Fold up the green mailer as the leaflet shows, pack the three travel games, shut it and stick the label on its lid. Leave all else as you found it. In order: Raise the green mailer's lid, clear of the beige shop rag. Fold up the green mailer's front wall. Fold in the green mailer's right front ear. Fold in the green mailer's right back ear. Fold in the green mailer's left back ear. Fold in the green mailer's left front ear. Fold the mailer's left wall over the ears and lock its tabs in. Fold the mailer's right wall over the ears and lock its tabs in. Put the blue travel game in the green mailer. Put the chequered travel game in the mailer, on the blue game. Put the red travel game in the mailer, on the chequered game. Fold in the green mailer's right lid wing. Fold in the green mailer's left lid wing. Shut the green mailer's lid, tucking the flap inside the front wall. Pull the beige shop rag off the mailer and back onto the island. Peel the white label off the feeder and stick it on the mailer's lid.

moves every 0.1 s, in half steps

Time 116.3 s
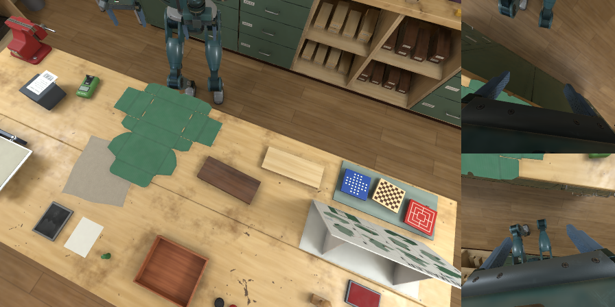C568 R398677467500600499400500507110e337635509 L471688462500600500600500493110e541645489

hold
B501501499
B505505495
B510511489
B516517483
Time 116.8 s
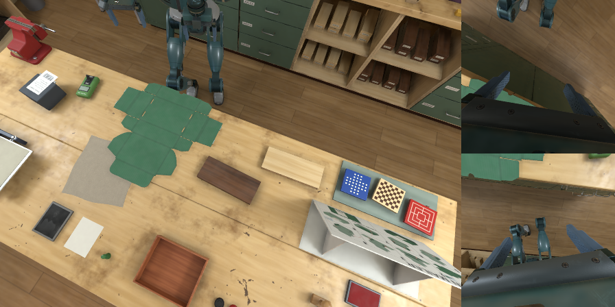C568 R398677466500600499400500508110e338635509 L472688460500600500600500492110e542645485

B521522478
B525526474
B528529471
B531532467
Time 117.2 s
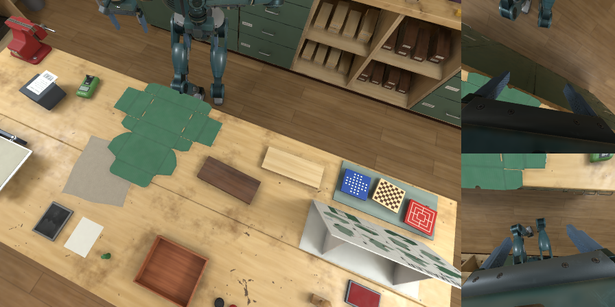C568 R401677458500600499401500515110e344635506 L474688448500600500599500485110e546645468

B533535465
B535537463
B536537462
B536536463
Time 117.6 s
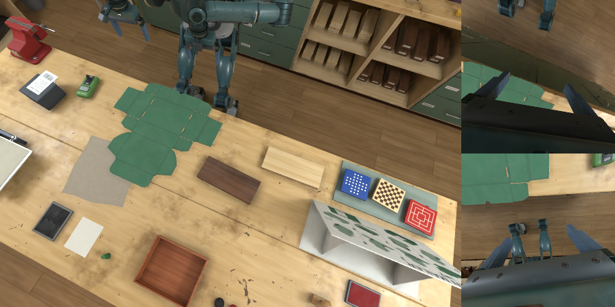C568 R405677448500600499403500526110e352635501 L476688429500600500597500474110e549645442

B535535464
B533534466
B530531468
B526528472
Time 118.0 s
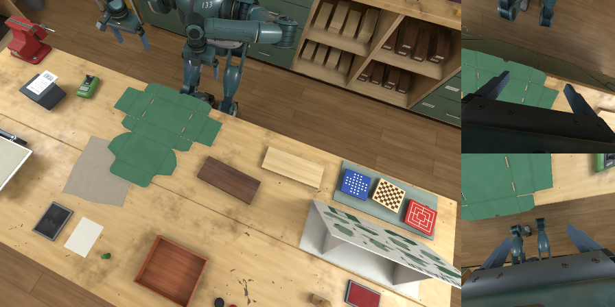C568 R406677438500600499406500534110e360635495 L475688414500600500594500466110e549645417

B522523476
B518519481
B513513486
B507508492
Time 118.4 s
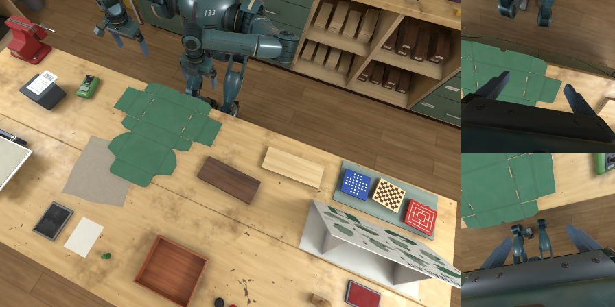C568 R407677431500600499409500541110e364635492 L474688401500600500591500459110e548645402

hold
hold
hold
hold
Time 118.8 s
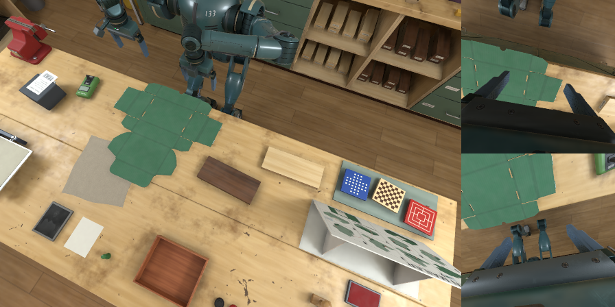C568 R407677431500600499409500541110e364635492 L474688401500600500591500459110e548645401

hold
R499516441489500505497 L493504475499474506500
R495532383477500509493 L487506452497448512495
R495540352472500513500e534506427 L485510436496434514500
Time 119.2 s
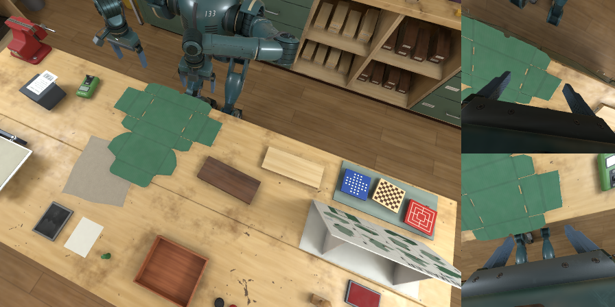C568 R406681416496599490409500541103e366636486 L472689395495600498598505481105e549646401

R493538352470500513497e538506430 L485508438496432514500
R492536354468500513500e540512430 L483506440496434516500
R494538354468500513497e542522430 L483506440496436516496
R494538354468500513500e546528429 L485508438496436516500
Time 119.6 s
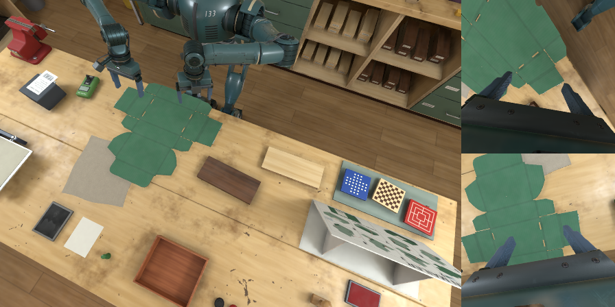C568 R404689386487594469409500541097e375638471 L468691382487599492595515528101e549647401

R495538352468500514496e553532427 L485508438496434516497
R492536354468500514500e557538428 L485508440498434516500
R492536354468500513497e562548429 L485510440498436516497
R492536354468500513500e572558430 L485512438498436518500
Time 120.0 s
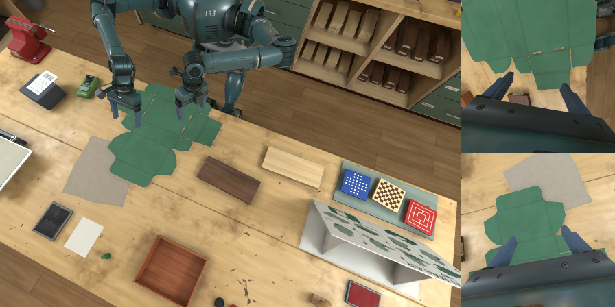C568 R403696356478584451409500541090e387646455 L465693369481597483569525568095e547647400

R494534362470500513500 L485514438500436518496
R498520413481500508500 L487514438500436520500
R498508466490500503500 L485514438500436520495
L487514438501436522500e482502496
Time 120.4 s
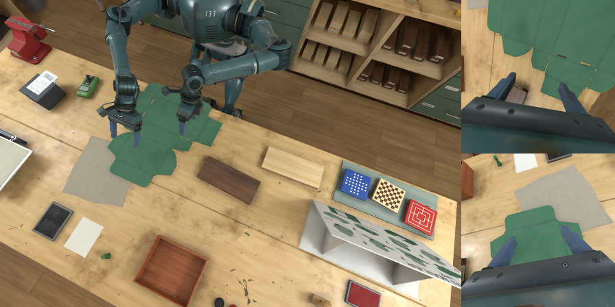C568 R402700341474577442409500541090e398656446 L462696356478594475527531591086e544649399

R500498500 L485516438501438524496
L485518436501438524500
L487522438501438524494
L485522438503438528500
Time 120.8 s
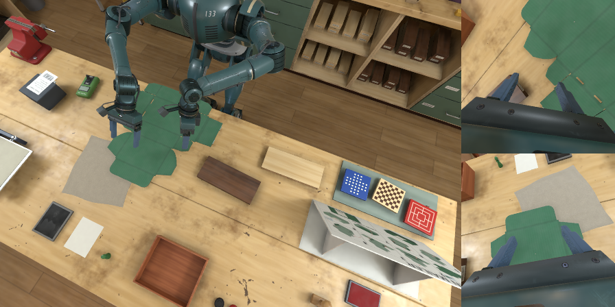C568 R402700341474577441409500541090e398656446 L459700343475591466479530593076e540650397

L487522438503440528495
L487524438503440528500
L485524438501438528494
L487526438501440530500
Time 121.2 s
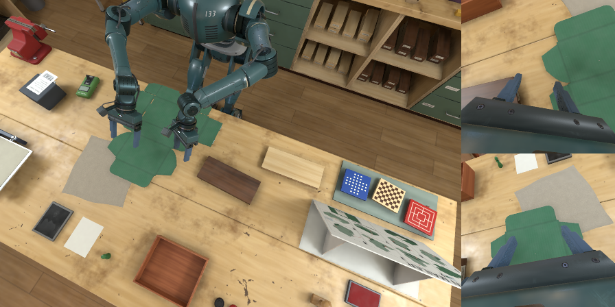C568 R402700341474577441409500541090e398656446 L456705330474586456436519575065e534654395

L487524436503440530495
L487524436503438530500
L488522442501442528500
L494514463500464518500
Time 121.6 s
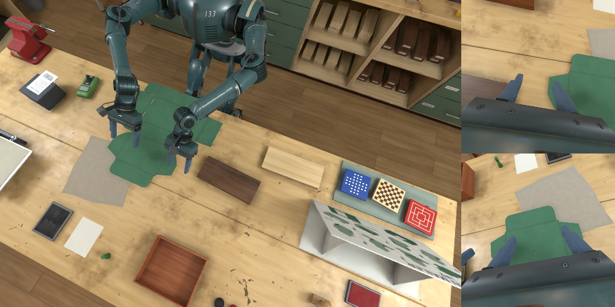C568 R402700341474577441409500541090e398656446 L453710318477582448409501542060e525659394

hold
L500500498
hold
R498508498 L500502500500500500485
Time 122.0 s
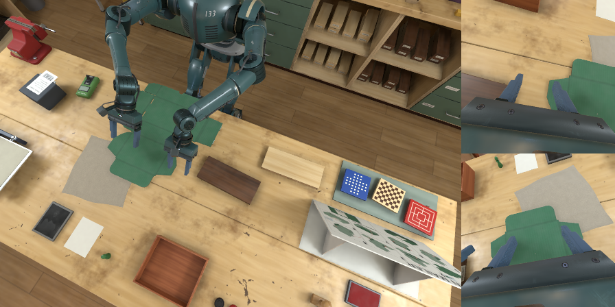C568 R402700341474577441409500541090e398656446 L453710317477582448409500541060e524660394

R495546493 L496514502
R491588489 L494528501500500500473
R489614487500498500500 L492538499
R491608487 L492540499500502500480
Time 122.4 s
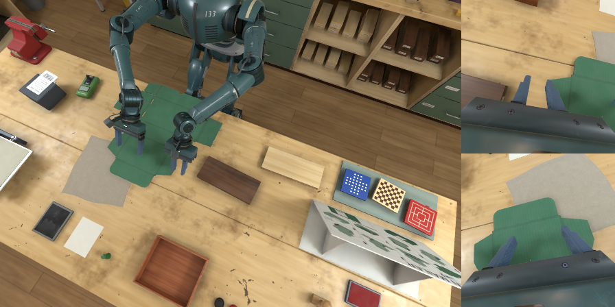C568 R400718339475577441408500540090e398664444 L452716317476582448409500541026e523662393

R495574491 L492550501
R498540496 L492558503e490518499
R498522500 L494550503
R500526502 L496530502
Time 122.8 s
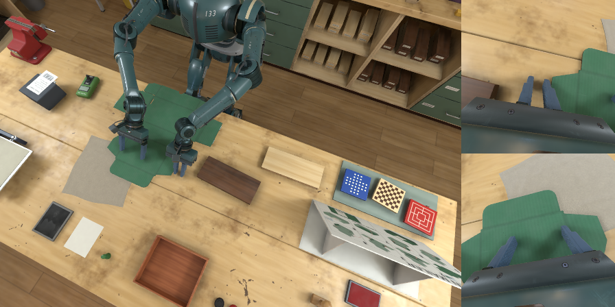C568 R400724338474576440408500540090e399670443 L451725317476582448409500541020e521666393

L500518498
hold
hold
R500526502
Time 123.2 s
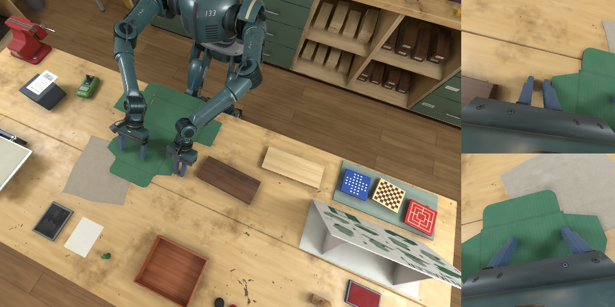C568 R400724338474575440408500540090e399670443 L451726318476581447409499541020e521667393

hold
R500526500
hold
hold
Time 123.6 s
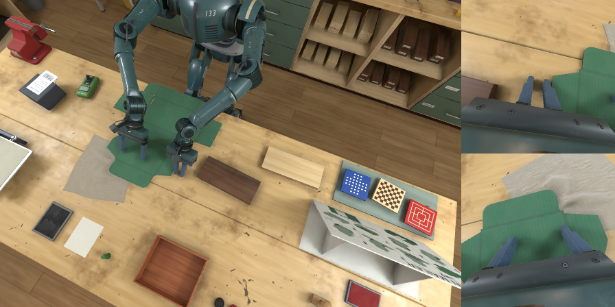C568 R400724338473575440408500540090e399670443 L451726318475581447409499541020e521667393

hold
hold
hold
hold
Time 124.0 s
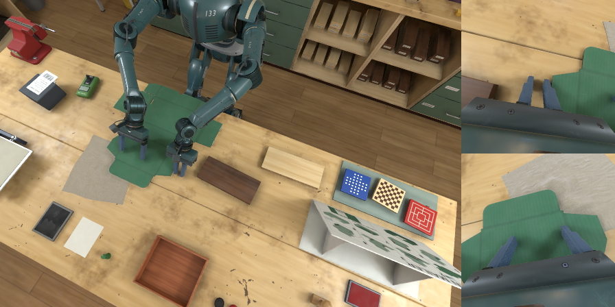C568 R400724338473575439408500540090e399670443 L451726318475581447409499541020e521667393

hold
hold
hold
hold
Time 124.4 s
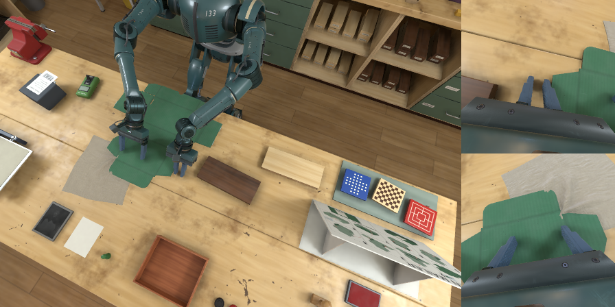C568 R400724338473575440408500540090e399670443 L451726318475581447409499541020e521667393

hold
hold
hold
hold
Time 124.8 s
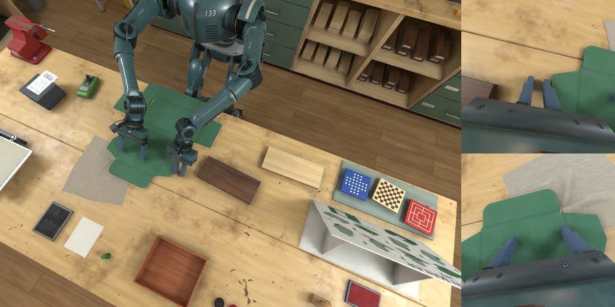C568 R400724338473575439408500540090e399670443 L451726318475581447409499541020e521667393

hold
hold
L488508501
L477504503
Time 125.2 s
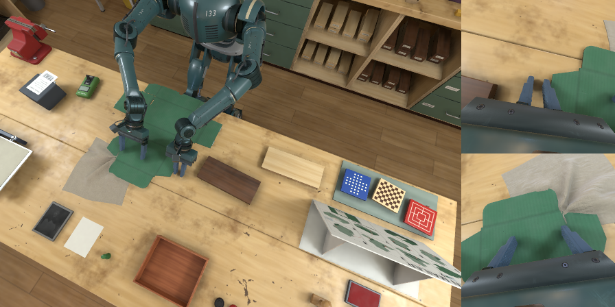C568 R400724338473575440408500540090e399670443 L450726318476582447409500541019e520667393

L475504503
L486502500
L492494501
L492484501
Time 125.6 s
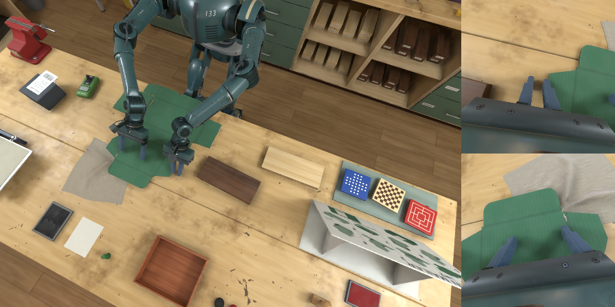C568 R400724338473575440408499540090e399670443 L448725318477582448409500541019e518667393

L490476503
L490474503
L485472504
L481472506
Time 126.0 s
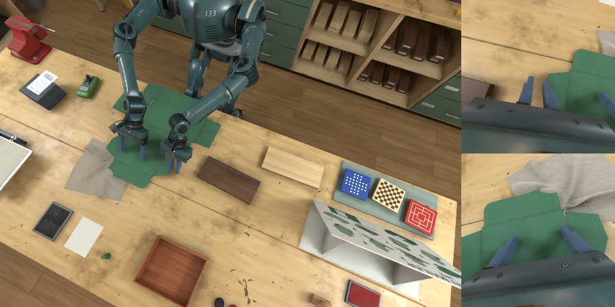C568 R400724338473575440408499540090e399670443 L446719319477582447409500541019e518665394

L477474507
L477478507502500502513
L479488506511502513500
L479498506519502524522
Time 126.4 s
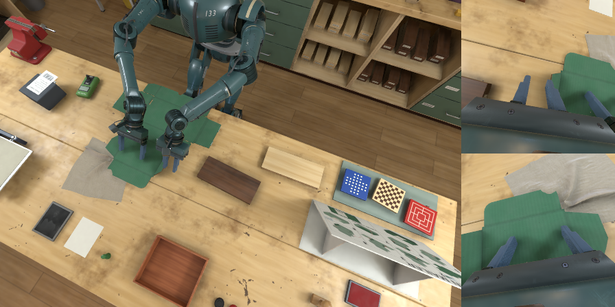C568 R399724338473575440408499540090e399670443 L444715320472582451409493541035e516663394

L481510506525502529500
L481510506525504529516
L490496501523504527500
L498482498521502525503
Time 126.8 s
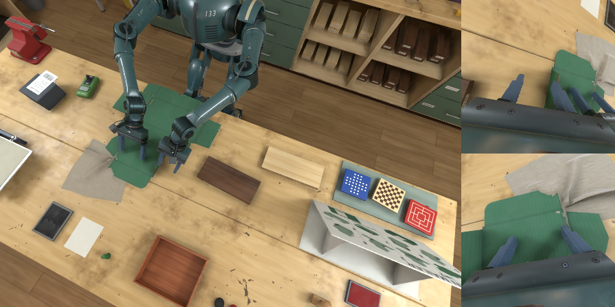C568 R399724338473575440408500540090e399670443 L441714321455582465413469539057e518668393

L496476500518502520500
L494486503514502518500
L492518513512502517500
L494544521514502520486
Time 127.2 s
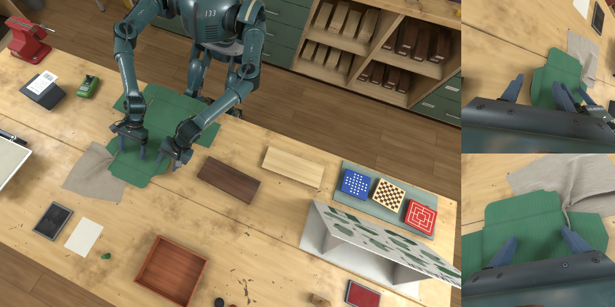C568 R400724338473575440408500540090e399670443 L440714323444579475419454536057e521670393

L488550519516504522500
L483534510513504524476
L479526508512502521500
L483522506510500519479
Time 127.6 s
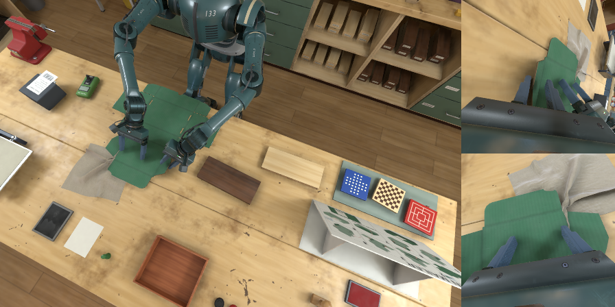C568 R400724337473575439408500540090e399670443 L437720326431571483428438533025e524679392

L483518504512500519500
L486514502512502517479
L492512501509502511500
L498508500
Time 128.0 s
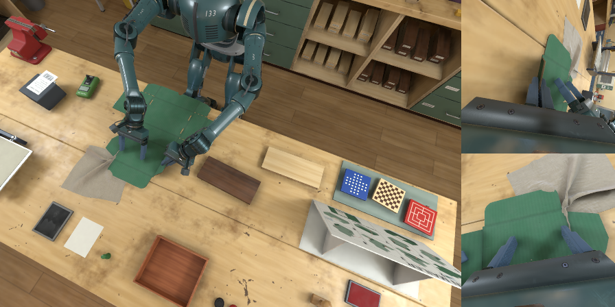C568 R400724338473575440408499540090e399670443 L435721327424564487435429529003e523684392

hold
hold
hold
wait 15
R512494519 L500512498500500498507
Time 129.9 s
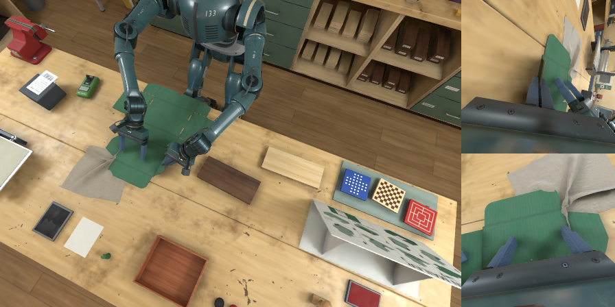C568 R400724338473575440408499540090e399670443 L435722327424563488436429529002e524684392

R526468541
R541464567 L500510496
R551478586
R556498595502502500500e470438533
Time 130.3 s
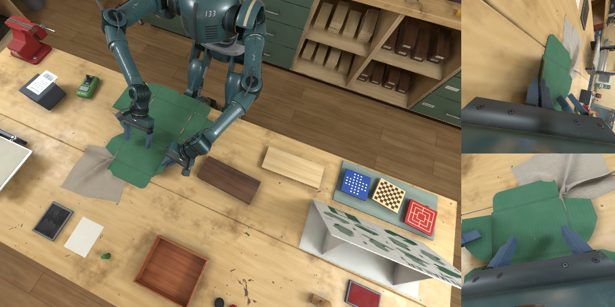C568 R408719350475576441408500539090e391658448 L435722327423563488437428529003e524684392

R557500597
R558500595
R557500597500500500500
R558500595
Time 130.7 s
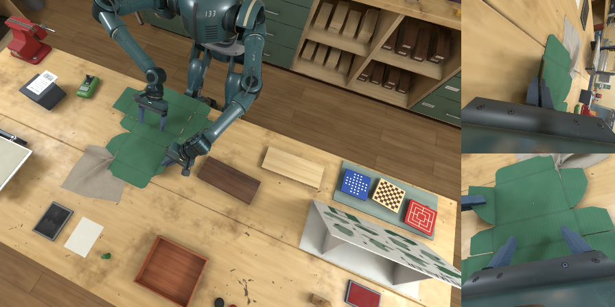C568 R420719370474576441408500540090e388648454 L435722327423563488437428529003e524684392

R558502595
R554512593
R547524586
R528528552
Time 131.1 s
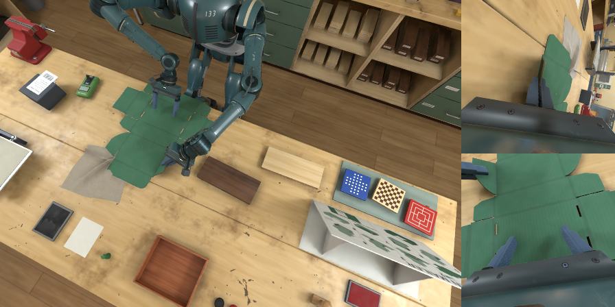C568 R431722389475576441408500540090e388644456 L435722327423563488437428529003e524684392

R512528519 L502506498498500498500
R500526502 L504488502488504501500
R498522500 L505466509477508505500
R500522500 L507452513471512509507
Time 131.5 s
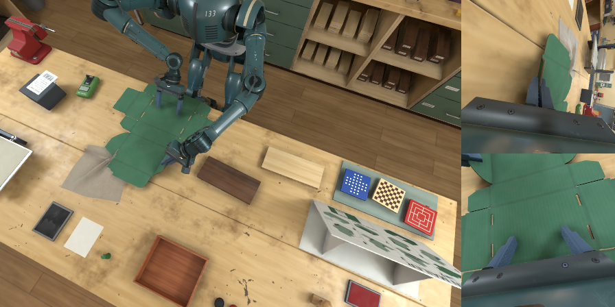C568 R433725391474576440408500540090e389646454 L435720327422561486438429534003e528684392

L506450515473514509500
L505466509481510504500
hold
hold
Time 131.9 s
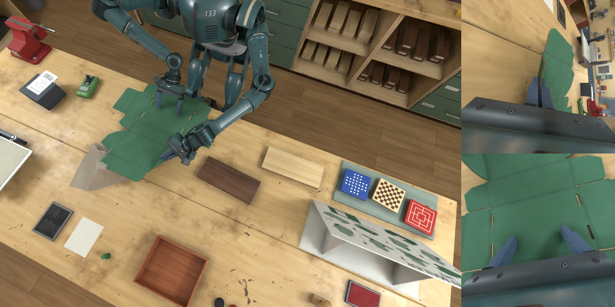C568 R433725391474575440408500540090e390646454 L436712330419555481444433549003e535683392

hold
hold
hold
hold
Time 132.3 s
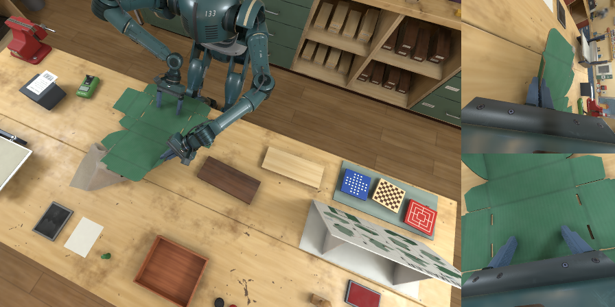C568 R433725391474575440408500540090e390646454 L436712330418555481444433549003e535683392

hold
hold
hold
hold
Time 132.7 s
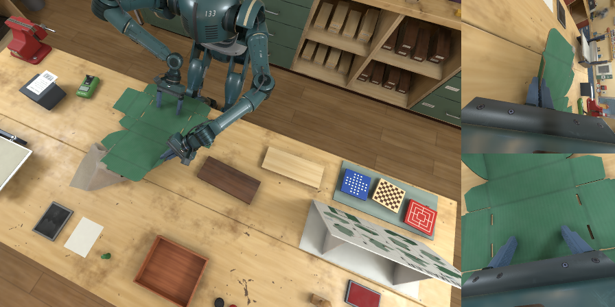C568 R433725391474575440408500540090e390646454 L436712330418555481444433549003e535683392

hold
hold
hold
R483472506504500498497e485474522
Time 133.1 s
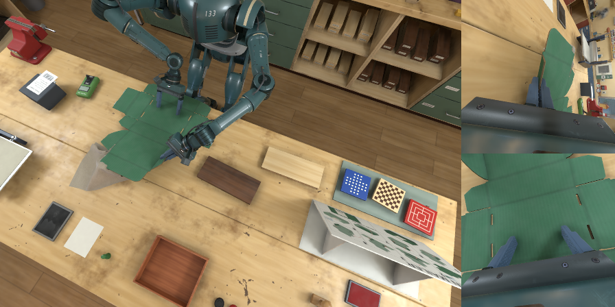C568 R433725391474575440408500540090e390646454 L436712330418555481444433549003e535683392

R460428512e464450552
R428408518500500500497e437448577
R402426527498500500500e421466590
R384446527498500500497e414484599
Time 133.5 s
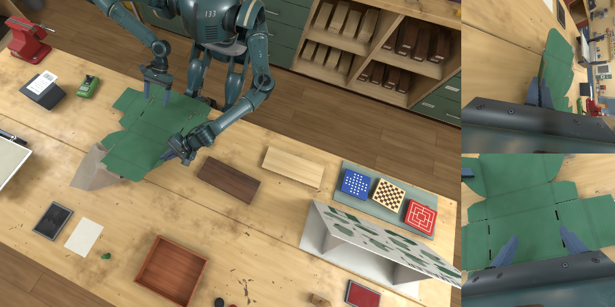C568 R419710395474576440408500540084e379637468 L436711330418555482444433549003e535682392

R378454528498500500500e418496603 L500502500
R378458530498500502497e426506606
R380460529e436514603
R376466526498502502497
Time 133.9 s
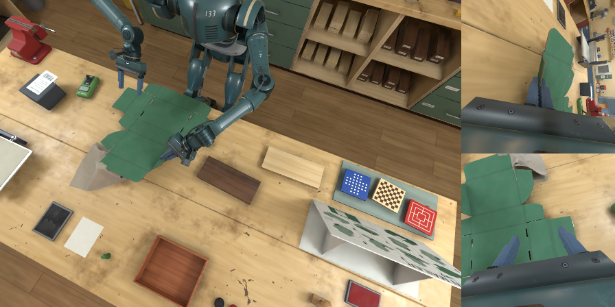C568 R394701401474575439408500540078e363638490 L436712330418555482444433549003e535682392

R375472522498504500500e445548590
R371482518500506500497e457554574 L500502500500500502500
R368490513500508500500
R368492511500508502497
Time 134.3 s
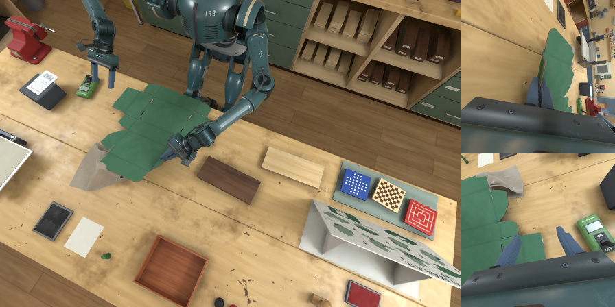C568 R367697405472574440410501543072e353648507 L436712330418555482445432549003e535683392

R370494511500508502500e479548544
R366496511500508500497e484542534
R366496511500508500500
R370492509500508500497
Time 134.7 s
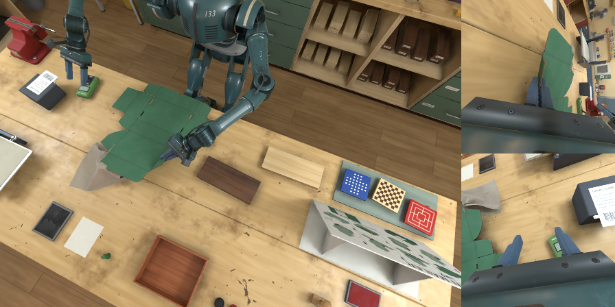C568 R339696408468575441412500548066e350656515 L436712330418554482445432549003e535683392

R378494510500508500500
R421498507500504500497
R470498503500502502500
hold
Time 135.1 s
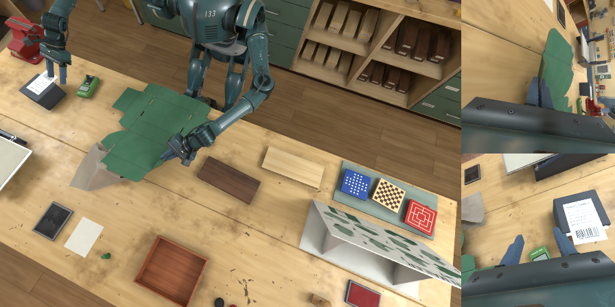C568 R322695409466575443414500551060e349658516 L436712330418555482445432549003e535683392

hold
hold
hold
L498500500
L496500502 B500500502
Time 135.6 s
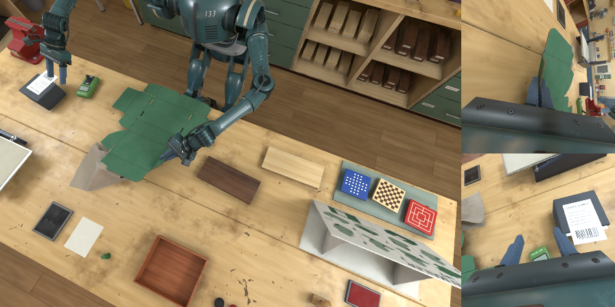C568 R322695409466574443414500551060e349658516 L436712330418555482445432549003e535683392

L489500505498502500500 B501499505
L485500508498504500500 B502499507
R500502500 L481500510 B503500509
L476500513500504500500 B503500511
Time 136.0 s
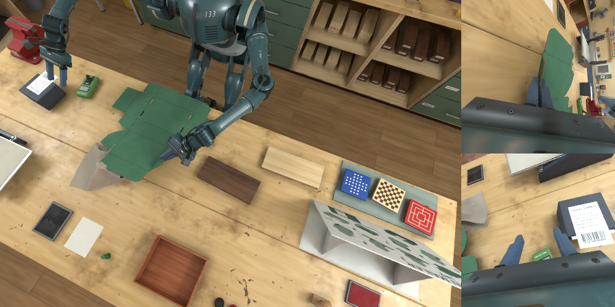C568 R324695405467574442413500549060e349658513 L436712330418555482444433549003e535683392

L472500515500506500500 B504499513
L468500518500506500500 B505499515
L461500522498508500500 B505499517
L461500522498508502500 B505499519
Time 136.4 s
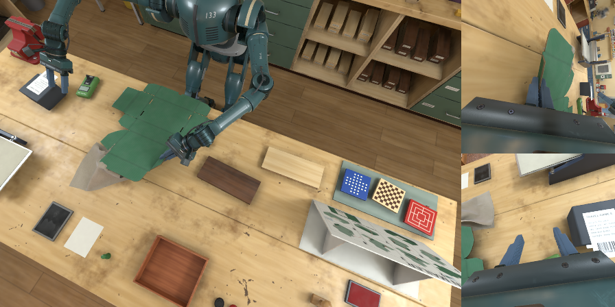C568 R327695396470574441411500545060e347658505 L436712330418555482444433549003e534683393

L459498522498508502500 B506499520
R500500500 L455500525500508500500 B507499521
L451500527500510500500 B507499522
L451500527500510500500 B507499523
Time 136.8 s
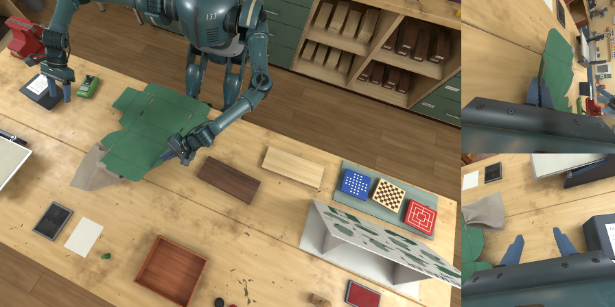C568 R333695384474574439408500539060e346658495 L435712330418555483445433549003e533683394

L450500529498510500500 B507499524
L450500529498510500500 B507499524
L448500528500510500500 B507499525
L448500530500510500500 B507499525
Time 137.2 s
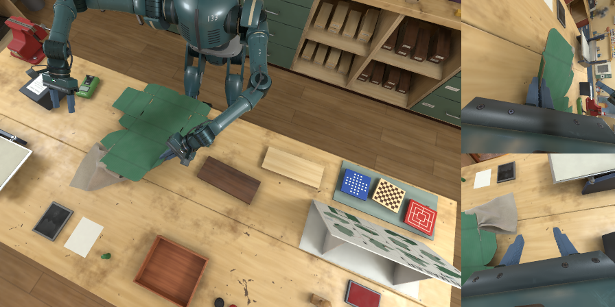C568 R340695372478574437406500533060e346658483 L436712330418555483444433549003e532683395

L448500530498510500500 B508499525
L448500530498510502500 B508499524
L451500527500510502500 B507499524
L453500525500508500500 B506499523
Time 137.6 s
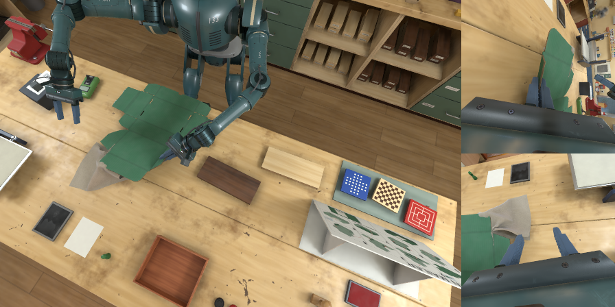C568 R348695359482575436403500526060e346658470 L436712330418554483445432549003e531683395

L455498527498508500500 B506499522
L457498525498508500500 B507499520
L461502522500508500500 B506499519
L464500520500508500500 B505499518
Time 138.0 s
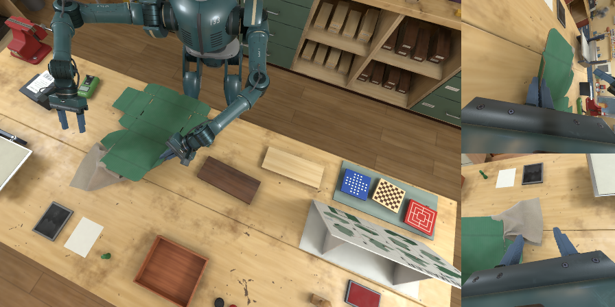C568 R356695349486575435402500520060e347658460 L436712330418555483444433549003e530683396

L468500518498506500500 B504500516
L470498517498506502500 B504500514
L474500513 B504500512
L481500510500504500500 B503499510
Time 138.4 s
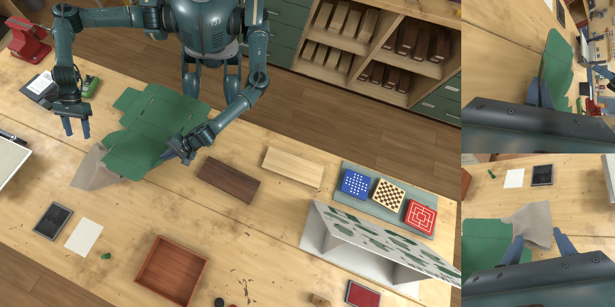C568 R361695343489574434401500516060e348658453 L436712330418554482445432549003e530684397

L485500508 B502499507
L489498505498502500500 B502499505
hold
L498500500
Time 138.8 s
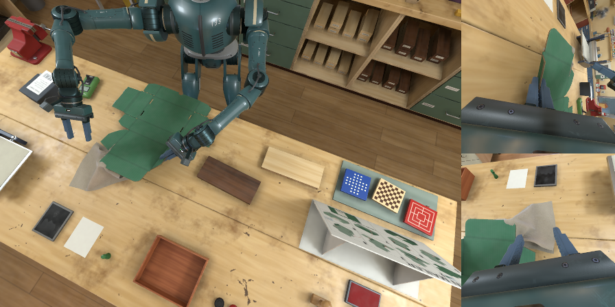C568 R363695341490574434401500515060e348658450 L436712330418555482444433549003e529683397

hold
hold
hold
L500500500500500500500
hold
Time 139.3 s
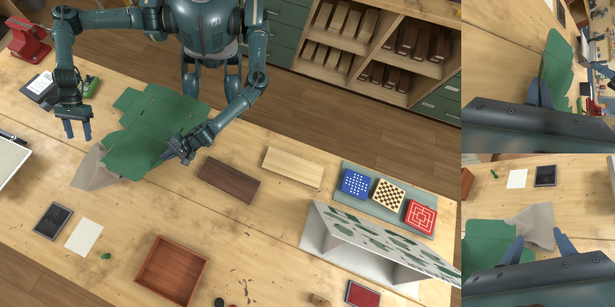C568 R363695341490574434401500515060e348658450 L436712330418555482444433549003e529683397

R491510491500500500492
R472538467
R456566447500500500485
R453580438
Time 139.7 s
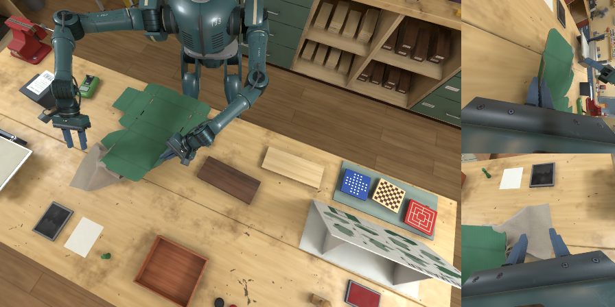C568 R356704334490575434401500515044e350660445 L436712330418555482444433549003e529683397

R460582441
R476590447498500498500
R489586456
R497560475
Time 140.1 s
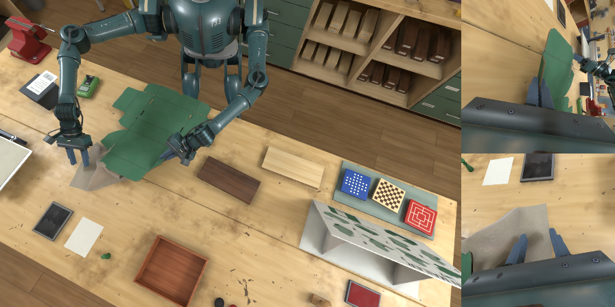C568 R352722324490574434401501515044e354666435 L436712330418555482444433549003e529683397

R499532492500500500497
R500522500
R500520500
hold
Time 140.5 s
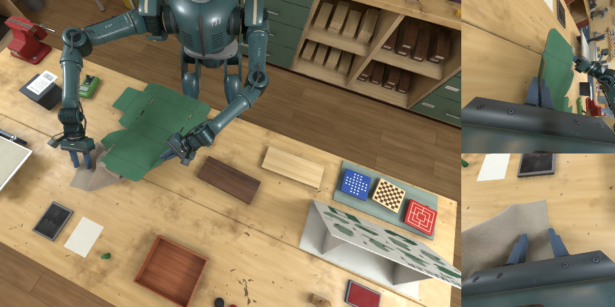C568 R352725323490574434401500515041e355668433 L436712330418555482444433549003e529683397

hold
R500508502500500500500
hold
hold
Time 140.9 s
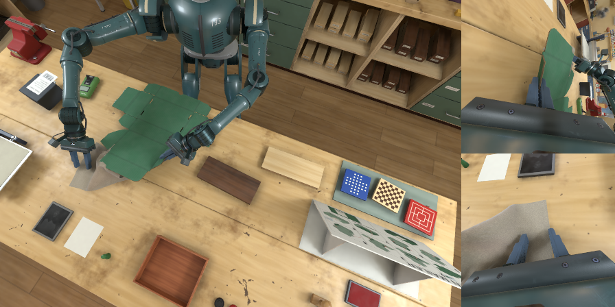C568 R352725323490574433401500515041e355668433 L436712330418555482444433549003e529683397

hold
R500506500502500500491
hold
hold
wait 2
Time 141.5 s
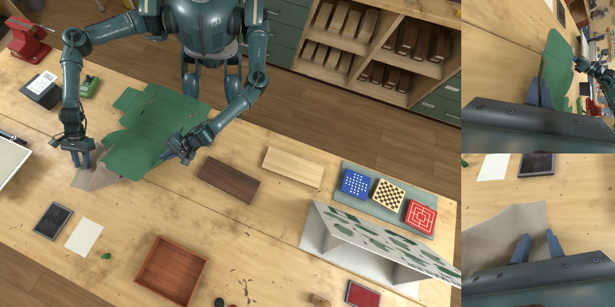C568 R352725323490574433401499515033e355668433 L436712330418555482444433549003e529683397

R500506502502500498497
R500506502502500498496
hold
R502506500500500498503
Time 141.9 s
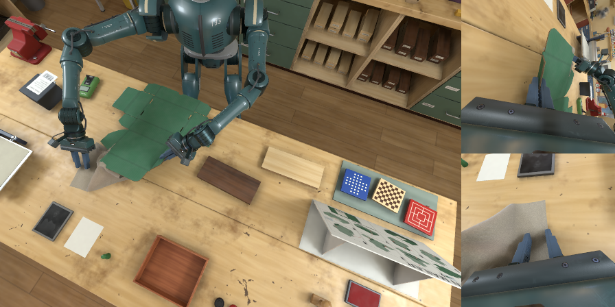C568 R351725323490574434401500515029e355668433 L436712330418555482444433549003e529683397

R502506500500500500494
R500506502
hold
R500504502502500498500
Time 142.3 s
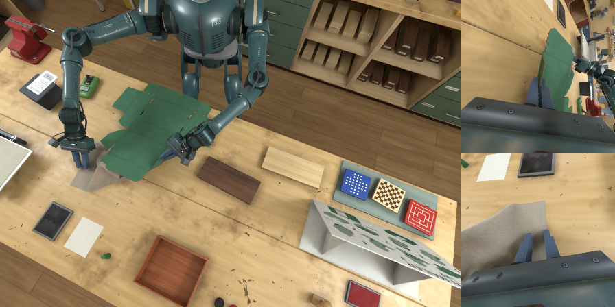C568 R352725323490574433401500515023e355668433 L436712330418555482444433549003e529683397

R500504500502500498490
hold
R502504500
hold
hold
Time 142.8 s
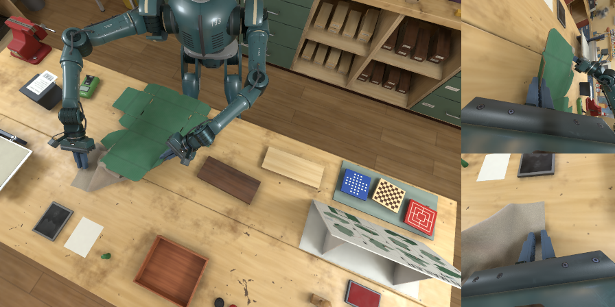C568 R352725323490574434401500515013e355668433 L436712330418555482444433549003e529683397

R500504502500500500495
hold
R500504500502500500497
Re504494496
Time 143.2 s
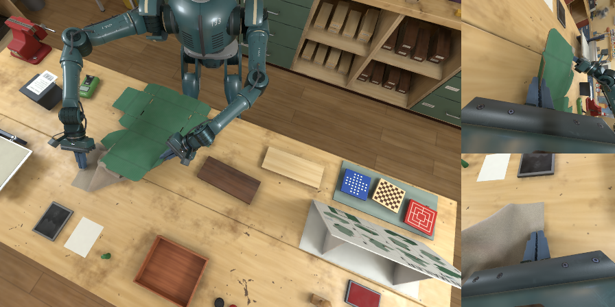C568 R351725323490574433401500515000e355668433 L436712330418555482444433549003e529683397

R502504500502500500507
hold
hold
hold
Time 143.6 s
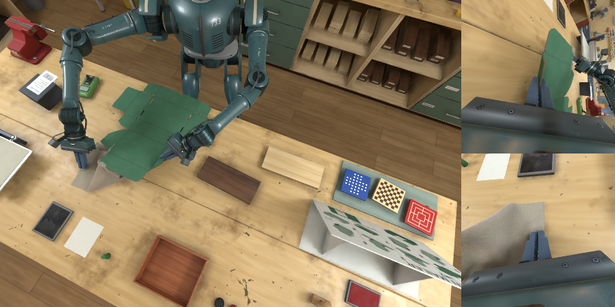C568 R352725323490574434401500515004e356667433 L436712330418555482444433549003e529683397

R500504502500500498495
hold
hold
R500504500
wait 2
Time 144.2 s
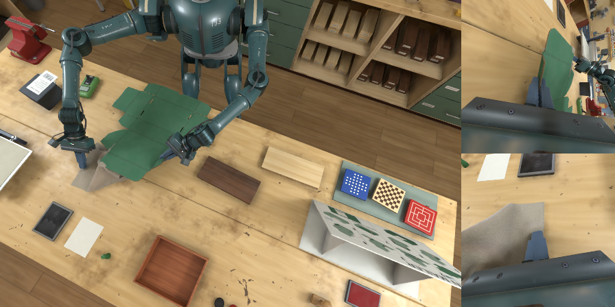C568 R352725323490574434401501515000e355668433 L436712330418555482444433549003e529683397

hold
R500494500
R500484500
R500482500
hold
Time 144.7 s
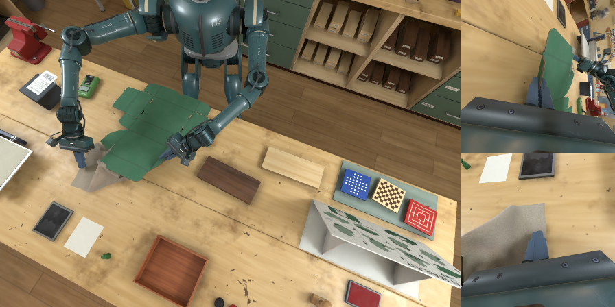C568 R352723323490574434401500515000e355667434 L436712330418555482444433549003e529683397

hold
hold
hold
R502474514513522491510
R505452529524544481513
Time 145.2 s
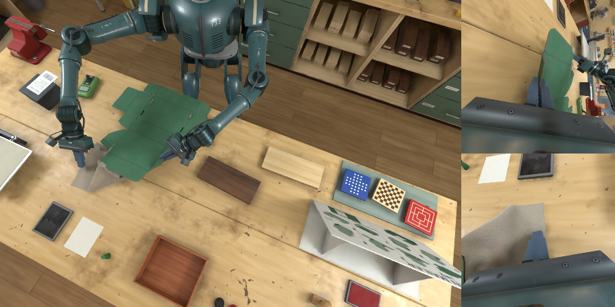C568 R351722325489577437402502520001e356665433 L436712330418555483444433549003e529683397

R511452529528554469500
R511476523525554461506
R514490518521554454500
R516492518519550454503
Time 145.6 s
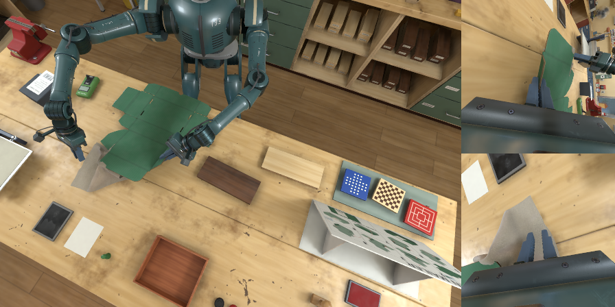C568 R354715330490589456421520558016e360661429 L436712330418555482444433549003e529683397

R518494516519550454500
R519494514519550454503
R519494512517550454500
R519494514517550454503
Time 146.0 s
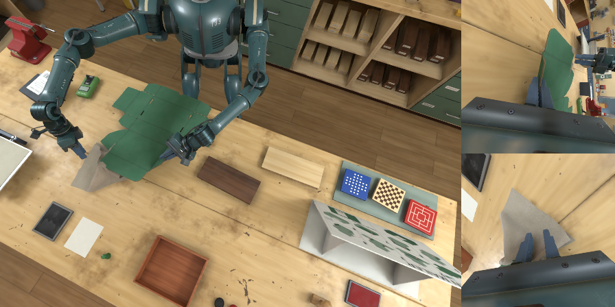C568 R358713333508594468456532584022e363662425 L436712330418555482444433549003e529683397

R519492512518550452500
R519492512517550454503
R519492510517550454500
R517490510518550452503
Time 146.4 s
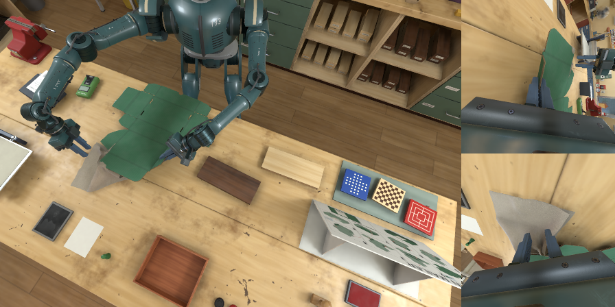C568 R362712335529592472501529596028e365665423 L436712330418555482444433549003e529683397

R517490510518550452500
R517490510517550454503e480506518
R517490508517550454500e475506523
R513488506515546457500e475504527
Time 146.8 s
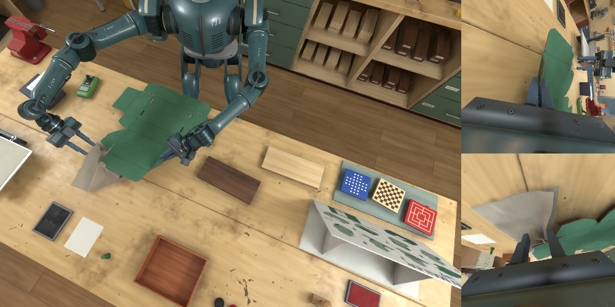C568 R365710337548582468543510590034e361667426 L436712330418555482444433549003e529683397

R507494505511530473500e482506520
R504496502
R502498500500502498500
hold
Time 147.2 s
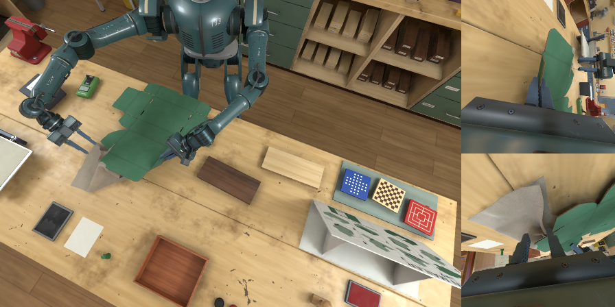C568 R366709338553577465555500583034e359667429 L436712330418555482444433549003e529683397

hold
R509514493 L500500500500500500490
R518526486500498500497
R524534483
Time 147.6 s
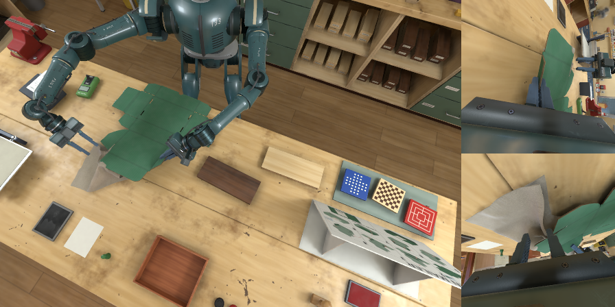C568 R368711336554577465555500584031e360669428 L436712330418555483444433548002e529683397

R524532485500500500500
R523530489
R523530491500500500485
R517520496
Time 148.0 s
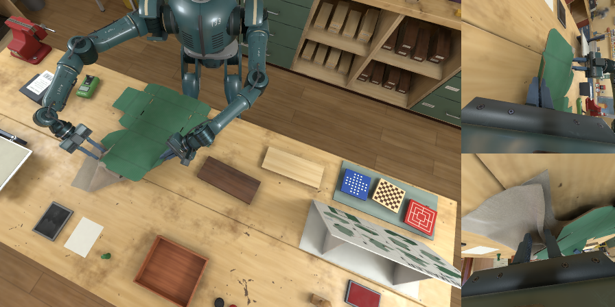C568 R373718334554577465555500584022e361671426 L436712330418555483444433548002e529683397

R508508501500500500490
R501500506500502500492
R501498506500500500494
R502500504
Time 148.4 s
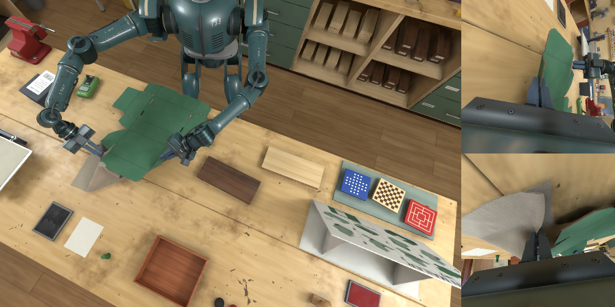C568 R374719334554577465555500583006e360671427 L436712330418555483444433548002e529683397

R500500500500502500500
R495496487498510500500
R489490473498518498500
R488488466498522498490
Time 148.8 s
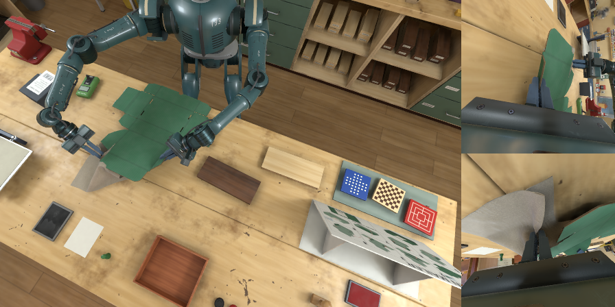C568 R373718332552576461560500580006e360671427 L436712330418555483444433548002e529683397

R488490466498522498500
R486488466498522498500
R486488466498522498500
R490494479498516500500
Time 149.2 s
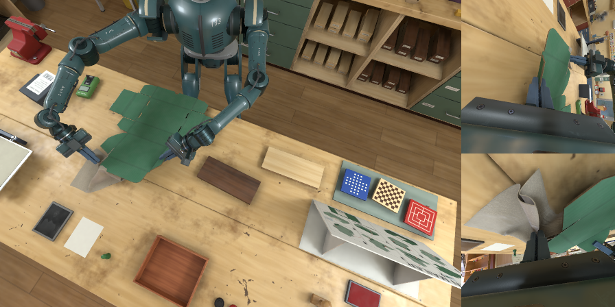C568 R371716325547575453571499570002e363671424 L436711329418554480444432547002e530683397

R493498491
hold
L501502506498508498500
hold
hold
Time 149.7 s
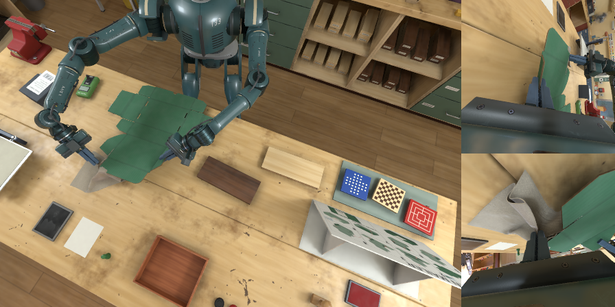C568 R371715324546575451573499568002e362671424 L435711329418554480444432547003e530683397

R493500493498506500500
R489500487498508500500
R486500484498510500500
R487500486498512500500
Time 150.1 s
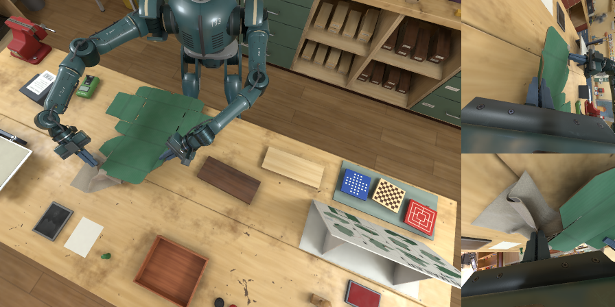C568 R369715322544574449576499565002e363671423 L435711329418554480444432547003e530683397

R485500486498512500500
R483500486498512500500
R485502486498512500500
R483502486496514502500
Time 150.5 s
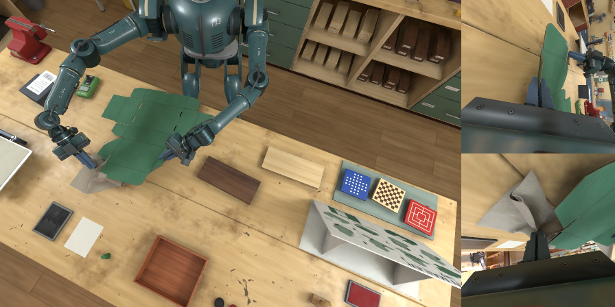C568 R368716320541573446581499559002e364671423 L435711329418554480444432547004e530683397

R483502486498512502500
R481502486498512502500
R481502486498512502500
R481502488498512502500
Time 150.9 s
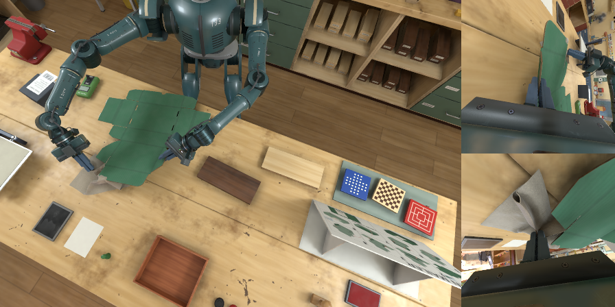C568 R366716318538572442584499554002e365672422 L435711329418553480444432547004e529683397

R483500492498510502500
hold
R486500496
hold
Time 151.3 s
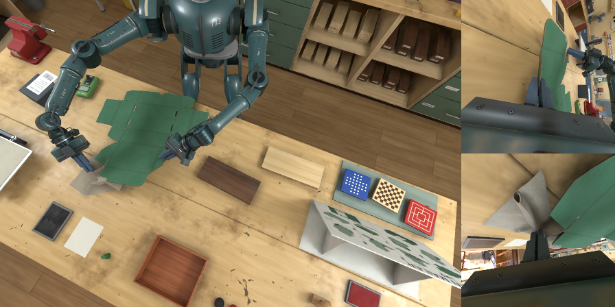C568 R366716317537572441585499552002e365672422 L435711329418553480444431547004e529684397

L507504505
hold
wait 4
R495502506500496504500
R505502513502488504500
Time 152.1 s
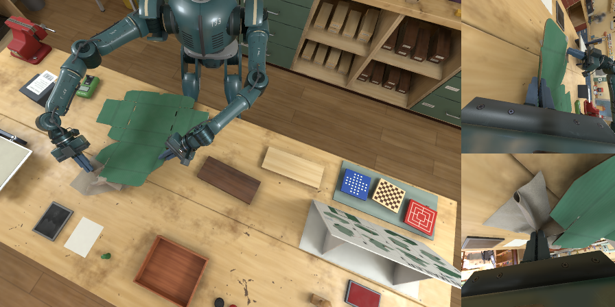C568 R366716317538572442584499553002e365672422 L435711329418553480444431547004e529684397

R512502515504484504500
R514502516504484504512
R509502511502488502500
R501500508500494502516
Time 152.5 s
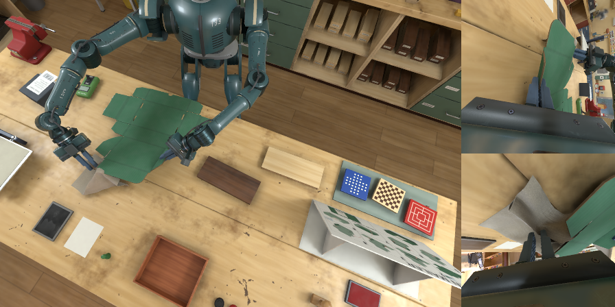C568 R369716320542574447579500562014e365672422 L436712330418555482444432548002e529683397

R493488511500494500500
R482472520500492500506
R470456537500484500500
R457450556500478500506
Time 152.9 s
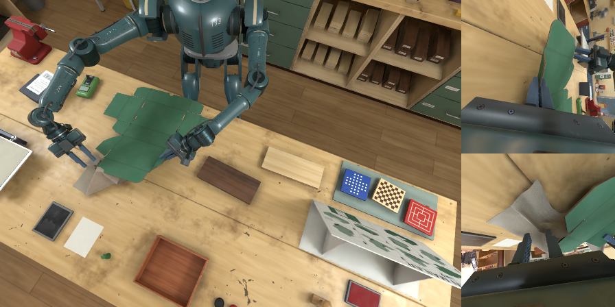C568 R365711325545574450574500567029e363670424 L436712330418555483444432548002e529683397

R448460569496476498500
R445478576496474496505
R443494580496472496500
R447500576495474493500
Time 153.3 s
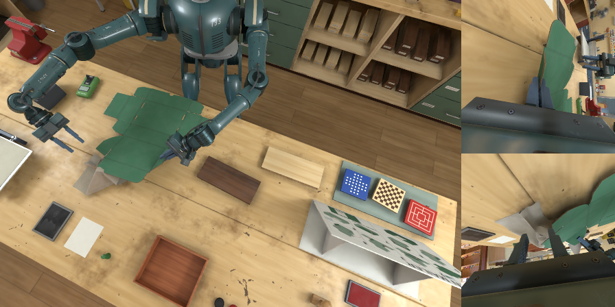C568 R354705340555572458561500579040e357669430 L436712330418555483444432548002e529683397

R468504551496484496500
R488504521
hold
hold
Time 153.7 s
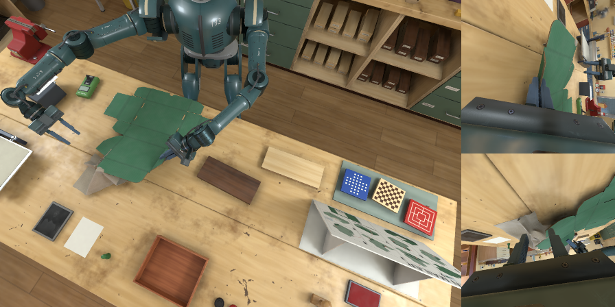C568 R350706347559570461555500583040e355671433 L436712330418555483444432548002e529683397

hold
R510516479498510498514e498500502
R521534460496518496528
R526546449497522494500
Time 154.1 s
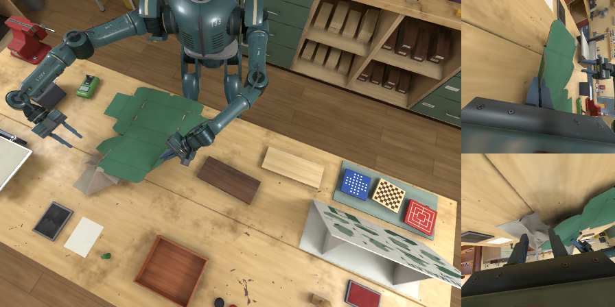C568 R352709343558569457560500580040e355671433 L436712330418555483444432548002e529684397

R528548445497522494530
R539556442498516496500
R543560444498508498500
R533552461
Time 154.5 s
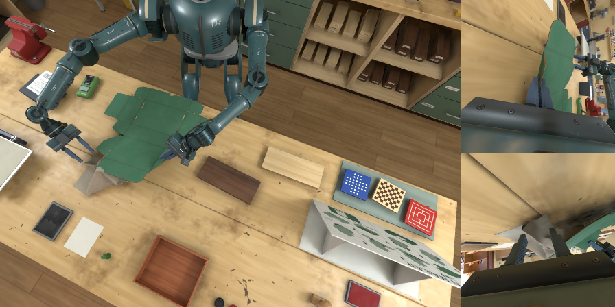C568 R359721331555567450568499573051e359677427 L436712330418555483444432548002e529683397

R514534483
R502516498
R500506500
hold
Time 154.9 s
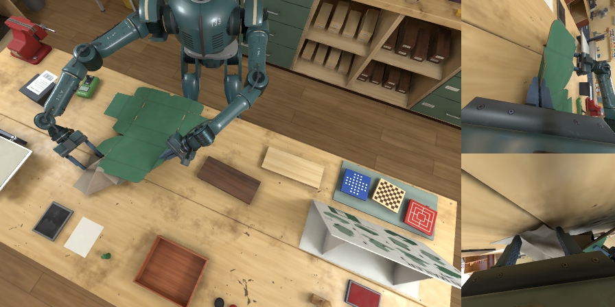C568 R361725329554567449569500573070e361679425 L436712330418555483444432548002e529683397

R500500500500500500486
hold
hold
hold
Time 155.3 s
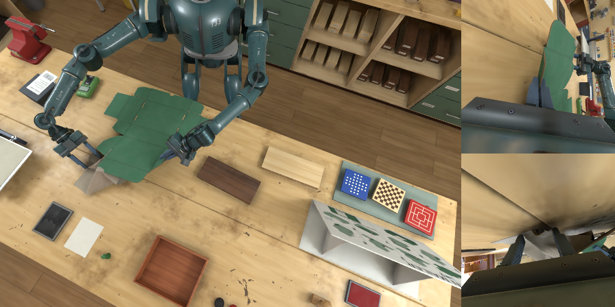C568 R361725329554566449569500573056e361679425 L436712330418555483444432548002e529683397

R500500500500500500490
R500500500500500500490
R500500500500500500495
hold
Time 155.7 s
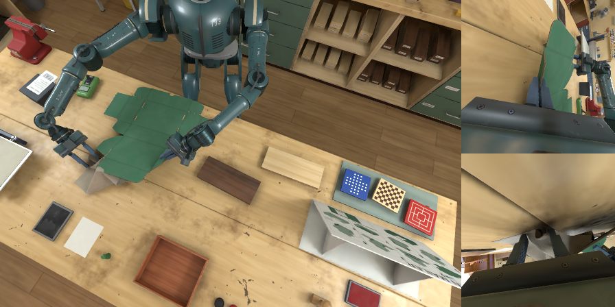C568 R361725329554566449569500573042e361679426 L436712330418555483444432548002e529683397

hold
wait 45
R500500500500500500490
R500500500500500500490
R500500500500500500490
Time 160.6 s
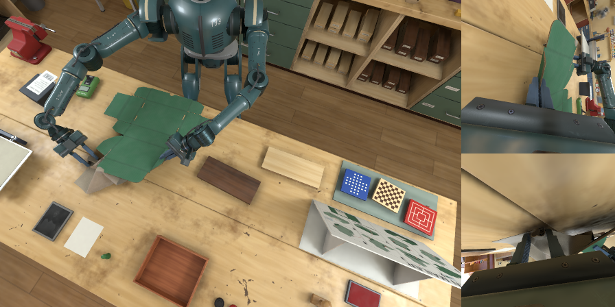C568 R361725329554566449569500573029e361679426 L436712330418555483444432548002e529683397

hold
R500500500500500500497
hold
R500500500500500500490
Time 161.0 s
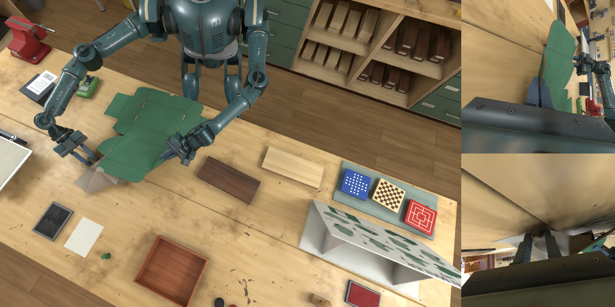C568 R361725329554566449569500573022e361679426 L436712330418555483444432548002e529683397

R500500500500500500490
R500500500502500500497
hold
hold
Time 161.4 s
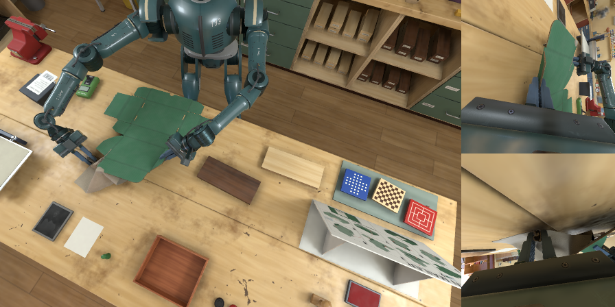C568 R361725329554567449569499573015e361679425 L436712330418555483444432548002e529683397

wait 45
R500502500500500500493
hold
hold
hold
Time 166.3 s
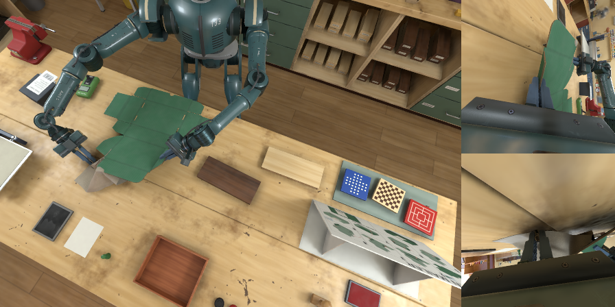C568 R361725329554567449569499573007e361679425 L436712330418555483444432548002e529683397

hold
hold
hold
hold
R500500500
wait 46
R500498500
R498494504
R488482519498492500500
R476472534498484502500
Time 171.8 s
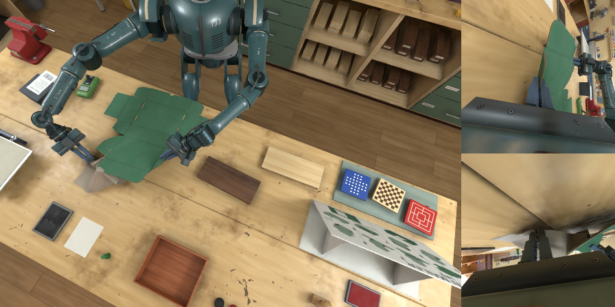C568 R359723331556567451566500575007e361679426 L436712330418555483444432548002e529684397

R469466541500482500500
R473468541500482500500
R485480526500488500500
hold
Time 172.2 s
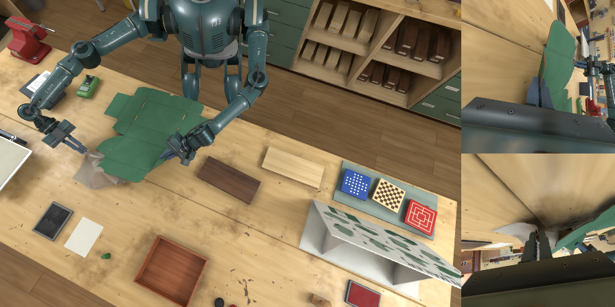C568 R355718338560567457558500581006e360677426 L436712330418555483444432548002e529684397

R500500500
R500500500
hold
hold
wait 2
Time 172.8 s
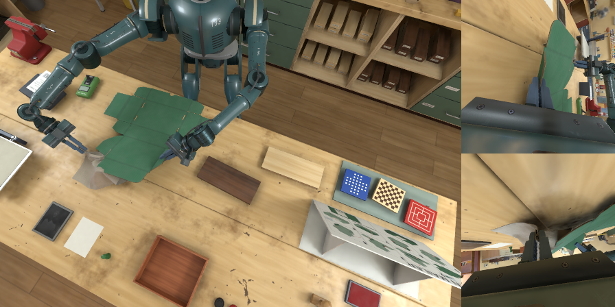C568 R355718338561567457558500581006e360677426 L436712330418555483444432548002e529684397

R489498507498500498500 L500502498499502506500
R480496514 L502502498503504510500
R474496519496500496500 L502504498504506515500
R476494517 L502502498502506514500
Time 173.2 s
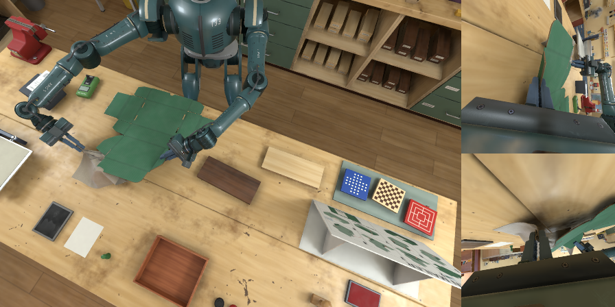C568 R352717340562565456558500582006e360677427 L436712330414550487450428548002e528686397

R476498515498500498500 L504504496502504514500
R481498510 L507502493502502514500
R483500510
R483500508500502502495
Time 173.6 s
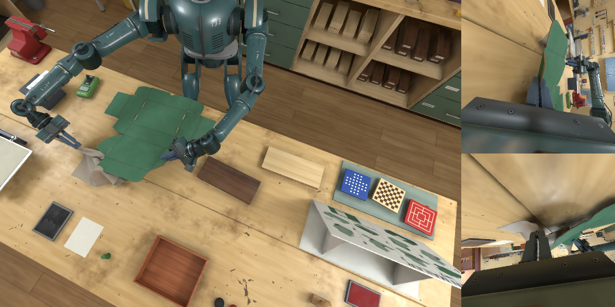C568 R348716343563564456558500582005e360678426 L436713330410543491458422547002e526690398

R485500508500500500500 L502500498498500500500
R487500507e534508464
R491500507e532506469
R491498507e518502484
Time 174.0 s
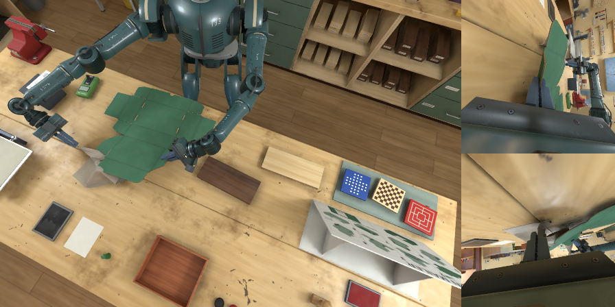C568 R346716344563564455558500582002e365679422 L436713329410543491458422548002e526689398

R493500505e509502493
Re502500498
hold
R498500502e496498502
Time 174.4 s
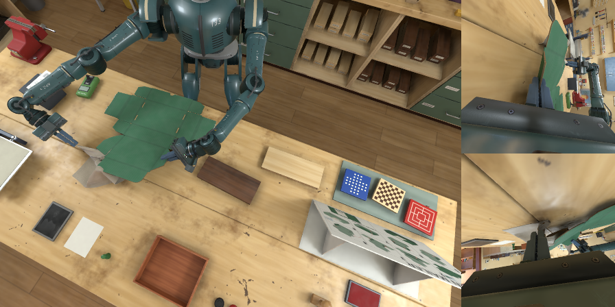C568 R345716345563564455558500582002e365679421 L436713330410543491459422548002e526689398

Re504498496
hold
hold
hold
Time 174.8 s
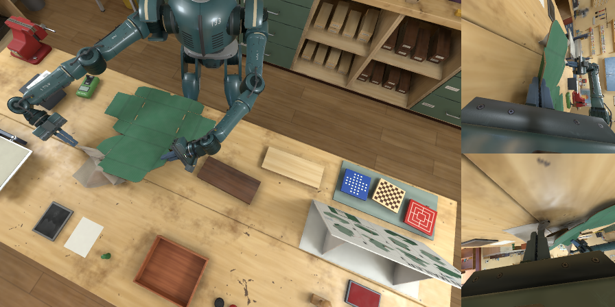C568 R345716345563564456558500582002e366679421 L436713330410543491459422548002e526689398

hold
hold
hold
hold
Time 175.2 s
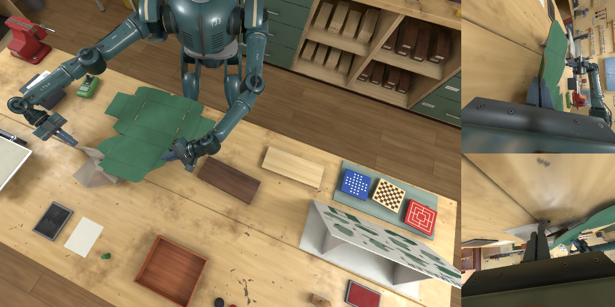C568 R345716345563564456558500582002e366679421 L436713330410543491459422548002e526689398

hold
R496508498502502502500e466494534
R504512500502504502500e434492571
R511514507502504502500e435496579
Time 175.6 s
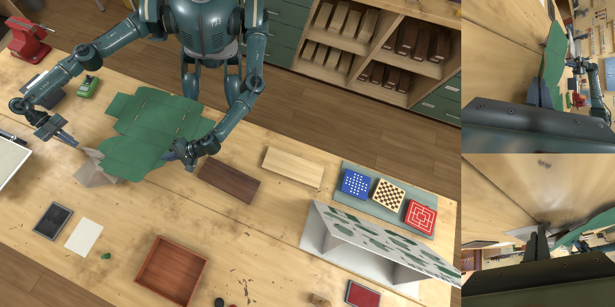C568 R346718345562565456558500581002e359679427 L436713330410543491459422548002e526689398

R515512508500506502500e451502563
R519518506502506502500
R527528509502508502500
R529530511502508502512
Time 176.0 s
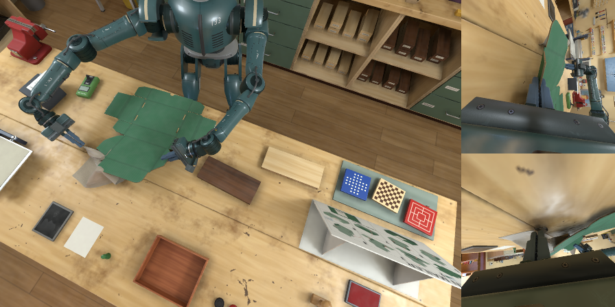C568 R350722346559566454562500578002e351679439 L436713329410543491458423548002e526689398

R517516510
R505498507500500500516
R495482511
R496458516498500498507 L500492502496500500500
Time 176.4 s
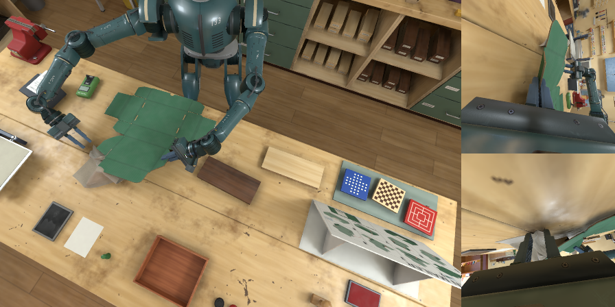C568 R352723348558567453563500577024e348679444 L436713329410543491458423548002e526689398

R508422521491504489500 L503472508490500497500
R520404522486506480504 L507454513485502492500
R522412523491508471500 L510446517485504490500
R522440517500510466500 L508448517485504490500
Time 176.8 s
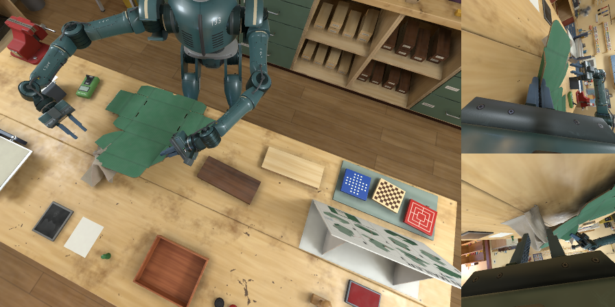C568 R354706353563555446566497575034e344676453 L438705332412546488455429554002e533685397

R521464512506510462500 L508450515485504490500
R519478510508510463500 L507456513487504490500
R517486508510510463500 L505476509491502495500
R515490506512510463503
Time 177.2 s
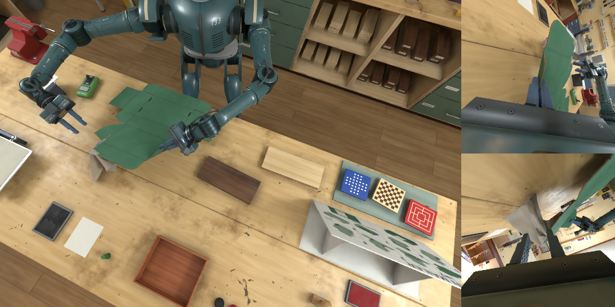C568 R358700355572540443568475568034e343677457 L439697335415550485452436560002e537678397

R517492506514510463500 L500500500
R515494506514510463500
R515494506512510463500
R513496506512508465500
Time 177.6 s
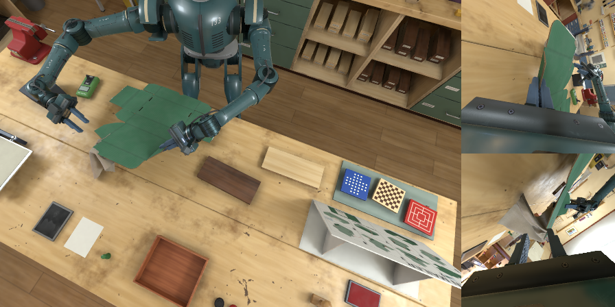C568 R362699356576526441563451560037e342679460 L439697335415550485452436561002e537679397

R513496506512508465500
R511496505514510463500
R513494506514510463500
R513494506514510463500
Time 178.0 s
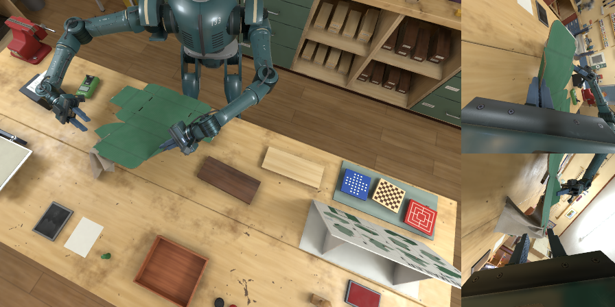C568 R364698357577514437553433551037e342680463 L439697335415550485452436561002e537679397

R514496504512510465500
R514496504512510463500
R511496505512510465500
R507496505512508469500
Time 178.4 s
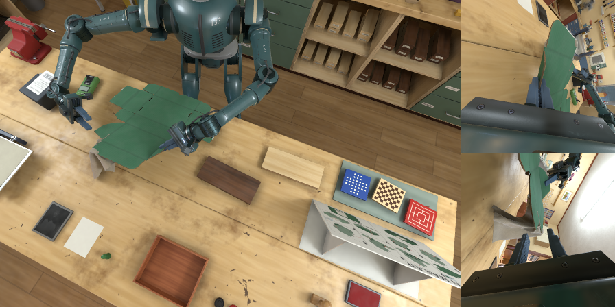C568 R367697358573498432535415540037e341680467 L439697335415550485452436560002e537679397

R506498503508504483500
R502500500
hold
hold
hold
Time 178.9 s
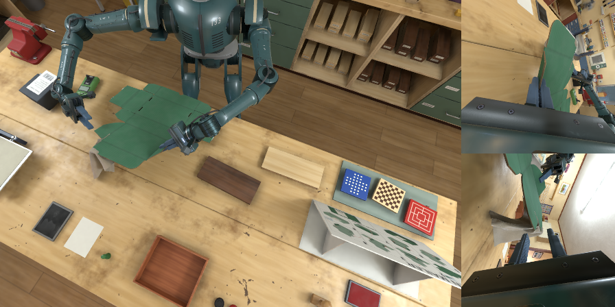C568 R368697358571495430529411536037e341680468 L439697335415550485452436560002e537679397

R520506486494498495494
R539514472491494489491
R551514461493494489500
R549504461495498493500e509510455
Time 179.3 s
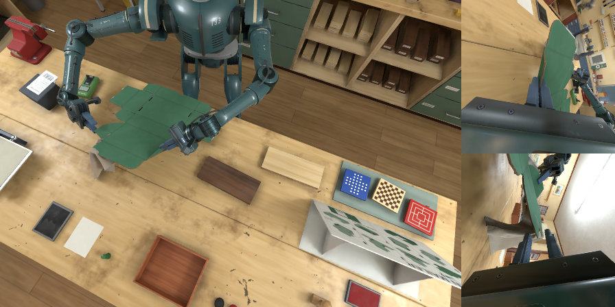C568 R375699353573488433523412541028e342684462 L439697335415550485452436560002e537679397

R547494461
R547492459
R545492457
R543492461
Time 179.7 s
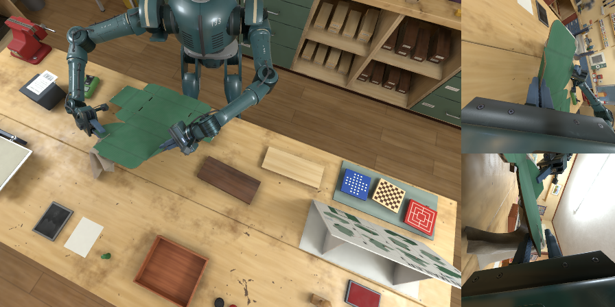C568 R384698345573487433522412542028e345685454 L439697335415550485452436560002e537679397

R527494475
R511498491
R500500500500500500500
R500500502500500500485
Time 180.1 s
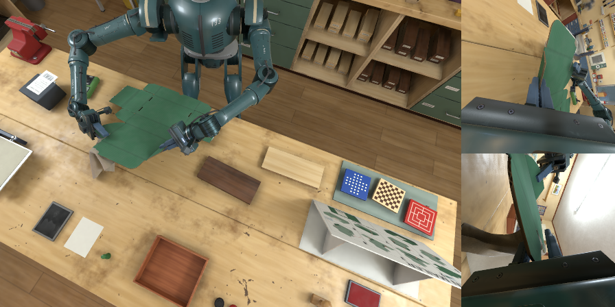C568 R388697342573486433522412542028e346685451 L439697335415550485452436560002e537679397

hold
hold
hold
R500502500500500500487
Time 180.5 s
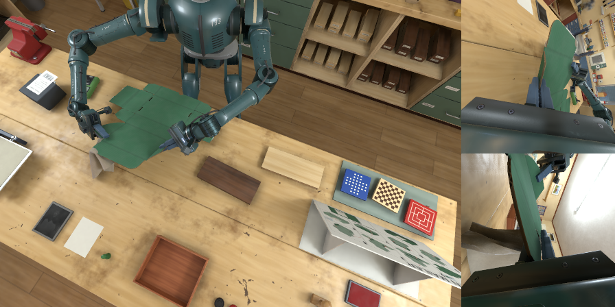C568 R388697342573487433522412542013e346685451 L439697335415550485452436560002e537679397

hold
hold
R500500500
hold
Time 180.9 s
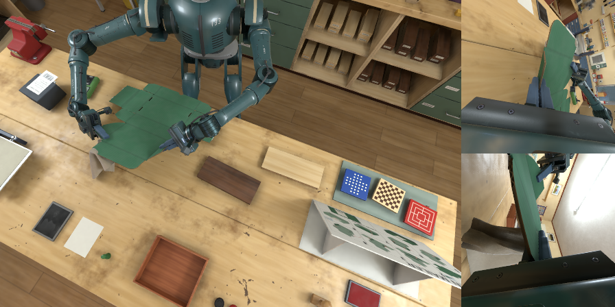C568 R388697342573486433523412542005e346685451 L439697335415550486452436560002e537679397

hold
hold
hold
hold
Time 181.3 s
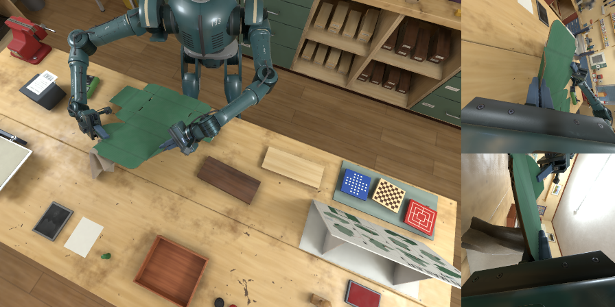C568 R388697342573486433523412542005e346685451 L439697335415550486452436560002e537679397

hold
hold
hold
hold
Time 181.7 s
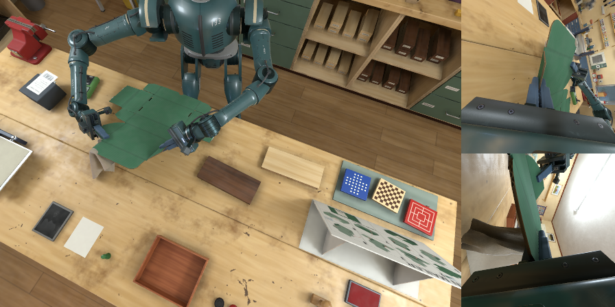C568 R388697342573486433523412542005e346685451 L439697335415550486452436560002e537679397

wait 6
R500500500502500498510
R500500498502500498507
R498502500500500500513
R493504505
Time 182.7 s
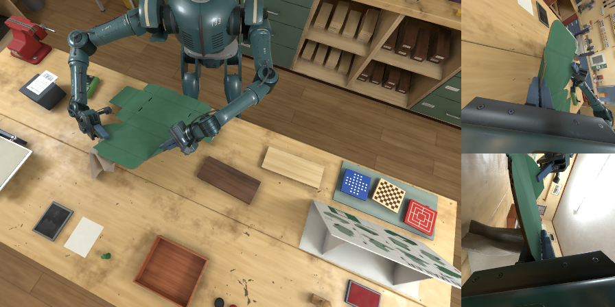C568 R388697342573486433522412542017e346685451 L439697335415550485452436560002e538679397

R488508515500500500509
R481508526
R474508531
R481504522
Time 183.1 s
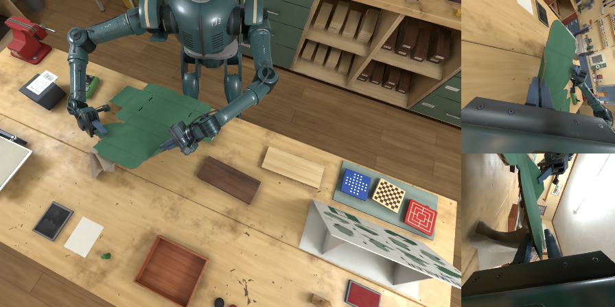C568 R384699346573486433522412542026e344685455 L439697335415550485452436561002e537679397

hold
hold
hold
hold
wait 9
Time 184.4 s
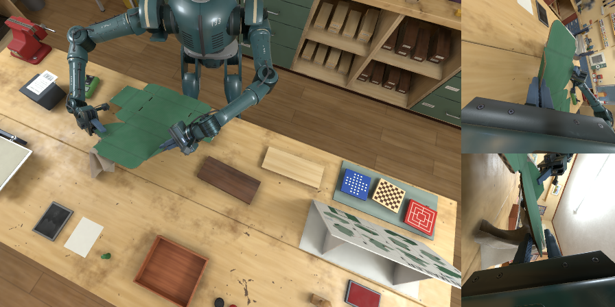C568 R383699347573486433522412542026e344685456 L439697335415550485452436560002e537679397

R523502493500500500494
R544502485500500500483
R538502486
R517498494
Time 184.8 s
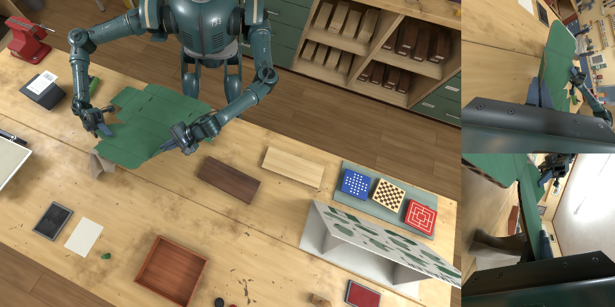C568 R389700345573486433522412542009e345686454 L440697334415550485452436560002e537679397

hold
hold
hold
R502500500500498500495
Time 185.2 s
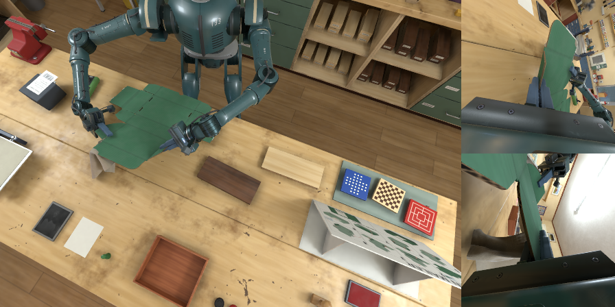C568 R390699345573486433522412542009e345686454 L439697334415550485452436560002e538679397

hold
hold
hold
hold
hold
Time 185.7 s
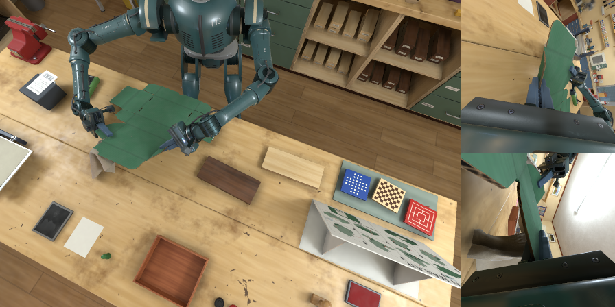C568 R390699345573487433522412542005e345686454 L439697334415550485452436560002e538679397

hold
hold
hold
hold
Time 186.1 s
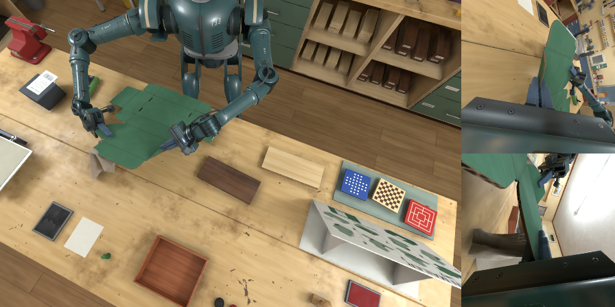C568 R389699345573487433522412542005e345686454 L439697334415550485452436560002e538679397

R502498498500500500510
R502500498500500500507
R496500500500500500511
R487502507
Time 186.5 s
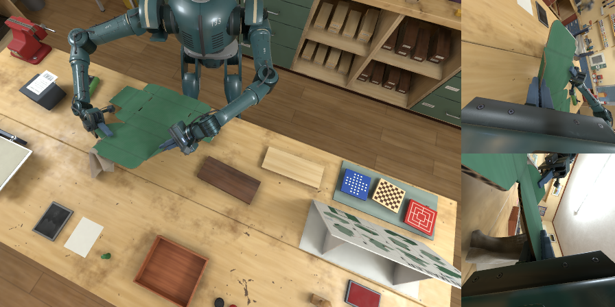C568 R390699345573487433522412541012e345686454 L439697335415550485452436561002e538679397

R479502512
R472502515
R477500511
R487500507
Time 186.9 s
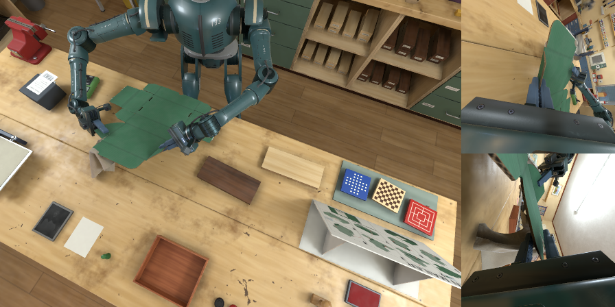C568 R385700347573487433522412541022e344685456 L439697335415550485452436560002e537679397

hold
hold
hold
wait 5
R517508512500494504492
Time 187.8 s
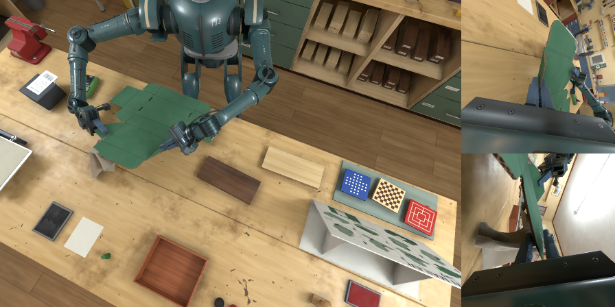C568 R385700348573487433522412542022e344685456 L439697335415550485452436560002e537679397

R532516524501488506485
R530512516504488504500
R520504500504492502500
R513500495502496502500
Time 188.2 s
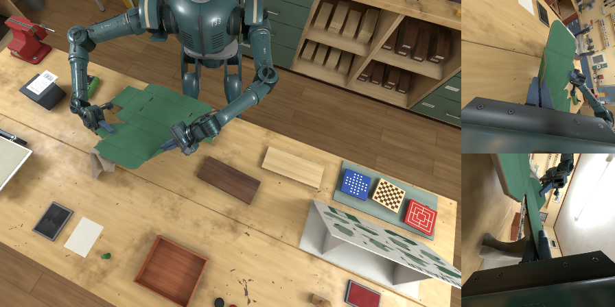C568 R390702350578490438522412541005e344685456 L440697334415550485452436560002e538679397

R510500497
hold
R504500498
R501498492
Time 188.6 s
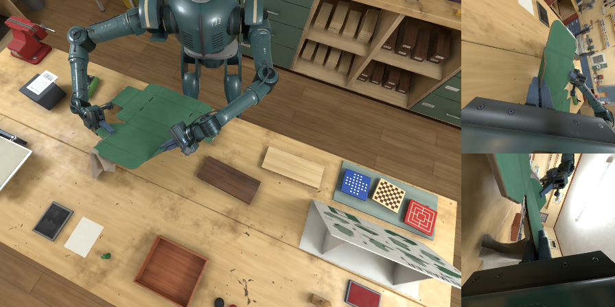C568 R390702350578491438522412542004e344685456 L440697334415550485452437560002e538679397

R498494486
R496490481
R496488481
R496488483e504492480
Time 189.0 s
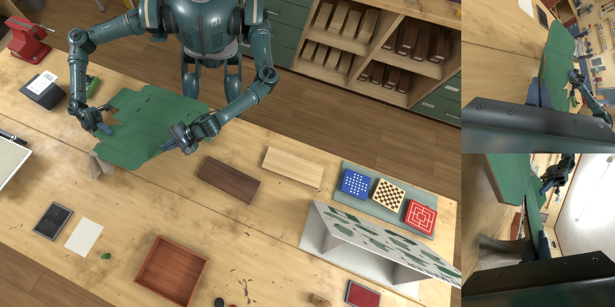C568 R389701347579491439522412541005e345685453 L439696334414549483451436559002e538679397

R494488481
R494488479
R494486481
R494486479
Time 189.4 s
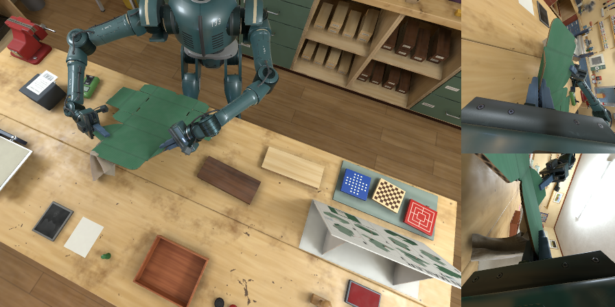C568 R387699344578491439522412541005e346684451 L439696335415550485452435559003e538679397

R498488480
R499492488
hold
R500496496
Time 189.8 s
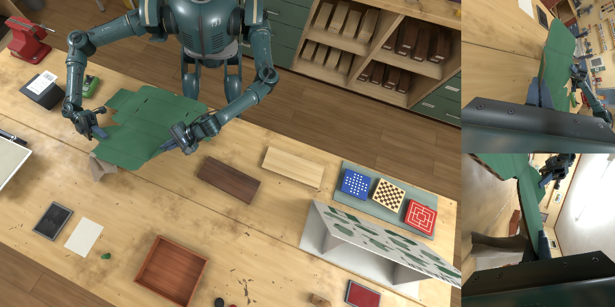C568 R387697342579491439522412541004e346684449 L439696334414549483452436559002e538679397

hold
hold
hold
hold
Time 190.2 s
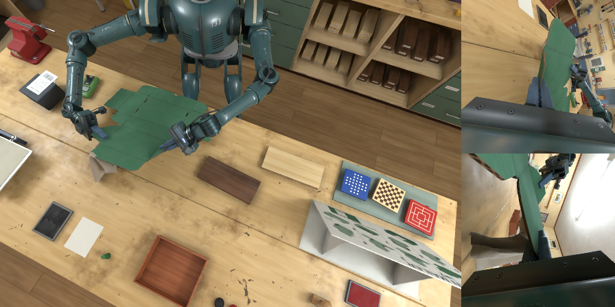C568 R387697342579491439522412541004e346684449 L439696334414549483452436559002e538679397

hold
hold
hold
hold
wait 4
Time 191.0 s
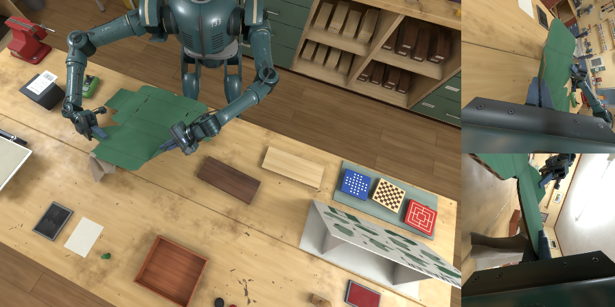C568 R387697342579491439522412541004e346684449 L439696334414549483452436559002e538679397

R501494494 L497506508498508496500
R499492490498502498500 L499506508499510494500
R497492488498504498500 L499506510499512494500
R497492488498504498500 L499506510499514494500
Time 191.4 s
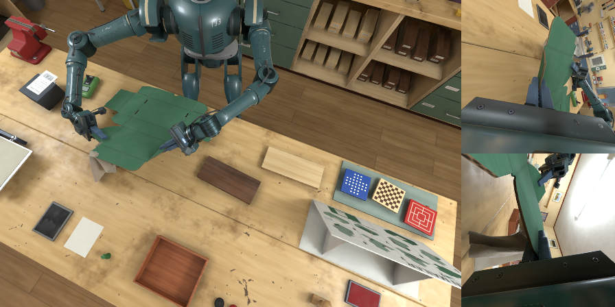C568 R386697341578490438522412542005e347684448 L440696333415550484452437561003e538679397

R499492488498504498500 L498508514499514494500
R499490488 L496506516501514494500
hold
L494508513
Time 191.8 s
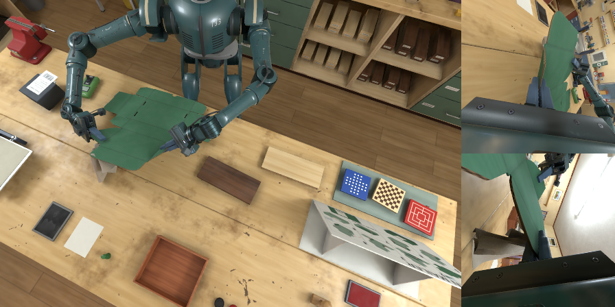C568 R386696339577489437522412542005e347684447 L440696334415551487453438562003e536679397

R500496496500502498500 L497508512498508496500
hold
L497506510
hold
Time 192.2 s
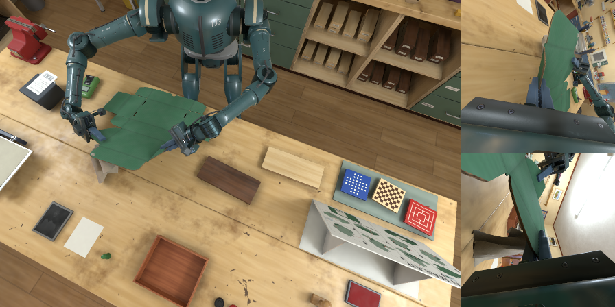C568 R386696339577489437522412542005e347684447 L440696334415551487453438563003e536679397

hold
hold
hold
hold
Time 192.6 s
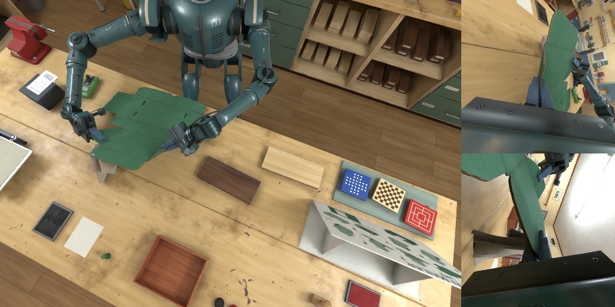C568 R386696339577489437522412542005e347684447 L440696334415551487453438563003e537679397

hold
hold
hold
hold
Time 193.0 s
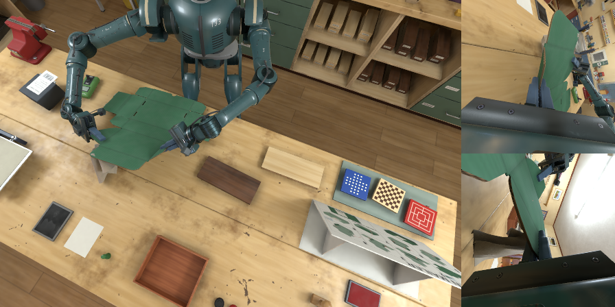C568 R386696339577489437522412542005e347684447 L440696334415551487453438563003e537679397

hold
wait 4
R502498502500502500509 L495506509500506498500
R503502508500502498517 L495506507500504498500
R498508520498502498500 L495504506500500500500
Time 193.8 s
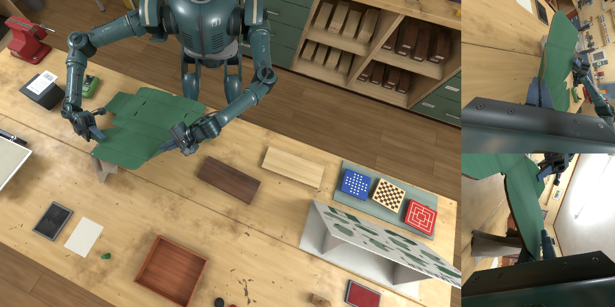C568 R386696340576489436522412542019e347684448 L440697334415551487453437562002e536679397

R491512529498504498500 L496500504500498502500
R484510530498506498500 L496498500500496502500
R485508526498506496500 L498500500502496502500
R490504515 L498500502502496502500
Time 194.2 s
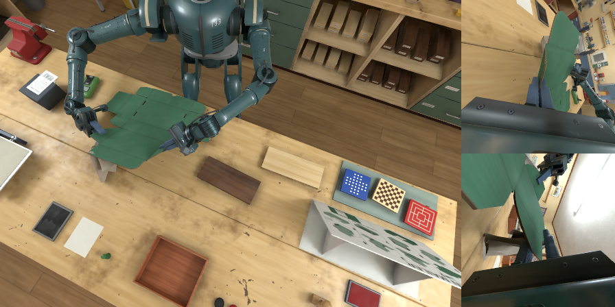C568 R384698345574487434522412542022e344685454 L439697334415551486452438562002e537679397

R495502506500502500500
hold
hold
hold
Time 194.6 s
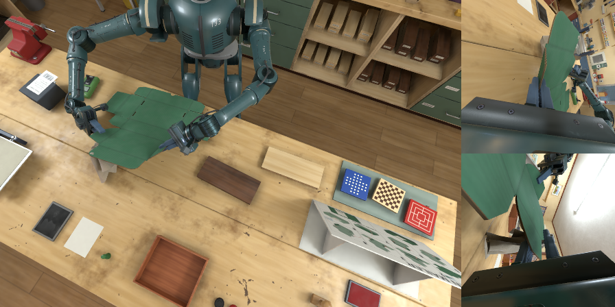C568 R383698346573487433522412542022e344685455 L439697335415550486452436561002e537679397

hold
hold
L500500498
hold
L500500498498498502500
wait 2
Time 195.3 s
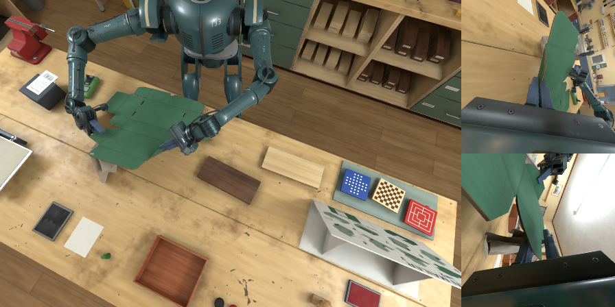C568 R383698346573487433522412542022e344685455 L439697335415550485452436561002e537679397

hold
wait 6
R466504530500502500503
R437508557500502504506
R434510551492502515500
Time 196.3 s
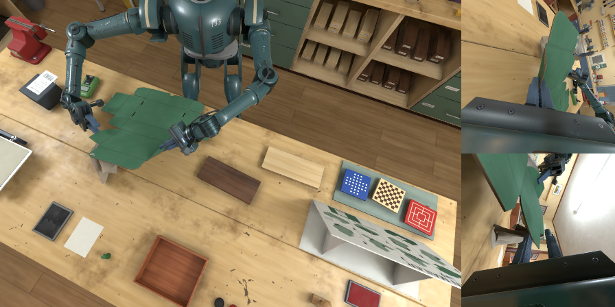C568 R377699352573488432524412542028e342684461 L439697334415550485452436560002e537679397

R455508523485502526504
R472508503480502534500
R479504494480502534504 L500500498
R483504490480502534500
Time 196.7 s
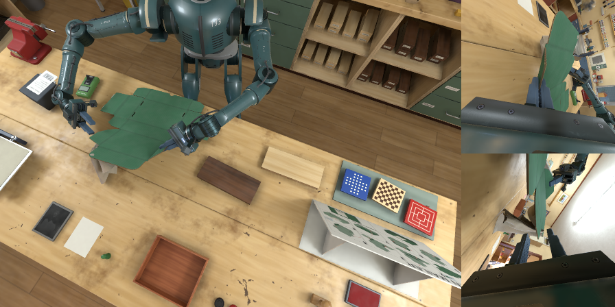C568 R369701355574495433542425551036e342683463 L439697334415550485452436560002e537679397

R485504488480502532504
R485506488480502532500
R485506486480504532504
R485504486480504534500
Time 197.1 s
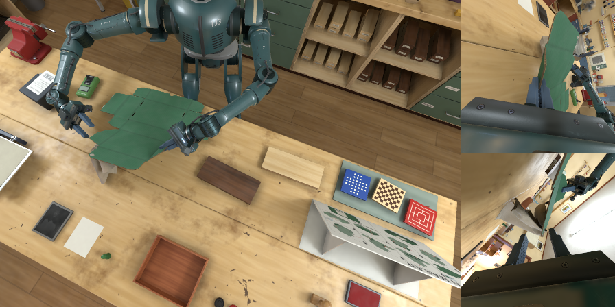C568 R365702352573504431560448561044e342683461 L439697334415550485452436560002e537679397

R483504486480502534504
R483504486480502532500
R485506486480502532504
R485504486480504532500e501492494
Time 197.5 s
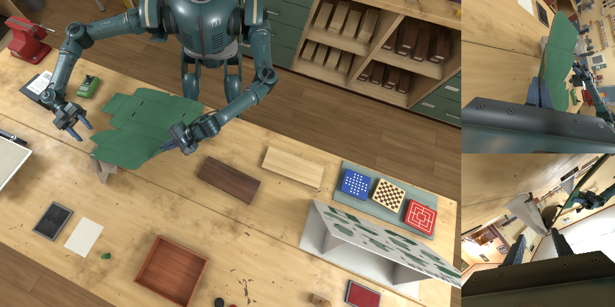C568 R362703349570511430570473566052e343683459 L439697334415550485452436560002e537679397

R483504486480504534504
R483504486480502534500
R483504488480502530500
R489502493488502519500
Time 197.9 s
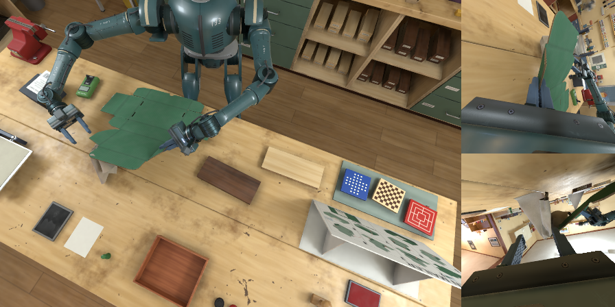C568 R359703346566517427575499567056e343682458 L439697334415550485452436560002e537679397

R496502498
hold
hold
R523510497498494498500
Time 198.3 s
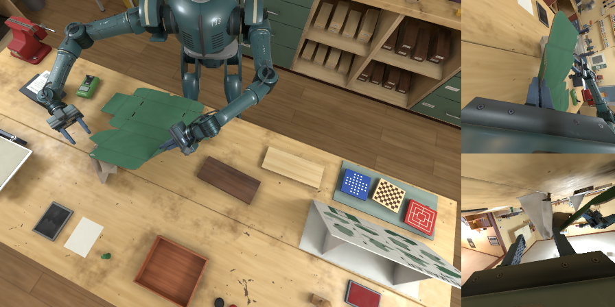C568 R359704346565517426575500566056e343682458 L439697334415550485452436560002e537679397

R545520491498488498500
R555520478498488498500
R552512470498492498500
R550506465498494498500
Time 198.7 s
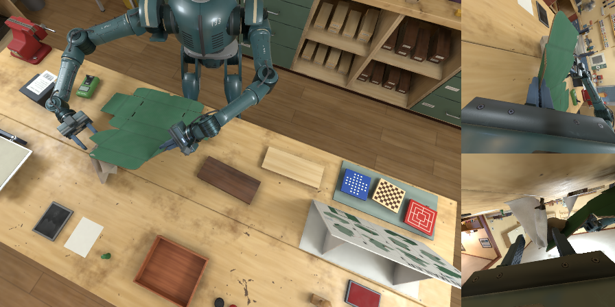C568 R370707341571515431569500572056e345684452 L439697334415550485452436560002e537679397

R544502465498496498500
R527500477
R509500491
hold
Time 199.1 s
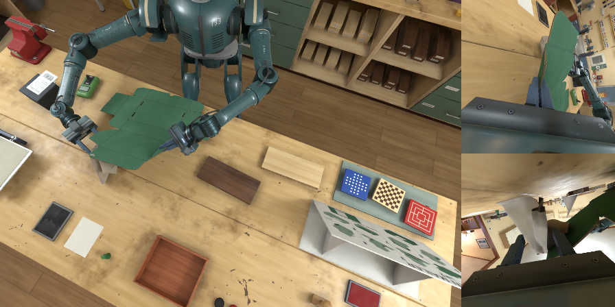C568 R375707337572514432568500573056e347686447 L439697334415550485452436560002e537679397

R500500500500500500486
R500500500
hold
hold
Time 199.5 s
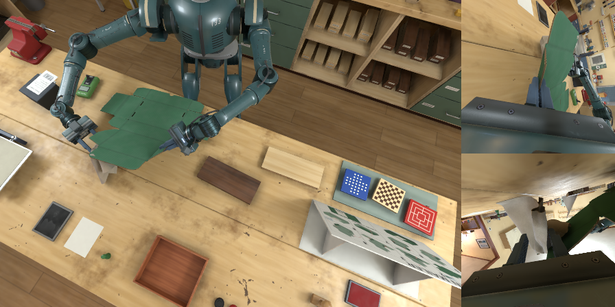C568 R375707337572514432568500573042e347686447 L439697334415550485452436560002e537679397

R500500500500500500486
hold
hold
hold
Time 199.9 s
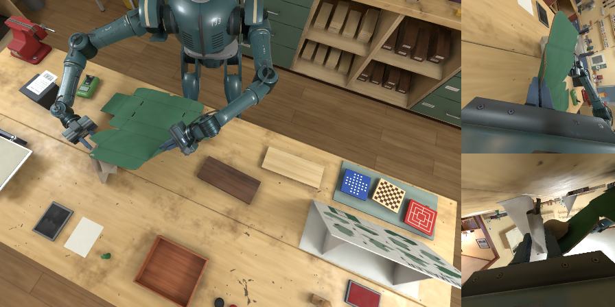C568 R375707337572514432568500573028e347686447 L439697334415550485452436560002e537679397

R500500500500500500486
hold
hold
hold
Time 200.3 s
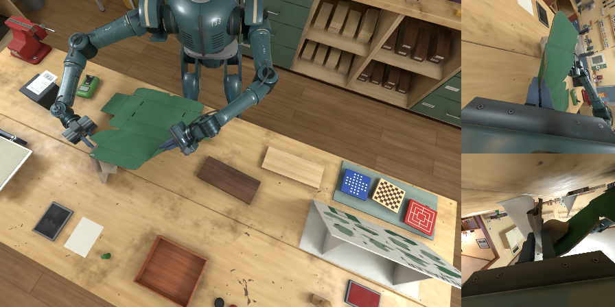C568 R375707337572514432568500573014e347686447 L439697334415550485452436560002e537679397

R500500500500500500493
R500500500500500500493
hold
R500500500500500500495
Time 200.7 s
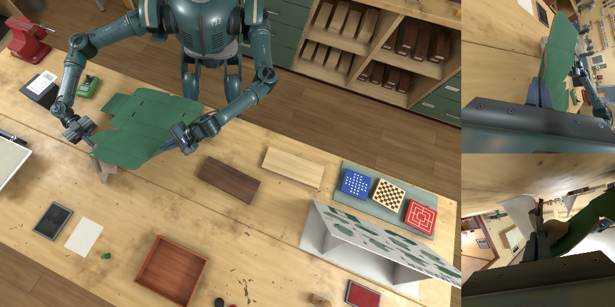C568 R375707337572514432568500573002e347686447 L439697334415550485452436560002e537679397

hold
hold
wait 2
R489494469500508500500
R481488439500516500500e519496458
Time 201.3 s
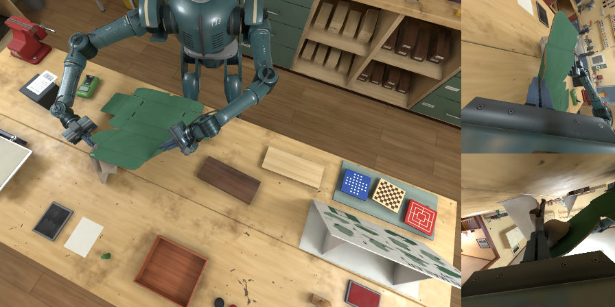C568 R374707335571514431570500572002e348686446 L439697334415550485452436560002e537679397

R481478435502520500500 L500506498500502500500
R485470452504520502500 L500510498502502498500
R490468467504518504500 L500514500504504498500
R493470473504516502500 L500518500504506496500
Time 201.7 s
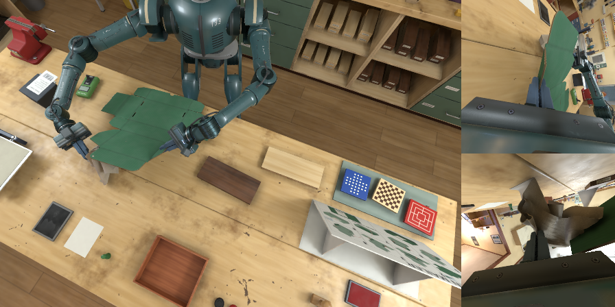C568 R371701324561516422579500562002e350683440 L439699334415551487452435559002e536680397

R496476481504516502500 L500524498506506497500
R497478488504516502500 L500526498507506495500
R499480494504514502500 L502528498507508495500
R500484496504512502500 L502528498506508497500
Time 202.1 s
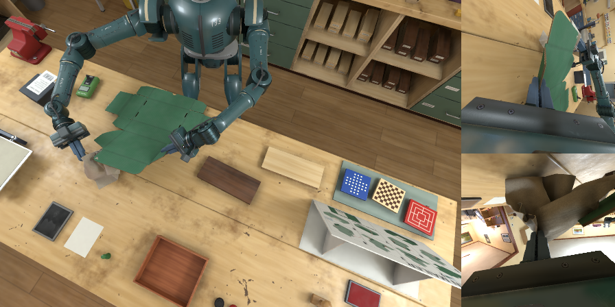C568 R370697321552519417585500553002e350679442 L439703333416553493453433557002e531681397

R499490494506510503500 L502528500506508497500
R495492491504510502500 L502524502505508494500
R494488485502510500500 L502516504503508494500
R490484481500512500500
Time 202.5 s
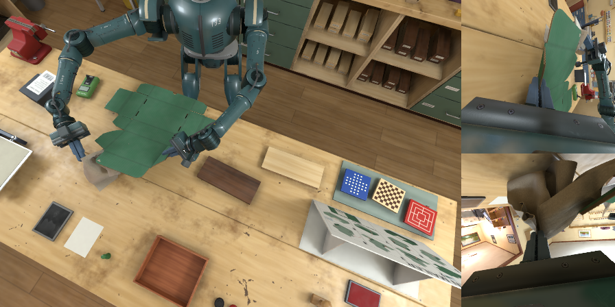C568 R370695320547523415588500548002e349677442 L439707332416554497454430555003e526682397

R488482479500512500500
R486484480500512500500
R489488487
R493492493498506498500
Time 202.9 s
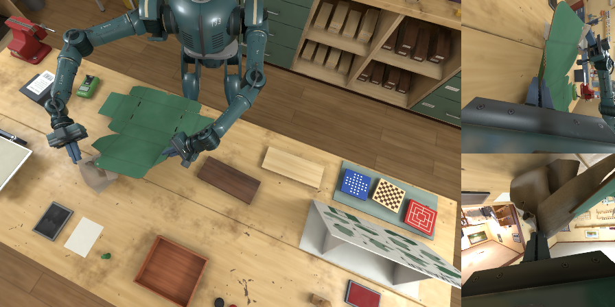C568 R369693317542524412590500543002e350675440 L439707332415553497454430555003e526682397

L503506506
R494496497
hold
hold
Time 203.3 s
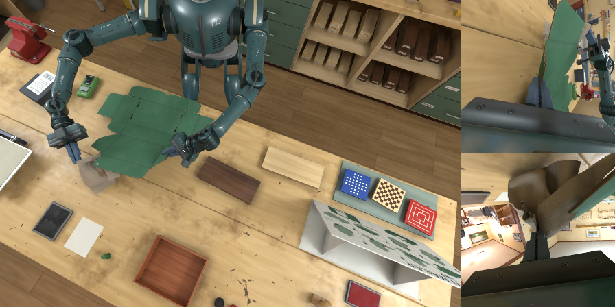C568 R369693317541523412591500542002e350675440 L439707333415553497454430555002e526682397

hold
hold
hold
hold
hold
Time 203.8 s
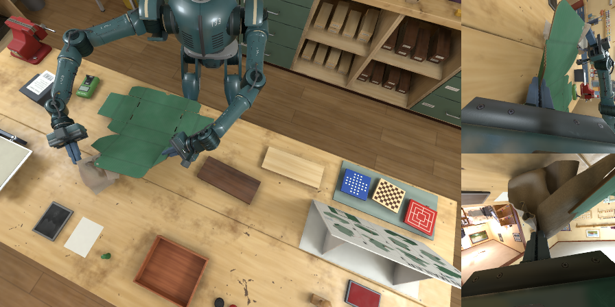C568 R369693317541523412591500542002e350675440 L439707333415553497454430555002e526682397

hold
hold
hold
hold
hold
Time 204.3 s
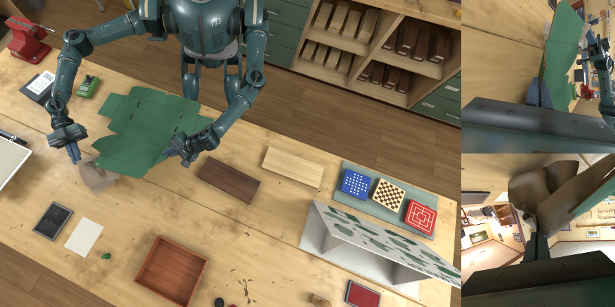C568 R369693317541523412591500542002e350675440 L439707333415553497454430555002e526682397

hold
R492510519498492500500
R488522539498484500500
R480530548498478498500
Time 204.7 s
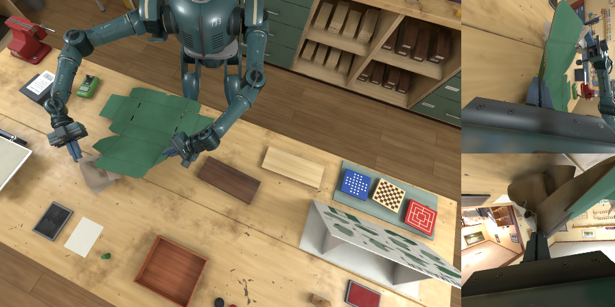C568 R368695320546523414588500547002e349677442 L439708333416554498454430555002e526682397

R476528550498476498500
R472528547498476500500
R469526547500476500500
R470526547500478500500
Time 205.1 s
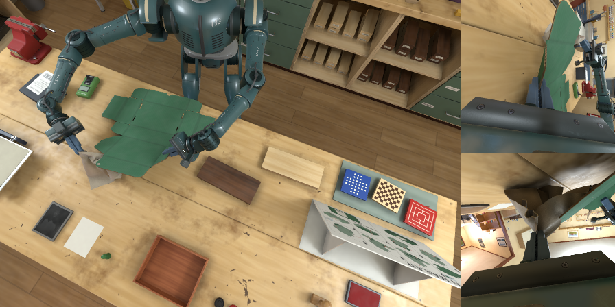C568 R363701330560523423579500561002e348681445 L439708333416555499454431556002e525682397

R472524547498482500500
R474516533498490500500e497500510
R476508519
R479502512
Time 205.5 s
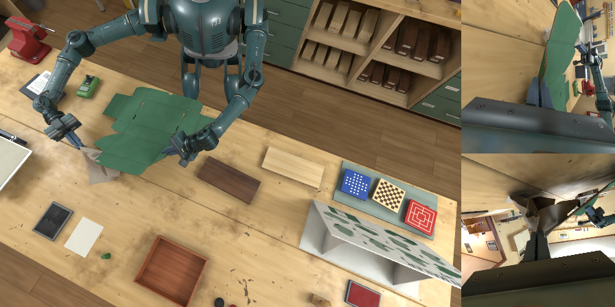C568 R359705337567522429573500568002e347681446 L438708334416555501455431557002e524682397

R475502509
R473502511
R471502511
R467500510
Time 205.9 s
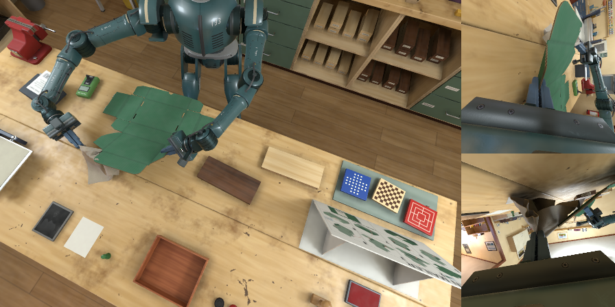C568 R358706338567523430572500569002e347682446 L437708335416555502456431557002e524682397

R464500512
R462502512
R462502512
R467502510
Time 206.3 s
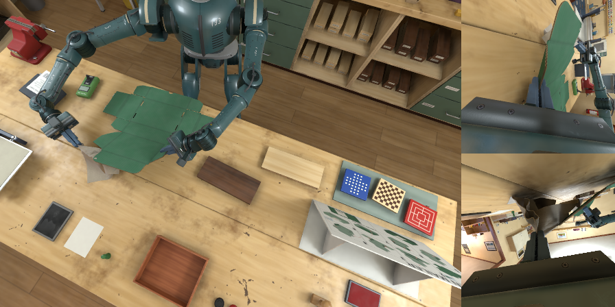C568 R355706340568522430572500570002e347682446 L437708335416554503457431558002e523682397

hold
hold
hold
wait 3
R490504499504510504500
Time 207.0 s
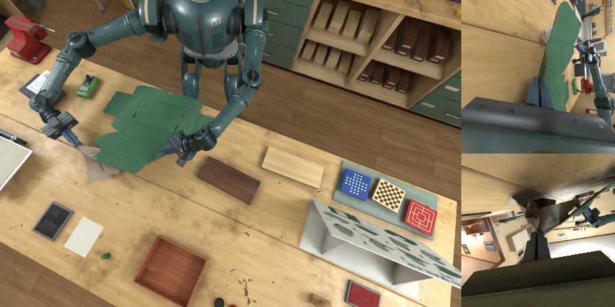C568 R355706340568522430571500570002e347682446 L436708336416554503457431558002e523682397

R507508493507514507500 L522504482
R521512488509514507500 L520512482502492496500
R526518485511514509500 L514524485505494494500
R523530478515516512500 L505532489507496495500
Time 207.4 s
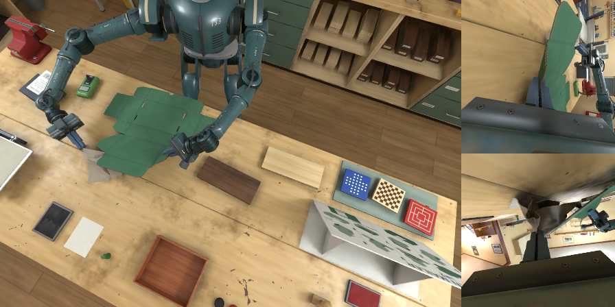C568 R359708338562528427576500565002e346681449 L439710334417556502454430555002e522682398

R521538476519518512500 L501536490508498497510
R517542474521520514500 L499534492506498497500
R515540476519520514500 L496530496504500498517
R510524485513512510500 L498522500
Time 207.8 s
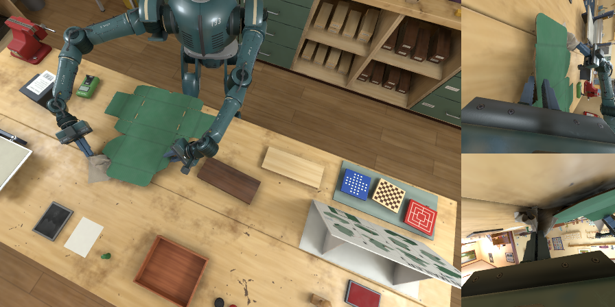C568 R363716332547545424585500553002e347678447 L439718332419558504452428550021e511682400

R503510494 L500512500500500498509
L510498497e543506491
Re500496500 L520484500498498498500e581510481
L532482506500496496500e589504482
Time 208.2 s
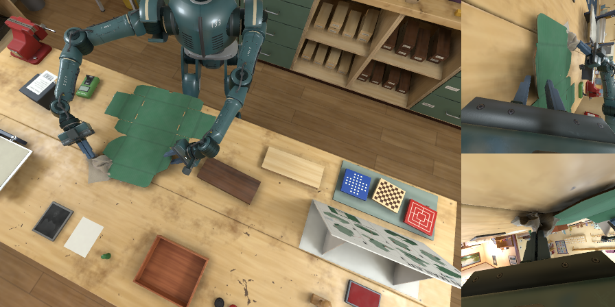C568 R363718331545547424586500551002e347678446 L441719332420559504450429550030e517684399

L530468503
L530480505500498496500
L521474510499496492504
L505464529496488481500
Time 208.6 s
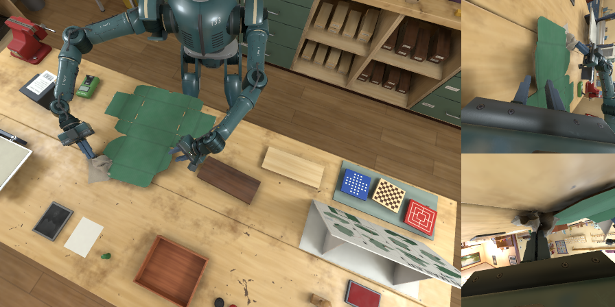C568 R364718331545547424586500551002e347677446 L447712333421562501446431549033e529682397

L487458547495482473504
L476458556495480469500
L473462559496480467500
L468470565494480467500
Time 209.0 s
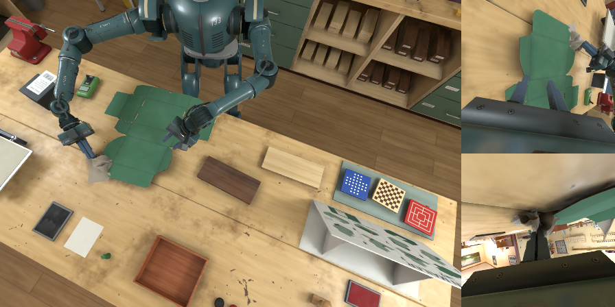C568 R364718331545547424586500551002e347677446 L443704344437577489427447543037e536668397

L464480572492484467504e468416514
L456500582491490469500
L452518589489494471500
L449530593489498473500
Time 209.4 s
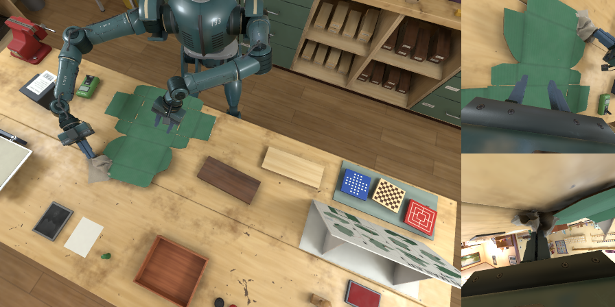C568 R364717331545547424586500551002e347677446 L434704361457588478414468539041e528653400

L449532593489500473500
L447534593489500473500
L447534591489500475503
L449534591489500475500
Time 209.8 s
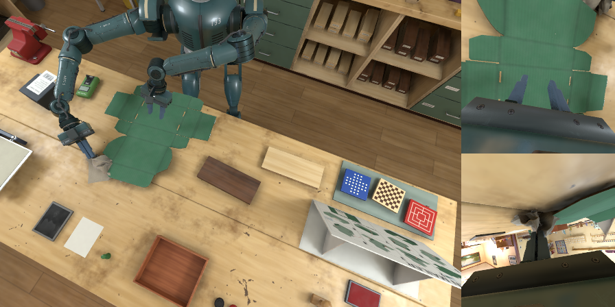C568 R364717331545547424586500551002e347677446 L424711380475592470409488541045e511647406

L456528582491500477500
L474516547493500487500
hold
hold
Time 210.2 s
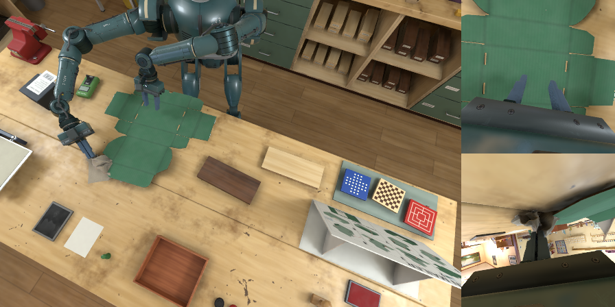C568 R364717331545547424586500551002e347677446 L418715391485593465409500541044e499645411

hold
hold
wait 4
L498500500
hold
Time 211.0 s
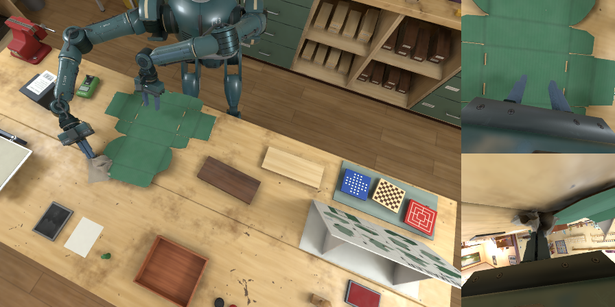C568 R364717331545547424586500551002e347677446 L418715391484593466409500541044e500646411

L500500502
hold
hold
hold
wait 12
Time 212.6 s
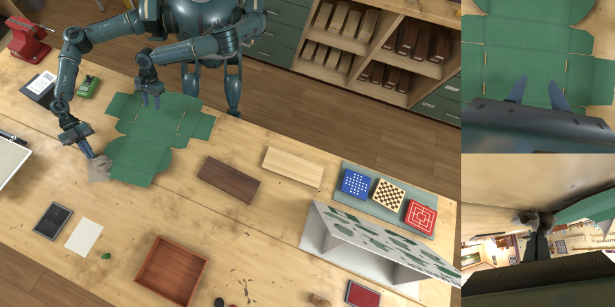C568 R364717331545547424586500551002e347677446 L418715391484593466409500541044e500646411

R501502478500512500500 L484510498496514504500
R499502458500522500500 L470522497489528507497
R502504446500524500500 L464528498487534509500
R504506448500524500500 L464526498487536509500
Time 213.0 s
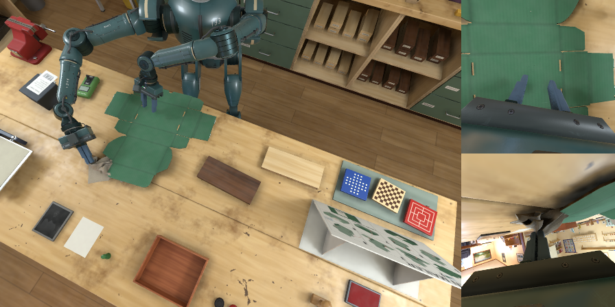C568 R364718324536547420591500541002e349676442 L413719391475590463417499555041e499648410

R510506451500524500500 L464526498487536509500
R514506451500522500500 L468526498487532509500
R517508454502520500500 L480528500491520507500
R517508458502518500500 L492528499
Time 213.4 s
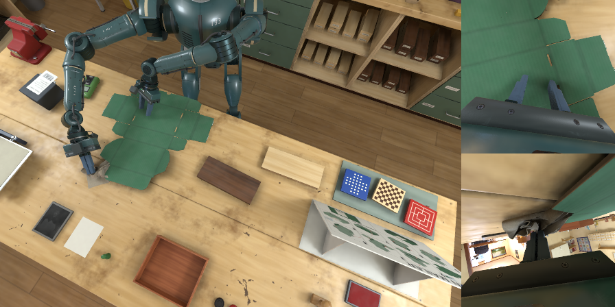C568 R366719314524547415596500527002e355674433 L407724391462585463430501572041e498652409

R511504473500512500500 L498528500500502500500e501526492
R503502488 L500530500e501530490
R495504491500504500500 L502532500e499526492
R495506487500504500500
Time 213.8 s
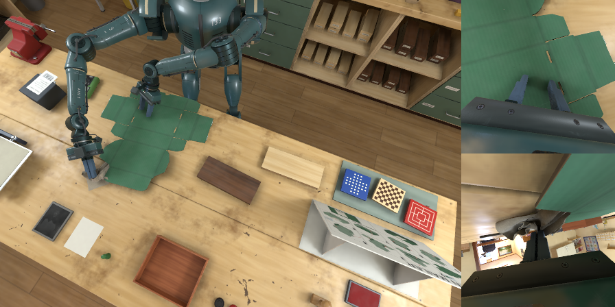C568 R368719311519547414598500521002e358672430 L407725391460584462431500572041e499655408

R498508484500504500500 L502532500502500496500
R496506481500504500500
R494506481500504500500
R494506481500506500500
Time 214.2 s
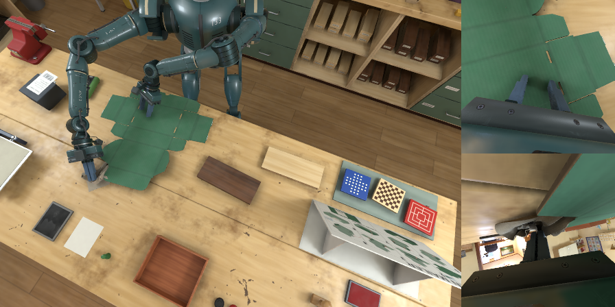C568 R368720308517547414598500520002e360672427 L407725391460583462431500572041e500655407

R492504479
R493502477498506500500
R491504477498506500500 L502532502
R491502477498508500500
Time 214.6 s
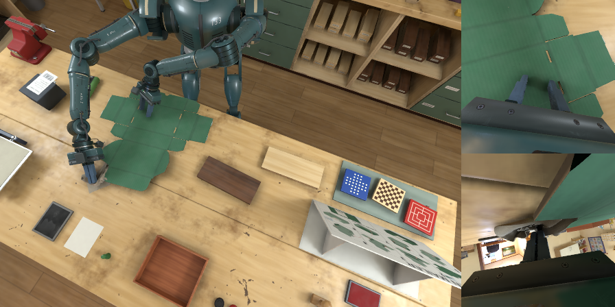C568 R368721306516548414598500518002e362673425 L407725390460583462431500572041e499655407

R492500481 L502532504
hold
hold
hold
hold
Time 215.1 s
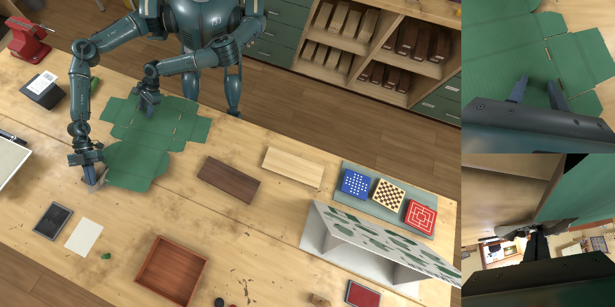C568 R368721305514548413599499516002e363673424 L406725390460583461431500572041e499655407

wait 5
R492500501498500500500 L502524504
R490498513498496500500 L502518504
R492496521498492502500 L502516504
R495496528498490502500 L504516504
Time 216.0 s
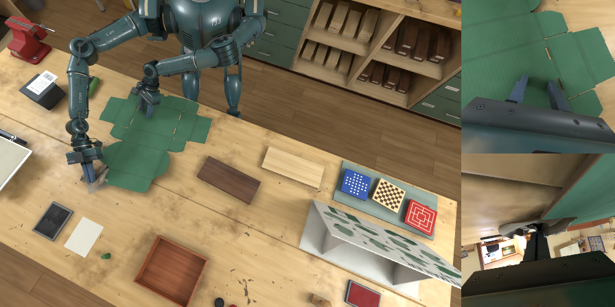C568 R367720307517547413598500519002e360673427 L406725390460584462431500572041e499655407

R492496539500486500500 L513516510502504496500
R484498551500482500500 L522516515502508496500
R481498558502478500500 L532516518503512494500
R483500560502478500500 L534516518503512494500
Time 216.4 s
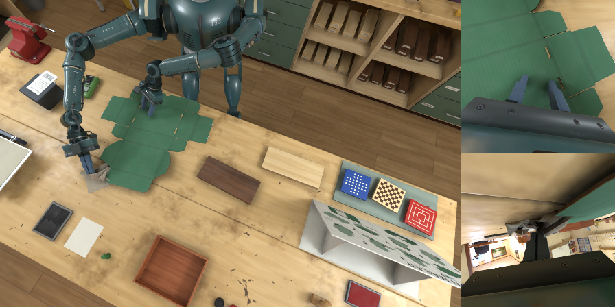C568 R364720317526548416595500530002e353675436 L409725392458584464434499575042e503654406

R485500559502476500500 L534516518503510494500
R487504561502476502500e477504542 L534516516503510494500e513498495
R491506561504476502500 L534516516503510494500
R495508562506474503500 L536516518503512494500
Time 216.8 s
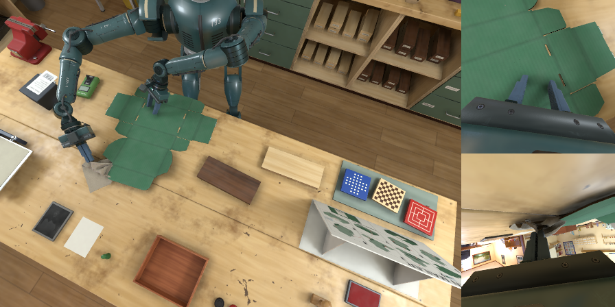C568 R361720330539550423589501545002e347677445 L415725395456584467440499580042e509652405

R501514561508474503500 L536516518500512496500
R504518557507476505512 L532516516501510494500
R502514536504484502500 L523516511
R500508514502492500500 L513518506503502494500
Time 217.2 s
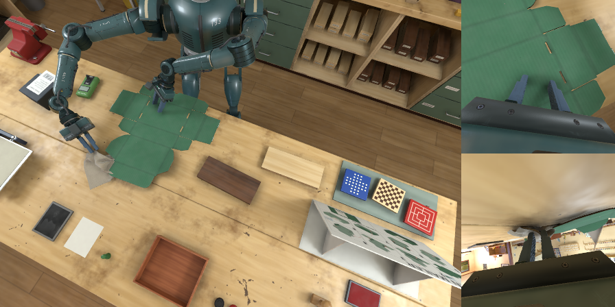C568 R362723340549554432581500558013e345677451 L420725397454584470445500583042e514651404

hold
R500500498502500500512
R493492507
R486480519500500500510
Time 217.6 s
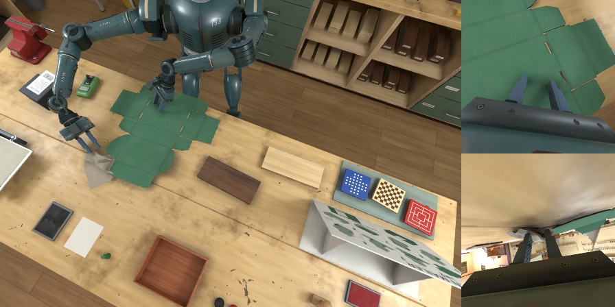C568 R361722342550555433580500560026e345677451 L420725398454583470445499584041e514651404

R477462540500494502500
R473446557502488502507 L508516503
R470438565504486504500
R471442563504486504500
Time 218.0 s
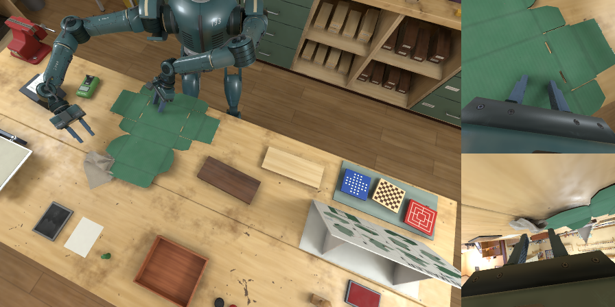C568 R356713352553556436577500564040e342675460 L420725398454584470445500584041e514651404

R481464540504490502500
R492488513
hold
hold
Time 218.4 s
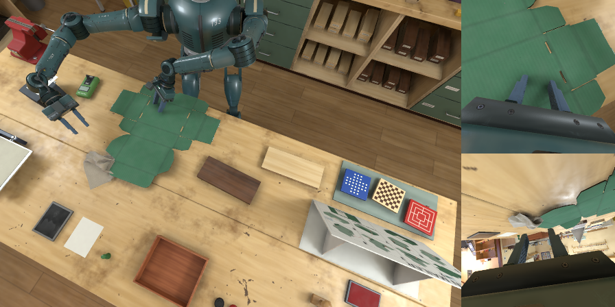C568 R354708357555558440574500568040e342675463 L420725398454584470445500584041e514651404

hold
hold
hold
R500502498
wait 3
L513468489504496498500
L521426472508488503497
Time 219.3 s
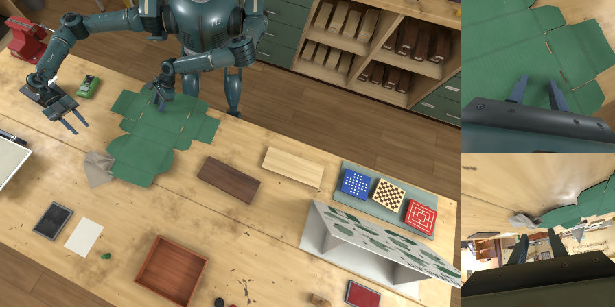C568 R354708357555557440574500568040e342675463 L421724397455584471444499583041e516650404

L535412438513476512500
L550440411520466518500
L559460392523460525500e580516487
L559466390523458527500e574520490
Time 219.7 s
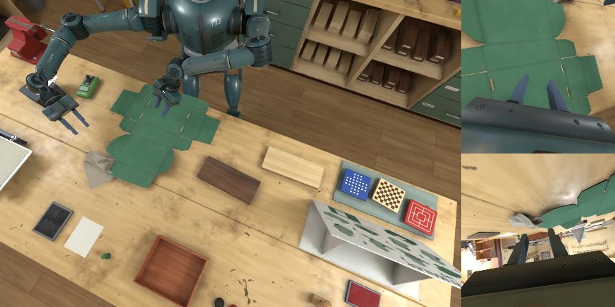C568 R354708357555558440574500568040e342675463 L430709380451582471429481568038e531649402

L559468388523456527500e563524493
L559470388523456527497e555530494
L553482387521462531500e547540493
L544496382518470536500e539556490
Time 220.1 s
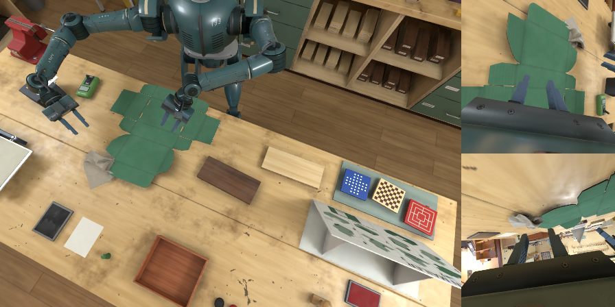C568 R354708357555557440574500568040e342675463 L442703357444576468419457539035e543655401

L529520383513482542500
L517538385507492545497
L513550387503496549500
L510548394501496546500
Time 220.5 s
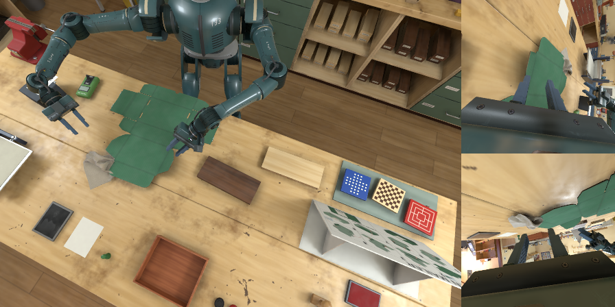C568 R354708357555558440574500568040e342675463 L446708335428561468431433528032e545677398

L508534432501496530500
L501514476
hold
hold
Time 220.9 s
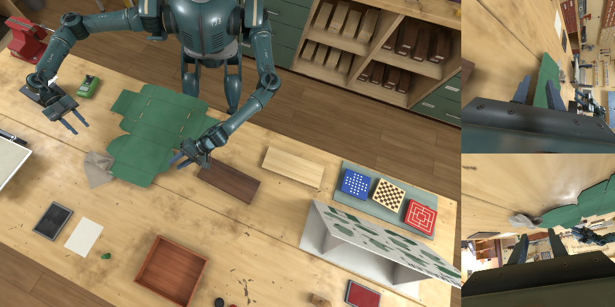C568 R354708357555557440574500568040e342675463 L447713324418547467444422527032e542687398

hold
hold
L475516509504500500492
L450530514508502501482
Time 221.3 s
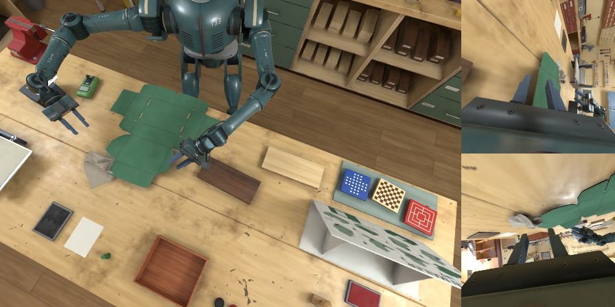C568 R354708357555558440574500568040e342675463 L446714324418547467444421526028e541688398

L446536516
L462526512502500500488
L475520509
L481514508
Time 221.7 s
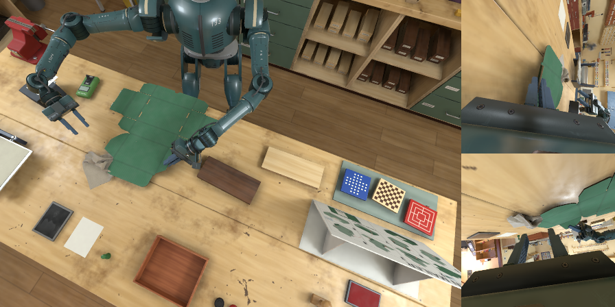C568 R354708357555558440574500568040e342675463 L437720327418548469444420524004e534690398

L489510505
L496504502
hold
L498502500500500500495
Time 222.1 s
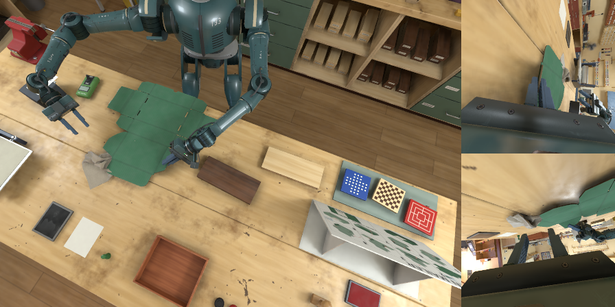C568 R354708357555558440574500568040e342675463 L436721327418548469444420524005e533691398

hold
L500502500
hold
R501500494498500498500
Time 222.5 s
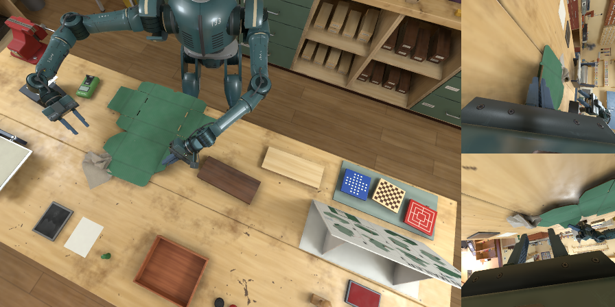C568 R354708357555557440574500568040e342675463 L435721327418548469445420524002e533691398

R508498469491504493500
R517496442483508486503 L502500500498500500500
R520496428480510484500 L504482504484502500500
R521494426480510482500 L505460511470504499500
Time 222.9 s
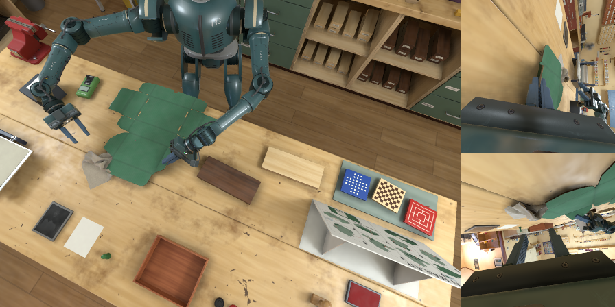C568 R357707345557545431577500564043e343676457 L436719328417545466445422530002e535690398

R519492426478510481500 L506442515462506500500
R518494432480510484500 L504444517462506500500
R511498455487508488500 L503464510476504501500
Re503498490
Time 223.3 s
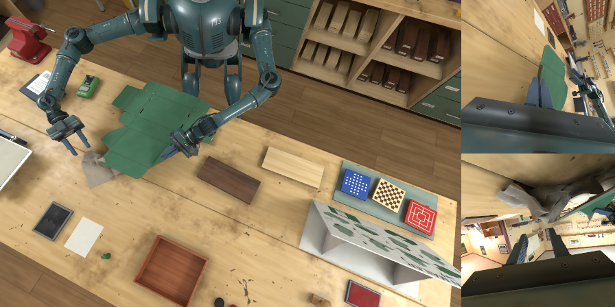C568 R360706334556531423581499559043e346679448 L437709331416538460446430547002e543685398

L500498500498502500500
hold
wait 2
L500500502
hold
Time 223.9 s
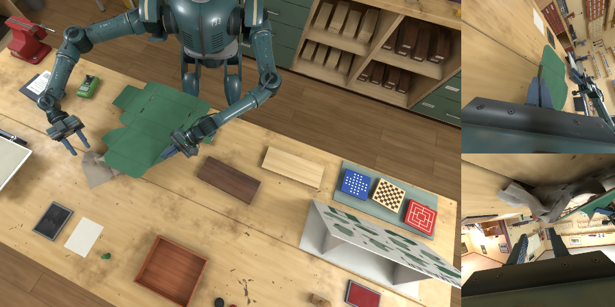C568 R360706334556531423581500559043e346678448 L437709331416538460446430547002e543685398

R500498502
hold
hold
hold
R511506493511492509500
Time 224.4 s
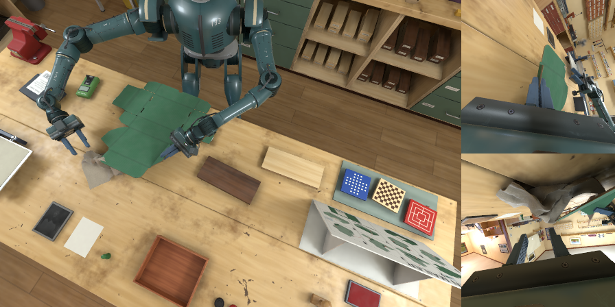C568 R360706334556531423581500559043e346678449 L437709331416538460446430547002e543685398

R522512486522484519497
R535518478524482523500
R537528474522484519500
R540536468515488514500
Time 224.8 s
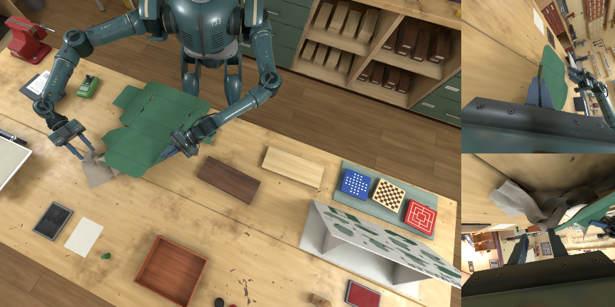C568 R366710330559549436573500568040e352675438 L437709331416538460446430547002e543685398

R538538466509490509500
R525528479
R509510491502498502500
hold
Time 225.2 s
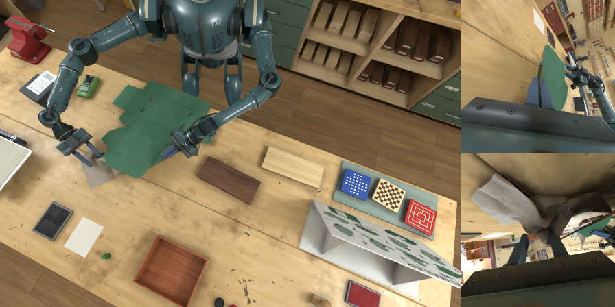C568 R371715325560554441570500571040e357676430 L437709331416538460446430547002e543685398

R500500500500500500486
R500500500
hold
hold
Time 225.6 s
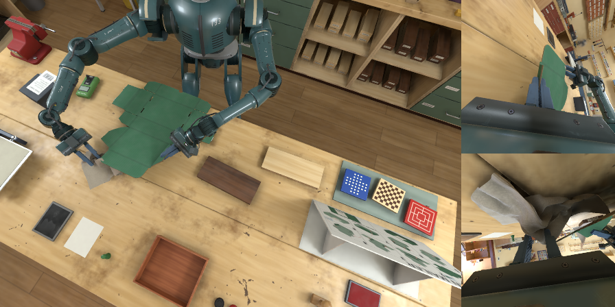C568 R371715325560554441570500571026e357676430 L437709331416538460446430547002e543685398

R500500500500500500486
hold
hold
hold
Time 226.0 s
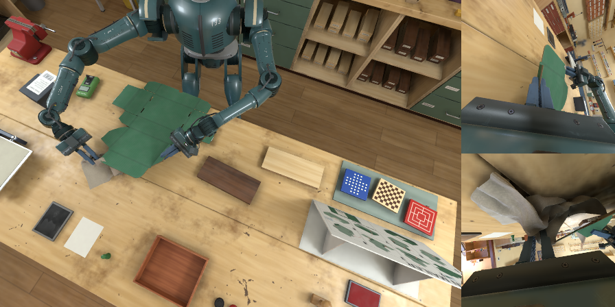C568 R371715325560554441570500571012e357676430 L437709331416538460446430547002e543685398

R500500500500500500494 L500500500498500502500
R500500500500500500494
hold
R500500500500500500495
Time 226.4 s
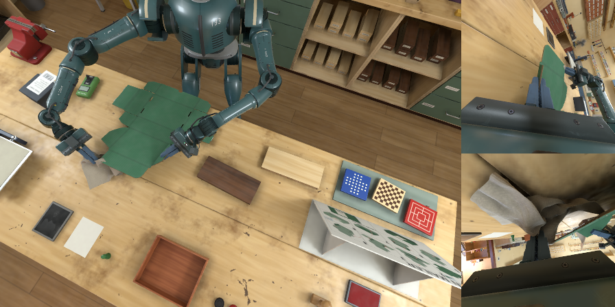C568 R371715325560554441570500571003e357676430 L437709331416537460447430548002e543686398

hold
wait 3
R498500500
R490496499500504500500
R482494498500508500500
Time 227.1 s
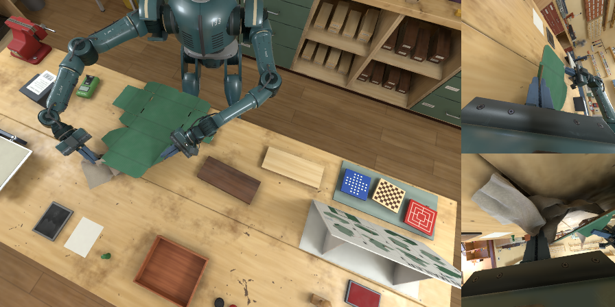C568 R370715325559554441571500571002e357676430 L437709331416537460447430548002e543686398

R478492498500510500500
R480494496500510500500
R480496496500510500500
R478496496500510500500
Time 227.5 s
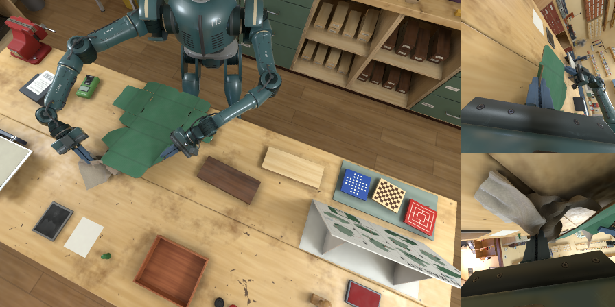C568 R366713325555554437575500566002e356675431 L437709331416537460447430548002e543686398

R478496496500510500500
R482496496500510500500
R488498499
hold
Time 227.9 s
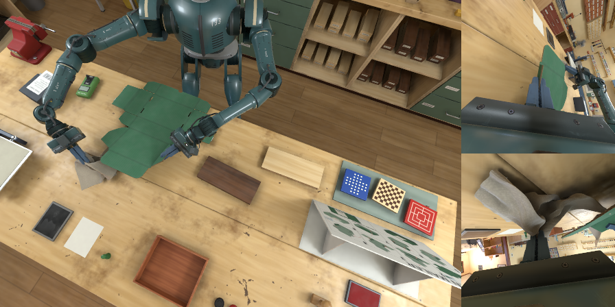C568 R363713324551554434579500561002e355675432 L437710331416537460447430548002e543686398

hold
hold
hold
hold
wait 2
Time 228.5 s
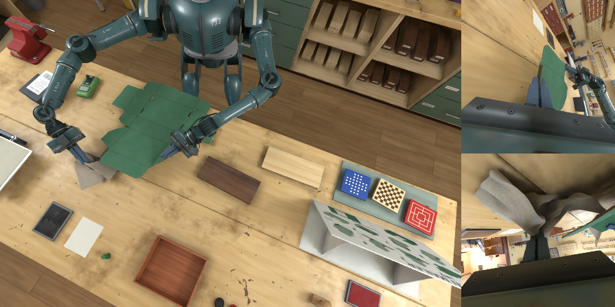C568 R362713324551554433579500561002e355675432 L437709331416537460447430548002e543686398

R502502498500502500500
R507508491500512500500
R514516483502524500500
R520524484500524500500
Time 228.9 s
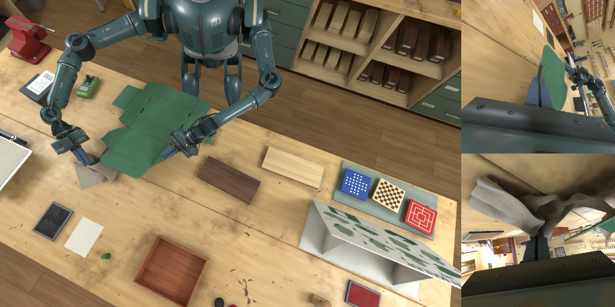C568 R365715322544555429585500552002e354674434 L437709331416537460447430548002e543686398

R522530486500518500500
R519538492500510500500
R519538494500504500512
R510526499
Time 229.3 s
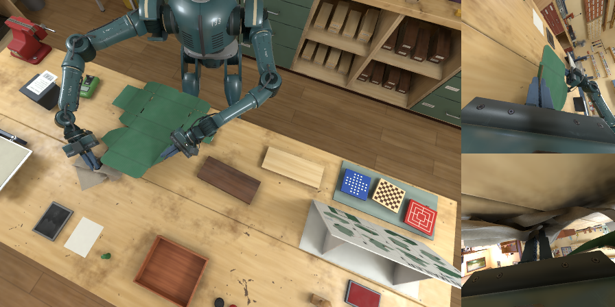C568 R368722320539554426588500547011e354676434 L437710331416537460447430548002e543686398

hold
hold
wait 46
R500498500500500500512
R495492507
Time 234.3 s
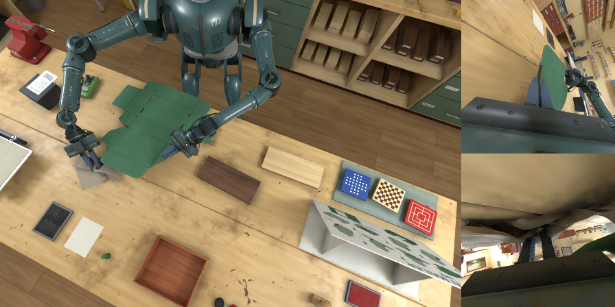C568 R368723320539554426588500547016e354676434 L437709331416537460447430548002e543686398

R490478519502498500519e490478517 Le500502500
R477442540513494508500
R469412557524490519508
R471412563524480535500
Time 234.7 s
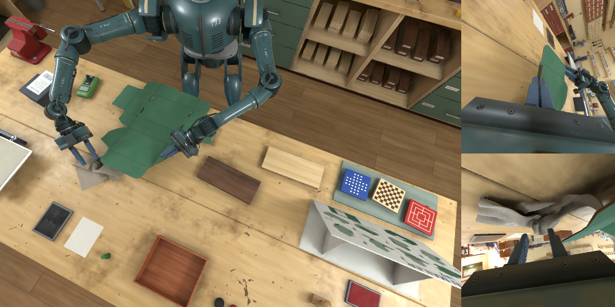C568 R364712327539562432586501550042e352668439 L437709331416537460447430548002e543686398

R484434556519466548503
R497458544512458556500
R506470535508456557503
R511480527504456555500
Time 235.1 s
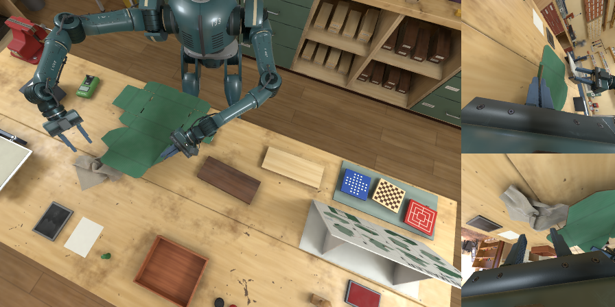C568 R363702336530579446570521569048e353658441 L437710331416537460447430548002e543686398

R511484523502454555503
R512488521500454552500
R514488520498452552503
R518490518498450550500
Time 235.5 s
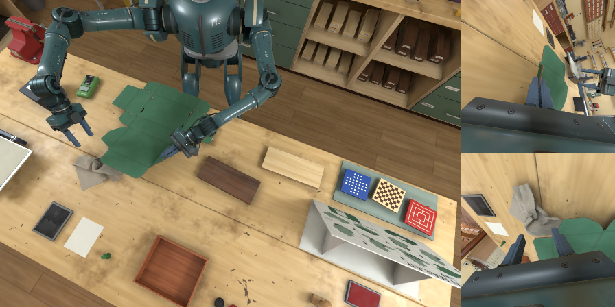C568 R366698342511588455526541587054e354653442 L437709331416537460447430548002e543686398

R520492516497450548503
R521492514497448546500
R521492514495446544503
R525492513495444542500
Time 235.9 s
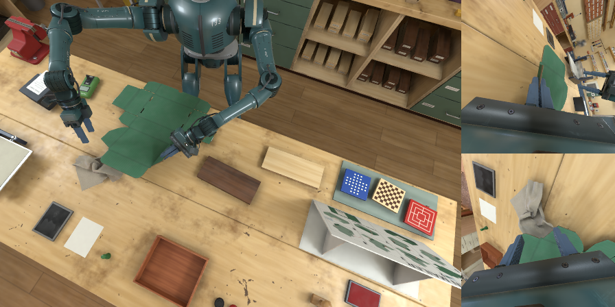C568 R370696345498589454478544587060e354651443 L437709331416537460447430548002e543686398

R527492511495444540500e493508507
R529494509496444538500
R531498510496442536505
R533496508494440536500
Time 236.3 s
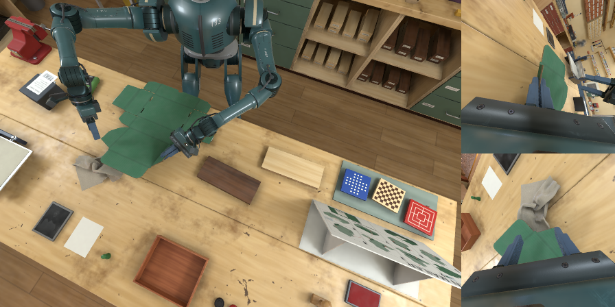C568 R376695347493586450434534567065e353652445 L437710331416537460447430548002e543686398

R533494508496438534500
R533496508496440534500
R533498510496440534505
R535498510496438534500
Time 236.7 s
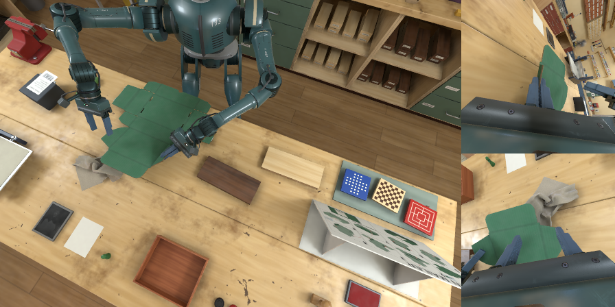C568 R383694349495583445406514530070e352652446 L437709331416537460447430548002e543686398

R533496508497444530500e500496504
R522498504498464520500
hold
hold
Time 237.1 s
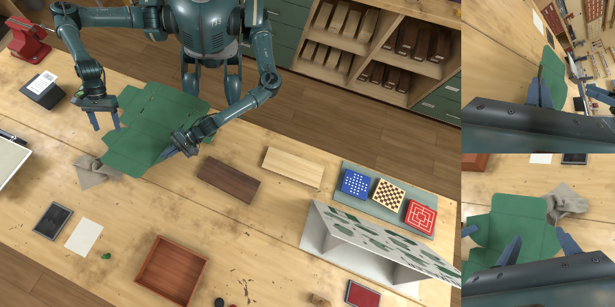C568 R388694350498582442400500503070e352652447 L437709331416537460447430548002e543686398

hold
hold
hold
L504500496 B500500499
L509500495500498500500 B499500497
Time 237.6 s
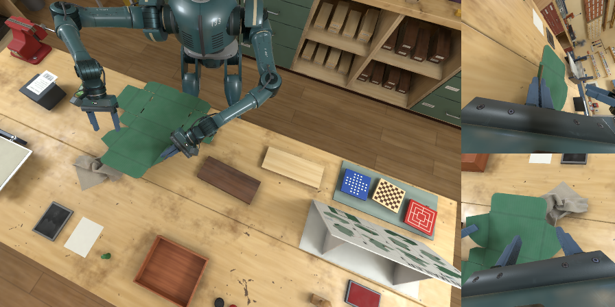C568 R388694350498582443400500503070e352652447 L437710330416537460447430548002e543686398

L513500491 B498500494
L515498492498496500500 B497500492
L521500488 B497501490
L526498487500494500500 B496501488
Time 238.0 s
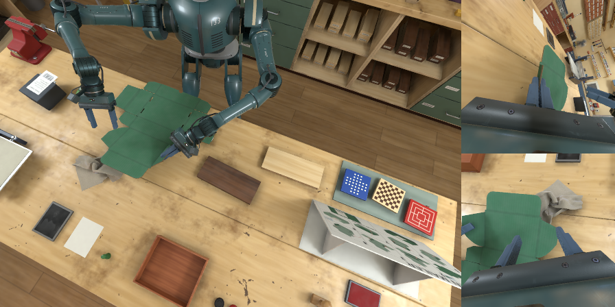C568 R384694353497582443400500506070e351652450 L437709330416537460446430548002e543686398

L530500483500494500500 B495501486
L534498482500494500500 B494501484
L536500480498492500500 B494501483
L543500477498492500500 B494501481
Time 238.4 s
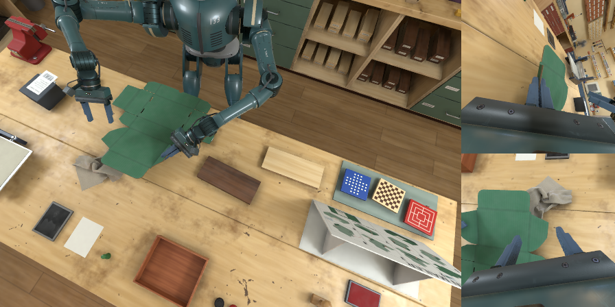C568 R379694360494582443401500511070e350652458 L437710331417537459446430547002e544685398

L545500477500492500500 B494501479
L547500475500492500500 B493501478
L547500473500490500500 B492501477
L552498472498490500500 B492501477
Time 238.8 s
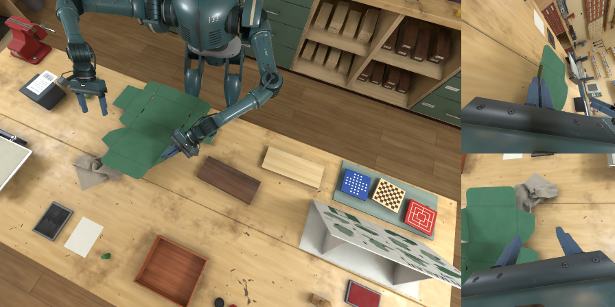C568 R371694370490582443401500517070e349652469 L437710330416538460446430547002e544685397

L552498472498490500500 B492501475
L554500472500490500500 B492502475
L554500472500490500500 B491502475
L554498472500490500500 B491501475
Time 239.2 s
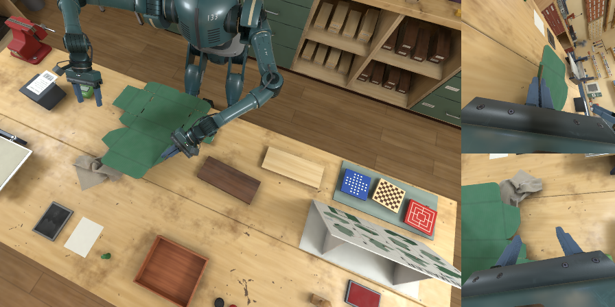C568 R364694381486582444403500524070e348652482 L438709330417538460446430547002e544684396

L554500472498490500500 B492501475
L549500473500490500500 B492501476
L550500471500490500500 B492501477
L549498473500492500500 B492501478
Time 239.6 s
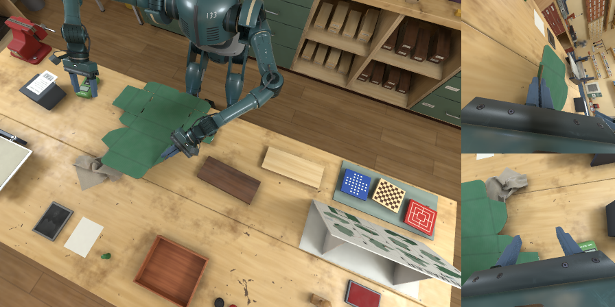C568 R357694392482582445405500531070e349652494 L437709331417538460446430547002e544684396

L545500477498492500500 B493502478
L543502477500492500500 B494502480
L539500478500492502500 B494501481
L535498480500494500500 B494500483
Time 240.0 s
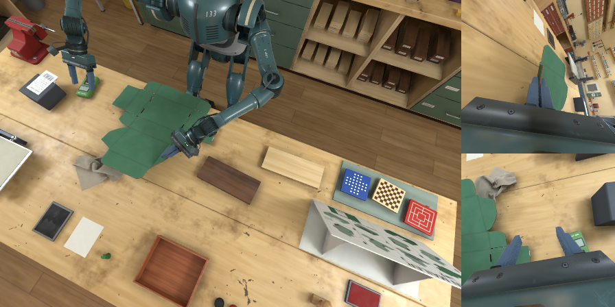C568 R352694402479582446407500536070e350652504 L437709331416537460446430547002e545684396

L532500484498494500500 B495500485
L528500485498494500500 B496501487
L524502487 B497501489
L517500488500496500500 B497501491
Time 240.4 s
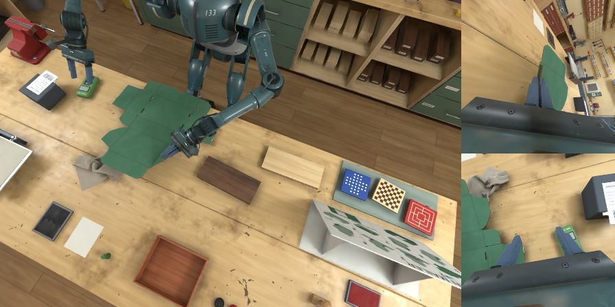C568 R349694408477582447408500539070e351652511 L437709331416537460446430548002e545684396

L513500491 B497500493
L509500495 B498500496
hold
L502500498
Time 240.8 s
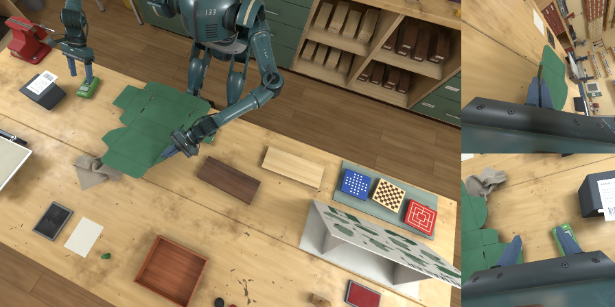C568 R349694410477582447409500540070e351652513 L437709331416538460446430547002e545684396

hold
hold
hold
R541510495498500502503
R582518489496500502507
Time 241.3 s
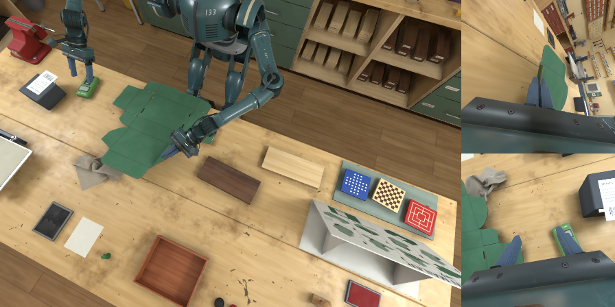C568 R351694410477582447409500540073e352652513 L437709331416538460446430547002e545684396

R604522486496500502500
R604522486496500502503
R604524486496500502500e520472450
R602524485496500502504
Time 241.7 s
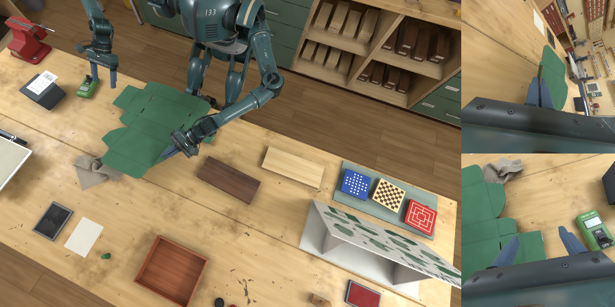C568 R370698407476580445409500540080e354648504 L437709331416538460446430547002e545684396

R600522485496500502500
R600524487496500502503
R602524485496500502500
R601526483
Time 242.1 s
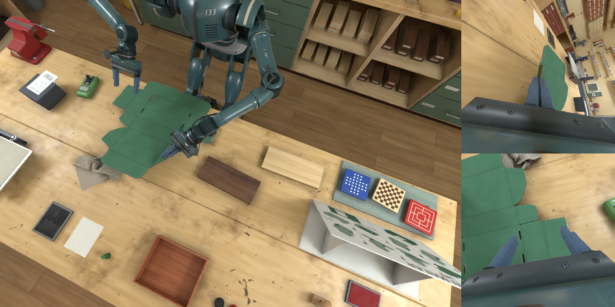C568 R394704403474577442409500541087e361643490 L437709331416538460446430547002e545684396

R599530481498500502500e554486418
R597536477e562492412
R595540475e564502415
R594544472500500498503e566512417
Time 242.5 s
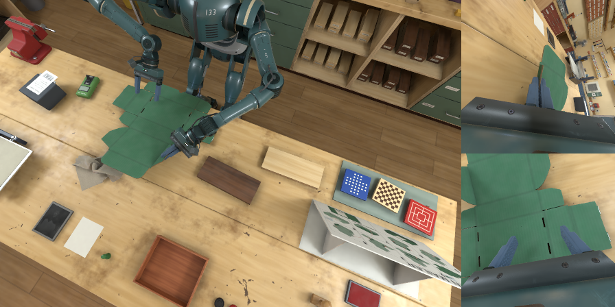C568 R413710399473577442409499541087e373642472 L437709331416538460446430547002e545684396

R590544472
R584544473
R554538484
R521532492
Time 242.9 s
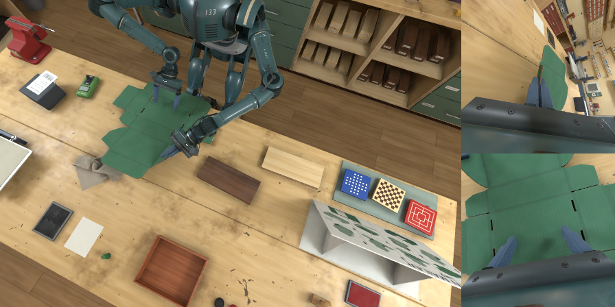C568 R431720393474577442409500541090e386646458 L437709331416538460446430547002e545684396

R500526498
R498526500
R500526500
R500528502
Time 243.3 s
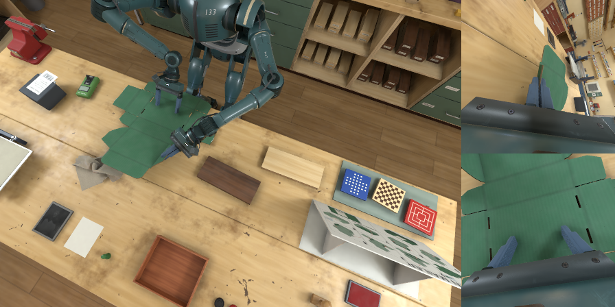C568 R431725393474576441409500541090e386649457 L437710331417538460446431548002e545684396

R500526502
hold
hold
R500524502 L498498498506504501510
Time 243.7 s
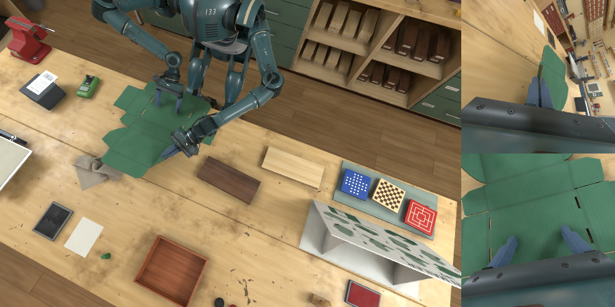C568 R431725393473575440409500541090e386649456 L437710331417537459446431548002e545684396

R500524500 L496502500508508501507
R500522500504498498500 L490510503511514491500
L483516506514516483497
L481514504514518481500
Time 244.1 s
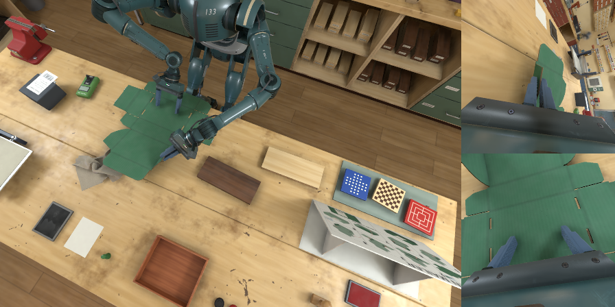C568 R431725393473575440409500541090e386650456 L437711330416545468445431547004e541685395

L481512510516518484500
L485508510514514487500
L491500511509514493500
L498480522494518497500
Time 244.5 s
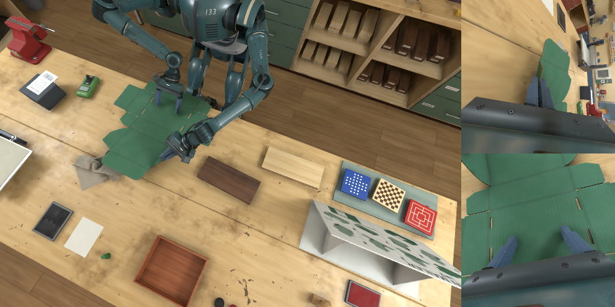C568 R431725393472575440409500542090e387650456 L435712330419554479443433547004e534684394

L502458532482524502500
L505448541475528503500
L509448543475530505500
L511452546475532505500
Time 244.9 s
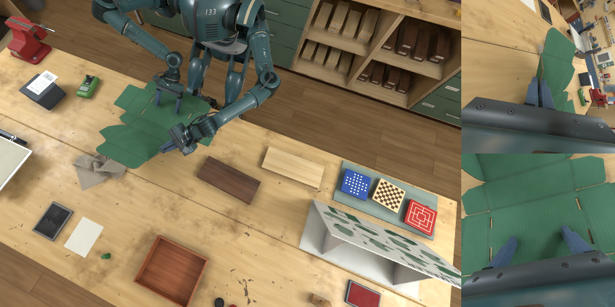C568 R431725393472575440409500542090e387650456 L438702337415550483453442567004e541682395

L511458546475532505500
L511466546477534507500
L513472544479534508500
L513478542479534508500
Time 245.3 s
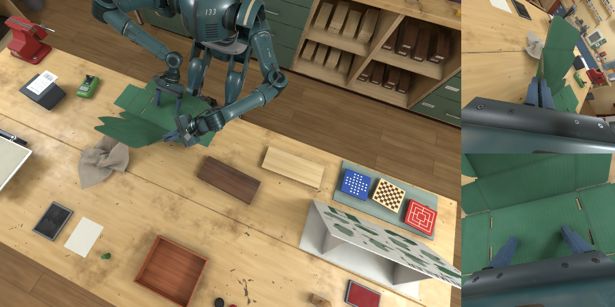C568 R431725393472575440409500542090e387650456 L442695345411545492470455584004e548684396

L511480542477534507500
L509484541477536507500
L510488539479536506500
L508490539477536505500
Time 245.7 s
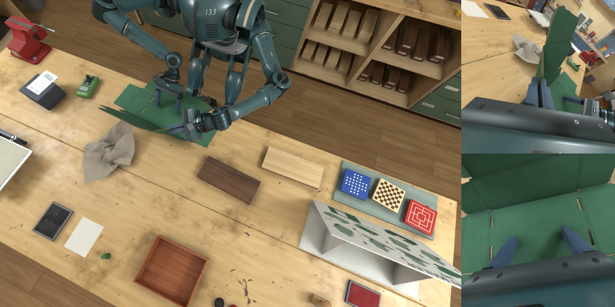C568 R431725393472575440409500542090e387650456 L446691351409540504491469595004e551686397

L508492539477536503507
L506494539475534503500
L506496537476534501507
L506496537476534501500
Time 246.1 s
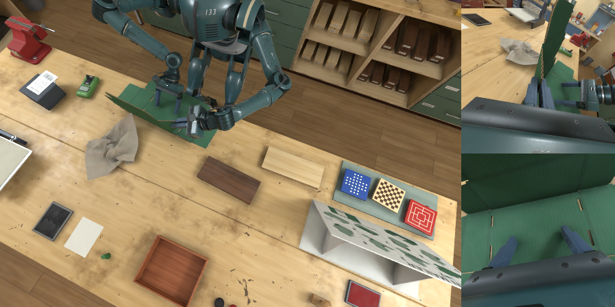C568 R431725392472575440409500542090e387650456 L449690357410540516512487598006e552688398

L504498537474534501507
R506524505 L504500539474534501500
L502500538474534501507
L500502538474534501500
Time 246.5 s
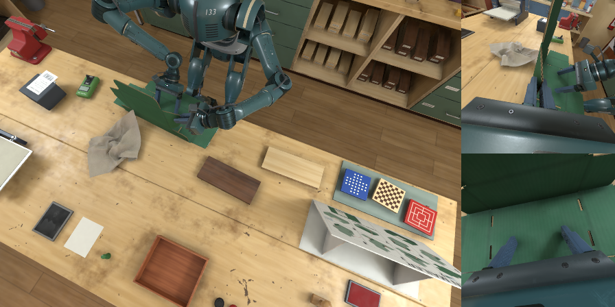C568 R431725392472575440410500543090e386650456 L453690363414543526531506595007e552688398

L498504538473534503507
L498506538474534501500
L497506540474532501507
L495508542474532501500
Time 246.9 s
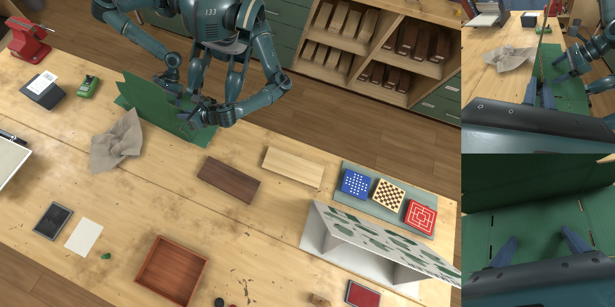C568 R431725392472574439409501542089e386650457 L455690368419548533548524584009e552688398

L495510542472532501507
L495512542472532501500
L493514542472530501500
L502518534472526499507
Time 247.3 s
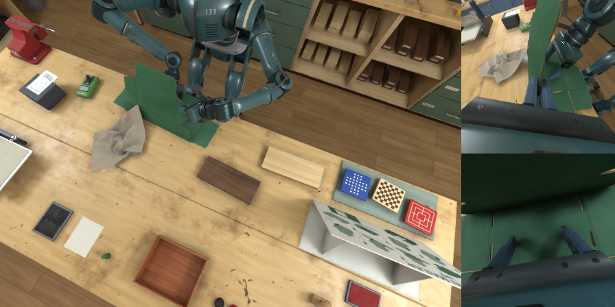C568 R431725393473575439409500541090e386650456 L456692375425554537563542566007e552688398

L507520531470526499500
L507522529470524497507
L507524529468522496500
L507524529468522496500
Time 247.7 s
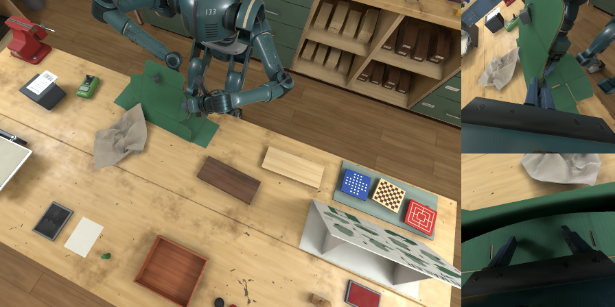C568 R431725393473575440409500541090e386650456 L458695381431563535572554544005e555688399

L507524527472520497500
L504516519482512496500e508490501
L499508508496504498500
L494502497514498498507
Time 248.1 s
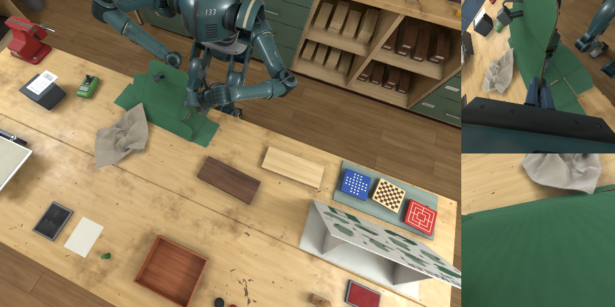C568 R431725393473575439409500541090e386650456 L459697384434568532575559529004e557687400

L490496485530492499500
L489492477536488502500
L487494474536486502500
L487496472536486500500
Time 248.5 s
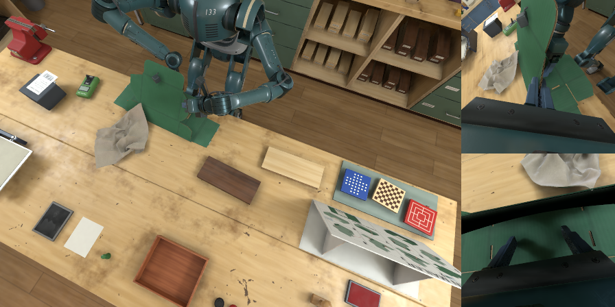C568 R431725393473575439409500541090e386650456 L458694381431560540572554544003e553688398

L487496472538486500500
L489496473538486500500
L489498471538486500500
L489498471538484500500
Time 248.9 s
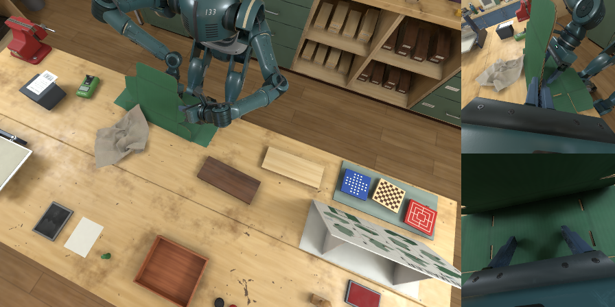C568 R431725393473575439409500541090e386650456 L455691375425546547565540565003e549689397

L489502469536484500500
L489504469536482500500
L488508466536482500500
L490510467534482498500
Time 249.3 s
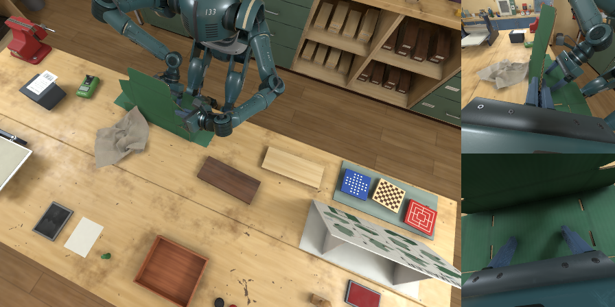C568 R431725393473575439409500541090e386650456 L453689369418532548556524580003e546691397

L488512466534480498500
L490514467536480498500
L490514467536480498500
L490514465536480498500
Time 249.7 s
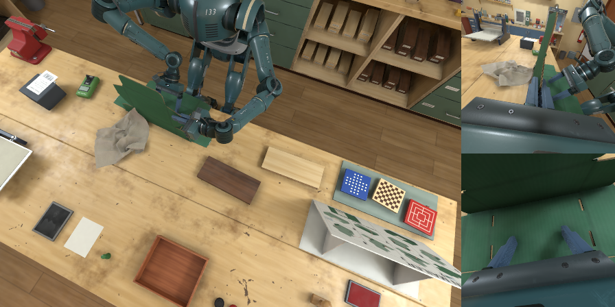C568 R431725393473575439409500541090e386650456 L450688363412520543544504589004e544694397

L490514463534480498512
L490516461537482496500
L490516461535484494500
L491508475521490494500
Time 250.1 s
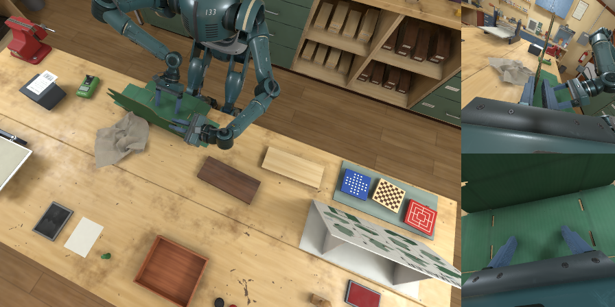C568 R431725393473575440409500541090e386650456 L448689356407512536533481593016e542695397

L497504488508494497500
hold
L500504498
hold
hold
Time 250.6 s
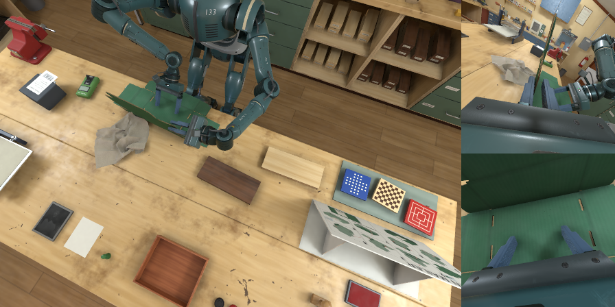C568 R431725393473575440409500541090e386650456 L447690355407512534530478593016e542695397

hold
hold
hold
L499504494
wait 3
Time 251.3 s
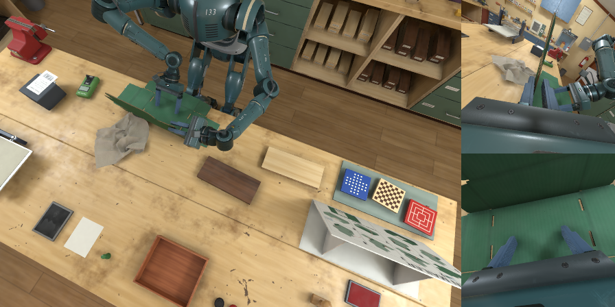C568 R431725393473575440409500541090e386650456 L447690355407512534530478593016e541695397

L528504483507494495515
R502516502507500495488 L556504472512488487522
R503486508510508485500 L565506481502488480500
R506452517511514473480 L550506506489496477508
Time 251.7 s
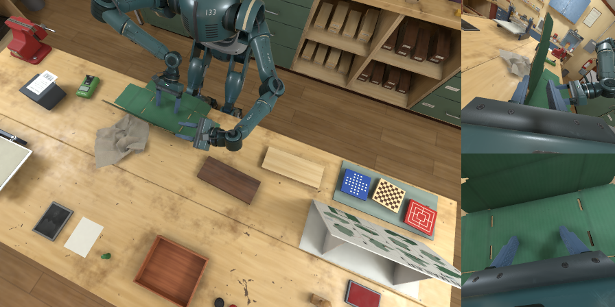C568 R432725394475578443409502542079e385649457 L456691351406519528523472593038e548693398

R508438519510520469500 L534506524476504477500
R510454521510524469493 L520506533472508479500
R512476519511526471500 L512510536472510479500e530472505
R512486519511526473494 L510510535472510479500
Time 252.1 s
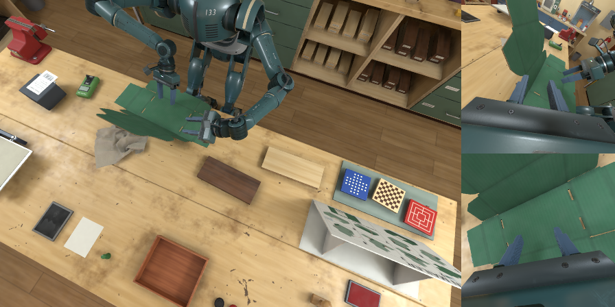C568 R433715397484586451420517557063e380647462 L461692357412538527523486596039e556689399

R512492521511526473500 L506510537472512477500
R512496521511526473494e489502507 L496518536475512475500
R514500522513526473500 L478528534479512473500
R514500522513528473494 L464536534483510470500
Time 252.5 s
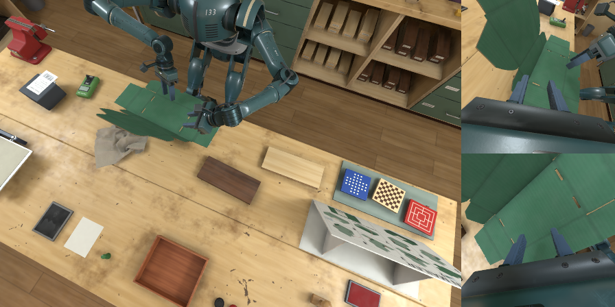C568 R436713402493592461437526573051e378648463 L460696365422558525530499596039e557684399

R514502520511528475500 L454542533486508468500
R514502520511528475494 L448546532488508466500
R516504520513526475500 L448546530488510466500
R516504520511526475494 L448546530488508466500
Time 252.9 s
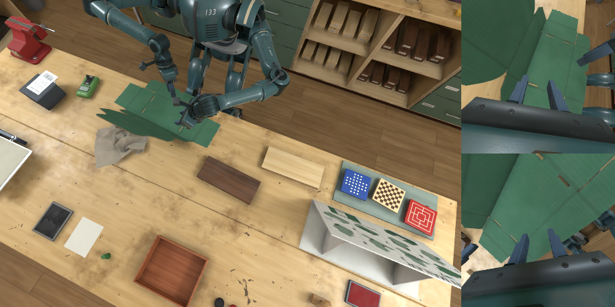C568 R439714406503595469458529586039e375650464 L450705371440576523536501593039e547680396

R516504520511528475500 L448548530488508466500
R516504520511528473494 L446552530487508468500
R514504520513526473500 L453568525491506477500
R514504520513526475495 L462580520494504485500
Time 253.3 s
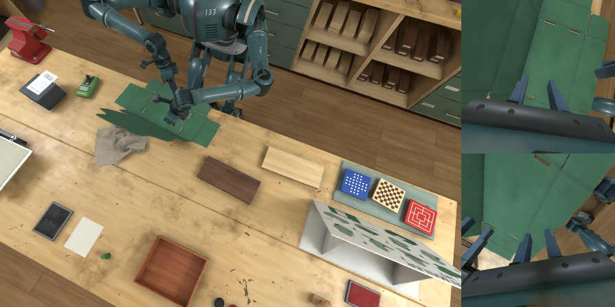C568 R442714410516596475481528594026e372654466 L439716378459589518541500591039e532678394

R516504518511526475500 L479566512
R518502518511528475494 L491538505
R516502520511528475500 L500524502
R516504518511526475494 L502526500
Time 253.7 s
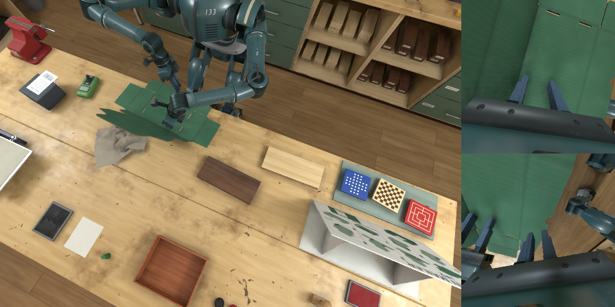C568 R446715414529593478505521598015e368657469 L436725379461590517542501591039e529681394

R514508516513526473500 L502528500
R514508516513528473500e480518518
R514508516511528475500e484510518 L502528502500500496500
R515514514511526475491
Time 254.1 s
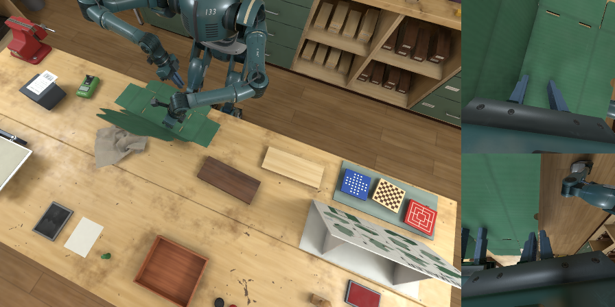C568 R449716418542588479528510596009e364661472 L436725379460590518542501591039e529682394

R511532511510522479500
R509550509508518483500
R506548505505510489500
R500534500
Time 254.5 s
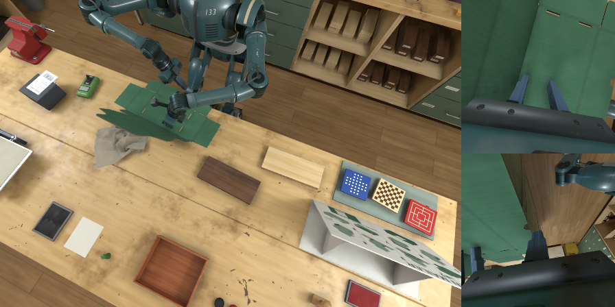C568 R451724421550584478540500592000e362667474 L436725379461590517542501591039e529682394

R498516498
hold
hold
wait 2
R498502496
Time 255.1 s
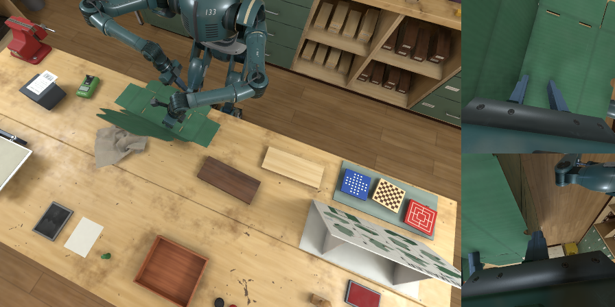C568 R451726421550584478540500592000e362668474 L436725379461590517542501591039e529682394

R499502494
hold
hold
hold
R504504484500508500500
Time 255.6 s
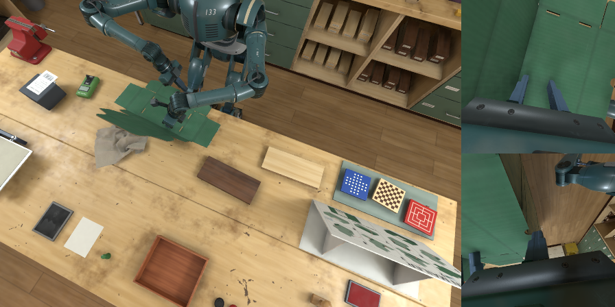C568 R451726420550584478540500592000e362668473 L436725379461590517542501591039e529682394

R507506475500512500500
R504504478
R500498482498504500500
R498488484
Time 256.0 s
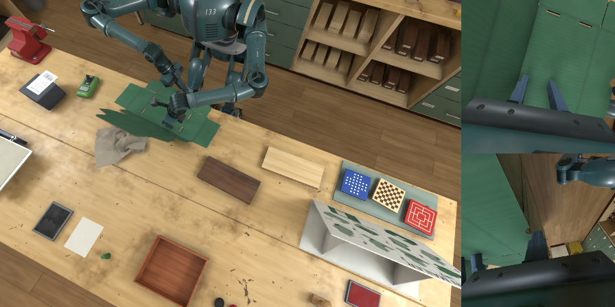C568 R452727418549584477545499589000e363668471 L436725379461590517542501591039e529682394

R498476484
R496468481
R495466477
R493462475
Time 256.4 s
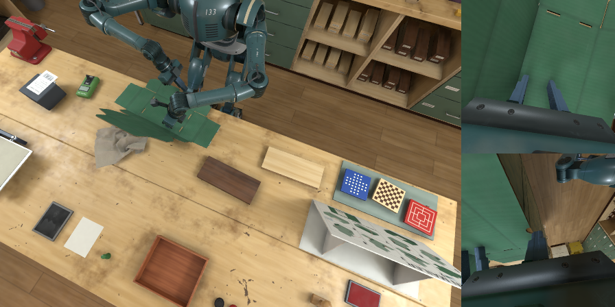C568 R452722417548584477545499589000e364666472 L436725379461590517542501591039e529682394

R491462473
R489466471
R490472467
R486478460
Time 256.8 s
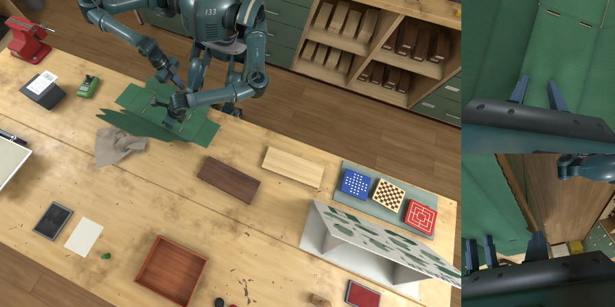C568 R450715414548584476545499589000e364664472 L436725379461590517542501591039e529682394

R483486454
R480494449496502496500
R479504451495500491500e498516498
R479504455493500489500
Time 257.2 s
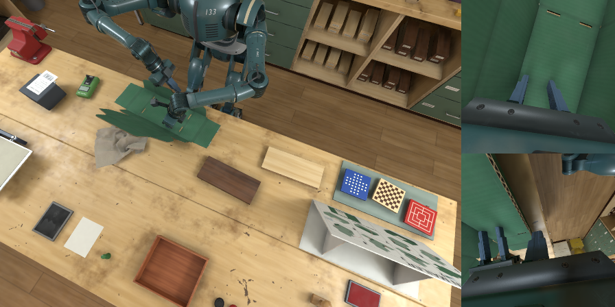C568 R447712406551582475545500589000e364665471 L436725379461590517541501591038e529681394

R478502459493502489500
R478504459493502487500
R478510459494500485500
R482516464491500487500
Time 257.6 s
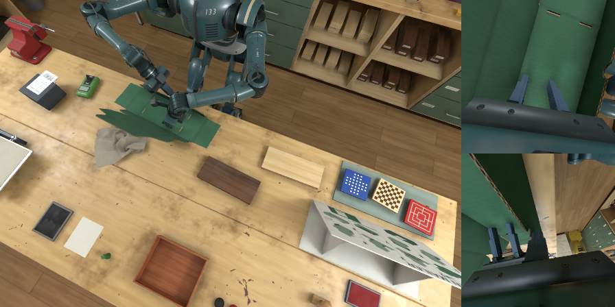C568 R443713399558577472545499589000e363670472 L436725379461590517541501591038e529681394

R487516476493502489500
R502500520500502500500
R513488566507500513500
R498494592510500521500
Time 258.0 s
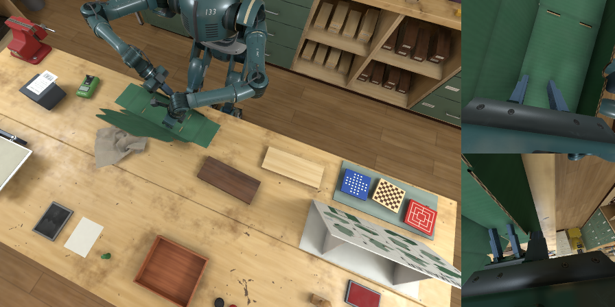C568 R443712403558576471545500589000e361670474 L436725379461590517541501591038e529681394

R469508599511500523500e474462551
R438520588512500521500e466476567
R419528575510500519500e465488575
R408532564510500517500e467502577
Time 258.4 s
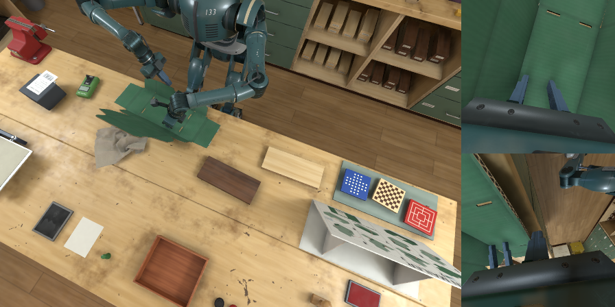C568 R433715421546585476546501589000e354665487 L436725379461590517541501591039e529682394

R405532556510500517500
R405536541509500513500
R408538530
R440528517504498502500
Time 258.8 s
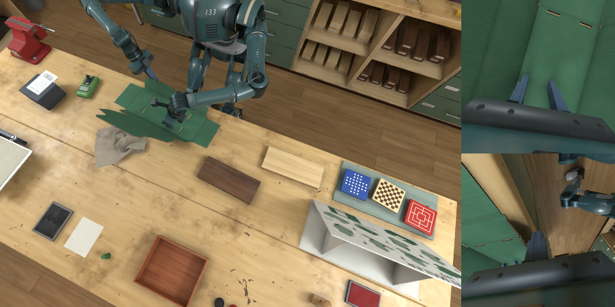C568 R414722431538590480546500589000e349669503 L436725379461590517541501591039e529682394

R475512505
hold
R500502498
hold
hold
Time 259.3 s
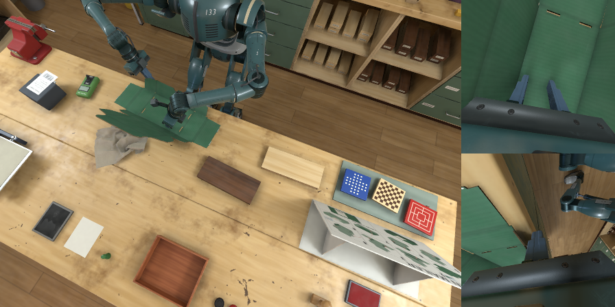C568 R411724432538591481545500589000e349670505 L436725379461590517541501591039e529682394

R483494472500490500500
R468486446500480500500
R467482434500472500500
R481480439500470500500
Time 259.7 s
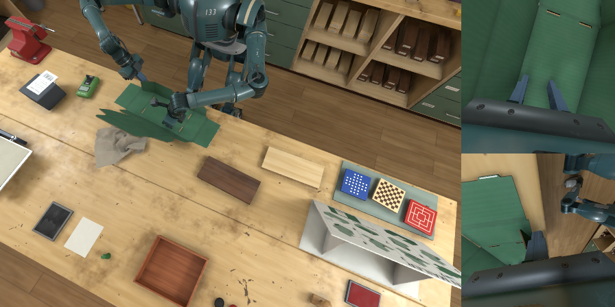C568 R406721423540591486534500594000e350669498 L436725379461590517541501591038e529682394

R497480441500470500500e524486434
R511484441500470500500
R524492444500472500500
R534498451498472500500
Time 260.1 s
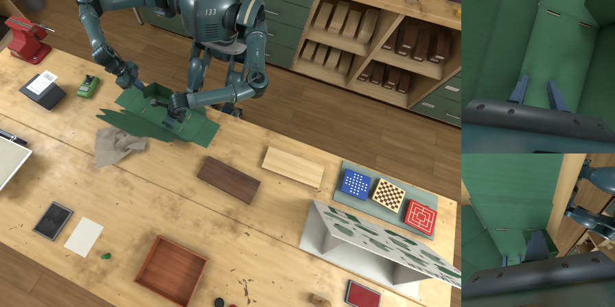C568 R408718412542591495513500599000e356668484 L436725379461590517541501591038e529682394

R544504463498472500500
R549510473500472500500
R550514486500474500500
R547516497500476500500
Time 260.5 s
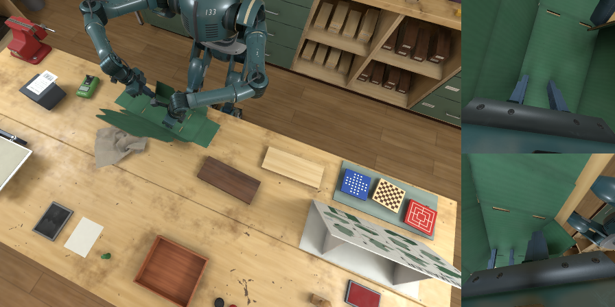C568 R416719406542591502495500600000e363669472 L436725379461590517541501591038e529682394

R540518507500480500500
R531518510500482498500
R517512506500488498500
R502500502500498500500
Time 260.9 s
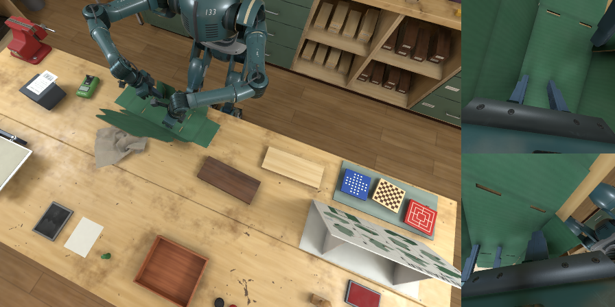C568 R424722408541591508480500598000e365670469 L436725379461590517541501591038e529682394

R475476503500516500500
R449456508500532500500
R429456518500540498500
R424470528500540498500e455484579
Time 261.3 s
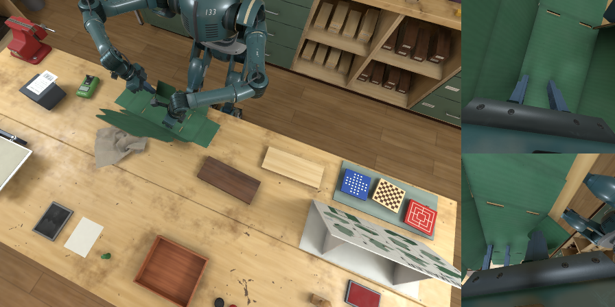C568 R415715410542591500498501600000e359667477 L436725379461590517541501591038e529682394

R427486522499538492500e461492574
R435496507497536488500e468510565
R440502493498536484500e476518554
R443504485496534481500
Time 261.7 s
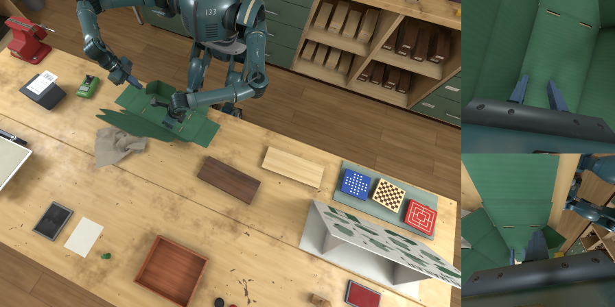C568 R401713413548587486525501597000e352668491 L436725379461590517541501591038e529682394

R444506480494534479500
R441506471492534479500
R435506452492530479500
R427504431490528479500
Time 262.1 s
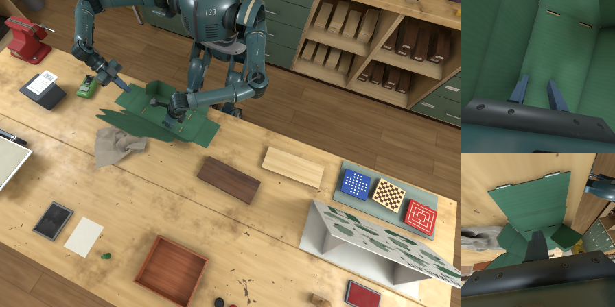C568 R389714407555578470547501588000e350673498 L436725379461590517541501591038e529682394

R425504417488526481500
R430506411488522483500
R452518410490520485500
R485532416489516487500e522524446
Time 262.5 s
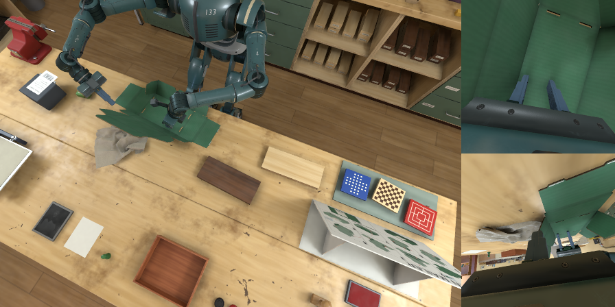C568 R375715390558568455561500579000e353678489 L436725379461590517541501591038e529682394

R534548435493510491500
R567554463498506498500
R564532507506514505500
R539498545509526511500
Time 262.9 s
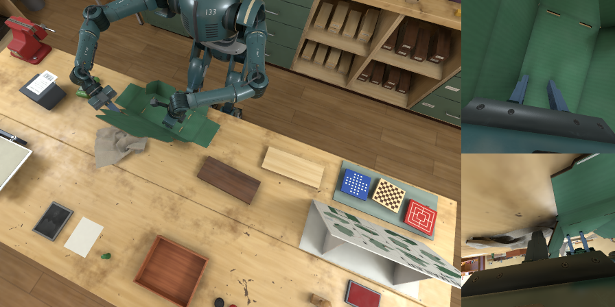C568 R384724383556566450567500574000e355681485 L436725379461590517541501591038e529681394

R532480558511530511500
R537480548513530510500
R547482533513530510500
R552486520513530510500e506440499
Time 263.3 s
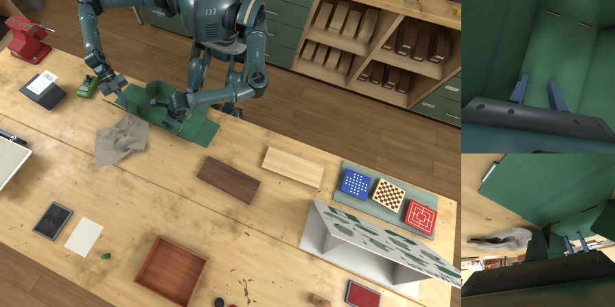C568 R392719393539573444582501558000e351671495 L436725379461590517541501591038e529681394

R556492506515530508500e517440474
R557498494515530506500
R554504482513530506500
R548510471513528506500
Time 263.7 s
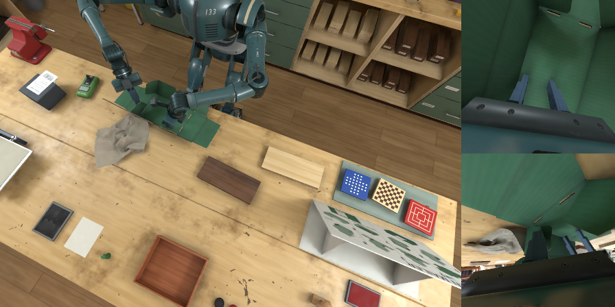C568 R404718392523580445592501539000e355660487 L436725379461590517541501591038e529681394

R538516464514526504500
R527518461514526504500
R516518462512524501500
R508518465510518501500
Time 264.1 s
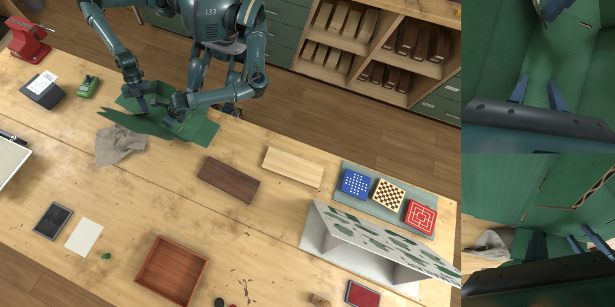C568 R410720385511585449598500522000e364656474 L436725379461590517541501591038e529681394

R503514476506510501500
R499502492500502500500
R486480513492488499500
R471460529486474496500
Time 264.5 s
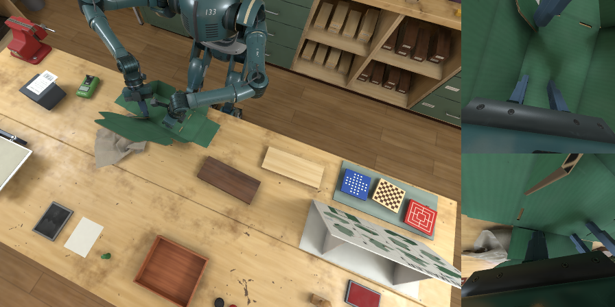C568 R410721383509586450598500519000e365656473 L436725379461590517541501591038e529681394

R452456535485468494500
R444468534487468494510
R448478534494466497500
R460482536502466502522
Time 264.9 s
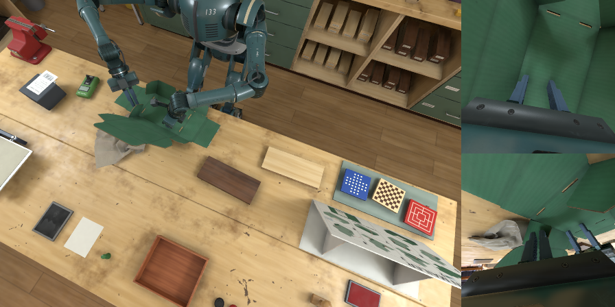C568 R399713391525580446591500543010e355660489 L436725379461590517541501591038e529681394

R478484532511468507500e494496517
R493486529517472512520
R503488527519476514500
R503488525520478516521
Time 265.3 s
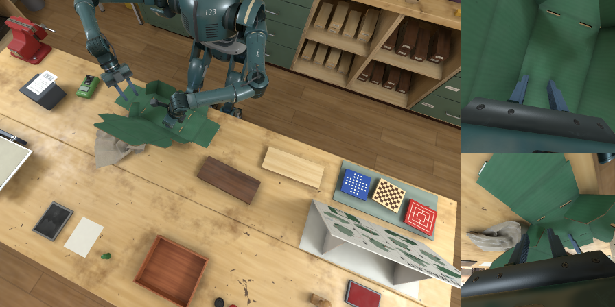C568 R397709398528587460580502560039e355659490 L436725379461590517541501591038e529681394

R505488523520478516500
R506488519520478516520
R508488515518478518500
R511488509518480518520
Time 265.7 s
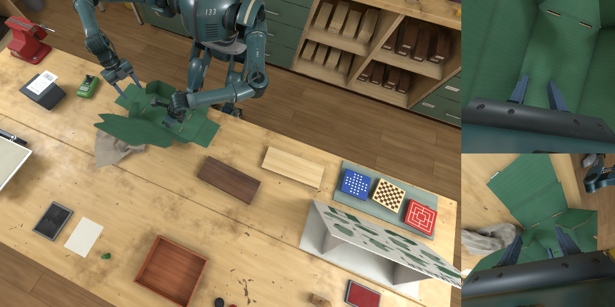C568 R398706403522595477569502572068e358654485 L436725379461590517541501591039e529681394

R514488504518480518500
R514490500516478520521
R517492494516478520500
R517492490516480522518
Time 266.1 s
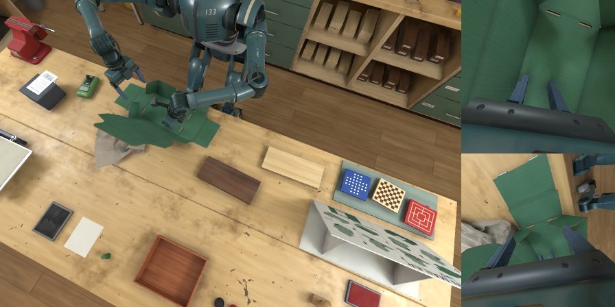C568 R402704403511599491557501582097e365650477 L436725379461590517541501591039e529681394

R521502488514482520500
R523510489512484517500
R515512492507490511500
R505506494
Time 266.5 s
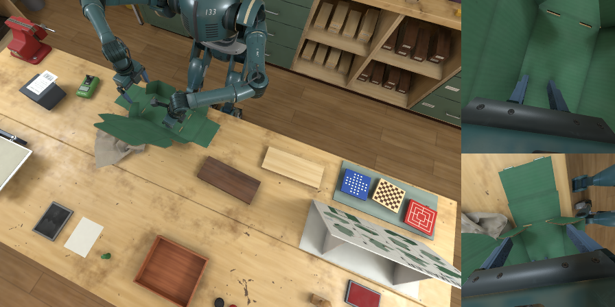C568 R406704401500600499548501588109e373648468 L436725379460590517541501591039e529681394

R498504498
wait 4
R498502498
hold
hold
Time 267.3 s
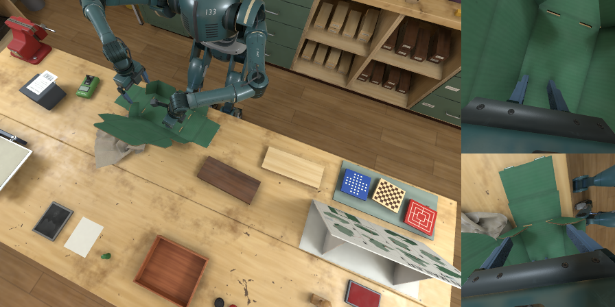C568 R406704401499600499548501588109e373648469 L436725379461590517541501591039e529681394

R494510495
R493516495 L504522502502502498491
R493520495 L524490503504506504500
R496518498500500500491 L548454501507510511481
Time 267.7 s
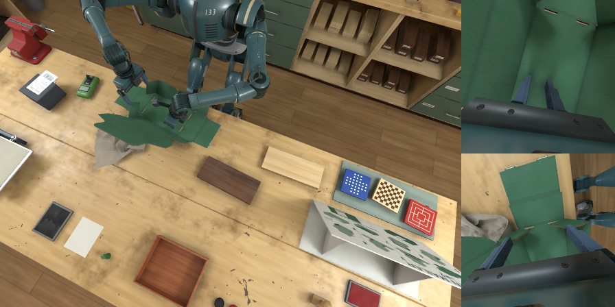C568 R404707400500600499548501588109e372649468 L439723379459589520544500590025e531682394

R500514500 L572434486508508517500
R504512500500500500482 L586442474510506519489
R502516498 L593470462512504519500
R502518498500500500473 L596486455512502519490
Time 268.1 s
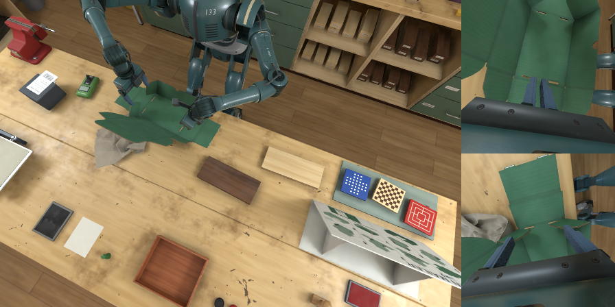C568 R405708400500600499548501588096e372649468 L457713373449581527547500588005e547682396

R502520500 L591494446510502517500
R502522500502500500482e502500498 L578494436510500517500
R502522500 L539498422510500517500
R502520500502498500491 L502504410510500517500
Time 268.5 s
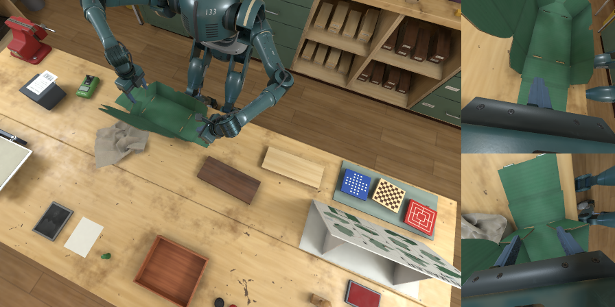C568 R405709400499600498548502588068e372649468 L470712359438572533547500588000e553684398

R500522500 L481506423507500513500
L482504448503500506500
L486504462502500504500
R500520500 L486504464504500504500
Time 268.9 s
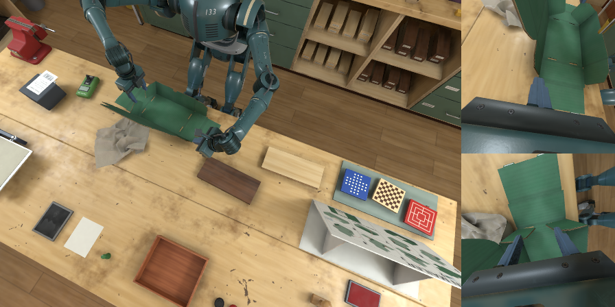C568 R405709400499600498547502588063e372649468 L467713348434567535548500588000e539684395

L486502464
L486502464502500502500
R500522500504500498492 L489504473502500502500
hold
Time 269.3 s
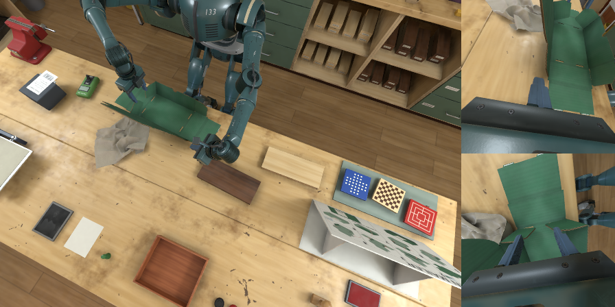C568 R406710400499600498548502588056e372649468 L464712342433564537548500588000e522679394

R500524500504500498485
R500524500 L500504496500498500500
R500520498502500498493
R500522498
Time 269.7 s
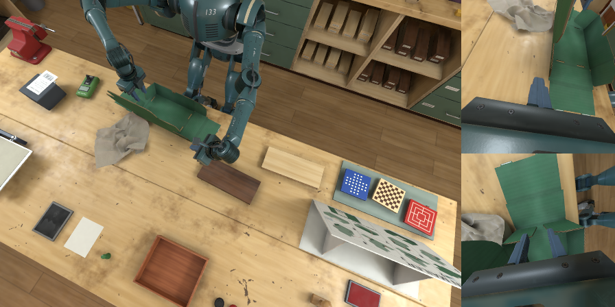C568 R406711400500600498548502588038e372650468 L464713342432564536547500588000e521679394

R500522498502500498485 L490506503
R500526498 L464516514
R500522498 L441526525
R500518498502500500500 L430530532
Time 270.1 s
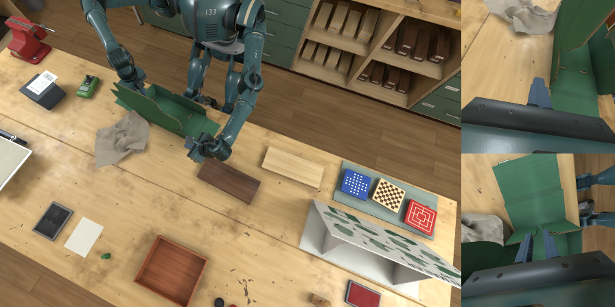C568 R406712400500600499548501588021e372650468 L456716346433564536547500588000e523683394

R500518498 L441526527
L466516514
hold
hold
hold
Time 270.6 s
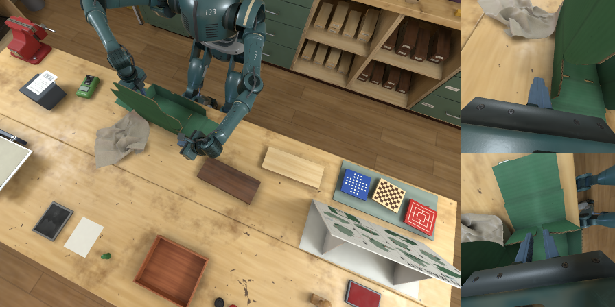C568 R406712400500600499548501588021e372650467 L450718349432564536547500588000e524686395

L509502509500492500500
L518500522500482500500e599518501
L527500529500478500500e614514509
L525498531500478500500
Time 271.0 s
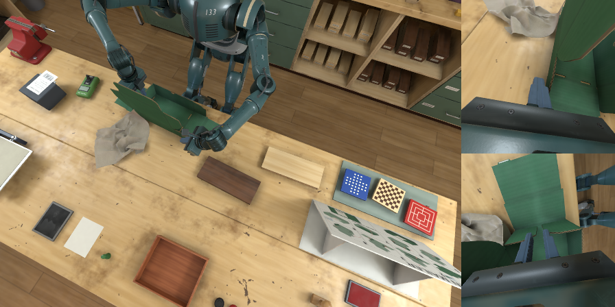C568 R406712400500600499548501588021e372651467 L453718353429564529538500592000e539688395

L519500530500476498500
L513498530500476498500
L509500529500478500500
L507498529500478500500
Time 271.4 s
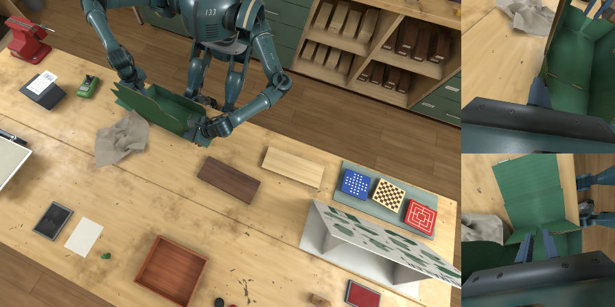C568 R406712400500600499548501588021e372651467 L457717359426565516522500598000e554689399

L503498528500478500500
L495500528502480498500
L491500527502480498500
L491500527500478500500
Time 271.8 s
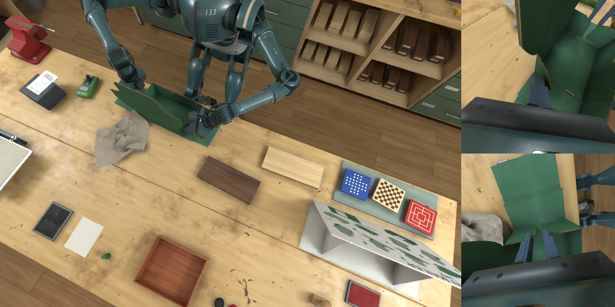C568 R406712400500600499547501588021e372651467 L456717365425566505506500600000e562687402

L487498527500478500500
L481500524500480500500
L480500520500480500500
L480500518500480500500
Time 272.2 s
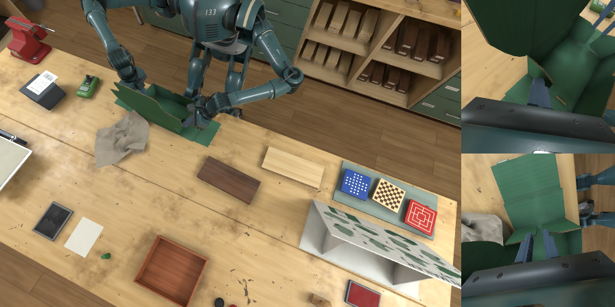C568 R406712400500600499548501588021e372651467 L454717370425566494492500600000e564685403

L476500515502480498500
L471502511502480498500
L471502507500480500500
L471502507500478500500
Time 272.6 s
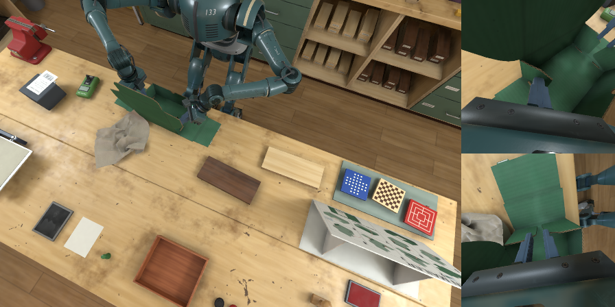C568 R406712400500600499548501588021e372651467 L448717373427566482476500597000e561684401

L464504502502474498500
L456504495502468498500
L455504487500466500500
L462502484500470500500
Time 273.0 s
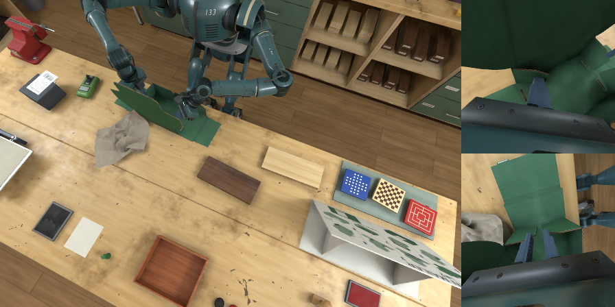C568 R406712400500600499548501588021e372651467 L440717373433567467456500590000e552684397

L477502487500480500500
L493502493500494500500
L516500502500514500500e525492507
L537498508500530500500e553482514
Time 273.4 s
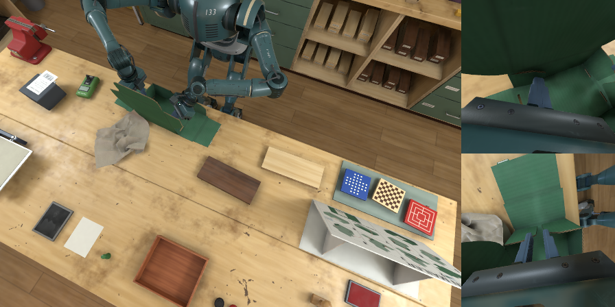C568 R406712400500600499548501588021e372650467 L439717372435567464452500588000e549684397

L552498506500538500500e564484519
L555500498502540500500
L554496486502540500500
L553498480500540500500
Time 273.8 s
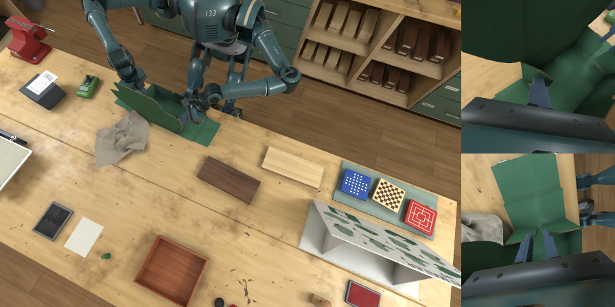C568 R406712400500600499548501588021e372651467 L450716372427567483477500597000e562683401

L551498480500540496500
L544498487499540494500
L537496492499540492500
L535498496499538490500
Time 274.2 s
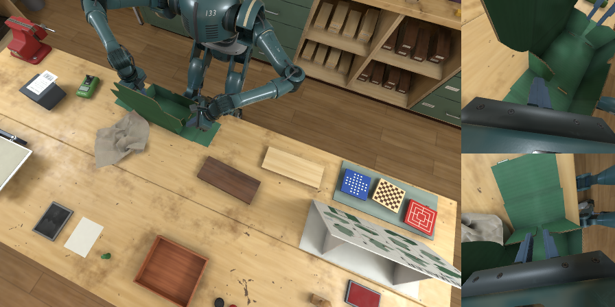C568 R406712400500600499548501588021e372651467 L458715369427569501502501600000e565684403

L532496498497538488500
L532496500497538488500
L534496502498538486500
L540498507498536486500
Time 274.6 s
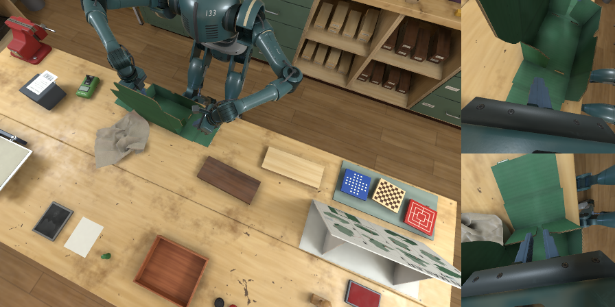C568 R406712400500600499548501588021e372651467 L467714369437575520532501595000e562683401

L549498526496530483500
L563500545494522479500
L571500566490512479500e559478531
L570502578490506479500e570476540
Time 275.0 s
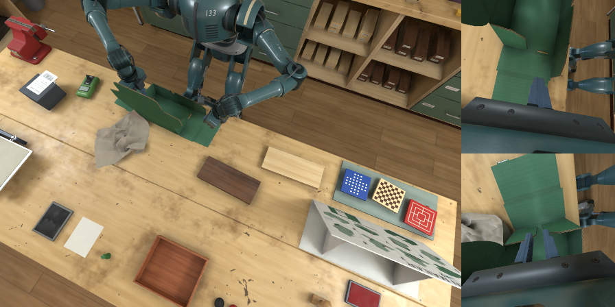C568 R406712400500600499548501588021e372651467 L479714378452584526547500588000e568680404

L553508585490502481500
L527516584492500481500
L476522568495500487500
L430528546
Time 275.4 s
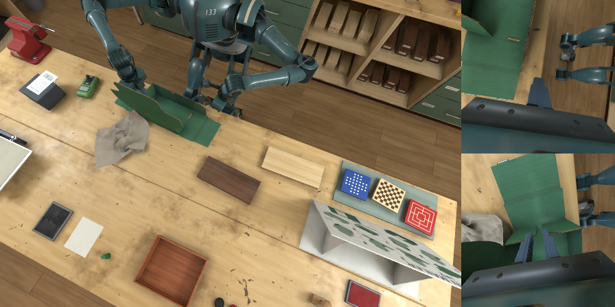C568 R406712400500600499548501588021e372651467 L485716395462590520548501588000e575678409

L435522525
L469510509
L494502497500498500500
hold
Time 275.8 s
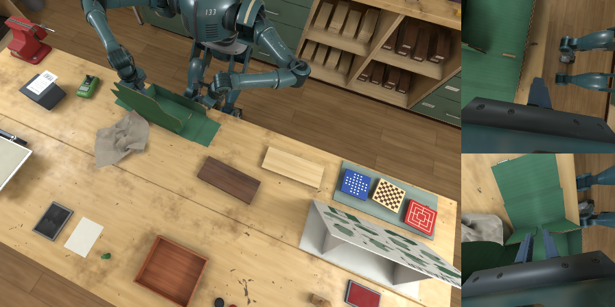C568 R406712400500600499548501588021e372650467 L476719398463591520548500588000e569679405

hold
hold
L500500500
L496498481500502500500
L486496446500504500500
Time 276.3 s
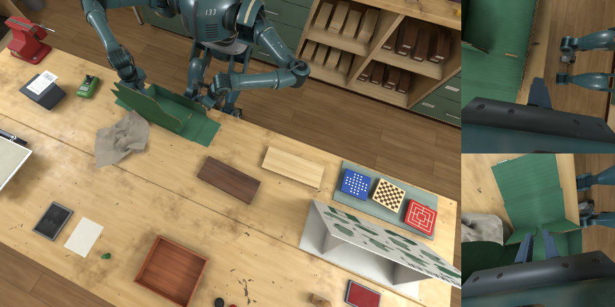C568 R406712400500600499548501588021e372651467 L476718396463591520548500587000e569679404

L472494426500506500500
L463494433500508500500
L457494453500508500500
L448494466500508500500
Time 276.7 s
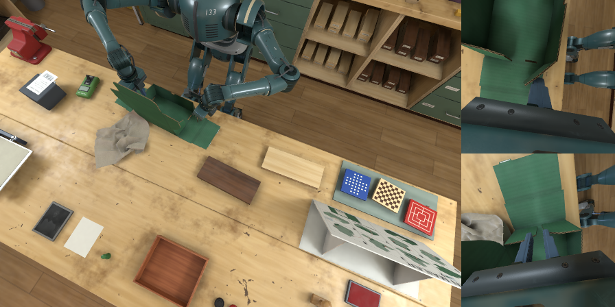C568 R406712400500600499548501588021e372650467 L468717383464591523553500585000e558679399

L442496481500508500500
L440496495500506500500
L445498510498506500500e453488487
L449500522498506500500
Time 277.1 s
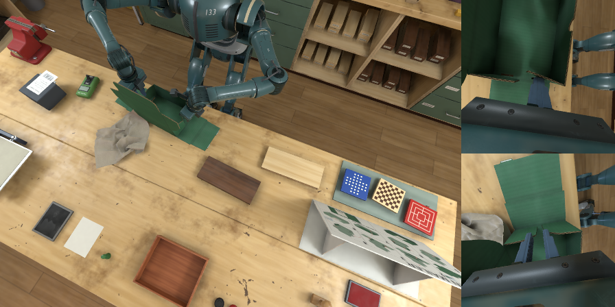C568 R406712400500600499548501588021e372650467 L457716384466591524558500582000e546678396

L456504533500506500500
L467506541500506500500
L477506542500506502500
L487506541500506502500
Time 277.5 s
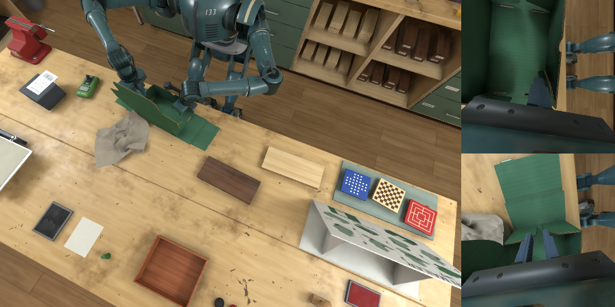C568 R406712400500600499548501588021e372650467 L451717392466591526561500579000e541677395

L494506532
L498504516
L510500487502498498500
L528494447502492498500
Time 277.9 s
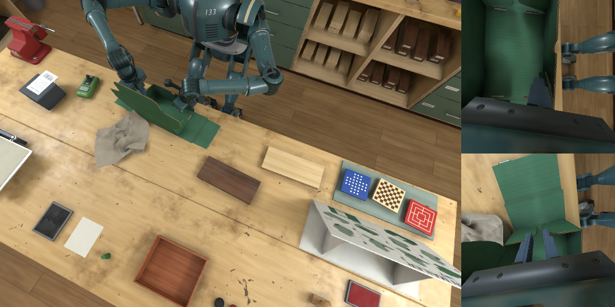C568 R406712400500600499548501588021e372650467 L451717393467591526561500579000e542678395

L551492421498494500500
L567494427490504499500
L564498447484514496500
L548500463479522494500
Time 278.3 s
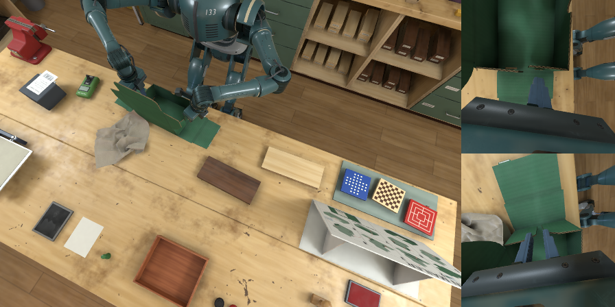C568 R406712400500600499548501588021e372650467 L464715380469593520565505576000e549677396

L534500470477528493500
L525502475475530493500
L523502478477530493500
L520502480477530493500
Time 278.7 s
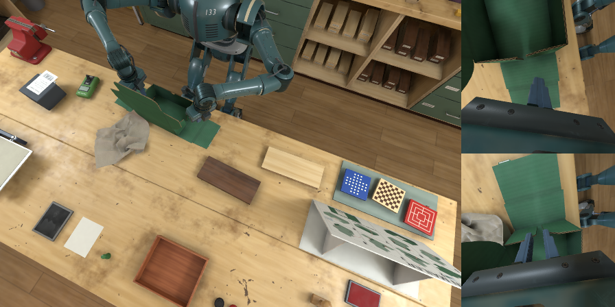C568 R406712400500600499548501588021e372650467 L469715375476597509580514559000e551675397

L521502478477530493500
L521502476477530493500
L521502478477530493500
L519502478475530493500
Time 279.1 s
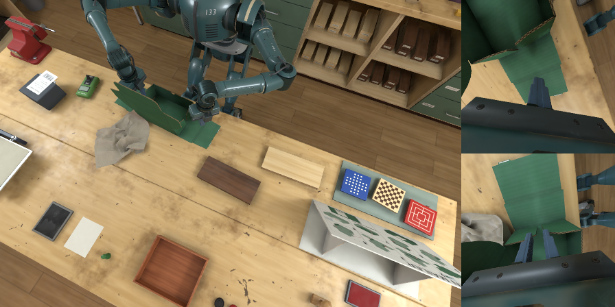C568 R406712400500600499548501588021e372650467 L474716370481598496591519537000e553674398

L519502478477530493500
L519500476477530493500
L519500478477530493500
L519500478477530493500e521494508
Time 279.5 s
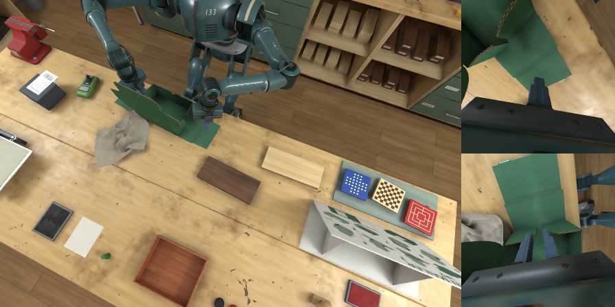C568 R406712400500600499548501588021e372650467 L478715366483597483597519513000e557674399

L519500478477530493500e525490511
L517500478476530495500e525494511
L517500478476530495500e525502511
L517500478477530493500
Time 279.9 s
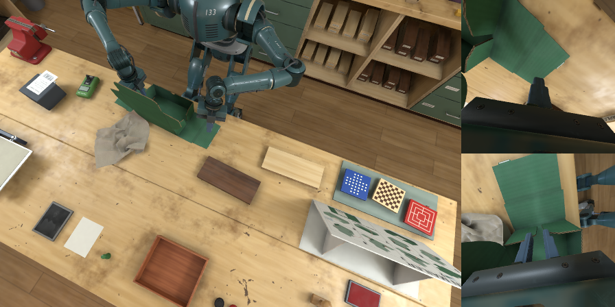C568 R406712400500600499548501588021e372651467 L482715362481594470598516488000e562673401

L516502480477530493500
L516502480477530493500
L519504478477530493500
L519506478477528493500
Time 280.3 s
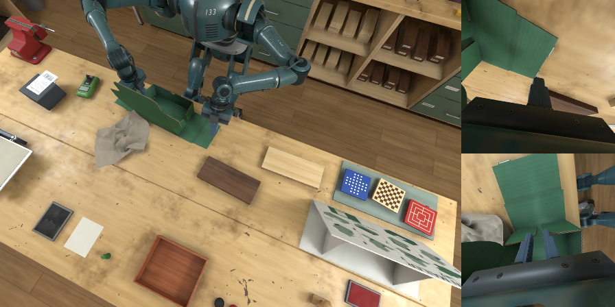C568 R406712400500600499548501588021e372650467 L485715357478588459593507465000e567674404

L516522480478526496500
L516550482482522496500
L516564486488516497500
L509552493
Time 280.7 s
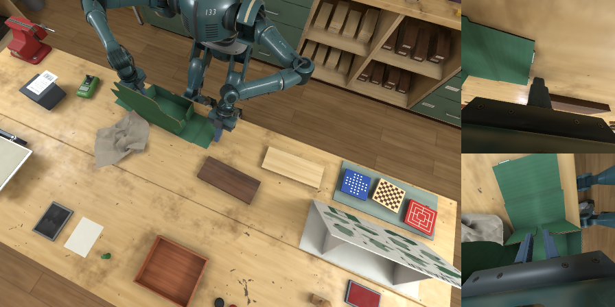C568 R406712400500600499548501588021e372650467 L489725354474584452588500452000e573678407

L500528498
L498516500
hold
hold
L484510502
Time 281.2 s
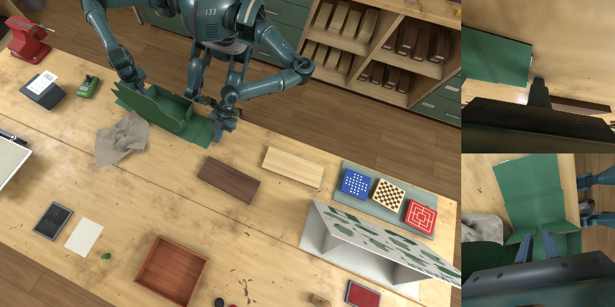C568 R406712400500600499548501588021e372650467 L489725354473583451588500452000e573679408

L473506507
L471504507
L479502504
L490492501
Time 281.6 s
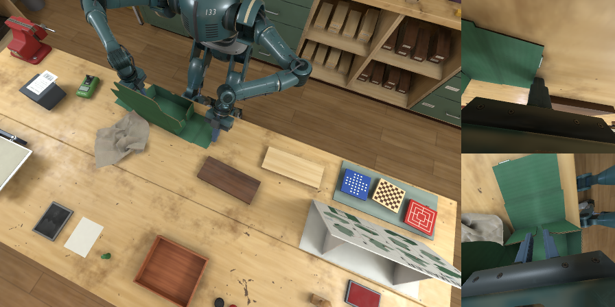C568 R406712400500600499548501588021e372650467 L486725355475584452588499452000e571679406

L490480501502500504500
L488466503507500513500
L485462504512500521500
L483460508517500530500
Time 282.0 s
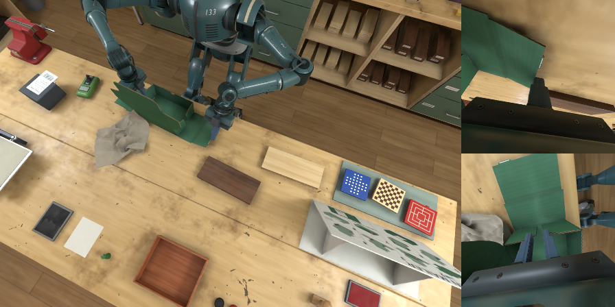C568 R406712400500600499548501588021e372650467 L485720356469584455588507453000e572677406

L479458510518500534500
L472460513518500536500
L466462516518502534500
L462466518518502532500
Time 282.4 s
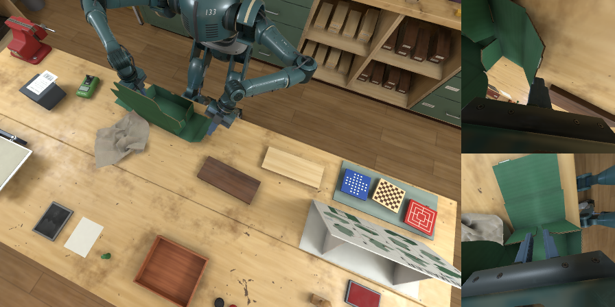C568 R406712400500600499548501588021e372650467 L480711358450579465583533455000e575677409

L462476518515500528500
L468502513510500517500e502504500
L477528509503500506510e496506498
L485542506500500500507e496508498
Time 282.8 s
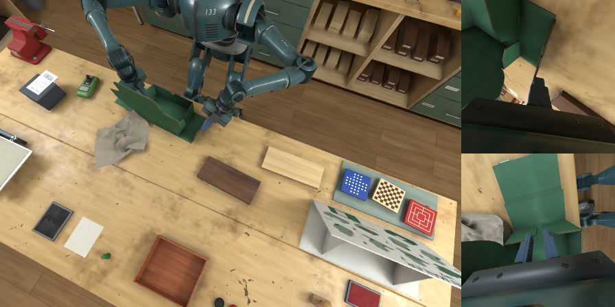C568 R406712400500600499548501588021e372650467 L475709361440574471578547458000e575678409

L487548507500500496517e493512495
L485516504500500500500e494500495
L481486508502500504522e493496495
L475470511505500509500
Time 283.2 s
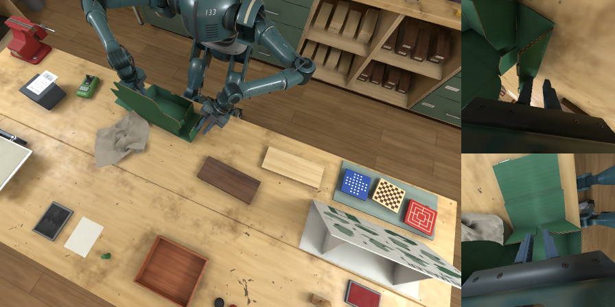C568 R406712400500600499548501588021e372650467 L472713362439574470578547458026e574679408

L468472514509500513519
L462478518510500519500
R500518500502500500494 L456486519512500521517
R498522498 L451498523512500521500
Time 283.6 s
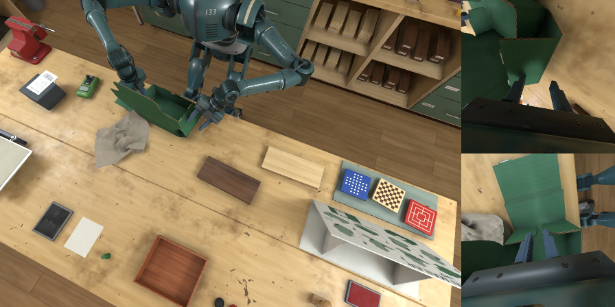C568 R406712400500600499548501588018e372650467 L465709367431568475571559462053e572680407

R498522496 L453504523510500519500
R498520496 L470506515507500513500
L487506505
hold
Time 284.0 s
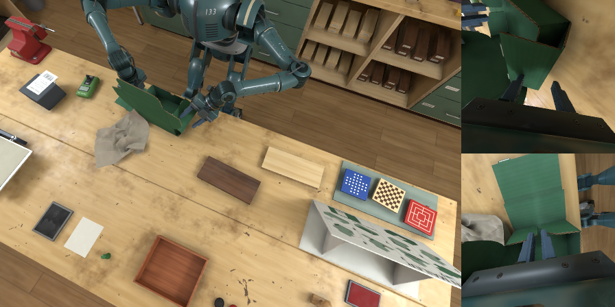C568 R406713400500600499548501588014e372651467 L458709370425562478565567465056e571682406

L498504500
hold
hold
hold
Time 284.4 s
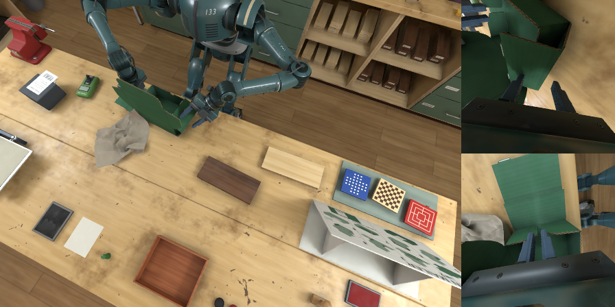C568 R406713400500600499548501588014e373651467 L458709370425562478565567465056e571682406

L485502504498502496500
L475500511497502492496
R496518498 L466500514495500489500
L466500514493500487496
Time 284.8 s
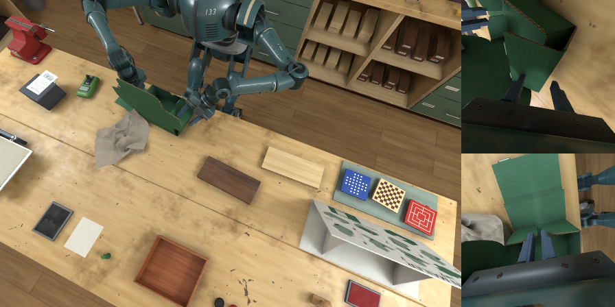C568 R406713400500600499548501588014e373651467 L454708372427565477568563463052e567681403

L466500514493500487500
L468502513494500485500e460480479
L479512508488500479500
L490520501485500470495
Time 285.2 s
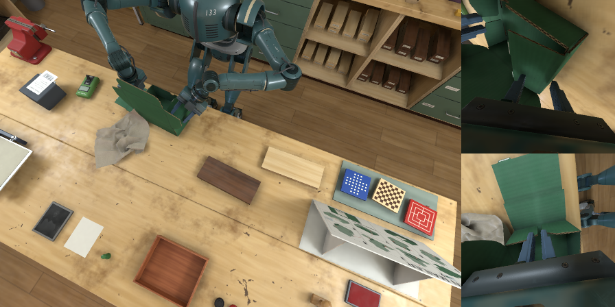C568 R406713400500600499548501588014e373651467 L449708375433570474573555460050e559677400

L496528500484500466500
L496534500484500464493
L498538498484500466500
L498542500484502466493
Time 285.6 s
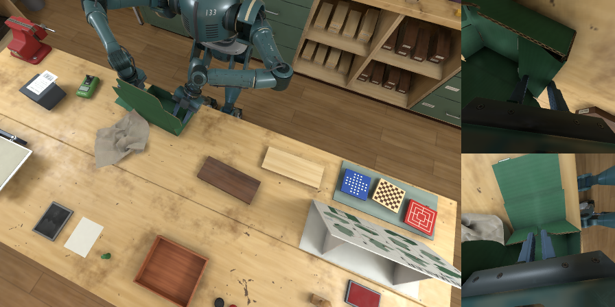C568 R406713400500600499548501588014e373651467 L449713375454580462585528455039e549673397

L500544498484502464500
L498542498486502466497
L500534496487500470500
L505526494489500475496
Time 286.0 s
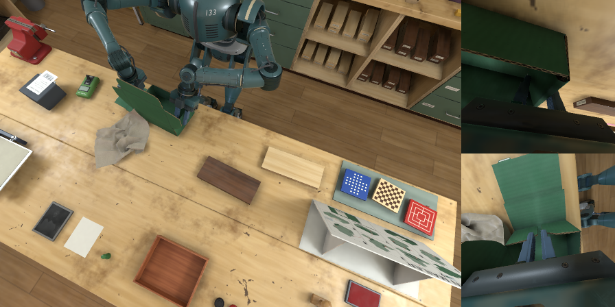C568 R406713400500600499548501588014e373651467 L449719375473584452588501452031e539671395

L507516495492500481500
L504510496495500487490
L505510494
L507512495499500492490
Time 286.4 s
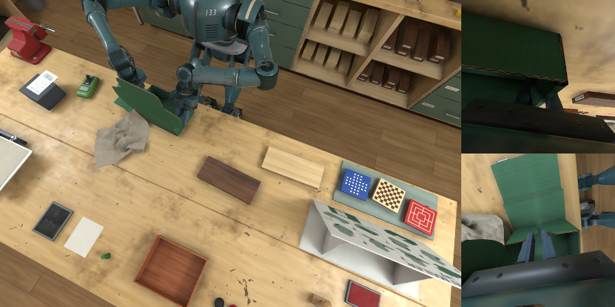C568 R406713400499600499548501588015e373651467 L450720374478583448587493452025e537670395

L509514493499498490490
L511514493499498490490
L509512493499496490490
L507514495501496490491
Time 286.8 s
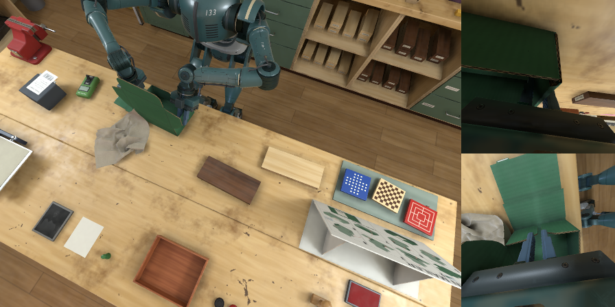C568 R406713400499600499548501588015e373651467 L451720374477583449587494451016e538670395

L502514496506496501492
R500520500 L498514498509498509500
L500512498507498507500
L500514498
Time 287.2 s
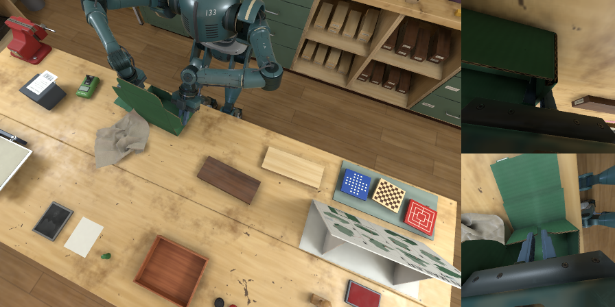C568 R406713399499600498548502588015e373651467 L451720374473583452588500452009e541671395

L500526498
L500538498
L500548498
L500552498
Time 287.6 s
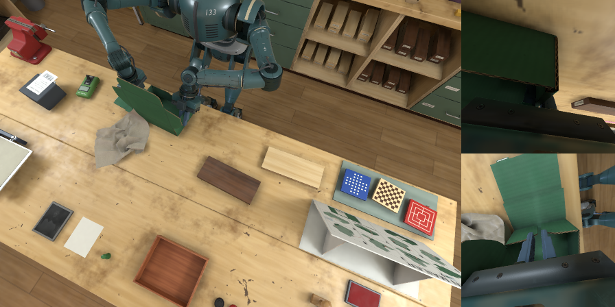C568 R406713399499600498548502588015e373651467 L451721374473583451588500452009e541672395

L500544498
hold
hold
hold
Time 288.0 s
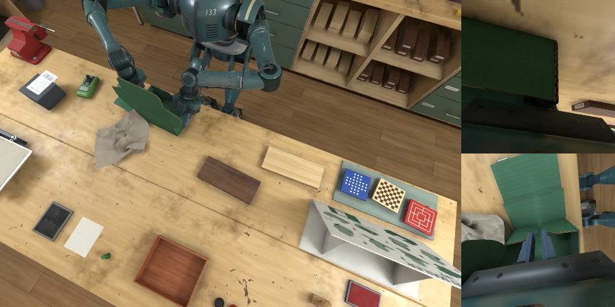C568 R406713399499600498548502588015e373651467 L451724374474583451588500452010e541673395

R495484506504492500500 L500526496
R489454509504486504497 L500520496
R483448508499476508500 L500518496
R477470509497470512500
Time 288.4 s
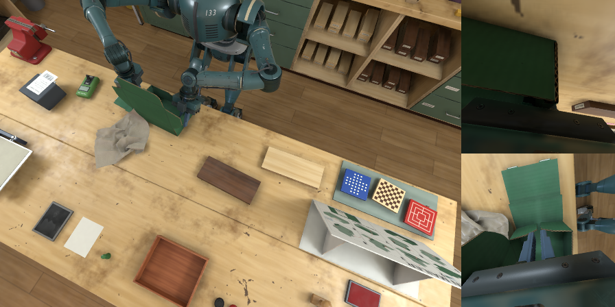C568 R404706401496600498539503592012e372648469 L451724374474584452588500452009e541673395

R473490509496466514500e490482519
R473498509496464514500
R473500507496464514500
R473504507496466514500
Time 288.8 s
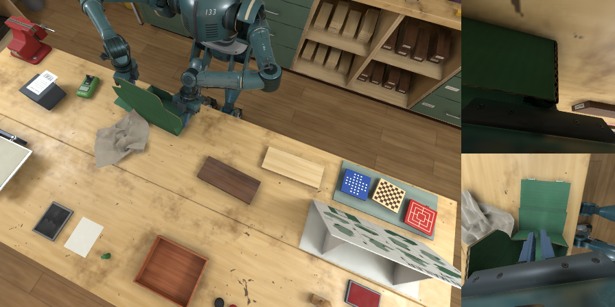C568 R398704403487599493514508599012e370646473 L451724374474584452588500452009e541673395

R473504507496466514503
R475504509496466514497
R473502509496466514500
R475502507496466514500
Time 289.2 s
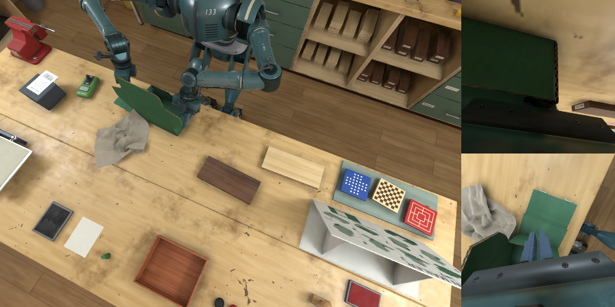C568 R393705406480597487488511599008e366646477 L451724374474584452588500452009e541673395

R475504505494466513500
R475504505494464513500
R473502507496466514500
R475502507496466514500
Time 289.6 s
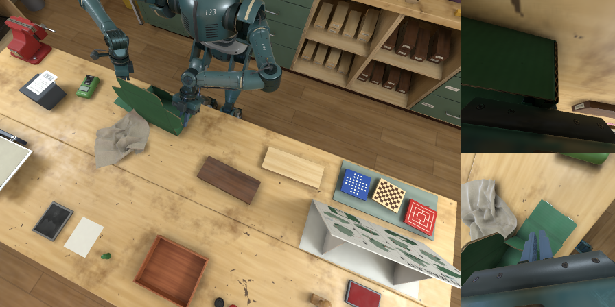C568 R388705407475594477463512592008e362647483 L451724374474584452588500452009e541673395

R475504507496466514503e484500530
R475504507496464514503
R475502507496466514503
R477504507496466514490
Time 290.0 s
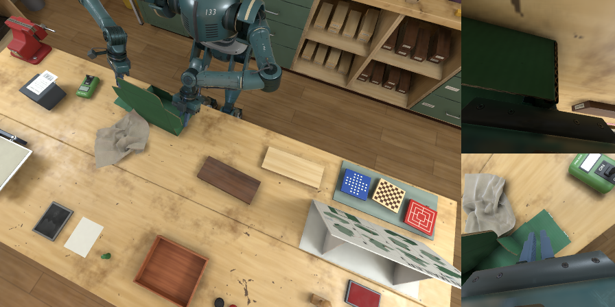C568 R383705409472591468440510579011e359648490 L451724374474584452588500452009e541673395

R475504507496466514500
R475504507496466514500
R473508509494466513500
R471516511494466513500
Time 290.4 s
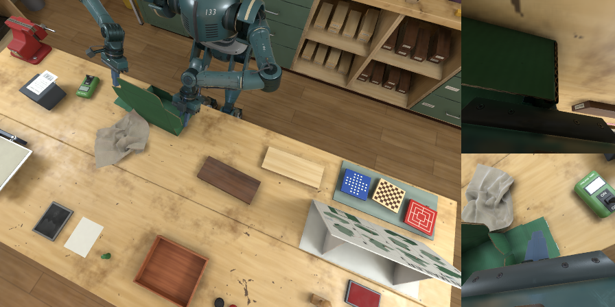C568 R378706411472586458421505561000e354651498 L451724374474584452588500452009e541673395

R462538514497472512500
R456560517499478510500
R462584516500488504500e484538530
R475594509e488534515
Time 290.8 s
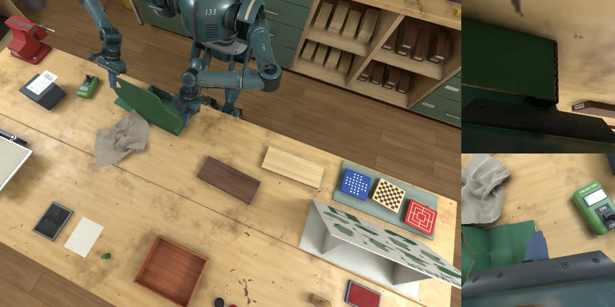C568 R370717415474584452412500548000e350658507 L451724374474584452588500452009e541673395

R487576505500500500500e494526499
R496546502e496516498
R500520498e498506498
Re500502496
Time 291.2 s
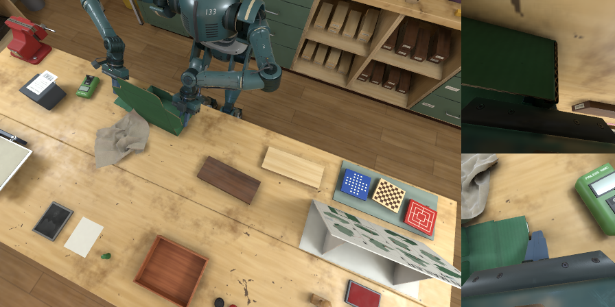C568 R369726416473583451412500547000e349662507 L451724374474584452588500452009e540673395

hold
hold
R511510491
R520506484502498498500
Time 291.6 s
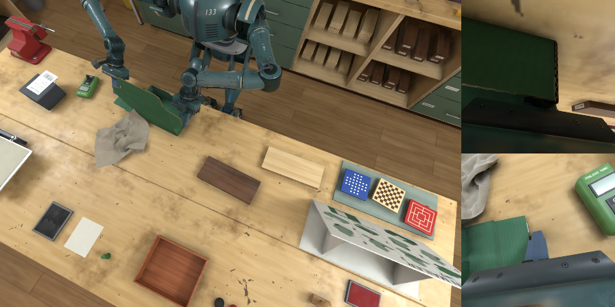C568 R369726416473583451412500548000e350661506 L451724374474584452588500452009e540673395

R522506484
R514502487
R507492493
R509480493498498496500
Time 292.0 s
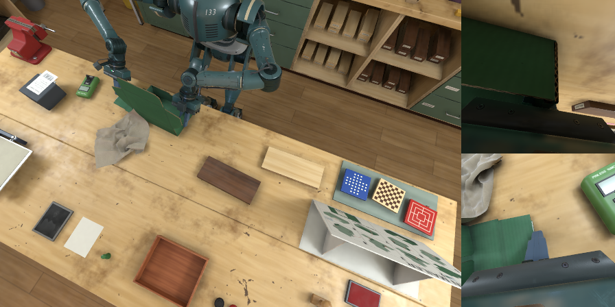C568 R371726414473584452412499547000e350661504 L451724374474584452588500452009e541673395

R511468491493498487500
R513462491488500479500
R517458490485500470500
R521458488482498466500
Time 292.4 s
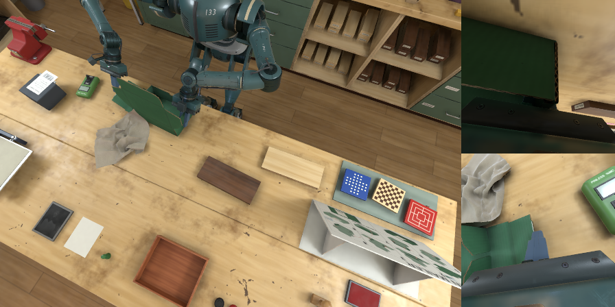C568 R372719413484583447413513547000e349661509 L452724374474584452588500452009e541673395

R528458485480498464500
R532460482482500464500
R537466478484500466500
R537478478485498472500
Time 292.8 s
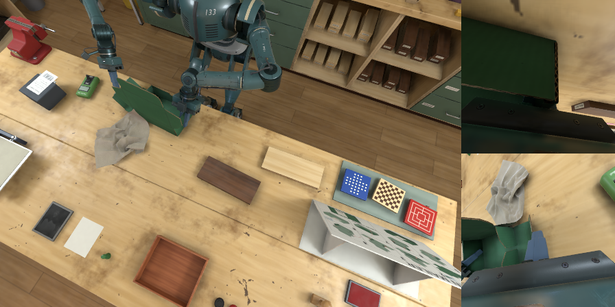C568 R378710410503577436419539543000e348663515 L452724374474584452588500452009e541673395

R530508483492498483500e498502498
R522538486497500494510e500502486
R517560488502500502507
R515570488505500507517
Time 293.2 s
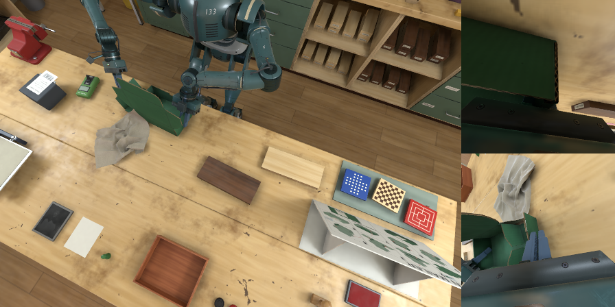C568 R383716408508574434421546542004e348664512 L452724374474584452588500452009e541673395

R513532489
R513494493498500496523
R515472492493500487500
R519468488490500481519
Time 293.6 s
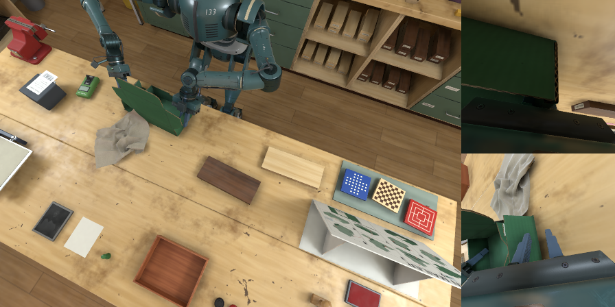C568 R385717407509574433422547541030e348665510 L452724374474584452588500452009e541673395

R528470485490498479500
R536474480488498479518
R547480473488500479500
R554486470490500479500
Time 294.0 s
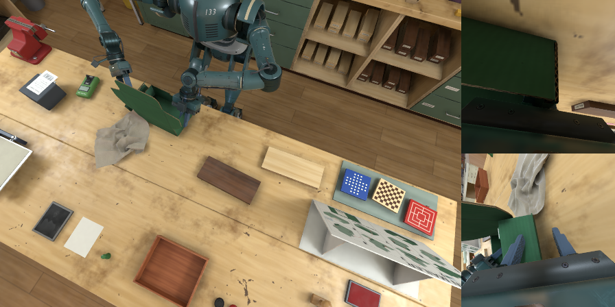C568 R393712403520566427430562537056e348666509 L452724374474584452588500452009e541673395

R537492478494500485500e505496476
hold
hold
hold
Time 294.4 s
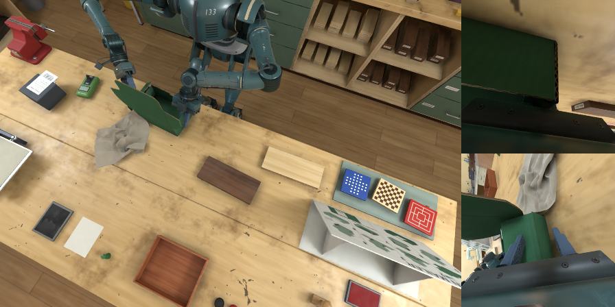C568 R397710400524562425435567535057e349665507 L452724374474584452588500452009e541673395

R515500492502500504497
R530496483505500509496
R537496478507498511500
R533498480507500513500
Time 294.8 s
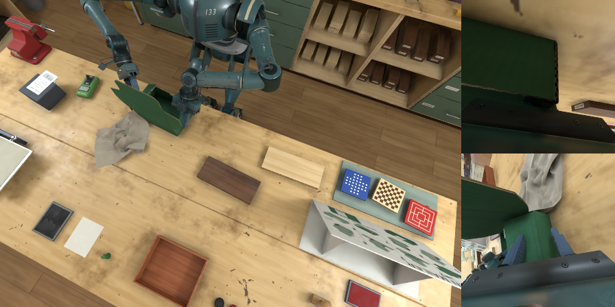C568 R402710398521565427431563536053e350663501 L452724374474584452588500452009e541673395

R530498481507500513500
R528500483506500515497
R521510488512500521500
R511522493517500528496
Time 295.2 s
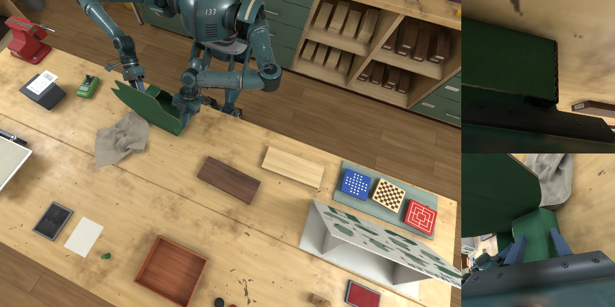C568 R408710395513571431425553540049e354659491 L452724374474584452588500452009e541673395

R502530496518500532500
R500536498518500534493e534472450
R498538500520500535500e538472448
R498540500520498533492e540478448
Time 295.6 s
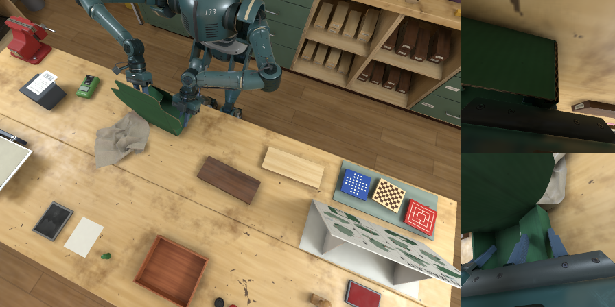C568 R408715395494580441415527545039e361653481 L452724374474584452588500452009e541673395

R496540500520500533500
R498540500518500532497
R494534499517500530500
R492528501515498526497
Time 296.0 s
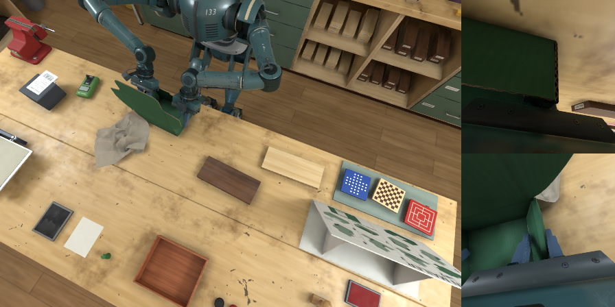C568 R407721395475583451412501547030e370650471 L452724374474584452588500452009e541673395

R490514503512500519500
R492508503509500511490
R490508503507502507500
R487510505507502507490
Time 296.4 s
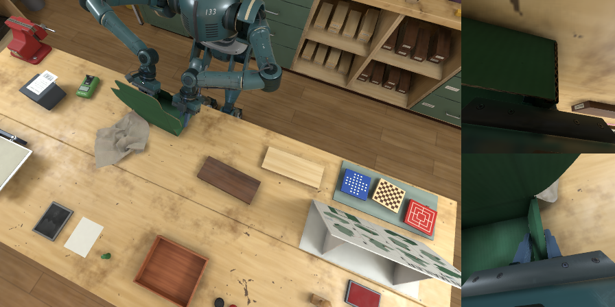C568 R406721395470583453411494546025e372649469 L452724374474584452588500452009e541673395

R487512505507502507490
R487510505507502507490
R489510505507502507490
R492512503507504507491
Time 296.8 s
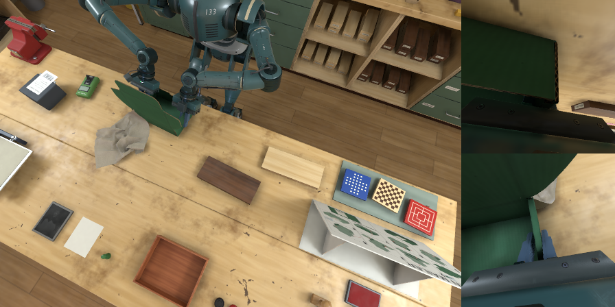C568 R405721396469583453411493546013e371649470 L452724374474584452588500452009e541673395

R496512500506502505494
R498510500506502505494
R498510500506502505494
R498510500506502505495
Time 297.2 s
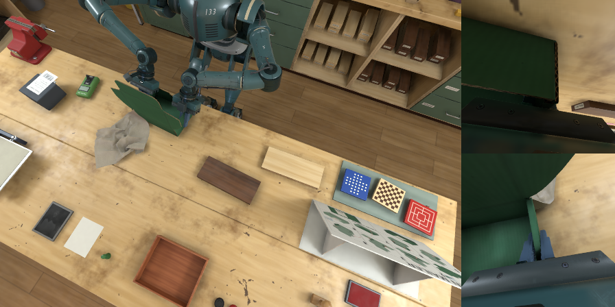C568 R405721396470583453411494546011e370649470 L452724374474584452588500452009e541673395

R498512500502502496500
R498512498497504490507
R498512500499504492500
R498512500
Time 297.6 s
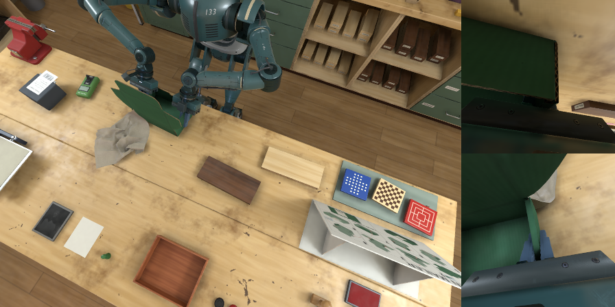C568 R405721396474583451412500547010e368650472 L452724374474584452588500452009e541673395

R498522498
R498534498
R498542500
R498544500
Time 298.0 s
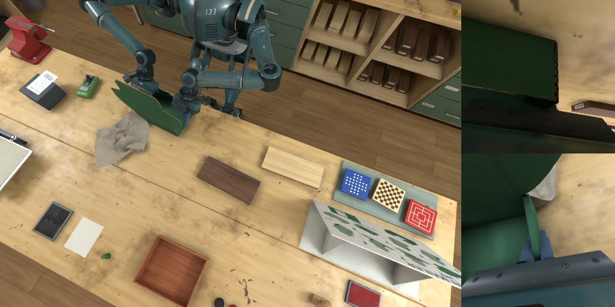C568 R405724396474583451412500547010e368651471 L452724374474584452588500452009e541673395

R498536500
hold
R496530498498500500500
R496530498
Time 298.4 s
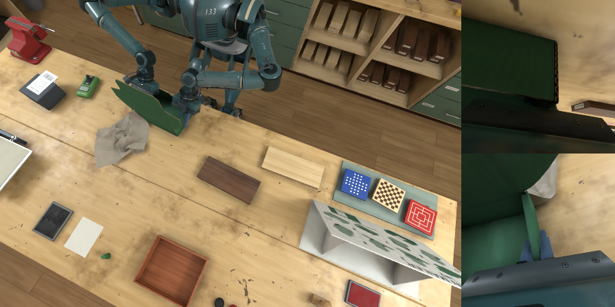C568 R405725396475584453412500547010e368652471 L452724374474584452588500452009e540673395

hold
hold
R496524498498500502510 L498510498500500500506
R496516498498500502515 L498504498500500500515
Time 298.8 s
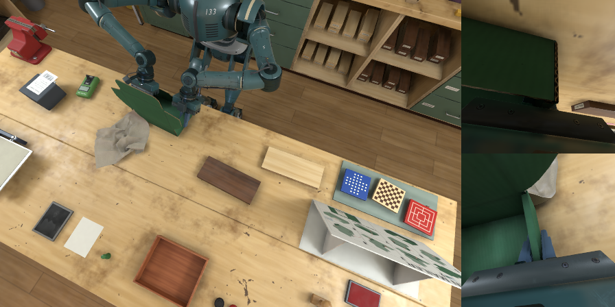C568 R405725396475585453412500547018e368652471 L452724374474584452588500452009e540673395

R496508498 L498496498
R496496498496500502503 L498484498500500500517
R498460504 L502454500
R501420512e499456528 L508428503502498502525
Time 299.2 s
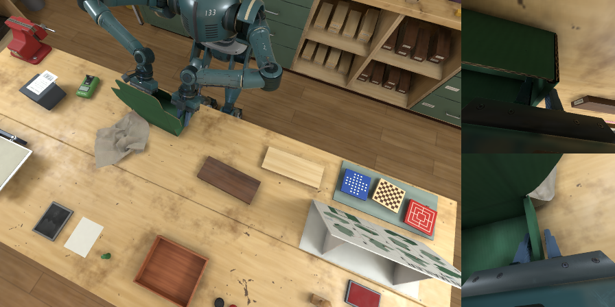C568 R405720397475584453412500547026e368651472 L452718373474584452588500452030e541671395

R499390528498502500500e495442546 L519404510504496502500
R489392543502504498500 L533402514506490503523
R459422564505508494500 L555426508513478508500
R428454582507512489500 L576458503521464510522
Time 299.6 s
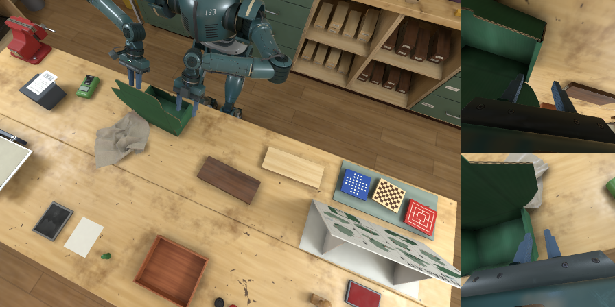C568 R400701407475586455414502551026e365641484 L461700375476586455593506463062e547663397

R411476591508514487500 L599480495525454513500
R405482594510514487500e448530621 L616490493525450513513
R407484596510514487500e458538622 L632498489521450508500
R407484594510516487500e467546617 L640504488516450504504
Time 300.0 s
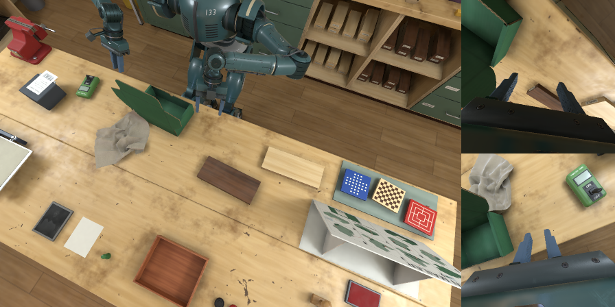C568 R381696427480590462419507559026e354647509 L485698373484591462599517498083e564665403

R407486594510516487500e478554606 L644506490510454501500
R405486594512516485500e484562601 L646508490508456499504
R407484596512516485500e494562592 L648508491508456497500
R407484594510516487500 L644508492509456495504
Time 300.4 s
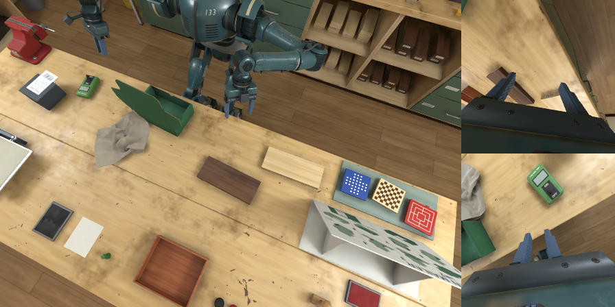C568 R362693446485594470427510568026e350659530 L515700371496593465594516531091e583669416

R407484594510516487500 L646510492509456495500
R414486587509514489500 L644508492506456497503
R443492556507510493500 L646508490506456497500
R475498523 L646508490506456497504
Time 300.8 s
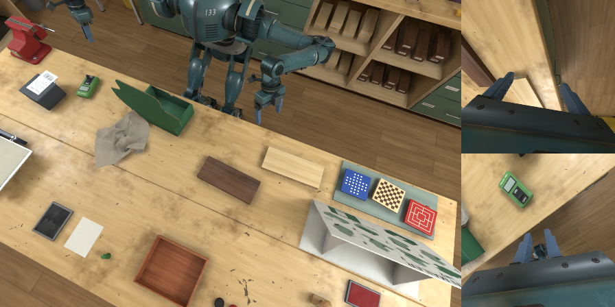C568 R347690461490596475434512574026e351670542 L545701370508595470580512559098e595674430

L646508492508458497500
R500502500502500500500 L646508494508458497504
R500502500 L642506494507458495500
L642506494507456495504
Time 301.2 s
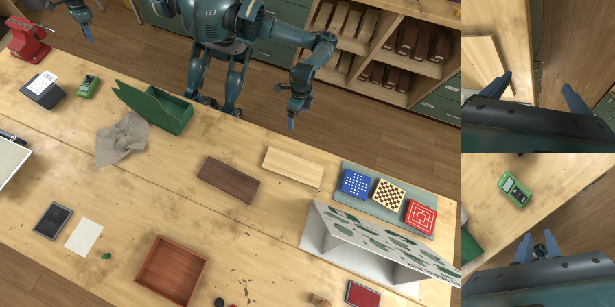C568 R347690461490597476434511574026e351670542 L575702368518596479558507581106e600676440

L642506492506456497500
L642506494506458497504
L644506494506456497500
L631506495506460497500
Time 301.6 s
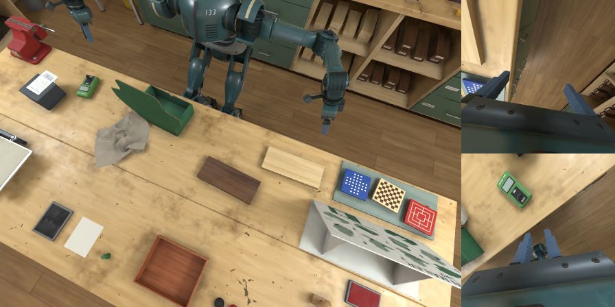C568 R347690461490597476434511574026e351670542 L605704367523597491530502595110e601677442

L583504495504474496500
L533502496
hold
hold
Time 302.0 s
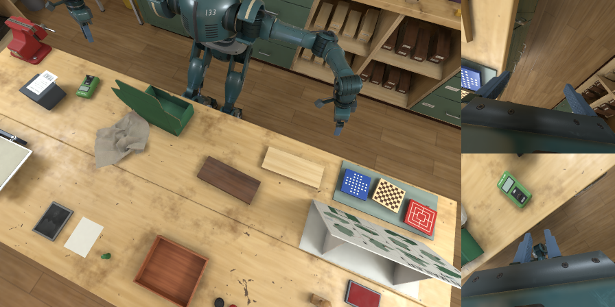C568 R347690461490597476434511574026e351670542 L612704366525597494523500597110e600676440

hold
hold
R500498502 L498498500
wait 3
B500501500
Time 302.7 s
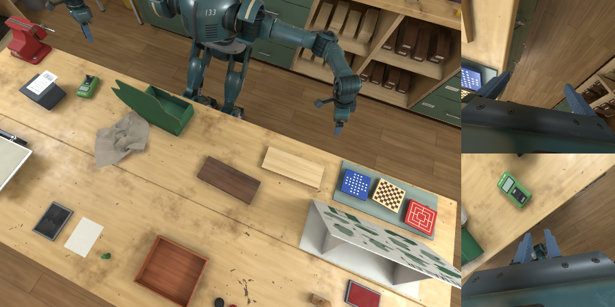C568 R347690461490597476434511574026e351670542 L612704366525597494523500597110e600676440

B501504498
B502510495
B504515493
B505520491
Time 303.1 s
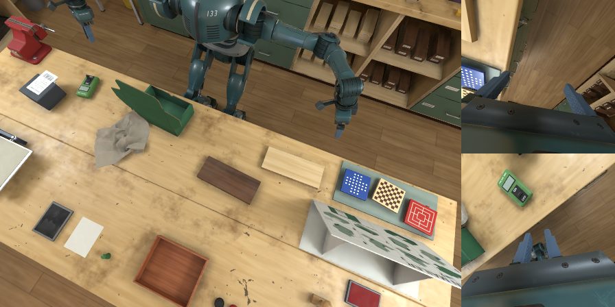C568 R350690461489597477435511575026e354670541 L613704363525597494524500597110e603676437

B506524489
B506528487
B507532485
B508535484
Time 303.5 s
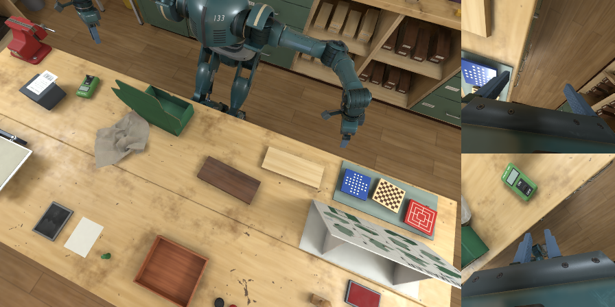C568 R357690458488597477438511577026e365670539 L617704351525597493527500596110e609676425

B509536483
B509538482
B509538482
B509539482
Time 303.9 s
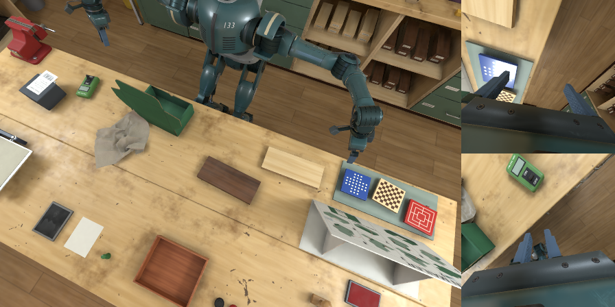C568 R366690455487597477441511580026e379670535 L621704336525597492532500595110e617676409

B509538483
R500500500 B508536483
B508534484
B507531485
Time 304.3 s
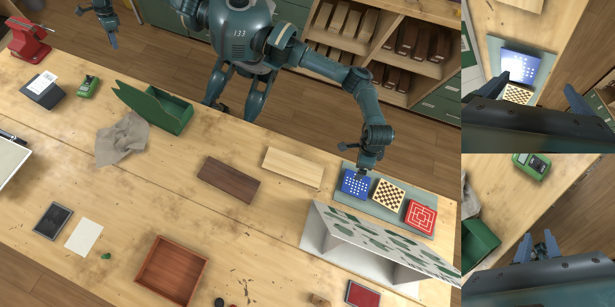C568 R378690451486597478446511583026e393670530 L626704318524597490537500593110e625676393

B507527487
B506523489
B505519491
R500500500 B503515493
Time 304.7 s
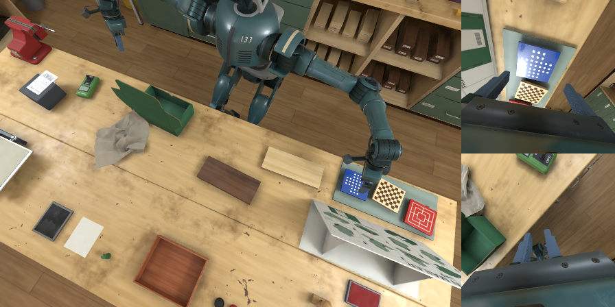C568 R384690448485597479449511585026e402670527 L627704307524597490540500592110e629676382

B502509496
hold
hold
hold
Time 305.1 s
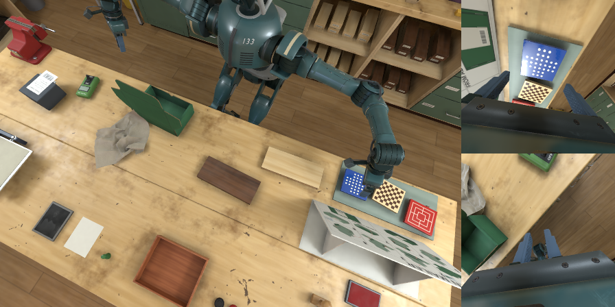C568 R386690447485597479449511585026e404670526 L628704304524597490541500591110e630676379

hold
hold
L504526500
L506550501
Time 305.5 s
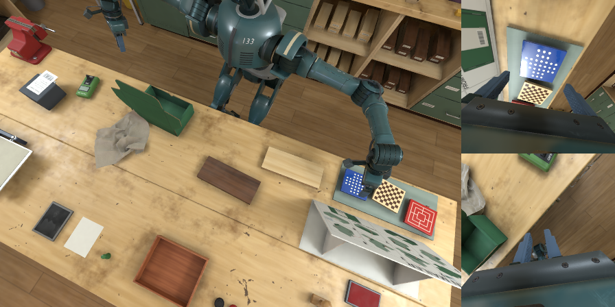C568 R385690447485597479449511585026e404670526 L628707305524597490541500591110e631676380

L508564501
L508562501500502500500
L506560501
L502552500
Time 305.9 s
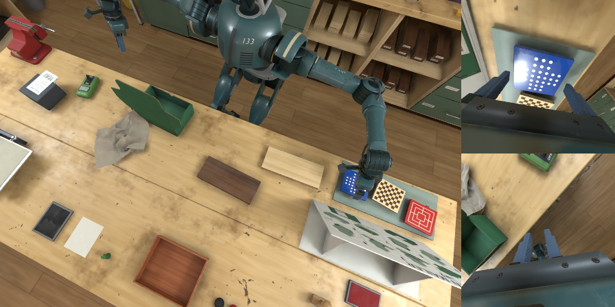C568 R386690447485597479449511585026e404670526 L629720305524597490541500591110e633677383

L500532500
hold
hold
L500500500500500500491
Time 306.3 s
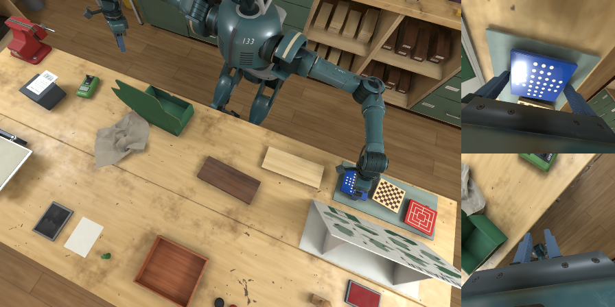C568 R386690447485597479449511585026e404670526 L629723305524597489542500591110e633677383

hold
hold
hold
L500500500500500500490
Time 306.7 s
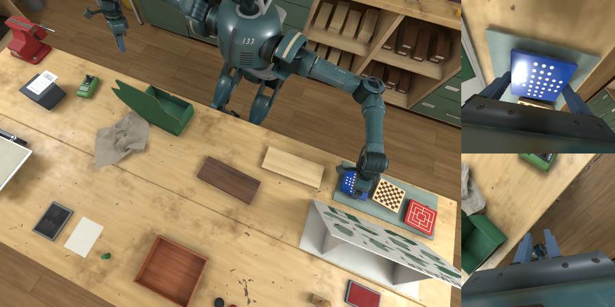C568 R386690447485597479449511585026e404670526 L629723305524597489541500591100e633677383

hold
hold
hold
L500500500500500500491
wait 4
L500500502
hold
hold
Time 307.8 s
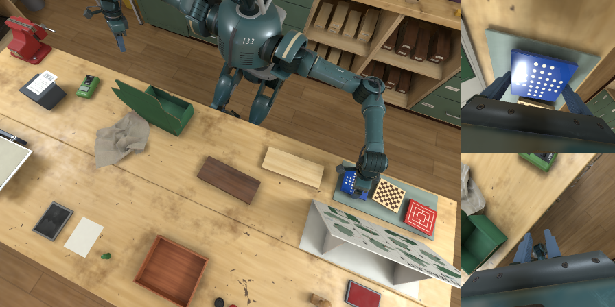C568 R386690447485597479449511585026e404670526 L629723305524597489542500591099e633677384

hold
L500444500
L492392503500502500500
L458384515500508500500
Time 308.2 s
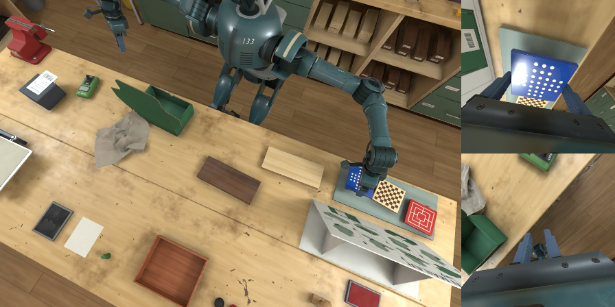C568 R386690447485597479449511585026e404670526 L628709305523597489543500590099e632676382

L424414530500516500500
L395452540500524500500
L378480548500528500500
L371496552502530500500
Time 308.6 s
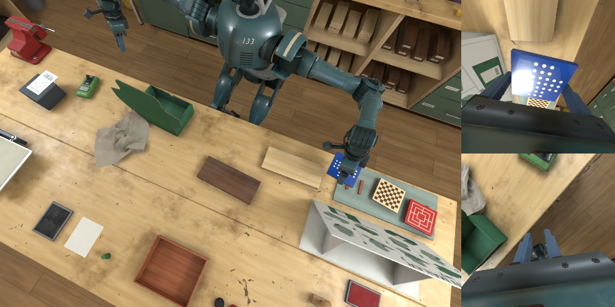C568 R386690447485597479449511585026e404670526 L606700314522596484557500582099e632676382

L371500552502530500500
L367500553502532502500
L369498552502530502500
L367498553502530502500
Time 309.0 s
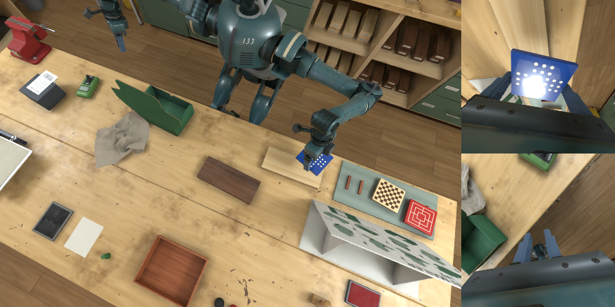C568 R386690447485597479449511585026e404670526 L580700325518597481574500568099e628675377

L367500553500530500500e454490446
L367500553500532500500e444486443
L369498554500532502500e434482440
L367500553502530502500e423480437
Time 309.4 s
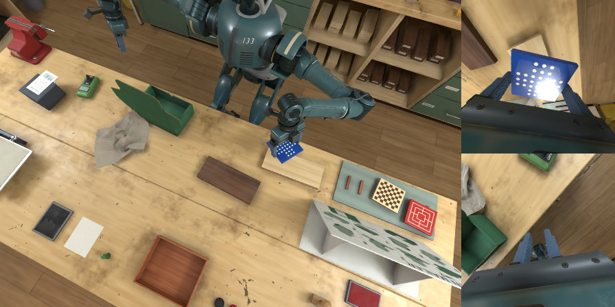C568 R386690447485597479449511585026e404670526 L553700336513596477587500550099e617673365

L369498554502530500500e410474437
L367498553500530500500e404456445
L369498554500530502500e402434461
L369498554500530502500e397428470
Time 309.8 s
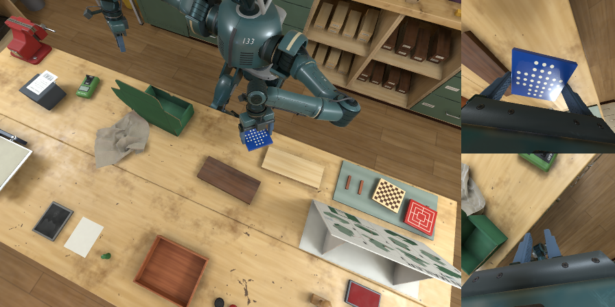C568 R386690447485597479449511585026e404670526 L526699348508596475595499530099e597664354

L369498554500530502500e386444475
L369498554502530502500e377462480
L371500552502530502500e376472490
L369500554500532502500e373476500
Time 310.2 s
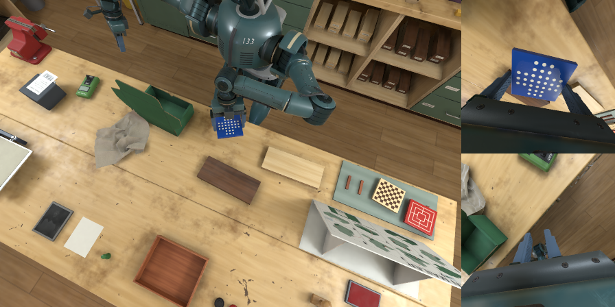C568 R386690447485597479449511585026e404670526 L499699359503597474600500510099e573654350

L367500553500532500500
L369500554500532500500
L369502552500532502500
L367502551500534502500
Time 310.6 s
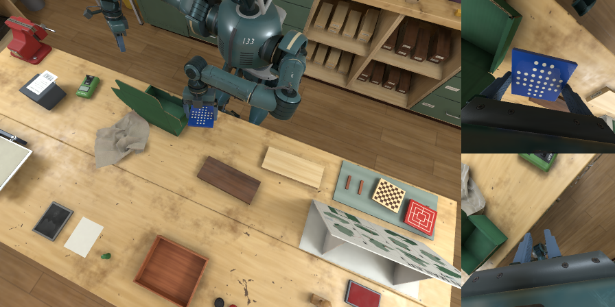C568 R386690447485597479449511585026e404670526 L473699370498597474599499487099e546652353

L368504549500534502500
L365504551500534502500
L368504549500534502500
L367504551500534502500
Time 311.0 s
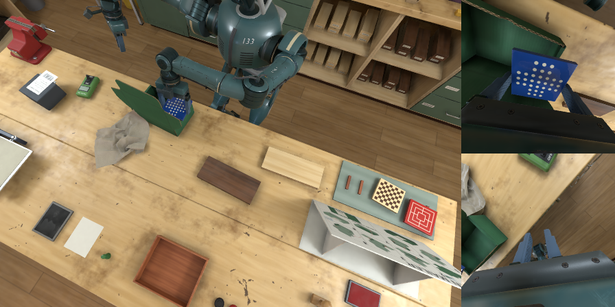C568 R386690447485597479449511585026e404670526 L445700380492597476593499463099e522653364

L376504546500532502500
L422502529500522502500
L469500511
hold
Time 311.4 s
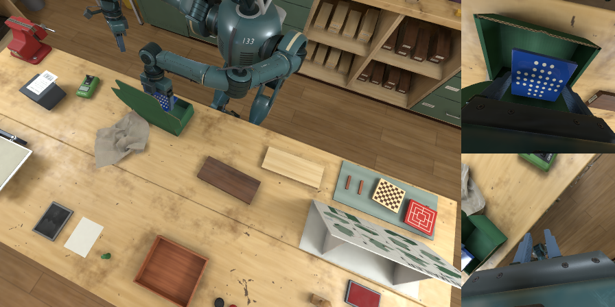C568 R386690447485597479449511585026e404670526 L432701386488597477588499452099e510655375

hold
L498544498
L500588496
L502612496
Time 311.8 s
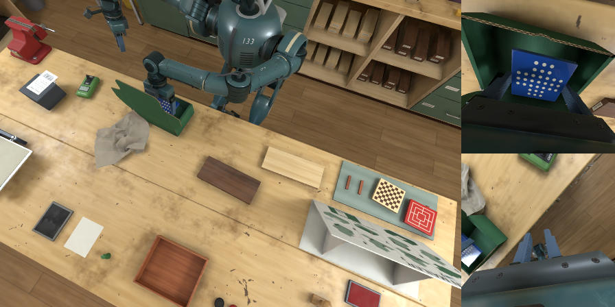C568 R386690447485597479449511585026e404670526 L432712385488597477588500452099e510659373

L500604498
L500572502
L500536502500500500510
L500510500
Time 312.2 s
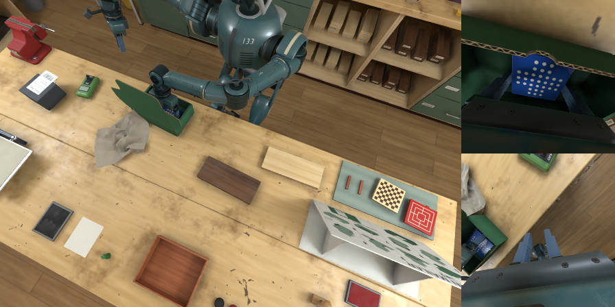C568 R386690447485597479449511585026e404670526 L432725385488597477588499452105e509667372

L500502500500500500510
hold
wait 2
L500442500
L504386498500498500500
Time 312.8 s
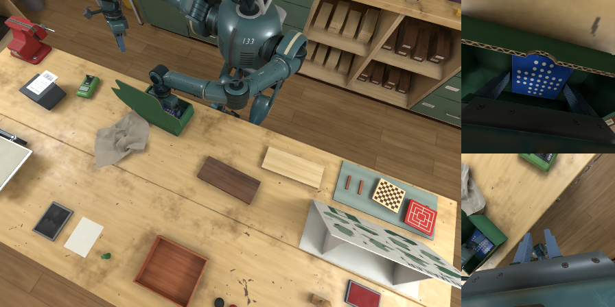C568 R385690447485597479449511585026e404670526 L432722385488597477588499452110e509665372

L529368489500492502500
L563396477502484500500
L597440459502474500500
L622478452500468500500
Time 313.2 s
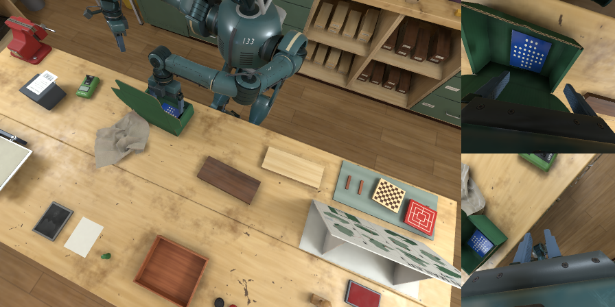C568 R386690447485597479449511585026e404670526 L443700381490597476592501462110e519654366

L635498447500466500500
L639500447500464498500e615490443
L637502449500466498500e618494453
L637502449500468498500e621500461
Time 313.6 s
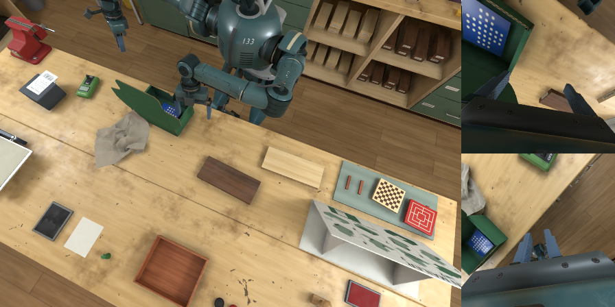C568 R386690447485597479449511585026e404670526 L471699370495596474599501485110e543652354

L637504445500470498500e626508470
L637504445502472498500e633516479
L637506445502474498500e636520491
L637504445500476498500e638522504
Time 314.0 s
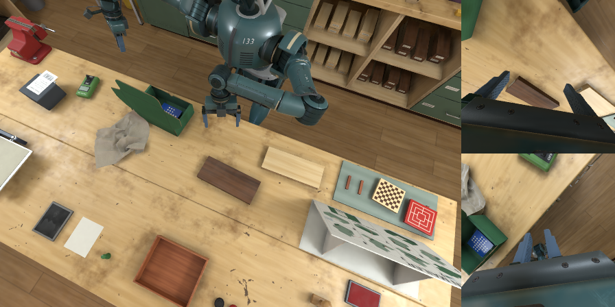C568 R386690447485597479449511585026e404670526 L499700358500597474600501505110e571655349

L635504447500478498500e635528515
L635504447500478498500e632532527
L637504445500476498500e630536539
L637504445500476498500
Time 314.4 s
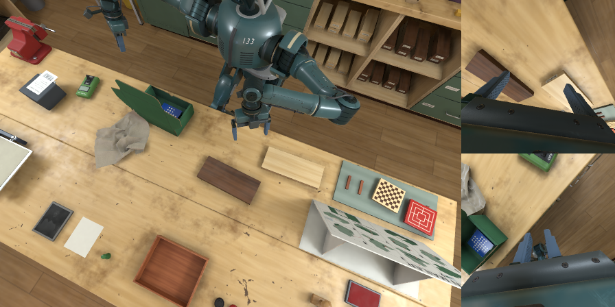C568 R386690447485597479449511585026e404670526 L523700349504597474598501519110e598661355

L637504445500478498500
L637504445500478498500
L637504445500478498500
L635504445500476498500
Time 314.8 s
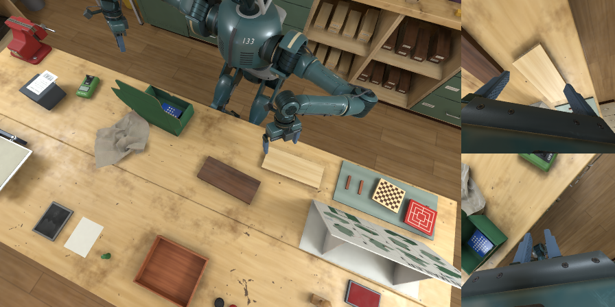C568 R386690447485597479449511585026e404670526 L555701336509597476593501536110e619670367

L637504445500476498500
L637504445500478498500
L635504447500478498500
L637504447500476498500
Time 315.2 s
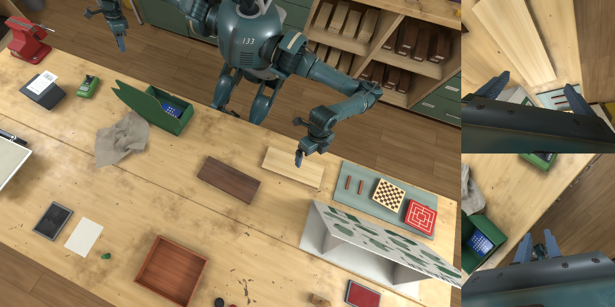C568 R386690447485597479449511585026e404670526 L582701324513597478586500550110e630677380

L637504445500476498500e518520532
L637504445500478498500e511518523
L633504447500478498500e507508511
L633502447498478498500e502500504
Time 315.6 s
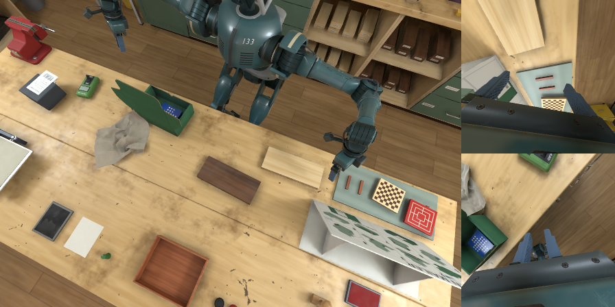C568 R386690447485597479449511585026e404670526 L610702313516597481577500564110e633680384

L635504445498478498500e495496491
L635504445498478498500
L633502447500478498500
L627504448498478498500
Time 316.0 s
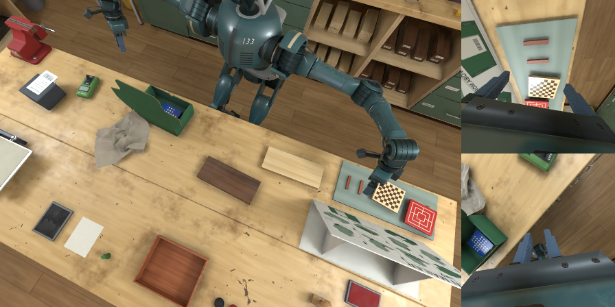C568 R386690447485597479449511585026e404670526 L638702302518597484566500575110e631678381

L616522453498480498500
L599542459498484498500
L565536473498490496500
L528516487
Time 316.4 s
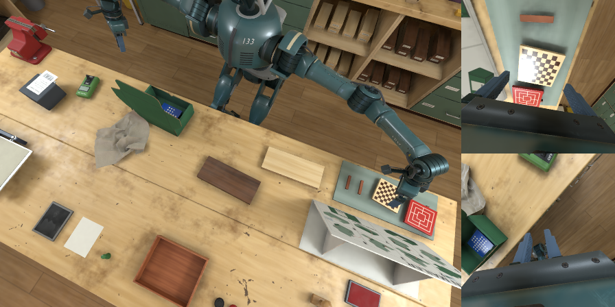C568 R386690447485597479449511585026e404670526 L658709294520597486557500582110e624673371

hold
hold
L502528496
L504556496
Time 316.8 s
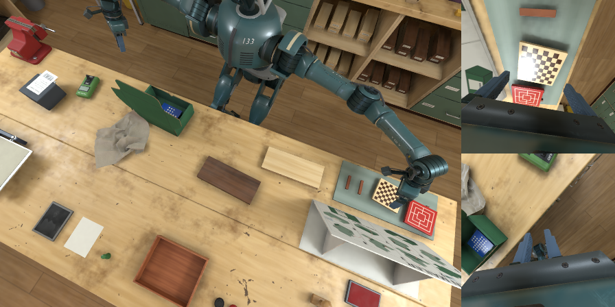C568 R386690447485597479449511585026e404670526 L658711293521597485557500582110e624674371

L506566497
L502556498
L500532500
hold
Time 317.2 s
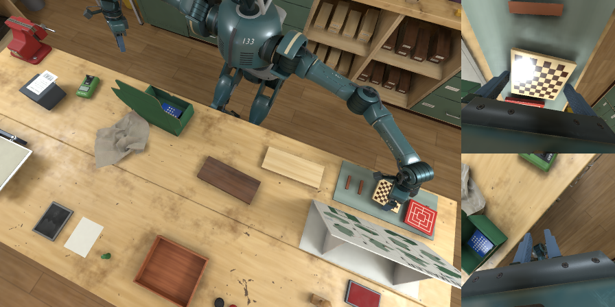C568 R386690447485597479449511585026e404670526 L659722293522597485557500582110e625676373

hold
L500498500500500500491
hold
hold
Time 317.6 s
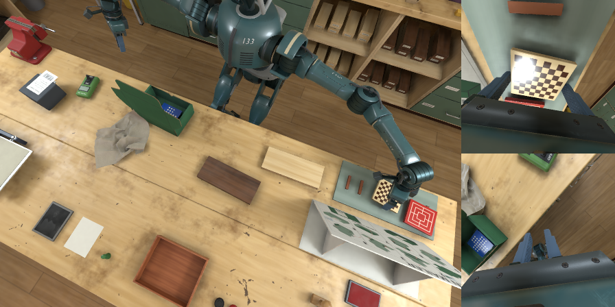C568 R386690447485597479449511585026e404670526 L659722293521597485557500582101e625676373

hold
L498500500500500500490
hold
hold
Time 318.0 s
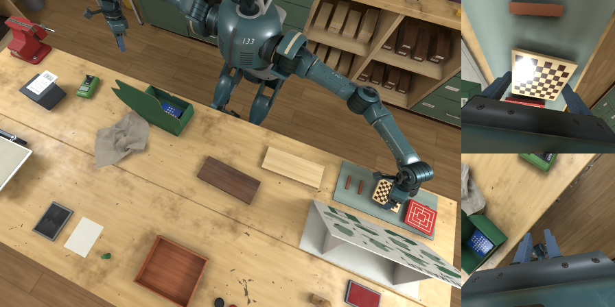C568 R386690447485597479449511585026e404670526 L659722293521597485557500582099e625676373

hold
L502500500500500500491
hold
L500500500
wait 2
L498446500
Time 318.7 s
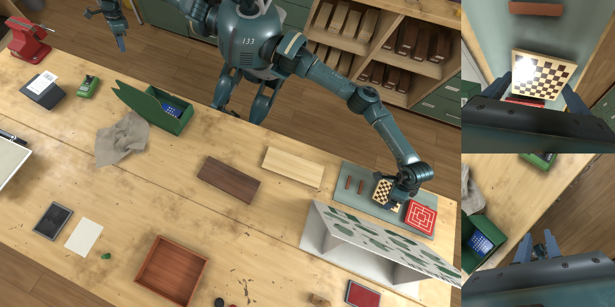C568 R386690447485597479449511585026e404670526 L659721293522597485557500582099e625676373

L490396503500502500500
L458390515500506502500
L426418528502512500500
L399454539502516498500
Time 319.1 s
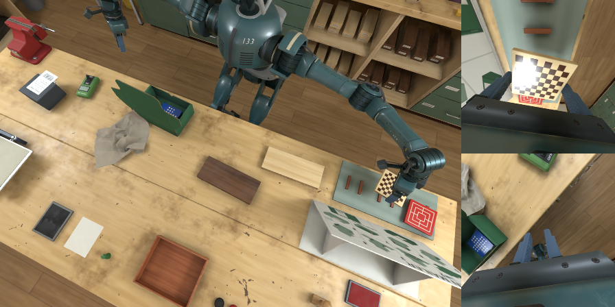C568 R386690447485597479449511585026e404670526 L649701297521596484561500579099e626675375

L382482547500520500500
Re498500500 L371496552500522502500e527526541
L367498553502522502500
L365498551502522502500
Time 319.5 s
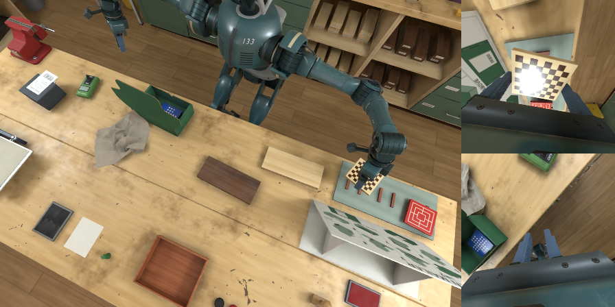C568 R386690447485597479449511585026e404670526 L623700308519596480573500569099e632679383

L367500553502522502500
L369500554502522502500
L369498554502522502500
L367498553502522502500
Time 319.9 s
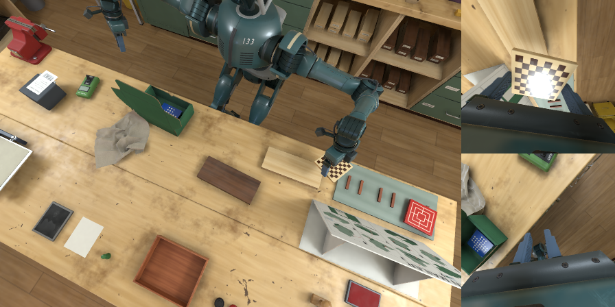C568 R386690447485597479449511585026e404670526 L596700319515596478582500557099e633679383

L365500553502522500500
L367500553502522500500
L367498553502522502500
L367498553502522502500e454470448
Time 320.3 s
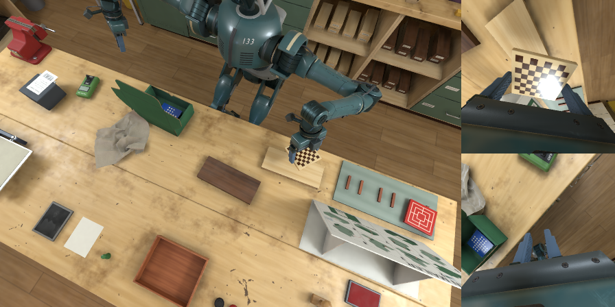C568 R386690447485597479449511585026e404670526 L569700330511597476590500543099e627675375

L365500555500522500500e444460441
L367498553500522500500
L369500554502522502500
L367500555502522502500
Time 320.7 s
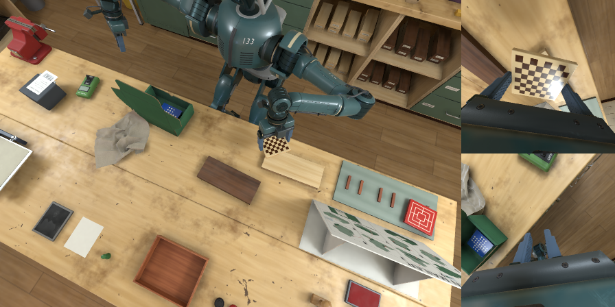C568 R386690447485597479449511585026e404670526 L542699341508597475596500529099e613667362

L365500555500522502500e394456444
L367498555500522500500e383452452
L367498555502522500500
L367500555502522502500
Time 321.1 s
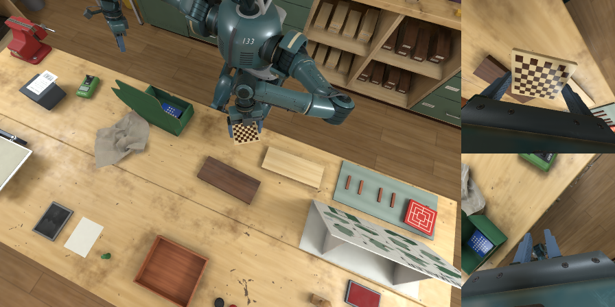C568 R386690447485597479449511586026e404670526 L515699352504597474599499514099e589658352

L367500555500522502500
L369498554500522502500
L367500553500524500500e369478505
L367500553500526502500e369482517
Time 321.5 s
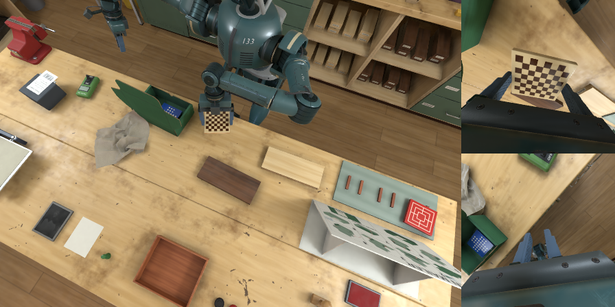C568 R386690447485597479449511586026e404670526 L491699362501597474600499500099e561653350

L369500554500528502500e376488526
L369502554500530502500e379496535
L367504551500532500500e384500543
L367504551500534502500
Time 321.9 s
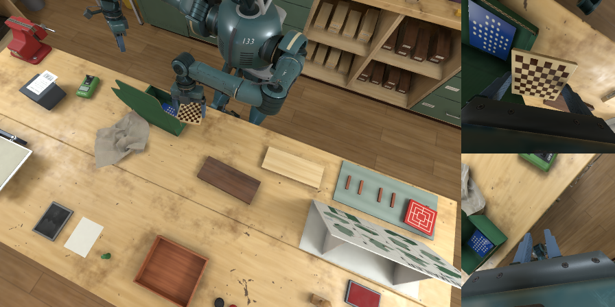C568 R386690447485597479449511586026e404670526 L461700374495597475597499476099e536651357

L368504549500534502500
L368504549500534502500
L372504550500534502500
L411504536500524502500
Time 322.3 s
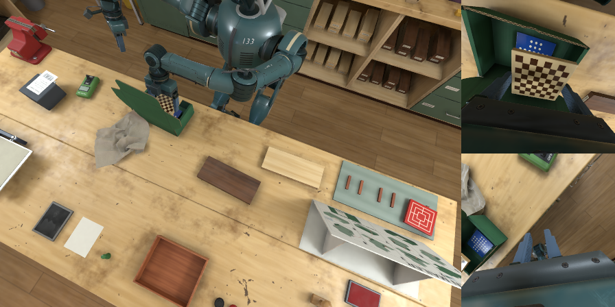C568 R385690447485597479449511586026e404670526 L434700385489597477589500454099e514654371

L460502516
hold
hold
L500538500
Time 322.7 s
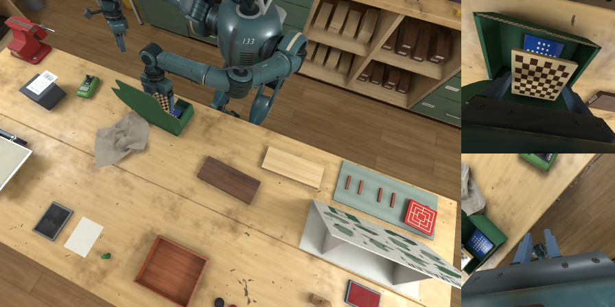C568 R386690447485597479449511585026e404670526 L432701385488597477588500453099e510655375

L500578500
L500602498
L500592498
L500562500
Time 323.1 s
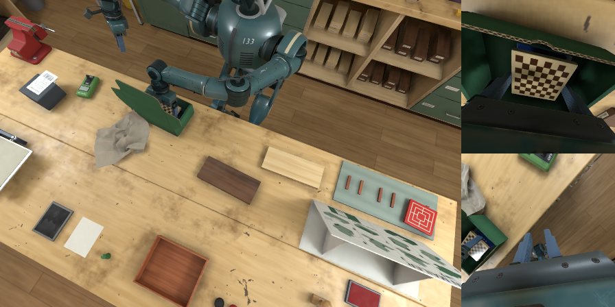C568 R386690447485597479449511585026e404670526 L432718385488597477588500453099e510663372

L500532500500502500510
L500512502
L500504502500500500508
hold
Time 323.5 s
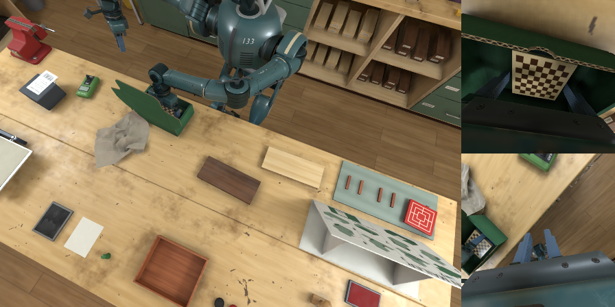C568 R386690447485597479449511585026e404670526 L432723385488597477588500452110e509665372

hold
hold
L500442500
L506388497500498500500
L540380484500490500500
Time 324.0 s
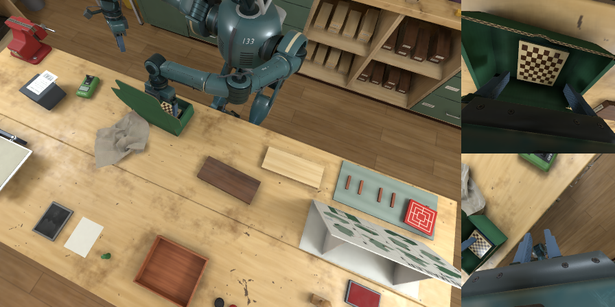C568 R386690448485597479449511585026e404670526 L433708385488597477588500453110e510660373

L578414471500480500500
L608454456500472500500
L626484452500468500500
L635500449500466498500
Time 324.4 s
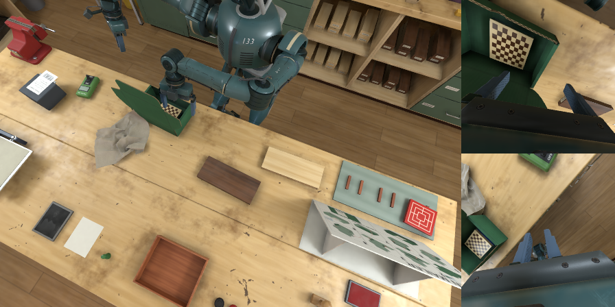C568 R386690447485597479449511585026e404670526 L456700376492596475596501472110e527652362

L635502447500464498500
L639502445502464498500
L637502447502466498500
L635504447500466498500
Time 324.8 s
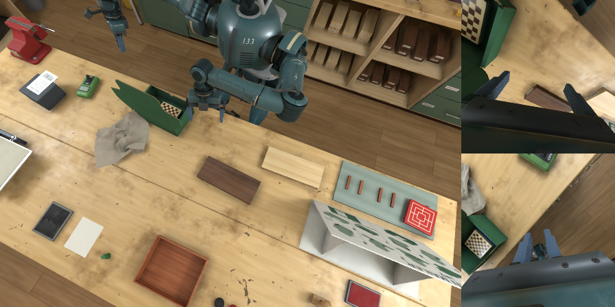C568 R386690447485597479449511585026e404670526 L484700365498597474600501496110e551653351

L637506445500468498500e631508485
L637506445500470498500
L637504445500470498500
L635504445500468498500
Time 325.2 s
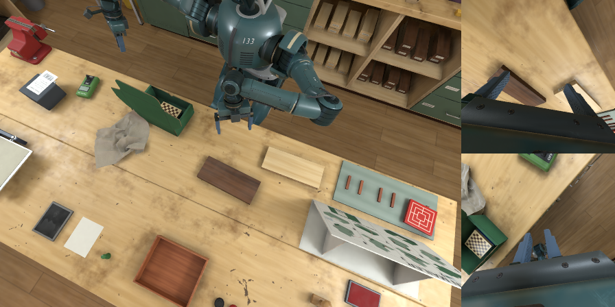C568 R386690447485597479449511585026e404670526 L511700353504597474598501517110e578656350

L635506445500468498500
L635506445502470498500
L637506445502470498500
L635504445500470498500
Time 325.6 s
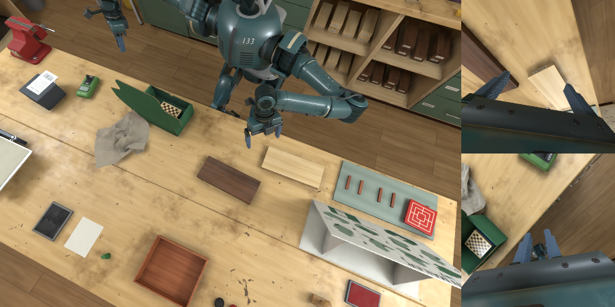C568 R386690447485597479449511585026e404670526 L539701342509597476592500538110e604664357

L637506445500470498500
L637506445500470498500
L635506447500470498500
L635504447500468498500
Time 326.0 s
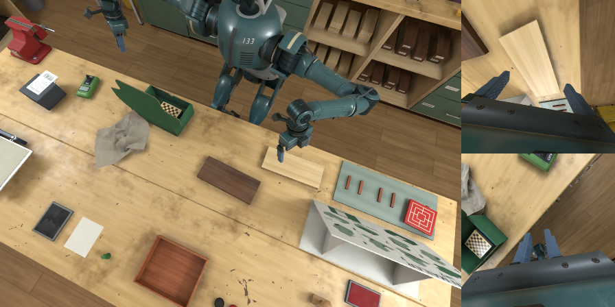C568 R386690447485597479449511585026e404670526 L567702331514597479582500557110e622672370

L635504445498470498500
L635504445498470498500
L635506447500470498500
L633506447500470498500e517518528
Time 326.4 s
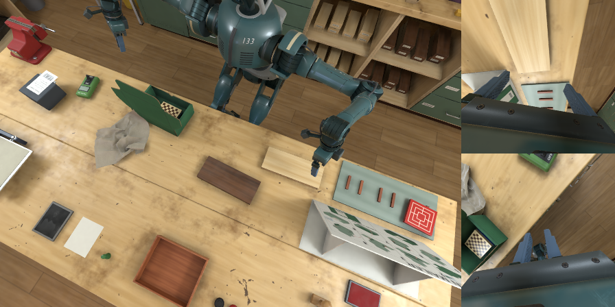C568 R386690447485597479449511585026e404670526 L594702319519597483568500573110e630677379

L633506445500470498500e512514517
L631506442498472498500e503508506
L632506439498476498500
L627512430498484498500
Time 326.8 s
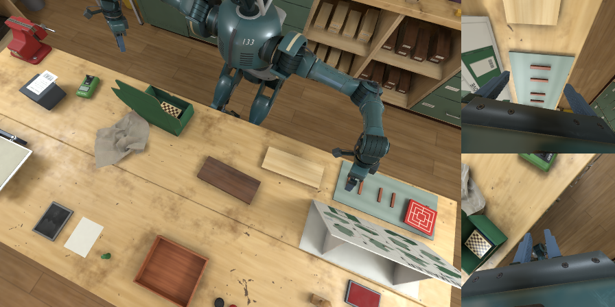C568 R386690447485597479449511585026e404670526 L621703307521597487554500584110e631679381

L619518423500492498500
L603518425
L590516432498498498500e459474453
L573512444e459472455
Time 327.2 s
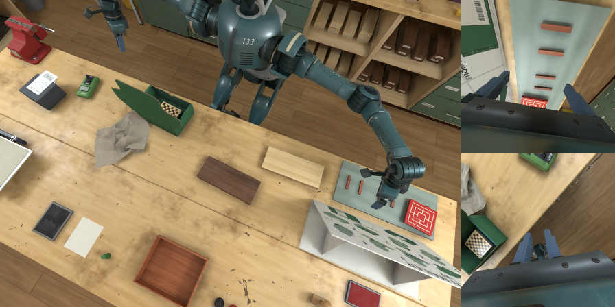C568 R386690447485597479449511585026e404670526 L641707292521597488551500586110e625675372

L542508469e473482475
Le491492493
hold
hold
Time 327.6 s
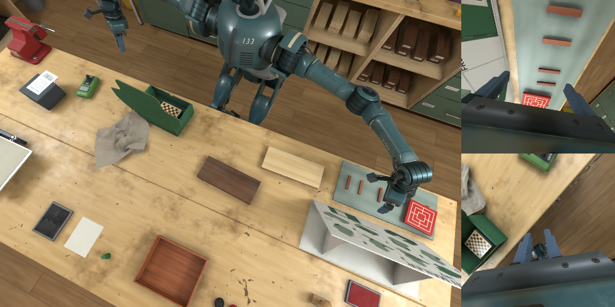C568 R386690447485597479449511585026e404670526 L644707289522597487551500586110e621672369

hold
hold
B499504500
B498511500
B497518500
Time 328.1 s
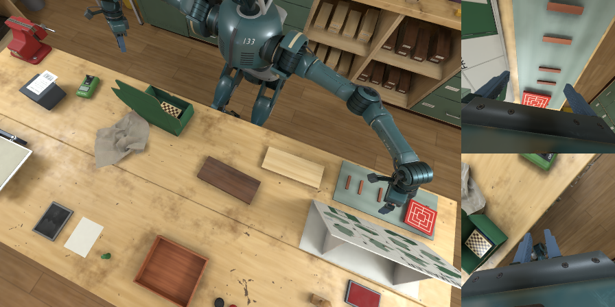C568 R387690447485597479449511585026e406670525 L646707289522597487551500586110e623672368

B496523500
B494528500
B494532500
B493535500
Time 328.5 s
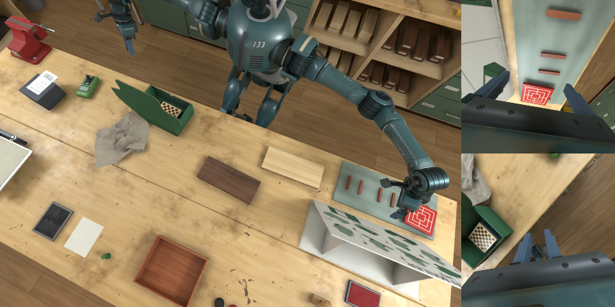C568 R397690442485597479449511585026e416670520 L656707284522597487551500586110e633672364

B493536500
B493536501
B493535501
B494534500
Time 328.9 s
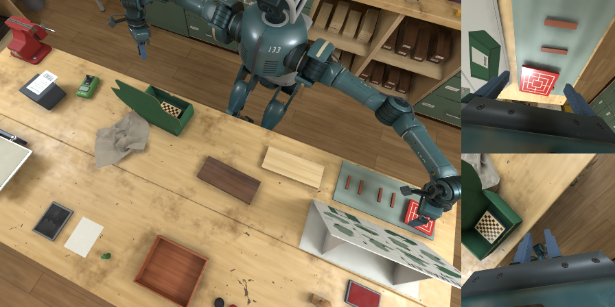C568 R412690436485597479449511585026e430670514 L671708278522597487551500586110e648672358

B494531500
B495526500
B496522500
B497516500
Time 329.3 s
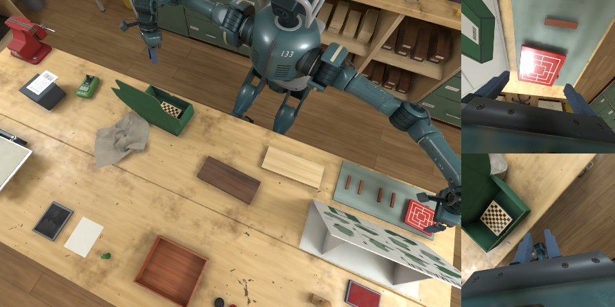C568 R423690431485597479449511585026e441670509 L682708273522597487551500586110e658672353

B498509500
hold
hold
hold
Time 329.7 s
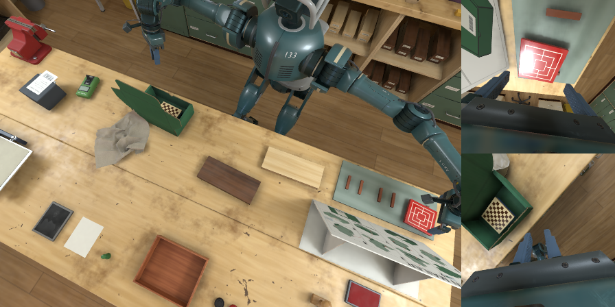C568 R424690430485597479449511585026e443670508 L684708272522597487551500586110e660672352

hold
hold
hold
L500534502
L502568502500502500500
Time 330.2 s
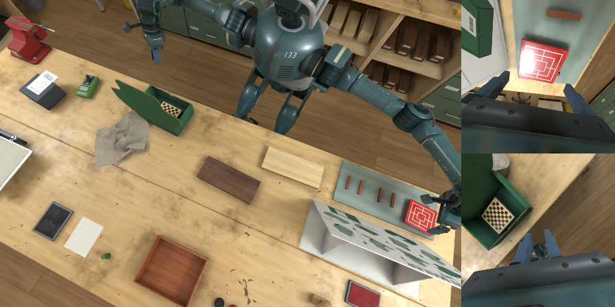C568 R424690430485597479449511585026e443670508 L683710272522597487551500586110e661673352

L504578502
L500558500
L498532502
hold
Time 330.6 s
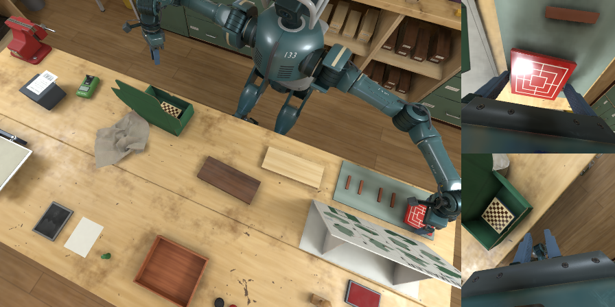C568 R424690430485597479449511585026e443670508 L684722273522597487552500586110e663675355

L500500500
L500498500500500500491
hold
hold
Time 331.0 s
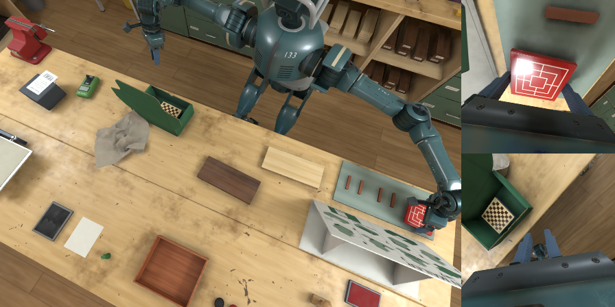C568 R424690430485597479449511585026e443670508 L684722273522597487552500586101e663675355

hold
L500500498500500500490
hold
L500500500
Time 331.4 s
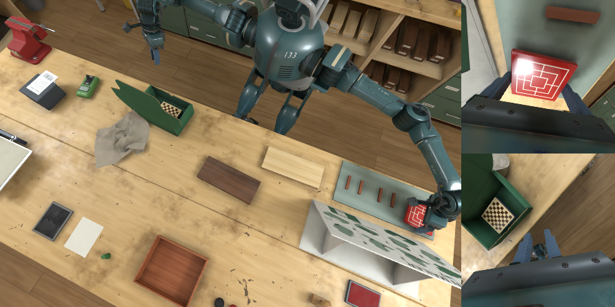C568 R424690430485597479449511585026e443670508 L684722273522597487552500586099e663675354

hold
L500500500500500500491
L500500500
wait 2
L498444500
L489392505500504500500
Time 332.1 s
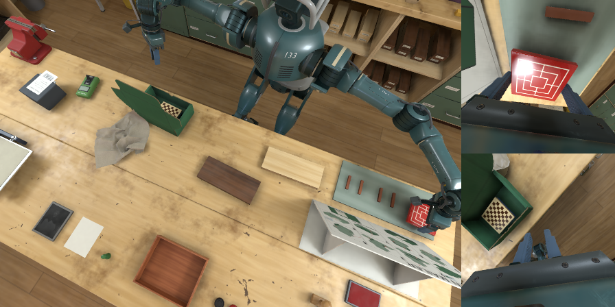C568 R425690430485597479449511585026e443670508 L683715273522597486552500585099e663675354

L454384517500512500500
L418416533500520500500
L388454544500528500500
L376484550502532500500
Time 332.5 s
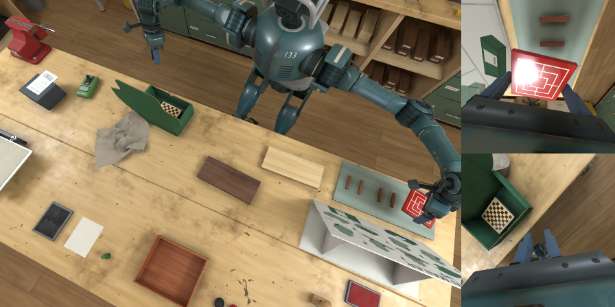C568 R425690430485597479449511585026e443670508 L666700280520596482565501576099e666675358

L367498553502534500500
L367500553502534502500
L367498553502534502500
L365498555502534502500
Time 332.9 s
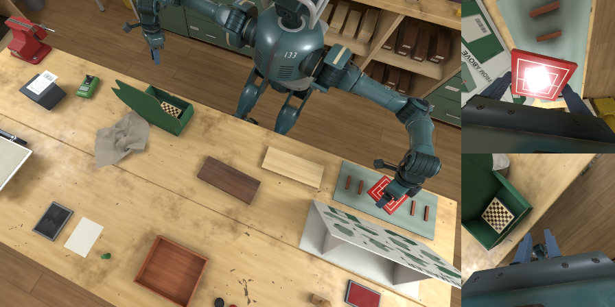C568 R425690430485597479449511585026e443670508 L639700291515596478581500558099e668676361

L363498555502536500500
L363498555502536500500
L363500555502536502500
Re502500500 L363500555502534502500e466474462
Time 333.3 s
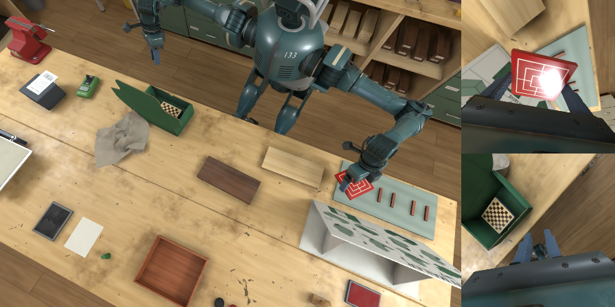C568 R424690430485597479449511585026e443670508 L611700302510596476593500536099e665674356

L363498555500534500500e457466457
L363496555500534500500
L365500555502536502500
L365500555502536502500
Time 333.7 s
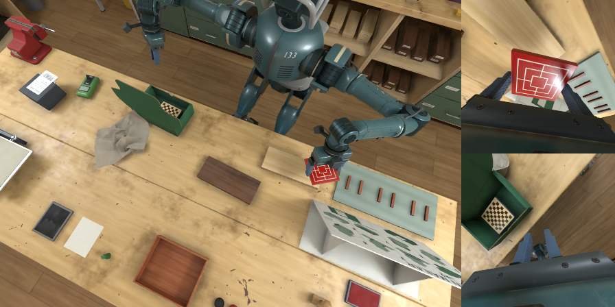C568 R425690430485597479449511585026e443670508 L583699314503597474599500512099e654667347

L365500557500534500500
L365498557500534500500e405458453
L363498557502536502500e396456460
L373498552502532502500
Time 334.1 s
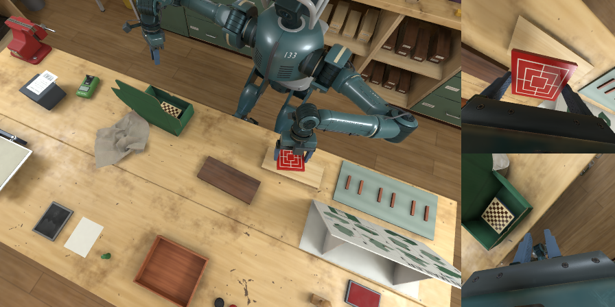C568 R424690430485597479449511585026e443670508 L556699325497597474599500488099e634659337

L420500535500520502500
L468500514500508502500
hold
hold
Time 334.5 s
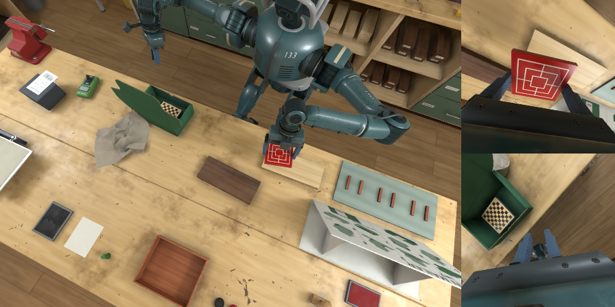C568 R425690430485597479449511585026e443670508 L549699328495597474598500482099e626657334

hold
B500498500
B500495501
B501491502
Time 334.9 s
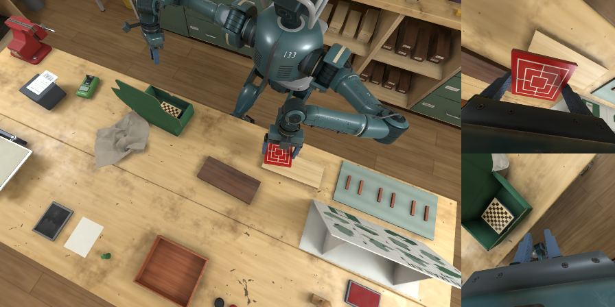C568 R424690430485597479449511585026e442670509 L549699329495597475598500482099e625657335

L498500500 B501487502
B502484503
B502481503
B502477504
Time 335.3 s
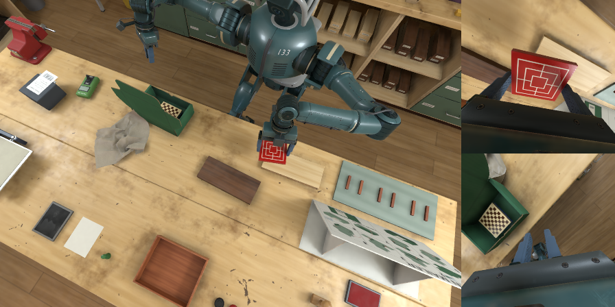C568 R417690433485597479448511585026e436670511 L543699332495597474599500483099e620657338

B502474504
B502472505
B503469506
B503467506
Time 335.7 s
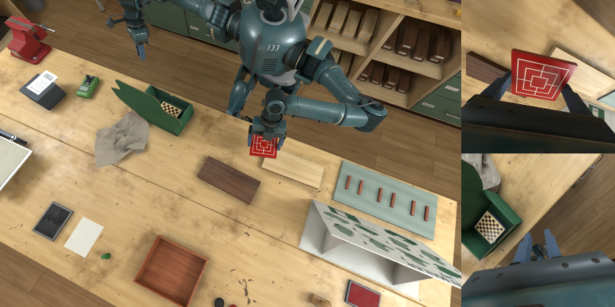C568 R407690436486597479447511584026e425670515 L534699338496597474599500485099e612657345

B503465506
B503463506
B503461507
B504461507
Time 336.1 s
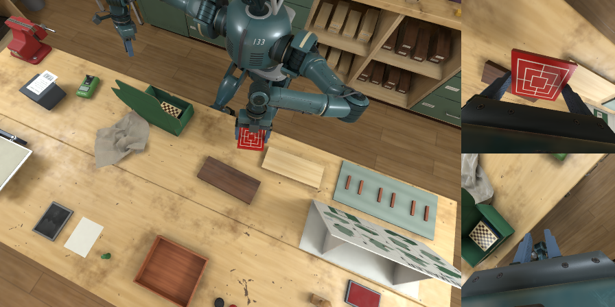C568 R393690441486597478445511583026e411670520 L522699345496597474599500487099e600657353

B504460507
B504460507
B503460507
B503460507
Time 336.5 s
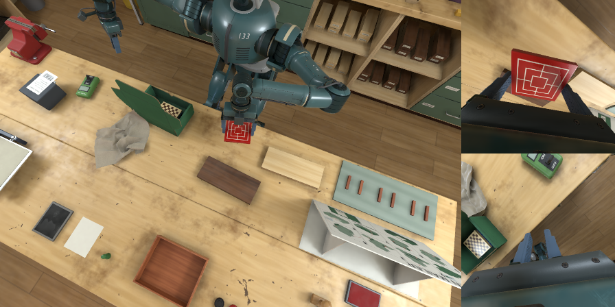C568 R379690446487597478444511582026e395670525 L510699353497597474599500489099e588657362

B503460507
B504461507
B504463507
B503464507
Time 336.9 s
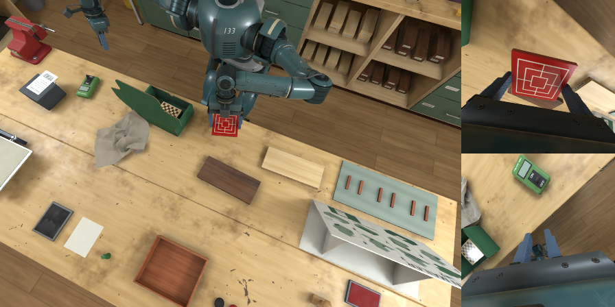C568 R365690450487597478442511581026e379670529 L498699359497597474600500491099e575657371

B503467506
B503468505
B503471505
B502473505
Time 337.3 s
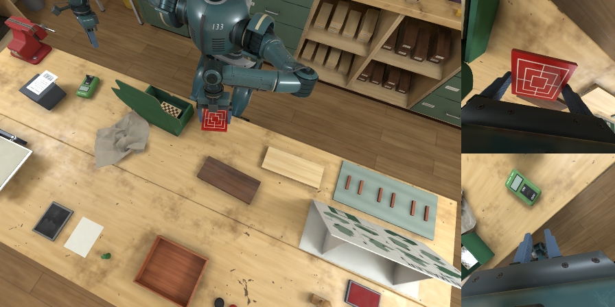C568 R354690453488597477441511580026e366670533 L488699365498597474600500492099e565657378

B502477504
B501480503
B501484503
B501487503
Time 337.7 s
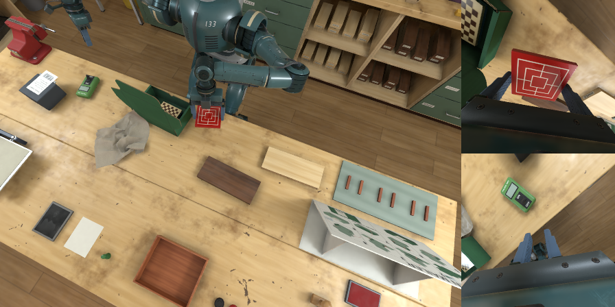C568 R347690455488597477440511579026e357670535 L482699368498597474600500493099e558657382

B501490502
B501494501
hold
hold
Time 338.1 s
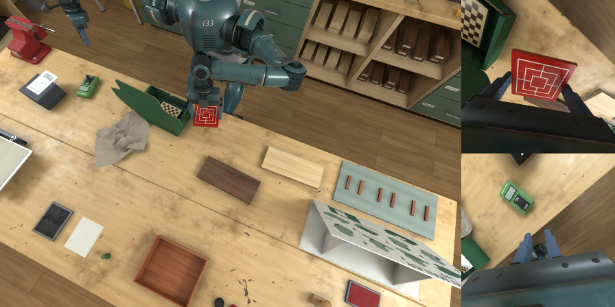C568 R345690456488597477440511579026e355670536 L480699369498597474600500494099e556657383

hold
hold
L494500503500502500500
L458500513500510500500
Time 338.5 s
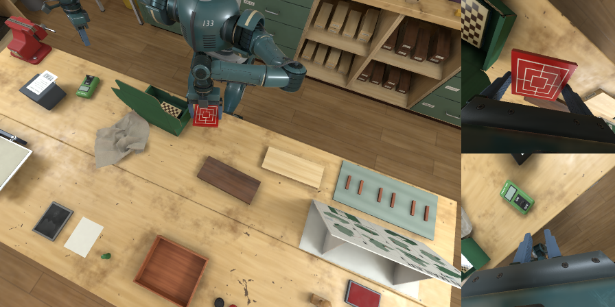C568 R345690456488597477440511579026e355670536 L479699369498597474600500493099e556657383

L419500525500520500500
L396502532500526500500
L393502536500528500500
L395502534500528500500e406484491
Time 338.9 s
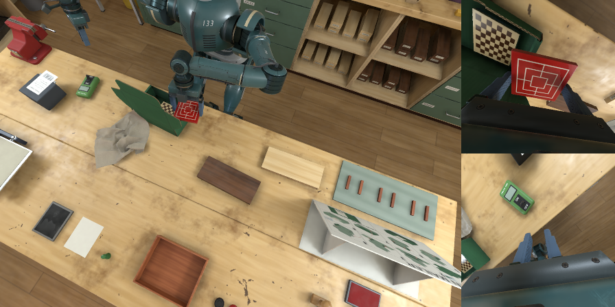C568 R345690456488597477440511579026e355670536 L459699376494597475597500474099e539655379

L395502534500526502500
L397502535500526502500
L402506533500526500500
L416528529498522500500
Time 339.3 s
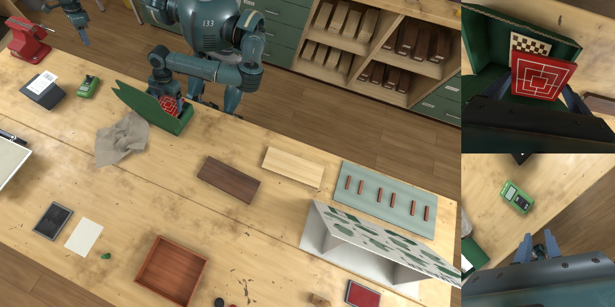C568 R345690456488597477440511579026e355670536 L438701383490597477590499457099e519653379

L437556521498516502500
L467584510500508502500
L490594501
L502570500
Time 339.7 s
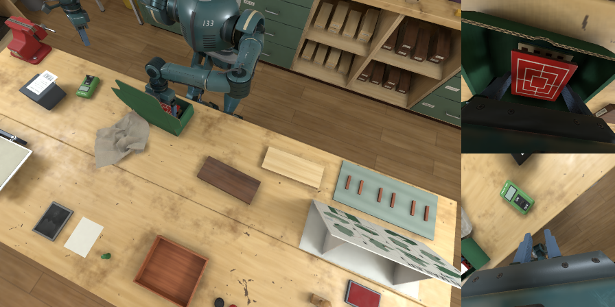C568 R345690456488597477440511579026e355670536 L432718385488597477588500453099e511660379

L502536500500500500510
L502512500
L500502500500500500508
hold
hold
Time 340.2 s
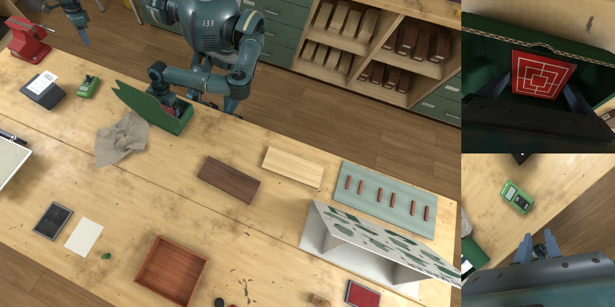C568 R345690456488597477440511579026e355670536 L432720385488597477588500453110e511663378

hold
R517502472501516478497 L500466500
R533504441503530458493 L500438500500500500486
R541504424504536448500 L500448500496500504500
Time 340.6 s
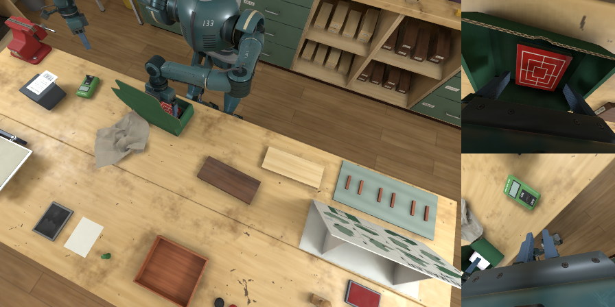C568 R348690450500598479451518585019e353666531 L432714385488597477588500453109e511660379

R543504424502538446497 L500480504489500505474
R543502426502538446500 L501498506487500507500
R541502424502538448497 L499500506487500507479e506486503
R541500422502538448500 L502500504487500507500
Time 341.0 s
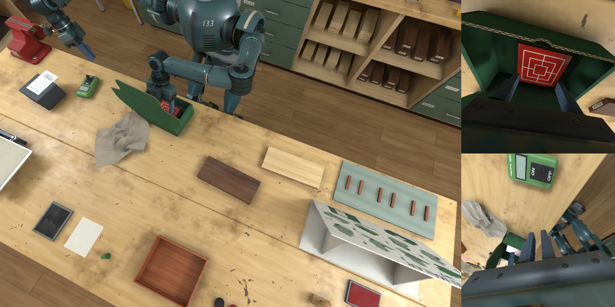C568 R358691432534591475490529595013e352660519 L432711386483593468588500453070e512657379

R539500422502538448497e497490455 L499498506487502507482
R537498424502536448500e498494462 L501500506487500507500
R539496422502538448500 L502504504487500509483
R537496422502538446500 L500516504487500507500
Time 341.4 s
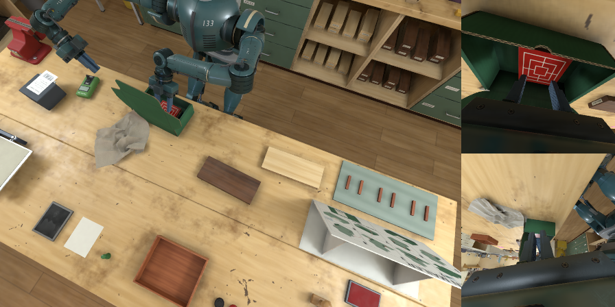C568 R366691416557574464526525593010e351659509 L432712387478589460588500452044e513655380

R535496421502538446491 L500526504489500505500
R533496421502538446500 L500522504494500503500
R535496419502538450500
R544496410501532456500
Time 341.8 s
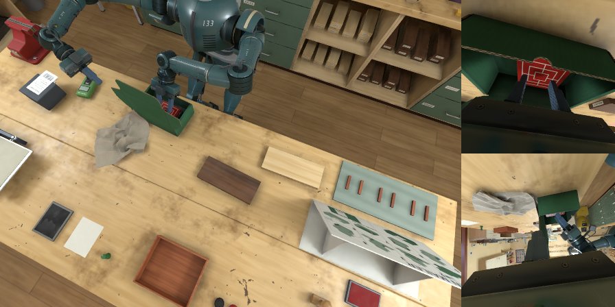C568 R373691399569551448557507582000e350663502 L432715388476587456588500452044e512657379

R551496409500526464500e504508450
R535498440500514480500
R512498479499506494500
hold
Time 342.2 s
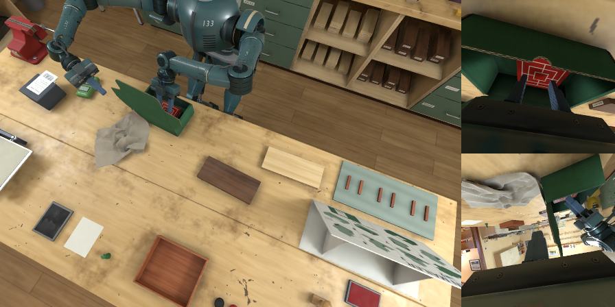C568 R379690389570542442564499577000e351664495 L432715388476587456588500452044e512657379

R500500502
hold
hold
R530502481500502500500 L500512500
R560504469500502500510 L500524500
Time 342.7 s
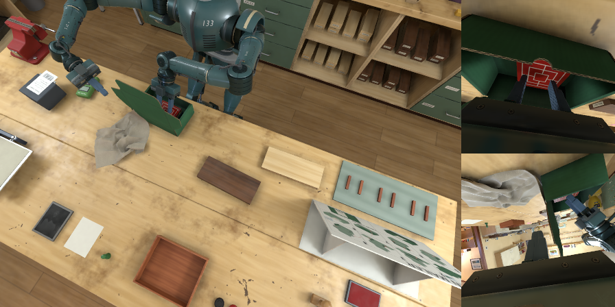C568 R383690386569542441565500576000e351664494 L432717388476587456588500453044e512657379

R560504489 L500520500
R536504520500502500518
R515504530
R510504519500500500510
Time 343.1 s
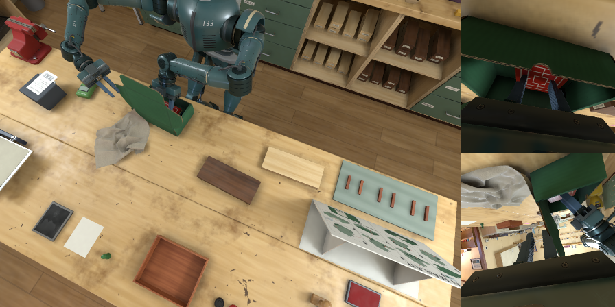C568 R390691389568542440566500575022e351664496 L432718388476587456588500452044e512658379

R507504511 L500506500
R509502509500498500511
R513504508
R517506506500500500511
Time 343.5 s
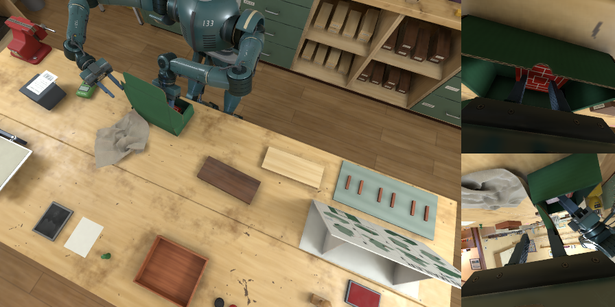C568 R391692391569542440565500576041e350664498 L432718388476587456588500452044e512658379

R519508506
R520506504502500500507
R524506499e503490494
R531502493e503488488
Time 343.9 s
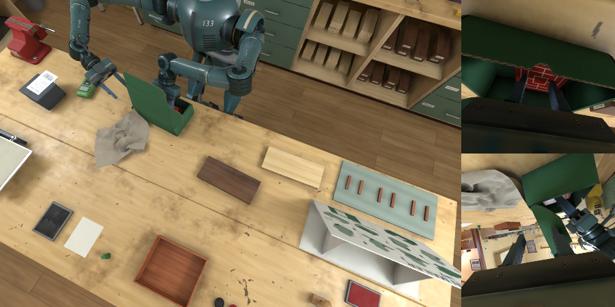C568 R396693391568542440566500575053e350664499 L432718388476587456588500452044e512658379

R536500486e504490482
R536496480e505490476
R539494474e508488469
R544492467500498500489e511486459
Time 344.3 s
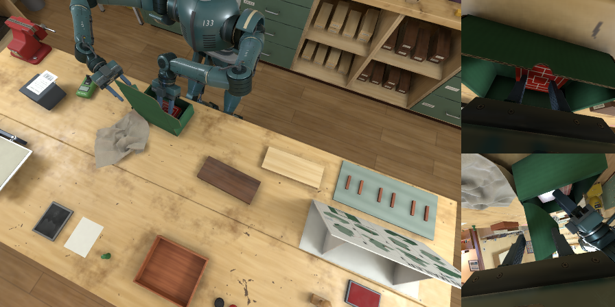C568 R403692387569542441565500576053e352661494 L432718388476587456588500452044e512658379

R545492461500488500500
R537490460500478500481
R526494469500478500500
R516498482498482498487
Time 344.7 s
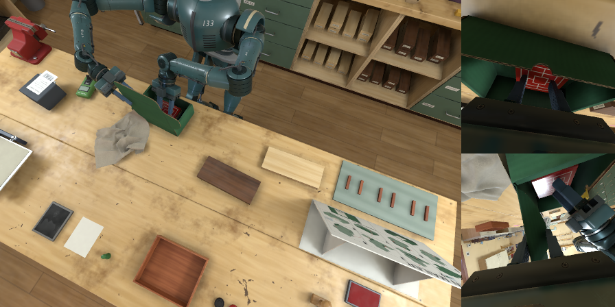C568 R410691380576543451555500584027e355661482 L432718388476587456588500453044e512658379

R507500491498486498500
R505500491500488500490
R501500490500492500487
R497500490
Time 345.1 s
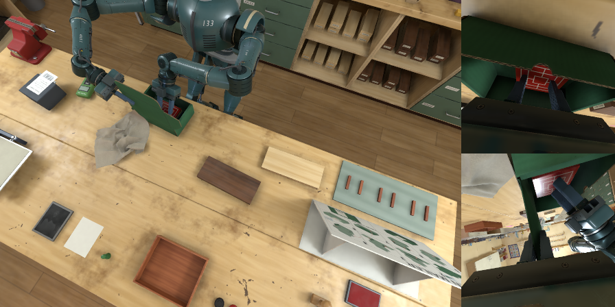C568 R411691379580542457548500588009e356663477 L432718388476587456588500453044e512658379

R499500494500500500500
hold
hold
L509458495506492501497
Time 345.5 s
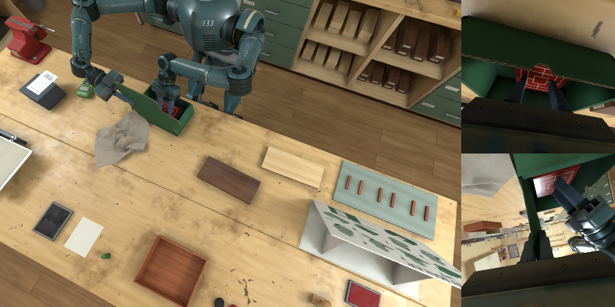C568 R410691378580542457547500588009e357663476 L432718388476587456588500453044e512658379

L521414490514482504488
L540410484523466509500
L555438480533454512490
L561458477539448512500
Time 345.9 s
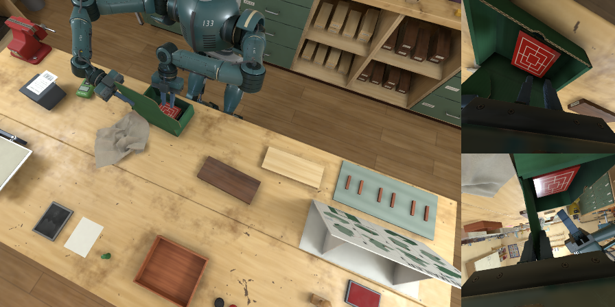C568 R411691378580542457548500588009e357663476 L439702385480592465596511474023e521653379

L561466477539448512492
L557470476539448512500
L555472474539448514495
L551476474537448514500
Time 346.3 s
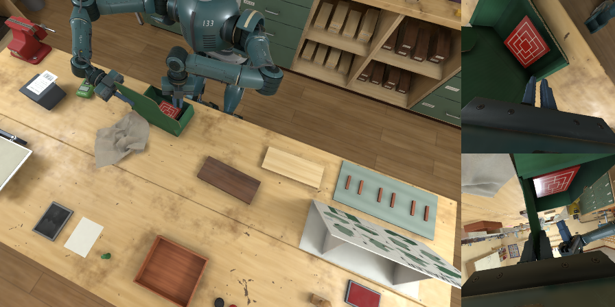C568 R411691378580542457548500588009e357663476 L453695379480597487595523521010e536656379

L546482471537448514500
L540486470536450516500e559514509
L536490468536450518497
L532490465536448518500
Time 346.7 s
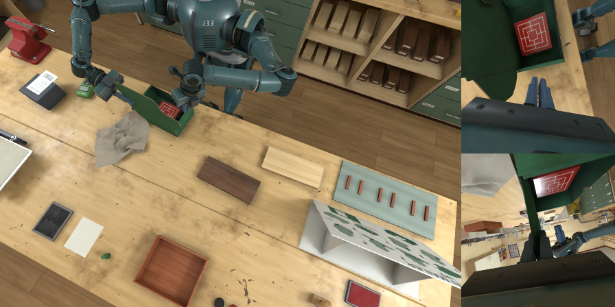C568 R411691378580542457548500588009e357663476 L461692373470595504578522559004e548659380

L530494463538448518500
L528492463536450520500
L527494461536450520495
L519494456537454526500
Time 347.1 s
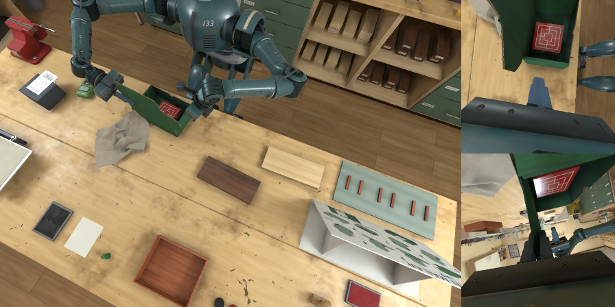C568 R411691378580542457548500588009e357663476 L466690365453587515548511587000e558664382

L510496449539460533500
L494498443533470542500
L477498441528482552500
L465500438523492559500
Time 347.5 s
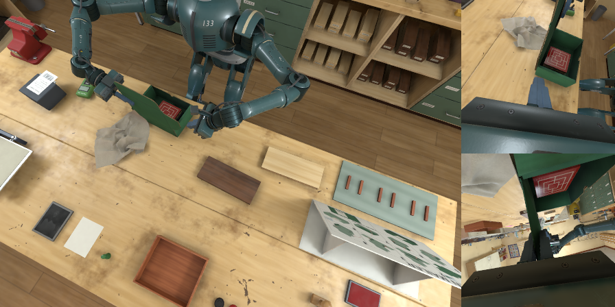C568 R411691378580542457548500588009e357663476 L464689353425563523529500596000e564673384

L463500439520496559500
L474500461510498539500e487532492
L490500485e496504498
Le500496500
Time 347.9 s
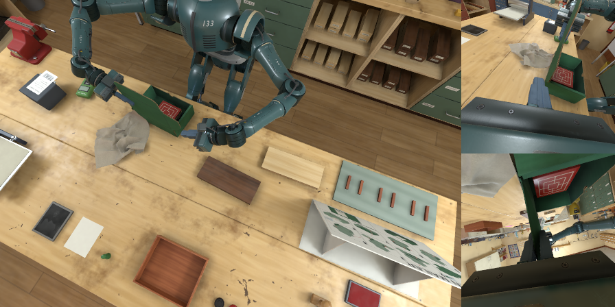C568 R411691378580542457548500588009e357663476 L460689346413542525528500596000e562679383

L500500502500500500500
hold
L494500503
L462500520500504500500
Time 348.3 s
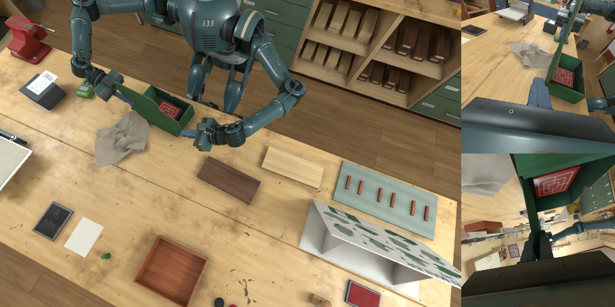C568 R411691378580542457548500588009e357663476 L459689346413542525528500596000e561679383

L433502539500506500515
L454502549
L494502550500502500523
L512500536500500500500
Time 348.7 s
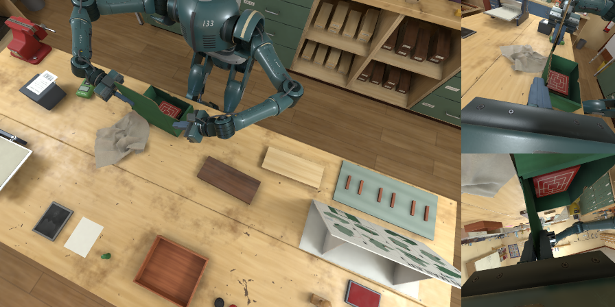C568 R411691378580542457548500588009e357663476 L452690356414542528531500595000e560680382

L503500525500500500531
L496500518
L492500517500500500531
L488500521
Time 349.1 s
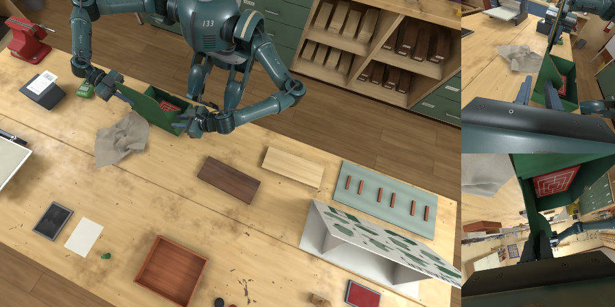C568 R411691378580542458547500588009e357663476 L451690360413542527530500595030e562680383

L481500524500502500516
L473498525
L467498524500500500509
L461500526500500500500
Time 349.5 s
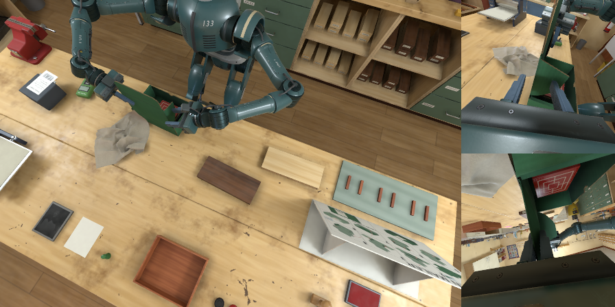C568 R411691378580542458547500588009e357663476 L446689365414542527530500595051e560679382

L457500527500502500491
L447500522500512500500
L448500516500522500483
L460502512502522500500e444502482
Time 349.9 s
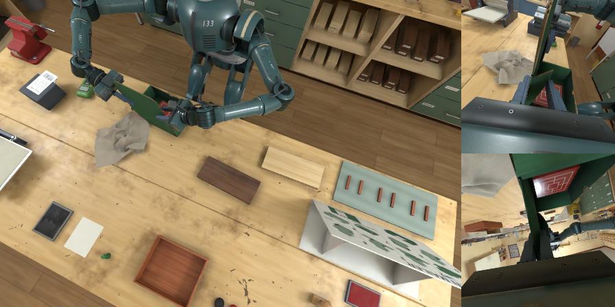C568 R410691378580542457548500588009e357663476 L436689369417542536540500592031e551680379

L477502507500518500490e463500490
L488500503500514500489e473496493
L488500503500514500484e469500492
L490500499500508500500
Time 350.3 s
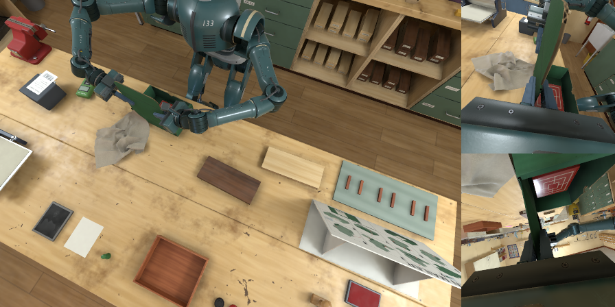C568 R410691378580542457547500588009e357663476 L433689369421542544549500587010e544679377

L492500497500504500500
hold
hold
hold
L500500504500498500511
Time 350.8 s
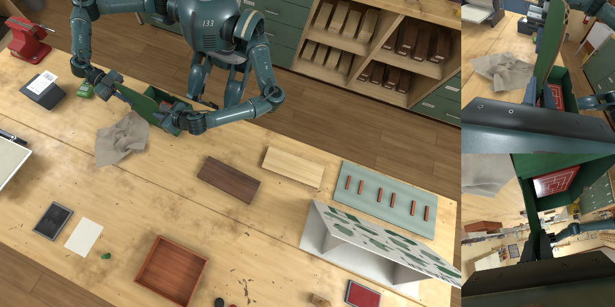C568 R410691378580542457548500588009e356663476 L433689368422542545550500587009e542679376

L503500506500498500521
L508502503500494500500
L512502497500492500519
L514502498500490500500
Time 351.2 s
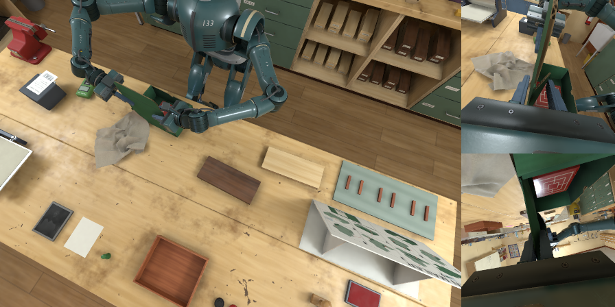C568 R410691378580542457548500588009e357663476 L434689369420542543547500588039e545680377

L521500494500488500511
L552500482500478500500
L584496469500470500500
L587476458498476496497
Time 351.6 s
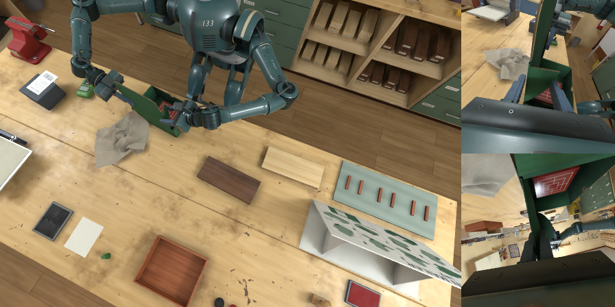C568 R410691378580542456548500588009e357663476 L444689366415542531534500594050e558679381

L566456453497486490488
L523442456494490479500
L488440464493490471489
L467440472494488467500
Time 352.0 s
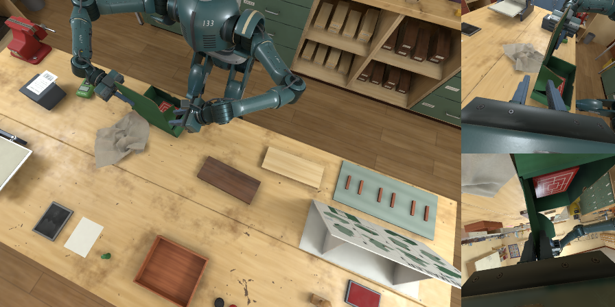C568 R411691378579542457548500588009e357663476 L451679357419554521525500597029e558671381

L458442477494486467493e425422485
L445446492491488469500
L430454510493490471497
L420466531495492475500
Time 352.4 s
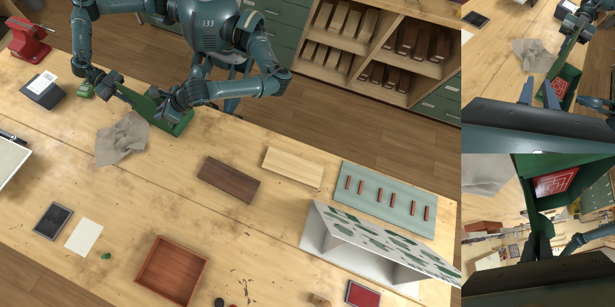C568 R411691378580542457548500588009e357663476 L440668355432572512517499599019e540656379

L417474543496494479497
L412478550496496481500
L413484557496500483505
L430502563490506479500
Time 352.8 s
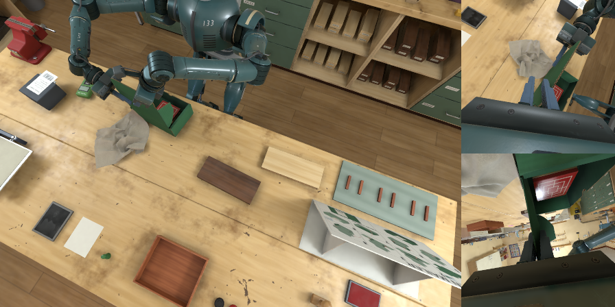C568 R409690379579542456548500588009e356663477 L423662365443581508514500599017e521646382

L466508550483510476509
L490504549479516473500
L491508547479518471509
L485516545481518472500
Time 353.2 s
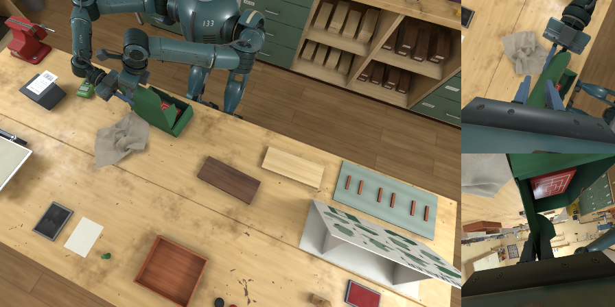C568 R411691379580543457547501588010e357663476 L419664374460592500524511596034e510639387

L483522544481518472510
L481528540481518472500
L478530536481518472507
L475534527481518472500e439490537
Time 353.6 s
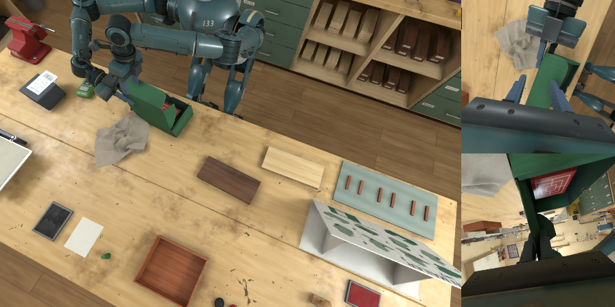C568 R411691378580543457547501588010e357663476 L415668381479597489538519590049e499636393

L473538523481518474496
L480544514488512485500
R502498498502502498511 L491546505497504494500
R504502502502504498500 L498532498
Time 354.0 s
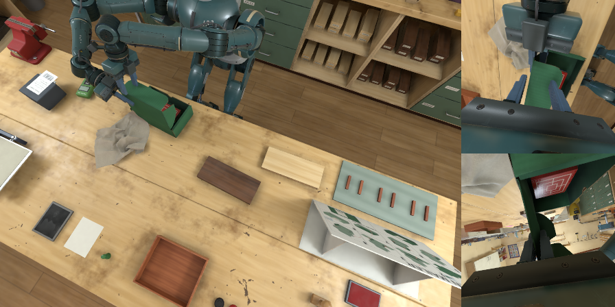C568 R411691378580542457548500588014e357663476 L412676384490598481548521585045e491636398

R503506508500504500522 L500516498
R501510512
R502512514500502500523
R502512516
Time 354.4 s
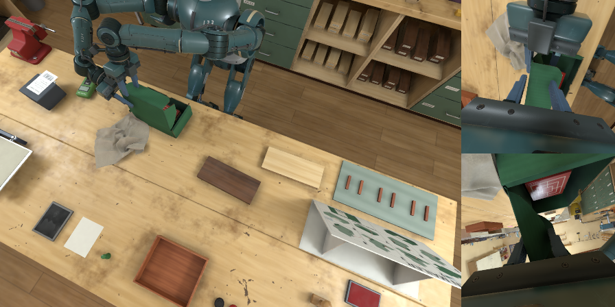C568 R411692380579542455549500587045e355663479 L412677384490598482548521585045e491637397

R502508518500500500523
R500504518
R498502518500500500522
R492502521
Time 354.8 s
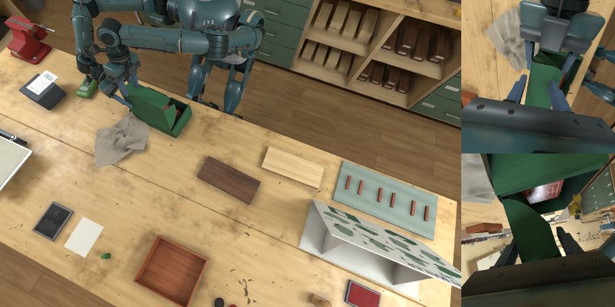C568 R411693384579542455550501587072e354664482 L412677384490598482548521585045e491637397

R479502528500500500508
R451504539e487502543
R425504544502500500496e486506551
R410512532504502504500e491502541
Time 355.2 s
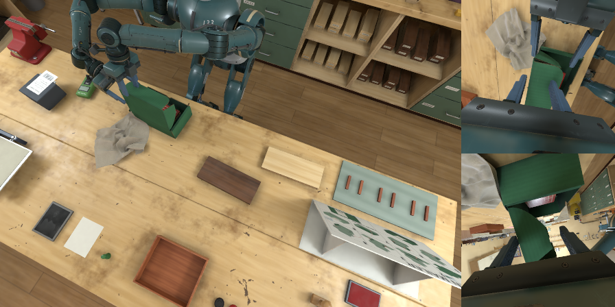C568 R402694392578543455550500587080e351665491 L412677384490598482548521585045e491636397

R412524510507504511487
R437534469512508517500
R461544435517514524482
R477548417519516528500
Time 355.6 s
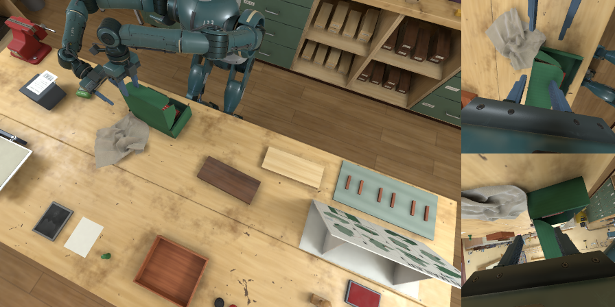C568 R388700388571554454555499584059e353663487 L412677384490598482548521585045e491637397

R481546417517516528500
R488530444512510517500
hold
R498502496500502502500
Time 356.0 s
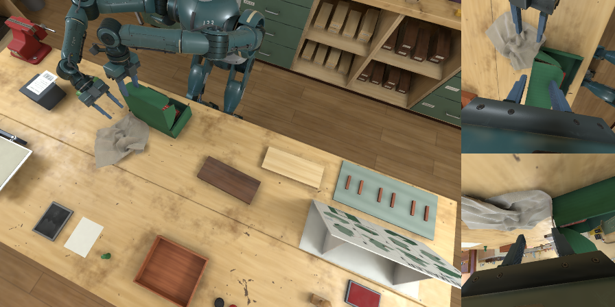C568 R385707376560567455560499580054e357661475 L412677384490598482548521585045e491637397

hold
hold
R530526483500492498484 L505518509500500500493
R560552469498482498470e520528448 L513534524500498500491
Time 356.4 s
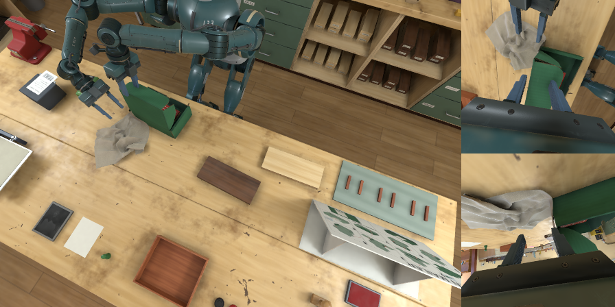C568 R387708375560566456559500580050e358662474 L412678385490598481548521585041e492637397

R580566467498478496500e527532441 L520546536
R571554476496482496500 L524552541502500500503
R544534489498490498500 L524554539
R517512496498496498500 L520556535500500500506
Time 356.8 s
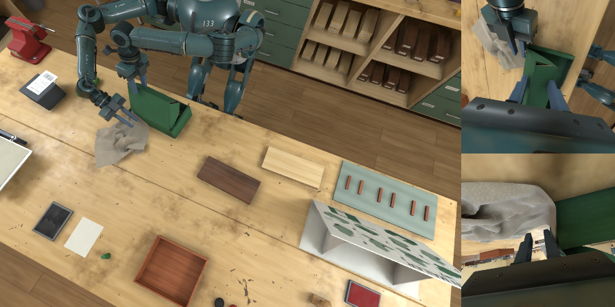C568 R401719370567565463548500587024e362668464 L417687393490598481547521586041e497637394

L515560528
R498500500500500500500 L512558519502500500509
R498500500 L507558511
L504554502502502500514
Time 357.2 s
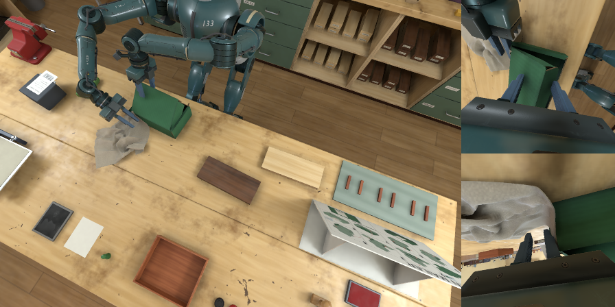C568 R401719370567564463548500588023e362668464 L419697398490598481547521586056e498640392

L500554496
L497548490500500500500
L497530492
hold
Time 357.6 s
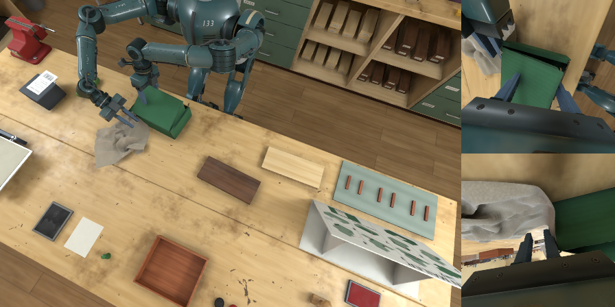C568 R401719370567564463548500588023e362668464 L419706398490598481547522586070e497643390

hold
hold
L502506502502500498511
L505508507502500498525
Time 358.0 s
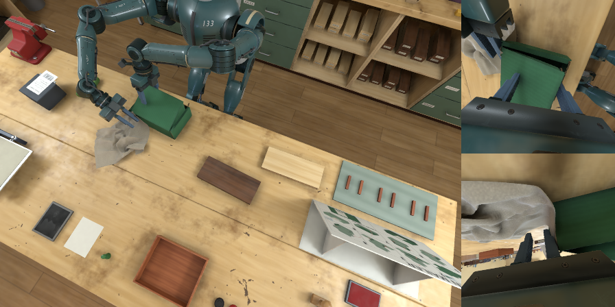C568 R401719370567564463548500588023e362668464 L419706398490598481547521586077e497643390

L507508513
L508510515500500500513
L507514513
L505520511
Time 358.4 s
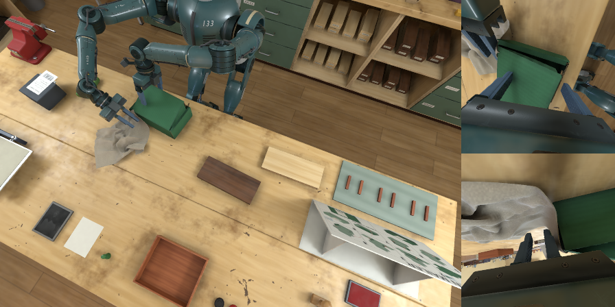C568 R401719370567564463548500588024e362668464 L420708400490598481547522586099e497643390

L503526506
L504526504e498504498
L502522502
L502516502
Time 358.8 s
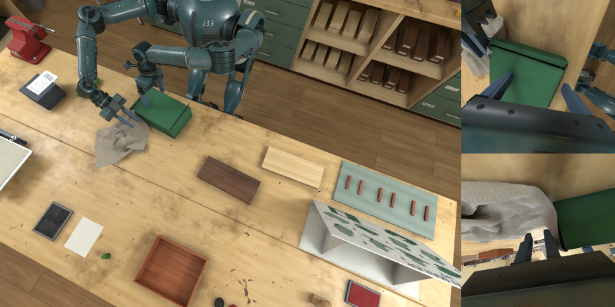C568 R401719370567564463548500588024e362668464 L421712401490598481547522586099e497644389

hold
hold
R465462510507510511510 L502476502
R433428519512514521519 L502452502506500503485
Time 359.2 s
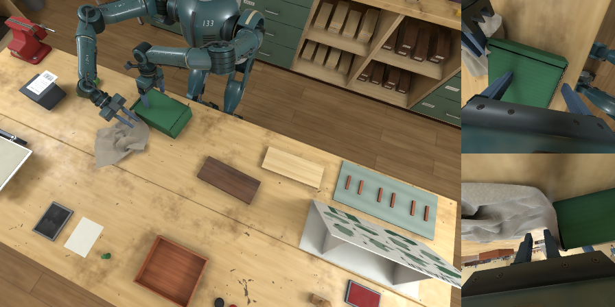C568 R399718371565567463550499587024e362666465 L421712401490598481547521586098e497644390

R441422521504496533500 L499450488516498518500
R474452517498468536523 L499472472529498531477
R497476510492450535500 L498488462538498539500
R505486507488442533526 L496486461540498541481
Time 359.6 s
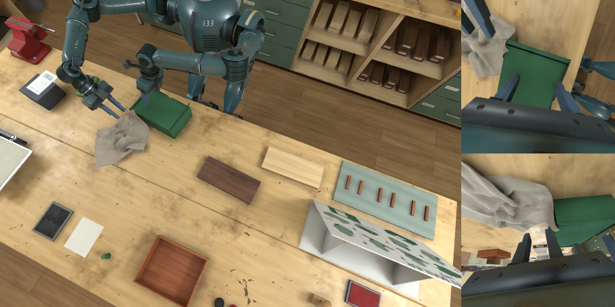C568 R391705374552580471535511593034e365655465 L421704396472596498543514589070e510648383

R511494507486440533500 L496484463538498541500
R513498506486440531512e527486473 L496486465534498540481
R513498506485440528500e525484477 L493492469528496537500
R511496505485440526503e522486480 L493498475522494533481
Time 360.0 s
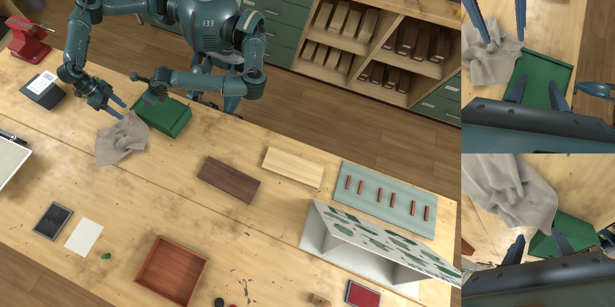C568 R393704376544588483494522597055e370653460 L420701390449584518539504592043e524661377

R511498505487440527500 L490506483517492530500
R512498503487440529504 L487512486513492528480
R512498501487440529500 L487516488509492525500
R510496501485440528504 L487516488507492523480
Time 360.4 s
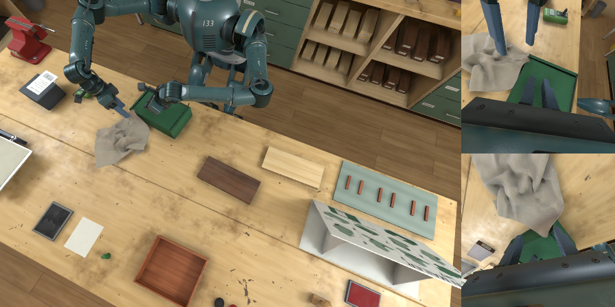C568 R396703376529595491444524579062e374650456 L417703386430567524533501594014e531670375

R510496501485440528500 L487516488507490525500
R510496501487444527500e514480498 L487514490507490523500
R508498501492464517500 L493510493506494515500
R502500500
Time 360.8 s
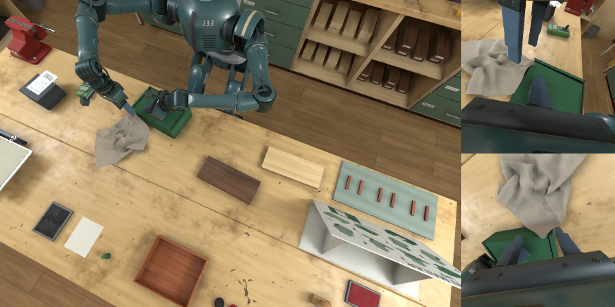C568 R398702376515598491416517551066e377647456 L415706384420555523527500596000e534677375

hold
hold
R499524506505500507508 L498506500
R499548510509500513510 L498510502
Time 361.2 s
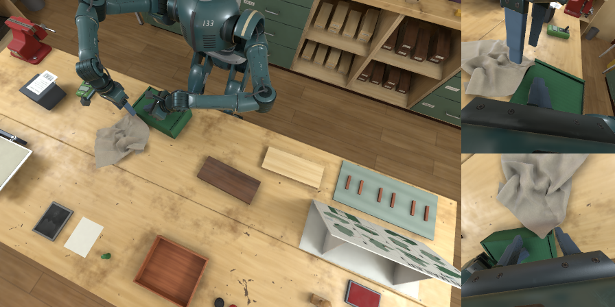C568 R398704377513599492415515550068e377647455 L415706384419555523527500596000e534678375

R501562510507500511500 L496514502500502500500
R501554506503500506500 L496512502
R500534502 L498512502
hold
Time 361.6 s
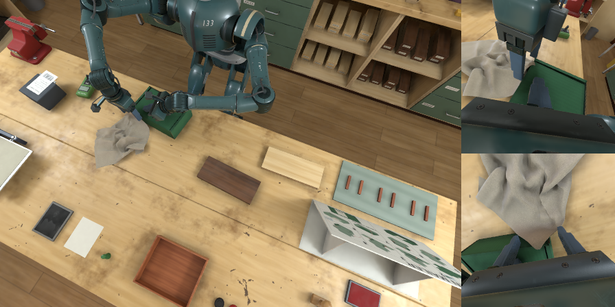C568 R398715378507600496414509551076e377650453 L414707384419554523528500596000e534679375

hold
R500500500500502500486
hold
R498500500500500500500
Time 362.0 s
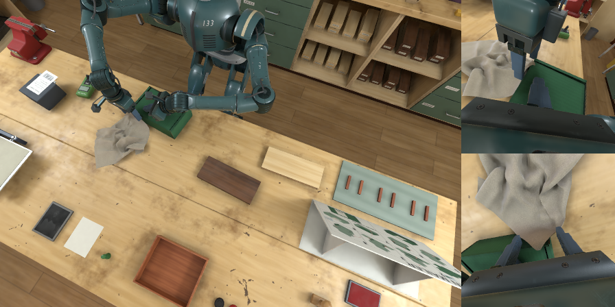C568 R398715379507600495415509551070e377650453 L414707384419553523528500596000e534679375

hold
hold
R500500498500500500486
hold
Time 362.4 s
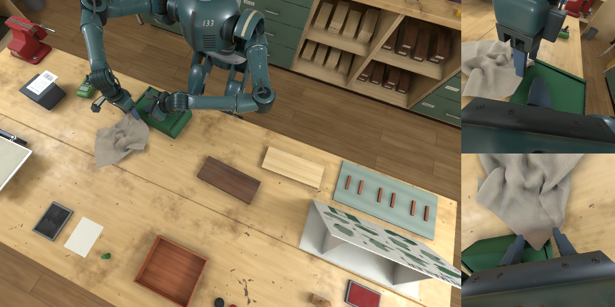C568 R398715378507600495414509551053e377650454 L414707384419553523528500596000e534679375

hold
R500502500
hold
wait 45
R500500500500500500490
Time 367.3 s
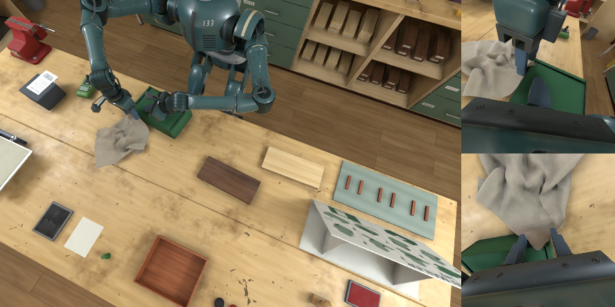C568 R398715378507600495414509551048e377650454 L414707384419553523528500596000e534679375

R500500500500500500490
R498500498500500500490
R498502498500500500496
hold
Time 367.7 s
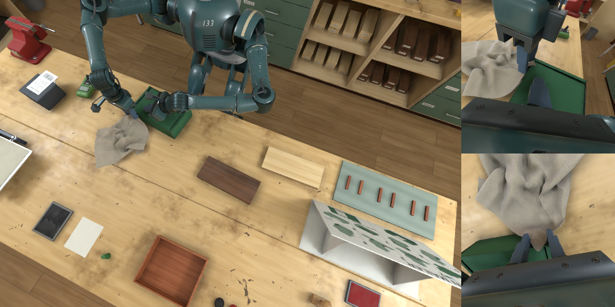C568 R398715378507600495414509551034e377650454 L414707384419553523528500596000e534679375

hold
R500500500500500500490
R500500500500500500490
R500500500500500500495
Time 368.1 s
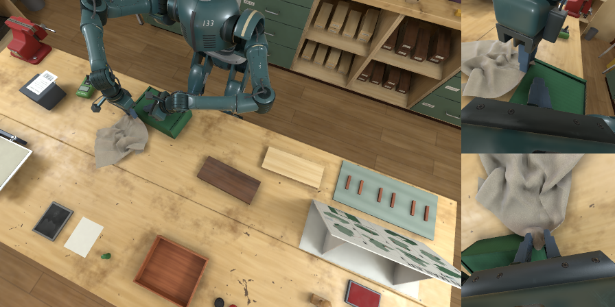C568 R398715379507600495414509551021e377650454 L414707384419553523528500596000e534679375

hold
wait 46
R498500498500500500490
hold
R500502500
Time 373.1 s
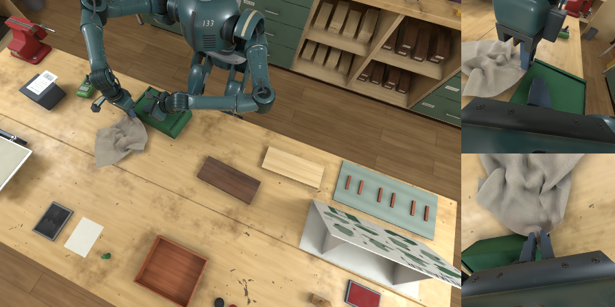C568 R398714378507600495414509551010e377650454 L414707384419553523528500596000e534679375

R500502500500500498497
hold
R500500500502500500504
hold
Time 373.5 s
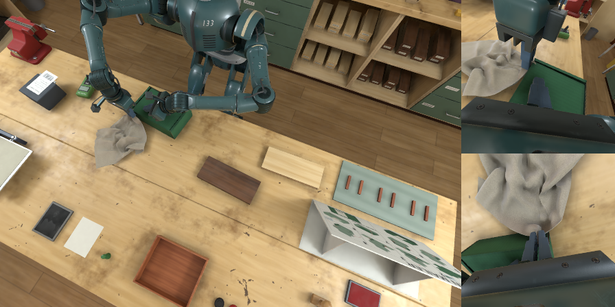C568 R398715379508600496414509551007e377651454 L414707384419553523528500596000e534679375

R500502498500500500495
hold
hold
hold
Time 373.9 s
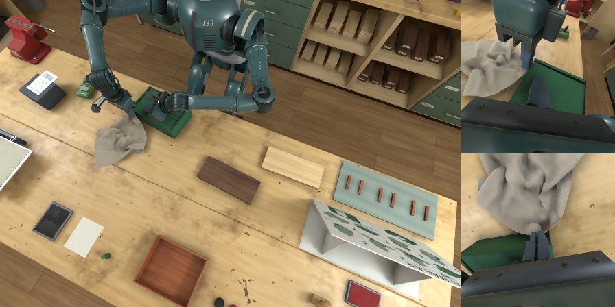C568 R398715378508600496414509551003e377651453 L414707384419553523528500596000e534679375

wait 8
R498498498
R496494496
R496490496
R496488496
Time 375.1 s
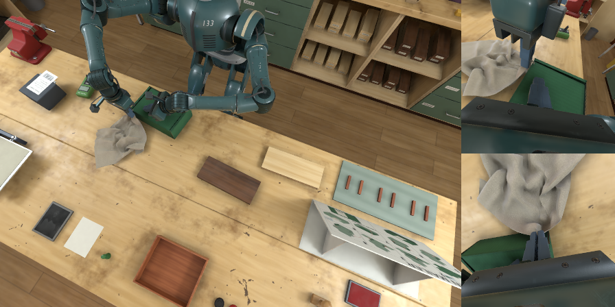C568 R398714378508600496414509551003e377651453 L414707384419553523528500596000e534679375

R496486496
R497484494
hold
hold
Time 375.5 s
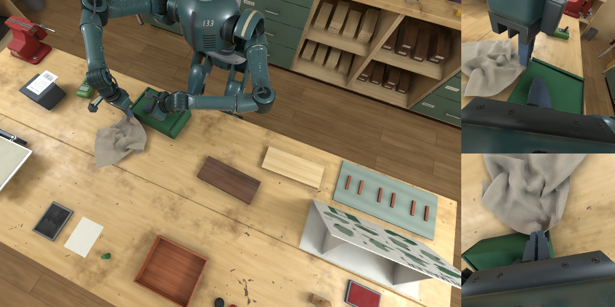C568 R397712377507600495414509551003e378650453 L414707384419553523528500596000e534679375

hold
R500492500
hold
R500490500
R500488502
R500486502
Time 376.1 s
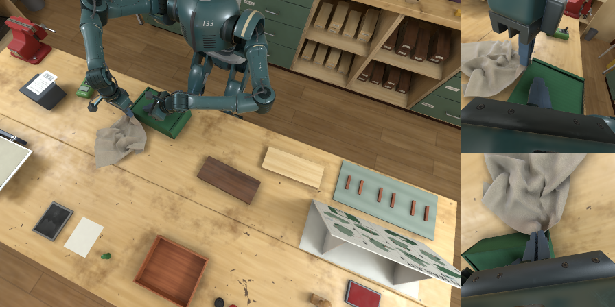C568 R397711377507600495414509551003e378650453 L414706384418553523528500596000e534679375

R498484502
R498484500
R498484500
hold
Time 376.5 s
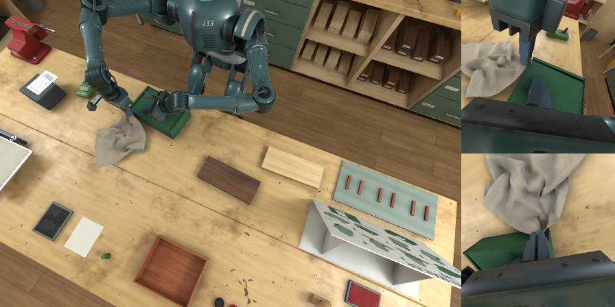C568 R397710377507600495414509551003e377649453 L414706384418552523528501596000e534679375

hold
hold
R500488502
R500484502 L502524502
R500482502e506486503 L502526502
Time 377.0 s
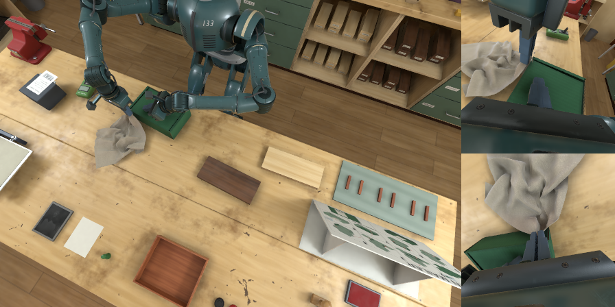C568 R397709377507600495414509551003e377649454 L414706384418552523528501596000e534679375

R500484502
hold
R498488502
hold
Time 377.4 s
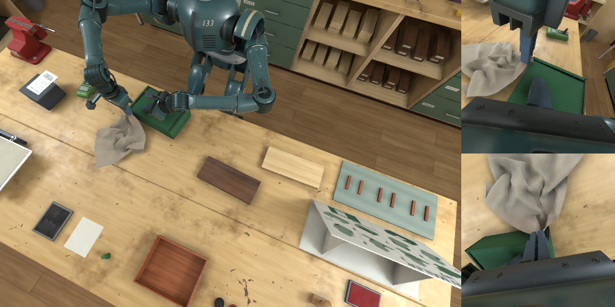C568 R397709378507600495414509551003e378648454 L414706384418552523528501596000e534679375

hold
R500486500
R500482500
R500480500
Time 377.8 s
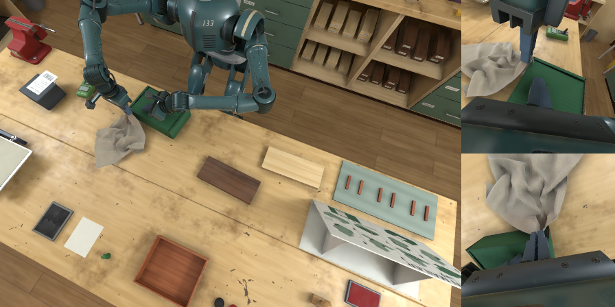C568 R397708378507600495414509551003e378647454 L414705384418552523528501596000e534679375

R498480502
R498480502
R498470502 L502530502
hold
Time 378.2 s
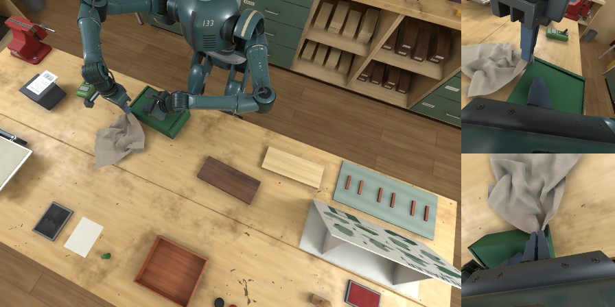C568 R397706378507600495414509551003e378647454 L414705384418552523528501596000e534679375

R498480500
R500486500
hold
hold
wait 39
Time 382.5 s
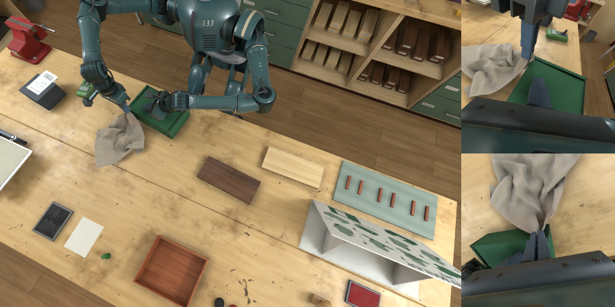C568 R396705378507600495414508551003e378646454 L414705384417551523527501596000e534679375

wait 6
R496492500
R494496501 L502536502
R492500501 L502536502
R490502503 L502536502
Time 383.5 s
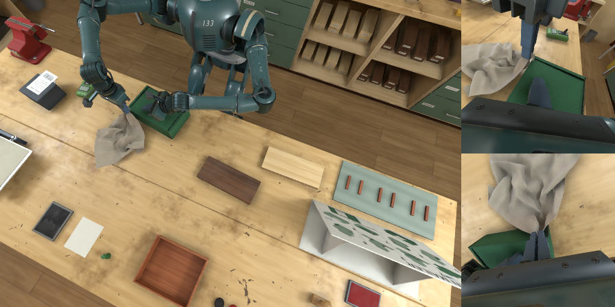C568 R395706378507600495414509551003e378647455 L414706384418552523528501596000e534679375

R488502503
R488502503 L502532502
R492500503
R490502503
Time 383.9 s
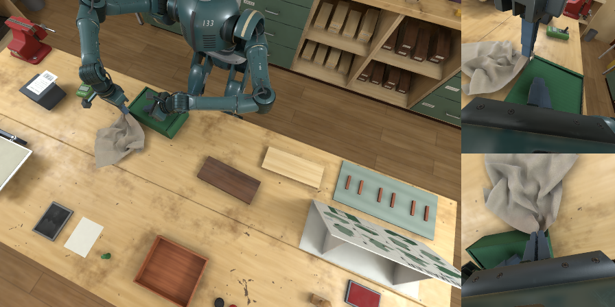C568 R393708378507600495414509551003e376648455 L414707384418552523528501596000e534680375

R489502505
R487502507
R487506509
R485508508
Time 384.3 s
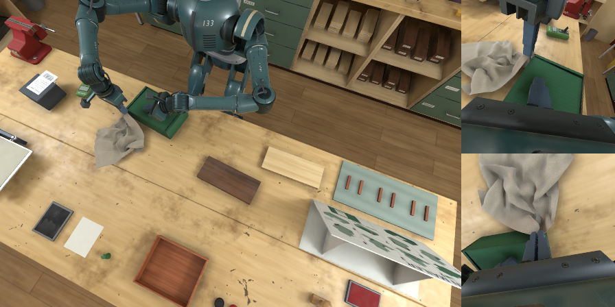C568 R391710380507600495414509551003e375649456 L414707384418552523528501596000e534680375

R487504507
R489502507
R493510505
hold
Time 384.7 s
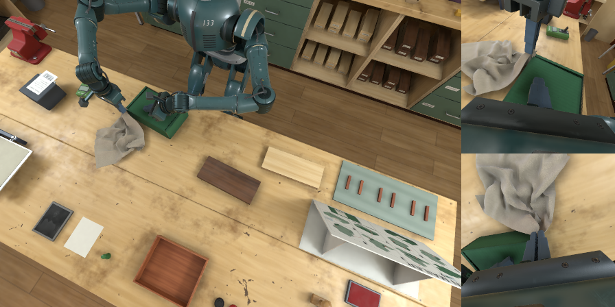C568 R390709381508600495414509551003e374649457 L414707384418552523528501596000e534680375

hold
hold
R492508501
R487508505
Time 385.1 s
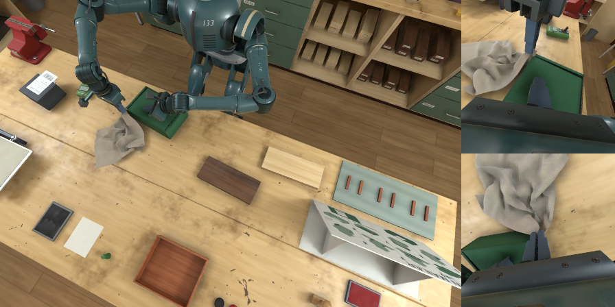C568 R389709381508600495415509551003e374649457 L414707384418552523528501596000e534680375

R483508506
R479508508
R481506506
R485514504
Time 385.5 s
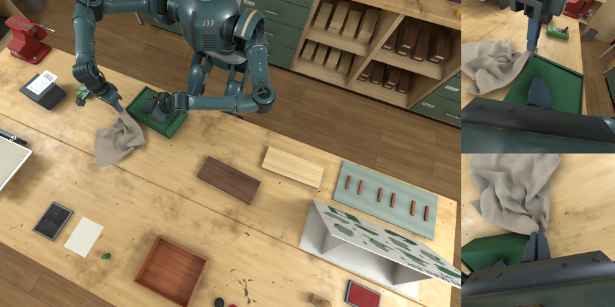C568 R386710382508600495414509551003e372650459 L414707384418552523528501596000e534680375

R487514505
R487510505502500500500
R492500501
R496500500
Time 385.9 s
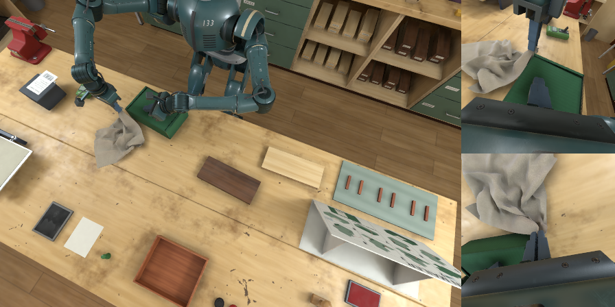C568 R384712383507600496414508551003e371650460 L414707384418552523528501596000e534680375

hold
hold
L523494493499500490510e512478499
R501502494500498502500 L546468481498498486509e534462504
R507504471493492509500 L570456472496498485500e549462508
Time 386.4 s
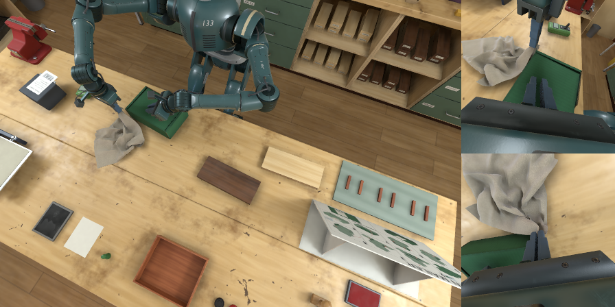C568 R384712382506600496414508550003e371650459 L420703382421558522527500596008e537676376

R518508446488486517500 L588464468496498483504e563466513
R528510435486484519500 L595478464496498481500
R534512435486484517500e545500461 L597480465496498481507
R543510442486488513500 L596480467496498479500
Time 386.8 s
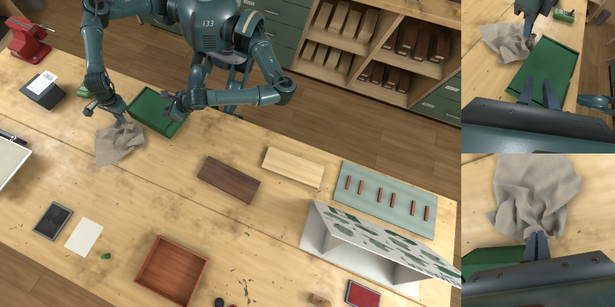C568 R390714369495599486408501539003e379651451 L440698375429568518525500597019e551671379

R550510449487490509500 L597480465496498479505
R556512454487492505500 L597480465496498479500
R557514456489492505500 L599480465494498481506
R561512459492494503500 L599480465494500481500
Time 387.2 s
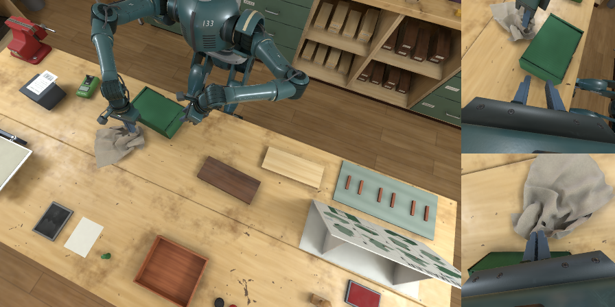C568 R401716360492597479406500534003e387653445 L460694367439578515524500597030e562668384

R561512463492496503500 L590482466496500481500
R560514465494496501500 L557488478
R562514467494496501500
R564514467494496501500 L502500500500500498500
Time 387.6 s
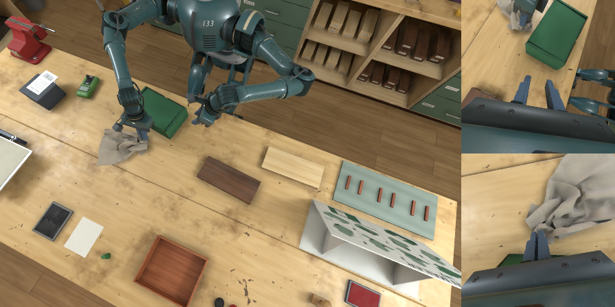C568 R414719352492596474405500532003e396656439 L470692363444581514524500597030e567667386

R560516471
R538524480498498502500
R517530492498498502512
R502522498
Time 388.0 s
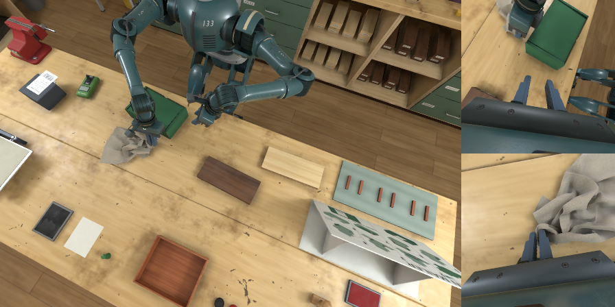C568 R421724349491596472405500530011e403660435 L470692364444582514524500597030e566667386

hold
hold
R500500500500500500515
hold
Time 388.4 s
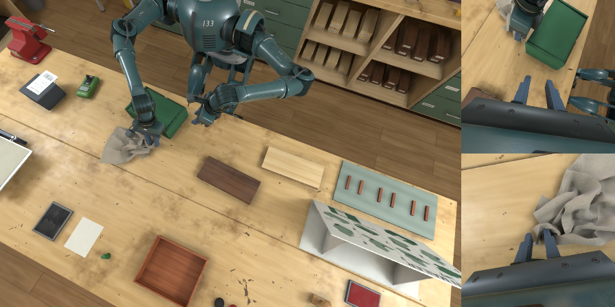C568 R421724349491596472405500530028e403660435 L470692364444582514524500597030e566667386

R498496500500500500511
R498488498
R498476498
R496448496498500500500
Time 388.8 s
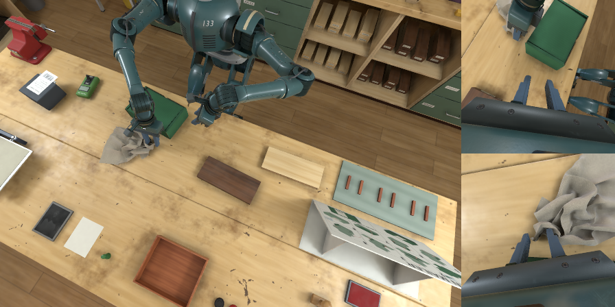C568 R421721348491596472405500530034e403659435 L470692364444582514524500597030e566667386

R493420495496500502500e505458511
R489402495494500501500
R491408495494500501500
R494444497496500502500
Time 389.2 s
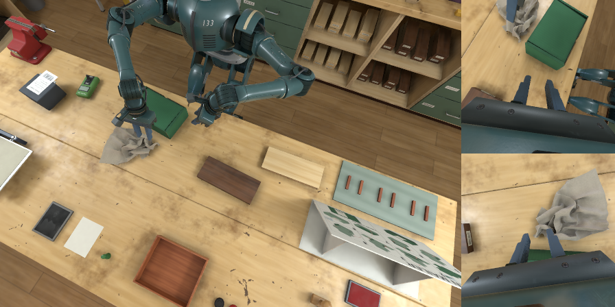C568 R419702347490594468405500530034e404651437 L470692364444582514524500597030e566667386

R498480500
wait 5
R500500500
hold
hold
hold
R498500502 B500500501
R494500503 B500500503
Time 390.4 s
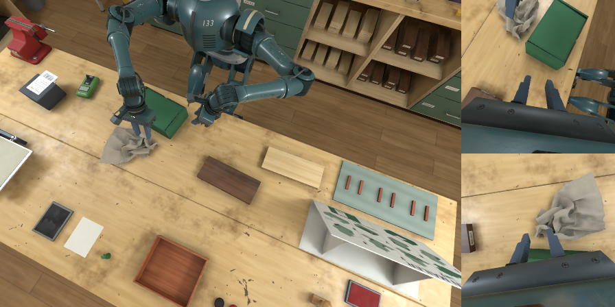C568 R419701347490594468405500530034e404650438 L470692364444582514524500597030e567667386

R492500503500502500500 B500500504
R489500505 B500501505
R489500507500504500500 B501501506
R485500508 B501500508
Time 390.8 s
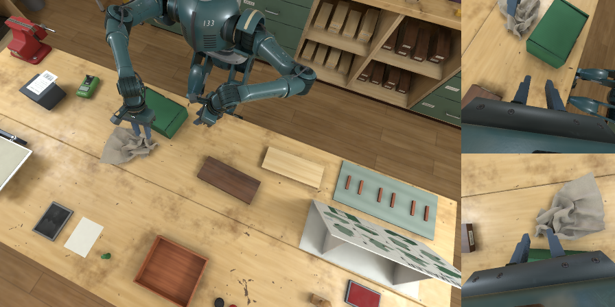C568 R419701347490594468405500530034e403649437 L472692363444582513522500598030e568667387

R481500508500504500500 B501500509
R477500511500504500500 B500500510
R479500512500504500500 B500501511
R476500513500504500500 B500501512
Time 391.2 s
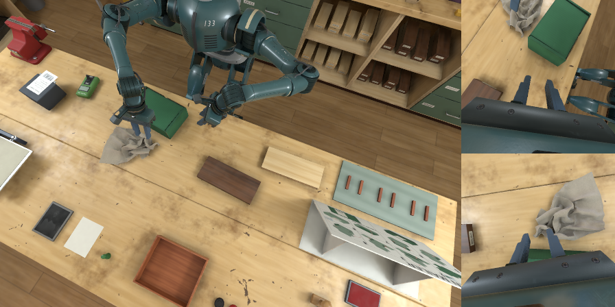C568 R419701347490594467405500530034e401648437 L475692363444582511519500598030e571667390

R472500515500506500500 B501501514
R470500517500506500500 B501501515
R468500516500506500500 B501501516
R468498516500506500500 B501501517
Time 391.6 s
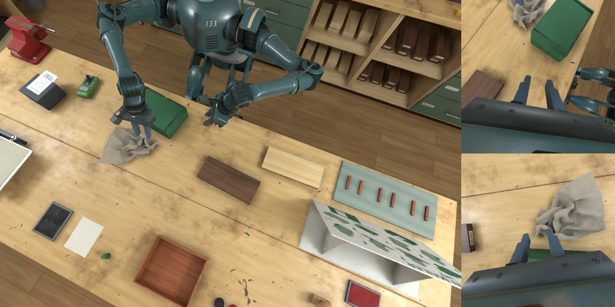C568 R419701347490594467405500530034e398646436 L481692362443582509515500599030e576667393

R466500518500508500500 B501501518
R464500520500508500500 B501501519
R459500522500508500500e473486521 B501501519
R457498521500508500500 B501501520
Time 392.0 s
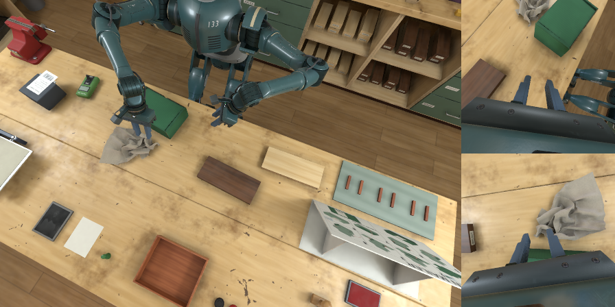C568 R419701347490594467405500530034e395644434 L488692362443582506510500600030e581667398

R457500521500508500500 B501501521
R457500523500508500500 B501501523
R455500525502510500500 B501501523
R455500525502510500500 B502501523
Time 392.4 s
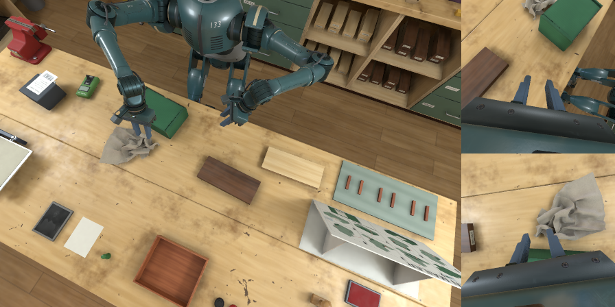C568 R419701347490594467405501530034e392642433 L496692362443582503504500600030e587667403

R453500525500510500500 B502501524
R451500525500510500500 B501501524
R449500526500510500500 B501501525
R451498527500510500500e469488527 B501501525
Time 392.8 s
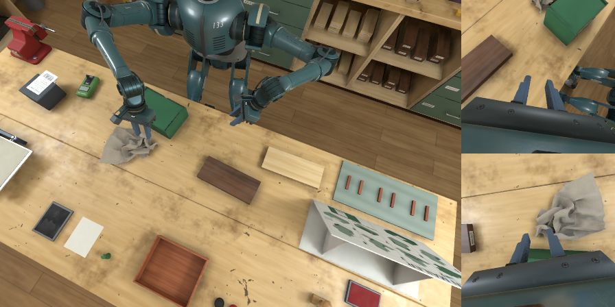C568 R419701347490594467405500530034e388640431 L506692362443582498496500600030e593667410

R451500525500510500500 B502501526
R451500527500510500500 B502502526
R448500528500510502500 B501502526
R446500528502510502500 B501501526
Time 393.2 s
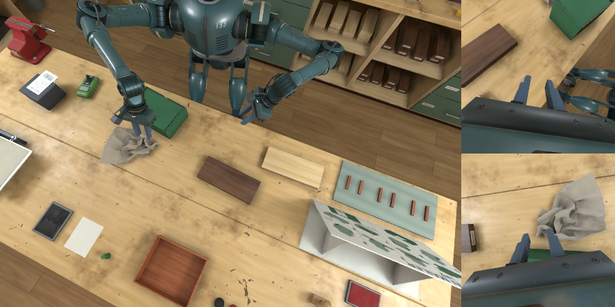C568 R420701347490594467405500530034e386639429 L516692363443582494489500599030e599667418

R448500528502510500500 B501501526
R449500526500510500500 B502501526
R449502526500510500500 B502502526
R451498527500510500500e470494531 B501501526
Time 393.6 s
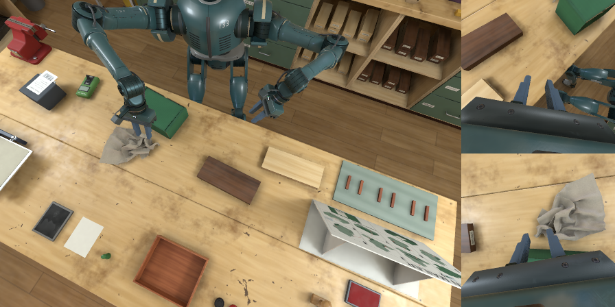C568 R420701347490594467404500529034e383639427 L525692365443582489481500598030e604667426

R449500526500510500500 B501501526
R449500526500510500500 B501501526
R449502524502510500500 B502502525
R453500525502510500500 B502502524
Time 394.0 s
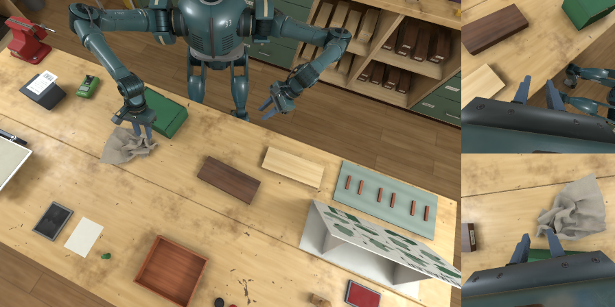C568 R420701347490594467404501529034e381639425 L534692368444582486475500597030e609667435

R453498525500510500500 B501501524
R453500523500510500500 B501501523
R455500523500510500500 B501501523
R457500521500508502500 B501501522
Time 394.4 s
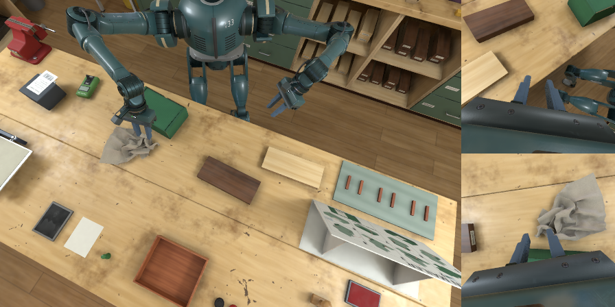C568 R420701347490594467404501530034e379640423 L543692371446582481468500595030e613667443

R457500523500508502500e475502529 B501501522
R457500521500508500500 B501501520
R462500520500508500500 B501501519
R464500520500508500500 B501501519
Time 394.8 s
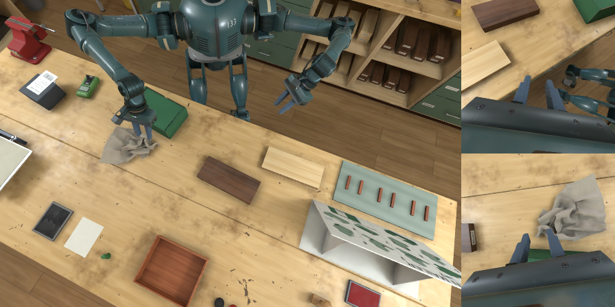C568 R420701347490594467404500529034e377642422 L550692374447582479463500593030e615667450

R464500518500508500500 B501501518
R466500516500506500500 B501501517
R468502514502506500500 B501501516
R470500515502506500500 B501501515
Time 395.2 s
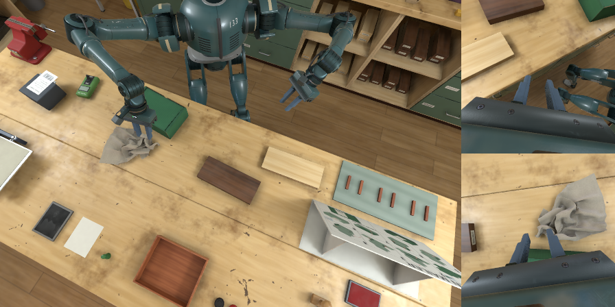C568 R421701347490594467404500529034e376645421 L557692378448582476457500590030e617667456

R474500513500506500500 B501501514
R474500513 B501500513
R477500511500504500500 B501500512
R481500510500504500500 B500500510
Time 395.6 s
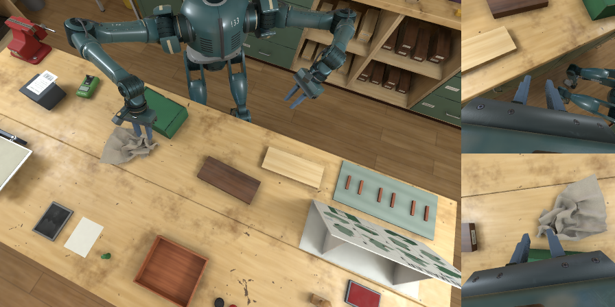C568 R421701346491594467404501529034e375647419 L561692380449582474454500589030e619667461

R483500508500504502500 B500501509
R485498508500504502500 B500501507
R487500507e493500509 B501501506
R489502505500502500500 B501500505
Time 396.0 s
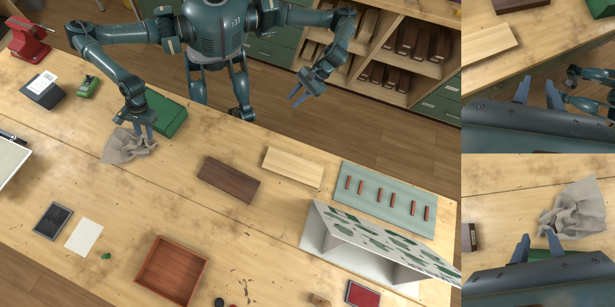C568 R421701347490594467404500529034e375648419 L563692382449582472452500588030e620667464

R492500503 B500500504
B500500503
R498500502
hold
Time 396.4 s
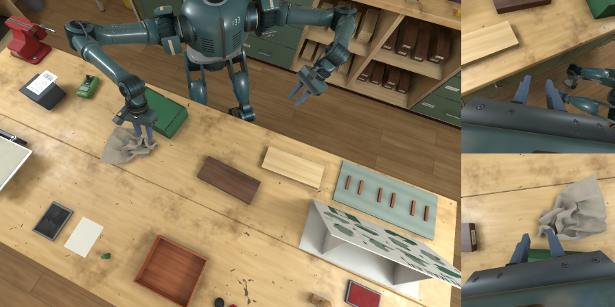C568 R421701346490594467404500528034e374649419 L565692382450582472451500587030e620667465

hold
hold
hold
R490500497503526490500e497516494
R478500496508552483500e493532489
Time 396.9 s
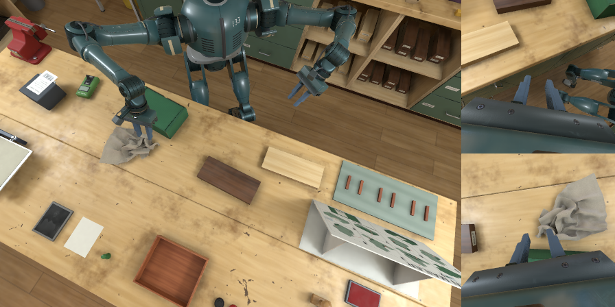C568 R421701346490594468406502535034e374650418 L565692382450582472451500587030e620667465

R472500495509562477500e491540489
R472500495509564477500e493536491
R472500495509564477500e494524495
R474500495508562479500
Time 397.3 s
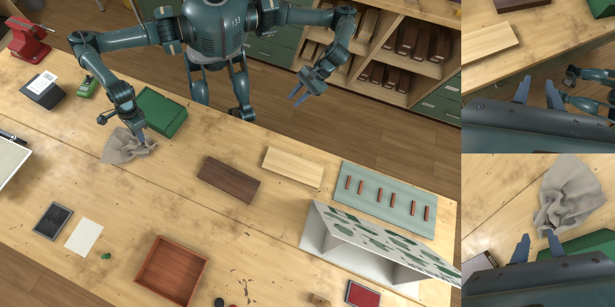C568 R415701345494597478433512573034e373657416 L564692382450582472451500587030e620667465

R476498495508562479500
R477498493509564477500
R477500493509564477500
R475500493509564477500
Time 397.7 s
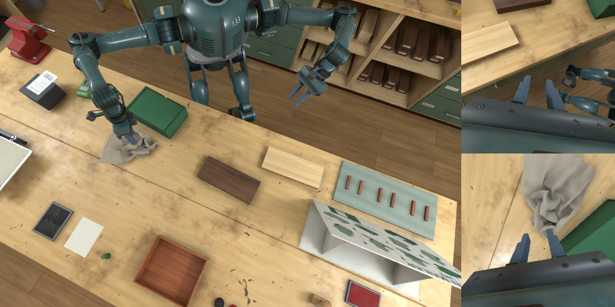C568 R410701344502599485475515596034e372659417 L564692382450582472451500587030e620667465

R475500491506562479500
R475502491506564479500
R475504491504564480500e490506513
R475504491502566480500
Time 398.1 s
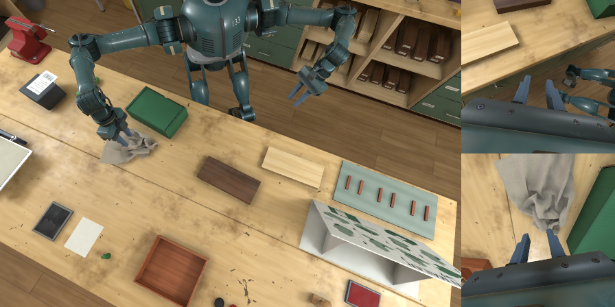C568 R404701342511598487522511597034e370661418 L564692382450582472451500587030e620667465

R473504489500566482500
R471508489498566484500
R469510486495568487500
R469510488495568489500
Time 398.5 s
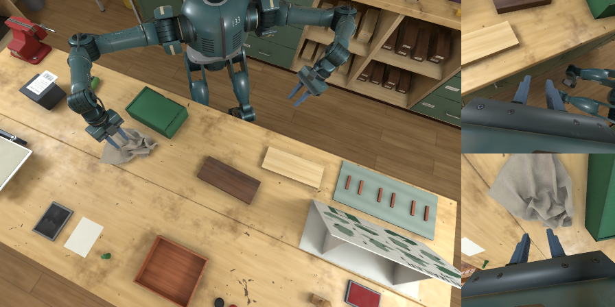C568 R398703340515597478566507575034e367664422 L564692382450582472451500587030e620667465

R469512488493566491500
R465516488491568493500
R463518488488568497500
R463518488488568499500
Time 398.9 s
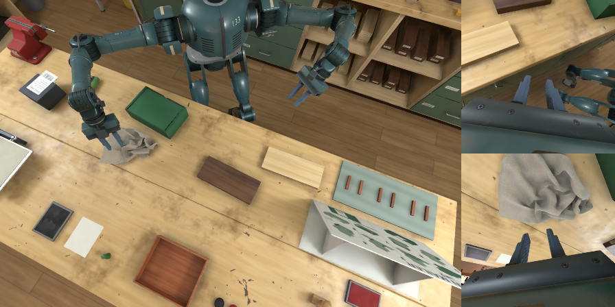C568 R391706338506594467593506536034e365669426 L564692382450582472451500587030e620667465

R463518490488568499500
R463518490488566499500
R463518492490568499500
R463518492490568499500
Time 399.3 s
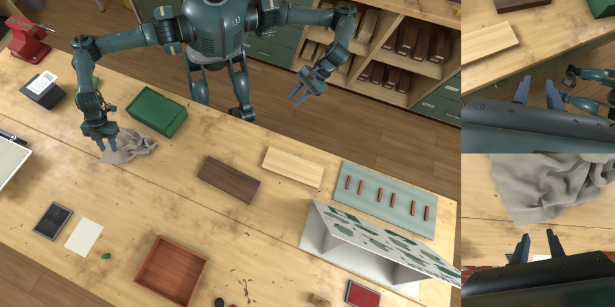C568 R383710336489591460599506487034e364671427 L564692382450582472451500587030e620667465

R463518492488566499500
R462518494488568499500
R462518494488568501500
R466518496490564501500
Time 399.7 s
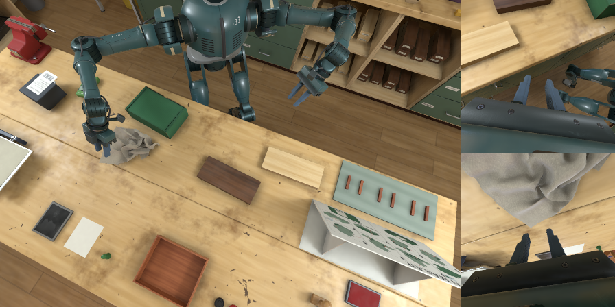C568 R376713334471588462582502442034e365670425 L564692382450582472451500587030e620667465

R478512498492542499500
hold
hold
hold
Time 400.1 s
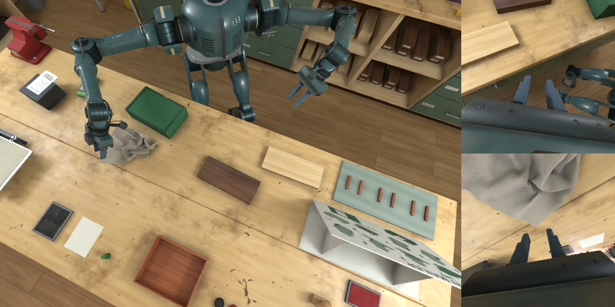C568 R373715334464586465570500428034e366670424 L564692382450582472451500587030e620667465

R498518500511504489500
R496536500520510480500
R494544497523514474500
R496540498521514476500
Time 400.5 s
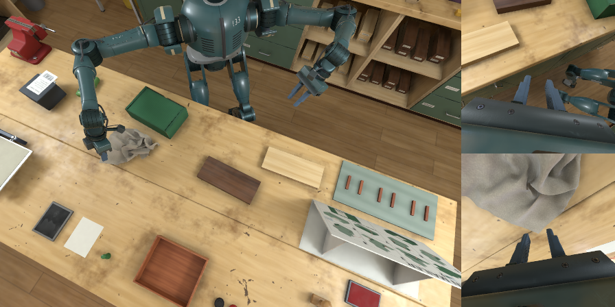C568 R372721334473593477565500424034e368668419 L564692382450582472451500587030e620667465

R498530498512510483500
R500522500
R500520500500500500500
R500518500
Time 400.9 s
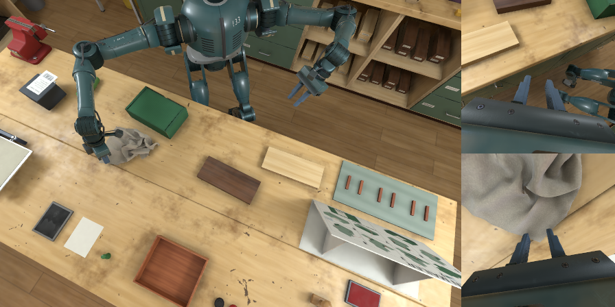C568 R372726334478596483562500421034e370669417 L564692382450582472451500587030e620667465

R500510500
hold
hold
R500506500500500498496
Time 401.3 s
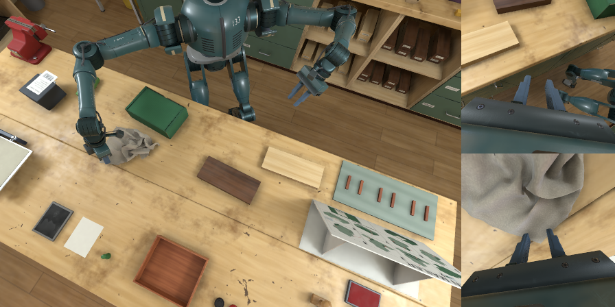C568 R372726334478596483562500421034e370669417 L565692382450582472451500587030e620667465

R500506500500500498490
hold
hold
R498506500502500500497
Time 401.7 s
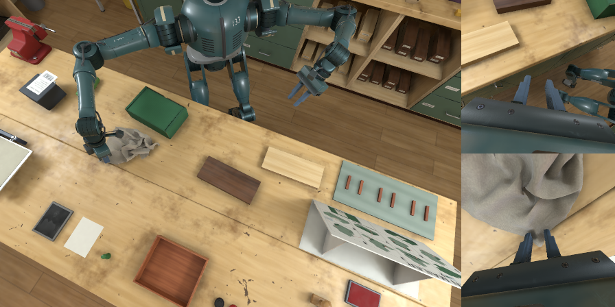C568 R372726333479596483562500421022e370669417 L565692382450582472451500587030e620667465

hold
hold
hold
R498504500500500500496
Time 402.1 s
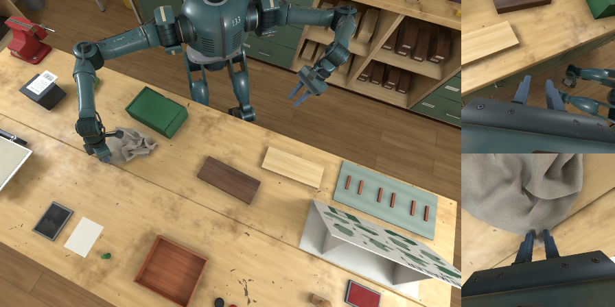C568 R372726333479596483562500421018e370669416 L565692382450582472451500587030e620667465

hold
hold
hold
R498506502500500500494
hold
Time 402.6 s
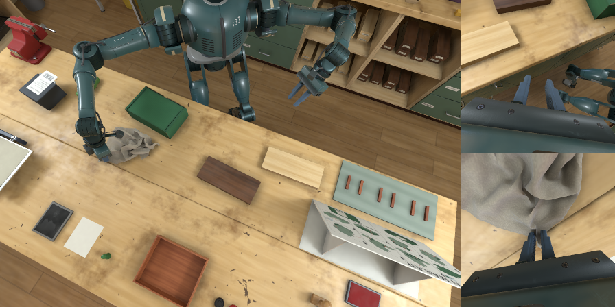C568 R372727333479596483562500422012e370669416 L565692382450582472451500587030e620667465

hold
hold
R500504500500500500496
hold
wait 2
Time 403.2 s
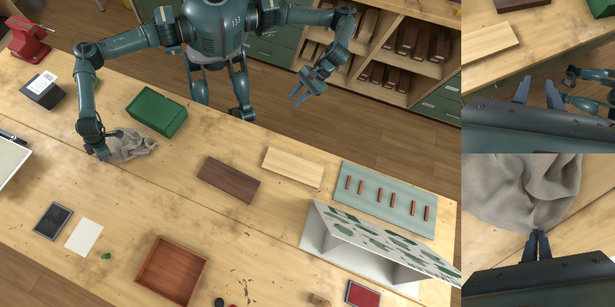C568 R372726333479596483562500422006e370669417 L565692382450582472451500587030e620667465

R498506502500500500495
hold
hold
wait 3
R498500500
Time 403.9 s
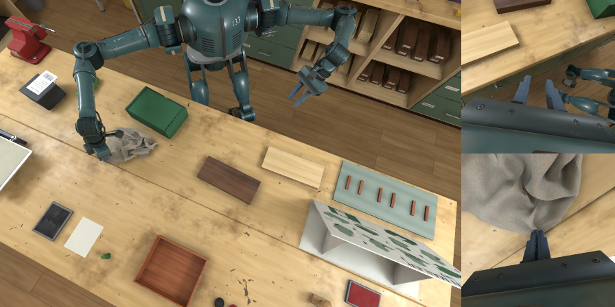C568 R372726333479596483562499422002e370669417 L565692382450582472451500587030e620667465

R494490497
R494486497
R498490498
hold
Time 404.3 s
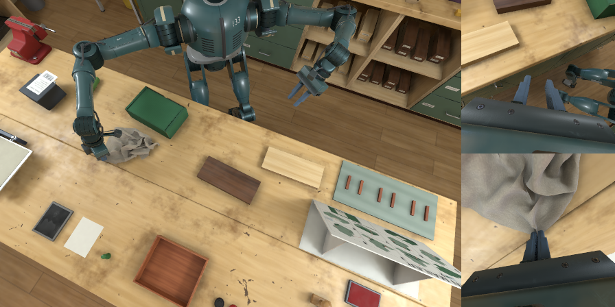C568 R371725333479596483562500422002e370668417 L565692382450582472451500587030e620667465

hold
hold
R482500484495498507500
R466498466488494513500
R461500457486492517500
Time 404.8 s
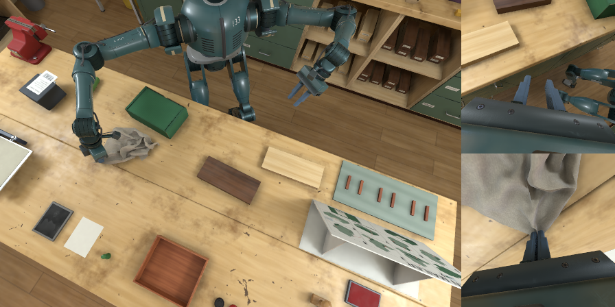C568 R368724330475595479563500423002e371668415 L565692382450582472451500587030e620667465

R461498455484492516500
R459498455484492516500
R459498457484492516500
R461500457486492517500e512494487
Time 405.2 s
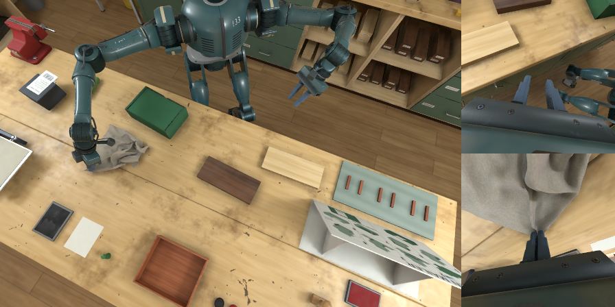C568 R359724321466588468568500427002e372669413 L564692382450582472451500587030e620667465

R461500457486492517500
R461498455484494514500
R461500457484494514500
R461500457484494514500e510514485
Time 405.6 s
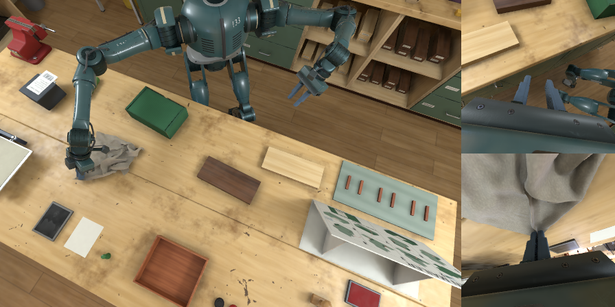C568 R351724312458580457571500430002e375668409 L564692382450582472451500587030e620667465

R463500457484494514500e510520481
R463502457485494512500e514516479
R464502460486496513500
R477500473491498509500
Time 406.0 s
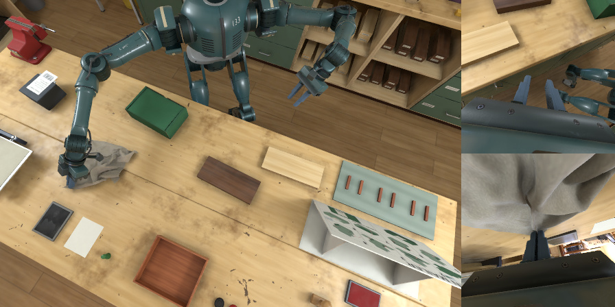C568 R343724303453571448574500433002e378672405 L564692382450582472451500587030e620667465

R491500489496498504500
hold
R500500502
hold
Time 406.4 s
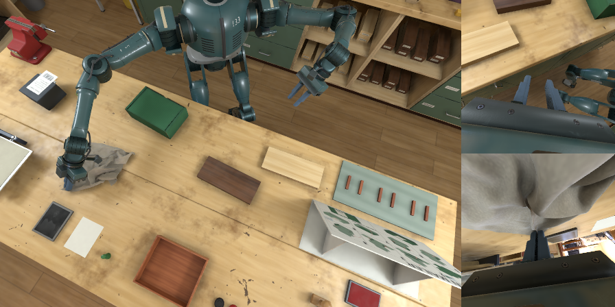C568 R342724302452569446575500434002e379672404 L564692382450582472451500587030e620667465

hold
R500506500
R500510500500500500510
hold
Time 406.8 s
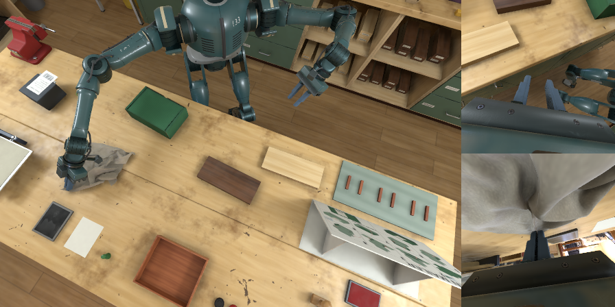C568 R342725302452569446575500433004e379672404 L565692382450582472451500587030e620667465

hold
R500504500
hold
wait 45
R500504500500500500512
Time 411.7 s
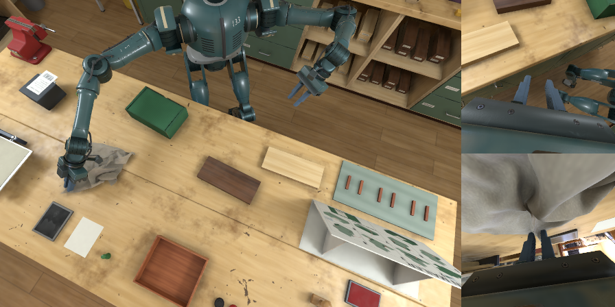C568 R342725302452569446575500434013e379672404 L565692382450582472451500587030e620667465

hold
hold
hold
R498502502502500498508
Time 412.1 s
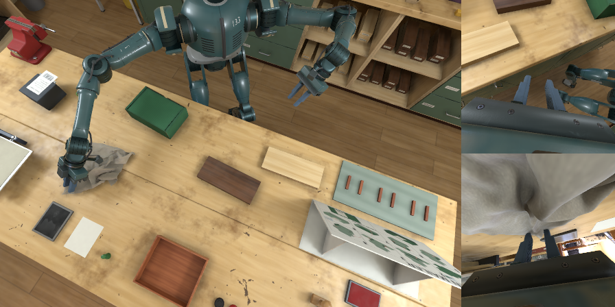C568 R342725302452569446575500434028e379672404 L565692382450582472451500587030e620667465

R498500502
R502492500500500500504
R516460504504490498500
R533432510509480495500
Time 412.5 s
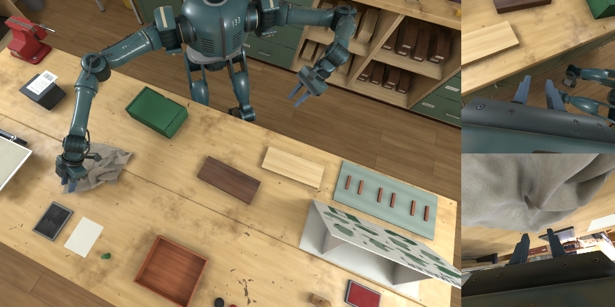C568 R344720302455571446578501437036e378671406 L564692382450582472451500587030e620667465

R551436512511472493500
R563464511513468493500
R569484512515466494500
R573490512515466496503
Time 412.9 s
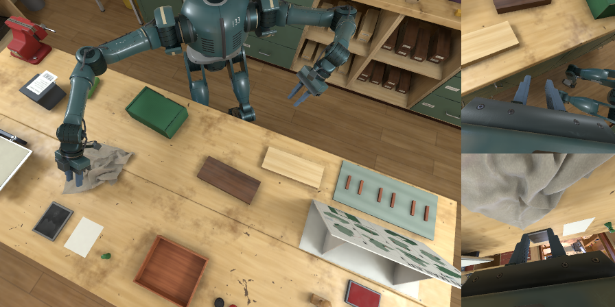C568 R357713305471578444590502456036e374668410 L564692382450582472451500587030e620667465

R573494514515466496500
R573494512513466493500
R573494512513466493500
R573494512515466494500e507488495
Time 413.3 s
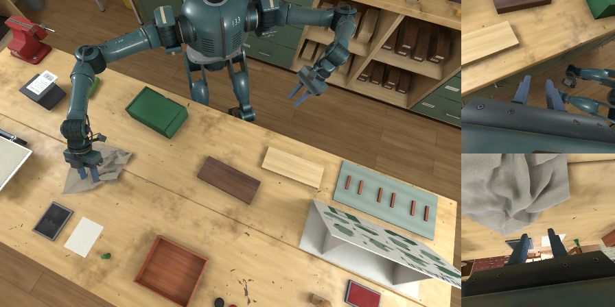C568 R372711307487584447598502479039e374668411 L564692382450582472451500587030e620667465

R573494514515466496500
R567494514515468496500
R541498511508480497500
R516500504
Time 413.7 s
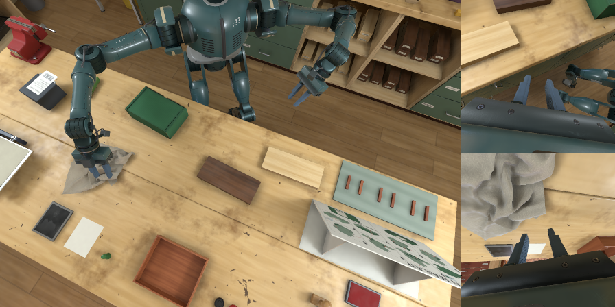C568 R384711310498588453600501497039e375666410 L565692382450582472451500587030e620667465

hold
hold
R499516490510506497495
R496530481521512496488
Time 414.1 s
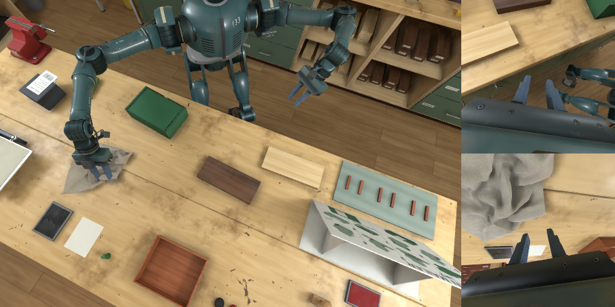C568 R383712308498590457600499494031e376666409 L564692382450582472451500587030e620667465

R497540477524516499500
R498538482522514499495
R501546494518512498500
R501552506512510499500
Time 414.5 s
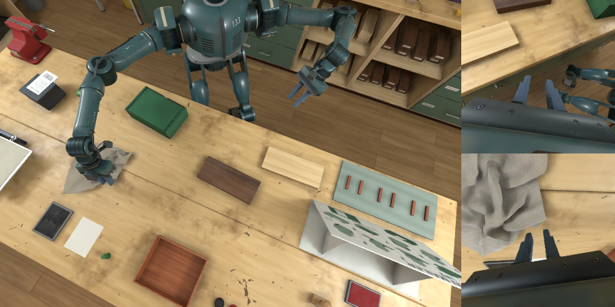C568 R383722306496596471599500485022e387667397 L565692382450582472451500587030e620667465

R501542510506506501500
R501524506502502500500
R502514504
R500512504
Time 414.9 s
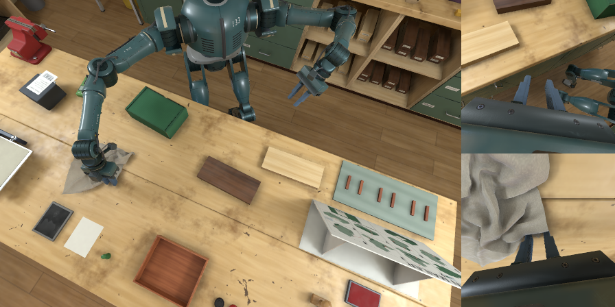C568 R383726307495596472599500483022e387669397 L565692382450582472451500587030e620667465

hold
hold
R500506502502500500495
R500506502502500500490
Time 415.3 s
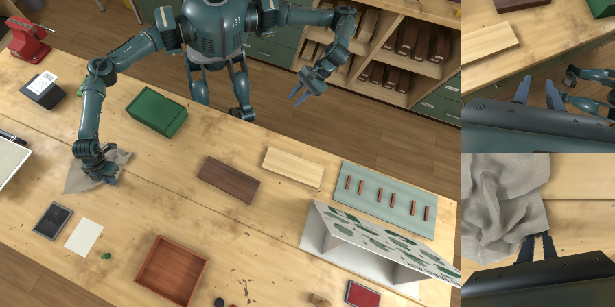C568 R383726307495596473599500483013e387669398 L565692382450582472451500587030e620667465

hold
R500506500500500498497
hold
hold
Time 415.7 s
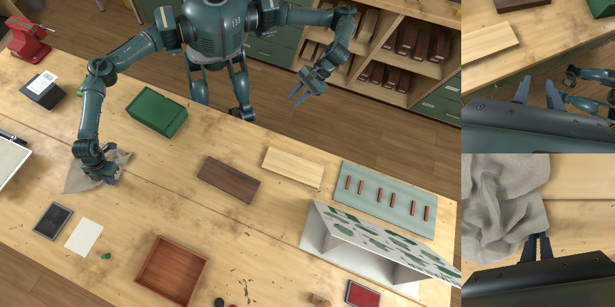C568 R383726307496596472599500483009e387669398 L565692382450582472451500587030e620667465

hold
R500506500502500500497
hold
R500506500500500500505
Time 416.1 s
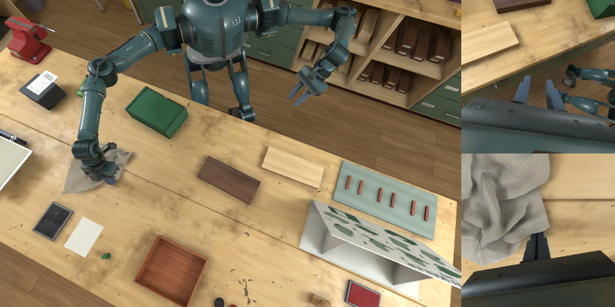C568 R383726307495596473599500483002e387669397 L565692382450582472451500587030e620667465

hold
R498506500500500500495
hold
hold
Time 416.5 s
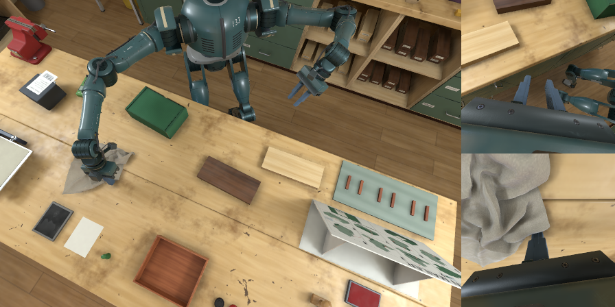C568 R383726307495596473599500483000e387669397 L565692382450582472451500587030e620667465

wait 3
R500500498
R503492492
R503488490
R503490494
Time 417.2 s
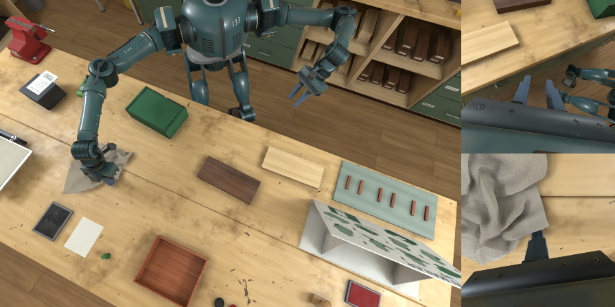C568 R384725306496596473599500483000e388669396 L564692382450582472451500587030e620667465

hold
hold
hold
hold
R498476498500508500516
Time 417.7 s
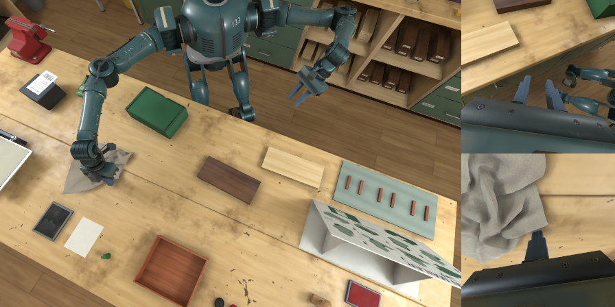C568 R384725306495596473599500483000e389669396 L565692382450582472451500587030e620667465

R496454498500514500527
R500460502500512500500
R501484508500504500528
R501498508
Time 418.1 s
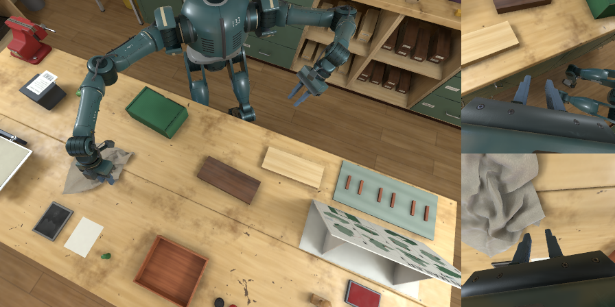C568 R384718307494596473597500476034e389666397 L564692382450582472451500587030e620667465

R503498508500500500521
R503500510
R503502510
R501510508
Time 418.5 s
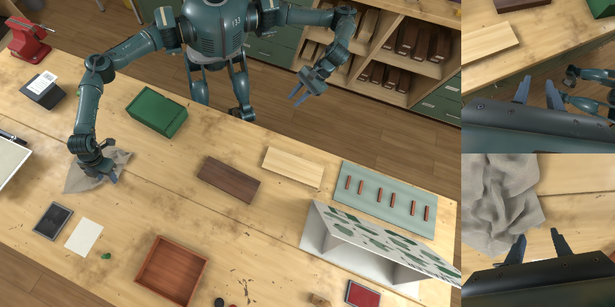C568 R384718309494596473597500476050e386665399 L564692382450582472451500587030e620667465

R501520506
R502528504
R502530504
R500528504500500500503
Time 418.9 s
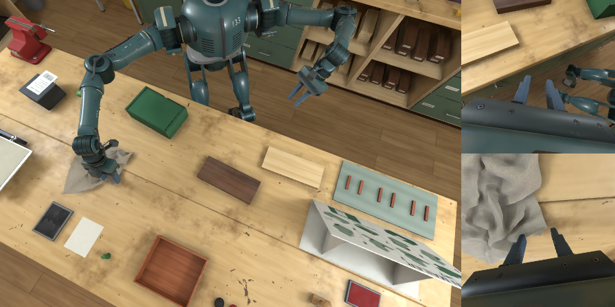C568 R384724310494596473597500476050e385667399 L565692382450582472451500587030e620667465

R500526504
R502518504
hold
R500504500502500500489
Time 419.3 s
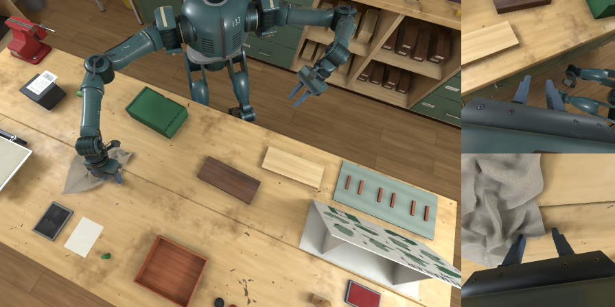C568 R385726310493596473597500476053e384668400 L565692382450582472451500587030e620667465

hold
hold
hold
R502504500500500500490
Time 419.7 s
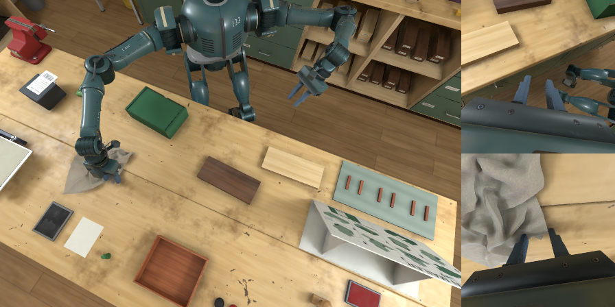C568 R384726310493596473597500476038e384668400 L565692382450582472451500587030e620667465

hold
R500504500
R500504500500500498500
hold
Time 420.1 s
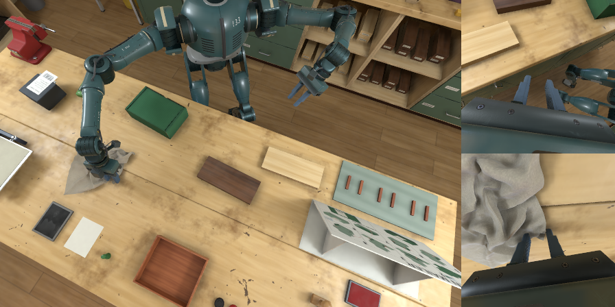C568 R385726310493596473597500476032e384668400 L565692382450582472451500587030e620667465

hold
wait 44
R500504500500500500490
hold
hold
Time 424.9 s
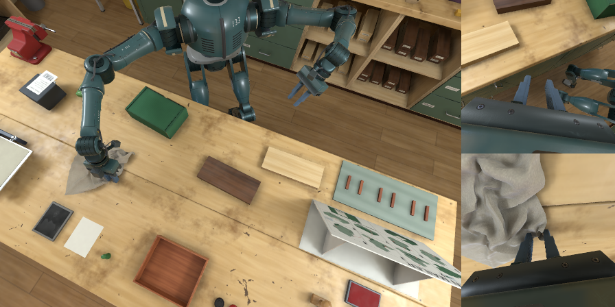C568 R384726310493596473597500476022e384668400 L565692382450582472451500587030e620667465

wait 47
R502504500500500498490
hold
hold
R500504498502500500497
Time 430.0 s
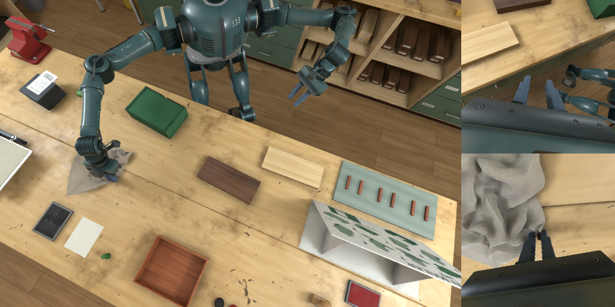C568 R385726310493596473597500476013e384668400 L565692382450582472451500587030e620667465

hold
hold
hold
R500504500500500500495
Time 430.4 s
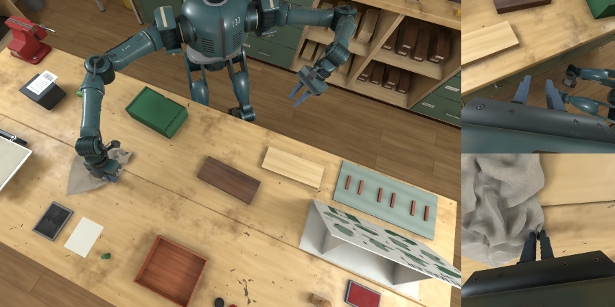C568 R384726310493596474597500476010e385668400 L565692382450582472451500587030e620667465

R500504500500500500495
hold
hold
hold
R500504500500498498490
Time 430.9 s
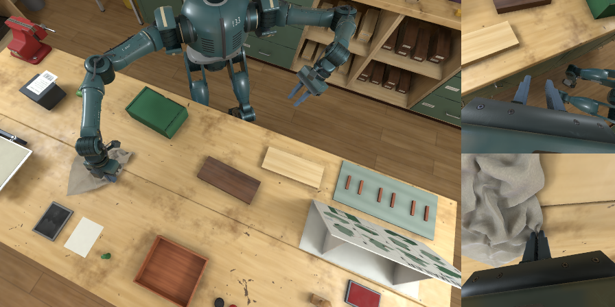C568 R385726310493596473597500476003e384668400 L565692382450582472451500587030e620667465

hold
R500504500500500500500
hold
hold
R500500498
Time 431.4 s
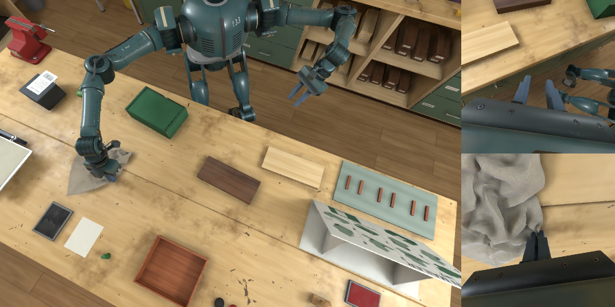C568 R385726310493596473597500476003e384668400 L565692382450582472451500587030e620667465

R503490492
R505486489
hold
hold
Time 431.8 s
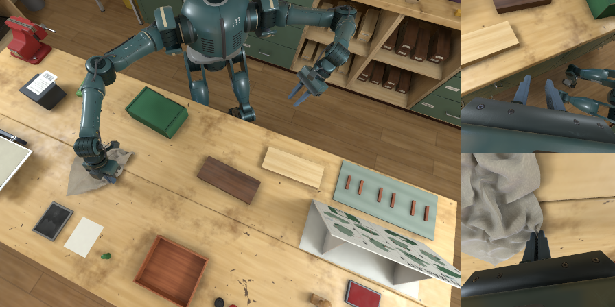C568 R385724309493596473597500476003e386668398 L565692382450582472451500587030e620667465

hold
hold
R508500483490490501500e500494498
R518500464480482502500
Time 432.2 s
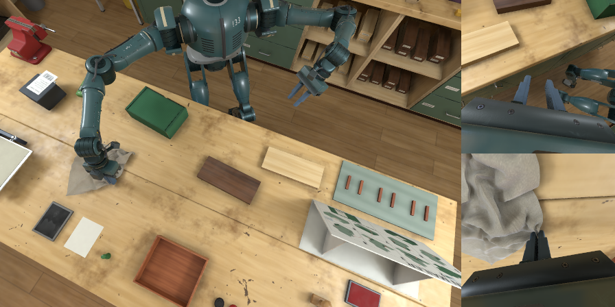C568 R386724306494595469598500481003e386667399 L564692382450582472451500587030e620667465

R523500456476476501500
R523500456476476501500
R523500458476476501500
R523498458474476501500
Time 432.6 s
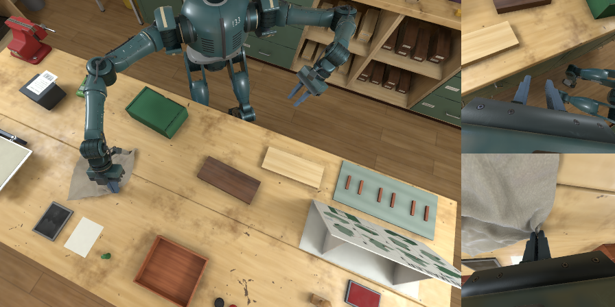C568 R391724297500588453600499498003e386669398 L564692382450582472451500587030e620667465

R523498458474476501500
R523498460478478499500
R515500474486486500500
R505500491
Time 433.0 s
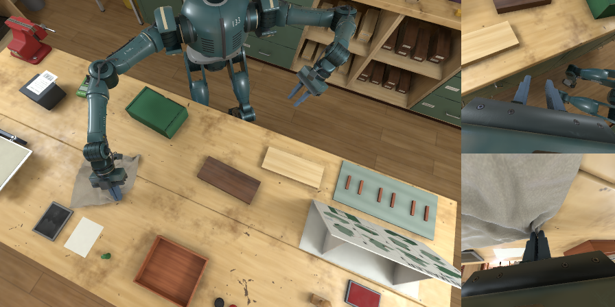C568 R395724291506581442599500510003e387672397 L565692382450582472451500587030e620667465

hold
hold
hold
R500506502
R500512504500500500511
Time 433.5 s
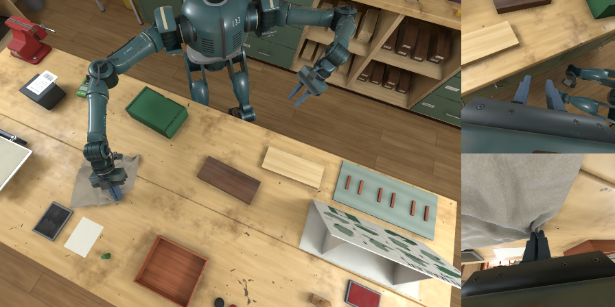C568 R395724291506581442599500511003e386672398 L565692382450582472451500587030e620667465

R500512504
hold
hold
R500502500500500500514
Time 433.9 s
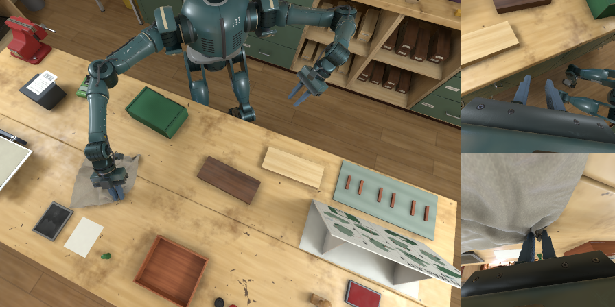C568 R395725291506581441599500511014e386672398 L565692382450582472451500587030e620667465

hold
hold
hold
R498502500500500500510
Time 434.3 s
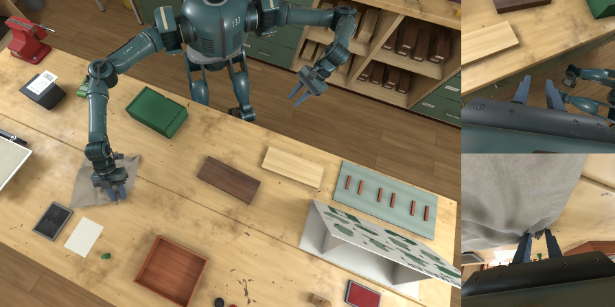C568 R395725291506581441599500511028e386672398 L565692382450582472451500587030e620667465

R498498500
R498488502502500500503
R493454511502498500500
R483422524504496500500
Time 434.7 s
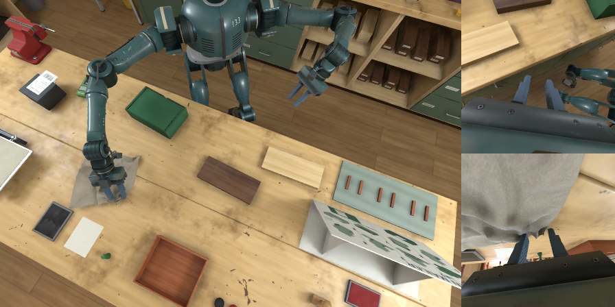C568 R394722292506581442599501511040e385671399 L564692382450582472451500587030e620667465

R460428548506490501500
R444462568508484501500
R428488580508482501500
R428494582508482503503
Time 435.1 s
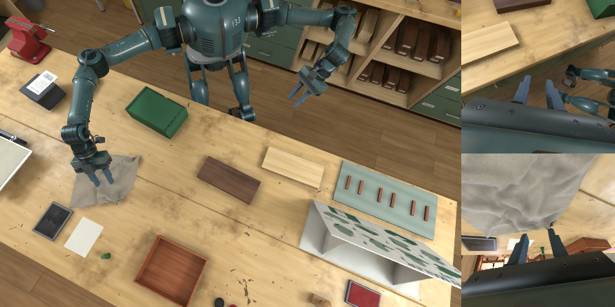C568 R383712305510584447598501520040e375669409 L564692382450582472451500587030e620667465

R428496580508480503500
R426498582510480503500
R424498582510480501500
R426498582508482501500
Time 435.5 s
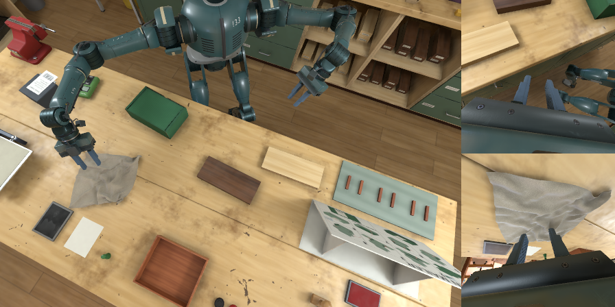C568 R368711322516587454594501533043e367672422 L564692382450582472451500587030e620667465

R428498580508482503500
R431498575508482503500
R456498547506488501500
R484500518
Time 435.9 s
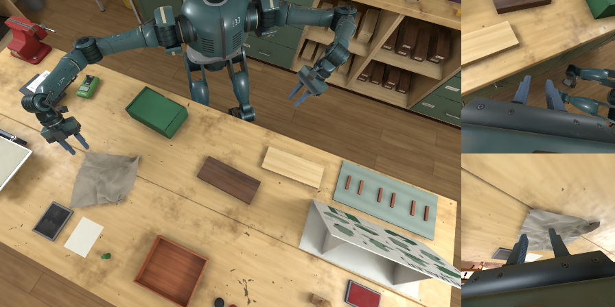C568 R355711337520590460590500544043e363675430 L564692382450582472451500587030e620667465

hold
hold
R513540477507496505500
R523576458513492508500
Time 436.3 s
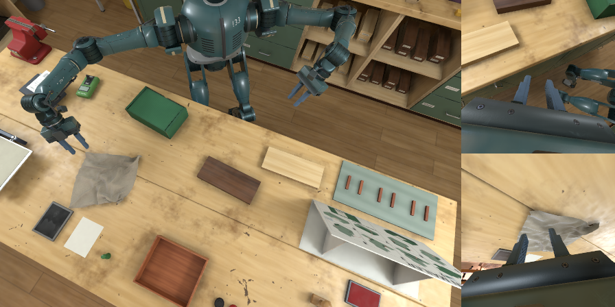C568 R356713336519591462589500545043e363674428 L564692382450582472451500587030e620667465

R520574464e523488456
R508546487
R500528500
R500528500
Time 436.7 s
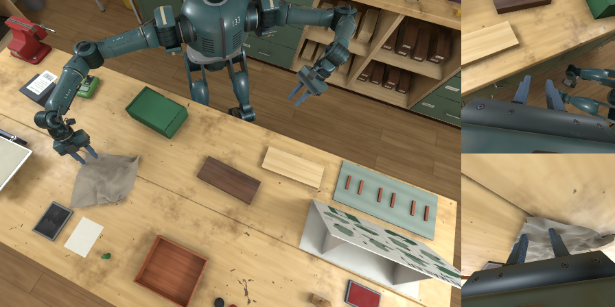C568 R358725331518593467588500547043e366673423 L564692382450582472451500587030e620667465

R500518498
hold
R500504502502500500497
R500504502502500500492
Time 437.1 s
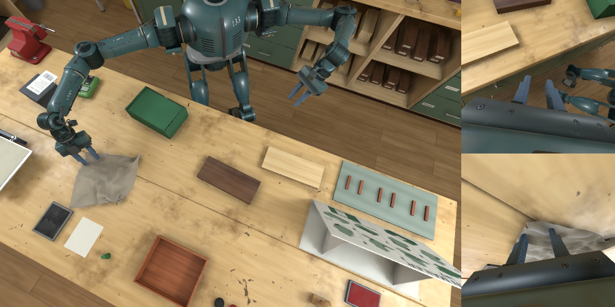C568 R358726331518593466588500547043e366674423 L565692382450582472451500587030e620667465

hold
hold
hold
hold
hold
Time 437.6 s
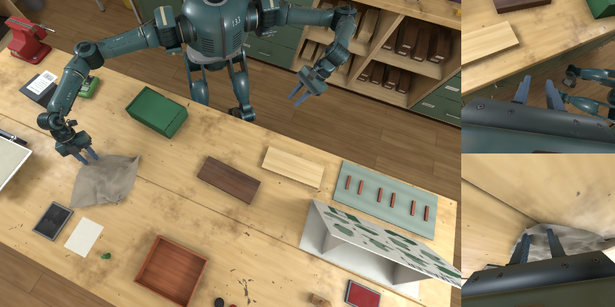C568 R358726331517593467588501547035e366674423 L565692382450582472451500587030e620667465

R500504500502500500493
hold
hold
R500504502500500498500
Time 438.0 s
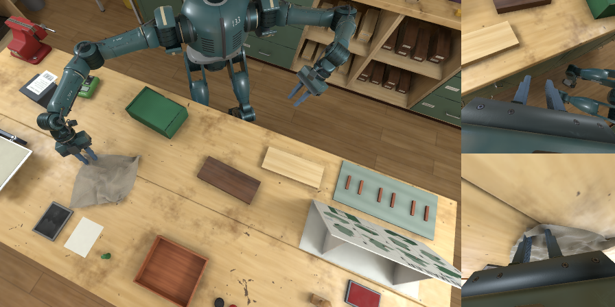C568 R358726331517593467588501547028e366674422 L565692382450582472451500587030e620667465

R500504502500500498493
hold
hold
hold
R500504500502500500492
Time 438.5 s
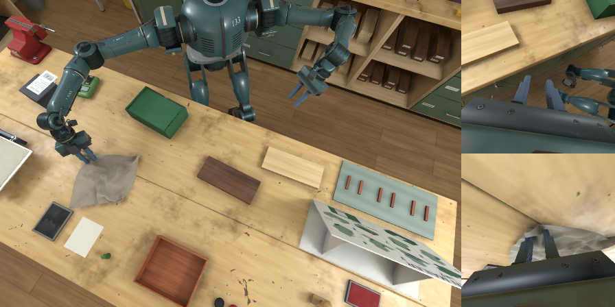C568 R358726331518593466588500547021e366674423 L565692382450582472451500587030e620667465

hold
hold
hold
R500504500500500500495
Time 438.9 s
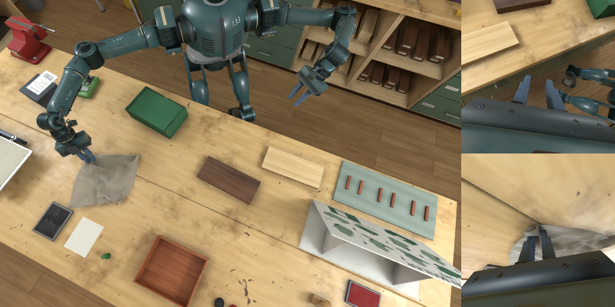C568 R358726331518593467588500547009e366674422 L565692382450582472451500587030e620667465

hold
hold
hold
R500504502502500500495
hold
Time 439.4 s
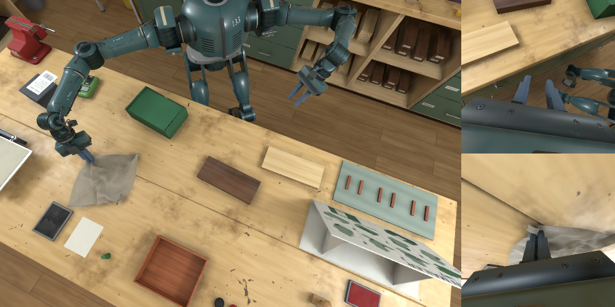C568 R358726331517593467588500547002e366674422 L565692382450582472451500587030e620667465

hold
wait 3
R500502502
R501494506
R501488512
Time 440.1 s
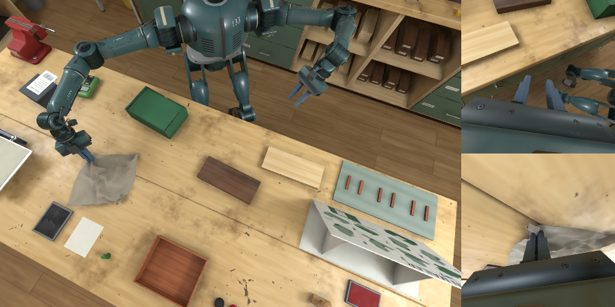C568 R358726332517593467588500547002e366674423 L564692382450582472451500587030e620667465

R501488508
R500494504
R500498500
hold
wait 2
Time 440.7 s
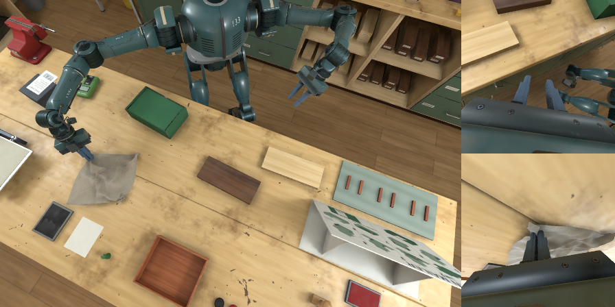C568 R358725333517593467588500547002e365674424 L564692382450582472451500587030e620667465

R502500516500506500500
R502500532500510500500
R503500541498512500500
R504502539500512500500
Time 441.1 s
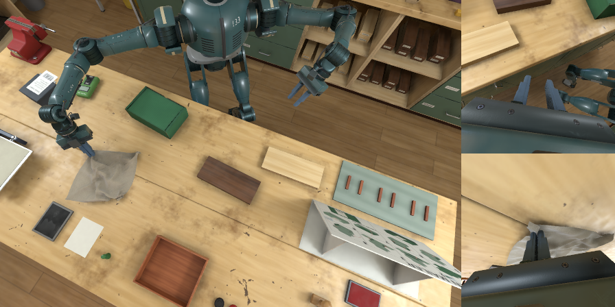C568 R359725338516593466591500542002e362676431 L564692382450582472451500587030e620667465

R504502539500514500500
R504500537502512500500
R501500524500508500500
hold
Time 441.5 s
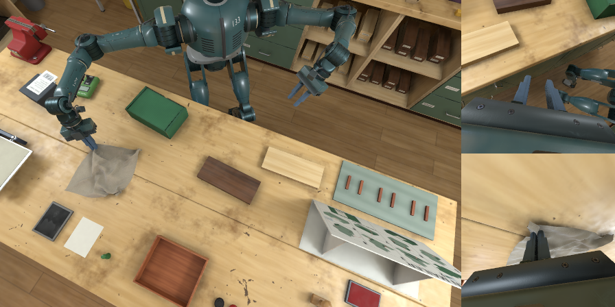C568 R360725345513593465594501535002e360679439 L564692382450582472451500587030e620667465

hold
hold
R500506502
R500510504502500500512
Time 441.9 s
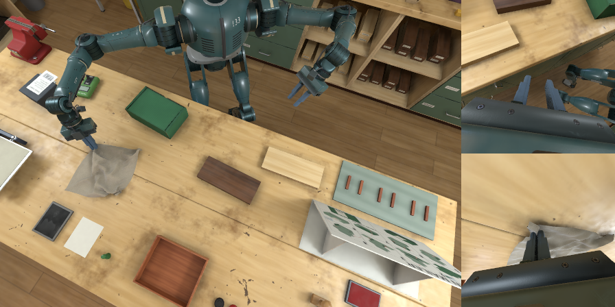C568 R360725345513593464594500534002e360679439 L565692382450582472451500587030e620667465

R500508504
hold
hold
R500500500500500500514
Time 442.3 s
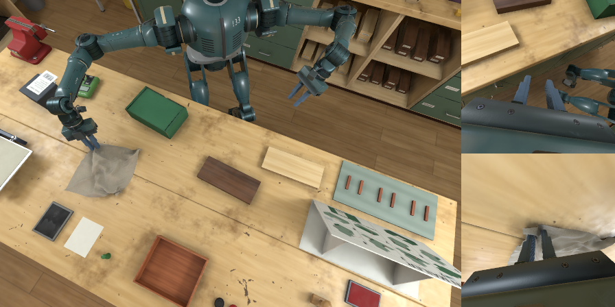C568 R360726346513593465594500534014e360679439 L565692382450582472451500587030e620667465

hold
hold
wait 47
R500500500500500500510
R500496500
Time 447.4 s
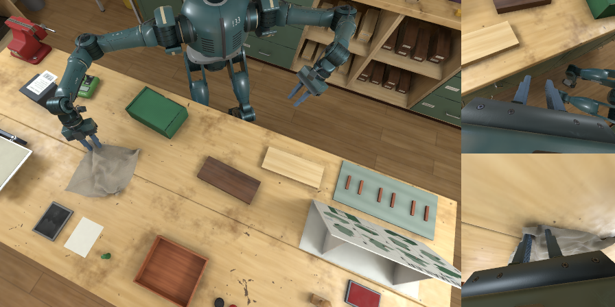C568 R360726346513593465594500534028e360679439 L564692382450582472451500587030e620667465

R500486500498500500500
R502452498494496497500
R502424498491492495500
R502440500492494497500
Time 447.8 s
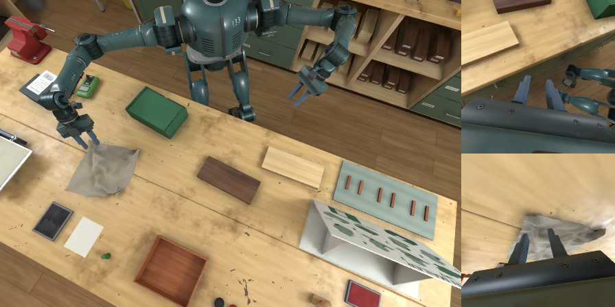C568 R360719345514592463593500536038e360679440 L564692382450582472451500587030e620667465

hold
hold
hold
hold
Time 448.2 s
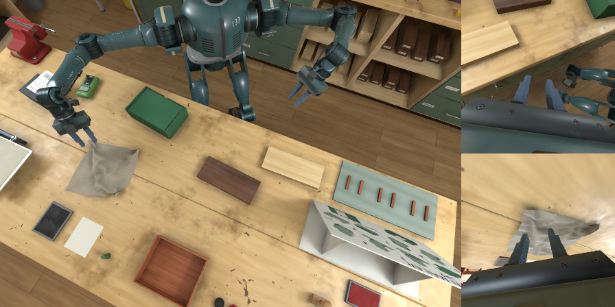C568 R360714345516591461593500538038e360679440 L564692382450582472451500587030e620667465

R530458465476508495497
R556418430454512495495
R565416421447498508500
R554446430450480529500
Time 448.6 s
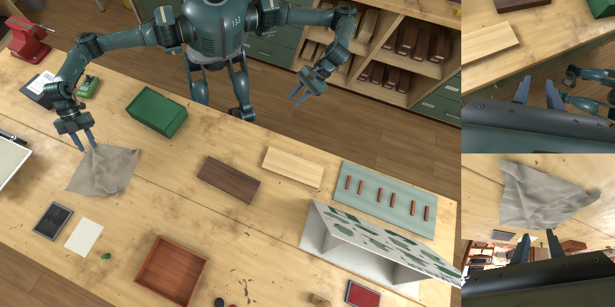C568 R370701332513576436592514535033e360679440 L565692382450582472451500587030e620667465

R545470437457470543500
R538482446462466550500
R536490452466464552500
R533494455468464553497
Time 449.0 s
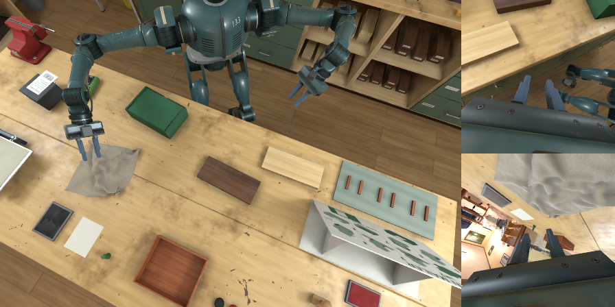C568 R378697321506560420569555547033e360678438 L565692382450582472451500587030e620667465

R533494457470462553497
R533494459470462553500
R533494459470464553500
R535494458470464553500
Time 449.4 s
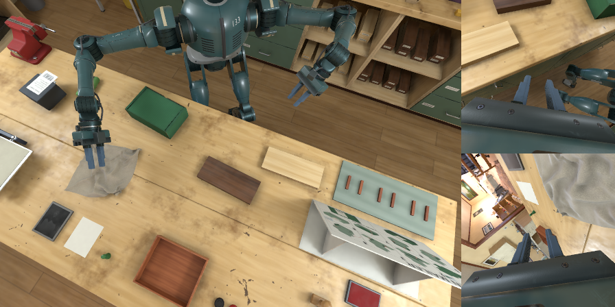C568 R386696313509545411529584546030e361677435 L564692382450582472451500587030e620667465

R535494458470464553500
R530496463472466551500
R521498478482478532500
hold
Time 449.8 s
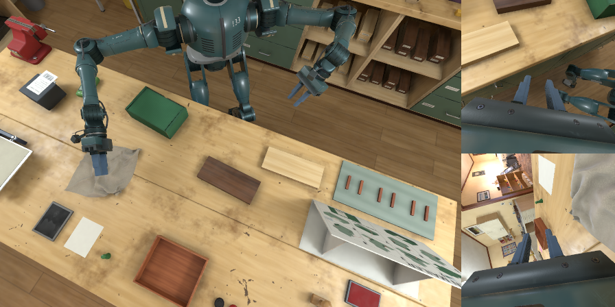C568 R391695306516534407494594534030e363676430 L564692382450582472451500587030e620667465

hold
R498500500
R500500500500500500500
hold
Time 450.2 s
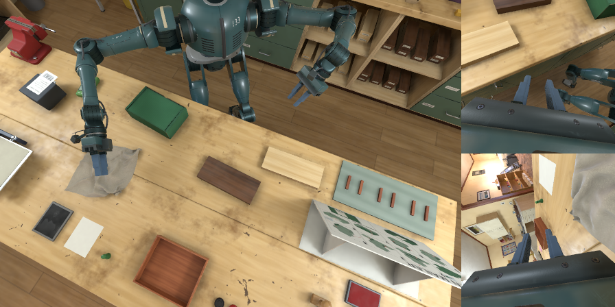C568 R391695306516534407494594534030e363676430 L564692382450582472451500587030e620667465

R500500500 B498500494
B495501483
B491502469
B488503457
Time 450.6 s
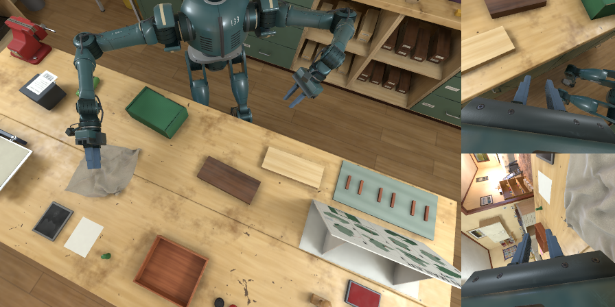C568 R380695315510534407496594534030e360676437 L558692380448582475457500590030e619667461

B485503446
B482504438
B480505430
B478506425
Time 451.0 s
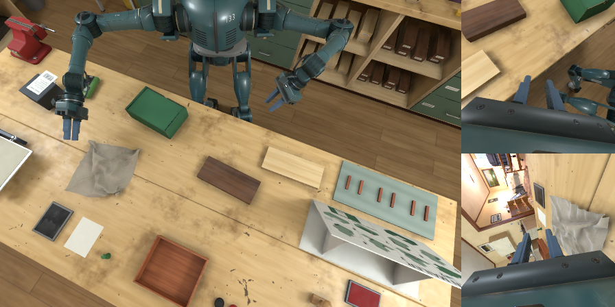C568 R351695346492534406503594534030e354676467 L538692377444582485474500597030e613667446

B477506420
B477506420
B478505420
B479505424
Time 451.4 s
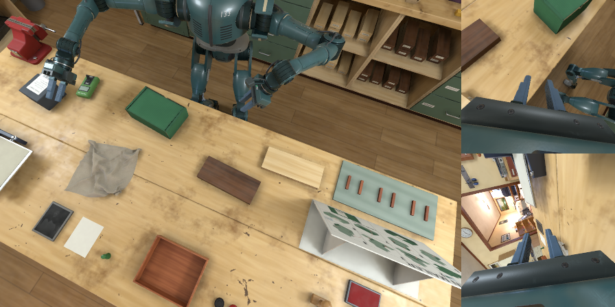C568 R323695391471534411511594533030e354676509 L512692378443582498497500600030e601667427

B480505429
B481505436
B484504446
B488503457
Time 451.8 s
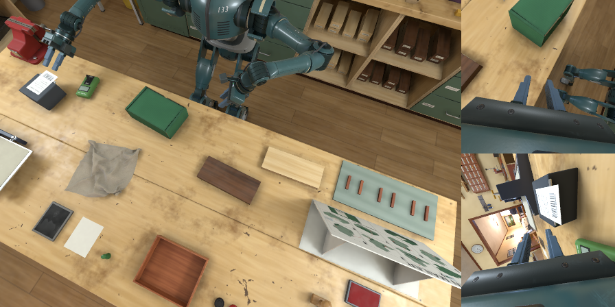C568 R309695429456534417516594530030e361676541 L493692383443582509515500599030e588667415

B491502468
B495501481
hold
hold
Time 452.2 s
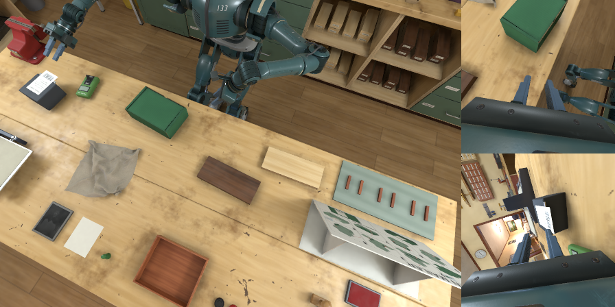C568 R306695439452534419517594529030e365676552 L488692385444582511519500598030e583667411

hold
hold
hold
hold
R495528493
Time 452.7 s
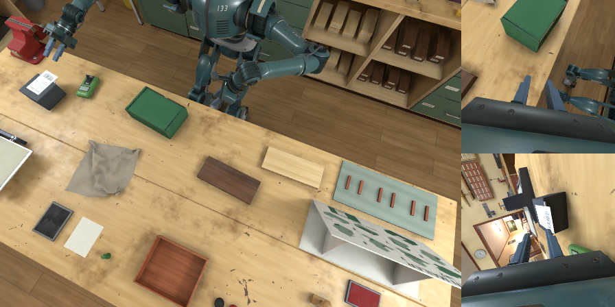C568 R306695439452534419517594529030e365676552 L488692385444582511519500598030e583667412

R490556483500500500497
R480564467
R475546457500500500493
R473530455
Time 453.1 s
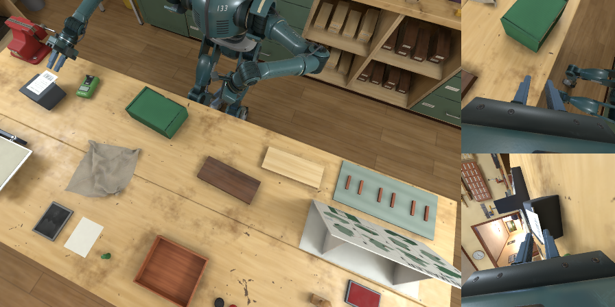C568 R302707432452534419517594529022e363677544 L488692385444582511519500598030e583667412

R476518461
R485508476
hold
hold
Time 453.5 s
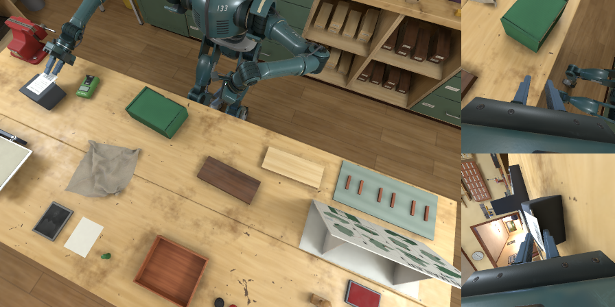C568 R300708428452534419517594530022e361677537 L488692385444582511519500598030e583667412

R500498502500500500487
hold
hold
hold
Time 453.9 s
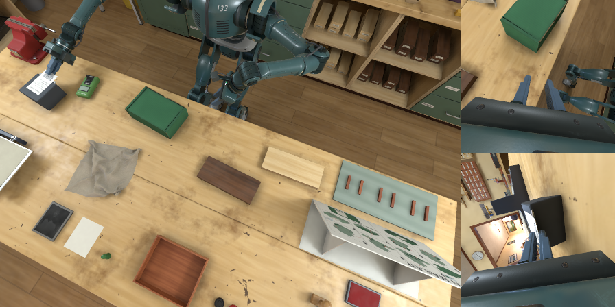C568 R300708428452534419517594530008e361677538 L488692385444582511519500598030e583667412

R500500500500500500492
hold
hold
hold
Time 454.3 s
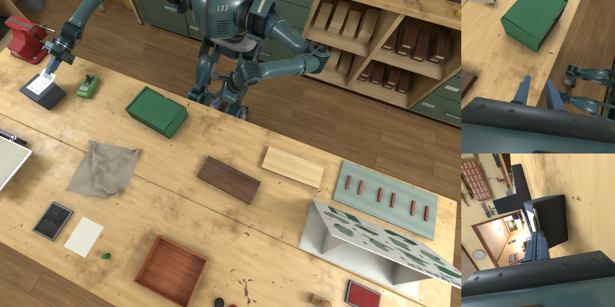C568 R299707428452533419516594529000e361676537 L488692385444582511519500598030e583667412

hold
hold
R502498502 L459504491500500498495
R502484502 L417510483499500494491
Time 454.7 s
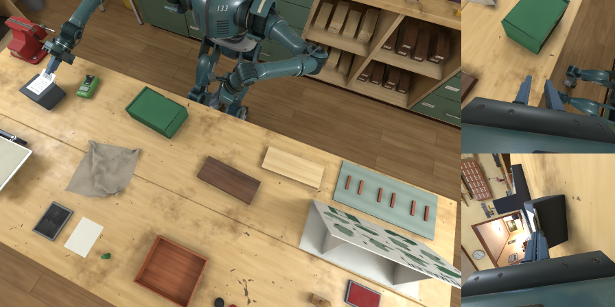C568 R299706428452533419516594529000e361676537 L483692383444582511519500598023e581667410

R506462505 L395514482499502492500
R511446511 L402512481497500494496
R534430520 L402512481497500494500
R558436521 L400512479499500494495
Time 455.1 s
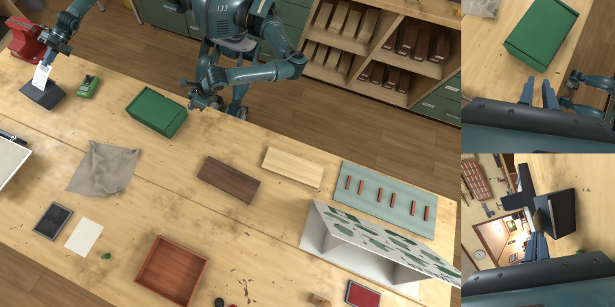C568 R304695431452534419517594529000e362675542 L462695380449585511520500598013e561664402

R584456504 L398512480499500494500
R601480479 L398510480497500494497e388486493
R609498466 L400512479497500494500e389486503
R611500462500502500500 L408510479496500496500
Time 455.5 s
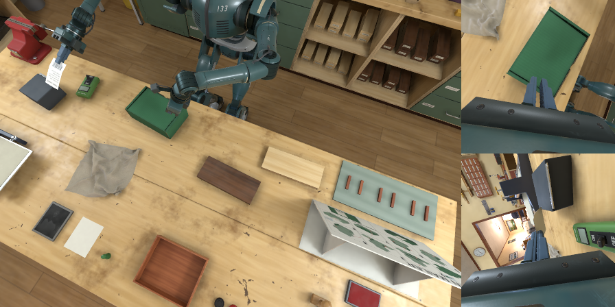C568 R325691427452534419518594529000e363675546 L441698376453588511521499598009e537662400

R611502462e495490473 L441506489
R611502462e492488461 L478502496
R611500464e493486455 L500500496500498500500
R611502462
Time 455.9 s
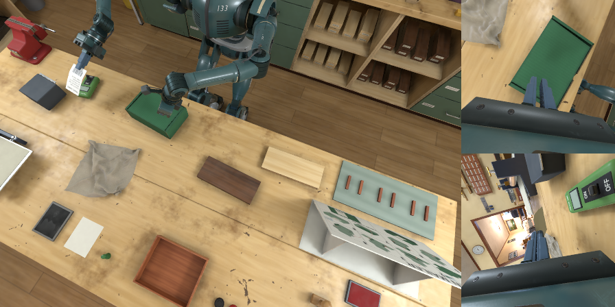C568 R348691419451534420518594529000e362673538 L436698375454588510520499598009e528661401

R609502462
R611502462
R609502464
R609502464
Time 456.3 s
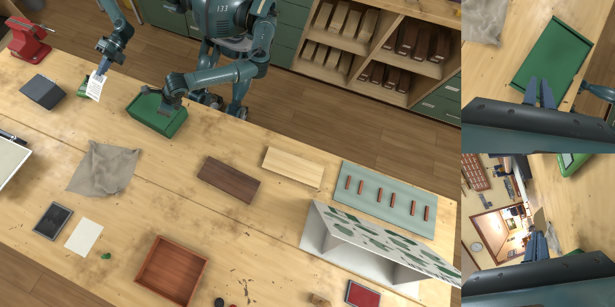C568 R371691411451534420518594529000e361671523 L436698375454588510520500598009e528662401

R611502464e513482401
R611500462
R607500464 L500500500
R611502462502500500500
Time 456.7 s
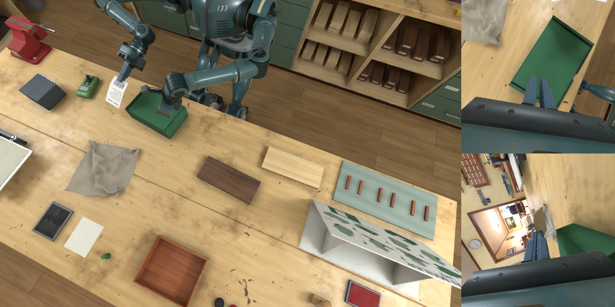C568 R391691404452534419518594529000e365668502 L436698375454588510520500598009e528661401

R609502464
R609500464e563488392
R609502462e570488397
R603502465e575482410
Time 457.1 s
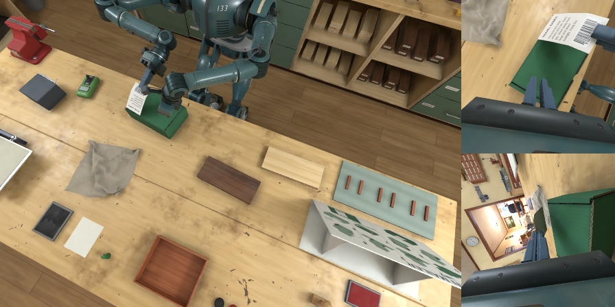C568 R417692395451535420518594530000e377666479 L436698375454588510520500598009e528661401

R565502479500500500500e548484447
R525500493
hold
hold
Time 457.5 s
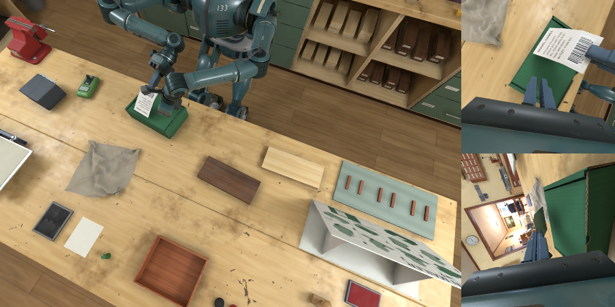C568 R422692394451534420518594529000e383664472 L436698375454588510520500598009e528661401

hold
hold
R502512502
R504524502500498500500
R504530502e500508498
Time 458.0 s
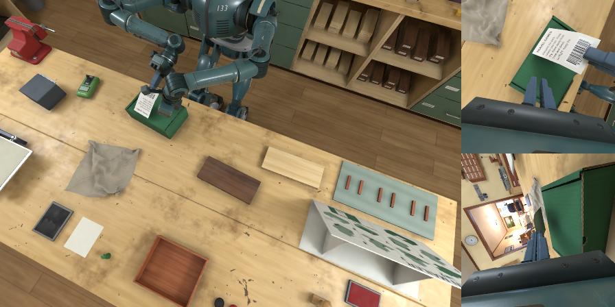C568 R423694394451535420518594530000e383665472 L436698375454588510520500598009e528661401

R502526502e502498498
R503526506e506490497
R507530511e507494495 L496500504
R507534511e509496493 L472508517
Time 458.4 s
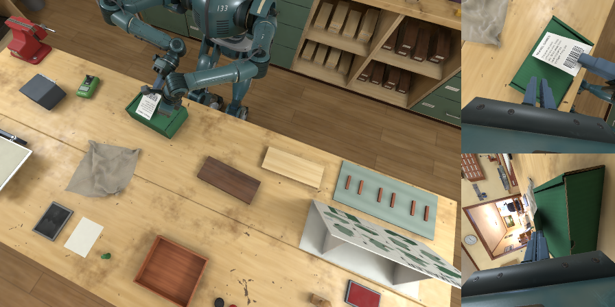C568 R424700395452534419517594530000e384664471 L435698375454588510520500598009e528661401

R505536511e509492493 L446516532
R503532506e513488491 L433520543
R504524504e509494493 L433520541498500500500
R502514502e504496496 L437532539
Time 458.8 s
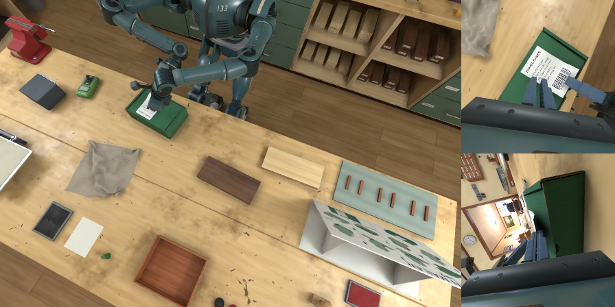C568 R425707397452534419517594529000e386663470 L423702382454588510520500598009e518662404

L446540532
L467540520
R500498500500500500512 L489528507
R500496500 L500516502
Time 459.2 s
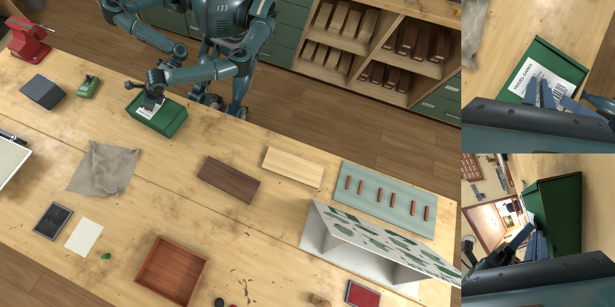C568 R424707397452535420517594530000e386662470 L416708387454588509520500598009e512665405

R502492500498500500518 L500516500
R502490500
R502490502
hold
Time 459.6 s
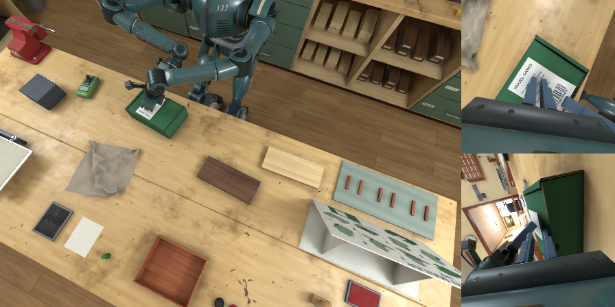C568 R425706397452534419518594529017e386662470 L416708387454588509520500598009e513665405

R502498502
R512492519e512472497
R520484540502500500515e520448500 L500514500500500498503
R503476549e504448517 L500504500
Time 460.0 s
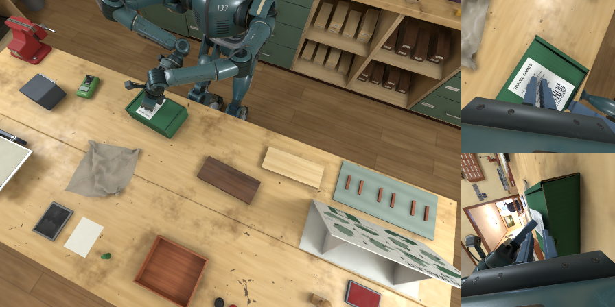C568 R427704401452534419517594529023e388656470 L416708387453588509520500598010e513665405

R476474548500500500523 L500494502500502498518
R461470546 L502488504
R461470546500500500519 L504484504500500500524
R463470544 L506490505
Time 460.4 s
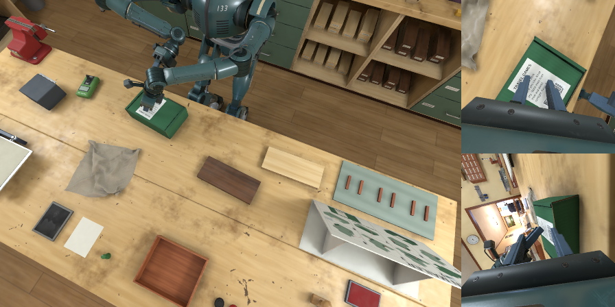C568 R421698411452534419517594529055e382651479 L416706388454588510521500598037e513664405

R465474540 L503494506500500500523
R477484528 L503498506
L503500506500500500523
L504502504
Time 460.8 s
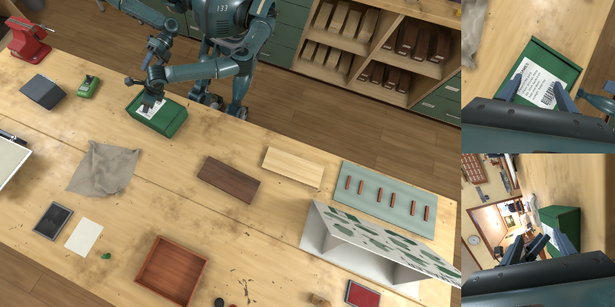C568 R416694417452534419518594530060e377649487 L417706389454588510521500598069e514663405

R500500498 L504504502500500500511
L504510502
L502518502
L500522502
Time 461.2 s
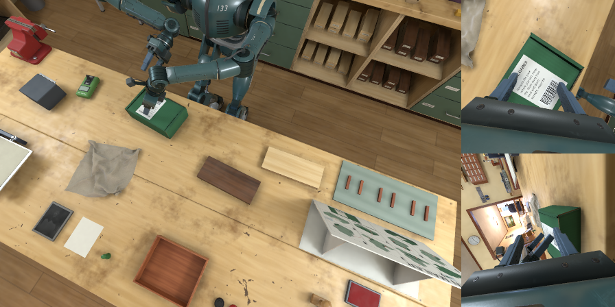C568 R416694417452534419518594530060e377649487 L417707389454588510521500598080e515664404

L500522500
L500520500
hold
hold
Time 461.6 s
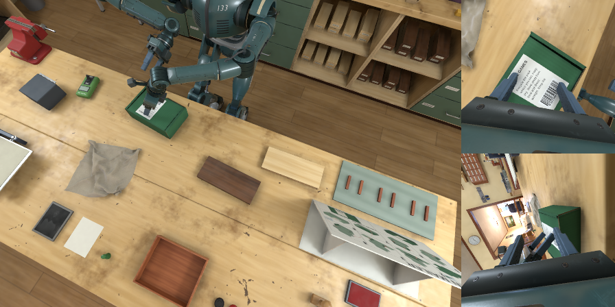C568 R417694417452534419517594529060e377649487 L417708389453588508520502598080e516665404

hold
hold
R496502496
hold
hold
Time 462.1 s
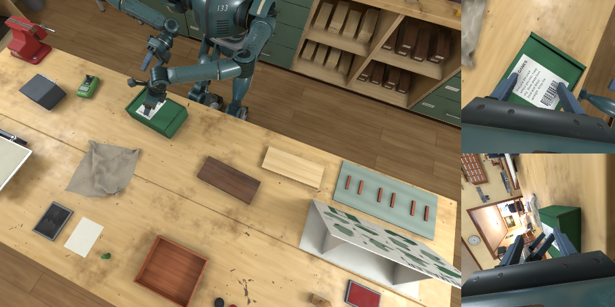C568 R416694417452534419517594529060e377650487 L417708389453588508520502598080e516665404

hold
R481496508500500500515 L510480499
R464492516500500500530 L523446497504500496507
R455488521e471496559 L547428491
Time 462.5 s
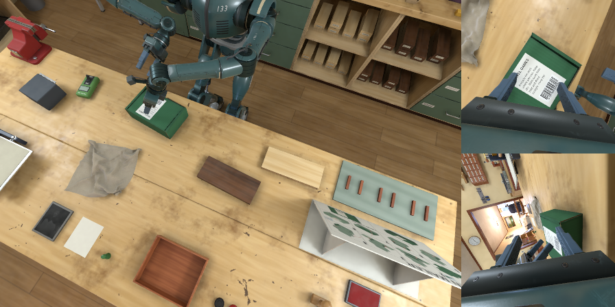C568 R411693419452534419518594529074e374650491 L420701389454588509520501598086e517662404

R459486522500500500535 L574440488502500500512
R460488520 L589454482
R462490520 L588460484502500500506
R472492513 L588460484
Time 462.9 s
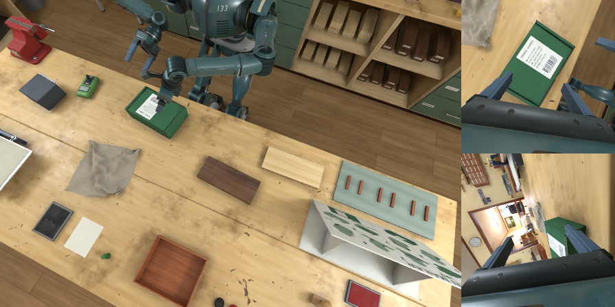C568 R403691423452534419518594530105e369650504 L438692385454588509520500598100e532658401

R489496505 L590460484500500498506
L589460482
L582464483
L553478490
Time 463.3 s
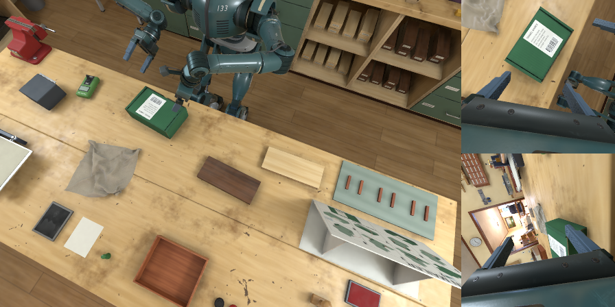C568 R403690423452534419518594530105e368651506 L456684382454588509520501598106e548656402

L521492496
L500500500502502500500
hold
L500500500500500500500
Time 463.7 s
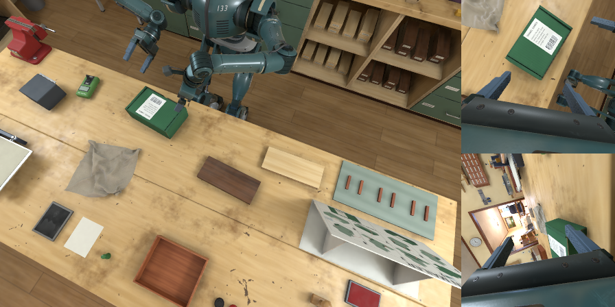C568 R403690423452534419518594530105e368651506 L457684382454588510521500598106e549656402

hold
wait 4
R500500502
hold
hold
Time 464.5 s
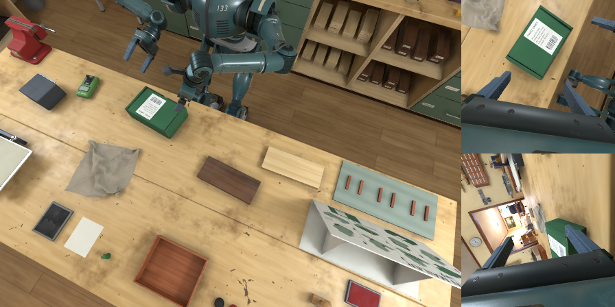C568 R403691424452534419518594530105e368651506 L457683382454588509520500598106e550656402

hold
hold
hold
hold
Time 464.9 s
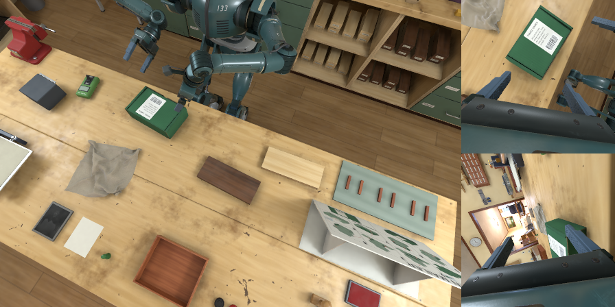C568 R403690424452534419518594530105e368651506 L457683382454588509520500598106e550656402

hold
hold
hold
hold
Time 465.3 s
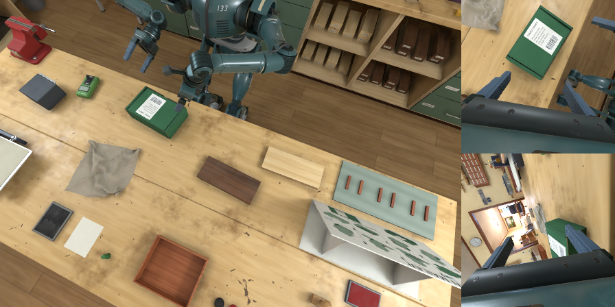C568 R403690424452534419518594530105e368651506 L457683382454588509520500598106e550656402

done
